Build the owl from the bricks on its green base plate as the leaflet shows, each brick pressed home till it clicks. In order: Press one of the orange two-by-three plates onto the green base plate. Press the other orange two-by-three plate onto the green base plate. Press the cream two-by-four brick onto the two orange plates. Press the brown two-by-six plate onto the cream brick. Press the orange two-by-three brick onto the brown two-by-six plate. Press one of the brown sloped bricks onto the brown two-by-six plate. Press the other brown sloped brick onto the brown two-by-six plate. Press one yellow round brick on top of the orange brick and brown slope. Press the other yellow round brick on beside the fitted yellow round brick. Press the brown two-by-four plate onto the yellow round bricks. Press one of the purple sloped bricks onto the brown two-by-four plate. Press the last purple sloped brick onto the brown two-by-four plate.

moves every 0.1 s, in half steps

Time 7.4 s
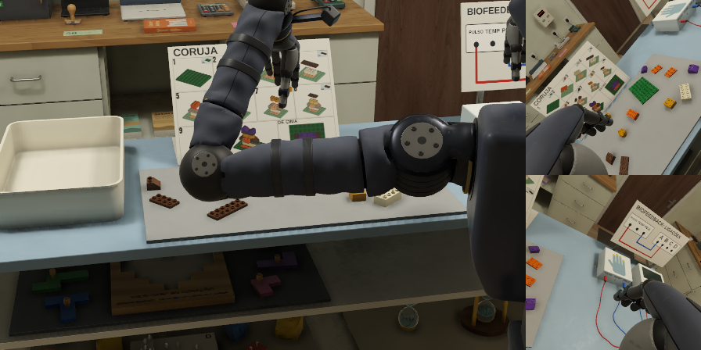C525 R627617636500600500518500598096t515488623i521606624m504606625r487607622l472604602e697591590 L513620610500600500482500402096t515512623i521394624m504394625r487393622l472396602e480630542

R500502502 L500502502
B505500500
B518500500
R501506508 B534500500
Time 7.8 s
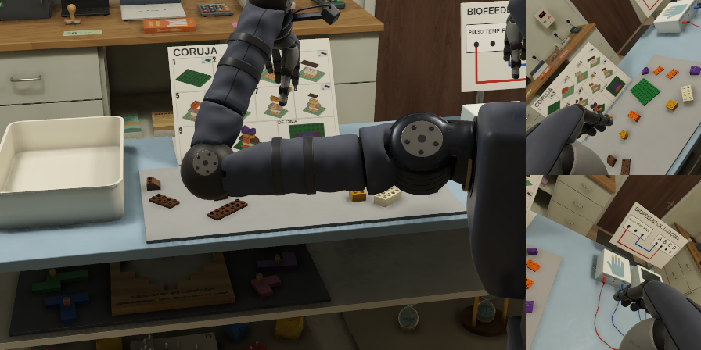C525 R627616639500600501518499598096t515488623i521606624m504606625r487607622l472604602e698591593 L514620613500600501482501402096t515512623i521394624m504394625r487393622l472396602e481630545

B546500500
B551500499
B549500499
B539500500
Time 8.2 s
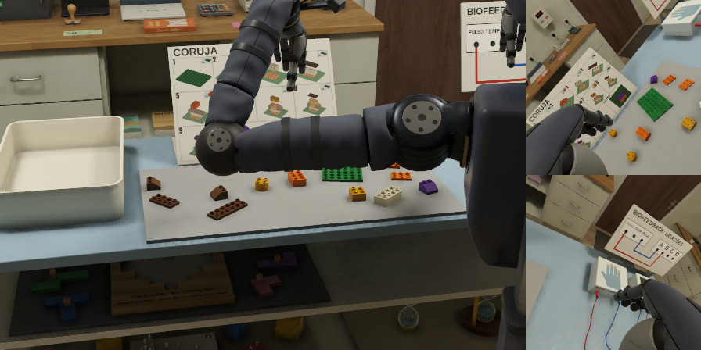C525 R632617663500600500518500598096t515488623i521606624m504606625r487607622l472604602e702591613 L518620637500600500482500402096t515512623i521394624m504394625r487393622l472396602e485630565

B524500500
L499500494
hold
hold
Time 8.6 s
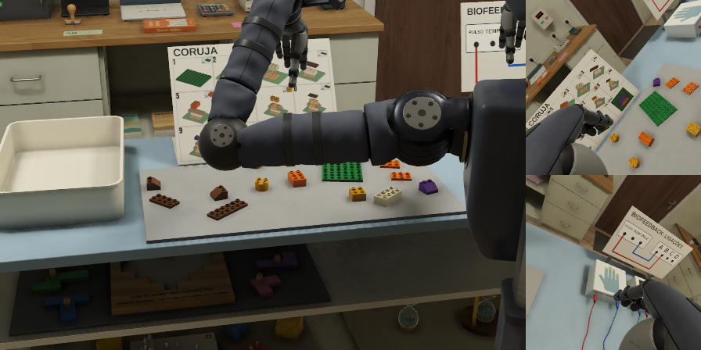C525 R632617665500600500518500598096t515488623i521606624m504606625r487607622l472604602e703591619 L519620639500600500482500402096t515512623i521394624m504394625r487393622l472396602e486630571

hold
hold
hold
hold
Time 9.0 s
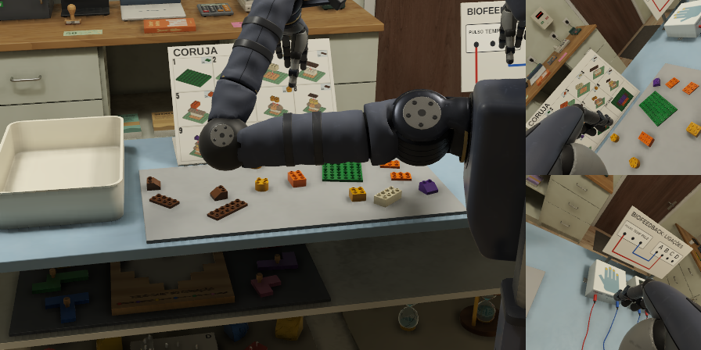C525 R633617666500600500518500598096t515488623i521606624m504606625r487607622l472604602e703591619 L519620640500600500482500402096t515512623i521394624m504394625r487393622l472396602e486630571

hold
hold
hold
hold
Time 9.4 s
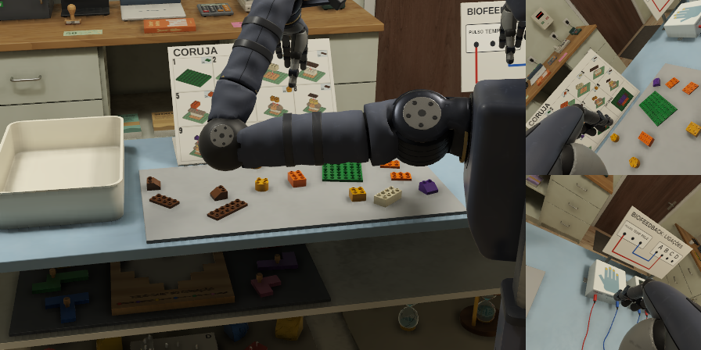C525 R632617666500600500518500598096t515488623i521606624m504606625r487607622l472604602e703591619 L519620640500600500482500402096t515512623i521394624m504394625r487393622l472396602e486630571

Li499500500m500513500r500505501
Li496500500m500539491r500528499l501515506
Li495500500m501556468r501560478l505546502
Li496500500m502545454r502558452l507563477
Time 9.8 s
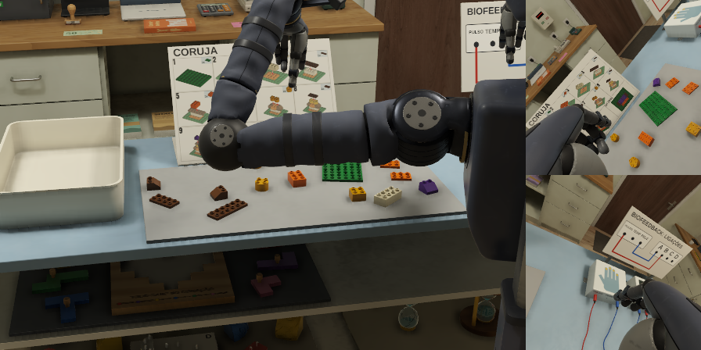C525 R632617665500600500518500598096t515488623i521606624m504606625r487607622l472604602e703591619 L519620639500600500482500402077t515512623i517395624m505445604r486443610l474430608e486630571

Lm502521461r504532448l506546454
Lr502507468l503516460
Ll501500482
Lr500500498l500498495
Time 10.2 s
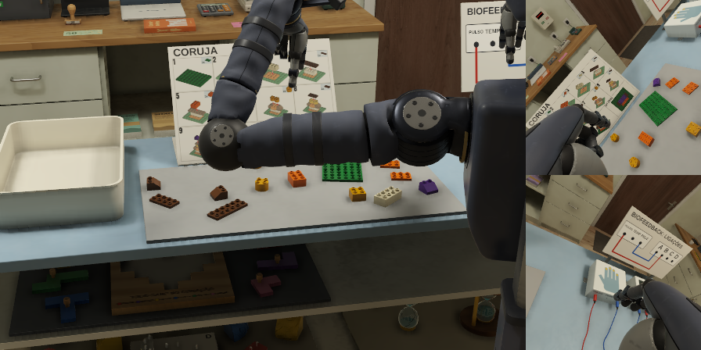C525 R632617665500600500518500598096t515488623i521606624m504606625r487607622l472604602e703591619 L519620639500600500482500402072t515512623i516395624m506456575r490460567l479461563e486630571

R508504501 Lt500494501i499511501r500500499l501500496
R529504494e531480480 Lt500488501i499517499
R554502484e556476466 Lt500487501i500515496
R583500474 Lt500489498i500509492
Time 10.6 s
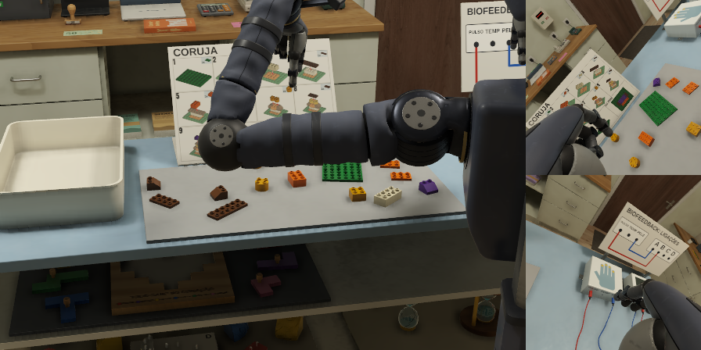C525 R640617663500600500518500598096t515488623i521606624m504606625r487607622l472604602e709589615 L518620640500600500482500402050t515499624i515413622m506456575r490460566l479461560e486630571

R599502468 Lt500489492i500505493
R603504468 Lt500494493i500503494
R593504471 Lt500497494
R576502477 Lt500498498i500501500
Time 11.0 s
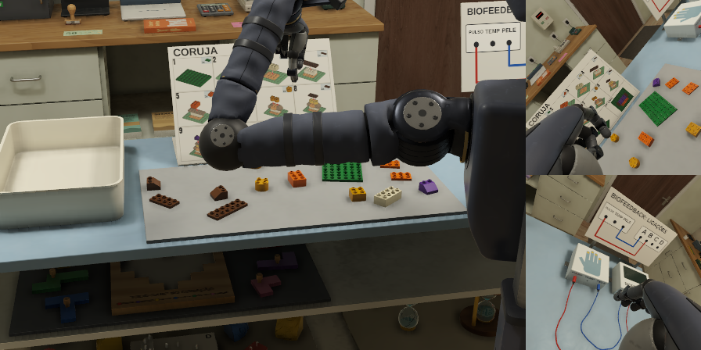C525 R661617656500600501518499598096t515488623i521606624m504606625r487607622l472604602e728592605 L519620640500600500482500402039t515491617i515417615m506456575r490460566l479461560e486630571

R558502482 Lt500493498i501506499m500500498r500499498l500500499
R543502488 Lt500499497i500500499m500500499r500499500l499500500
R527502494 Ll500500501
Lr500500501l500500501
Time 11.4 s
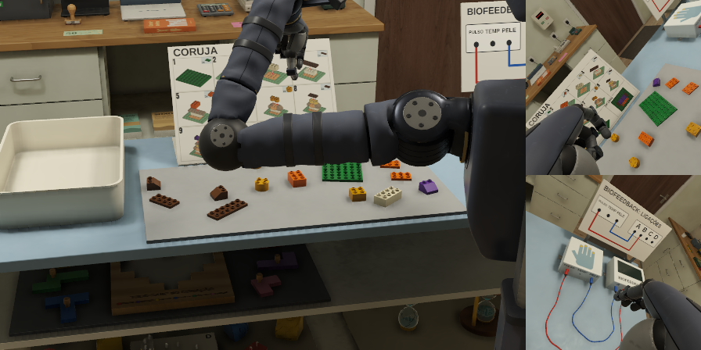C525 R670617653500600500518500598096t515488623i521606624m504606625r487607622l472604602e736595599 L519620639500600500482500402037t515489614i515418614m506456574r490459566l479461560e486630571

R502504502
hold
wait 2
R501502504
R501504506 L501504504
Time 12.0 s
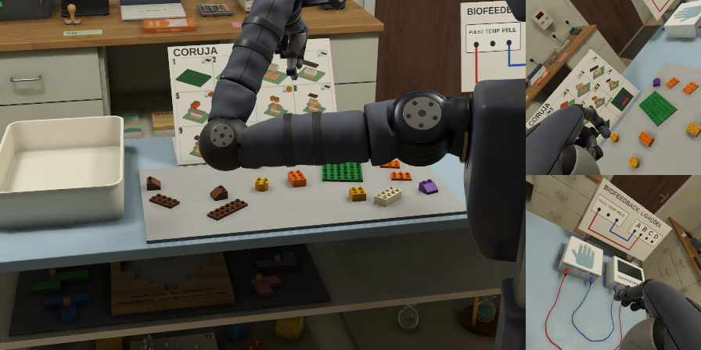C525 R669617653500600500518500598096t515488623i521606624m504606625r487607622l472604602e736595599 L519620640500600500482500402038t515489613i515417614m506456574r490460566l478461560e486630571

L501506506
R501504506
hold
hold
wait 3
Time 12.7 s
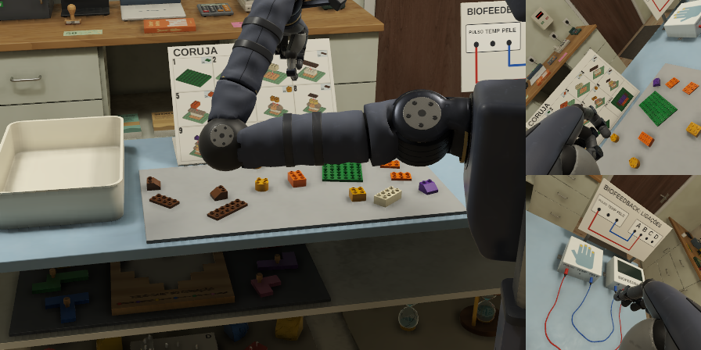C525 R669617653500600500518500598096t515488623i521606624m504606625r487607622l472604602e736595599 L519621640500600500482500402038t515489613i515417614m506456574r490460566l478461560e486630571

L501506504500502498500
L501510506498504498500
L501514508498504498500
L501516510498506498500e502516500
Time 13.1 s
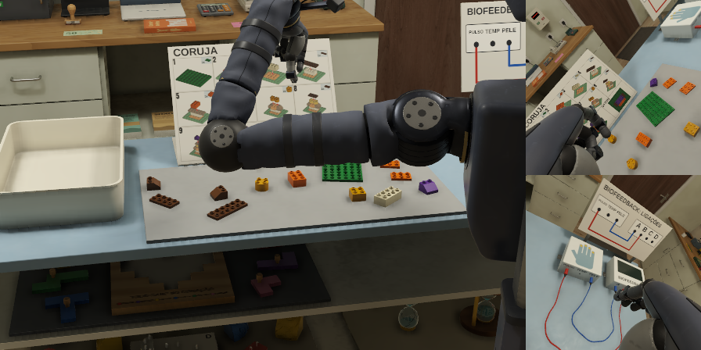C525 R669617653500600500518500598096t515488623i521606624m504606625r487607622l472604602e736595599 L519622641501600499479499402038t515489613i515417614m506456574r490460566l478461560e486630571

L502518512497508496500e502522502
L502520512497508494500e504520501
L502522514497510494500e504520497
L504526516497510494500e504522501
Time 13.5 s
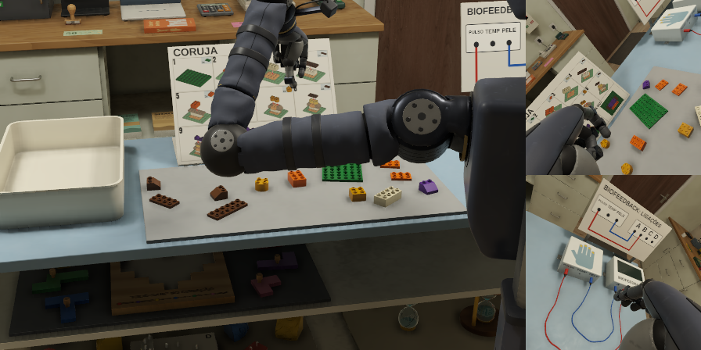C525 R669617653500600500518500598096t515488623i521606624m504606625r487607622l472604602e736595599 L519626643505600497472498404038t515489613i515417614m506456574r490460566l478461560e486633572

L506530517497512494500e505526503
L509530519499514494500e505528503
L511532521499514492500e504528501
L513536522497516492500e507532509
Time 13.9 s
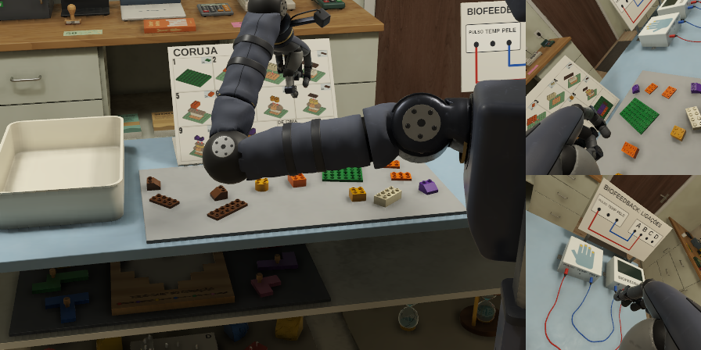C525 R670617653500600500518500598096t515488623i521606624m504606625r487607622l472604602e736595599 L521633646510599494462498407038t515489613i515417614m506456574r490460566l478461560e487637574

L515536524497518492500e508532511
L520538526499520490500e510534515
L524540527499520490500e510534515
L530540530501522490500e510530515
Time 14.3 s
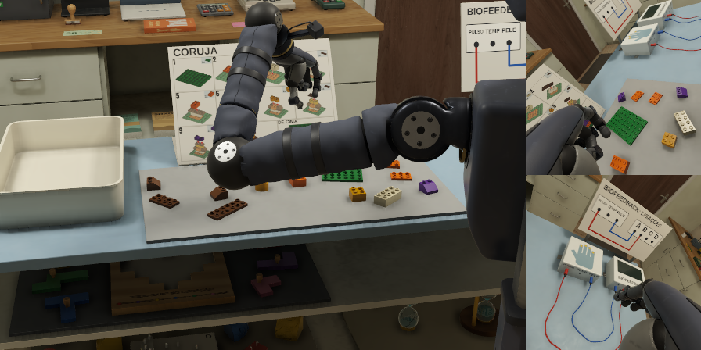C525 R669617653500600500518500598096t515488623i521606624m504606625r487607622l472604602e736595599 L526641651515598491449500414038t515489613i515417614m506456574r490460566l478461560e489642578

L535540532501522490500e513534520
L537540531501522492500e516536526
L543540532503524492500e516532526
L547540534503526492500e518532530
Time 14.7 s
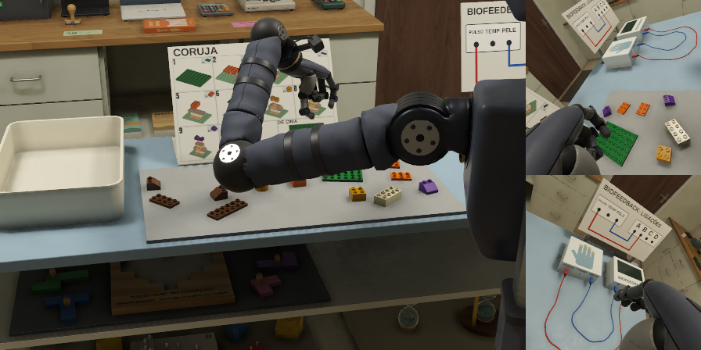C525 R669617653500600500518500598096t515488623i521606624m504606625r487607622l472604602e736595599 L535649658519597489434505425038t515489613i515417614m506456574r490460566l478461560e491647584

L551538533503526492500e519530534
L555536533503526492500e519526534
L557534533505526493500e521524535
L559532532505528495500
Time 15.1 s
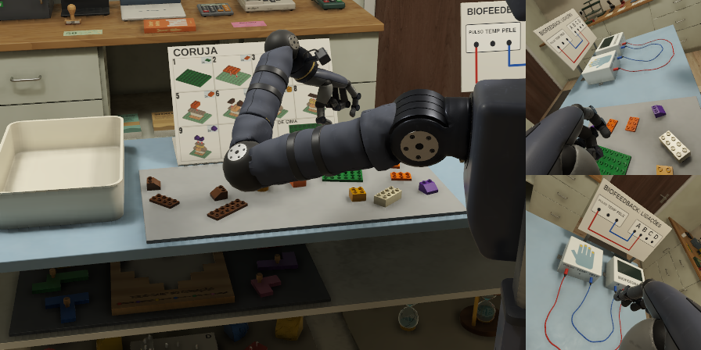C525 R669617653500600500518500598096t515488623i521606624m504606625r487607622l472604602e736595599 L546656664522597487421510440038t515489613i515417614m506456574r490460566l478461560e495651592

L561530532505528495500e519512536
L563528530505526495500e517504534
L562528528506524497500e515498532
L558526526508524499500e512492531
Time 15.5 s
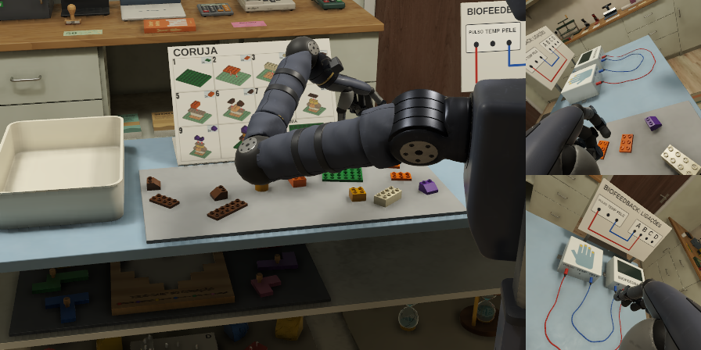C525 R670617653500600500519500598096t515488623i521606624m504606625r487607622l472604602e736595599 L560662670521597487411513457038t515489613i515417614m506456574r490460566l478461560e500652603

L556524523508524499500e510486529
L553524521506524501500e508482527
L549522519508522503500e508478527
L545520518508522503500e508476525
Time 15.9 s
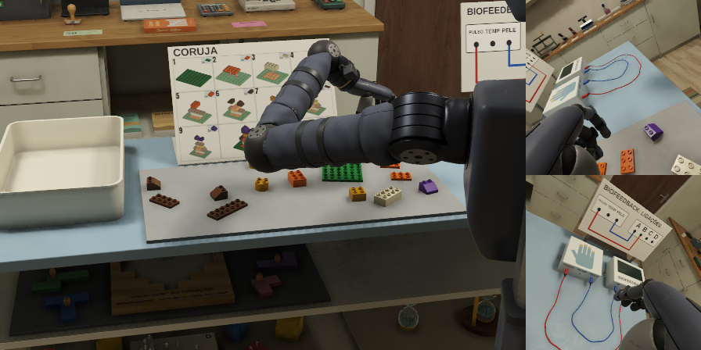C525 R670617653500600500518500598096t515488623i521606624m504606625r487607622l472604602e736595599 L571666674517598489404514475038t515489613i515417614m506456574r490460566l478461560e504650611

L541520517509520505500e507474523
L536518515507518505500e505474520
L532518516507516505500e505474520
L528516514507516507500e504474518
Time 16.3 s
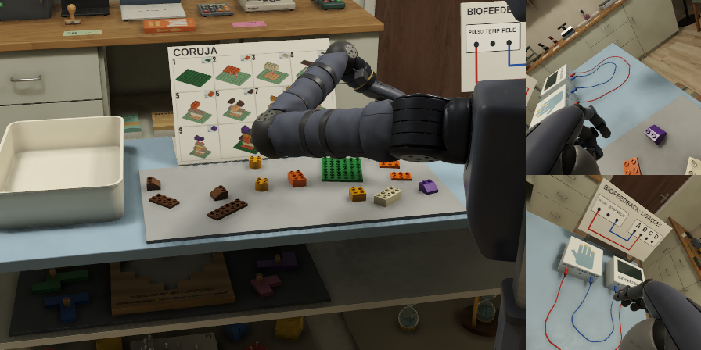C525 R670617653500600500519500598096t515488623i521606624m504606625r487607622l472604602e736595599 L578670676511599492401510489038t515489613i515417614m506456574r490460566l478461560e508645618

L524516513507516507500e502470514
L520514513507514505500e502472512
L516514512507510505500e501476510
R500504502 L512512513507510507500e499476506
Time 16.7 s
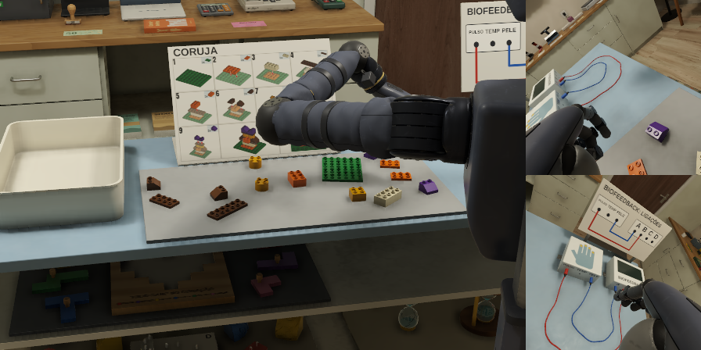C525 R669617653500600500518500598096t515488623i521606624m504606625r487607622l472604602e736595599 L582672679506600496400506499038t515489613i515417614m506456574r490460566l478461560e510640623

L510510511505508507500e501478508
L508510511505508505500e499480504
L505510509505506503500e496482501
L503506508503506504500e496482501
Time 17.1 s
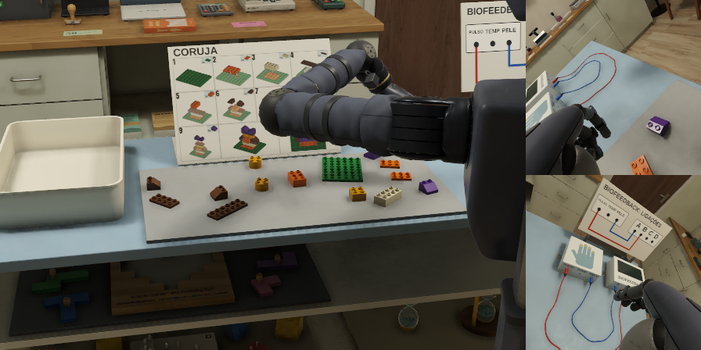C525 R670617653500600500518500598096t515488623i521606624m504606625r487607622l472604602e736595599 L583674681502600499400502505038t515489613i515417614m506456574r490460566l478461560e512636625

L501506506503504504500e496484501
L501506506
hold
L501504504
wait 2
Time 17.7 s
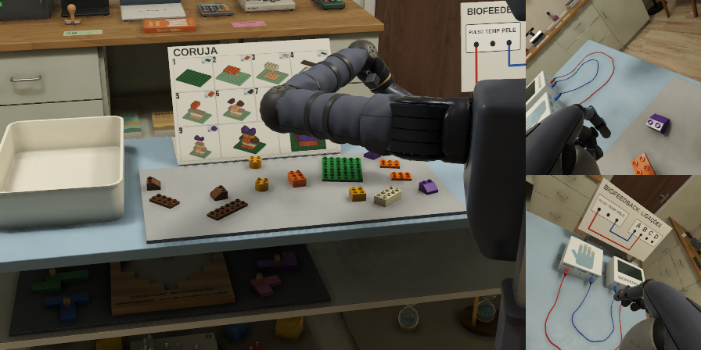C525 R670617653500600500518500598096t515488623i521606624m504606625r487607622l472604602e736595599 L583674681500600500400500506038t515489613i515417614m506456574r490460566l478461560e512635626

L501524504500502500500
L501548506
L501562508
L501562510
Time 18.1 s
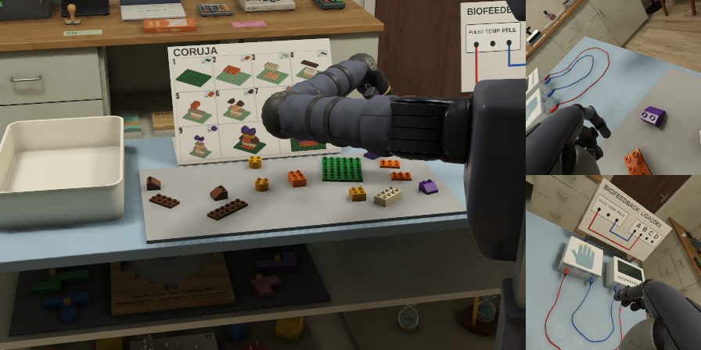C525 R669617653500600500518500598096t515488623i521606624m504606625r487607622l472604602e736595599 L584683682500600500400500507038t515489613i515417614m506456574r490460566l478461560e513638626

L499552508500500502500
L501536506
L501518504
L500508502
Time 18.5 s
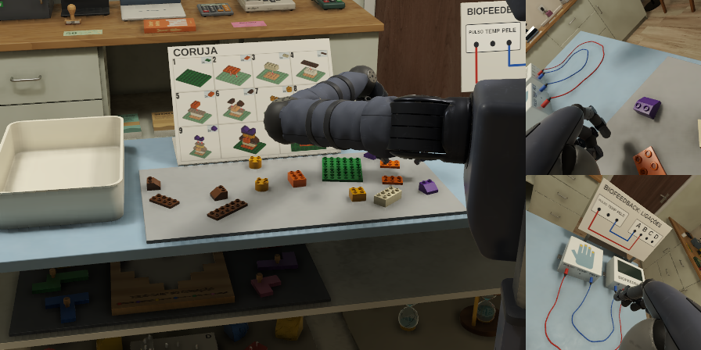C525 R670617653500600500518500598096t515488623i521606624m504606625r487607622l472604602e736595599 L583690683499600500400499507038t515489613i515417614m506456574r490460566l478461560e514641626

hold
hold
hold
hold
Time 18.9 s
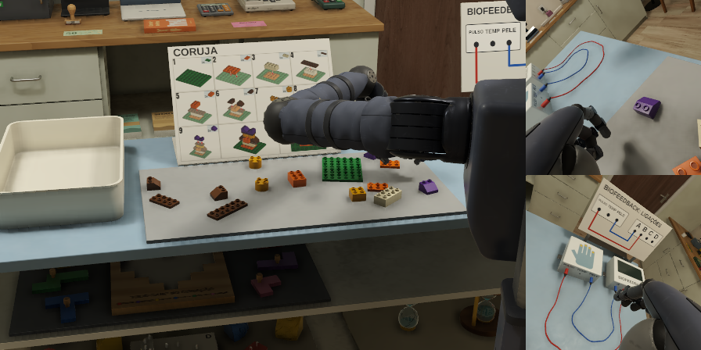C525 R670617653500600500518500598096t515488623i521606624m504606625r487607622l472604602e736595599 L583690683499600500400499507038t515489613i515417614m506456574r490460566l478461560e514641626

hold
hold
L484502488500502500500
L468500472
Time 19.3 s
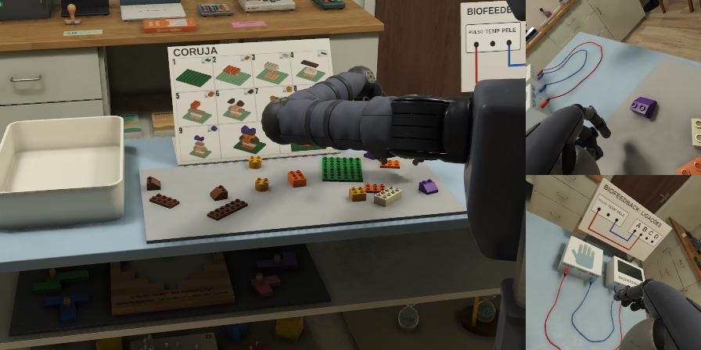C525 R670617653500600500518500598096t515488623i521606624m504606625r487607622l472604602e736595599 L581689681499600500400499508038t515489613i515417614m506456574r490460566l478461560e513641625

R500502502 L466502470500502498500
L475506479
L487506492
hold
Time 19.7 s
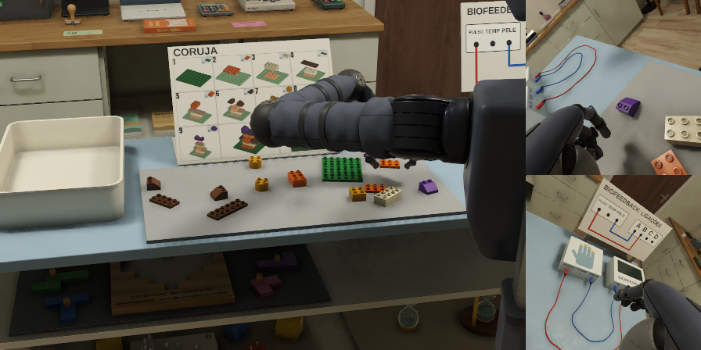C525 R670617653500600500518500598096t515488623i521606624m504606625r487607622l472604602e736595599 L577689676500600500400500509038t515489613i515417614m506456574r490460566l478461560e507640620

hold
hold
L484494484e475478477
L465488468e458472457
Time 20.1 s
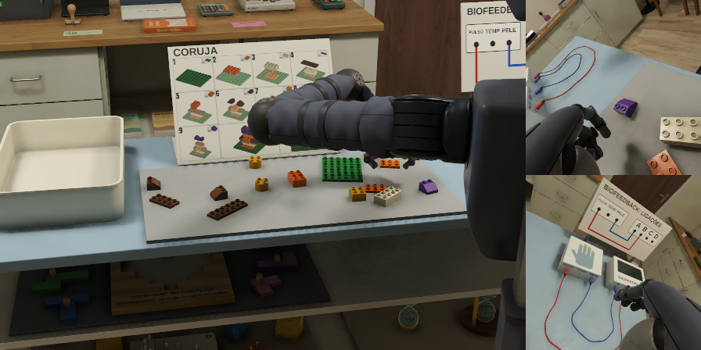C525 R670617654500600500518500598096t515488623i521606624m504606625r487607622l472604602e736595599 L574688674500600500400500509038t515489613i515417614m506456574r490460566l478461560e506638619

L454488458
L456496456498498500500
L468510472
L486524488
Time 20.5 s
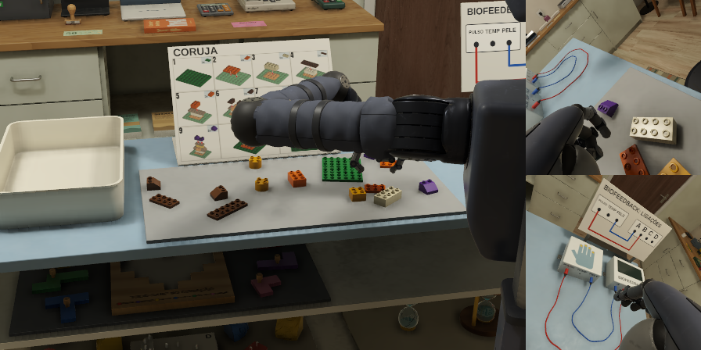C525 R669617653500600500518500598096t515488623i521606624m504606625r487607622l472604602e736595599 L566688666500600500400500508038t515489613i515417614m506456574r490460566l478461560e498635609

L498522498
hold
hold
hold
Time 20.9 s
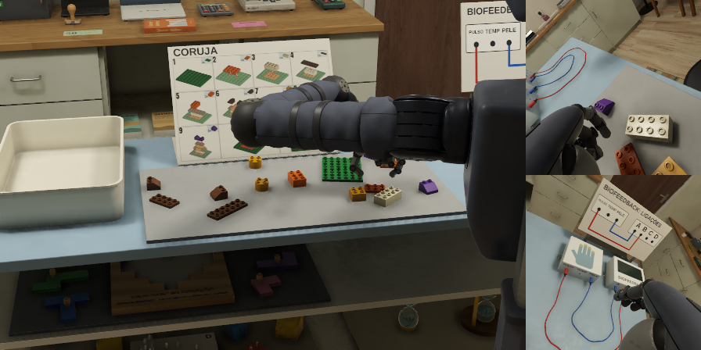C525 R670617653500600500518500598096t515488623i521606624m504606625r487607622l472604602e736595599 L566690666500600500400500508038t515489613i515417614m506456574r490460566l478461560e498635609

L499524504500504500500
L499546506
L501548506
L501536504500502502500
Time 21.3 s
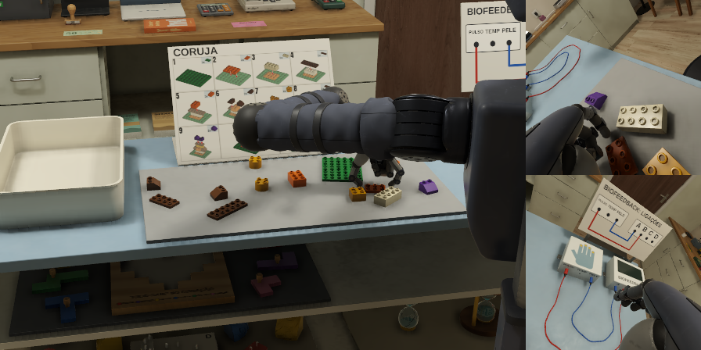C525 R670617653500600500518500598096t515488623i521606624m504606625r487607622l472604602e736595599 L566697666500600500400500510038t515489613i515417614m506456574r490460566l478461560e499638610

L500522502
L500510502500500500500
hold
Li500500501
Lt500496496i500504494
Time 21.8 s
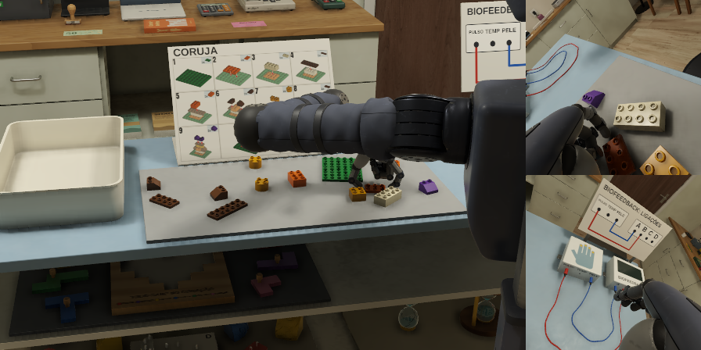C525 R670617653500600500518500598096t515488623i521606624m504606625r487607622l472604602e736595599 L566698666500600500400500510038t515490613i515417614m506456574r490460566l478461560e500638610

L500514502t501494494i501505494
L500516502i501505495
Lt501496497i501504499
Lt500496499i500505500
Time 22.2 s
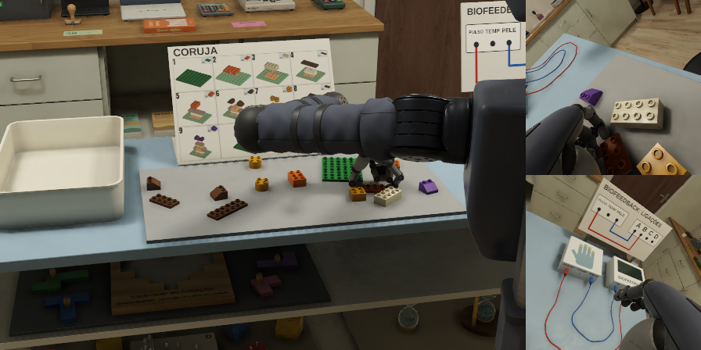C525 R670617653500600500518500598096t515488623i521606624m504606625r487607622l472604602e736595599 L566700666500600500400500510028t516483607i516424608m506456574r490460566l478461560e500639610

Lt500498500i500501500
Lt500498500i500502499r500500499l500500499
Lt500496499i500503498m500500498r500500497l501500497
Lm500500497
L500504502t500495499i500505499m500500497r500500497l501500497
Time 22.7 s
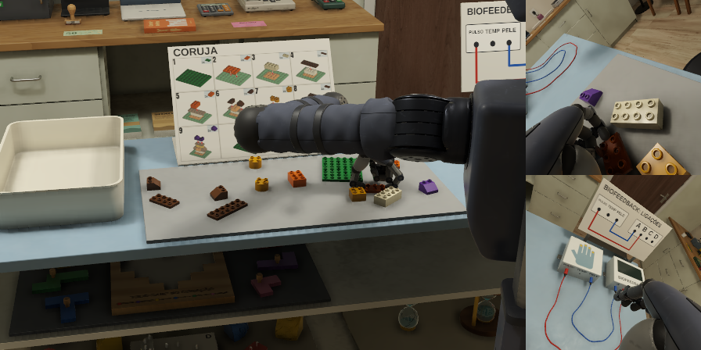C525 R670617653500600500518500598096t515488623i521606624m504606625r487607622l472604602e736595599 L566700666500600500400500510027t516482607i516424607m506456571r490460563l479461557e500639610

Lm500500497r500500497l500500497
L499488506m500500497
L493460511i501506499m500500497r499499498l500499499
L471450536t501494499l500499499
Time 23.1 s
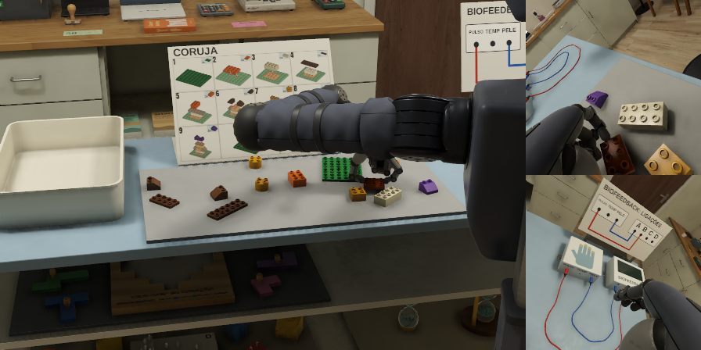C525 R670617653500600500518500598096t515488623i521606624m504606625r487607622l472604602e736595599 L565694668500600500401500510027t516482607i516425607m506456568r490459560l479460555e500638610

L440460575500498500500t501493498i501507498l500499499
L426482593500496500500t501492498i501508498m500500499r500499499l500499499
L429500588e522496531
L448516566500498500500t500491498i501509498m500500498r500499498l500499499
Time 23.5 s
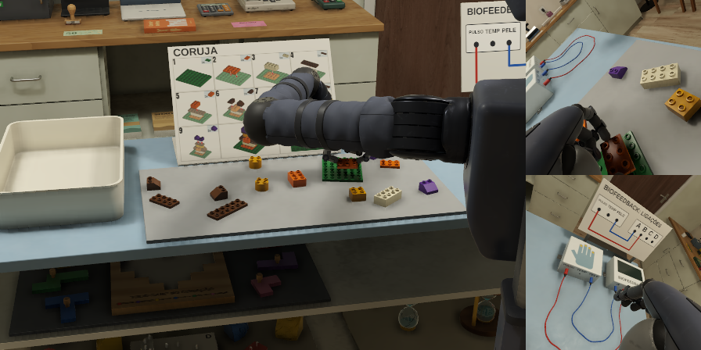C525 R669617654500600500518500598096t515488623i521606624m504606625r487607622l472604602e736595599 L550691685500600500400500508026t517482607i516425608m506456567r490458559l478459554e504638617

L471528538i502510497
L486528518t500490497l500500499
L495516509t500489497i502511496m500499499r500500499l501500499
hold
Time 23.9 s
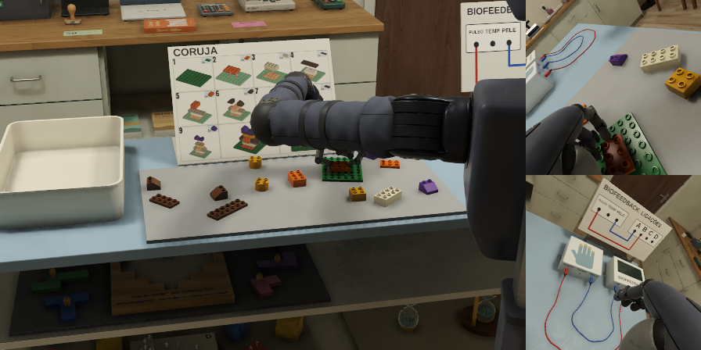C525 R670617653500600500518500598096t515488623i521606624m504606625r487607622l472604602e736595599 L547694688500600500400500508026t517481607i517425608m506455565r490458558l478459552e507639620

Lt500488497i501512496m500499498r500499498l500499499
hold
L499504506500502500500
L498506514500504500500
L500506514500504500500
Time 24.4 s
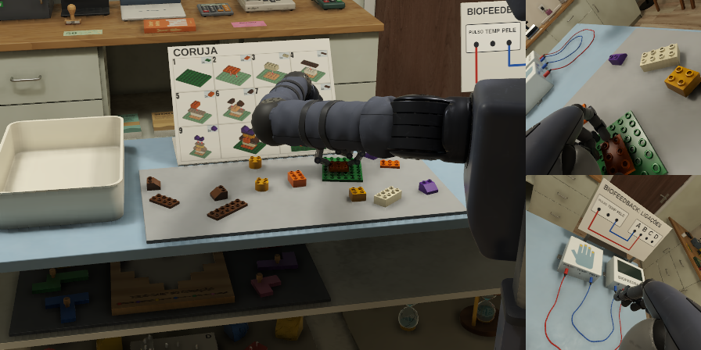C525 R670617653500600500518500598096t515488623i521606624m504606625r487607622l472604602e736595599 L547695689500600500400500509027t517482607i516425608m506455563r490457556l478458552e508640621

L501504510
hold
hold
hold
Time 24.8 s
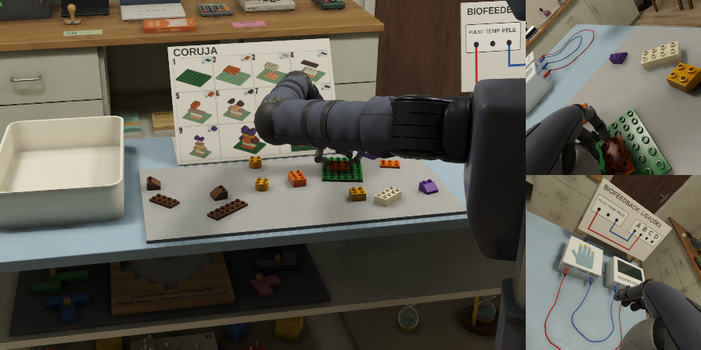C525 R670617653500600500518500598096t515488623i521606624m504606625r487607622l472604602e736595599 L547695690500600500400500510027t517482607i516425608m506455563r490457556l478458552e509640622

hold
hold
L499506504
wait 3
L500506502
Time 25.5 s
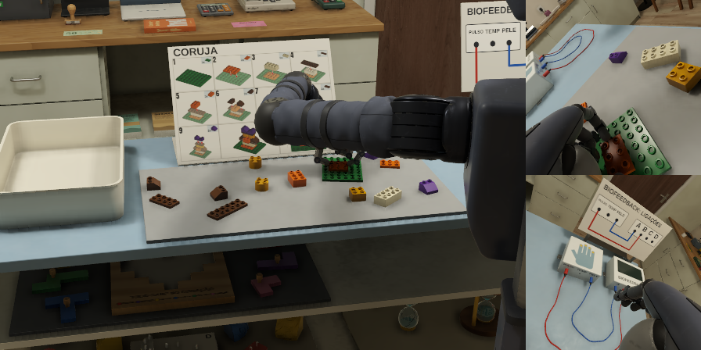C525 R670617653500600500518500598096t515488623i521606624m504606625r487607622l472604602e736595599 L547695690500600500400500510027t517482607i516425608m506455563r490457556l478458552e509640622

L500510502500498500500
L501512504
L501512504
L501510504
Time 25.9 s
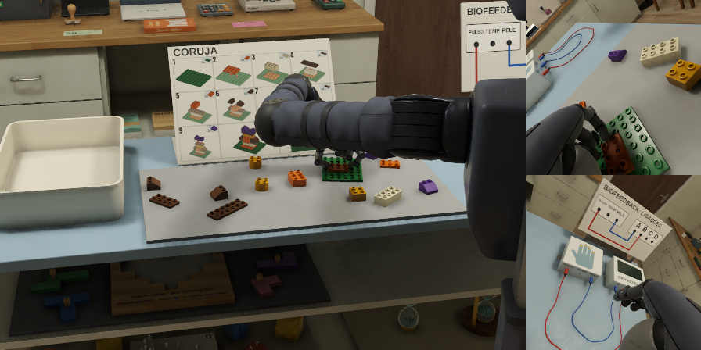C525 R670617653500600500518500598096t515488623i521606624m504606625r487607622l472604602e736595599 L547697690500600500400500509027t517482607i516425608m506455563r490457556l478458552e509640622

L501510504
hold
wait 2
L500506502t500494498i501506498
L500504502t500500501i500501500
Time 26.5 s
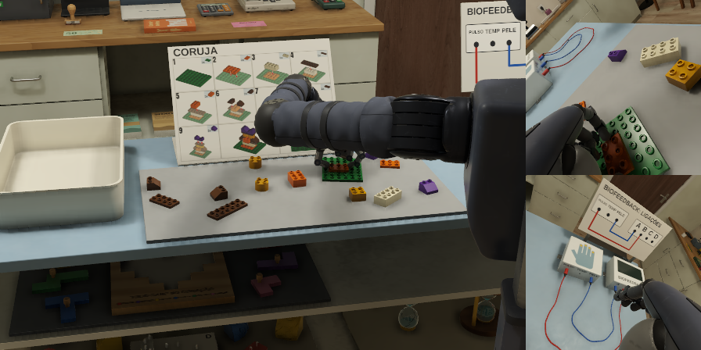C525 R670617653500600500518500598096t515488623i521606624m504606625r487607622l472604602e736595599 L547697690500600500400500509027t517482607i516425608m506455563r490457556l478458552e509640622

Lt500502500i500499500
L499500504t499503501i499497500
L499492504t500503501i500497500
L503484504t500501500i500498500m500501503r500501502l500500501
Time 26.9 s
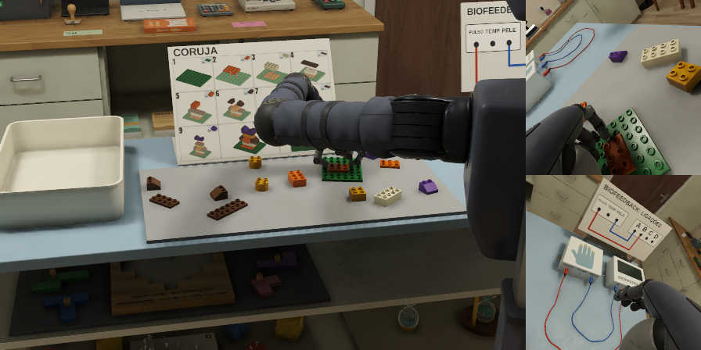C525 R670617653500600500518500598096t515488623i521606624m504606625r487607622l472604602e736595599 L547695690500600500400500509031t516485608i516422608m506455563r490457556l478458552e509640622

L518486500m500501506r500500504l501503503
L534496497m500502507r500501504l500502503
L538504497m500501507l501502505
L534510497t499500500r500503504
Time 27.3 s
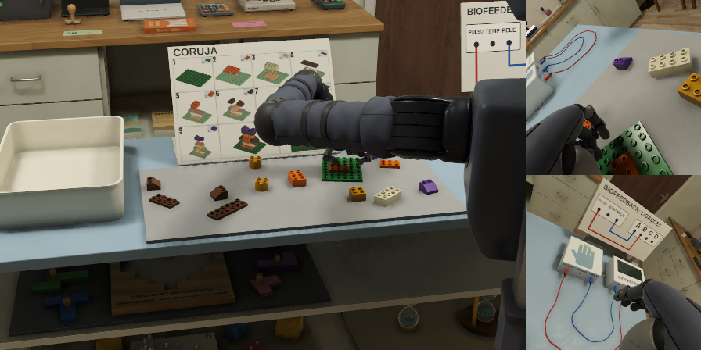C525 R670617653500600500518500598096t515488623i521606624m504606625r487607622l472604602e736595599 L554694689500600500400500509030t517484608i516422608m506457572r490458561l478461556e509640622

L520512499m500499503r500502504l501501504
L506514503r500501504l500500502
L501518504m500500501
L500522502l500500501
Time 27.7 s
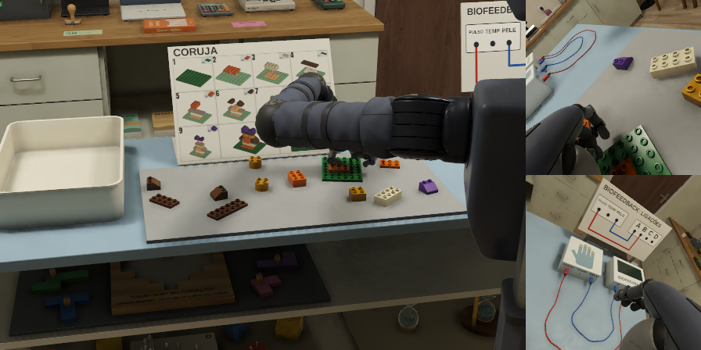C525 R670617653500600500518500598096t515488623i521606624m504606625r487607622l472604602e736595599 L555695689500600501400500509030t515484607i516422608m506456574r490460565l478461559e510641622

L500526502t500501500r500500501
L500532502
L500538502
L500540502
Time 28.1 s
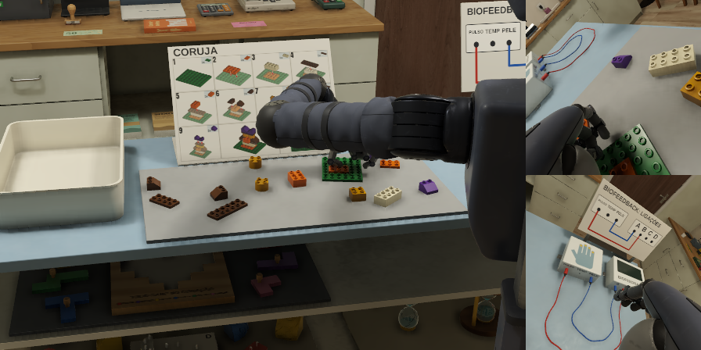C525 R670617652500600501518499598096t515488623i521606624m504606625r487607622l472604602e736595599 L555696689499600502400499508030t515484607i516422608m506457574r490460566l478461560e510641622

L501542504
Lt501502501
hold
hold
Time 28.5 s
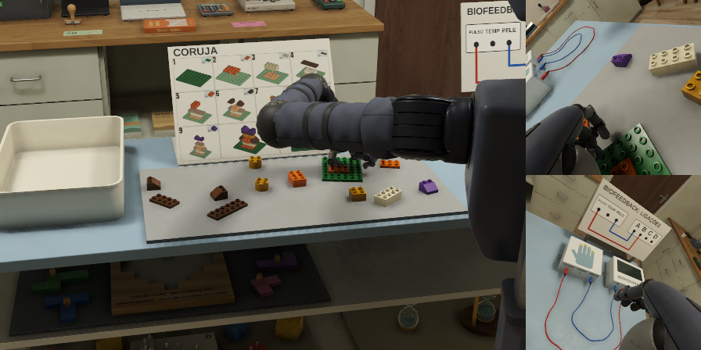C525 R670617652500600501518499598096t515488623i521606624m504606625r487607622l472604602e736595599 L555696689498600502400498508030t516484607i516422608m506457574r490460566l478461560e510641622

L500524502t499506505i499496505e491496493
L500504502t499508507i499495506
L503478506t499508507i499497505
L511458509497502496500t498508506
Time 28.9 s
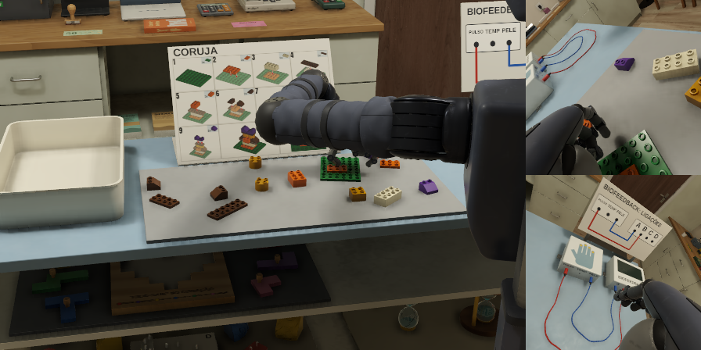C525 R670617654500600500519500598096t515488623i521606624m504606625r487607622l472604602e736595599 L556693690499600500400499509039t515491614i515417614m506457574r490460566l478461560e510640623

L554456523499504496500t499502502
L594472539500508498500t500498499
L603494544500508500500t500496498
L584512541500506500500e552500539
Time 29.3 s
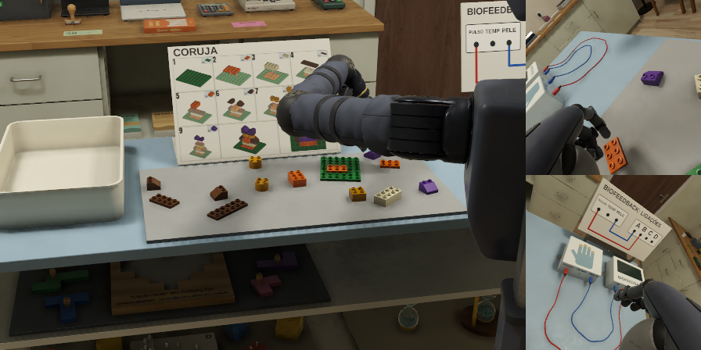C525 R670617653500600500519500598096t515488623i521606624m504606625r487607622l472604602e736595599 L574687697500600500401500514038t515490613i515417614m506457574r490460566l478461560e520640632

L552524527500504500500
L524528513
L507522505
hold
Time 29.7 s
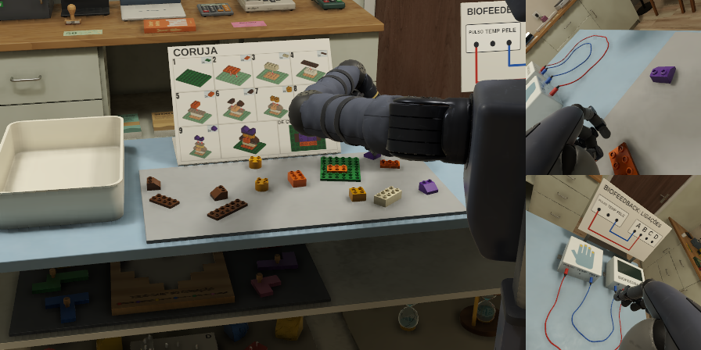C525 R670617653500600500518500598096t515488623i521606624m504606625r487607622l472604602e736595599 L579691699500600500401500515037t515489613i515417614m506457574r490460566l478461560e527641636

hold
L501504504
L501506504
L504520512500498500500
L506532517500496500500
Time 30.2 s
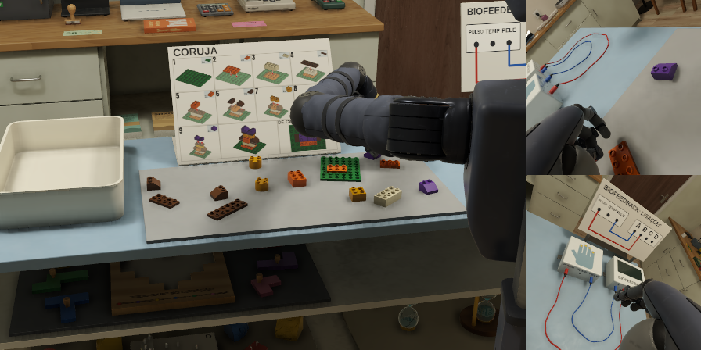C525 R670617653500600500518500598096t515488623i521606624m504606625r487607622l472604602e736595599 L580694700500600500401500514037t515489613i515417614m506457574r490460566l478461560e528642636

L504536516
L501530508
L501518504
hold
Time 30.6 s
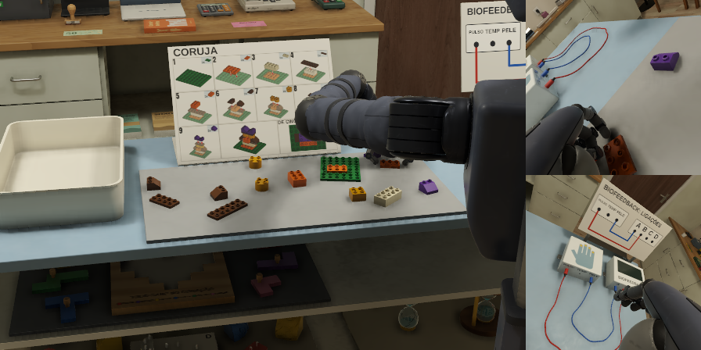C525 R670617653500600500518500598096t515488623i521606624m504606625r487607622l472604602e736595599 L580698701500600500401500513037t515489613i515417614m506457574r490460566l478461560e530644637

hold
hold
L501512504t501497496i501504494
L498520502t501495494i501505493
L500518502t501495495i501504495
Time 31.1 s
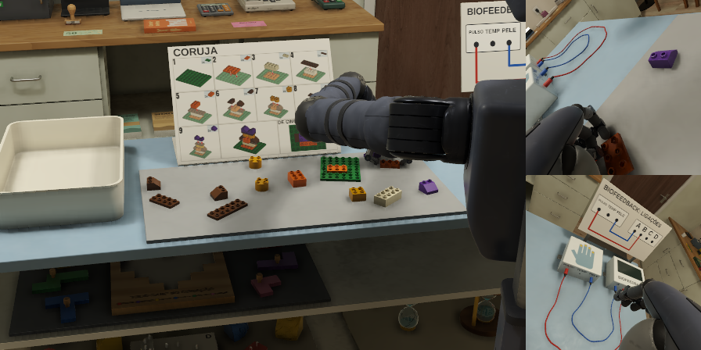C525 R670617653500600500518500598096t515488623i521606624m504606625r487607622l472604602e736595599 L580700701500600501401500513031t515486608i516422608m506457574r490460566l478461560e530644637

Lt501496497i501504498
L503508504t501495499i501505500
hold
Lt500498500i500501500
Lt500496500i500503499m500500498r500499498l501499498
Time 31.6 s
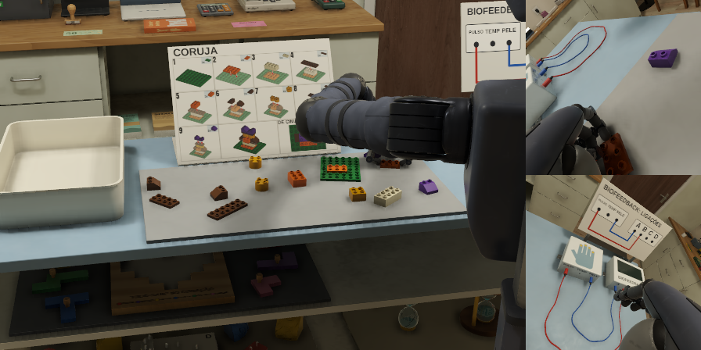C525 R670617653500600500518500598096t515488623i521606624m504606625r487607622l472604602e736595599 L580700701500600500401500513027t516483607i516424608m506457574r490460566l478461560e530645637

L499504504t501493499i501506498m500500497r500500497
L496484503t501489498i502510497m500500497r500500497l501500497
L488462504m500500497r500500497l500500497
L452454501500496500500t501488497i502512497m500500497r500500497
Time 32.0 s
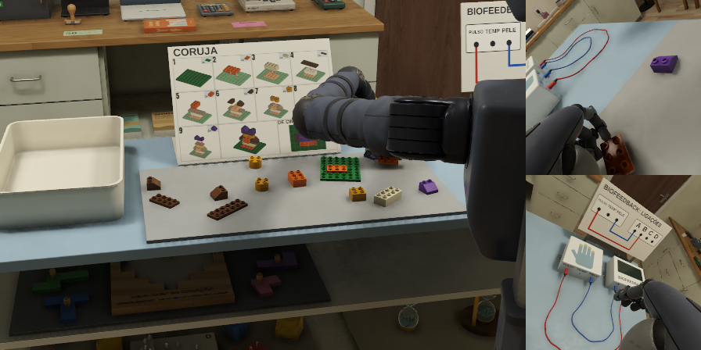C525 R670617653500600500518500598096t515488623i521606624m504606625r487607622l472604602e736595599 L578694701500600501401500513026t516482607i517425607m507456570r490460562l479460556e529643636

L415462498498494500500m500500497r500500497l500500498e439470468
L393480497498494500500m500500497r500500497l501499498
L395498498498494500500i501512496m500500497l501499498
L411510498498494500500m500500497r500499497l500499498
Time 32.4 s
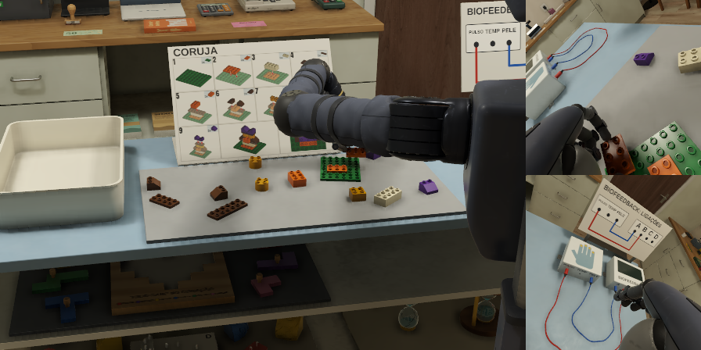C525 R669617653500600500518500598096t515488623i521606624m504606625r487607622l472604602e736595599 L556690699500600500400500508026t517482607i517425608m507456566r490460559l479459553e519639631

L431516499500496500500
L458524500500498500500m500499498l500499498
L478526503
L493520505t500488496m500499498r499499499l500499499
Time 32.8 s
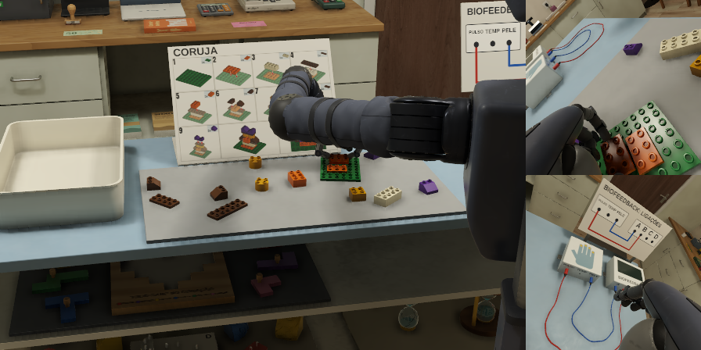C525 R670617653500600500518500598096t515488623i521606624m504606625r487607622l472604602e736595599 L548694699500600500400500507027t517482607i516425608m507455564r490459557l479458551e517640629

hold
hold
L500502502r500498499
hold
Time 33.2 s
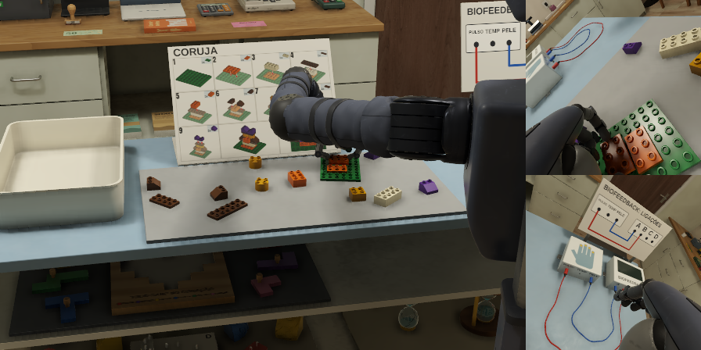C525 R670617653500600500518500598096t515488623i521606624m504606625r487607622l472604602e736595599 L548695698500600500400500507026t517481607i516425608m507455563r490457556l478458551e517641629

hold
L497506505500506500500
L495506505500510500500
L495504505498508500500
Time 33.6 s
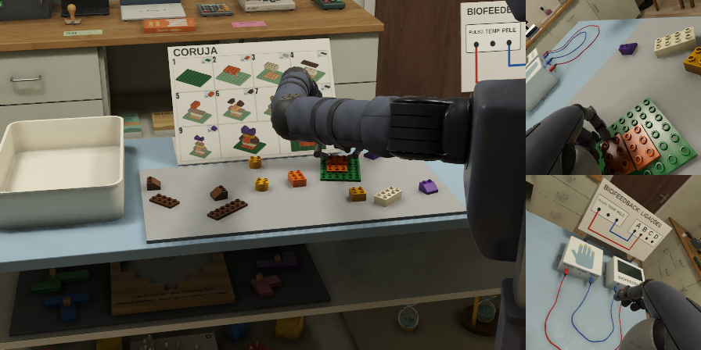C525 R670617653500600500518500598096t515488623i521606624m504606625r487607622l472604602e736595599 L547695699500600500401500511026t517481607i516425608m507455563r490457556l478458551e518641630

hold
hold
L499508504
L499512504500502500500
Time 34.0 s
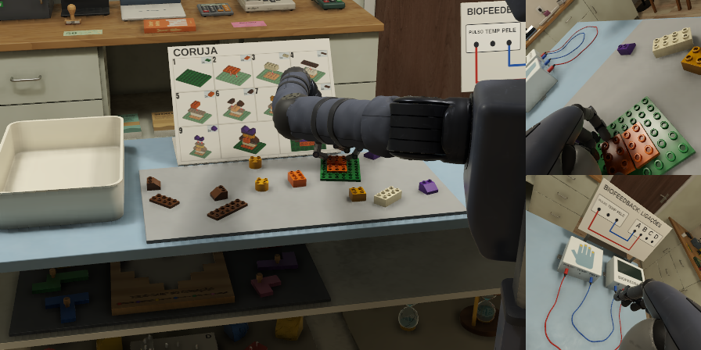C525 R670617653500600500518500598096t515488623i521606624m504606625r487607622l472604602e736595599 L547695699500600499401500512026t517481607i516425608m507455563r490457556l478458551e519641630

L499514506
L499512506
L499512504
hold
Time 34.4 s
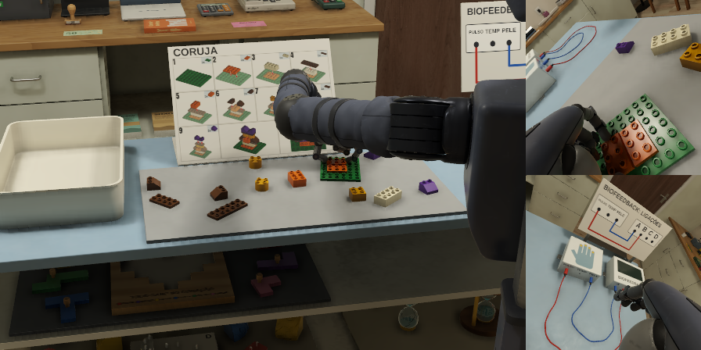C525 R670617653500600500518500598096t515488623i521606624m504606625r487607622l472604602e736595599 L547697699500600499401500513026t517481607i516425608m507455563r490457556l478458551e520641631

L499510504
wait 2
L499508504t499494498i501507498
L499506504t500499500i500501500
Lt500502500i500499500
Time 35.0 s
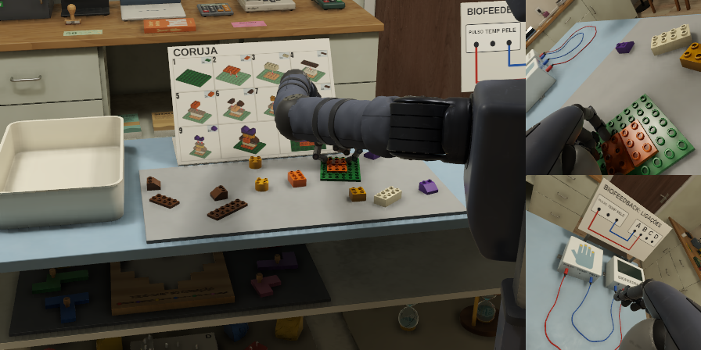C525 R670617653500600500518500598096t515488623i521606624m504606625r487607622l472604602e736595599 L547697699500600499401500513027t517482607i516424608m507455563r490457556l478458551e520641631

L499504504t500503501i500497500
L499494504
L503484504
L518484500m500501504r500501502l500501501
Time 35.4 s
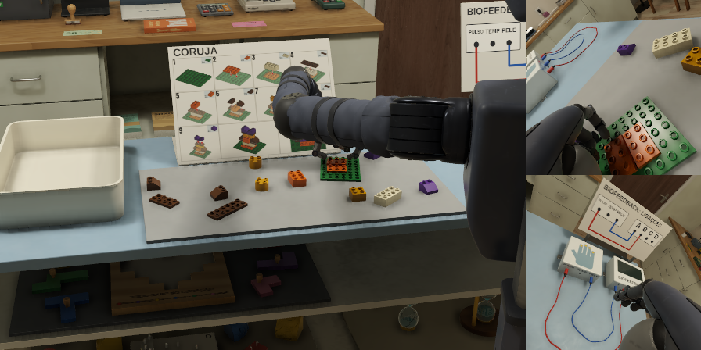C525 R670617653500600500518500598096t515488623i521606624m504606625r487607622l472604602e736595599 L547694699500600499401500513031t517484608i516422608m507455563r490457556l478458551e519641631

L534496497t499500499m500502507r500502506l501502505e480490487
L538506497m500501508r500501504l500501503
L534508497m500500506r500503504l501502505
L520512499m500499504r500502504l500501504
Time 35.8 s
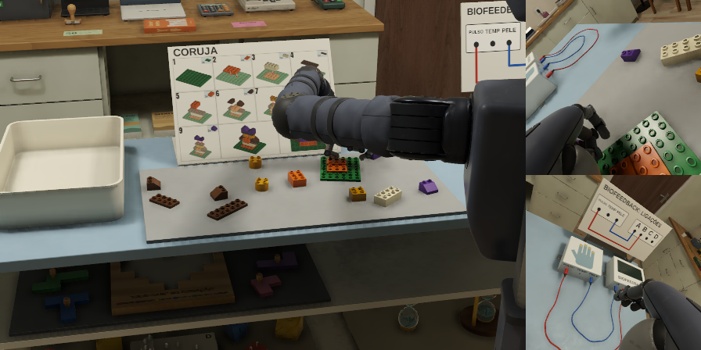C525 R670617653500600500518500598096t515488623i521606624m504606625r487607622l472604602e736595599 L555694697500600499401500513030t516484607i516422608m507457572r490460561l479461556e518640630

L508514503m500500503
L503518504
L501522504r500500502l501500501
L501528504
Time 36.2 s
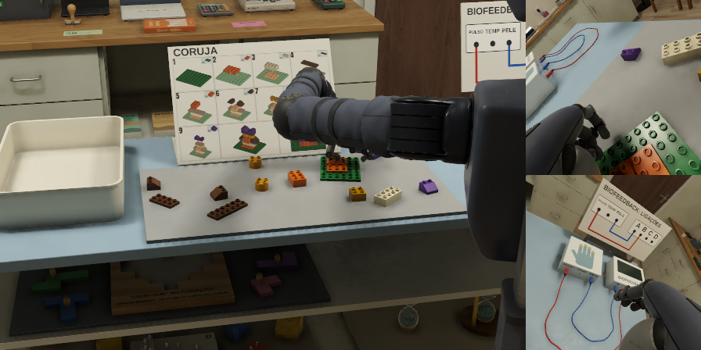C525 R670617653500600500518500598096t515488623i521606624m504606625r487607622l472604602e736595599 L555695697500600500401500512030t516484607i516422608m507457574r490461565l479461559e519641630

L501536504r500499501
L499542504t499501501r500499501
L498548502
L500550502
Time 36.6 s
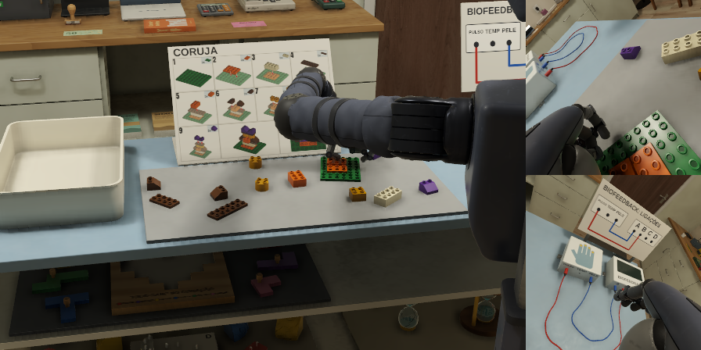C525 R670617652500600501518499598096t515488623i521606624m504606625r487607622l472604602e736595599 L555695697498600501401498512029t517484607i516422608m507457574r490460566l479461559e519641630

hold
Lt498502501
hold
L498546502t497506505i499496505
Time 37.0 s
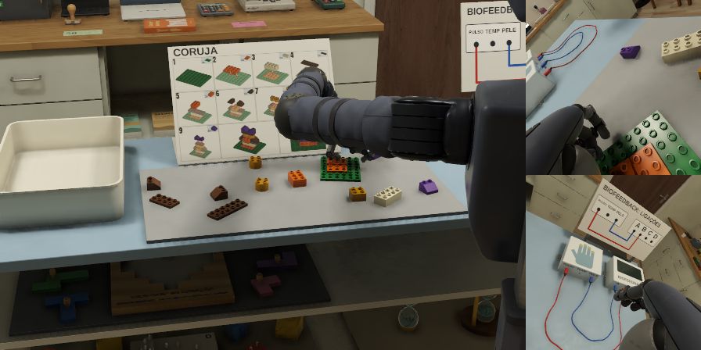C525 R670617652500600501518499598096t515488623i521606624m504606625r487607622l472604602e736595599 L555695697498600501401497512030t517484607i516421608m507457574r490460566l479461559e519641630

L498528502t496507507i499496506
L498508502t496508508i499497505
L495490505t496508507
L489478506t495508505
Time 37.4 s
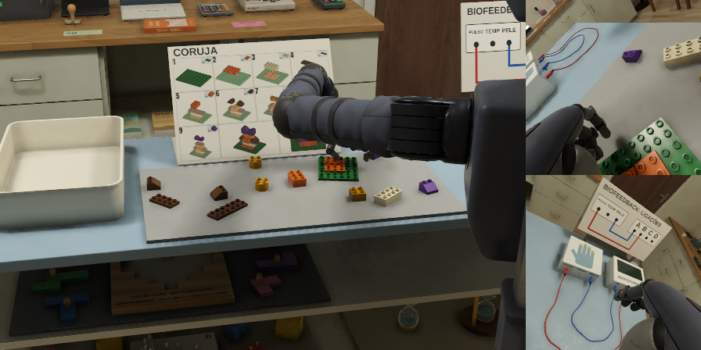C525 R670617653500600500519500598096t515488623i521606624m504606625r487607622l472604602e736595599 L555693697498600499401499513039t513491614i515417614m507457574r490460566l479461559e518640630

L473474506499496496500
L458478506500492498500t501498499
L463492507500492498500t503496498
L475504508t503496498
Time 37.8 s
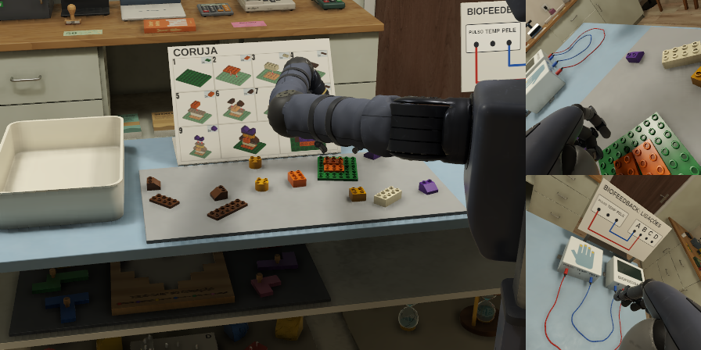C525 R670617653500600500518500598096t515488623i521606624m504606625r487607622l472604602e736595599 L548689698500600499400500508038t514490614i515417614m507457574r490460566l479461559e516638629

L487508506500498500500
L497504505
hold
hold
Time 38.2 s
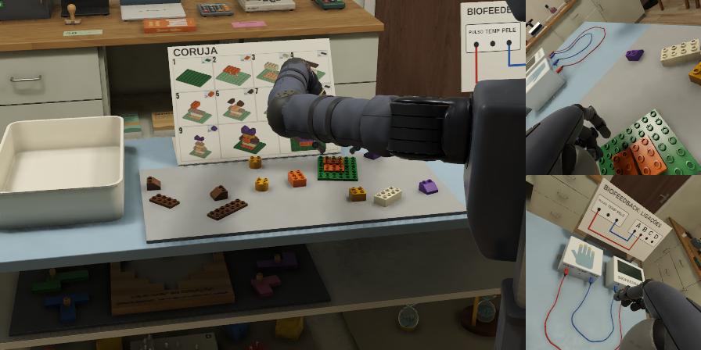C525 R670617653500600500518500598096t515488623i521606624m504606625r487607622l472604602e736595599 L547689698500600500400500507037t515489613i515417614m507457574r490460566l479461559e516638628

L493518511500510500500
L488530516500520500500
L492536513
L497532508500504502500
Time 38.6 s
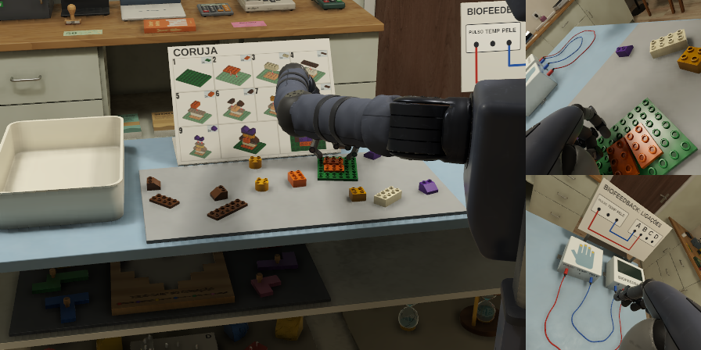C525 R670617654500600500518500598096t515488623i521606624m504606625r487607622l472604602e736595599 L545694700500600500401500516037t515489613i515417614m507457574r490460566l479461559e521640632

L499522504
hold
L499504504500500500500
hold
L499506504t501497496i501504494
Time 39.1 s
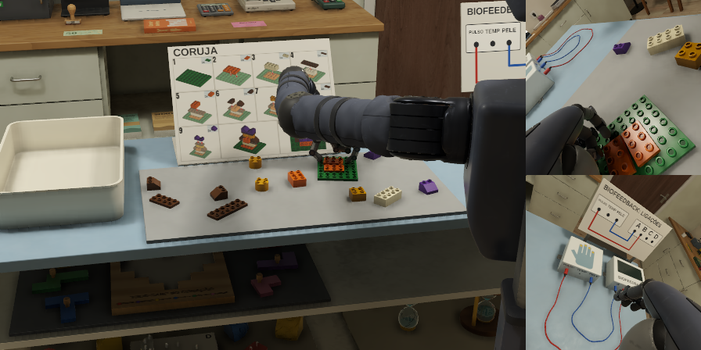C525 R670617653500600500518500598096t515488623i521606624m504606625r487607622l472604602e736595599 L545695700500600500401500517037t515489613i515417614m507457574r490460566l479461559e521641632

L499512504t501495493i501505493
L499518504i501504495
L499516506t500497497i500504499
Lt501495499i501505500
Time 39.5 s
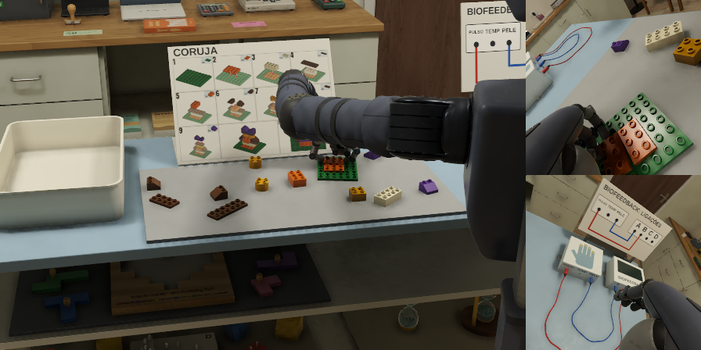C525 R670617653500600500518500598096t515488623i521606624m504606625r487607622l472604602e736595599 L545697700500600500401500516029t516483607i516423608m507457574r490460566l479461559e522641632

Lt500498500i500501500
Lt500497500i500502499r500500499
Lt500495499i501505498m500500497r500500497l500500498
Lt500494499i501506498
L501502504t500493499i501507498m500500497r500500497l501500497e482492488
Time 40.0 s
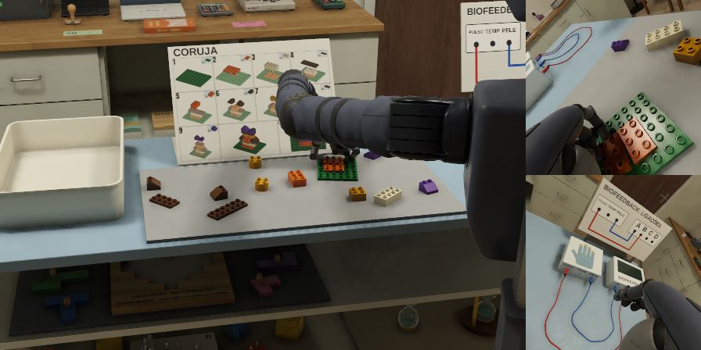C525 R670617653500600500518500598096t515488623i521606624m504606625r487607622l472604602e736595599 L545697700500600500401500516026t516482607i516424607m507457572r490460564l479461558e522641632

L501482504t500490498i501510497m500500497r500500497e476480485
L501464504500498500500t501489498m500500497r500500497l501499498e472478486
L506470501500490498500t501488497i502511497m500500497r500500497l500500498
L512490498500486498500m500500497r500500497l500500498
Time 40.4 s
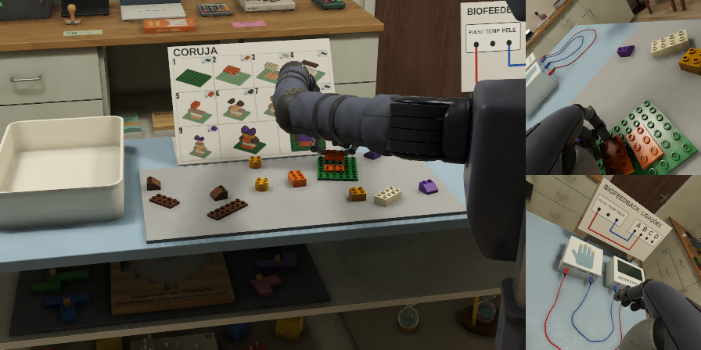C525 R670617653500600500518500598096t515488623i521606624m504606625r487607622l472604602e736595599 L546692700500600500401500513026t516482607i516425607m507457568r490460560l479460555e519638631

L508514499500488500500m500500497l500500498
L502526502m500500497r500499498l500499498
L499520504
Lm500499498r499499498l500499498
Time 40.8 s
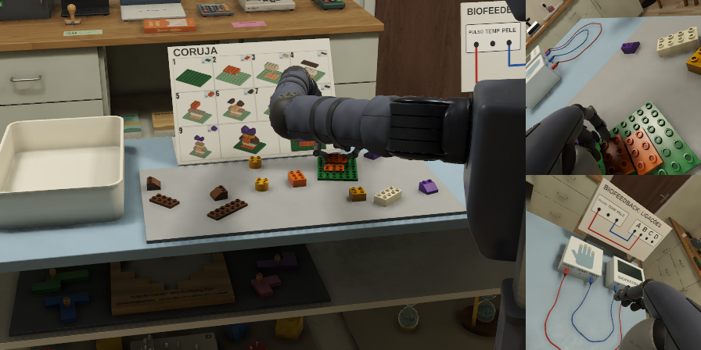C525 R670617653500600500518500598096t515488623i521606624m504606625r487607622l472604602e736595599 L547694699500600500400500508026t516481607i517424608m507457564r491459558l479460552e517640629

L501504504
hold
L499506504m500499499r500498499l500499499
L493508505
L489508506
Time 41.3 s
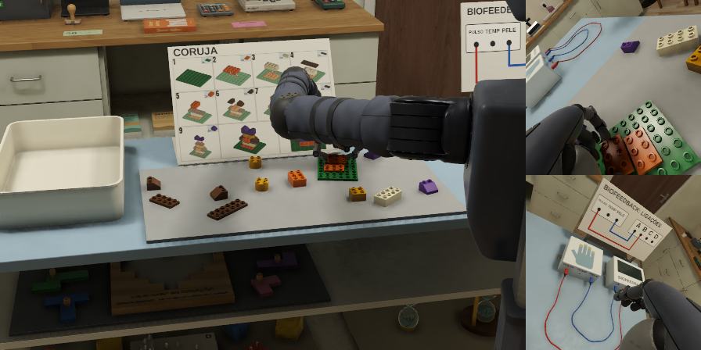C525 R670617653500600500518500598096t515488623i521606624m504606625r487607622l472604602e736595599 L546695699500600500400500508027t516481607i517424608m507455563r490457556l478458551e517640629

L491506505
hold
hold
hold
L501506504
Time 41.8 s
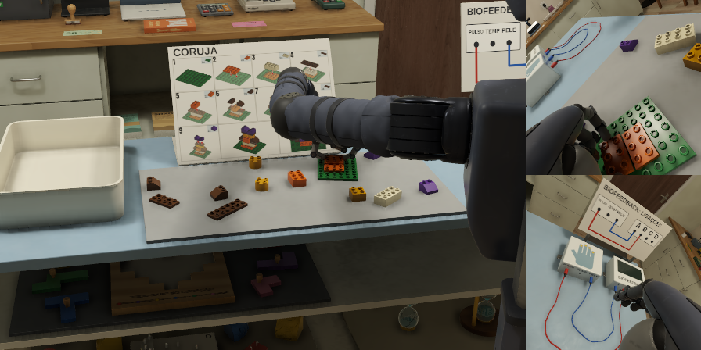C525 R670617653500600500518500598096t515488623i521606624m504606625r487607622l472604602e736595599 L545695699500600500400500508027t516481607i517424608m507455562r490457556l478458550e517640630

L499510504
L499512504
L499512504
L499510504
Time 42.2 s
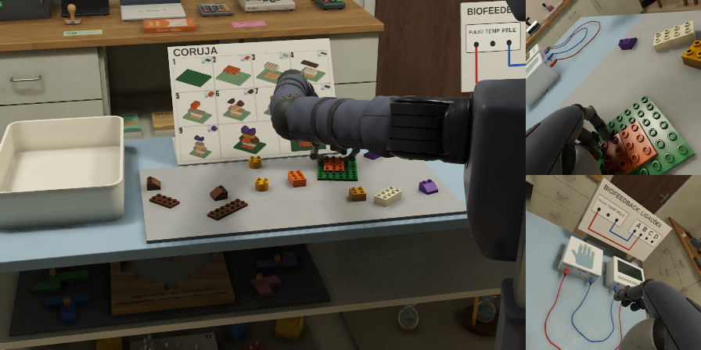C525 R670617653500600500518500598096t515488623i521606624m504606625r487607622l472604602e736595599 L545697699500600500400500508027t516481607i517424608m507455562r490457556l478458550e518641630

L499510504
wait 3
L499506504t500494499i500506499
L499504504t500500501i500501500
Lt499502500i500499500
L499502504t499503501i500497500
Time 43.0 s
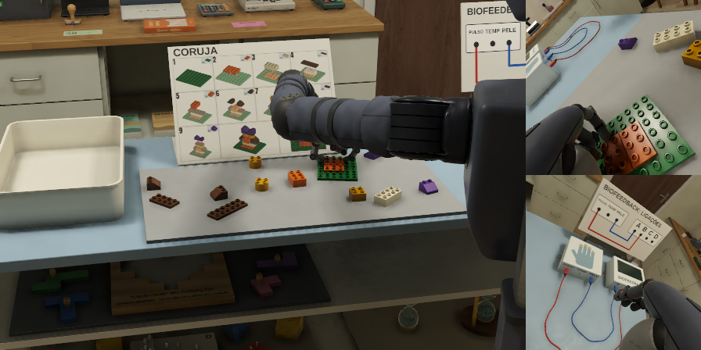C525 R670617653500600500518500598096t515488623i521606624m504606625r487607622l472604602e736595599 L545697699500600500400500508027t516482607i516424608m507455562r490457556l478458550e518641630

L499492504t500502500
L503482504
L519484503m500501505r500501502l500501501
L535496501t500501500m500501506r500502506l501502505
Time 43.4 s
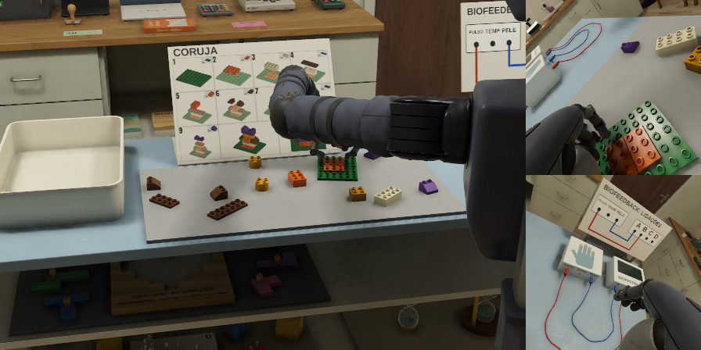C525 R670617653500600500518500598096t515488623i521606624m504606625r487607622l472604602e736595599 L546694699500600500400500508030t516484607i516422608m507455564r490457556l478458551e517640629

L540504500m500500506r500501505l500502504
L535510501m500500506r500501503l501501506
L520512501m500501505r500502503
L506514503m500501504r500502503l501501504
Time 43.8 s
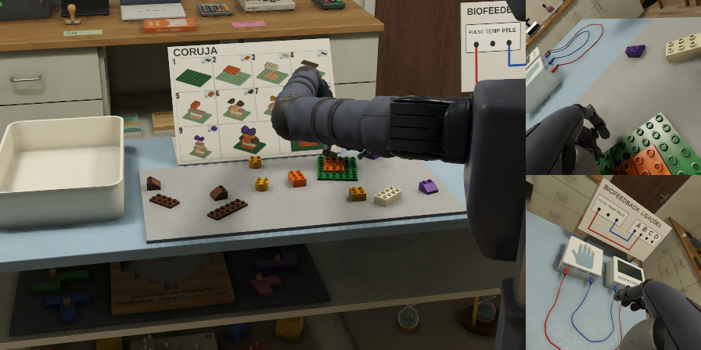C525 R670617653500600500518500598096t515488623i521606624m504606625r487607622l472604602e736595599 L553695699500600500400500508031t516485608i516422608m507456572r490460562l479460557e518641630

L501516504r500501503l500500502
L499520504l500500501
L499528504r500499501
L499532504r500499501
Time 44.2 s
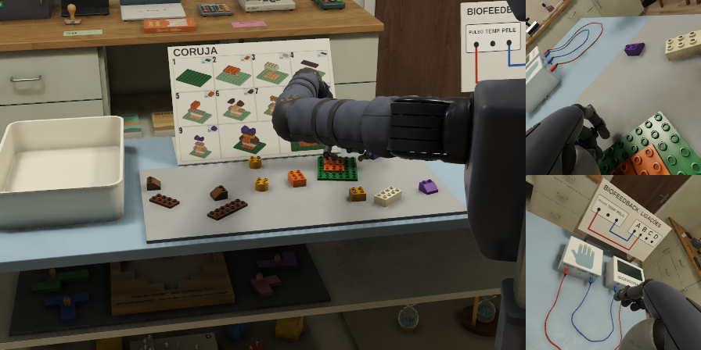C525 R670617653500600500518500598096t515488623i521606624m504606625r487607622l472604602e736595599 L553696699500600501400499508030t515484607i516422608m507457574r490461565l479461559e518641630

L500536502498502498500r500499501
L500542502
hold
L501542504
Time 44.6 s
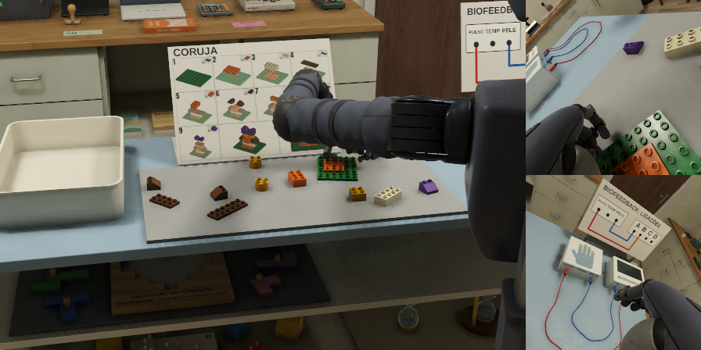C525 R670617652500600501518499598096t515488623i521606624m504606625r487607622l472604602e736595599 L553696699499600502400499508029t516484607i516422608m507457574r490460566l479461559e518642630

Lt500502501
hold
L500538502i499501500
L498524502
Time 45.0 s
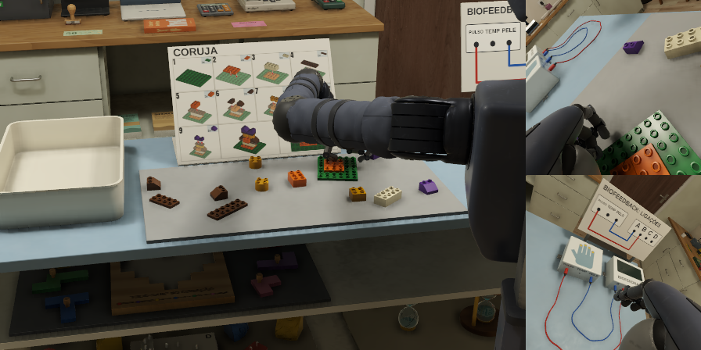C525 R670617652500600501518499598096t515488623i521606624m504606625r487607622l472604602e736595599 L553696699498600502400498508030t516484607i516422608m507457574r490460566l479461559e518642630

L500506502t500501500e484490490
L503486495495504497500
L507470481497510496500
L523464444500524498500
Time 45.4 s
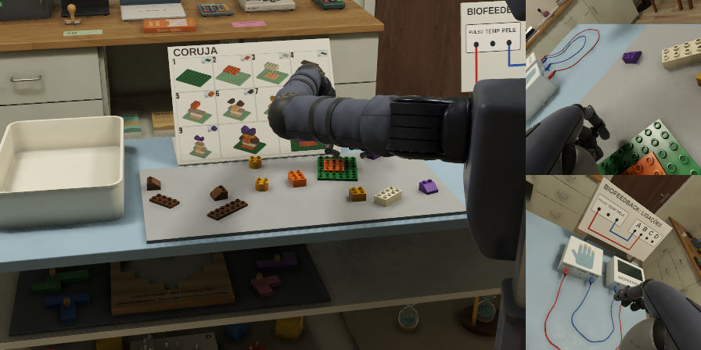C525 R670617654500600500519500598096t515488623i521606624m504606625r487607622l472604602e736595599 L555691695499600500401499514030t516485607i516422608m507457574r490460566l479461559e516640629

L534472411500538498500t500499500
L542482391498546498500
L543486387498548498500
L544492391498546500500e463486463
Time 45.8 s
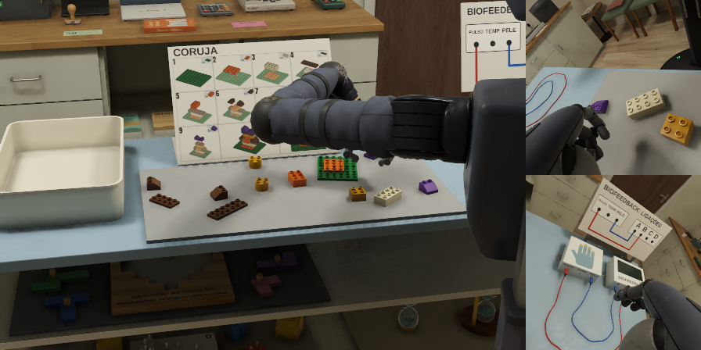C525 R670617653500600500518500598096t515488623i521606624m504606625r487607622l472604602e736595599 L564687672500600501411500546029t516484607i516422608m507457574r490460566l479461559e508638621

L541496400498542500500
L535502414498536498500
L527512432498530498500
L516520457498520498500
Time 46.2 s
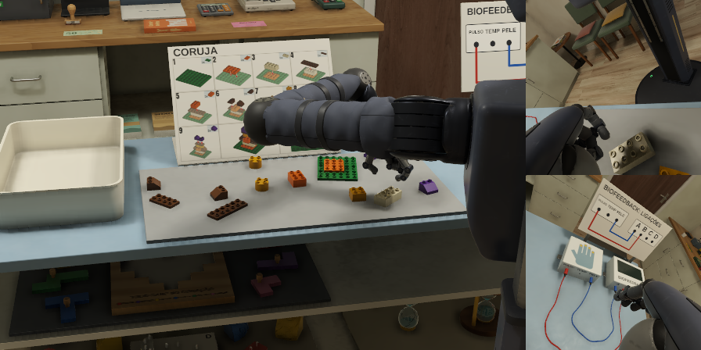C525 R670617653500600500518500598096t515488623i521606624m504606625r487607622l472604602e736595599 L571687654500600500425500567029t516484607i516422608m507457574r490460566l479461559e504638617

L509524481498510500500
L505516495
L502508500
hold
hold
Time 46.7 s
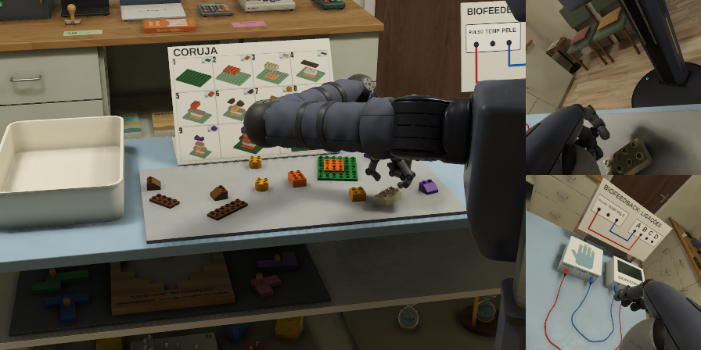C525 R670617653500600500518500598096t515488623i521606624m504606625r487607622l472604602e736595599 L572690652500600500427500568029t516484607i516422608m507457574r490460566l479461559e504639617

L501522504t500496499i500504500
L503540504t501495499i501505500
L503542504t501494500i501505500
L501532504i501505500
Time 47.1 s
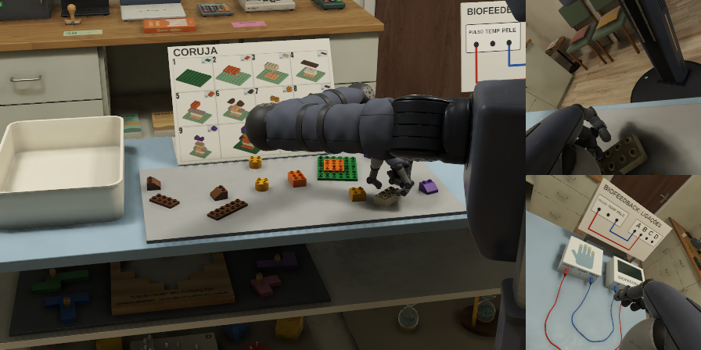C525 R670617653500600500518500598096t515488623i521606624m504606625r487607622l472604602e736595599 L572696653500600500427500568022t517479606i517427608m507457574r490460566l479461559e505641617

L500518502t500498500i500505500
L500508502i500505500
Lt500499500i500505500
Lt500497500i500502500
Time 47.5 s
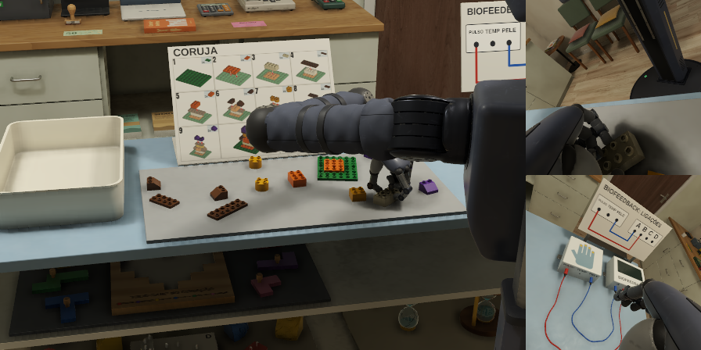C525 R670617653500600500518500598096t515488623i521606624m504606625r487607622l472604602e736595599 L572698653500600500427500568017t517477607i517433608m507457574r490460566l479461559e505642617

Lt500499499i500502499
Lt500495498i501505498m500500498r500500498l500500498
Lt501492497i502508496m500500497r500500497
Li502508496m500500497l501500497
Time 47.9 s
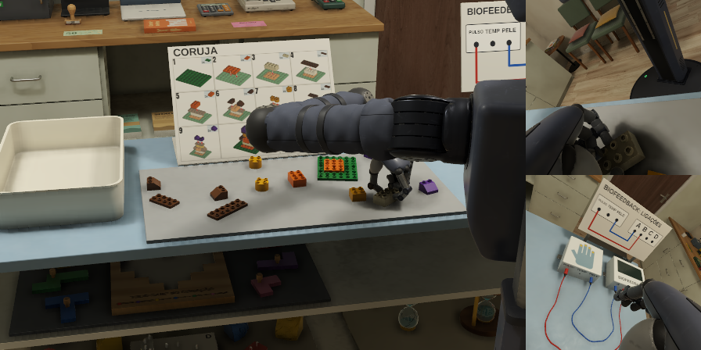C525 R670617653500600500518500598096t515488623i521606624m504606625r487607622l472604602e736595599 L572698653500600500427500568016t517475606i518433608m507457572r490460563l479461557e505641617

Lt501491497i502510496m500500497r500500497
Lm500500497r500500497l501499498
L500502502m500500497l500500498
Li501511496m500500497r500500497l500500498
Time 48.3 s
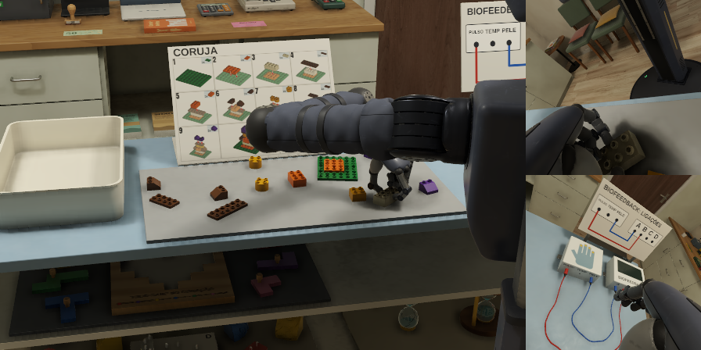C525 R670617653500600500518500598096t515488623i521606624m504606625r487607622l472604602e736595599 L572697653500600500427500568015t518475607i518433608m507457568r490460560l479460555e505641617

hold
Lm500500497r500499497l500499498
hold
hold
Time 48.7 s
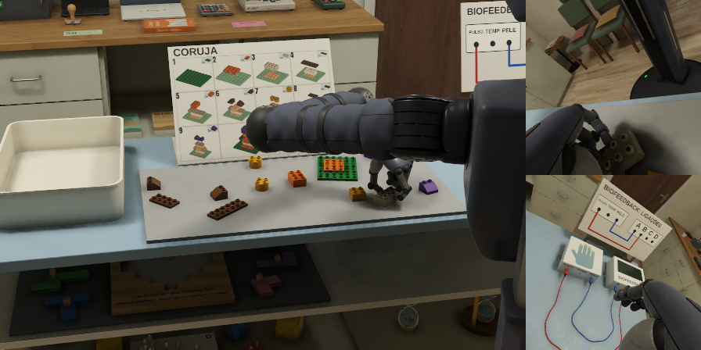C525 R670617653500600500518500598096t515488623i521606624m504606625r487607622l472604602e736595599 L572697653500600500427500568015t518475607i517433608m507457565r490459557l479459552e505641617

L501478504m500499498r499499499l500499498
L496454513500496500500
L474450546500480500500
L453462583500462500500m500499499r500498499e489476493
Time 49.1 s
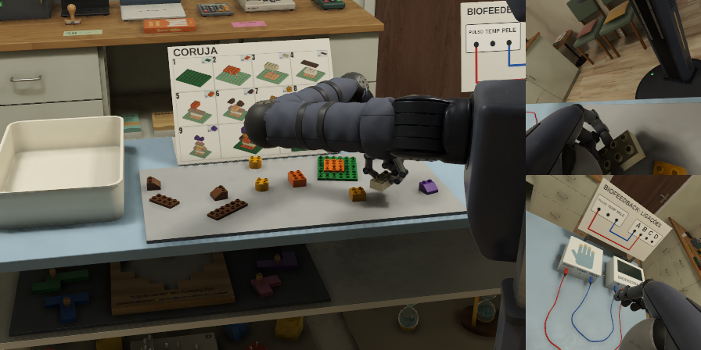C525 R670617653500600500518500598096t515488623i521606624m504606625r487607622l472604602e736595599 L568688659500600500420500560016t518475607i517433608m507455563r490458557l478459551e504639617

L440480607500454498500e496480501
L437496616500450500500e505490509
L439506611500452500500e510496513
L444510605500454500500
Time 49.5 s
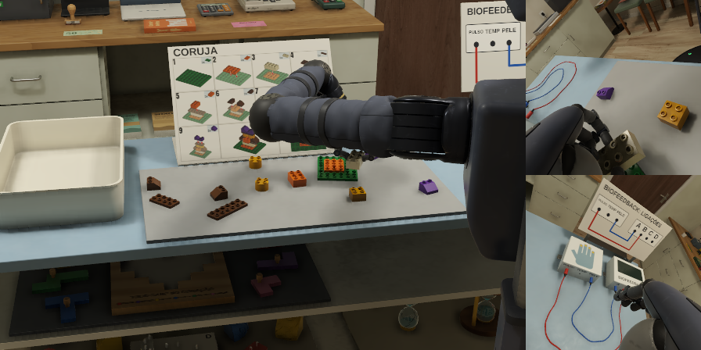C525 R670617653500600500519500598096t515488623i521606624m504606625r487607622l472604602e736595599 L555687682501600499404501528016t518475607i517433608m507455562r490457556l478459551e507637620

L452516589502460502500
L461520572502470502500
L476524546502482502500
L489526526500490502500
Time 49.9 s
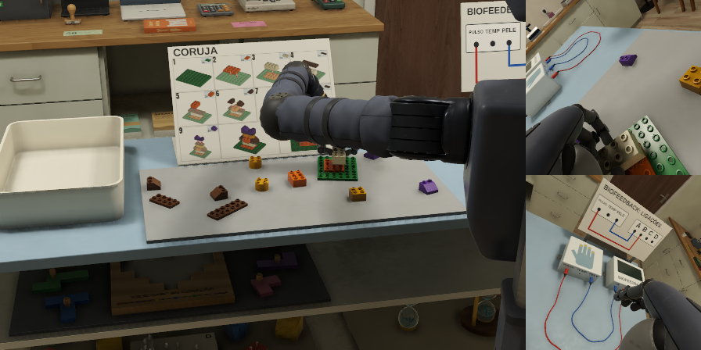C525 R670617653500600500518500598096t515488623i521606624m504606625r487607622l472604602e736595599 L547690695501600500400501509016t518475607i517433608m507455562r490457556l478459551e512638625

L496520513
L499510506
hold
hold
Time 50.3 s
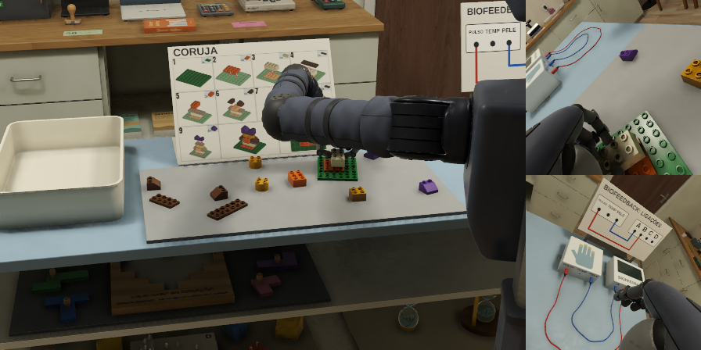C525 R670617653500600500518500598096t515488623i521606624m504606625r487607622l472604602e736595599 L547692695500600500400500508016t518475607i517433608m507455562r490457556l478459551e513639626

L498506502
L499510504
L499512504
L501512504
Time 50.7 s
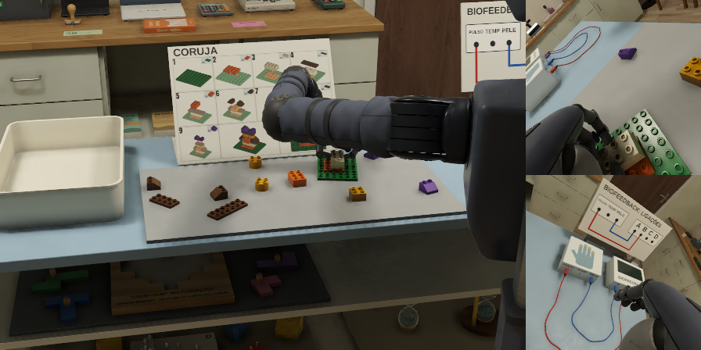C525 R670617653500600500518500598096t515488623i521606624m504606625r487607622l472604602e736595599 L547693695500600500400500508016t518475607i517433608m507455562r490457556l478459551e513640626

L501510504
L500510502
L500508502500500500500
hold
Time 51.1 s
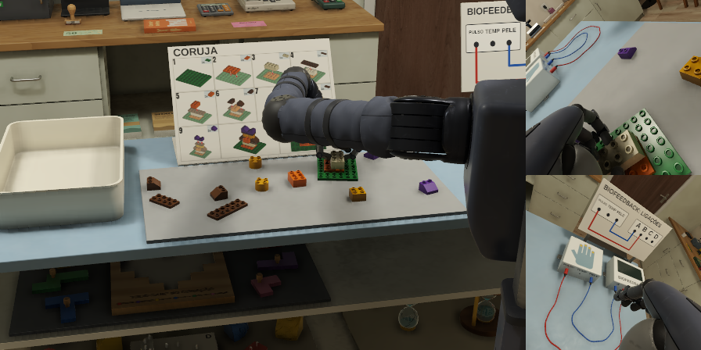C525 R670617653500600500518500598096t515488623i521606624m504606625r487607622l472604602e736595599 L547693695500600500400500508016t518475607i517433608m507455562r490457556l478459551e513640626

hold
L500514502t500485494i503517492m500501501r500500501l500500501
L500520502t501477489i505523486
L500526502t501476489i505524485m500500501
L501532504r500500499
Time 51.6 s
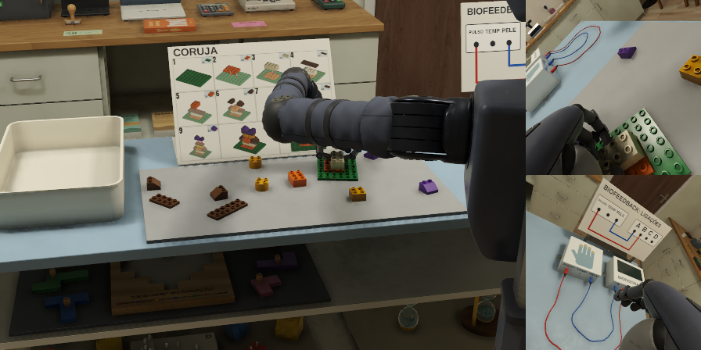C525 R670617653500600500518500598096t515488623i521606624m504606625r487607622l472604602e736595599 L547694695501600501400501508016t517475606i517433608m507456563r490457557l478459551e513640626

L501536504m500499500
L500536502t502475488l500500499
L498536502
hold
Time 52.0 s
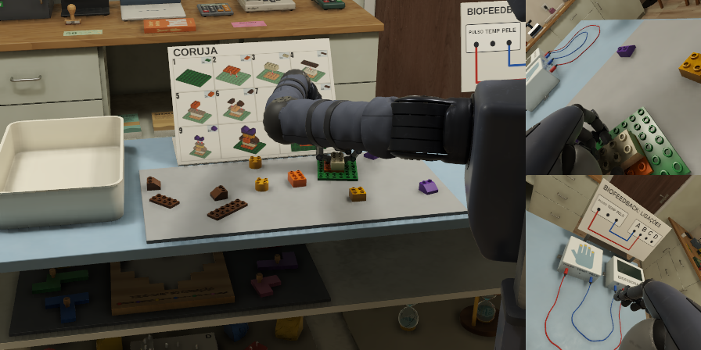C525 R670617653500600500518500598096t515488623i521606624m504606625r487607622l472604602e736595599 L547695695501600502400501508017t518475606i517433607m507455563r490457556l478459551e514641626

hold
hold
L498518502t501481492i503519491
L498506502t500493498i501507498
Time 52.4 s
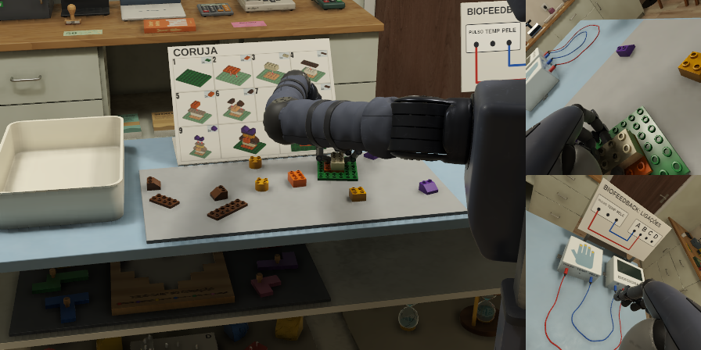C525 R670617653500600500519500598096t515488623i521606624m504606625r487607622l472604602e736595599 L547695695501600501400500508016t518475607i517433607m507455563r490457556l478459551e514641626

L499502504t500501500i500499500
Lt500503500i500498500
Lt500504501i500497500
L500498502t500505501i500496500
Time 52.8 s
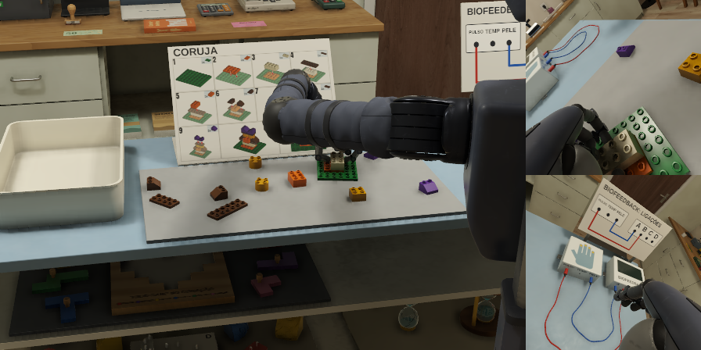C525 R670617653500600500519500598096t515488623i521606624m504606625r487607622l472604602e736595599 L547695695500600500400500508020t517478607i517431607m507455563r490457556l478459551e514641626

L498478500500496500500t498506500i499492500m500501505r500502504l501501503
L489458495500488500500m500500506r500501504e462472471
L466462476500466500500t499502499m500500506r500502507l501502506e430466433
L445480455500442500500m500501505r500500504l500501503
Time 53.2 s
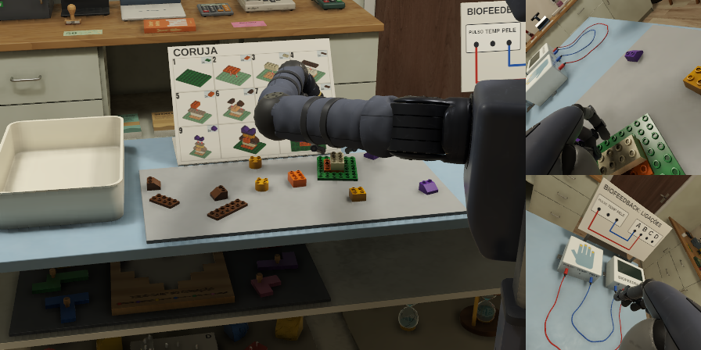C525 R670617654500600500518500598096t515488623i521606624m504606625r487607622l472604602e736595599 L544688693500600500400500496029t516484607i516423607m507455569r490459560l478460554e507637620

L434492445500428498500m500501504r500500503
L432498445500426498500m500501504r500500502l500500502
L432500445500426500500
L434502445500426500500r500500502
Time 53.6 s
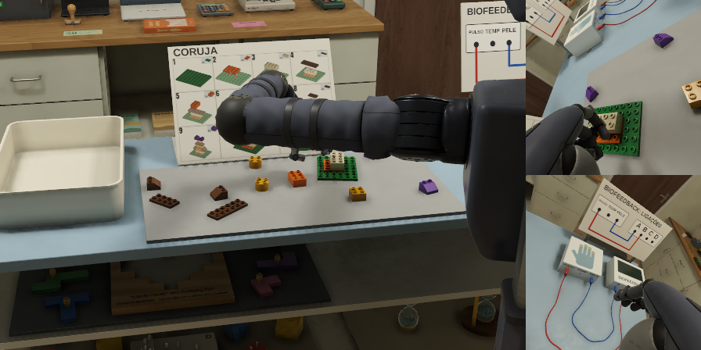C525 R669617653500600500518500598096t515488623i521606624m504606625r487607622l472604602e736595599 L529687680500600501417500445029t516483607i516423607m507456574r490459564l478461558e491628595

L434502445500426498500r500500502l501500502
L434502445500426498500r500501501
L434504445500426500500r500501501
L434502447500424500500e498438413
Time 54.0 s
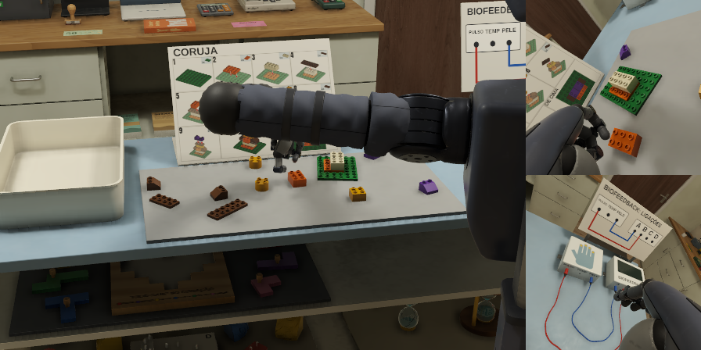C525 R670617653500600500518500598096t515488623i521606624m504606625r487607622l472604602e736595599 L514686668499600501459501409029t516483607i516423607m507456574r490460566l479461559e486614575

L434502447498424498500e503444423
L434502447500426498500
L434504445498426500500
L434502447500424500500
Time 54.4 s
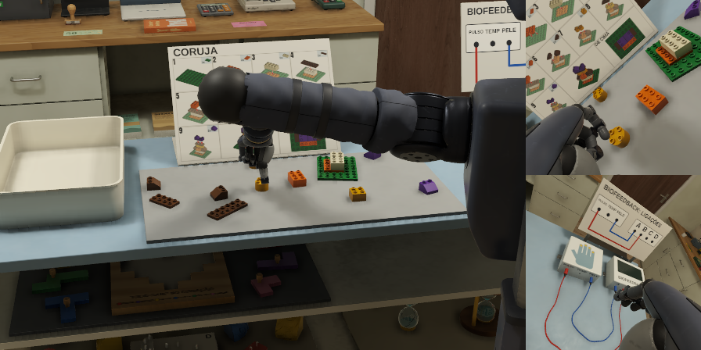C525 R670617653500600500518500598096t515488623i521606624m504606625r487607622l472604602e736595599 L500686655500600500513500401029t516483607i516423607m507456574r490460566l479461559e487605562

L435506450500426500500
L437510452500430500500
L446512459498440500500
L457516468498452500500e503504475
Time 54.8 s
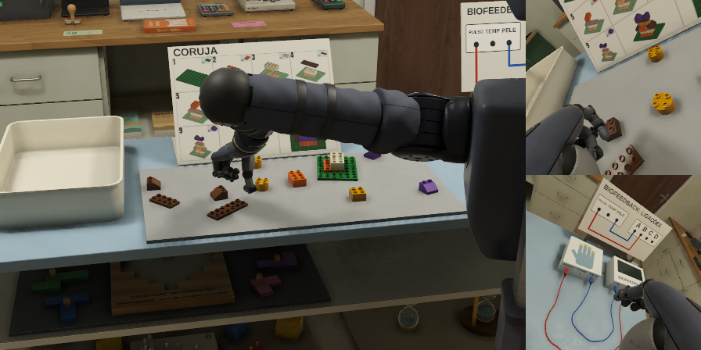C525 R670617653500600500518500598096t515488623i521606624m504606625r487607622l472604602e736595599 L487687644500600501560500420029t516483607i516423607m507456574r490460566l479461559e488603555

L471524478498466500500
L482526488500480500500
L493518495
L498508500498498502500
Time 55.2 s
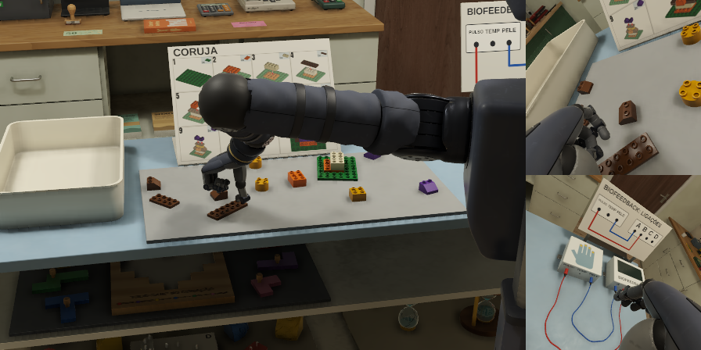C525 R670617653500600500518500598096t515488623i521606624m504606625r487607622l472604602e736595599 L483691640500600501573500431029t516483607i516423607m507456574r490460566l479461559e488605555

hold
hold
L499524504500498500500t500496500i500504501
L497544505t500495500
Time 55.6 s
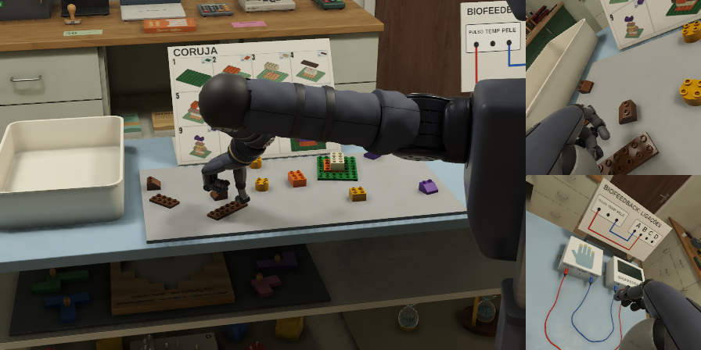C525 R670617653500600500518500598096t515488623i521606624m504606625r487607622l472604602e736595599 L482693640499600500573500432027t516483607i516424607m507456574r490460566l479461559e488606556

L497544505i501505500
L498534502t501497500i501505500
L500520502i501505500
Li500505500
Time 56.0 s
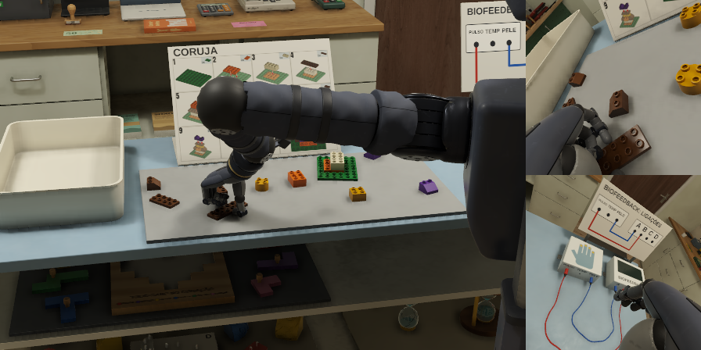C525 R670617653500600500518500598096t515488623i521606624m504606625r487607622l472604602e736595599 L482700641499600500573501432019t517478607i517430608m507456574r490460566l479461559e487608559

L502504502500500498500t500499500i500505500
Lt500496500i500505500
Lt500498500i500501500
Lt500498499i500502499m500500499r500500499
Lt500496498i501504498m500500497r500500497l500500498
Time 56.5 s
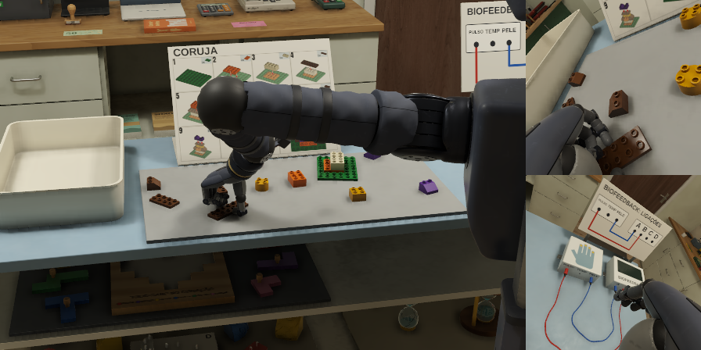C525 R670617653500600500518500598096t515488623i521606624m504606625r487607622l472604602e736595599 L482700641500600500574500432016t517476607i517433608m507456574r490460566l479461559e487608559

Lt500495498i501506497
L500500502t500494498i501507497m500500497r500500497l501500497
L505478505498498500500t501491497i502510496m500500497r500500497
L514456516498494500500i502511495m500500497r500500497l501500498
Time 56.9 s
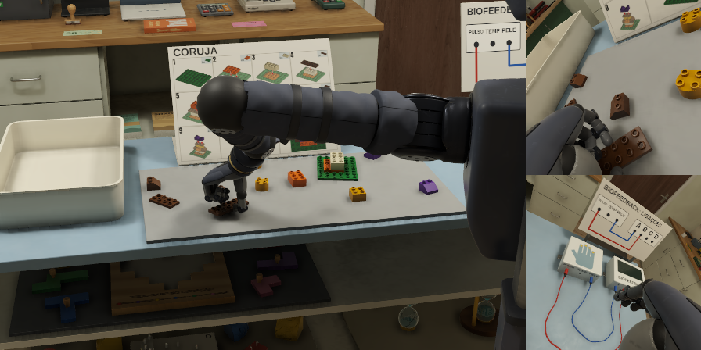C525 R669617653500600500518500598096t515488623i521606624m504606625r487607622l472604602e736595599 L483697641500600500574499433015t517475607i518433608m507456570r490460562l479461556e487608559

L546450540500486500500t501489496i502512495m500500497r500500497l500500498
L580460568500476500500m500500497r500500497l500500498
L599476585500470500500
L606488592498468500500i502512495m500500497r500499498l500499498
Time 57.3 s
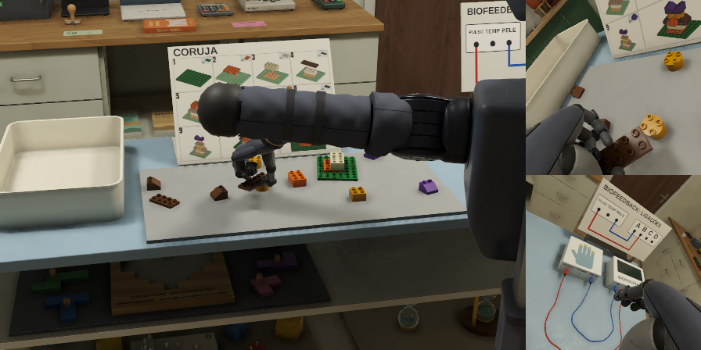C525 R670617653500600500519500598096t515488623i521606624m504606625r487607622l472604602e736595599 L500689656501600500585500448015t517475607i517433608m507456566r491460559l479461554e486615571

L608492592498468500500
L607490590500466502500
L607492588500466502500m500499498r499499499l500499499
L607494588498468500500e570548630
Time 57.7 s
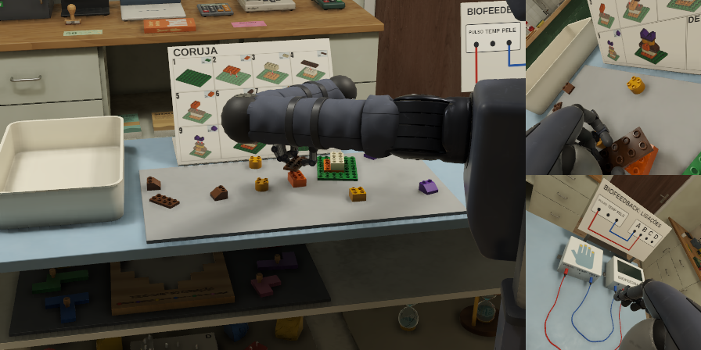C525 R670617653500600500518500598096t515488623i521606624m504606625r487607622l472604602e736595599 L523686675501600500596499471016t518475607i517434608m507456563r490459557l479459552e494631603

L603496587498470500500e583534622
L596496584500470502500r500499499l500499499e587526603
L584504569500474500500e582512584
L568510555500480500500e567496561
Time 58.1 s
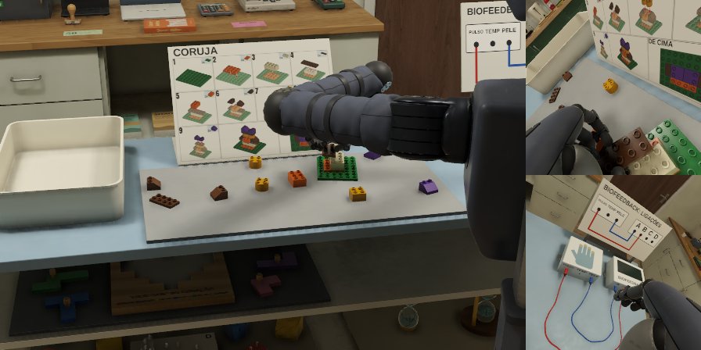C525 R670617653500600500518500598096t515488623i521606624m504606625r487607622l472604602e736595599 L542686691501600499600499491016t518475607i517434608m507455563r490458556l478458551e514637627

L541520537500488500500e539492533
L521524519500494500500e516490514
L507518509e498488500
hold
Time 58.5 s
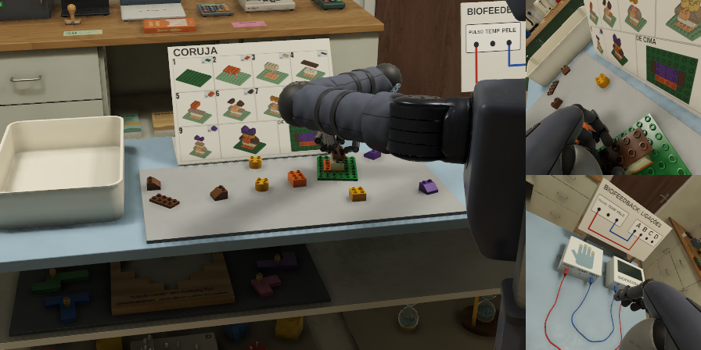C525 R670617653500600500518500598096t515488623i521606624m504606625r487607622l472604602e736595599 L547689694500600499600500495016t518475607i517434608m507455563r490458556l478458551e521635634

L500504502
hold
hold
L498510502500504500500
L496514503500508500500
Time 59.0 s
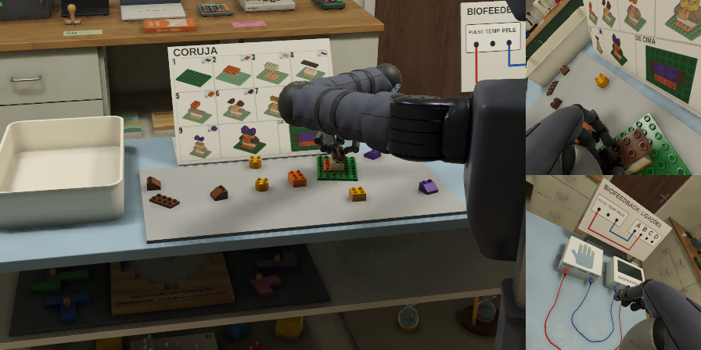C525 R670617653500600500518500598096t515488623i521606624m504606625r487607622l472604602e736595599 L546689694500600499600500494016t518475607i517434608m507455563r490458556l478458551e521635633

L498514502
L500512502
L500510502
L500512502
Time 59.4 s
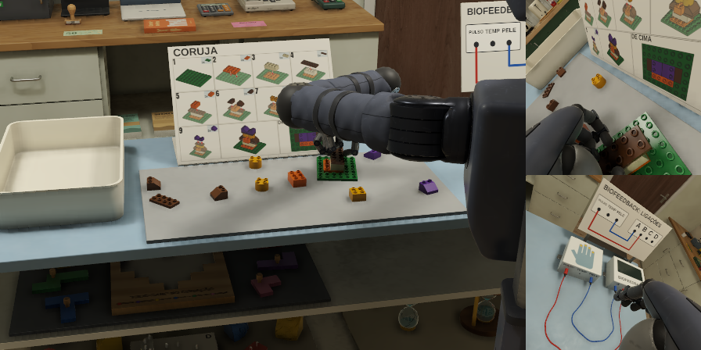C525 R670617653500600500518500598096t515488623i521606624m504606625r487607622l472604602e736595599 L546691694500600500600500492016t518475607i517433608m507455563r490458556l478458551e520636633

hold
hold
L500508502t500491497i502509497r500499500
L500506502t500497499i501503499
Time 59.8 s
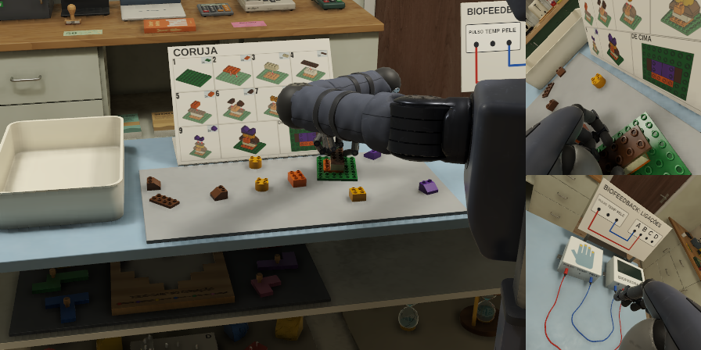C525 R670617653500600500518500598096t515488623i521606624m504606625r487607622l472604602e736595599 L546691694500600500600500492016t518475607i517433608m507455563r490458556l478458551e520636633

L500504502t500501500i500499500r500501500
L498502502t499503500i499498500r500501500
L498490502t499504501i499496500
L499480504t499505501i499496500
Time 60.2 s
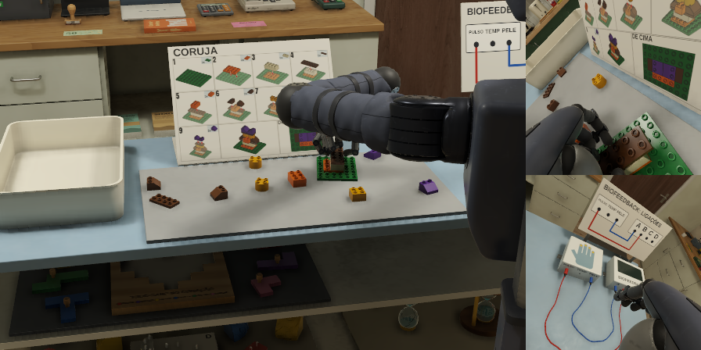C525 R670617653500600500518500598096t515488623i521606624m504606625r487607622l472604602e736595599 L546690694500600499600500492020t517478607i517431608m507455563r490458556l478458551e520635633

L485484506t499508501i499490500m500501505r500500503l501502502
L467496507t498505500m500502507r500501504l500501502
L461504507t499503499m500501508r500501507l500502505
L467508507m500500506l500501504
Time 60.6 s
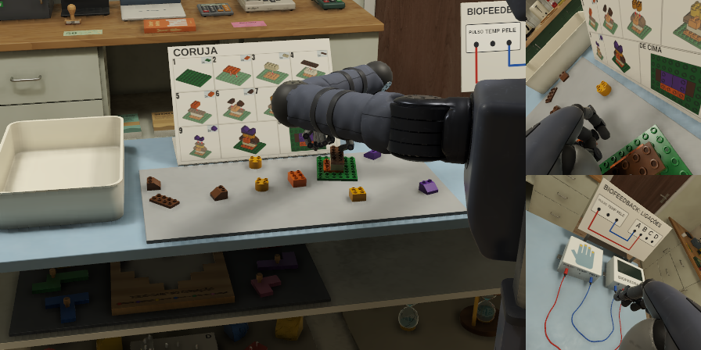C525 R670617653500600500518500598096t515488623i521606624m504606625r487607622l472604602e736595599 L540687695500600499600500492030t516485608i516422608m507457570r490459561l478460554e517634631

L480512505r500500504
L494514503m500500502l500500502
L500516502r500500502
L500520502l500500502
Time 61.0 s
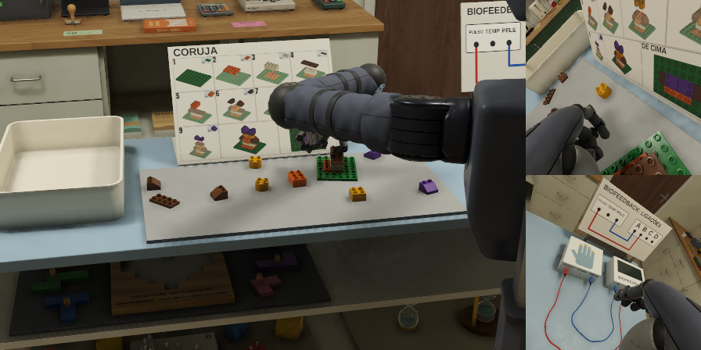C525 R670617653500600500518500598096t515488623i521606624m504606625r487607622l472604602e736595599 L538689695501600500600499492030t516484607i516421608m507457573r490459565l478460558e516635630

L500524502
L500528502m500499501
L501532504l501500501
L500534502t500503501
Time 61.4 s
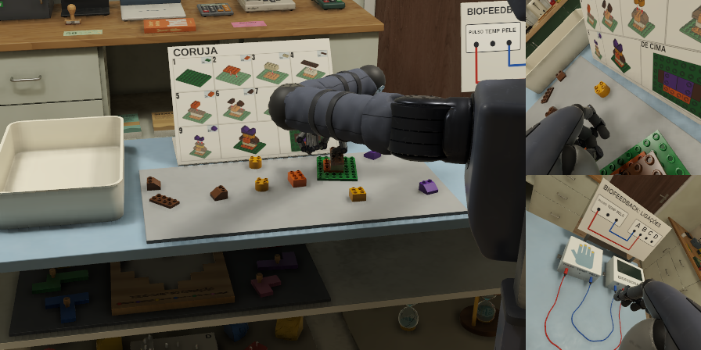C525 R670617653500600500518500598096t515488623i521606624m504606625r487607622l472604602e736595599 L538690695502600501600499492029t515482606i516421608m507456574r490460566l478460559e516635630

L500518502
L498500502t500504502
L503494504t500505501
L506492503
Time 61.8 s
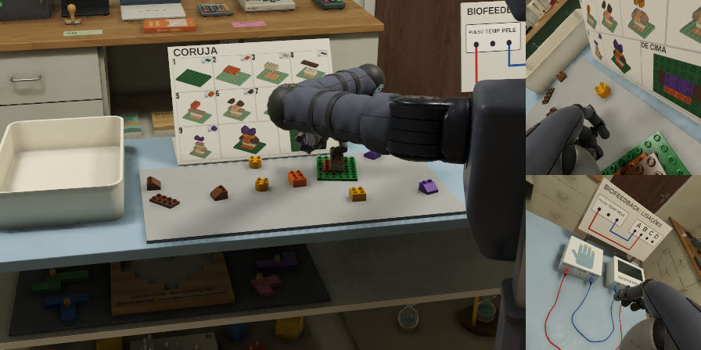C525 R669617654500600500518500598096t515488623i521606624m504606625r487607622l472604602e736595599 L538689695501600499600499492032t516485608i516421608m507456575r490460566l479460559e516635630

L510494501
L510502501t500499500
L506510503t500498499e496492499
L503514504
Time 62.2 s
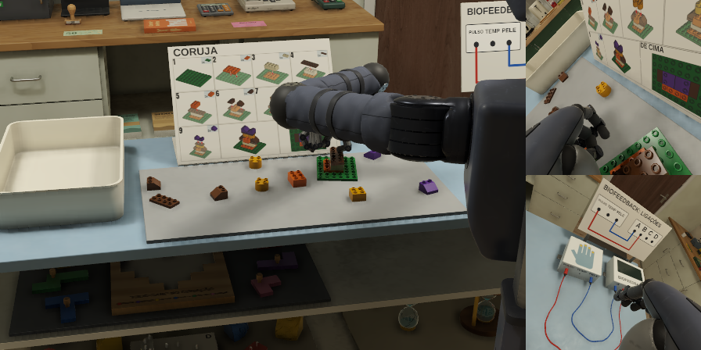C525 R670617653500600500518500598096t515488623i521606624m504606625r487607622l472604602e736595599 L539688695500600499600500492032t516486607i516421608m507456575r490460566l479460559e517634631

L501516504
L500520502
L498526502
L498532502
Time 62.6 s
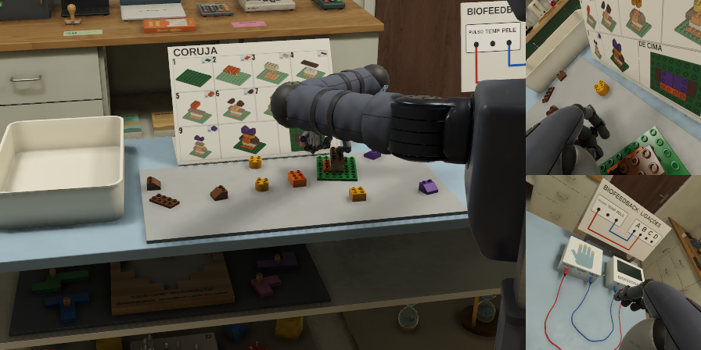C525 R670617653500600500518500598096t515488623i521606624m504606625r487607622l472604602e736595599 L540689695501600500600499492030t516484607i516421608m507456575r490460566l479460559e517635631

L498538502t500501501
L496540503
L494540503t500502501
L494540503t500503501
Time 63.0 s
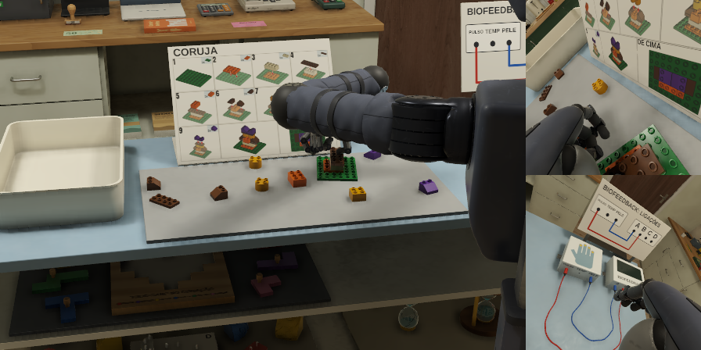C525 R670617652500600501518499598096t515488623i521606624m504606625r487607622l472604602e736595599 L540690695503600501600498492029t516483606i516421608m507456575r490460566l479460559e517635630

hold
Lt501504502
L494536501t500507506i499497505
L496522501t500510507i499496506
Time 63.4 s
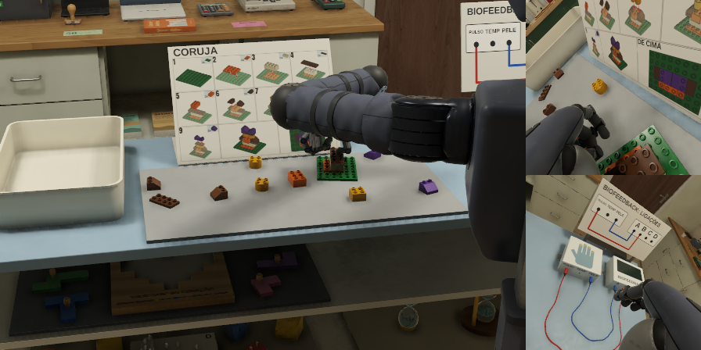C525 R670617652500600501518499598096t515488623i521606624m504606625r487607622l472604602e736595599 L540690695503600501600497492031t516484607i516420610m507456575r490460566l479460559e517635630

L496506503t499510508
L498488500497506506500t498510507
L497474496499514504500t497510505
L486472484499534504500t498504502
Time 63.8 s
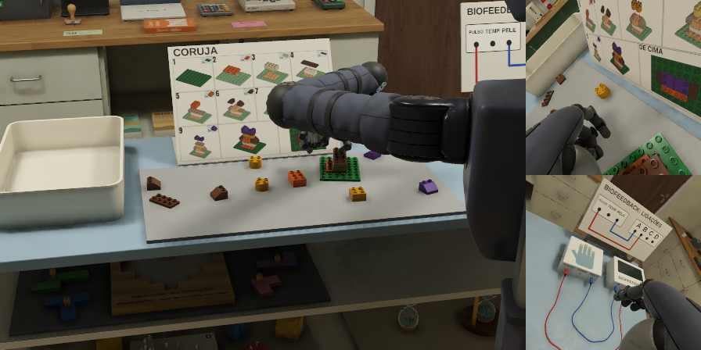C525 R670617654500600500518500598096t515488623i521606624m504606625r487607622l472604602e736595599 L539686694501600500599499487042t515494615i515417614m507456575r490460566l479460559e515634629

L472482472500554502500t500497499
L465496466500564502500t501494498
L463502467500568500500
L465506466500570500500
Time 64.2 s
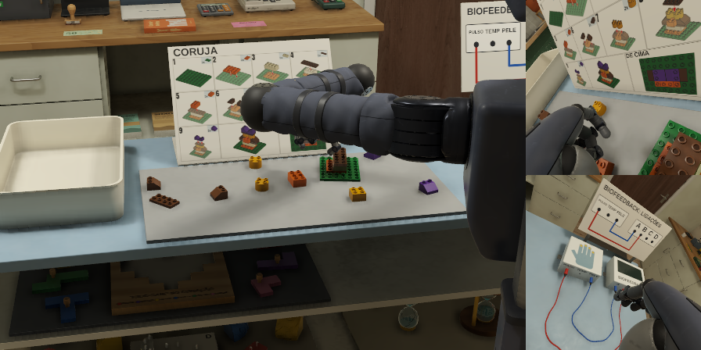C525 R669617653500600500518500598096t515488623i521606624m504606625r487607622l472604602e736595599 L532684687500600500584500445038t515490614i515417614m507456575r490460566l479460559e501630614

L467506466500570500500
L467508468500566500500
L470512470500562498500
L472516476500552498500
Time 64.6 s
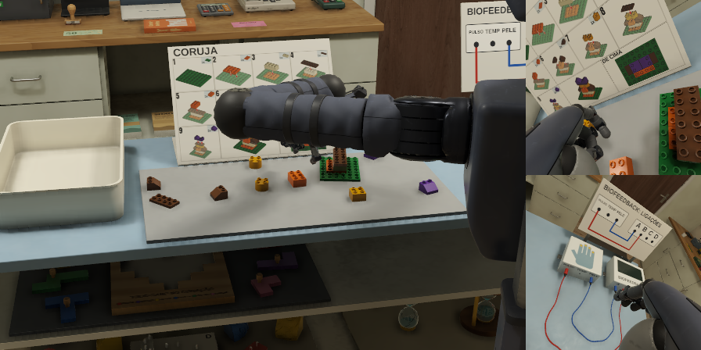C525 R670617653500600500518500598096t515488623i521606624m504606625r487607622l472604602e736595599 L525685680499600500547500412038t515489614i515417614m507456575r490460566l479460559e490625595

L477520481500542500500
L486524488500528500500
L493526493500516498500
L496518499
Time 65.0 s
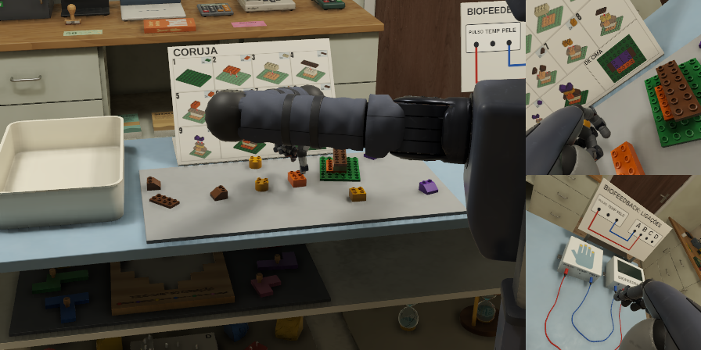C525 R670617653500600500518500598096t515488623i521606624m504606625r487607622l472604602e736595599 L522689676499600500525500403038t515489614i515417614m507456575r490460566l479460559e488623587

hold
hold
L500504502
L500508502
L499524504
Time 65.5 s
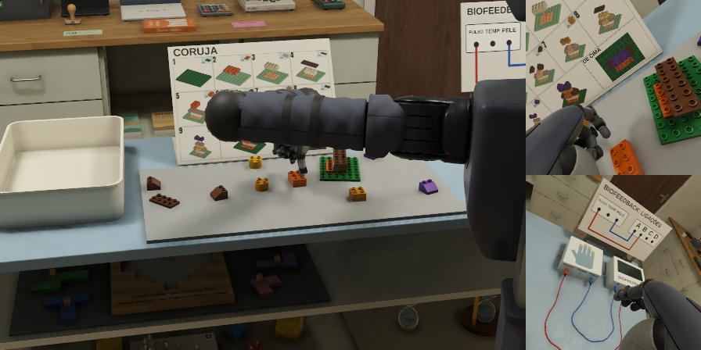C525 R670617653500600500518500598096t515488623i521606624m504606625r487607622l472604602e736595599 L522690676500600500525500403038t515489614i515417614m507456575r490460566l479460559e488623587

L499538504
L501540504
L498532502
L500518502
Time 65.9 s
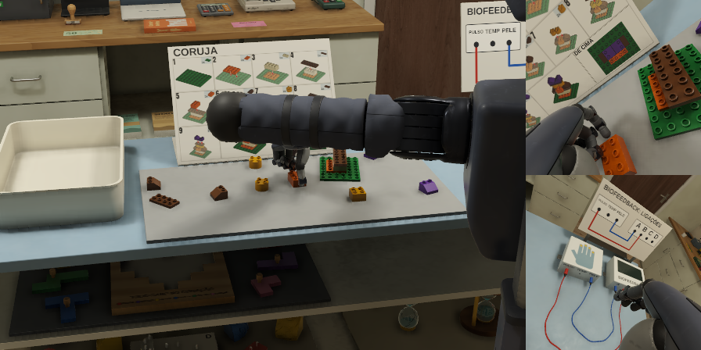C525 R670617653500600500518500598096t515488623i521606624m504606625r487607622l472604602e736595599 L521697677500600500525500403038t515489614i515417614m507456575r490460566l479460559e488624588

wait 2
L500504502
Lt501497495i501504494
Lt501495493i501505493
Li501505495
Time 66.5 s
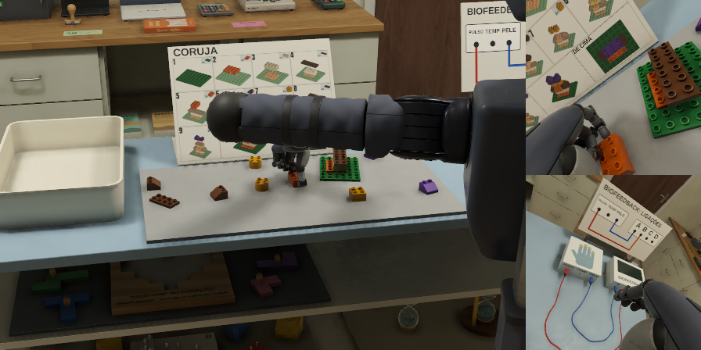C525 R670617653500600500518500598096t515488623i521606624m504606625r487607622l472604602e736595599 L521698676500600500525500403032t516486609i516421609m507456575r490460566l479460559e488624588

Lt501496497i501504499
Lt501495499i501505500
Lt500499500i500501500
Lt499496499i500505498m500500498r500500498l500500499
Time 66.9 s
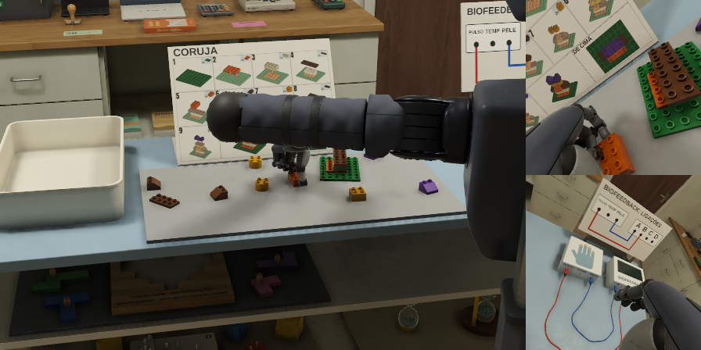C525 R670617653500600500518500598096t515488623i521606624m504606625r487607622l472604602e736595599 L521698676500600500525500403028t516483607i516424608m507456575r490460566l479460559e488624588

Lt500492499i501508497m500500497r500500497l500500497
Lt500491498i501509497m500500497
Lt501490498i502510497m500500497r500500497l501500497
Lm500500497r500500497
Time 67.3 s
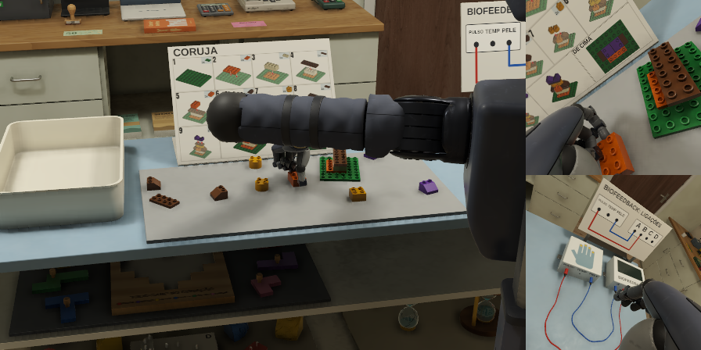C525 R670617653500600500518500598096t515488623i521606624m504606625r487607622l472604602e736595599 L521698676500600500525500403027t516482607i516424607m507456571r490460563l479460556e488624588

Lm500500497l501499498
Lm500500497r500500497l500500498
L500498502
L503476504500496500500m500500497r499499497l500500498
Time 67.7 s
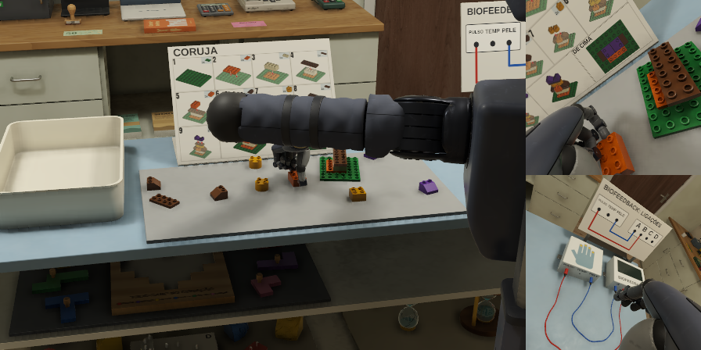C525 R670617653500600500518500598096t515488623i521606624m504606625r487607622l472604602e736595599 L521697676500600500525500403027t516482607i517424607m507456567r491460559l479460554e488624588

L509456509500486500500
L525452519500466500500m500500497l500499498
L540462529498446500500
L547472536498434500500m500499498r500499499l500499499e534514586
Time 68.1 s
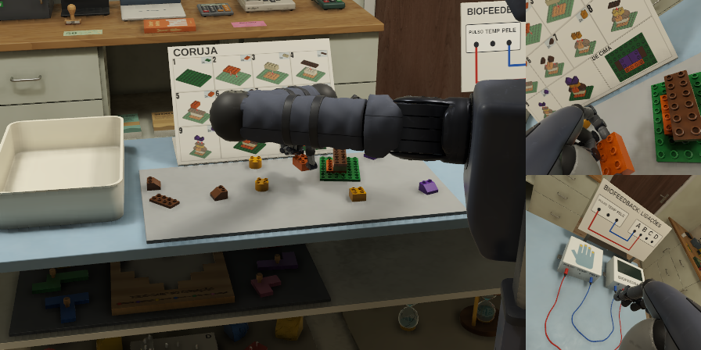C525 R670617653500600500518500598096t515488623i521606624m504606625r487607622l472604602e736595599 L526688679500600500547500412027t516482607i517424607m507456564r490459557l478459552e491626595

L550482538498428500500e546508597
L550486538500428502500e556512597
L549490536500430502500r500499499
L549496534498432502500
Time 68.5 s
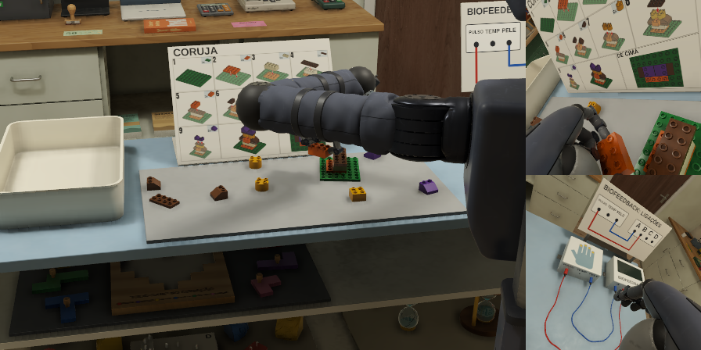C525 R670617653500600500518500598096t515488623i521606624m504606625r487607622l472604602e736595599 L537683687501600500585500448027t516482607i517424607m507455563r490458556l478459551e503629617

L547498534498436500500
L539502531500444500500
L529510522500456500500e548496544
L520518513500472502500e530490526
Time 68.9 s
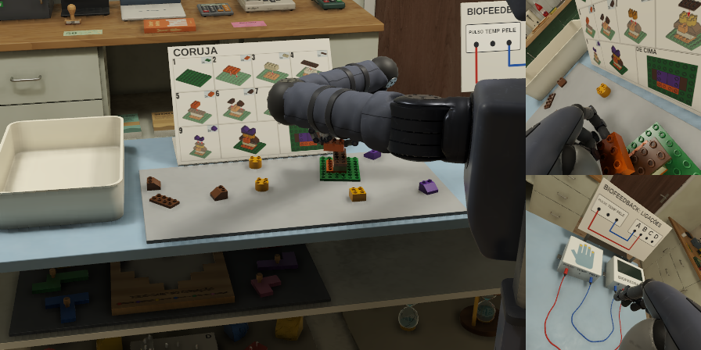C525 R670617653500600500519500598096t515488623i521606624m504606625r487607622l472604602e736595599 L545684693501600500599499487027t516482607i517424607m507455563r490457556l478459551e517632631

L512520511500484502500e514496510
L505516505e502500502
hold
hold
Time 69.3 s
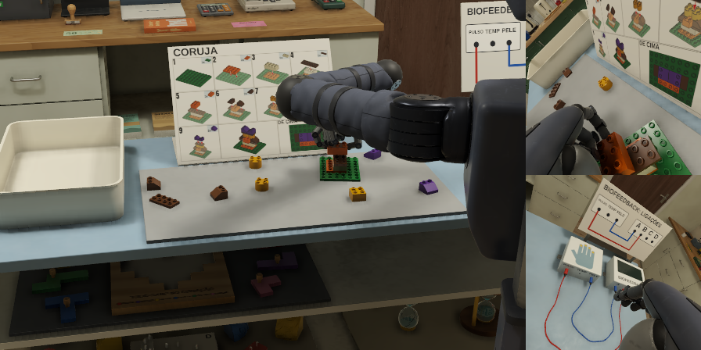C525 R670617653500600500518500598096t515488623i521606624m504606625r487607622l472604602e736595599 L546686694500600500600500494027t516482607i517424607m507455563r490457556l478459551e520632633

hold
L500508502
L499510504500498498500
L499512504
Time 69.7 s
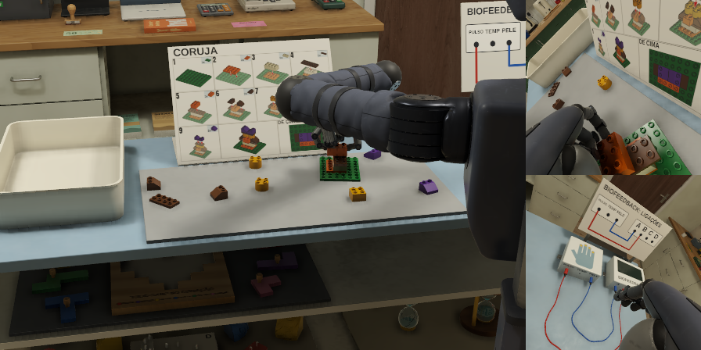C525 R670617653500600500518500598096t515488623i521606624m504606625r487607622l472604602e736595599 L546687694501600500600499495027t516482607i517424607m507455563r490457556l478459551e520632633

L501512504
L500510502
L500508502
hold
hold
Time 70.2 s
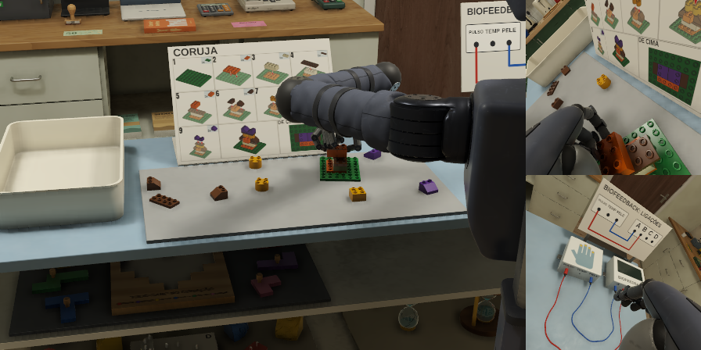C525 R670617653500600500518500598096t515488623i521606624m504606625r487607622l472604602e736595599 L546688694501600500600499495027t516482607i517424607m507455563r490457556l478459551e520632633

L500516502t502484496i502516495m500500501r500500501
L500522502t503475491i504524490
L500526502t503474491i504525489
L501528504m500500499r500499499
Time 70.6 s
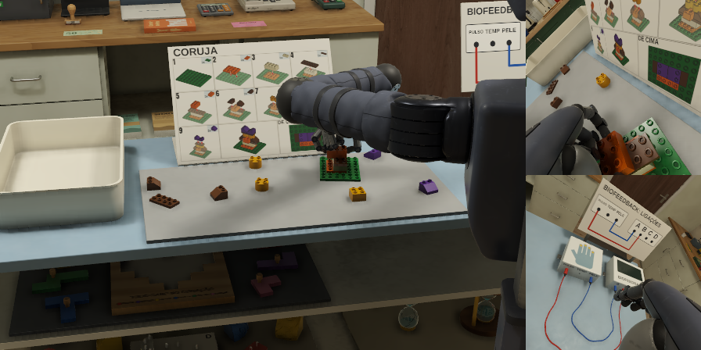C525 R670617653500600500518500598096t515488623i521606624m504606625r487607622l472604602e736595599 L546689693501600501600499495026t517481607i518424607m507455564r490458557l478459551e520633633

hold
hold
hold
L499516504t501486497i502514496
L498508502t501500500i500501500
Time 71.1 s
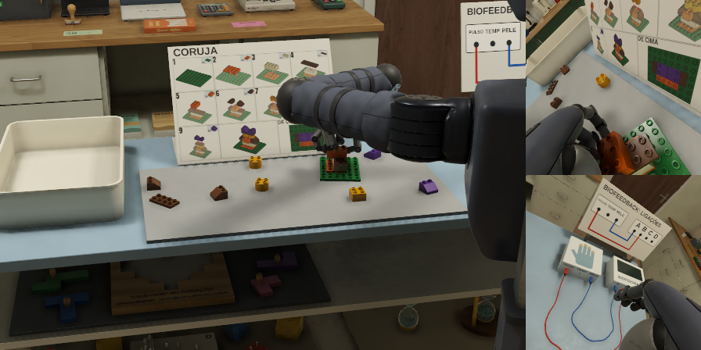C525 R670617653500600500518500598096t515488623i521606624m504606625r487607622l472604602e736595599 L546688694501600501600499495027t517481607i518424607m507455563r490457556l478459551e520633633

L499506504t499501500i500499500
L499504504t500502500i500498500
Lt500501500
L500498502
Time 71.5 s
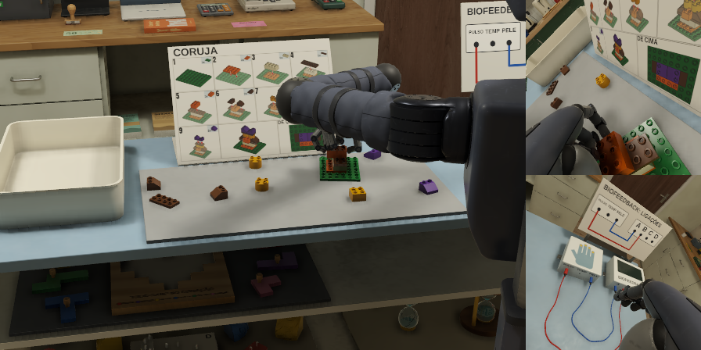C525 R670617653500600500518500598096t515488623i521606624m504606625r487607622l472604602e736595599 L546688694501600500600499495030t517483607i518422607m507455563r490457556l478459551e520633633

L500476502e487476494
L492456501500504500500t499500501e478460489
L449460493500520500500t499501500i499500500m500500502r500501501l500501501e442458458
L401480481498538500500m500501506r500500503l501502503e408472422
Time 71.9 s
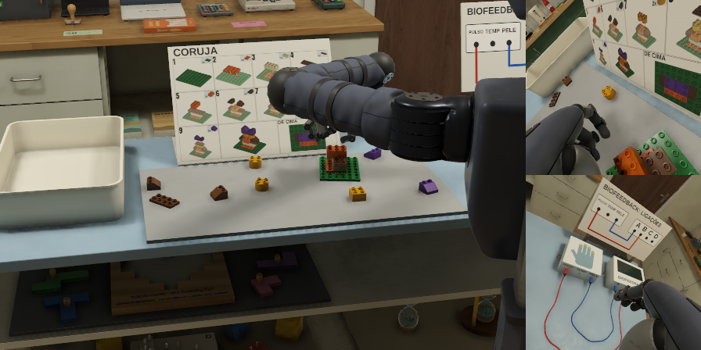C525 R670617653500600500519500598096t515488623i521606624m504606625r487607622l472604602e736595599 L539681692501600500599499485030t516483607i517422607m507455564r490457557l478459552e516627630

L373496475498546500500r500501504l501502505e394482393
L367506474500550500500m500500506l500500504e400490378
L369508476500550500500m500500506r500503504l500500503
L371508475500550500500i499500500r500502504
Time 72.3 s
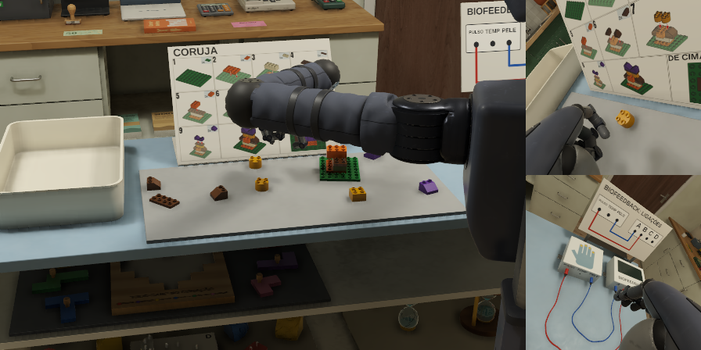C525 R669617653500600500518500598096t515488623i521606624m504606625r487607622l472604602e736595599 L511681686501600499587499450030t516484607i517422607m507456572r490460562l478460557e496625608

L369508476502550500500r500501505l500500502
L367508474502550500500r500500502
L367510474500550500500t500501500r500500502l500500502
L367510476500550500500m500501501
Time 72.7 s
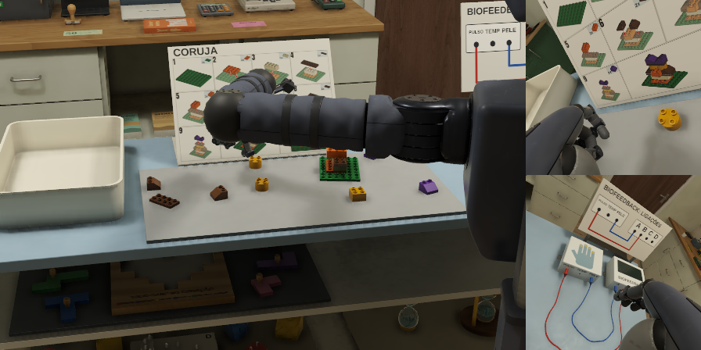C525 R669617653500600500518500598096t515488623i521606624m504606625r487607622l472604602e736595599 L482682680500600499562499422030t516484607i516422607m507456574r490460566l478460559e488623585

L376510477500548500500
L382508478502544500500
L388510481502540500500
L395512482502538500500
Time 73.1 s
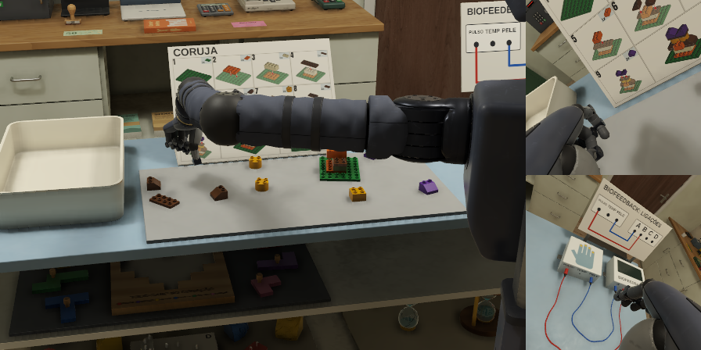C525 R670617653500600500518500598096t515488623i521606624m504606625r487607622l472604602e736595599 L457684675501600499534499406030t516484607i516422607m507457575r490460566l478461559e486621578

L403514483500536502500
L415518485500534502500
L434524489500528500500
L459526496502516502500
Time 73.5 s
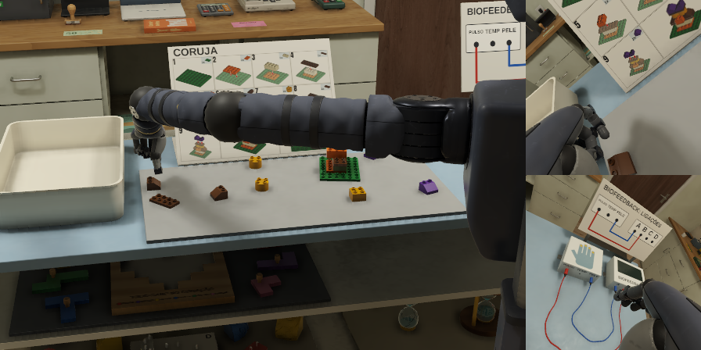C525 R670617653500600500518500598096t515488623i521606624m504606625r487607622l472604602e736595599 L441688671501600499513499401030t516484607i516422607m507457575r490460566l478461559e488623587

L480524501502508502500
L492514501
hold
hold
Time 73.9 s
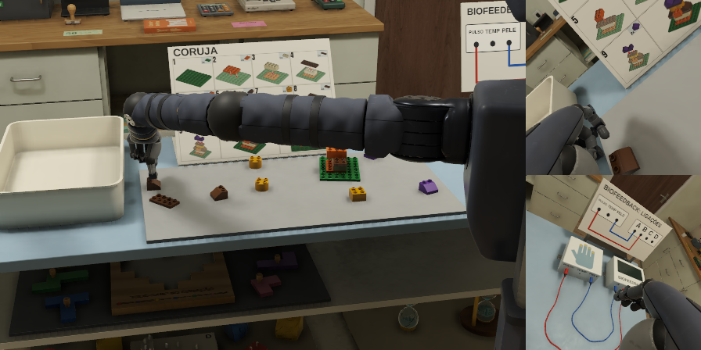C525 R670617653500600500518500598096t515488623i521606624m504606625r487607622l472604602e736595599 L439690671500600500510500401030t516484607i516422607m507457575r490460566l478461559e489625590

L497522505498498500500t500498499i500503500
L495538505498496500500t501495499i501505500
L497540505
L498532502t501495500i501505501
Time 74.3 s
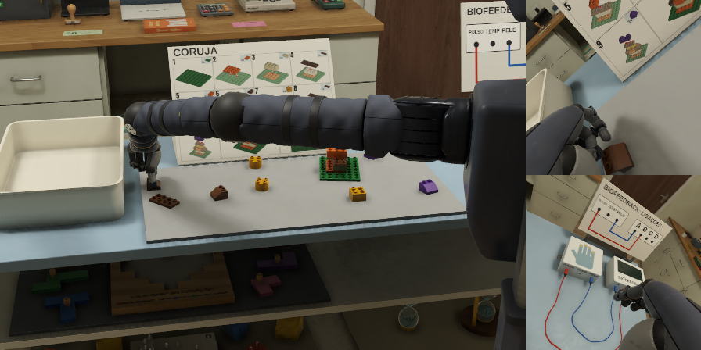C525 R670617654500600500518500598096t515488623i521606624m504606625r487607622l472604602e736595599 L438696671500600499512499401023t517480606i517426607m507457575r490460566l478461559e490626593

L498518502t500497500i500505500
Li500505500
Lt500499500i500505500
Lt500499500i500505500
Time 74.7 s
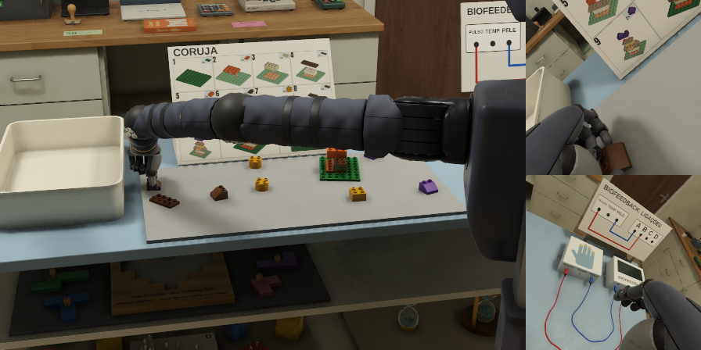C525 R670617653500600500518500598096t515488623i521606624m504606625r487607622l472604602e736595599 L438697671500600499512499401018t517477606i517432608m507457574r490460566l478461559e490627594

Lt501496500i501505500
Lt500499500i500501500
L500504502t500496499i501504498m500500498r500500498l501500499
Lt500492497i501507496m500500497r500500497l501500497
L501500504t500491497i501508496m500500497
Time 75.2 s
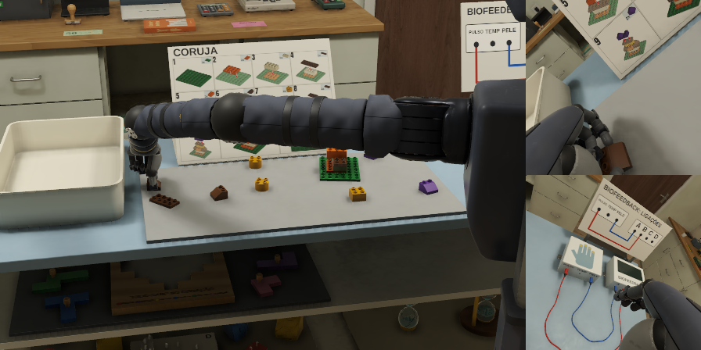C525 R670617653500600500518500598096t515488623i521606624m504606625r487607622l472604602e736595599 L438697671500600499512499401015t517475606i517433608m507457572r490460564l479460557e490627594

L507478505500498500500t501490497i502511496m500500497r500500497l501500497
L519456507500494500500m500500497r500500497
L546454514500482500500m500500497r500500497l500500498
L572464522500472500500m500500497r500500497l500500498
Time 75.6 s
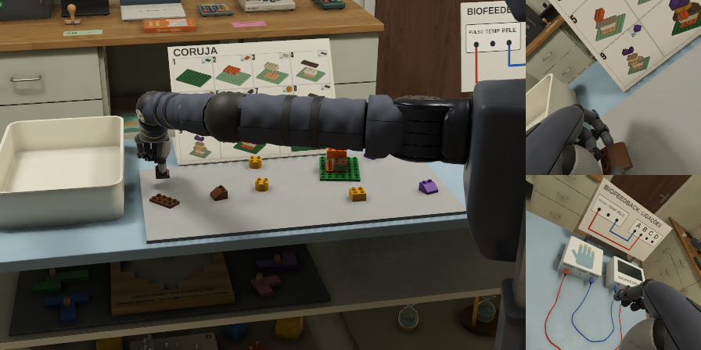C525 R670617653500600500518500598096t515488623i521606624m504606625r487607622l472604602e736595599 L446689673500600499521499402015t517475607i518434608m507457568r491460560l479460555e488624587

L587472528500468500500
L595482531500466500500m500500497r500499497l500499498
L599490531500464500500
L608492534500460498500m500500497l500499498
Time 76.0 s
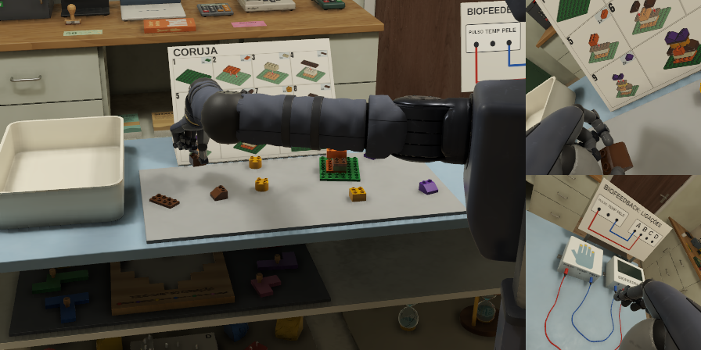C525 R670617653500600500518500598096t515488623i521606624m504606625r487607622l472604602e736595599 L466685679500600499545500411015t517475607i518434608m507457565r491459557l479459552e487622581

L622490538500454498500m500499498r499499499
L635488542500450500500
Re501496496 L637488544500448502500e520506570
L637490544500448500500m500499499r500498499l500499500
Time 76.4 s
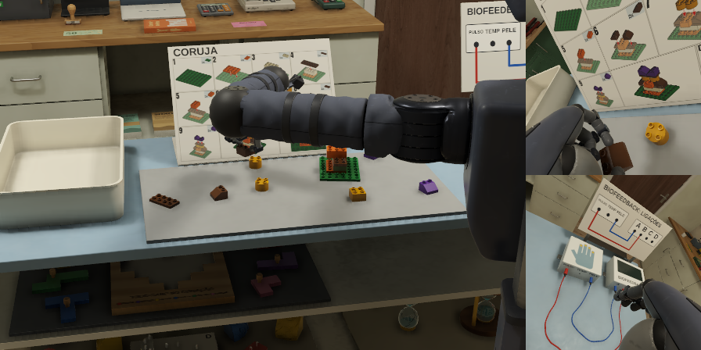C525 R670617653500600500519500598096t515488623i521606624m504606625r487607622l472604602e736595599 L495681688500600501574501433016t517475607i518434608m507456563r490459557l478459551e490623593

L637486544500448500500
L639492539498448498500
L639490541498448500500
L637492542496448501500e590500613
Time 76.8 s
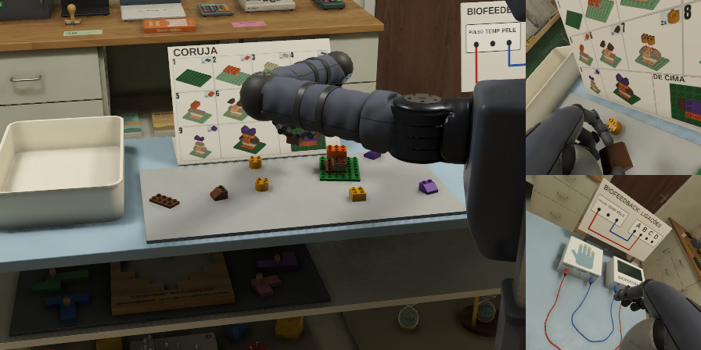C525 R670617653500600500518500598096t515488623i521606624m504606625r487607622l472604602e736595599 L524678696500600501594500466016t517475607i518434608m507455563r490457556l478458551e503625617

L635496542498450498500e604500607
L618504536498456500500e598504583
L591524528498466500500
L557536518500480500500
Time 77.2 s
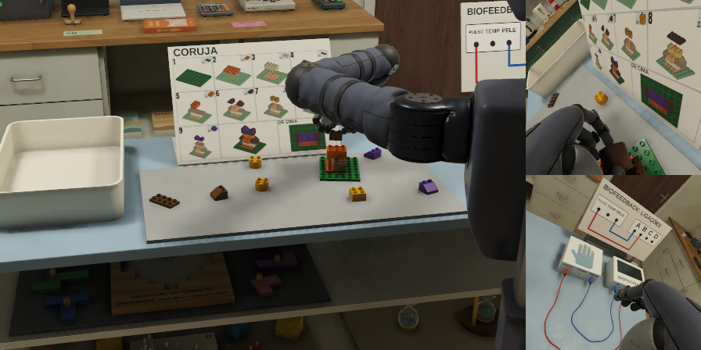C525 R670617653500600500518500598096t515488623i521606624m504606625r487607622l472604602e736595599 L547680703500600500600500495016t517475607i518434608m507455563r490457556l478458551e525627637

L525542509500492500500
L505534503
L499518504
hold
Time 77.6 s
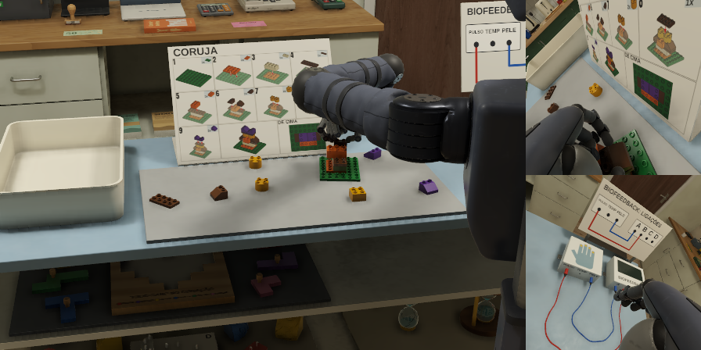C525 R670617653500600500518500598096t515488623i521606624m504606625r487607622l472604602e736595599 L549685703500600500600500497016t517475607i518434608m507455563r490457556l478458551e529630639

hold
L500504498
L497506492
hold
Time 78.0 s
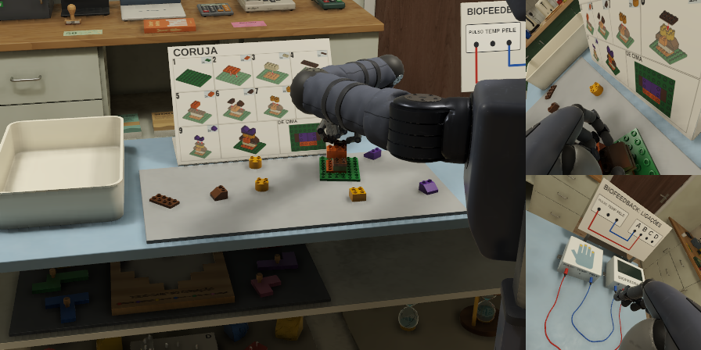C525 R670617653500600500518500598096t515488623i521606624m504606625r487607622l472604602e736595599 L548686702500600500600500497016t517475607i518434608m507455563r490457556l478458551e528630638

hold
hold
L501504504
hold
hold
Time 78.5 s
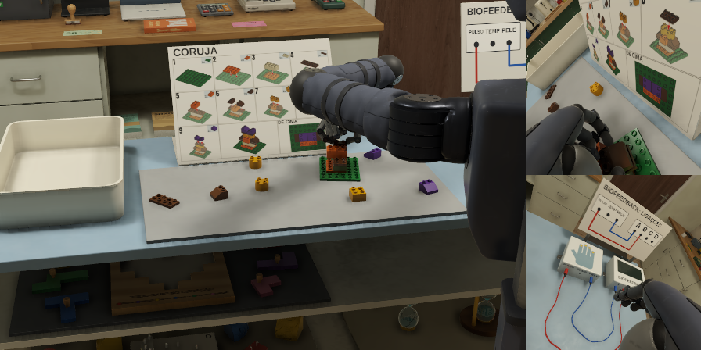C525 R670617653500600500518500598096t515488623i521606624m504606625r487607622l472604602e736595599 L548686702500600500600500497016t517475607i518434608m507455563r490457556l478458551e527630638

hold
L501504504
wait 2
L500504502
hold
L500508502
L500510502
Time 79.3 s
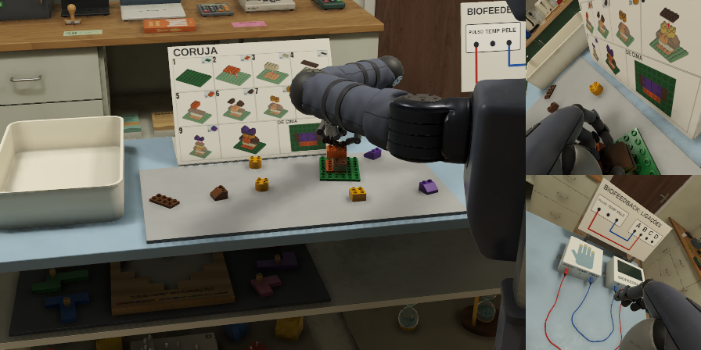C525 R670617653500600500518500598096t515488623i521606624m504606625r487607622l472604602e736595599 L548687702500600500600500497016t518475607i518433608m507455563r490457556l478458551e527630638

L500510502
L501510504
hold
hold
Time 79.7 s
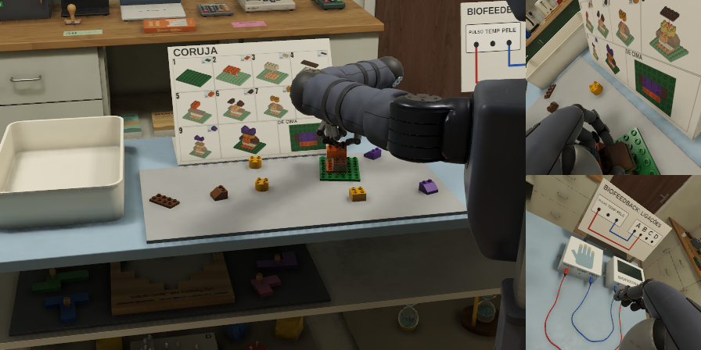C525 R670617653500600500518500598096t515488623i521606624m504606625r487607622l472604602e736595599 L548687702500600501600500497016t518475607i518433608m507455563r490457556l478458551e527630638

L501516504t500488495i502513494
L501522504t501480491i504520489m500500501r500500501
L500526502t502475488i505524485
L500528502
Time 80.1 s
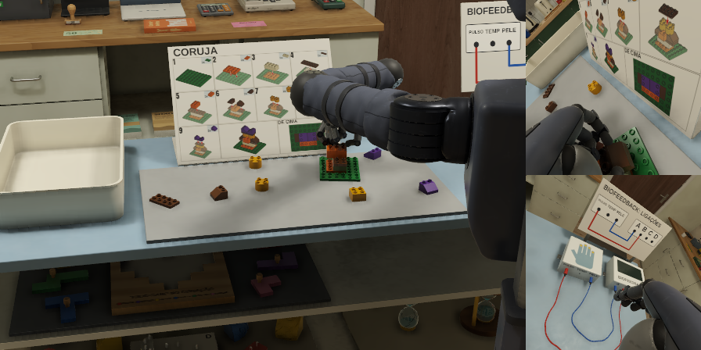C525 R670617653500600500518500598096t515488623i521606624m504606625r487607622l472604602e736595599 L548688702500600501600500497016t517475606i517433608m507455563r490457557l478458551e527631638

L500526502i505525485r500500499
Lm500500499
hold
hold
L499516504t501481492i503520490
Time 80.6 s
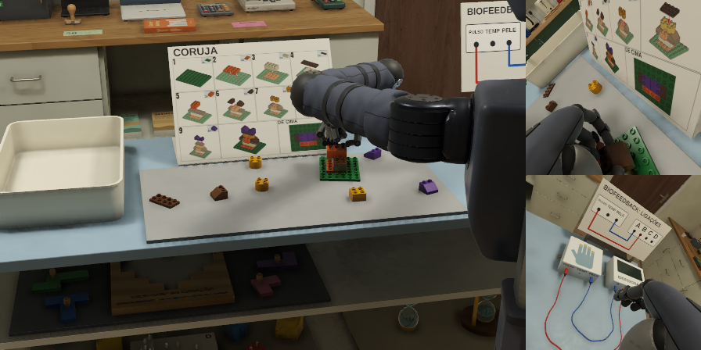C525 R670617653500600500518500598096t515488623i521606624m504606625r487607622l472604602e736595599 L548688702500600501600500497016t518475606i519433608m507455563r490457556l478458551e527631638

L499506504t500493498i500508497
L499504506t499501500i499499500
Lt499503500i498498500
Lt500504501i499496500
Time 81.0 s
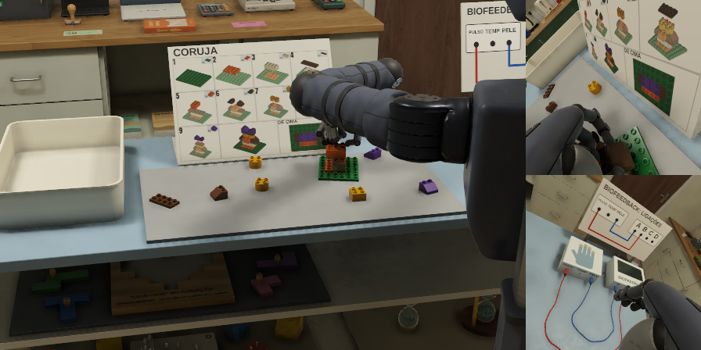C525 R670617653500600500518500598096t515488623i521606624m504606625r487607622l472604602e736595599 L548688702500600500600500497018t518476606i519432608m507455563r490457556l478458551e527631638

L500500502t500505501i499496500
L496480499500504500500t499507501i498490500m500501505r500500503l501502502
L483460492500508500500t498505499i498492499m500502507r500501504l500501503e461468479
L446464471500524500500t498503499i498495499m500501508r500502507l501502506
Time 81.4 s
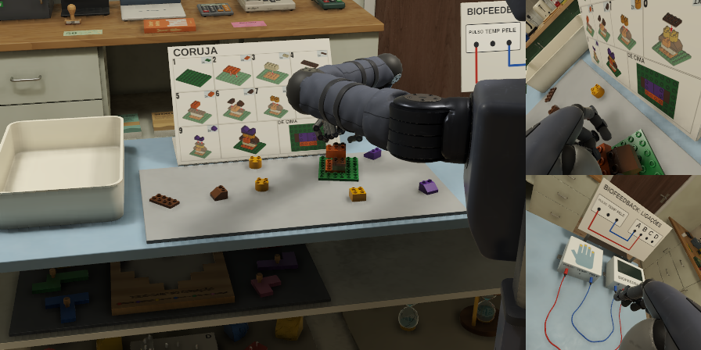C525 R670617654500600500518500598096t515488623i521606624m504606625r487607622l472604602e736595599 L547683701500600501600500494029t517483607i517423608m507456567r490458559l478460553e524628637

L408482448500540500500m500500506
L386500433500548498500m500500504r499499503l500500503
L381508430500552498500r500500502l500500502
L384512431498552500500m499500502r500500502l500500502
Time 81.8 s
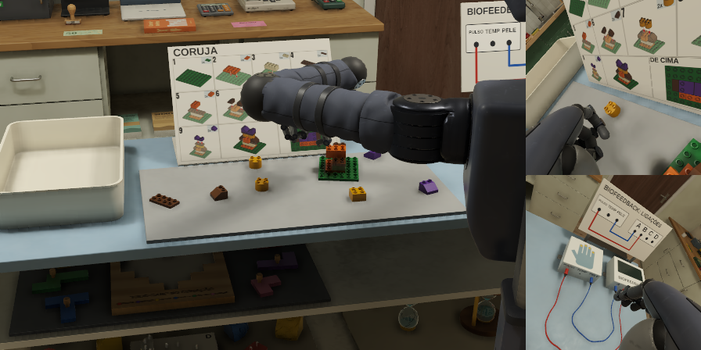C525 R669617653500600500518500598096t515488623i521606624m504606625r487607622l472604602e736595599 L524681687501600501592500461030t516484607i516422608m507457573r490459564l478460558e500625614

L385510431498552500500r500501502
L385510431500552500500
L384512431500552500500
L386514433500550500500
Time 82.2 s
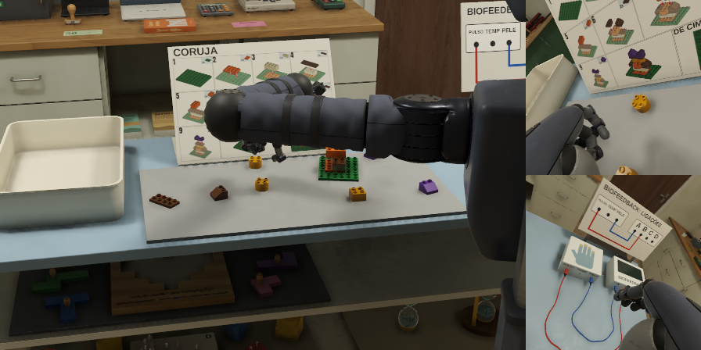C525 R670617653500600500518500598096t515488623i521606624m504606625r487607622l472604602e736595599 L499683672500600500570500429030t516484607i516422608m506457574r490460566l479461559e487622582

L393514438500548500500e488484366
L410518448500540500500e498490397
L430524461502530500500e502494429
L454530476500520500500
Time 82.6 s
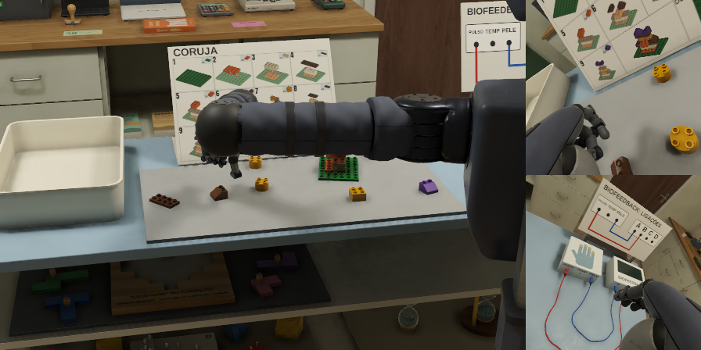C525 R670617653500600500518500598096t515488623i521606624m504606625r487607622l472604602e736595599 L480686660500600500546500411030t516484607i516422608m506457574r490460566l479461559e486620562

L476528489500510500500
L492518497500504500500
hold
L500504502
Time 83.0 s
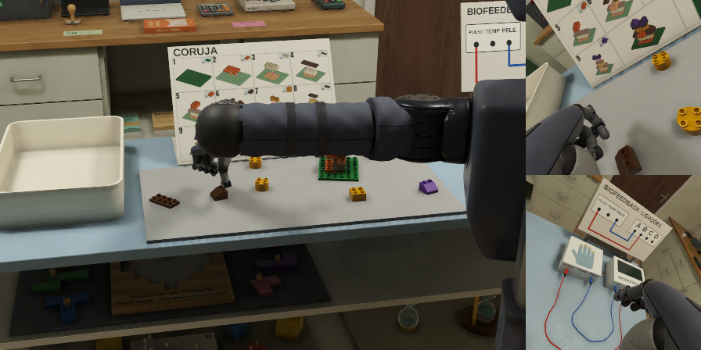C525 R670617653500600500518500598096t515488623i521606624m504606625r487607622l472604602e736595599 L477690658500600500541500409030t516484607i516422608m506457574r490460566l479461559e486619560

hold
L500506502t501497500i501504500
L500522502t501495500i501505500
L500538502i501505500
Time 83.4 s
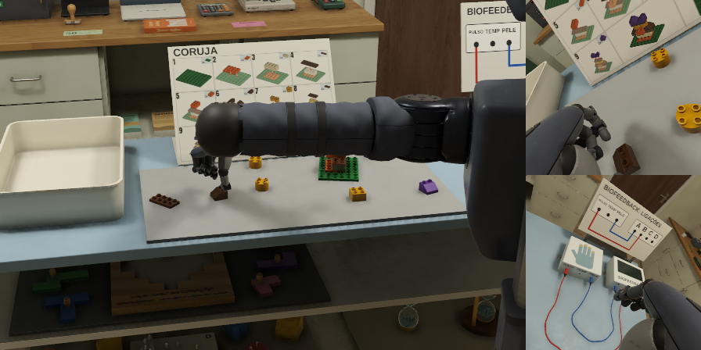C525 R670617653500600500518500598096t515488623i521606624m504606625r487607622l472604602e736595599 L477693658500600500541500409024t516481607i517426608m506457574r490460566l479461559e486619561

L502538502t500496500i500505500
L501530504i500505500
L500518502i500505500
Lt501499499i501505500
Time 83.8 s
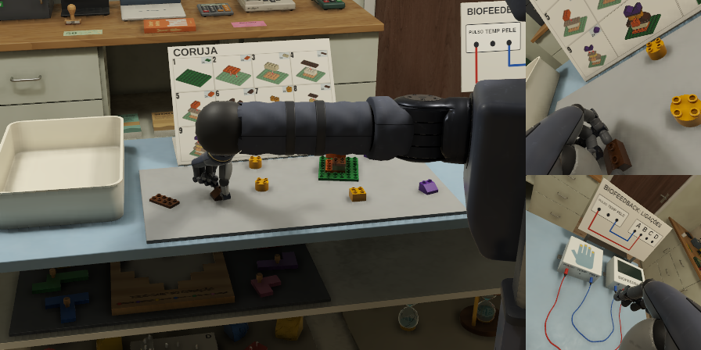C525 R670617653500600500518500598096t515488623i521606624m504606625r487607622l472604602e736595599 L477698658500600500541500409018t516477607i517432608m506457574r490460566l479461559e485620563

Lt501497499i501505500
Li500501500
Li500503498m500500499
Lt500494499i501506497m501500497r500500497l500500498
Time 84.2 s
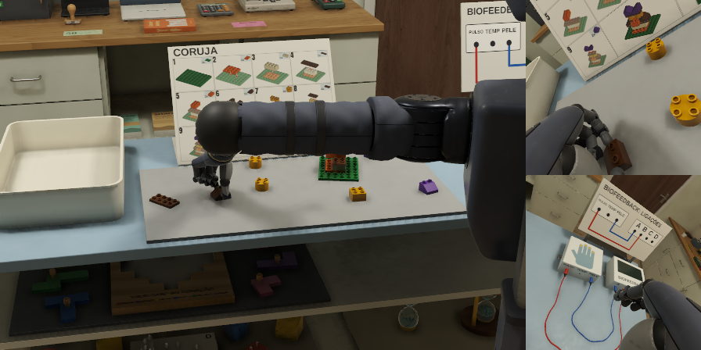C525 R670617653500600500518500598096t515488623i521606624m504606625r487607622l472604602e736595599 L477697658500600500541500409016t517476606i517433608m506457574r490460566l479461559e485620563

Lt500492498i502509496l501500497
Lm500500497r500500497
Lt500491497i501511496m500500497r500500497l501499498
Li501511496m500500497l501500498
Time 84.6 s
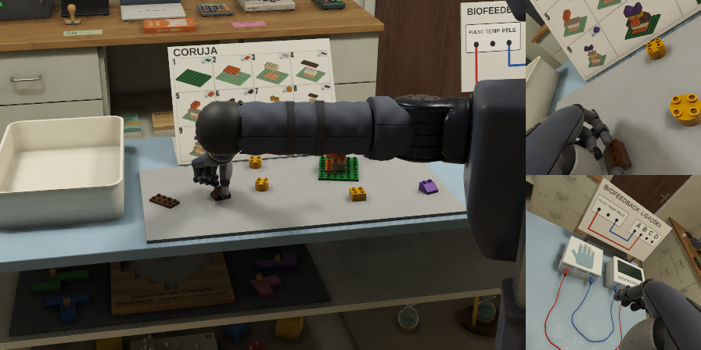C525 R670617653500600500518500598096t515488623i521606624m504606625r487607622l472604602e736595599 L477697658500600500541500409015t517475607i517433608m506457570r490460562l479460556e485620563

Lm500500497r500500497l500500498
Lm500500497l500500498
Lm500500497r500499497l500500498
hold
Lm500500497r500499498l500499498
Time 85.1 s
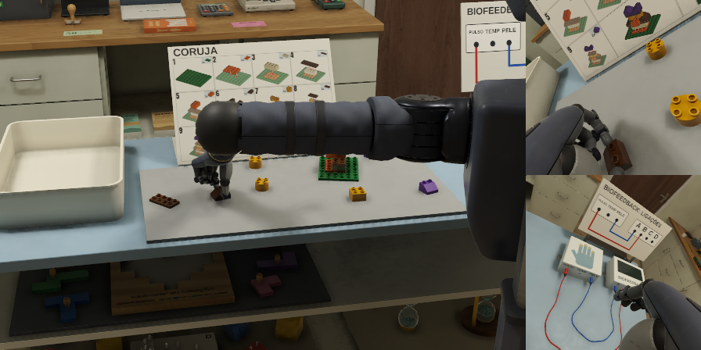C525 R670617653500600500518500598096t515488623i521606624m504606625r487607622l472604602e736595599 L477697658500600500541500409015t517475607i517433608m506457566r490459558l479460553e485620563

L500502502
L504488501
L508466503500498500500m500499499r500499499l500499499
L532452514500486500500
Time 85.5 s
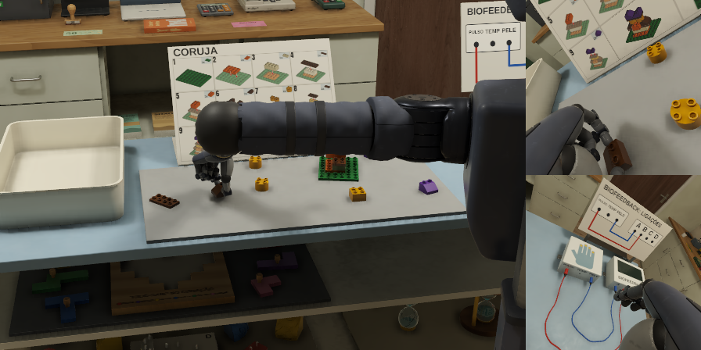C525 R670617653500600500518500598096t515488623i521606624m504606625r487607622l472604602e736595599 L477694658500600500542500409016t517475607i517433608m506456563r490458557l478459552e486619562

L571452529498468500500
L604460540498456500500
L619472546500450500500
L624482550500446500500
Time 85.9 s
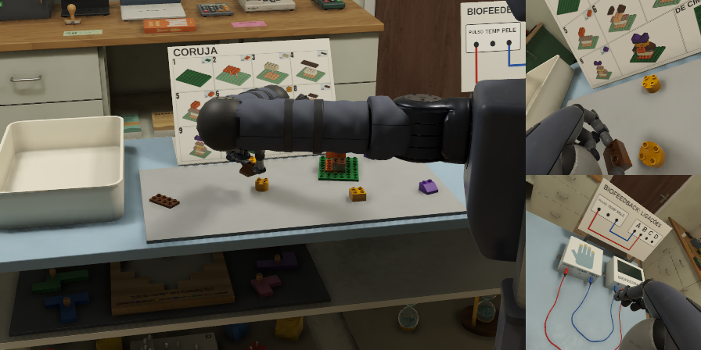C525 R670617653500600500519500598096t515488623i521606624m504606625r487607622l472604602e736595599 L497685665501600500566500425016t517475607i517433608m506456563r490458556l478458551e486621573

L624484550498446500500
L626486549498446502500
L628486549498446502500e559508647
L626488547498446500500e574502639
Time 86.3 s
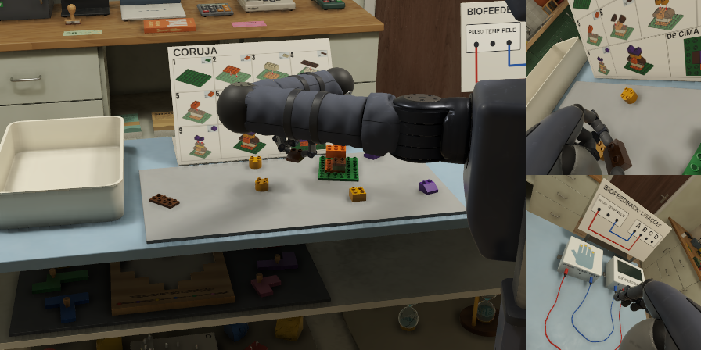C525 R669617653500600500518500598096t515488623i521606624m504606625r487607622l472604602e736595599 L523681675500600500590500457016t517475607i517434608m506456563r490458556l478458551e495624605

L619490544498448500500e581502622
L602502538498456500500e580508598
L579518530498468500500e566500570
L549530519500480500500e542496539
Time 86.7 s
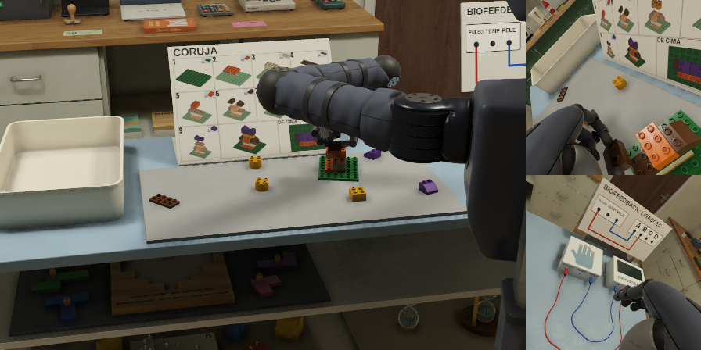C525 R670617653500600500519500598096t515488623i521606624m504606625r487607622l472604602e736595599 L545681683500600500599500489016t517475607i517434608m506456563r490458556l478458551e512625628

L520534511e516500514
L503530504
hold
hold
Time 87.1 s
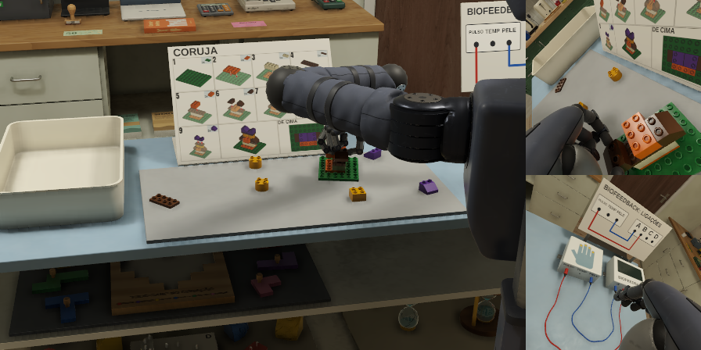C525 R670617653500600500518500598096t515488623i521606624m504606625r487607622l472604602e736595599 L548685684500600500600500492016t517475607i517433608m506456563r490458556l478458551e515626630

hold
L498504512
L495506521500502500500
hold
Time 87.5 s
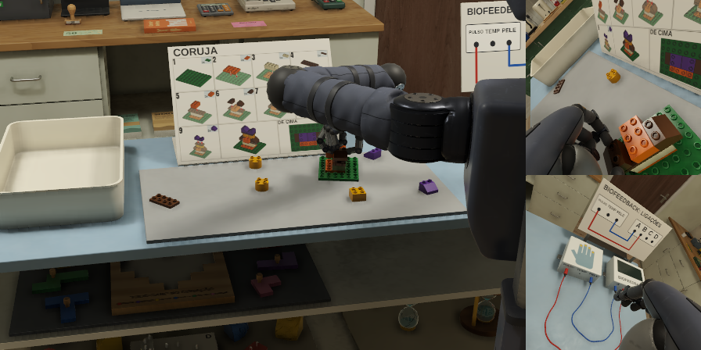C525 R670617653500600500518500598096t515488623i521606624m504606625r487607622l472604602e736595599 L547686686500600500600500491016t517475607i517433608m506456563r490458556l478458551e516626631

L499506506
hold
hold
L501504504
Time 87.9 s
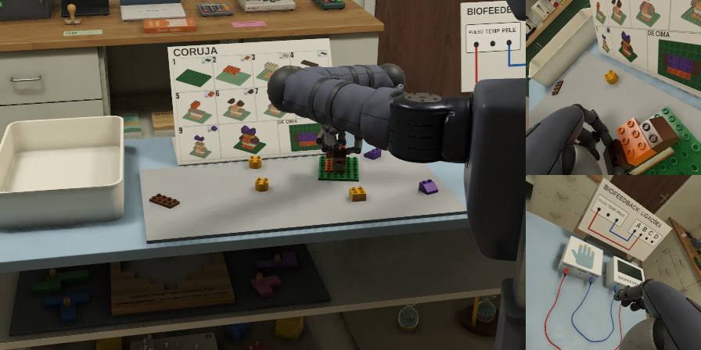C525 R670617653500600500518500598096t515488623i521606624m504606625r487607622l472604602e736595599 L547686686500600500600500491016t517475607i517433608m506456563r490458556l478458551e516626631

L501506504500502500500
L501510504
L500512502
L500510502
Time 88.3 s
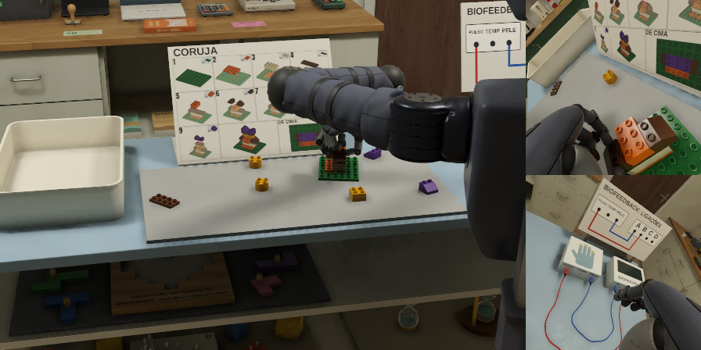C525 R670617653500600500518500598096t515488623i521606624m504606625r487607622l472604602e736595599 L547687687500600501600500490016t517475607i517433608m506456563r490458556l478458551e516626631

L500510502
L500512502
hold
L500510502498500500500
hold
L500512502t500488495i503513494r499499500
L500516502t501480491i504520489m500500501l501500501
L500522502t502475488i505524485
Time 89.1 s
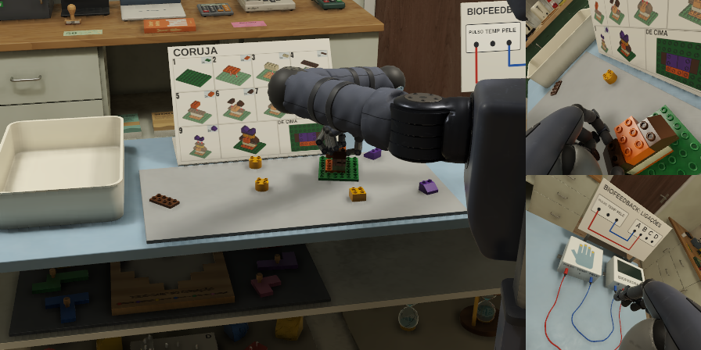C525 R670617653500600500518500598096t515488623i521606624m504606625r487607622l472604602e736595599 L547687686500600500600500490016t517475607i519433608m506456563r490457556l478458551e516627631

L501526504
L499526504i503525485m500499499l500500499
L498524502r500500499
hold
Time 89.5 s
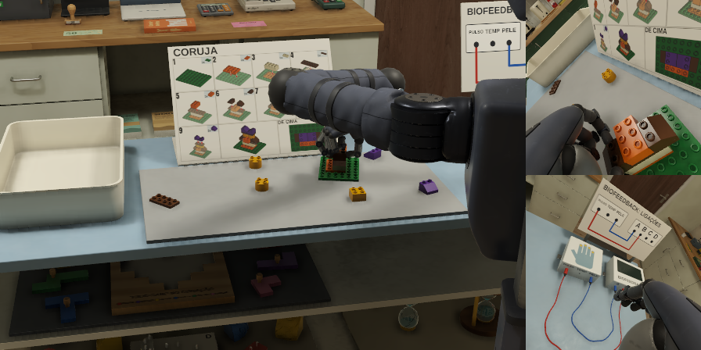C525 R670617653500600500518500598096t515488623i521606624m504606625r487607622l472604602e736595599 L547688686500600501600500490016t517475606i519433608m506455563r490457556l478458551e516627631

hold
hold
L501514504t501486495i501514494
L499506504t501500500i500501500
L501504504t500502500i500499500
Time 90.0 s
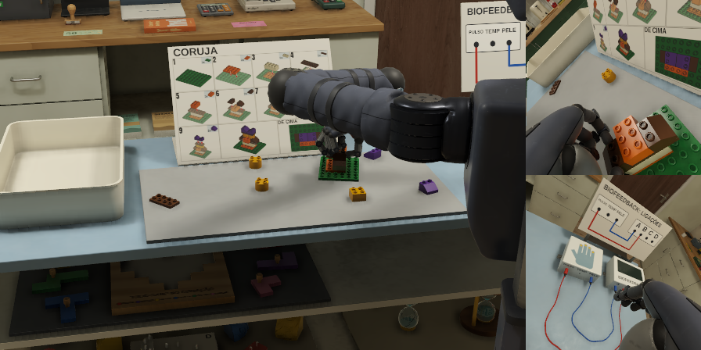C525 R670617653500600500518500598096t515488623i521606624m504606625r487607622l472604602e736595599 L547688687500600500600500490017t517475607i518433608m506455563r490457556l478458551e516627631

Lt500503500i500497500
L500504502t499504500i500496500
L500498502t499507501i499491500m500501503r500501502l500501501
L498476502m500501506r501503503l501503503
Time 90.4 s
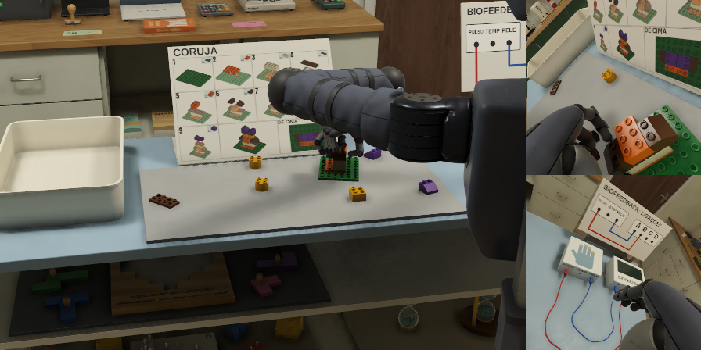C525 R670617653500600500518500598096t515488623i521606624m504606625r487607622l472604602e736595599 L547687686500600500600500490026t516482607i518425608m506455564r490458557l478459551e516627631

L490458499t499504500i498495500r500502506l501502505
L451466484500502500500t500501500m500500506r500501504
L411486466500504500500m500500505r500500503l500500502e423480428
L385504457500506500500m500501505r500500502l500500502
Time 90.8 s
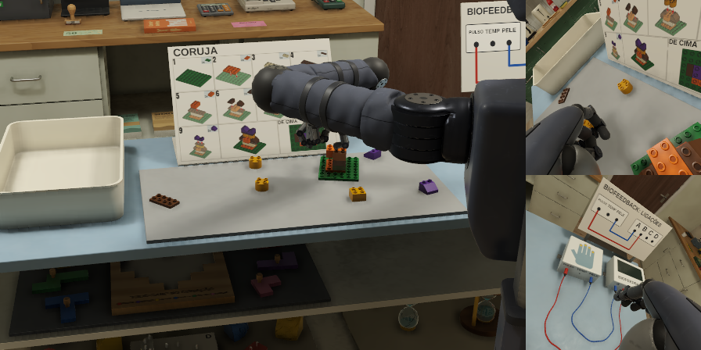C525 R670617653500600500518500598096t515488623i521606624m504606625r487607622l472604602e736595599 L534681681500600500599500488030t516484607i516423608m506456572r490460562l478461556e508624623

L379512456500508498500r500500502
L385518457498506500500r500500502
L396522460498506500500r500500502l500500502
L413524468r500500502
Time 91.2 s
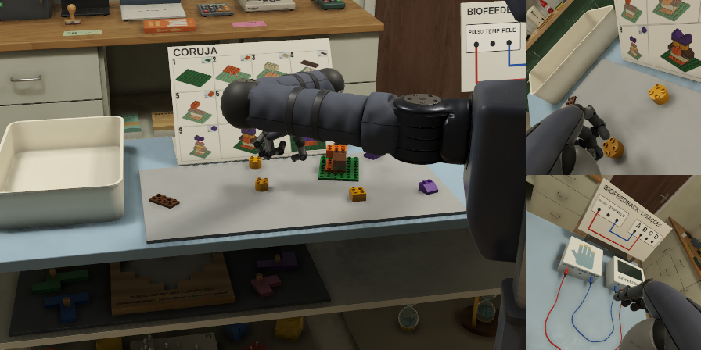C525 R670617653500600500518500598096t515488623i521606624m504606625r487607622l472604602e736595599 L509684672500600499599499483029t516484607i516423608m506457574r490460565l478461558e494624604

L432526475500502500500r500500502
L458530486500502502500l501500501
L479528495
L492518501
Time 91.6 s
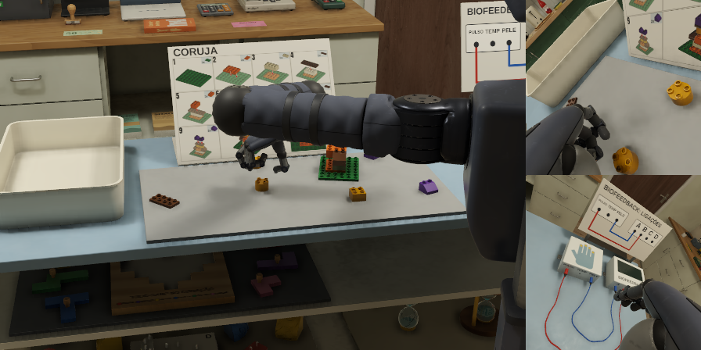C525 R670617653500600500518500598096t515488623i521606624m504606625r487607622l472604602e736595599 L501689669500600500598500482029t516484607i516423608m506457574r490460566l479461559e491624596

L498508502500500500500
hold
hold
L500522502t501494499i501505500
L500540500
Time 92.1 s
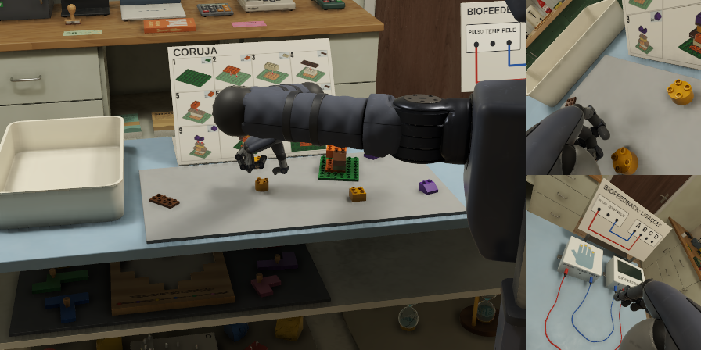C525 R670617653500600500518500598096t515488623i521606624m504606625r487607622l472604602e736595599 L501691668500600500598500482027t516483607i516424608m506457574r490460566l479461559e491624596

L498542500i500505499
L498532502t500498500i500505500
L500518502t500499500i500505500
Lt500501500i501505500
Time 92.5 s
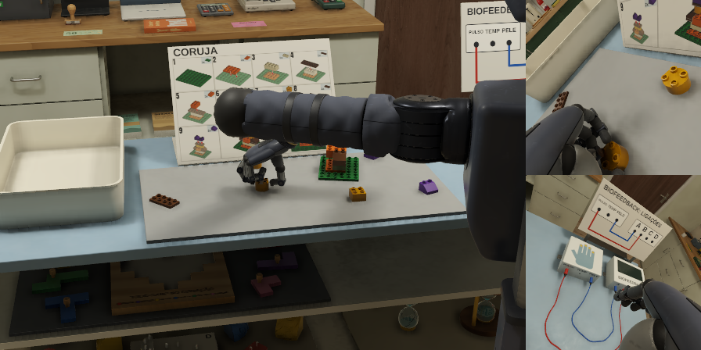C525 R670617653500600500518500598096t515488623i521606624m504606625r487607622l472604602e736595599 L501697668500600500598500482019t517477607i517431608m506457574r490460566l479461559e491625597

Lt500504500i501505500
Li500505500
Li500505500
Li501505500
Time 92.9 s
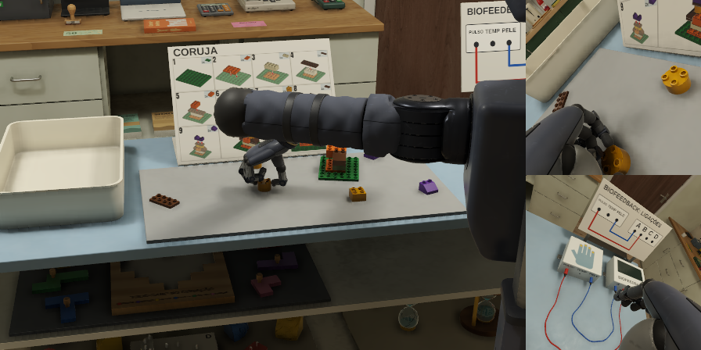C525 R670617653500600500518500598096t515488623i521606624m504606625r487607622l472604602e736595599 L501697668500600500598500482020t517481607i518436608m506457574r490460566l479461559e491625597

Lt500499500i500501500
Lt500495499i501503498m500500499r500500499l500500499
Lt500491498i501506496m500500497r500500497l500500497
Lt500490497i501509495
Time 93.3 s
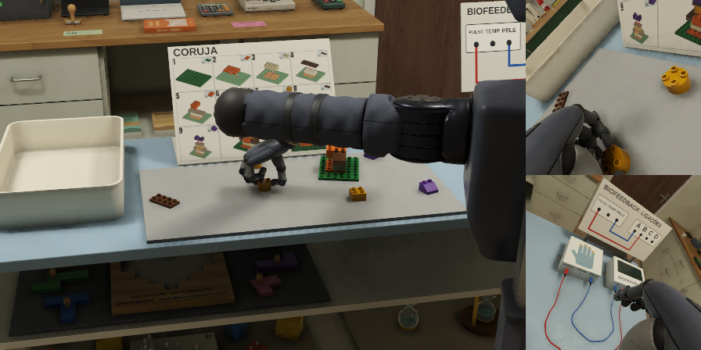C525 R670617653500600500518500598096t515488623i521606624m504606625r487607622l472604602e736595599 L501697668500600500598500482017t517478607i518436608m506457573r490460565l479461558e491625597

Lm500500497r500500497l501500497
Lt500494497m500500497r500500497l501499498
Li502511495m500500497r500500497l501499498
L500500502t499495497m500500497r500500497l500500498
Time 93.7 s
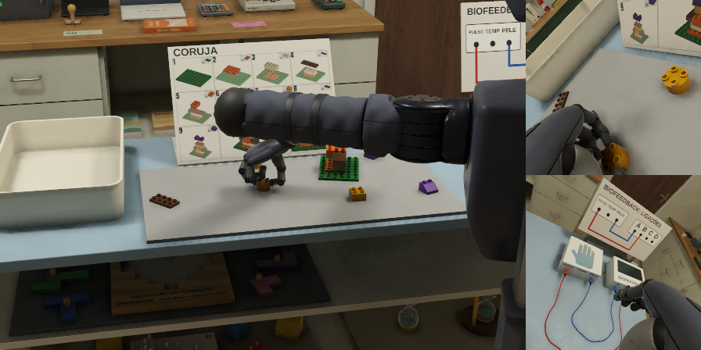C525 R670617653500600500518500598096t515488623i521606624m504606625r487607622l472604602e736595599 L501697668500600500598500482016t518476607i517435608m506457569r490460561l479460555e491625597

L505478505
L516454510m500500497r500499497l500500498
L550446525500498500500
L585446543502496500500m500500497l500499498e524488555
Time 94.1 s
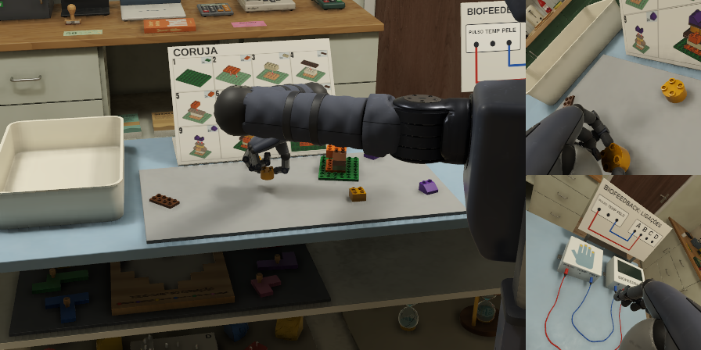C525 R669617653500600500518500598096t515488623i521606624m504606625r487607622l472604602e736595599 L506689670500600500599500483016t518476607i517435609m506457565r490459558l479460553e492625599

L608456554500496500500m500499498r499499498e539488577
L617466559500496500500e550488586
L615476557498496500500
L606480552498496500500t498495497m500499499r500498499l500499499
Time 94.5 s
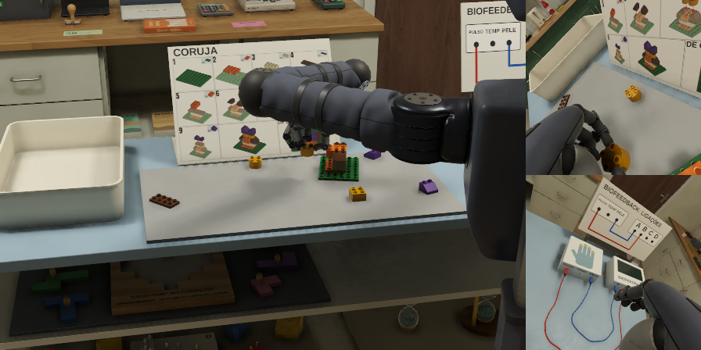C525 R670617653500600500519500598096t515488623i521606624m504606625r487607622l472604602e736595599 L530680682500600500599500486016t518476607i517435609m506456563r490458556l478459551e504623619

L593488544500496500500
L576498536
L548512526500498498500
L524520515
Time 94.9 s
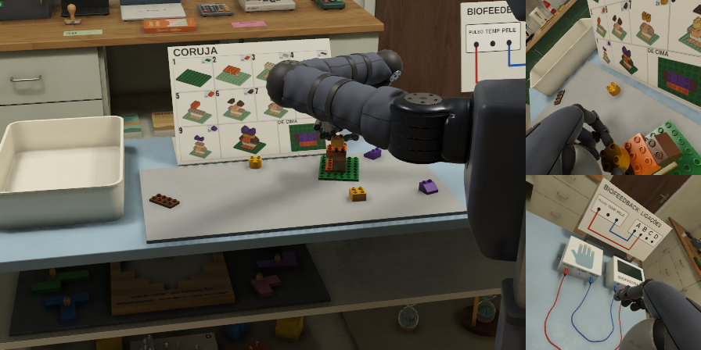C525 R670617653500600500518500598096t515488623i521606624m504606625r487607622l472604602e736595599 L546679689500600500599500488016t517476607i517435609m506455563r490457556l478458550e516624631

L509516507
hold
hold
hold
L501506504
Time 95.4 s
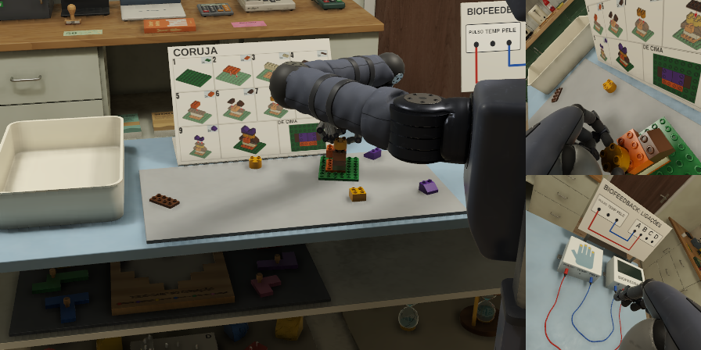C525 R670617653500600500518500598096t515488623i521606624m504606625r487607622l472604602e736595599 L547681690501600500599499488016t517476607i517435609m506455563r490457556l478458550e517624632

L499508506
L499510504
L501512504
hold
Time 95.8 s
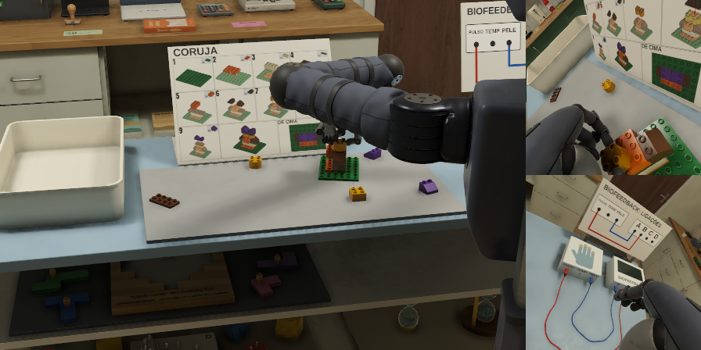C525 R670617653500600500518500598096t515488623i521606624m504606625r487607622l472604602e736595599 L547682690501600500599499488016t517476607i517435609m506455563r490457556l478458550e517625632

L500508502
L500508502
hold
hold
L500514502t499489495i504518490m500500501r500500501l500500501
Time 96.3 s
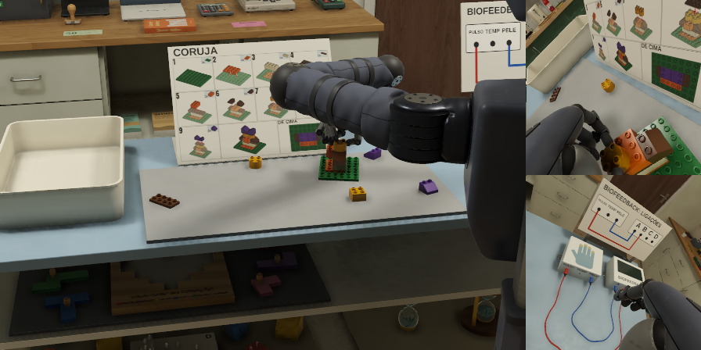C525 R670617653500600500518500598096t515488623i521606624m504606625r487607622l472604602e736595599 L547682690501600500599499488016t517476607i517435609m506455563r490457556l478458550e517625632

L500522502t500480491i505525484
L501526504t500479490i504526483
L501528504t501477489i502528482
L500526502i503528482m500500499r500500499
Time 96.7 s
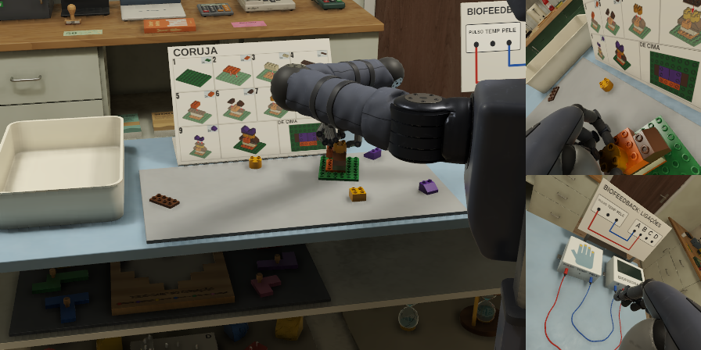C525 R670617653500600500518500598096t515488623i521606624m504606625r487607622l472604602e736595599 L547683691501600501599499488016t515476607i518434609m506455563r490457557l478458551e517626632

Lt504476489i505528483
hold
hold
L498514498t503481493i503523488
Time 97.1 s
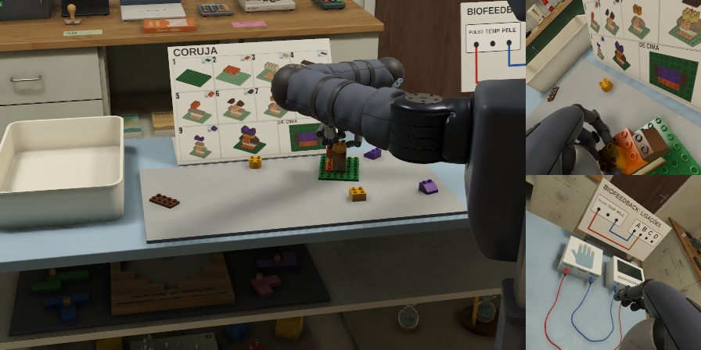C525 R670617653500600500518500598096t515488623i521606624m504606625r487607622l472604602e736595599 L547683691501600501599499488016t515475607i518434608m506455563r490457556l478458551e518626632

L498506498t501493498i501509497
L498504500t500501500i500499500
Lt499502500i499498500
Lt499504500i500496500
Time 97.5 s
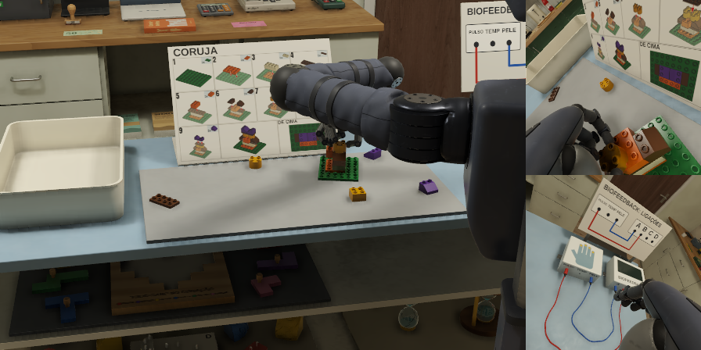C525 R670617653500600500518500598096t515488623i521606624m504606625r487607622l472604602e736595599 L547683691501600500599499488018t516477607i519433609m506455563r490457556l478458551e517626632

L500500502t499505500i500496500e489488491
L498476502t499509502i498489499m500501505r500502504l501502502e489476493
L491456505t500505500i498491499m500502507r500501504l500501503e484474490
L447466513500498500500m500501508r500502507l501502506
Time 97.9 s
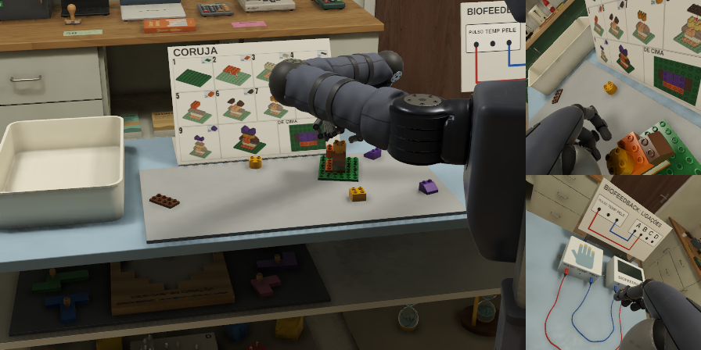C525 R670617653500600500518500598096t515488623i521606624m504606625r487607622l472604602e736595599 L546678691501600500599499488030t515485608i517423608m506456567r490459559l478460553e517623631

L400492524500494500500t501499498i499499499m500500506
L373516530500494500500t501499499m500500504r500500503l500500503
L369528530500494500500m500500503r500500502l500500502
L377532529500494502500r500500502e467502466
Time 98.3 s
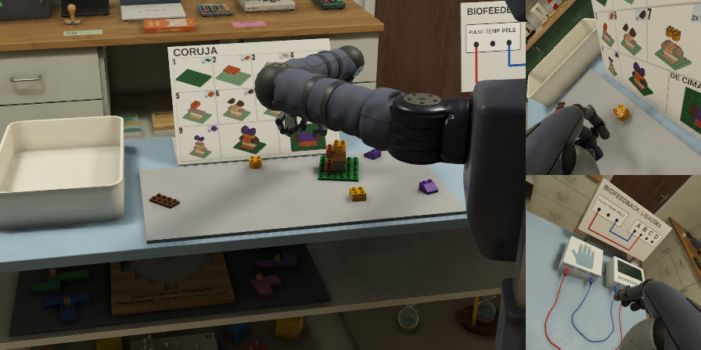C525 R669617653500600500518500598096t515488623i521606624m504606625r487607622l472604602e736595599 L522679696501600500600499492029t516484607i516422607m506457573r490459564l478461558e509623625

L387534528500494502500e476498473
L404536523r500500501l501500501
L424538519502496500500
L453536513
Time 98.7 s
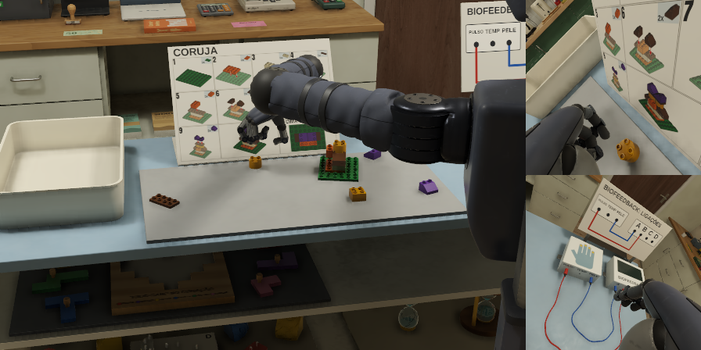C525 R670617653500600500518500598096t515488623i521606624m504606625r487607622l472604602e736595599 L500686700501600500600499496029t516484607i516422607m506457574r490459566l479461559e507625623

L477532509
L495520505500500502500
L501508504
hold
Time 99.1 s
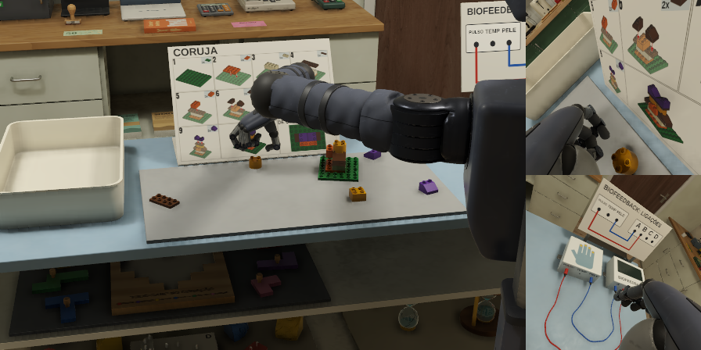C525 R670617653500600500518500598096t515488623i521606624m504606625r487607622l472604602e736595599 L497690700500600500600500496029t516484607i516422607m506457574r490459566l479461559e508626623

hold
hold
hold
L500522502t501495500i501505500
L500540500
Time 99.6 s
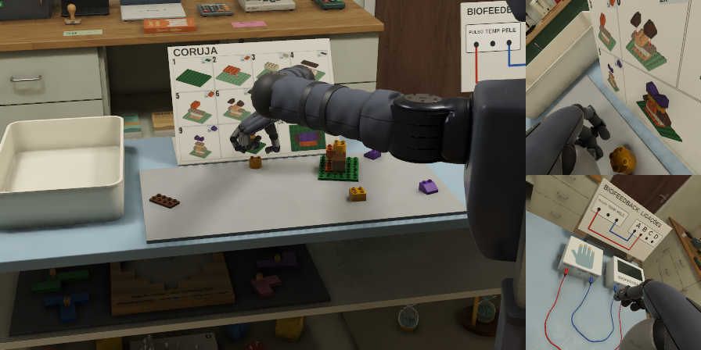C525 R670617653500600500518500598096t515488623i521606624m504606625r487607622l472604602e736595599 L497692700500600500600500496026t516481607i517425607m506457574r490459566l479461559e508627623

L498542500i500505500
L498532502t500497500i500505500
L500518502i500505500
Li500505500
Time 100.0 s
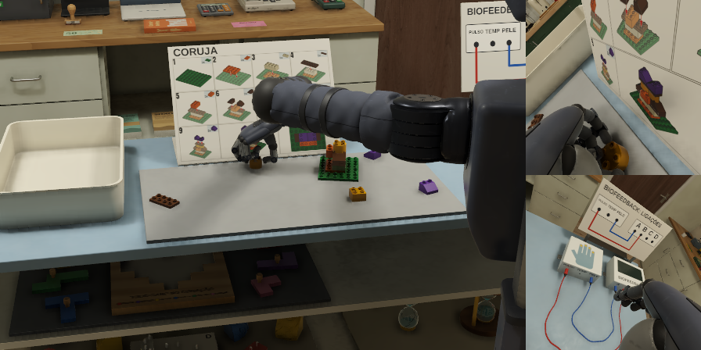C525 R670617653500600500518500598096t515488623i521606624m504606625r487607622l472604602e736595599 L497697700500600500600500496019t516477607i517431607m506457574r490459566l479461559e509629624

Lt500499499i500505500
Lt501497499i501505500
L501504504498500500500t500499499i500501499
Lt501495499i501504498m500500498r500500498l500500498
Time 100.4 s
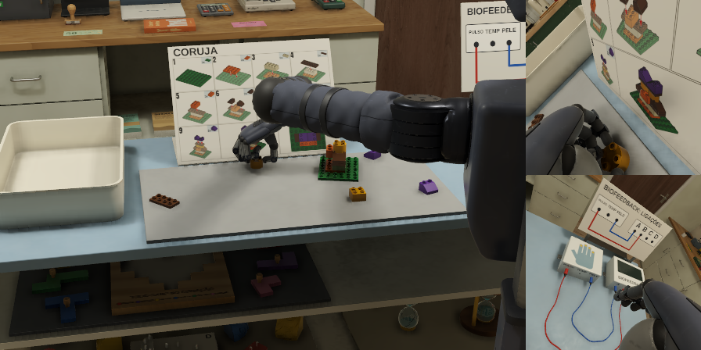C525 R670617653500600500518500598096t515488623i521606624m504606625r487607622l472604602e736595599 L497697700500600500600500496017t517477606i517433608m506457574r490459566l479461559e509629624

Lt500492498i501507496m500500497r500500497
Li501508497m500500497l501500497
L501498504t501491497i502510496m500500497r500500497
L506476503m500500497r500500497l501500498
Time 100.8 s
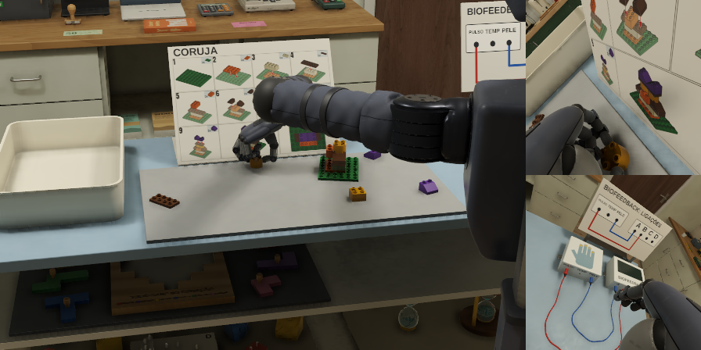C525 R670617653500600500518500598096t515488623i521606624m504606625r487607622l472604602e736595599 L497696700500600500600500496015t517475606i518433607m506456570r490459562l480461556e509629624

L519452503m500500497l500500498
L557440502500502500500t500491497m500500497r500500497l500500498
L599440500500506500500e501468504
L626448503500506502500m500500497r500499497l500499498
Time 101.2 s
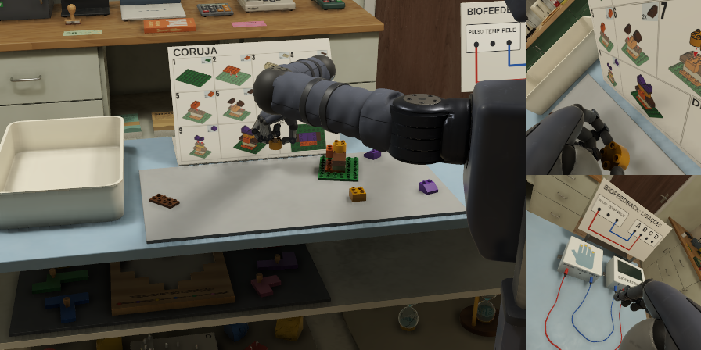C525 R669617653500600500518500598096t515488623i521606624m504606625r487607622l472604602e736595599 L512683700500600501600500494015t517475607i518433608m506456567r490460559l479461554e509625625

L633458502498506502500
L633466502498506500500i501511496m500500497l500499498
L628472503500506498500m500499498r499499498
L607490501500506498500e534492530
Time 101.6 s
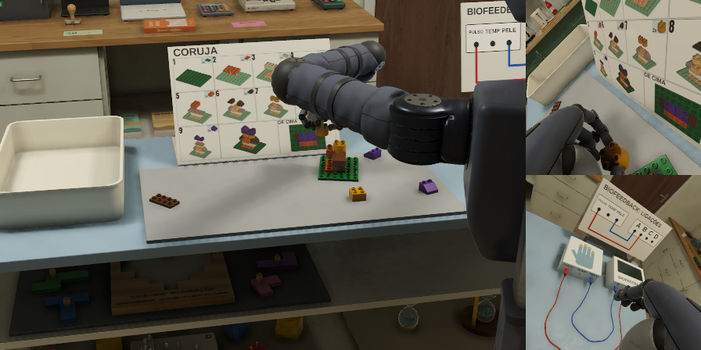C525 R670617653500600500518500598096t515488623i521606624m504606625r487607622l472604602e736595599 L540676700500600501599500489015t517475607i517433608m506456563r490458557l479459552e518623633

L581510501498506500500e529494522
L545526502m500499499r500499499l500499499
L514534502
L501524504
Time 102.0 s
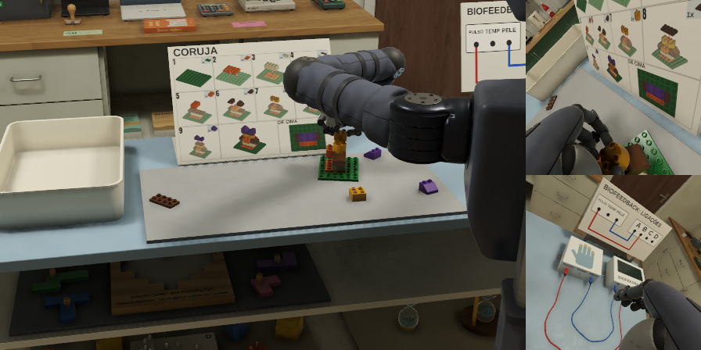C525 R670617653500600500518500598096t515488623i521606624m504606625r487607622l472604602e736595599 L548680700499600500599501488016t517475607i517433608m506455562r490458556l478458551e524624637

hold
L500504502
hold
hold
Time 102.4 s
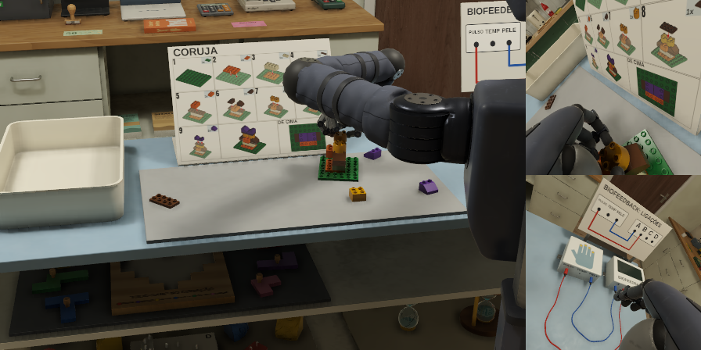C525 R670617653500600500518500598096t515488623i521606624m504606625r487607622l472604602e736595599 L548681700499600500599501487016t517475607i517433608m506455562r490457556l478458551e524624636

L500506498
L501508492500502500500
L501506494
hold
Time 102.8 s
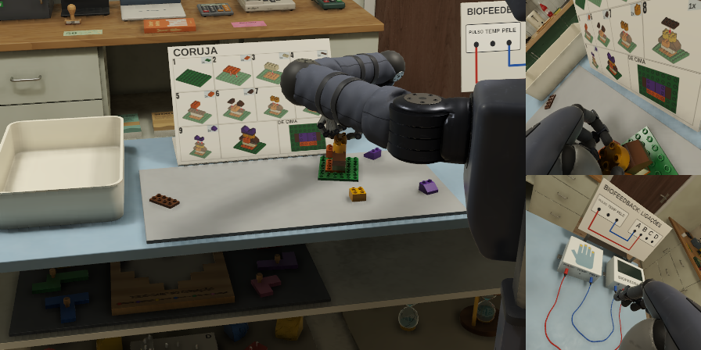C525 R670617653500600500518500598096t515488623i521606624m504606625r487607622l472604602e736595599 L548681698499600500599501487016t517475607i517433608m506455562r490457556l478458551e523624636

hold
L500504502
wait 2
L498504502
L498506502
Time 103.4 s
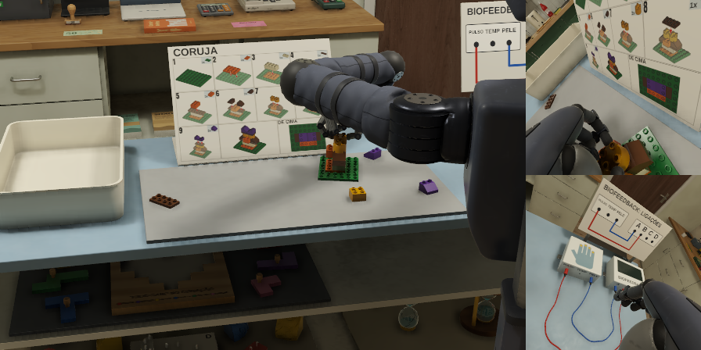C525 R670617653500600500518500598096t515488623i521606624m504606625r487607622l472604602e736595599 L548681698499600500599501487016t517475607i517433608m506455562r490457556l478458551e522624636

L500510502
L500510502
L501508504
L501508504
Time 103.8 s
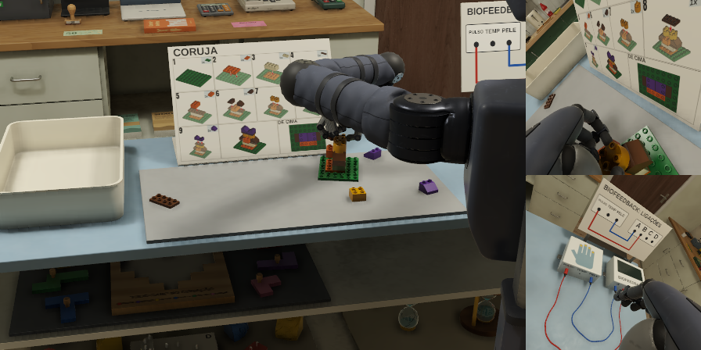C525 R670617653500600500518500598096t515488623i521606624m504606625r487607622l472604602e736595599 L548682698499600500599501487016t517475607i517433608m506455562r490457556l478458551e522625636

hold
hold
L501514504t500485494i503517491m500501501r500500501l500500501
L501520504t501477489i505523485
L500526502t501476489i505524485
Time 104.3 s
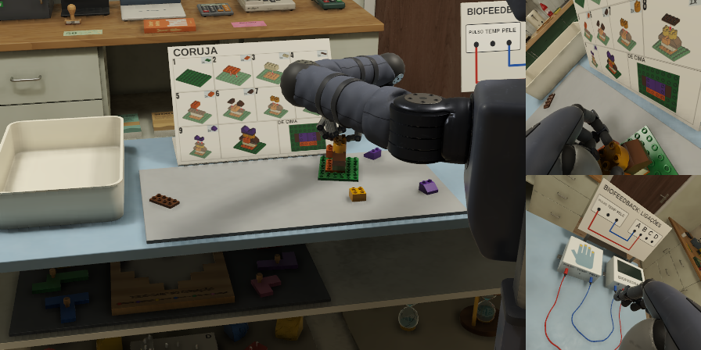C525 R670617653500600500518500598096t515488623i521606624m504606625r487607622l472604602e736595599 L548683698499600501599501487015t517475607i517433608m506455563r490458556l478458551e522625636

L500528502r500499500
L501524504t502476489
Ll501500499
L501524504
hold
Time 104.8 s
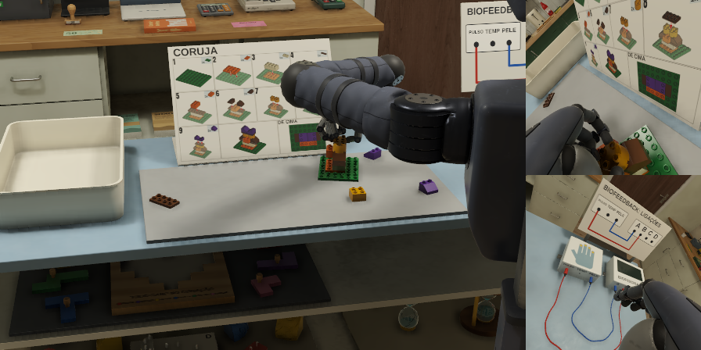C525 R670617653500600500518500598096t515488623i521606624m504606625r487607622l472604602e736595599 L548683698499600501599501487015t517475606i518433607m506456563r490457556l479458551e523626636

Lt501481492i503519490
L501514504t500493498i501507498
L501506504t500501500i501500500
L501504504t500503500i500498500
Lt500504501i500497500
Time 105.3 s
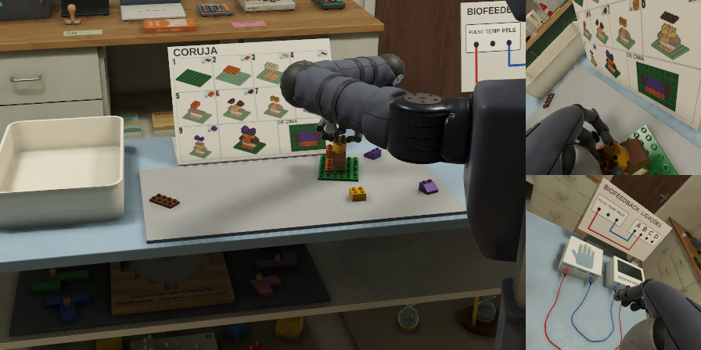C525 R670617653500600500518500598096t515488623i521606624m504606625r487607622l472604602e736595599 L548683698500600500599501487017t517476606i518432607m506456563r490457556l479458551e522625636

L500504502t500505501i500496500
L500498502t499507500i499491500m500501505r500502503l500501503
L498476500500498500500m500500506r500501503
L488456498500496500500t499503500m500500506r500502506l500502506
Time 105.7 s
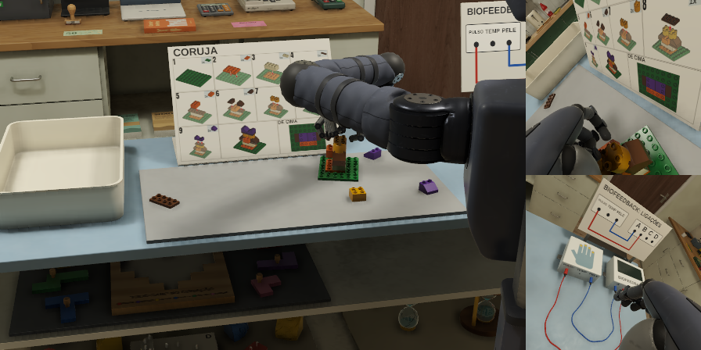C525 R670617653500600500519500598096t515488623i521606624m504606625r487607622l472604602e736595599 L548681698499600500599501487028t516483607i517423608m506456567r490458559l478459553e522625635

L449466479500484500500i499499500m500500506r500501504l500501504
L405488459500470500500e433486451
L380506450500464500500m500500503r500500502l500500502
L376514448500464498500r500500502
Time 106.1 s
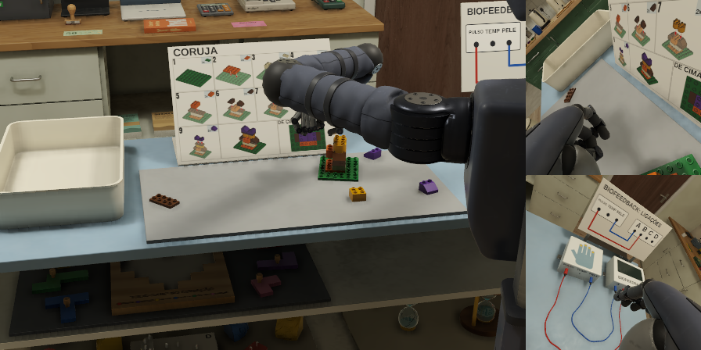C525 R670617653500600500518500598096t515488623i521606624m504606625r487607622l472604602e736595599 L531676690499600501600501506030t516484607i516422607m506456573r490459563l478461557e512622627

L376518447498462500500m500500501r500500502l501500502
L378516446498462500500r500500502
L378516446498462500500
L378518446500462500500r500501501
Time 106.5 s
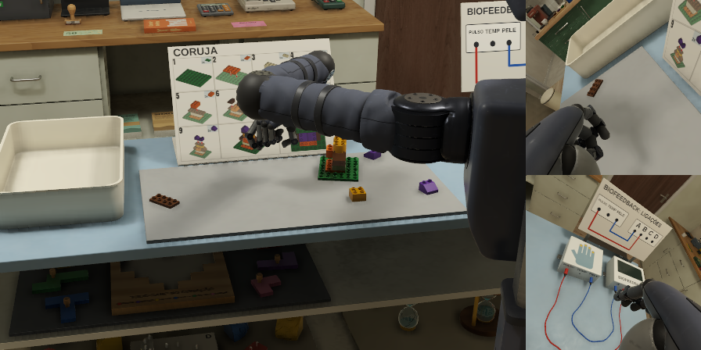C525 R670617653500600500518500598096t515488623i521606624m504606625r487607622l472604602e736595599 L504679678500600500594500533030t516484607i516422607m506456574r490459565l479461559e500624614

L376518447500462500500
L376516447500462500500
L378516446498462502500
L378518446498464502500
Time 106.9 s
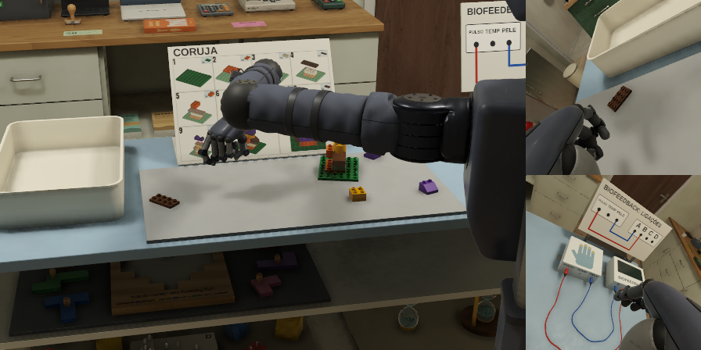C525 R670617653500600500518500598096t515488623i521606624m504606625r487607622l472604602e736595599 L477683665500600500581500559030t516484607i516422607m506456574r490460566l479461559e494624603

L382520450500464500500
L389520453500466500500
L408524460500472502500
Re501496496 L429528469500478502500e497496494
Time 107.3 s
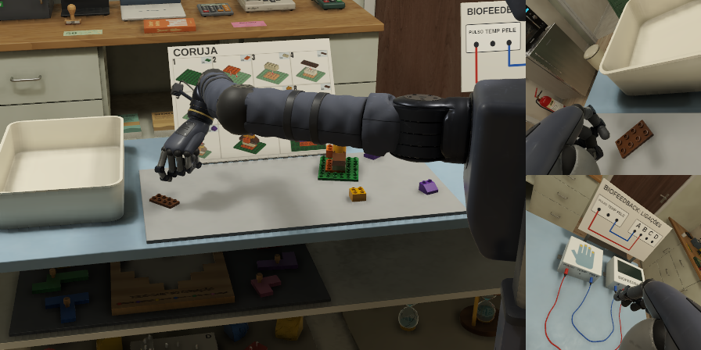C525 R670617653500600500518500598096t515488623i521606624m504606625r487607622l472604602e736595599 L453687654501600500564500577030t516484607i516422607m506456574r490460566l479461559e492625600

L455530482500486502500
L477526493500494502500
L492518499
hold
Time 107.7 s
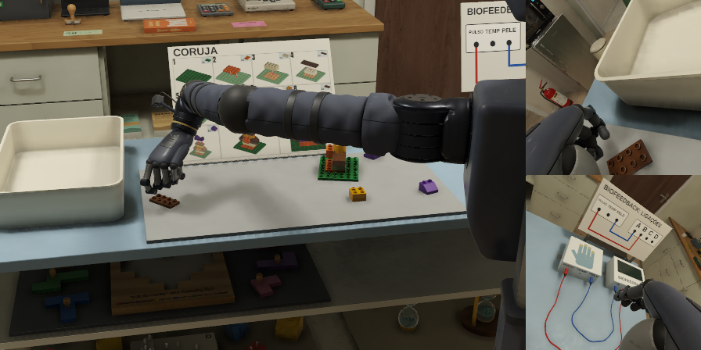C525 R670617653500600500518500598096t515488623i521606624m504606625r487607622l472604602e736595599 L447691651500600500559500581030t516484607i516422607m506456574r490460566l479461559e493626602

hold
hold
L501524504t501496499i501505500
L501544506
L501546506498502500500t501494499i501505500
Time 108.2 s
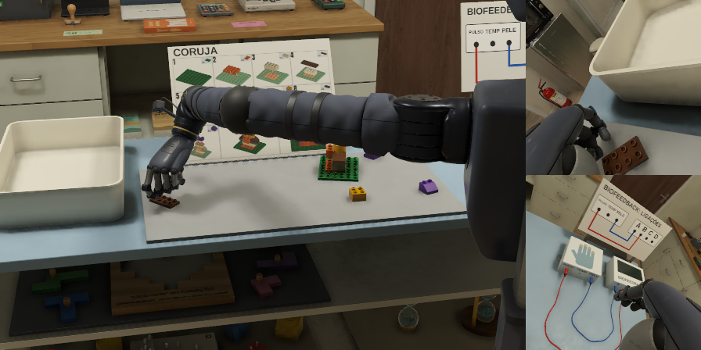C525 R670617653500600500518500598096t515488623i521606624m504606625r487607622l472604602e736595599 L447696651500600500559500581025t516481606i517426608m506456574r490460566l479461559e494627603

L499536506i500505500
L501520504t500497500i500505500
Li500505500
Li500504500
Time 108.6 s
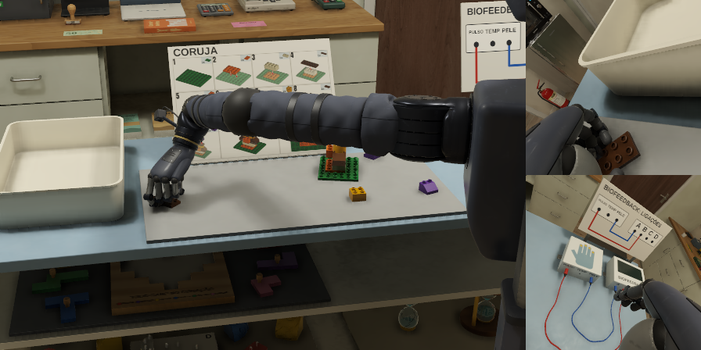C525 R670617653500600500518500598096t515488623i521606624m504606625r487607622l472604602e736595599 L447700652499600499560501580018t517477606i517432607m506456574r490460566l479461559e495628604

L499504504t501497500i501505500
Lt501500500i500501500
Lt500498499i500502499m500500499r500500499l500500499
Lt500495499i501504498m500500497r500500497l500500497
Lt500495499i501505498
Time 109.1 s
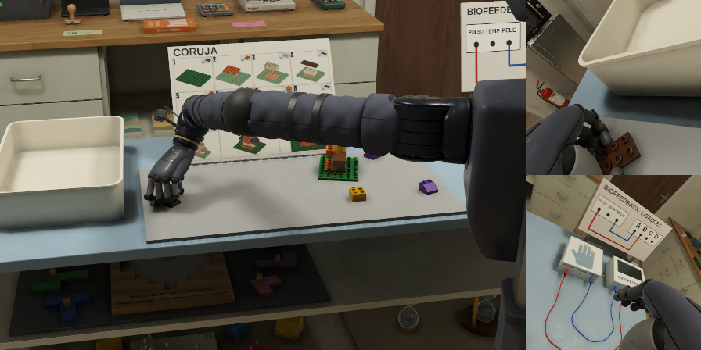C525 R670617653500600500518500598096t515488623i521606624m504606625r487607622l472604602e736595599 L447700652499600500560501580016t517476606i517433607m506456573r490460565l479461558e495628605

L500500502t500494498i501507497m500500497r500500497l501500497
L503480504t500492497i501510496m500500497r500500497l501499498
L513456508500504498500t500491497i502510496m500500497r500500497l501499498
L550448523500516498500t500489496i502512495m500500497r500500497l500500498
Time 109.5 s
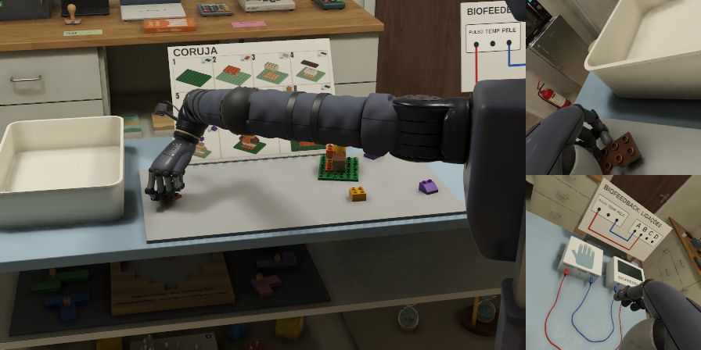C525 R669617653500600500518500598096t515488623i521606624m504606625r487607622l472604602e736595599 L448695652500600500561500580016t517475607i517433607m506456569r491460561l479460555e494627603

L588452538500528500500m500500497r500500497l500500498
L612462549500534500500m500500497l500500498
L621474554500534500500
L622482554500536500500m500500497r499499499l500499499
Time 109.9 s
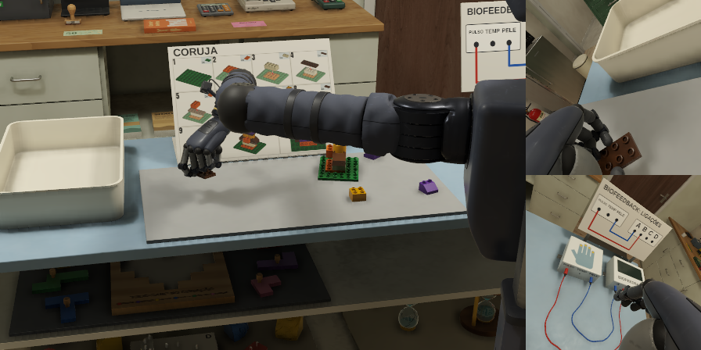C525 R670617653500600500518500598096t515488623i521606624m504606625r487607622l472604602e736595599 L470686662500600500577500563016t517475607i517433608m507456565r491460558l479460552e493624601

L622482554498538500500
L622482554498536498500e514492530
L624482553500536498500m500499499r500499499l500499499e519488538
L624482553500536498500
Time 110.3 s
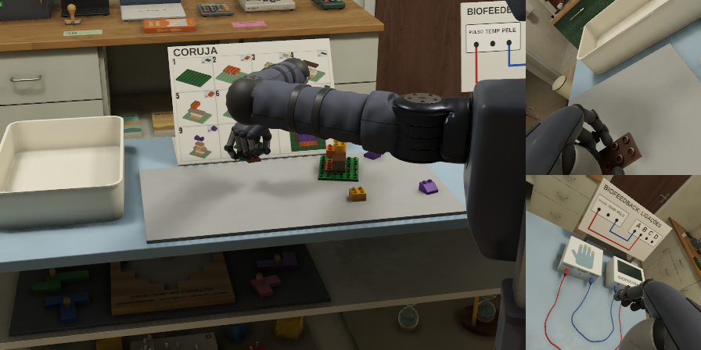C525 R670617653500600500518500598096t515488623i521606624m504606625r487607622l472604602e736595599 L497681673500600500592500540016t517475607i517433608m507456563r490459557l478459552e497623609

L622482554500538500500
L622482554500538500500r500498499
L622484552500536498500
L616486553500534498500e543488551
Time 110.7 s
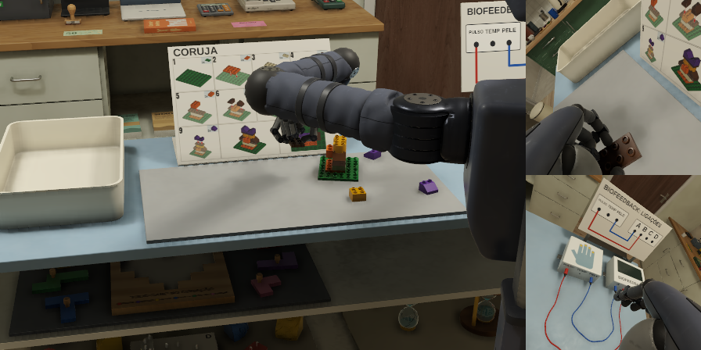C525 R670617653500600500518500598096t515488623i521606624m504606625r487607622l472604602e736595599 L524677684500600500599500513016t517475607i517433608m506455563r490457556l478458551e507623622

L610488549500532500500e547486546
L595494541500528500500e541490537
L575504532500524500500
L545516522500516498500
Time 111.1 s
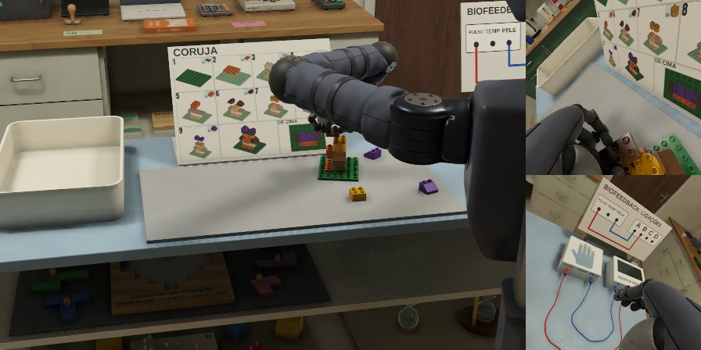C525 R670617653500600500518500598096t515488623i521606624m504606625r487607622l472604602e736595599 L544675693499600500600501491016t517475607i517433608m506455563r490457556l478458551e518622632

L524522513
L509518507500502500500
hold
hold
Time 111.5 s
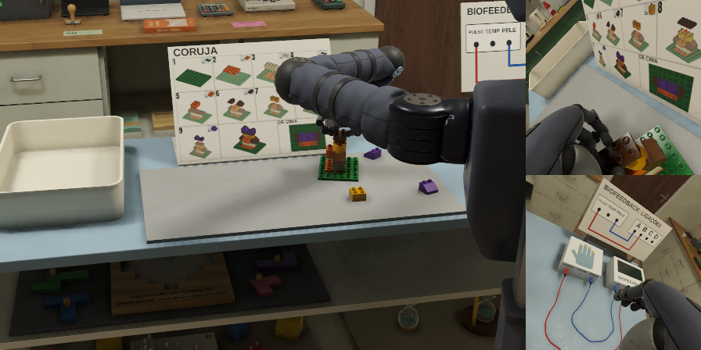C525 R670617653500600500518500598096t515488623i521606624m504606625r487607622l472604602e736595599 L547678694500600500599500488016t517475607i517433608m506455563r490457556l478458551e520623634

hold
L500508502
L500514500500502498500
L500514500
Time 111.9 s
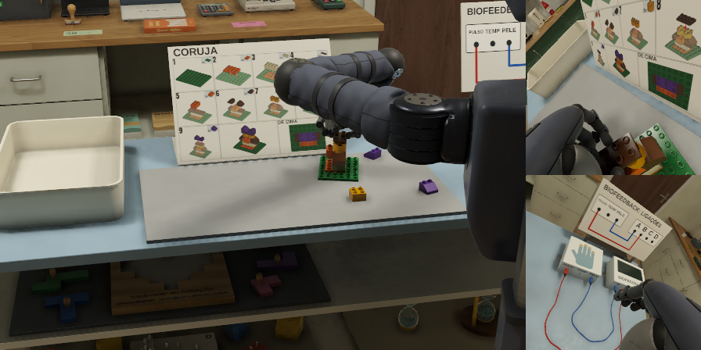C525 R670617653500600500518500598096t515488623i521606624m504606625r487607622l472604602e736595599 L547679694500600500599500487016t517475607i517433608m506455563r490457556l478458551e519623633

L500512502500500500500
L501510504
L501510504
hold
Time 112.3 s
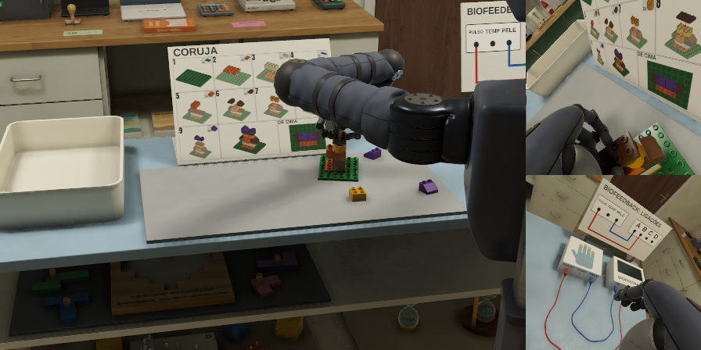C525 R670617653500600500518500598096t515488623i521606624m504606625r487607622l472604602e736595599 L547680694500600500599500487016t517475607i517433608m506455563r490457556l478458551e519624633

hold
L501504504
L501500504
L501498504
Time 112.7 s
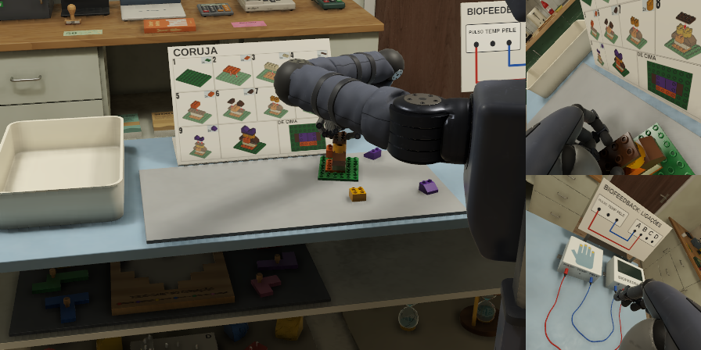C525 R670617653500600500518500598096t515488623i521606624m504606625r487607622l472604602e736595599 L547679694500600500599500487016t517475607i517433608m506455563r490457556l478458551e519624633

L503498504
hold
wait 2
L500504502500498500500
L500506502500496500500
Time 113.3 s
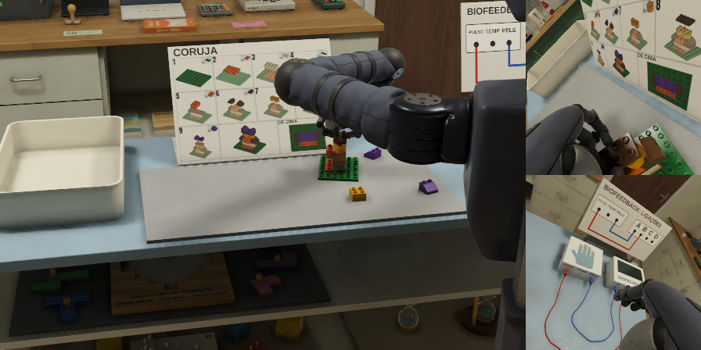C525 R670617653500600500518500598096t515488623i521606624m504606625r487607622l472604602e736595599 L548679694500600500599500488016t517475607i517433608m506455563r490457556l478458551e520623634

L500508502
L500510502
L501510504
L501510504
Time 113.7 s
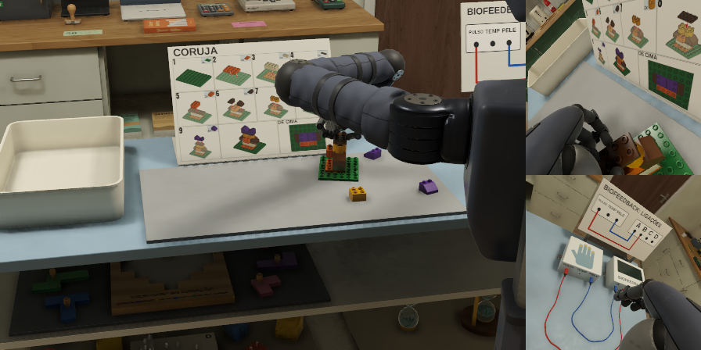C525 R670617653500600500518500598096t515488623i521606624m504606625r487607622l472604602e736595599 L548680694500600500599500489016t517475607i517433608m506455563r490457556l478458551e520624634

hold
Lt500489495i502512496
hold
hold
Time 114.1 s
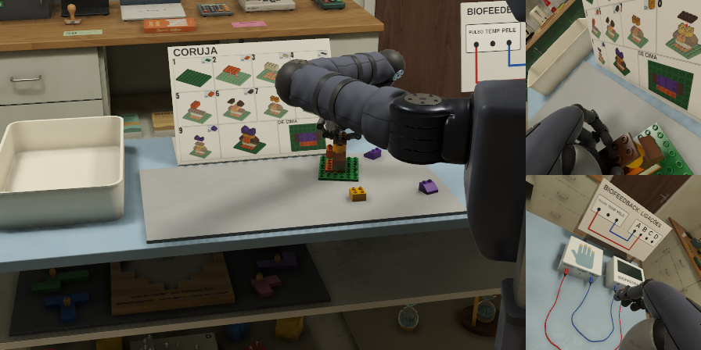C525 R670617653500600500518500598096t515488623i521606624m504606625r487607622l472604602e736595599 L548680694500600500599500489016t517475607i517433608m506455563r490457556l478458551e520624634

L500506502t500494498i501506498
Lt500501500i500501500
L500504502t500502500i500499500
L500502502t500503500i500497500
L501488504t500504500i500496499
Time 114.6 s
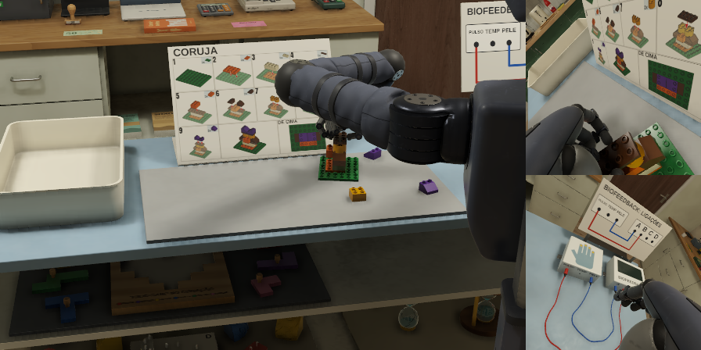C525 R670617653500600500518500598096t515488623i521606624m504606625r487607622l472604602e736595599 L548680694500600500599500489019t516477607i517431608m506455563r490457556l478458551e520624634

L497476505t499507500i499491499m500501503r500501502l500501501
L483482506t499507501i499491500m500501507r500503503l501503503
L467494507i499494500m500502507r500502506l500501504
L461504509t500502500m500500506r500501504l500501503
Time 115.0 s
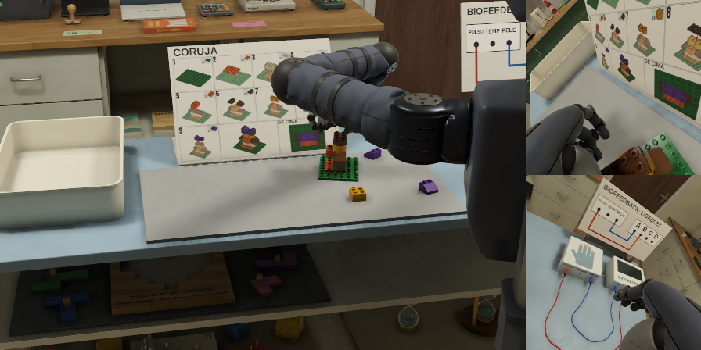C525 R670617653500600500518500598096t515488623i521606624m504606625r487607622l472604602e736595599 L543676695500600500599500489030t515485608i516422608m506457570r490460561l478460554e518623632

L465508509m500500505l500499504
L481512507r500500502l501501504e482494486
L495514505l501501504e489494491
L501516504r500500502
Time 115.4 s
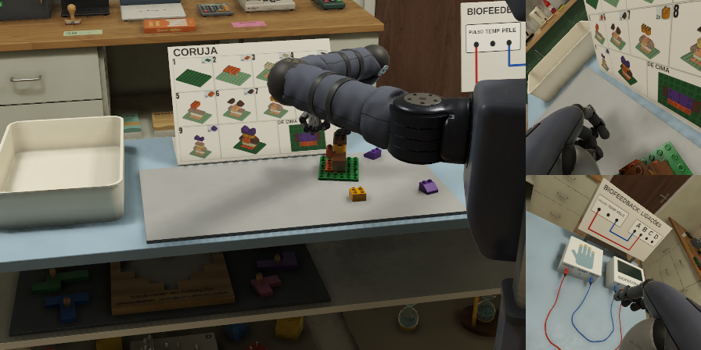C525 R670617653500600500518500598096t515488623i521606624m504606625r487607622l472604602e736595599 L539677695500600500599500489030t516485607i516422608m506457574r490460563l479461559e516622631

L500518502m500500501r500500502
L500524502r500500502
L498528502r500500502
L498532502
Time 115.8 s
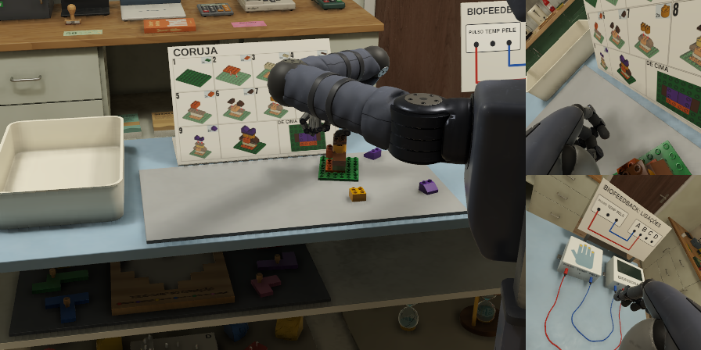C525 R670617653500600500518500598096t515488623i521606624m504606625r487607622l472604602e736595599 L539678695501600501599499489029t516483606i516422608m506457574r490460566l479461560e516623631

L498532502
L498516502
L496500503t500504501
L501494504t500504501
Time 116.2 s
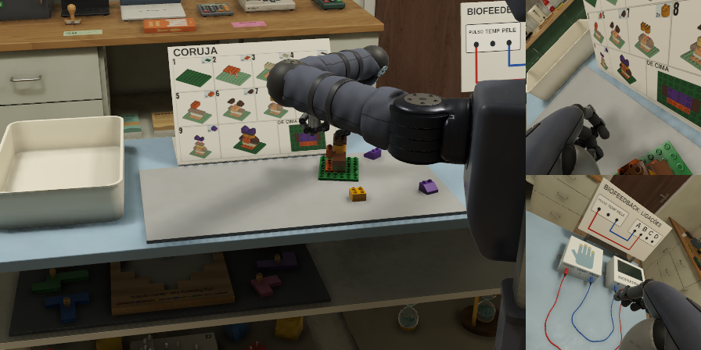C525 R670617654500600500518500598096t515488623i521606624m504606625r487607622l472604602e736595599 L539678695501600500599499489031t516485607i516422608m506457574r490460566l479461560e516623631

L506492501t500503501
L510494501t500499500
L510502501
L506510503
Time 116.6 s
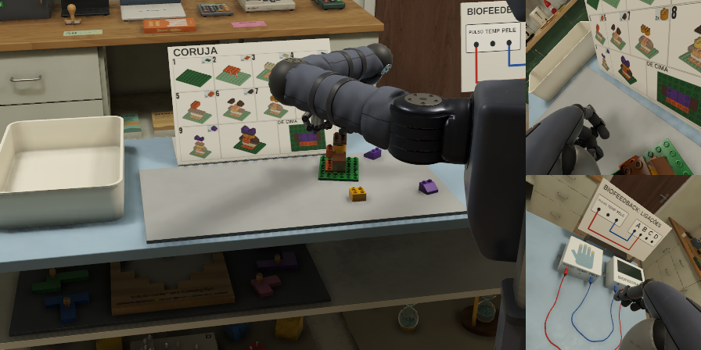C525 R670617653500600500518500598096t515488623i521606624m504606625r487607622l472604602e736595599 L541677695500600500599500489031t516485607i516422608m506457574r490460566l479461560e517623631

L503514504
L500516502
L500518502
L498526502
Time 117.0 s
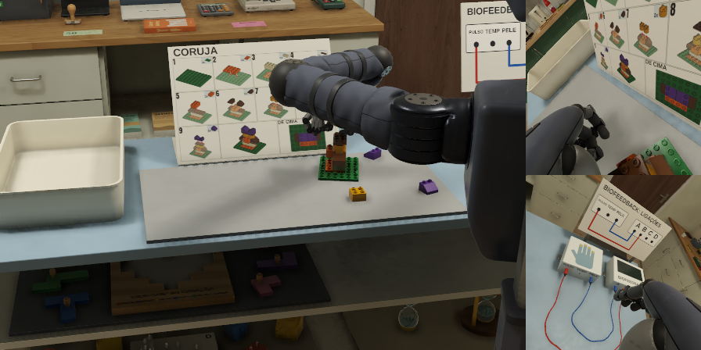C525 R670617653500600500518500598096t515488623i521606624m504606625r487607622l472604602e736595599 L541678695501600501599499489030t516484607i516422608m506457574r490460566l479461560e517623631

L499532504
L499536504
L496540503
Lt501502501
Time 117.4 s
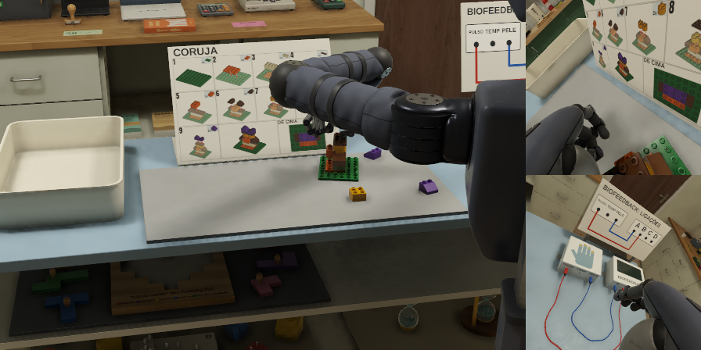C525 R670617652500600501518499598096t515488623i521606624m504606625r487607622l472604602e736595599 L542679695502600502599498489029t516483606i516422608m506457574r490460566l479461560e516624631

Lt501503501
hold
hold
L495522505i500501500
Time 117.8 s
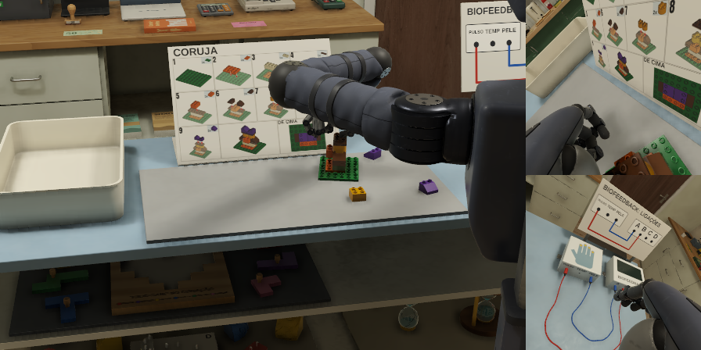C525 R670617652500600500518500598096t515488623i521606624m504606625r487607622l472604602e736595599 L541679695503600502599497489029t516483607i516422608m506457574r490460566l479461560e516624631

L497506505495502507500
L501490508497508506500e494484497
L509478509499520504500e489480491
L522482513500542502500e482482484
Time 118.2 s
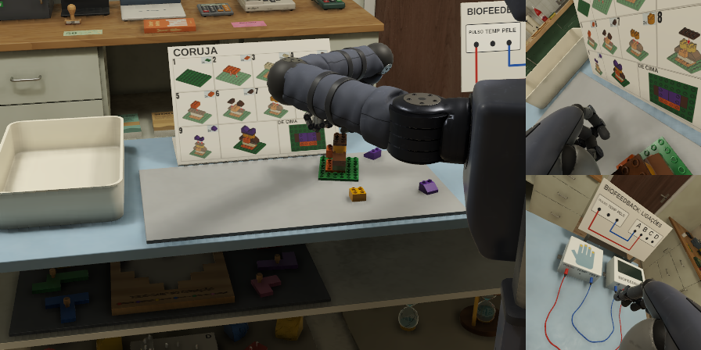C525 R670617654500600500518500598096t515488623i521606624m504606625r487607622l472604602e736595599 L542675696501600500598499478031t516486607i516422608m506457574r490460566l479461560e516622631

L531496518500562502500t500499500e477490481
L534508524500570502500e472492476
L534512526500574500500
L534516526500574498500t500499500
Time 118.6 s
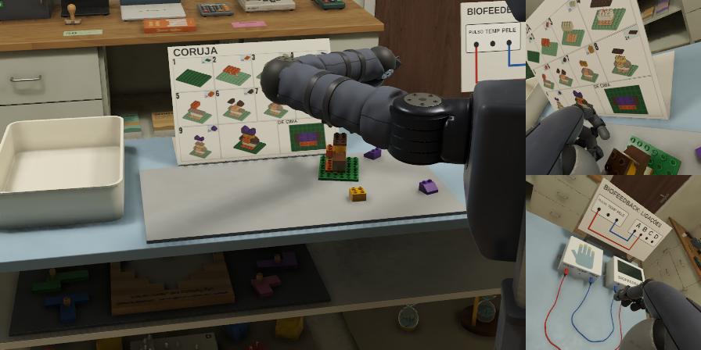C525 R670617654500600500518500598096t515488623i521606624m504606625r487607622l472604602e736595599 L549676701500600500573500431030t516485607i516422608m506457574r490460566l479461560e513621628

L536516523500574498500
L536514523500574500500
L536516525502576500500e475502477
L534518526502576498500e479500481
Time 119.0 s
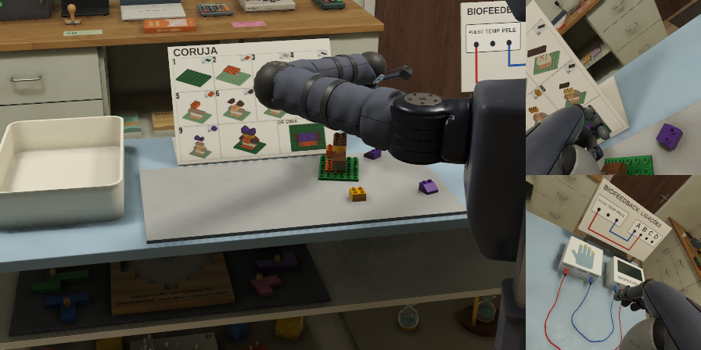C525 R670617653500600500518500598096t515488623i521606624m504606625r487607622l472604602e736595599 L557679706499600500525500403029t516484607i516422608m506457574r490460566l479461560e509622625

L534518524500574498500e484500484
L534518524500574498500e491502491
L534520526500574498500
L534524526500572498500
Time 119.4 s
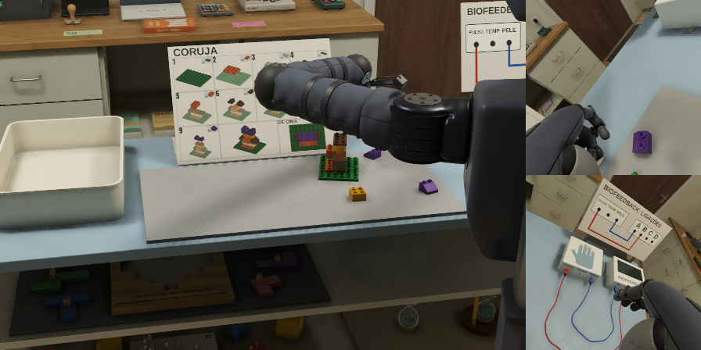C525 R670617653500600500518500598096t515488623i521606624m504606625r487607622l472604602e736595599 L565683710499600499470499405029t516484607i516422608m506457574r490460566l479461560e510623625

L532524526502568498500
L527524522502558498500
L523524517500548498500
L516526512500534500500
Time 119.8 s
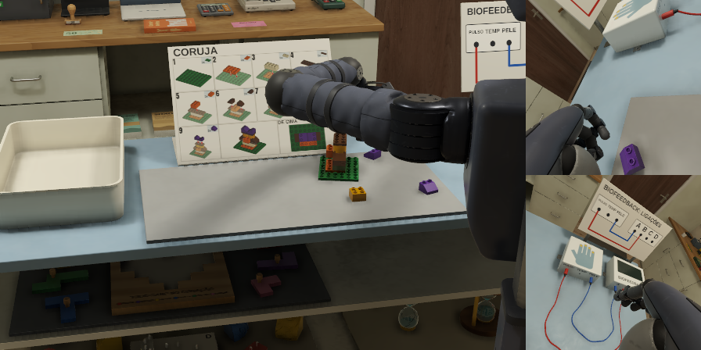C525 R670617653500600500518500598096t515488623i521606624m504606625r487607622l472604602e736595599 L570687714500600500435500424029t516484607i516422608m506457574r490460566l479461560e515627630

L507528509500520500500
L503520506500510500500
hold
hold
hold
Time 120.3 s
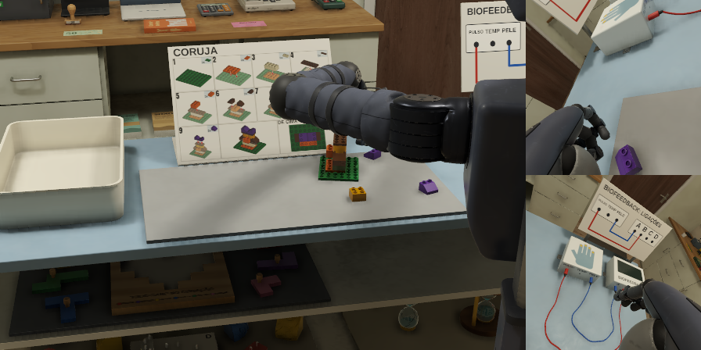C525 R670617653500600500518500598096t515488623i521606624m504606625r487607622l472604602e736595599 L571690714500600500430500429029t516484607i516422608m506457574r490460566l479461560e517630631

L501522504t500496499i500505500
L501540506500502500500
L501542506t501494499i501505500
L499530504i501505500
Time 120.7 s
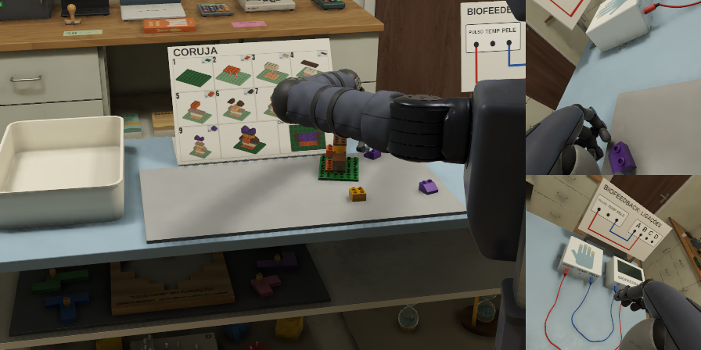C525 R670617653500600500518500598096t515488623i521606624m504606625r487607622l472604602e736595599 L571695715500600500429500429023t516480606i517427608m506457574r490460566l479461560e518633632

L500518502t500497500i500505500
Li500505500e492488497
Lt500499500i501505500
Lt500498500i500500499
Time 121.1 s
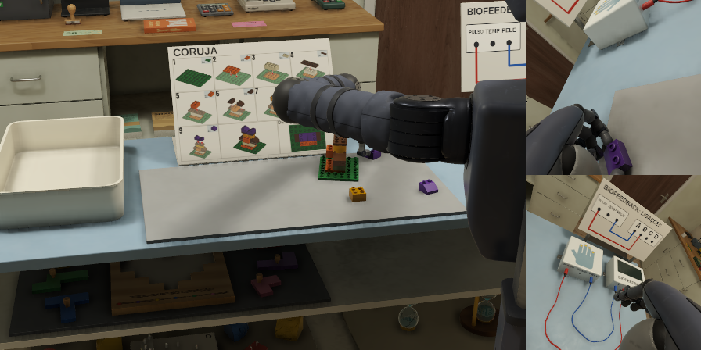C525 R670617653500600500518500598096t515488623i521606624m504606625r487607622l472604602e736595599 L571697715500600500429500429017t517477607i517433608m506457574r490460566l479461560e518632632

Lt500498499i500502499m500500499r500500499l500500499
Lt501494498i501506497m500500497r500500497l500500498
Lt501492497i502509496l501500497
Lm500500497r500500497
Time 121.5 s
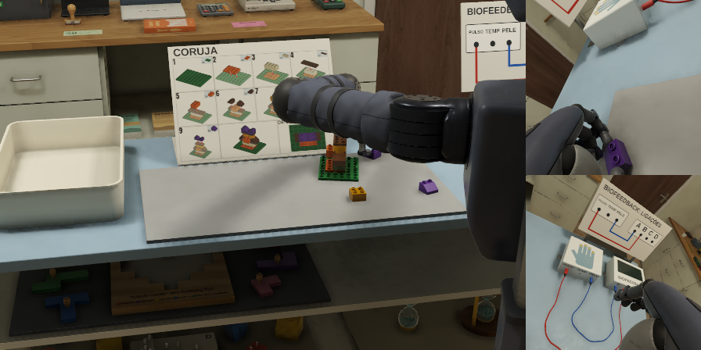C525 R670617653500600500518500598096t515488623i521606624m504606625r487607622l472604602e736595599 L571697715500600500429500429016t517475606i517433607m506457572r490460564l479461558e518632632

L501498504t500491497i501510496m500500497r500500497l501500497
L498476502500502500500m500500497r500500497
L496446499500506500500m500500497r500500497l500500498
L480416485500520500500i502511496m500500497r500500497l500500498
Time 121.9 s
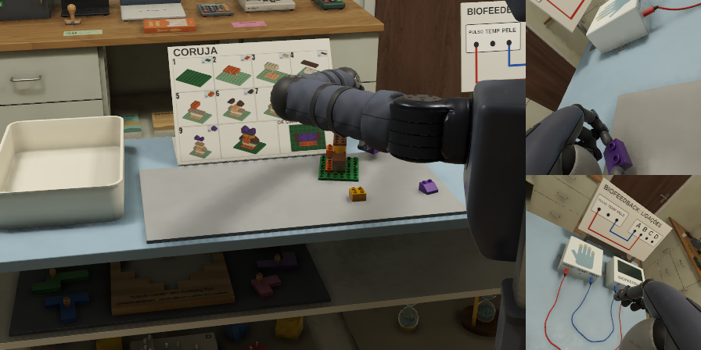C525 R670617653500600500518500598096t515488623i521606624m504606625r487607622l472604602e736595599 L571691714500600500428500431015t517475607i517433608m507457568r491460560l479461555e517630631

L463400467500538500500
L447412451500558500500m500500497r499499498l500499498
L435436440498570500500
L433458439498572498500e470486472
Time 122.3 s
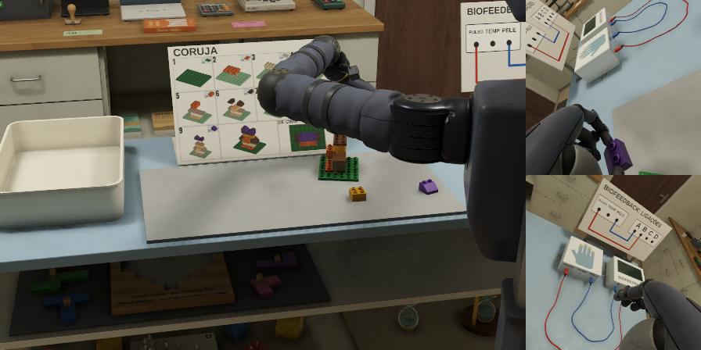C525 R670617653500600500518500598096t515488623i521606624m504606625r487607622l472604602e736595599 L560673704499600501407500463015t517475607i517433608m507457565r490460558l479460552e510626626

L437474440498568498500m500499498r500499499l500499499e474484475
L447496449498558500500
L458516459498546500500
L475530477496528501500m500499499r500499499l500499499
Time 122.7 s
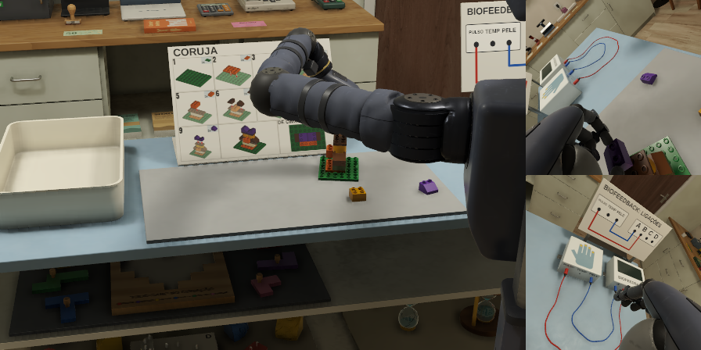C525 R670617653500600500518500598096t515488623i521606624m504606625r487607622l472604602e736595599 L549670692500600501400500505016t517475607i517433608m507456563r490459557l478459552e507625623

L489534493496512501500
L498524502498504500500
hold
L500504502
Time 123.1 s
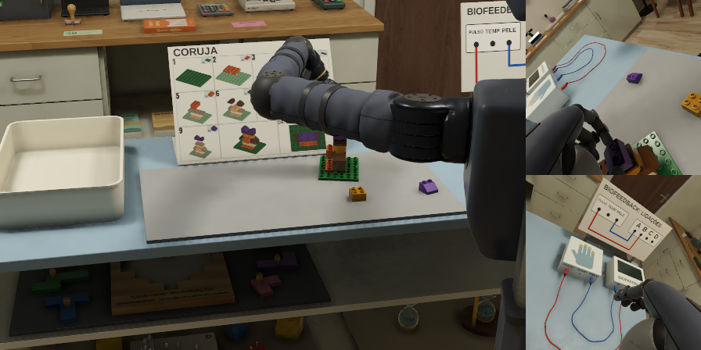C525 R670617653500600500518500598096t515488623i521606624m504606625r487607622l472604602e736595599 L548674691500600500401501511016t517475607i517433608m507455562r490458556l478458551e508627623

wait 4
L501504504
hold
hold
hold
L500504502
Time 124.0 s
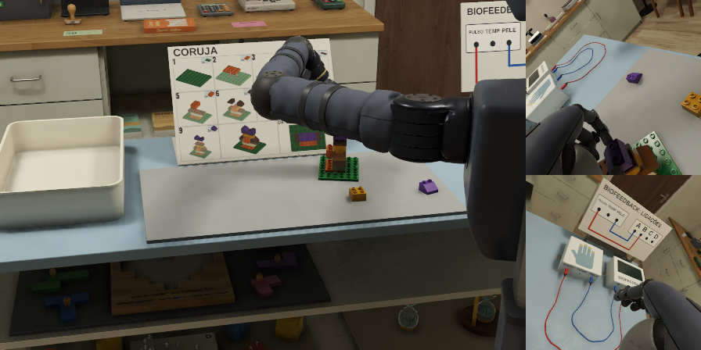C525 R670617653500600500518500598096t515488623i521606624m504606625r487607622l472604602e736595599 L547674691500600500401500510016t517475607i517433608m507455562r490458556l478458551e508627623

L500508500
hold
L498508502
L501510504
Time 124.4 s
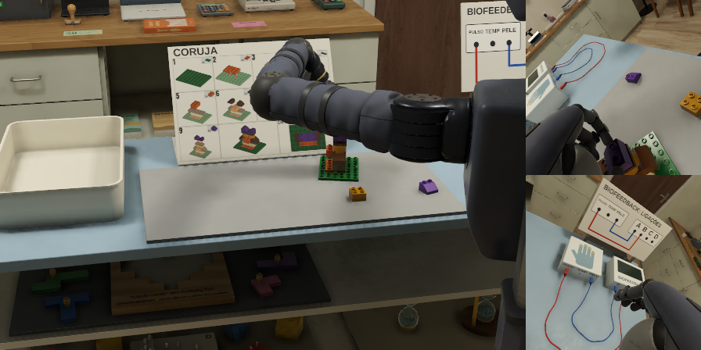C525 R670617653500600500518500598096t515488623i521606624m504606625r487607622l472604602e736595599 L547675690500600500401500510016t517475607i517433608m507455562r490458556l478458551e507627623

L501510504
hold
hold
L501516504t500489496i502513494m500500501r500499500
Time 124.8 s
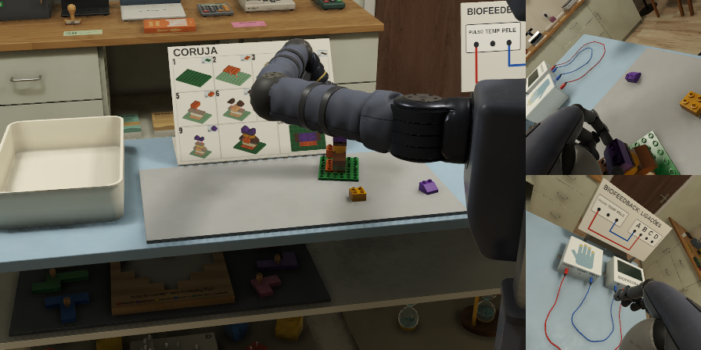C525 R670617653500600500518500598096t515488623i521606624m504606625r487607622l472604602e736595599 L547676690500600500401501510016t517475607i517433608m507455562r490458556l478458551e507627623

L501522504t501481492i504520489r500499501l501500501
L501528504t502476489i505524486
L501532504r499500500
L501534504
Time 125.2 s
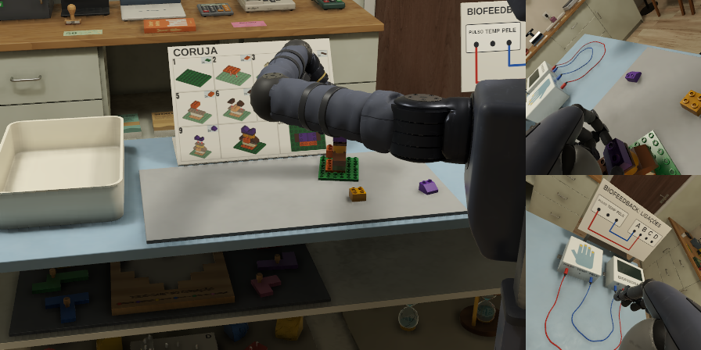C525 R670617653500600500518500598096t515488623i521606624m504606625r487607622l472604602e736595599 L547676690501600501401501510016t517475606i517433607m506455563r490457557l479458552e507627623

Ll500500499
hold
hold
L499532504
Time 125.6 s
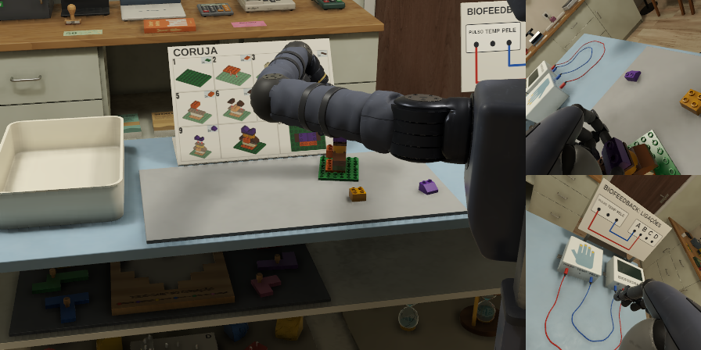C525 R670617653500600500518500598096t515488623i521606624m504606625r487607622l472604602e736595599 L547677690501600501401501510016t518475606i517433607m506455563r489458556l478458551e507628623

L499536504
L499528504
hold
hold
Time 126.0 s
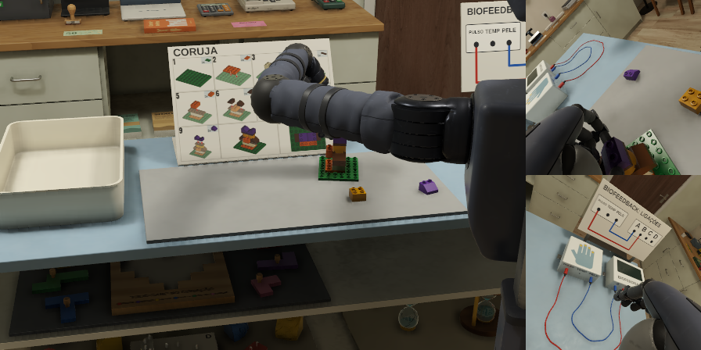C525 R670617653500600500518500598096t515488623i521606624m504606625r487607622l472604602e736595599 L548678690501600501401501510016t518475606i517433607m506455563r489458556l478458551e508628623

L499516504t502481492i504519491
L499506504t500493498i501507498
L498504502t499501500i499500500
Lt498503500i497498500
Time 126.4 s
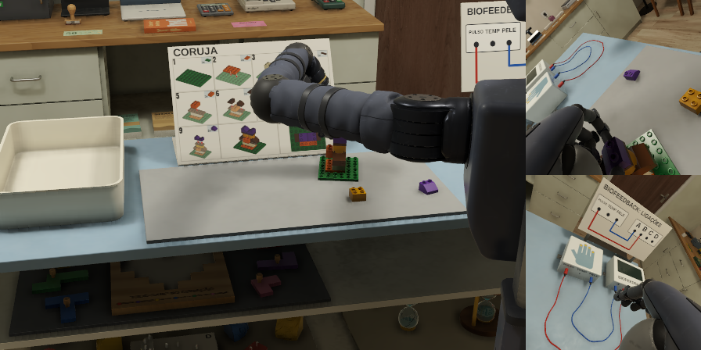C525 R670617653500600500519500598096t515488623i521606624m504606625r487607622l472604602e736595599 L548678690500600500401500510017t518476606i518432607m506455563r489458556l478458551e508628623

Lt499504501i498497500
L501500504t500505501i499496500
L501478504t499506500i499491500m500501505r500500502l500502504
L506458501m500500506r500502506l500501503
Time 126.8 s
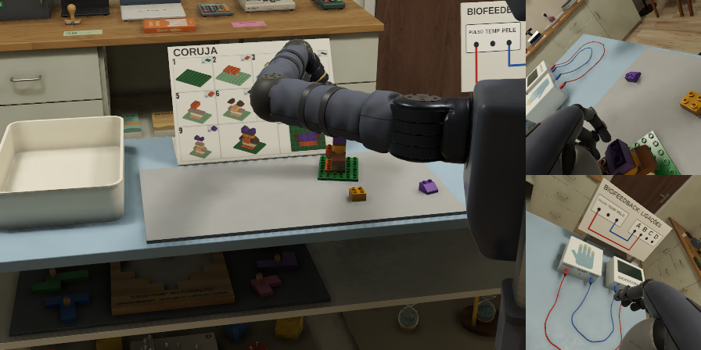C525 R670617654500600500518500598096t515488623i521606624m504606625r487607622l472604602e736595599 L547674691500600500401500510027t517482607i516425608m507456566r490458558l478459553e507628623

L534460485500490500500m500500506r500501505l501502506
L568476466500478500500m500500505r500500502l501500503e464482461
L590504453500468500500m500501505r500500502l500500503e461488453
L604530445500464500500r500500502l500500502e468496460
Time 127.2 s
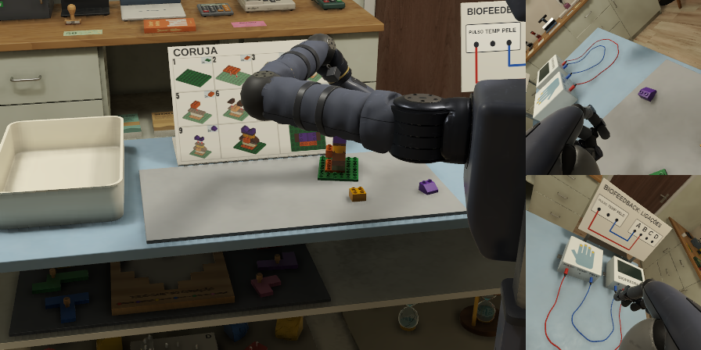C525 R670617653500600500518500598096t515488623i521606624m504606625r487607622l472604602e736595599 L563671682500600500400500493030t516484607i516422608m506456573r490459562l478460557e503625618

L609544443500462500500
L607546445500462498500r500500502
L602548448500464498500l501500501
L594546453500468498500r500500502
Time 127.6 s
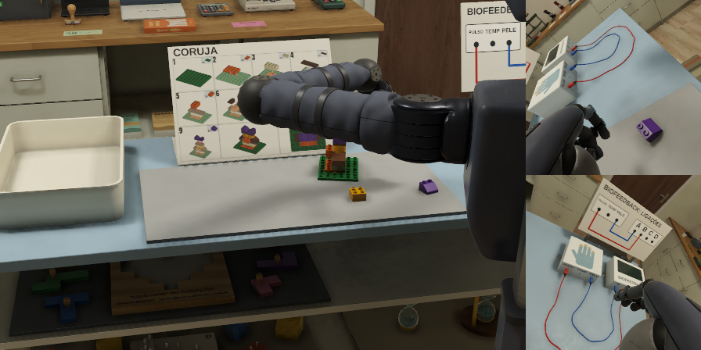C525 R670617653500600500518500598096t515488623i521606624m504606625r487607622l472604602e736595599 L585680670499600500406499466029t516484607i516422608m506456574r490459565l478460559e502626616

L577544461500474498500r500501501
L559542472500480498500r500501501l500501501
L536538483500488498500
L517532492500494498500
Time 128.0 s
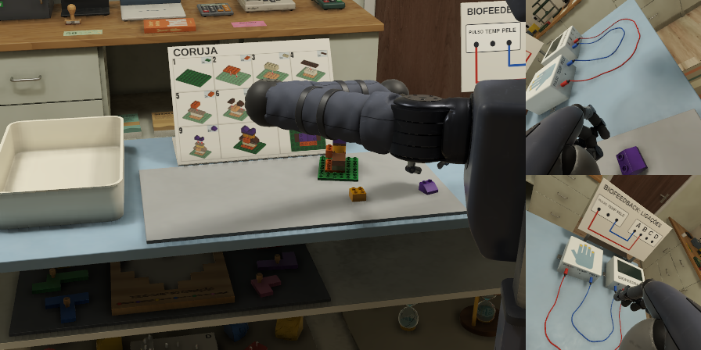C525 R670617653500600500518500598096t515488623i521606624m504606625r487607622l472604602e736595599 L596688665500600500411500455029t516484607i516422608m506456574r490460566l478461560e505629620

L506520499
hold
hold
hold
L500522502t500495500i500505500
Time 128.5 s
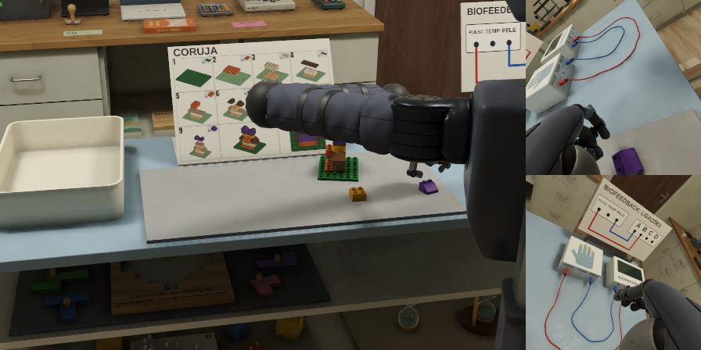C525 R670617653500600500518500598096t515488623i521606624m504606625r487607622l472604602e736595599 L597690665501600500411501454029t516484607i516422608m506456574r490460566l478461560e505630620

L500540502500498502500e498500498
L500540502i500505500e498500498
L501530504t501497500i501505500e497504496
L500520502i501505500e495508493
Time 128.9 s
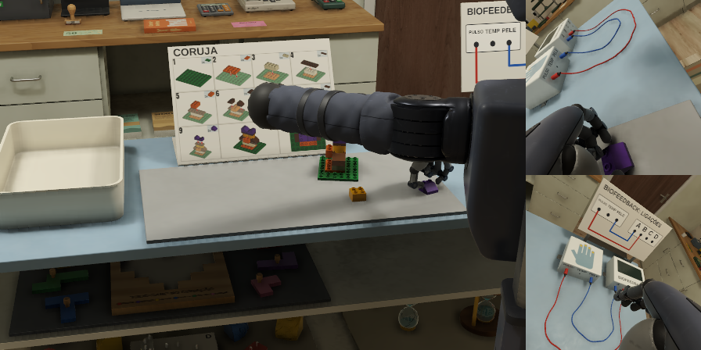C525 R670617653500600500518500598096t515488623i521606624m504606625r487607622l472604602e736595599 L597697665500600500411500454020t517478607i517429608m506456574r490460566l478461560e506631621

Li501505500e495504493
Lt500499499i500505500
Lt500497499i500505500
Lt500499499i500501499
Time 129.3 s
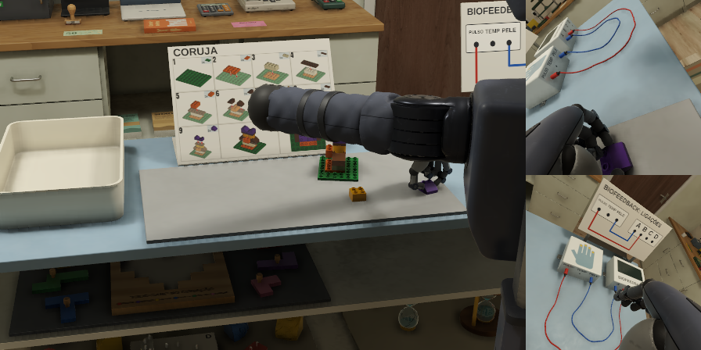C525 R670617653500600500518500598096t515488623i521606624m504606625r487607622l472604602e736595599 L597697664500600500411500454017t517477606i517434608m506456574r490460566l478461560e506632621

Lt500495499i501504498m500500498r500500498l501499498
Lt500492498i501507496m500500497r500500497
Li501508497m500500497l501499497
L498498502t501491497i502510496m500500497r500500497
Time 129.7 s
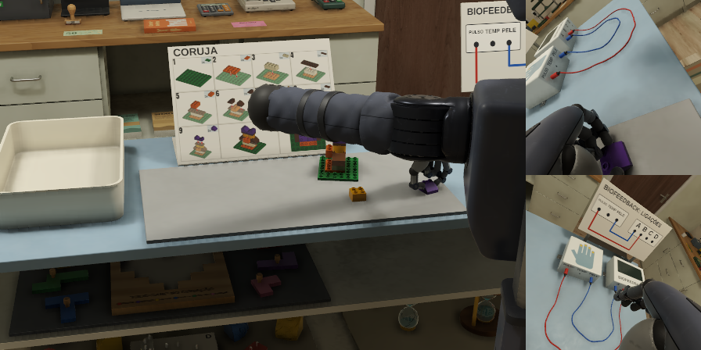C525 R670617653500600500518500598096t515488623i521606624m504606625r487607622l472604602e736595599 L597697664500600500411500453016t517475607i517433608m507456571r490460563l479460557e506632621

L495476507500502500500m500500497r500500497l501500498
L486450514500506500500i502511496m500500497r500500497l500500498
L459436536500514502500m500500497r500500497l500500498
L427432557500524502500
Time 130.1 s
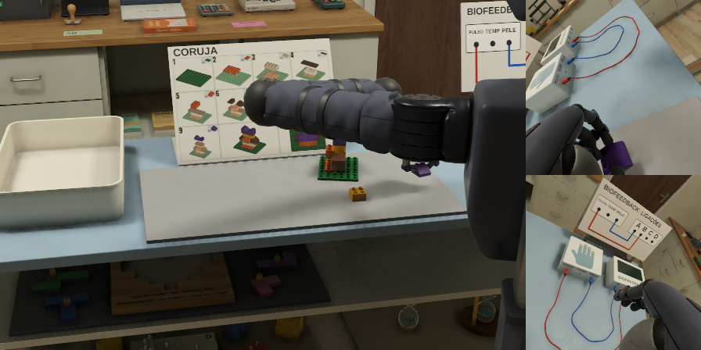C525 R670617653500600500518500598096t515488623i521606624m504606625r487607622l472604602e736595599 L590686669499600501408499460016t518475607i518433608m507456567r490460560l479460554e504629619

L407436571500532500500m500500497r500499497l500499498
L400442578498536498500
L396446581498538498500
L398450581500538500500m500499498r500499499l500499498e517484524
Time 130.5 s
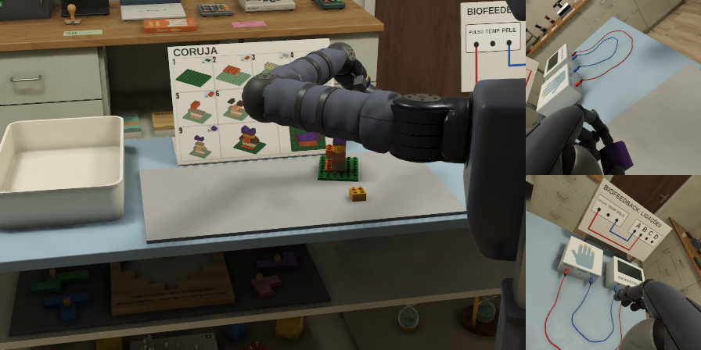C525 R670617653500600500518500598096t515488623i521606624m504606625r487607622l472604602e736595599 L568673685501600500401501486016t518475607i518433608m507456564r490459557l478459553e504626618

L400456580500536502500e529480534
L405468576500532502500
L427498558500526502500r500499499
L453530541500518502500
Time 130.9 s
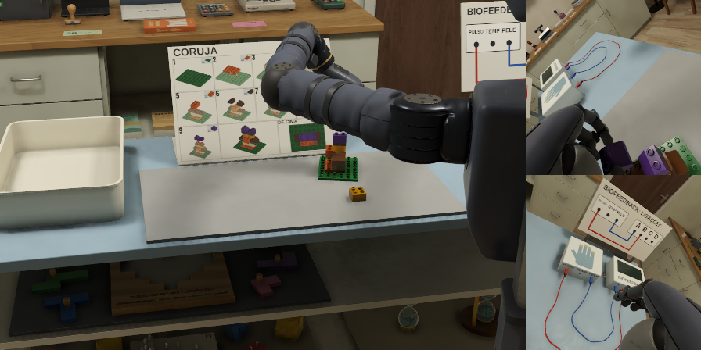C525 R670617653500600500518500598096t515488623i521606624m504606625r487607622l472604602e736595599 L550668699501600501400501507016t518475607i518433608m507455563r490458556l478458551e513624628

L477544521
L491540509
L499526504
L501512504500500502500
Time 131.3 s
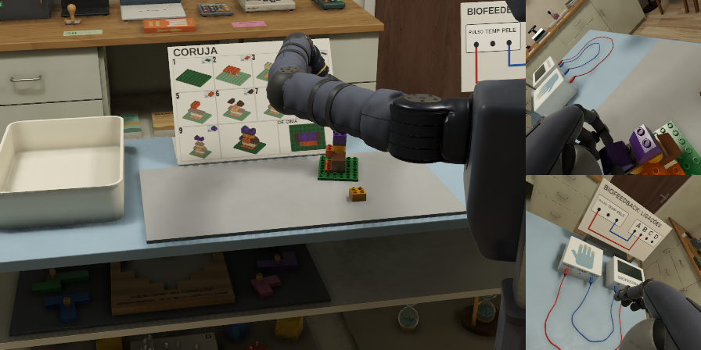C525 R670617653500600500518500598096t515488623i521606624m504606625r487607622l472604602e736595599 L548674700500600501400500509016t518475607i518433608m507455563r490458556l478458551e516627630

hold
hold
L500504500500502500500
L499506494500504500500
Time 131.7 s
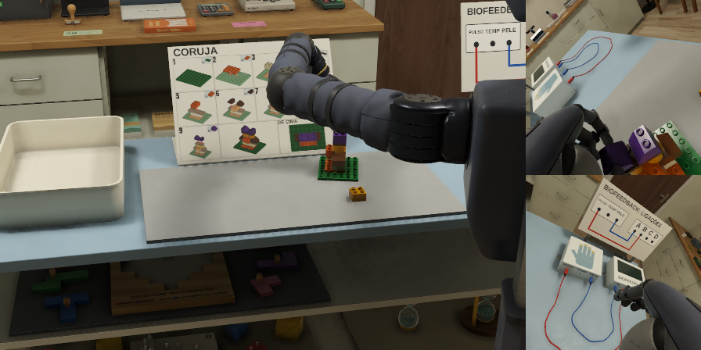C525 R670617653500600500518500598096t515488623i521606624m504606625r487607622l472604602e736595599 L548674699500600501401500510016t518475607i518433608m507455563r490458556l478458551e516627630

hold
hold
hold
L500504502
L498506502
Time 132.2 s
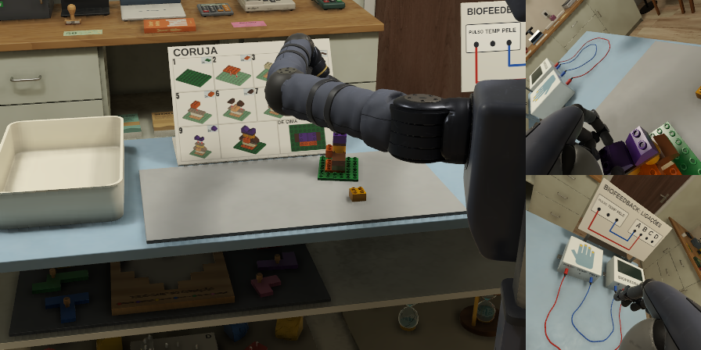C525 R670617653500600500518500598096t515488623i521606624m504606625r487607622l472604602e736595599 L548675699500600501401500511016t518475607i518433608m507455563r490458556l478458551e515627630

L498510502
L501512504
L501510504
L501508504
hold
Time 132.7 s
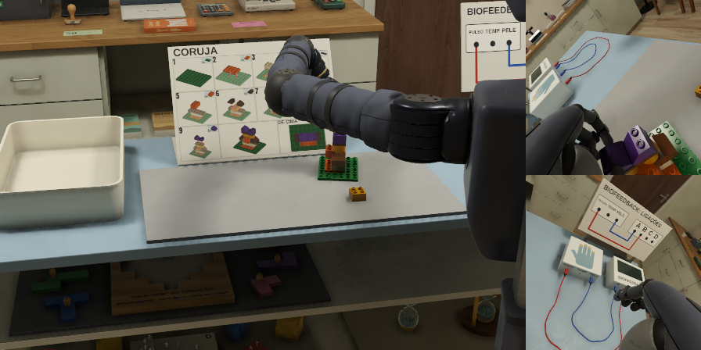C525 R670617653500600500518500598096t515488623i521606624m504606625r487607622l472604602e736595599 L548676699500600501401500511016t518475607i518433608m507455563r490458556l478458551e515628630

hold
L501516504t500485494i503517491m500500501
L501522504t501477489i504523485l501500501
L499528504t502475489i505524485l501500500
L499528504m500500499
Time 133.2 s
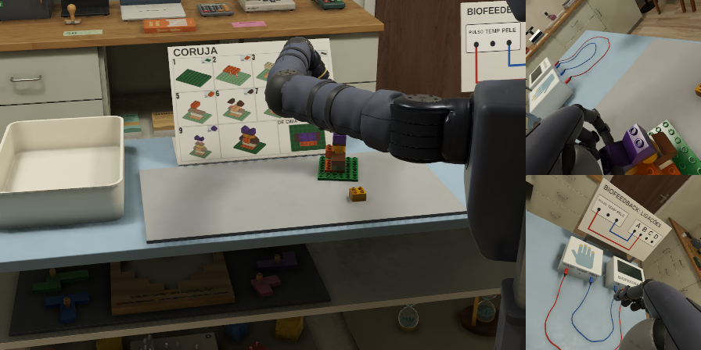C525 R670617653500600500518500598096t515488623i521606624m504606625r487607622l472604602e736595599 L548677699500600501401500511016t518475606i519433608m507455564r490458556l478458551e515628630

L498528502
L499528504r499499500
hold
hold
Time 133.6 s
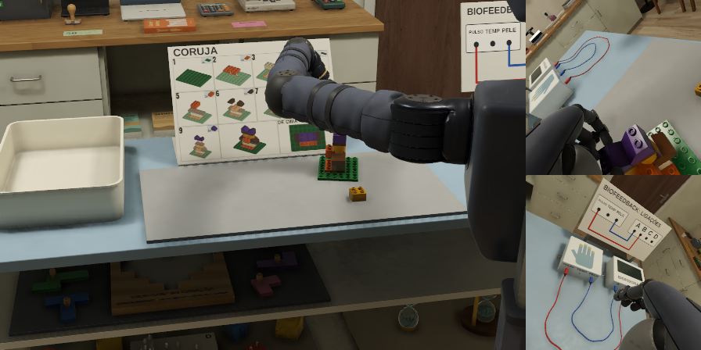C525 R670617653500600500518500598096t515488623i521606624m504606625r487607622l472604602e736595599 L548677698500600502401500511016t517476607i517433607m507455563r490457556l478458551e515628629

L499516504t502480492i504519491
L499508504t500493498i501507498
L499506504t499501500i499499500
L499504504t498503500i496498500
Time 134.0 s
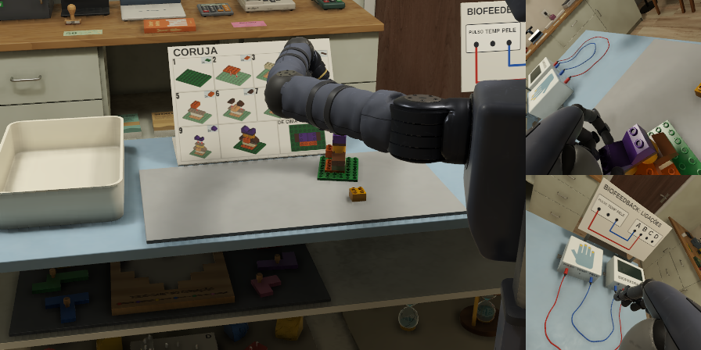C525 R670617653500600500519500598096t515488623i521606624m504606625r487607622l472604602e736595599 L548677698500600501401500511017t517476607i518433608m507455563r489457556l478458551e515628629

L499504504t499504501i499497500
L499500504t499505501i499496500
L499480504t499506500i498491500m500501505r500502504l500500503e487480492
L502458498m500501506r500501504l500501503
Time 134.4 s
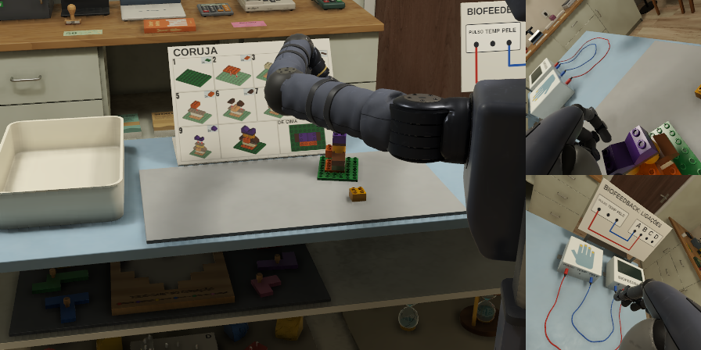C525 R670617654500600500518500598096t515488623i521606624m504606625r487607622l472604602e736595599 L548674699500600501401500511027t516483607i516425608m507456565r490458558l478459553e515627630

L510444468i499495500m500500506r500501504l501502506
L515444435m500500506l500501503
L519456417m500500505r500500502l500500503
L522472410r500500502l500500502
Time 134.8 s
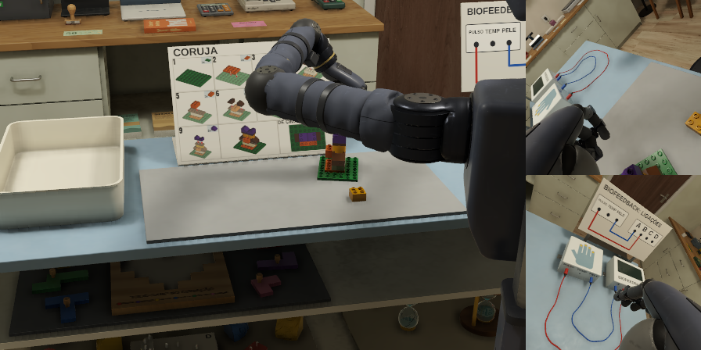C525 R670617653500600500518500598096t515488623i521606624m504606625r487607622l472604602e736595599 L552663684499600501401499511030t516484607i516423608m507456573r490458562l478460557e505623620

L521484418m500500502
L517488435r500500502
L514494454r500500502l501500501
L508498471
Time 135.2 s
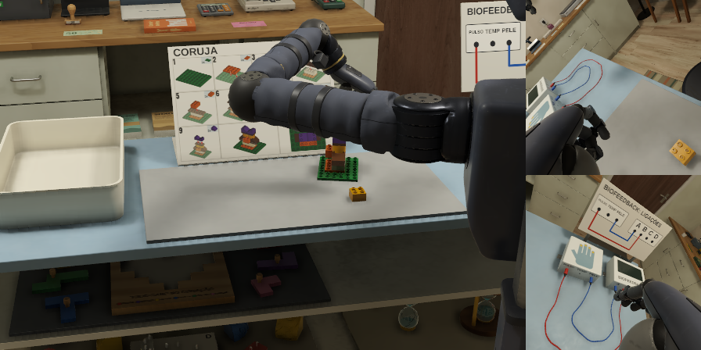C525 R670617653500600500518500598096t515488623i521606624m504606625r487607622l472604602e736595599 L555660671499600501401499511030t516484607i516423608m507456574r490459564l479460559e498623610

L504500487r500501501l501501501
L502502498r500501501
hold
hold
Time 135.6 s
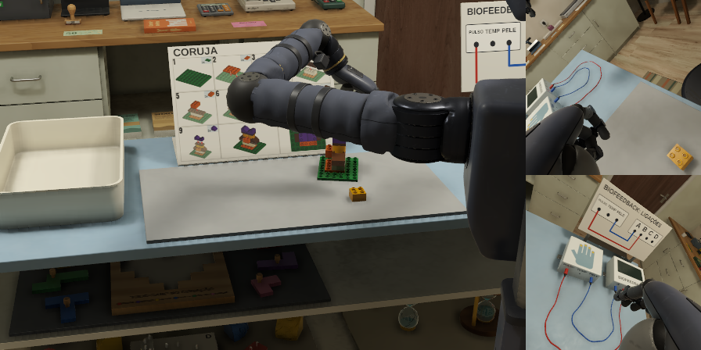C525 R670617653500600500518500598096t515488623i521606624m504606625r487607622l472604602e736595599 L555660669500600501401500511030t516484607i516423608m507456574r490460565l479461560e497623609

Lr500500501
hold
hold
hold
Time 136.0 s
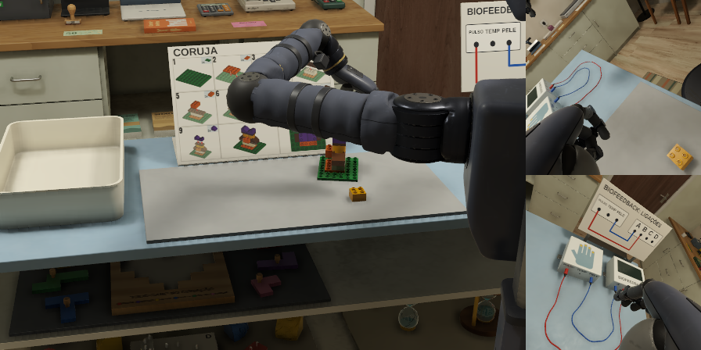C525 R670617653500600500518500598096t515488623i521606624m504606625r487607622l472604602e736595599 L555660669500600501401500511030t516484607i516423608m507456574r490460566l479461560e497623609

hold
hold
hold
hold
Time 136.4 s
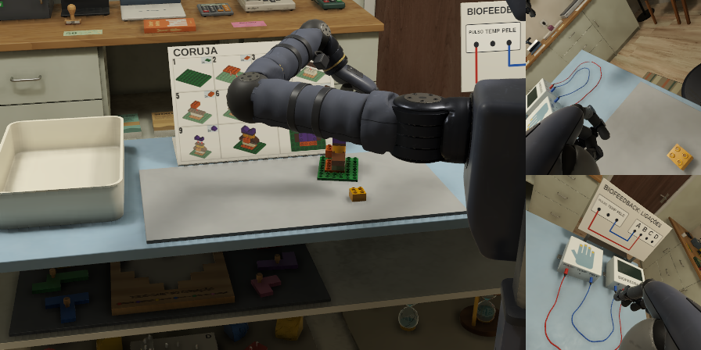C525 R670617653500600500518500598096t515488623i521606624m504606625r487607622l472604602e736595599 L555660669500600501401500511030t516484607i516423608m507456574r490460566l479461560e497623609

done
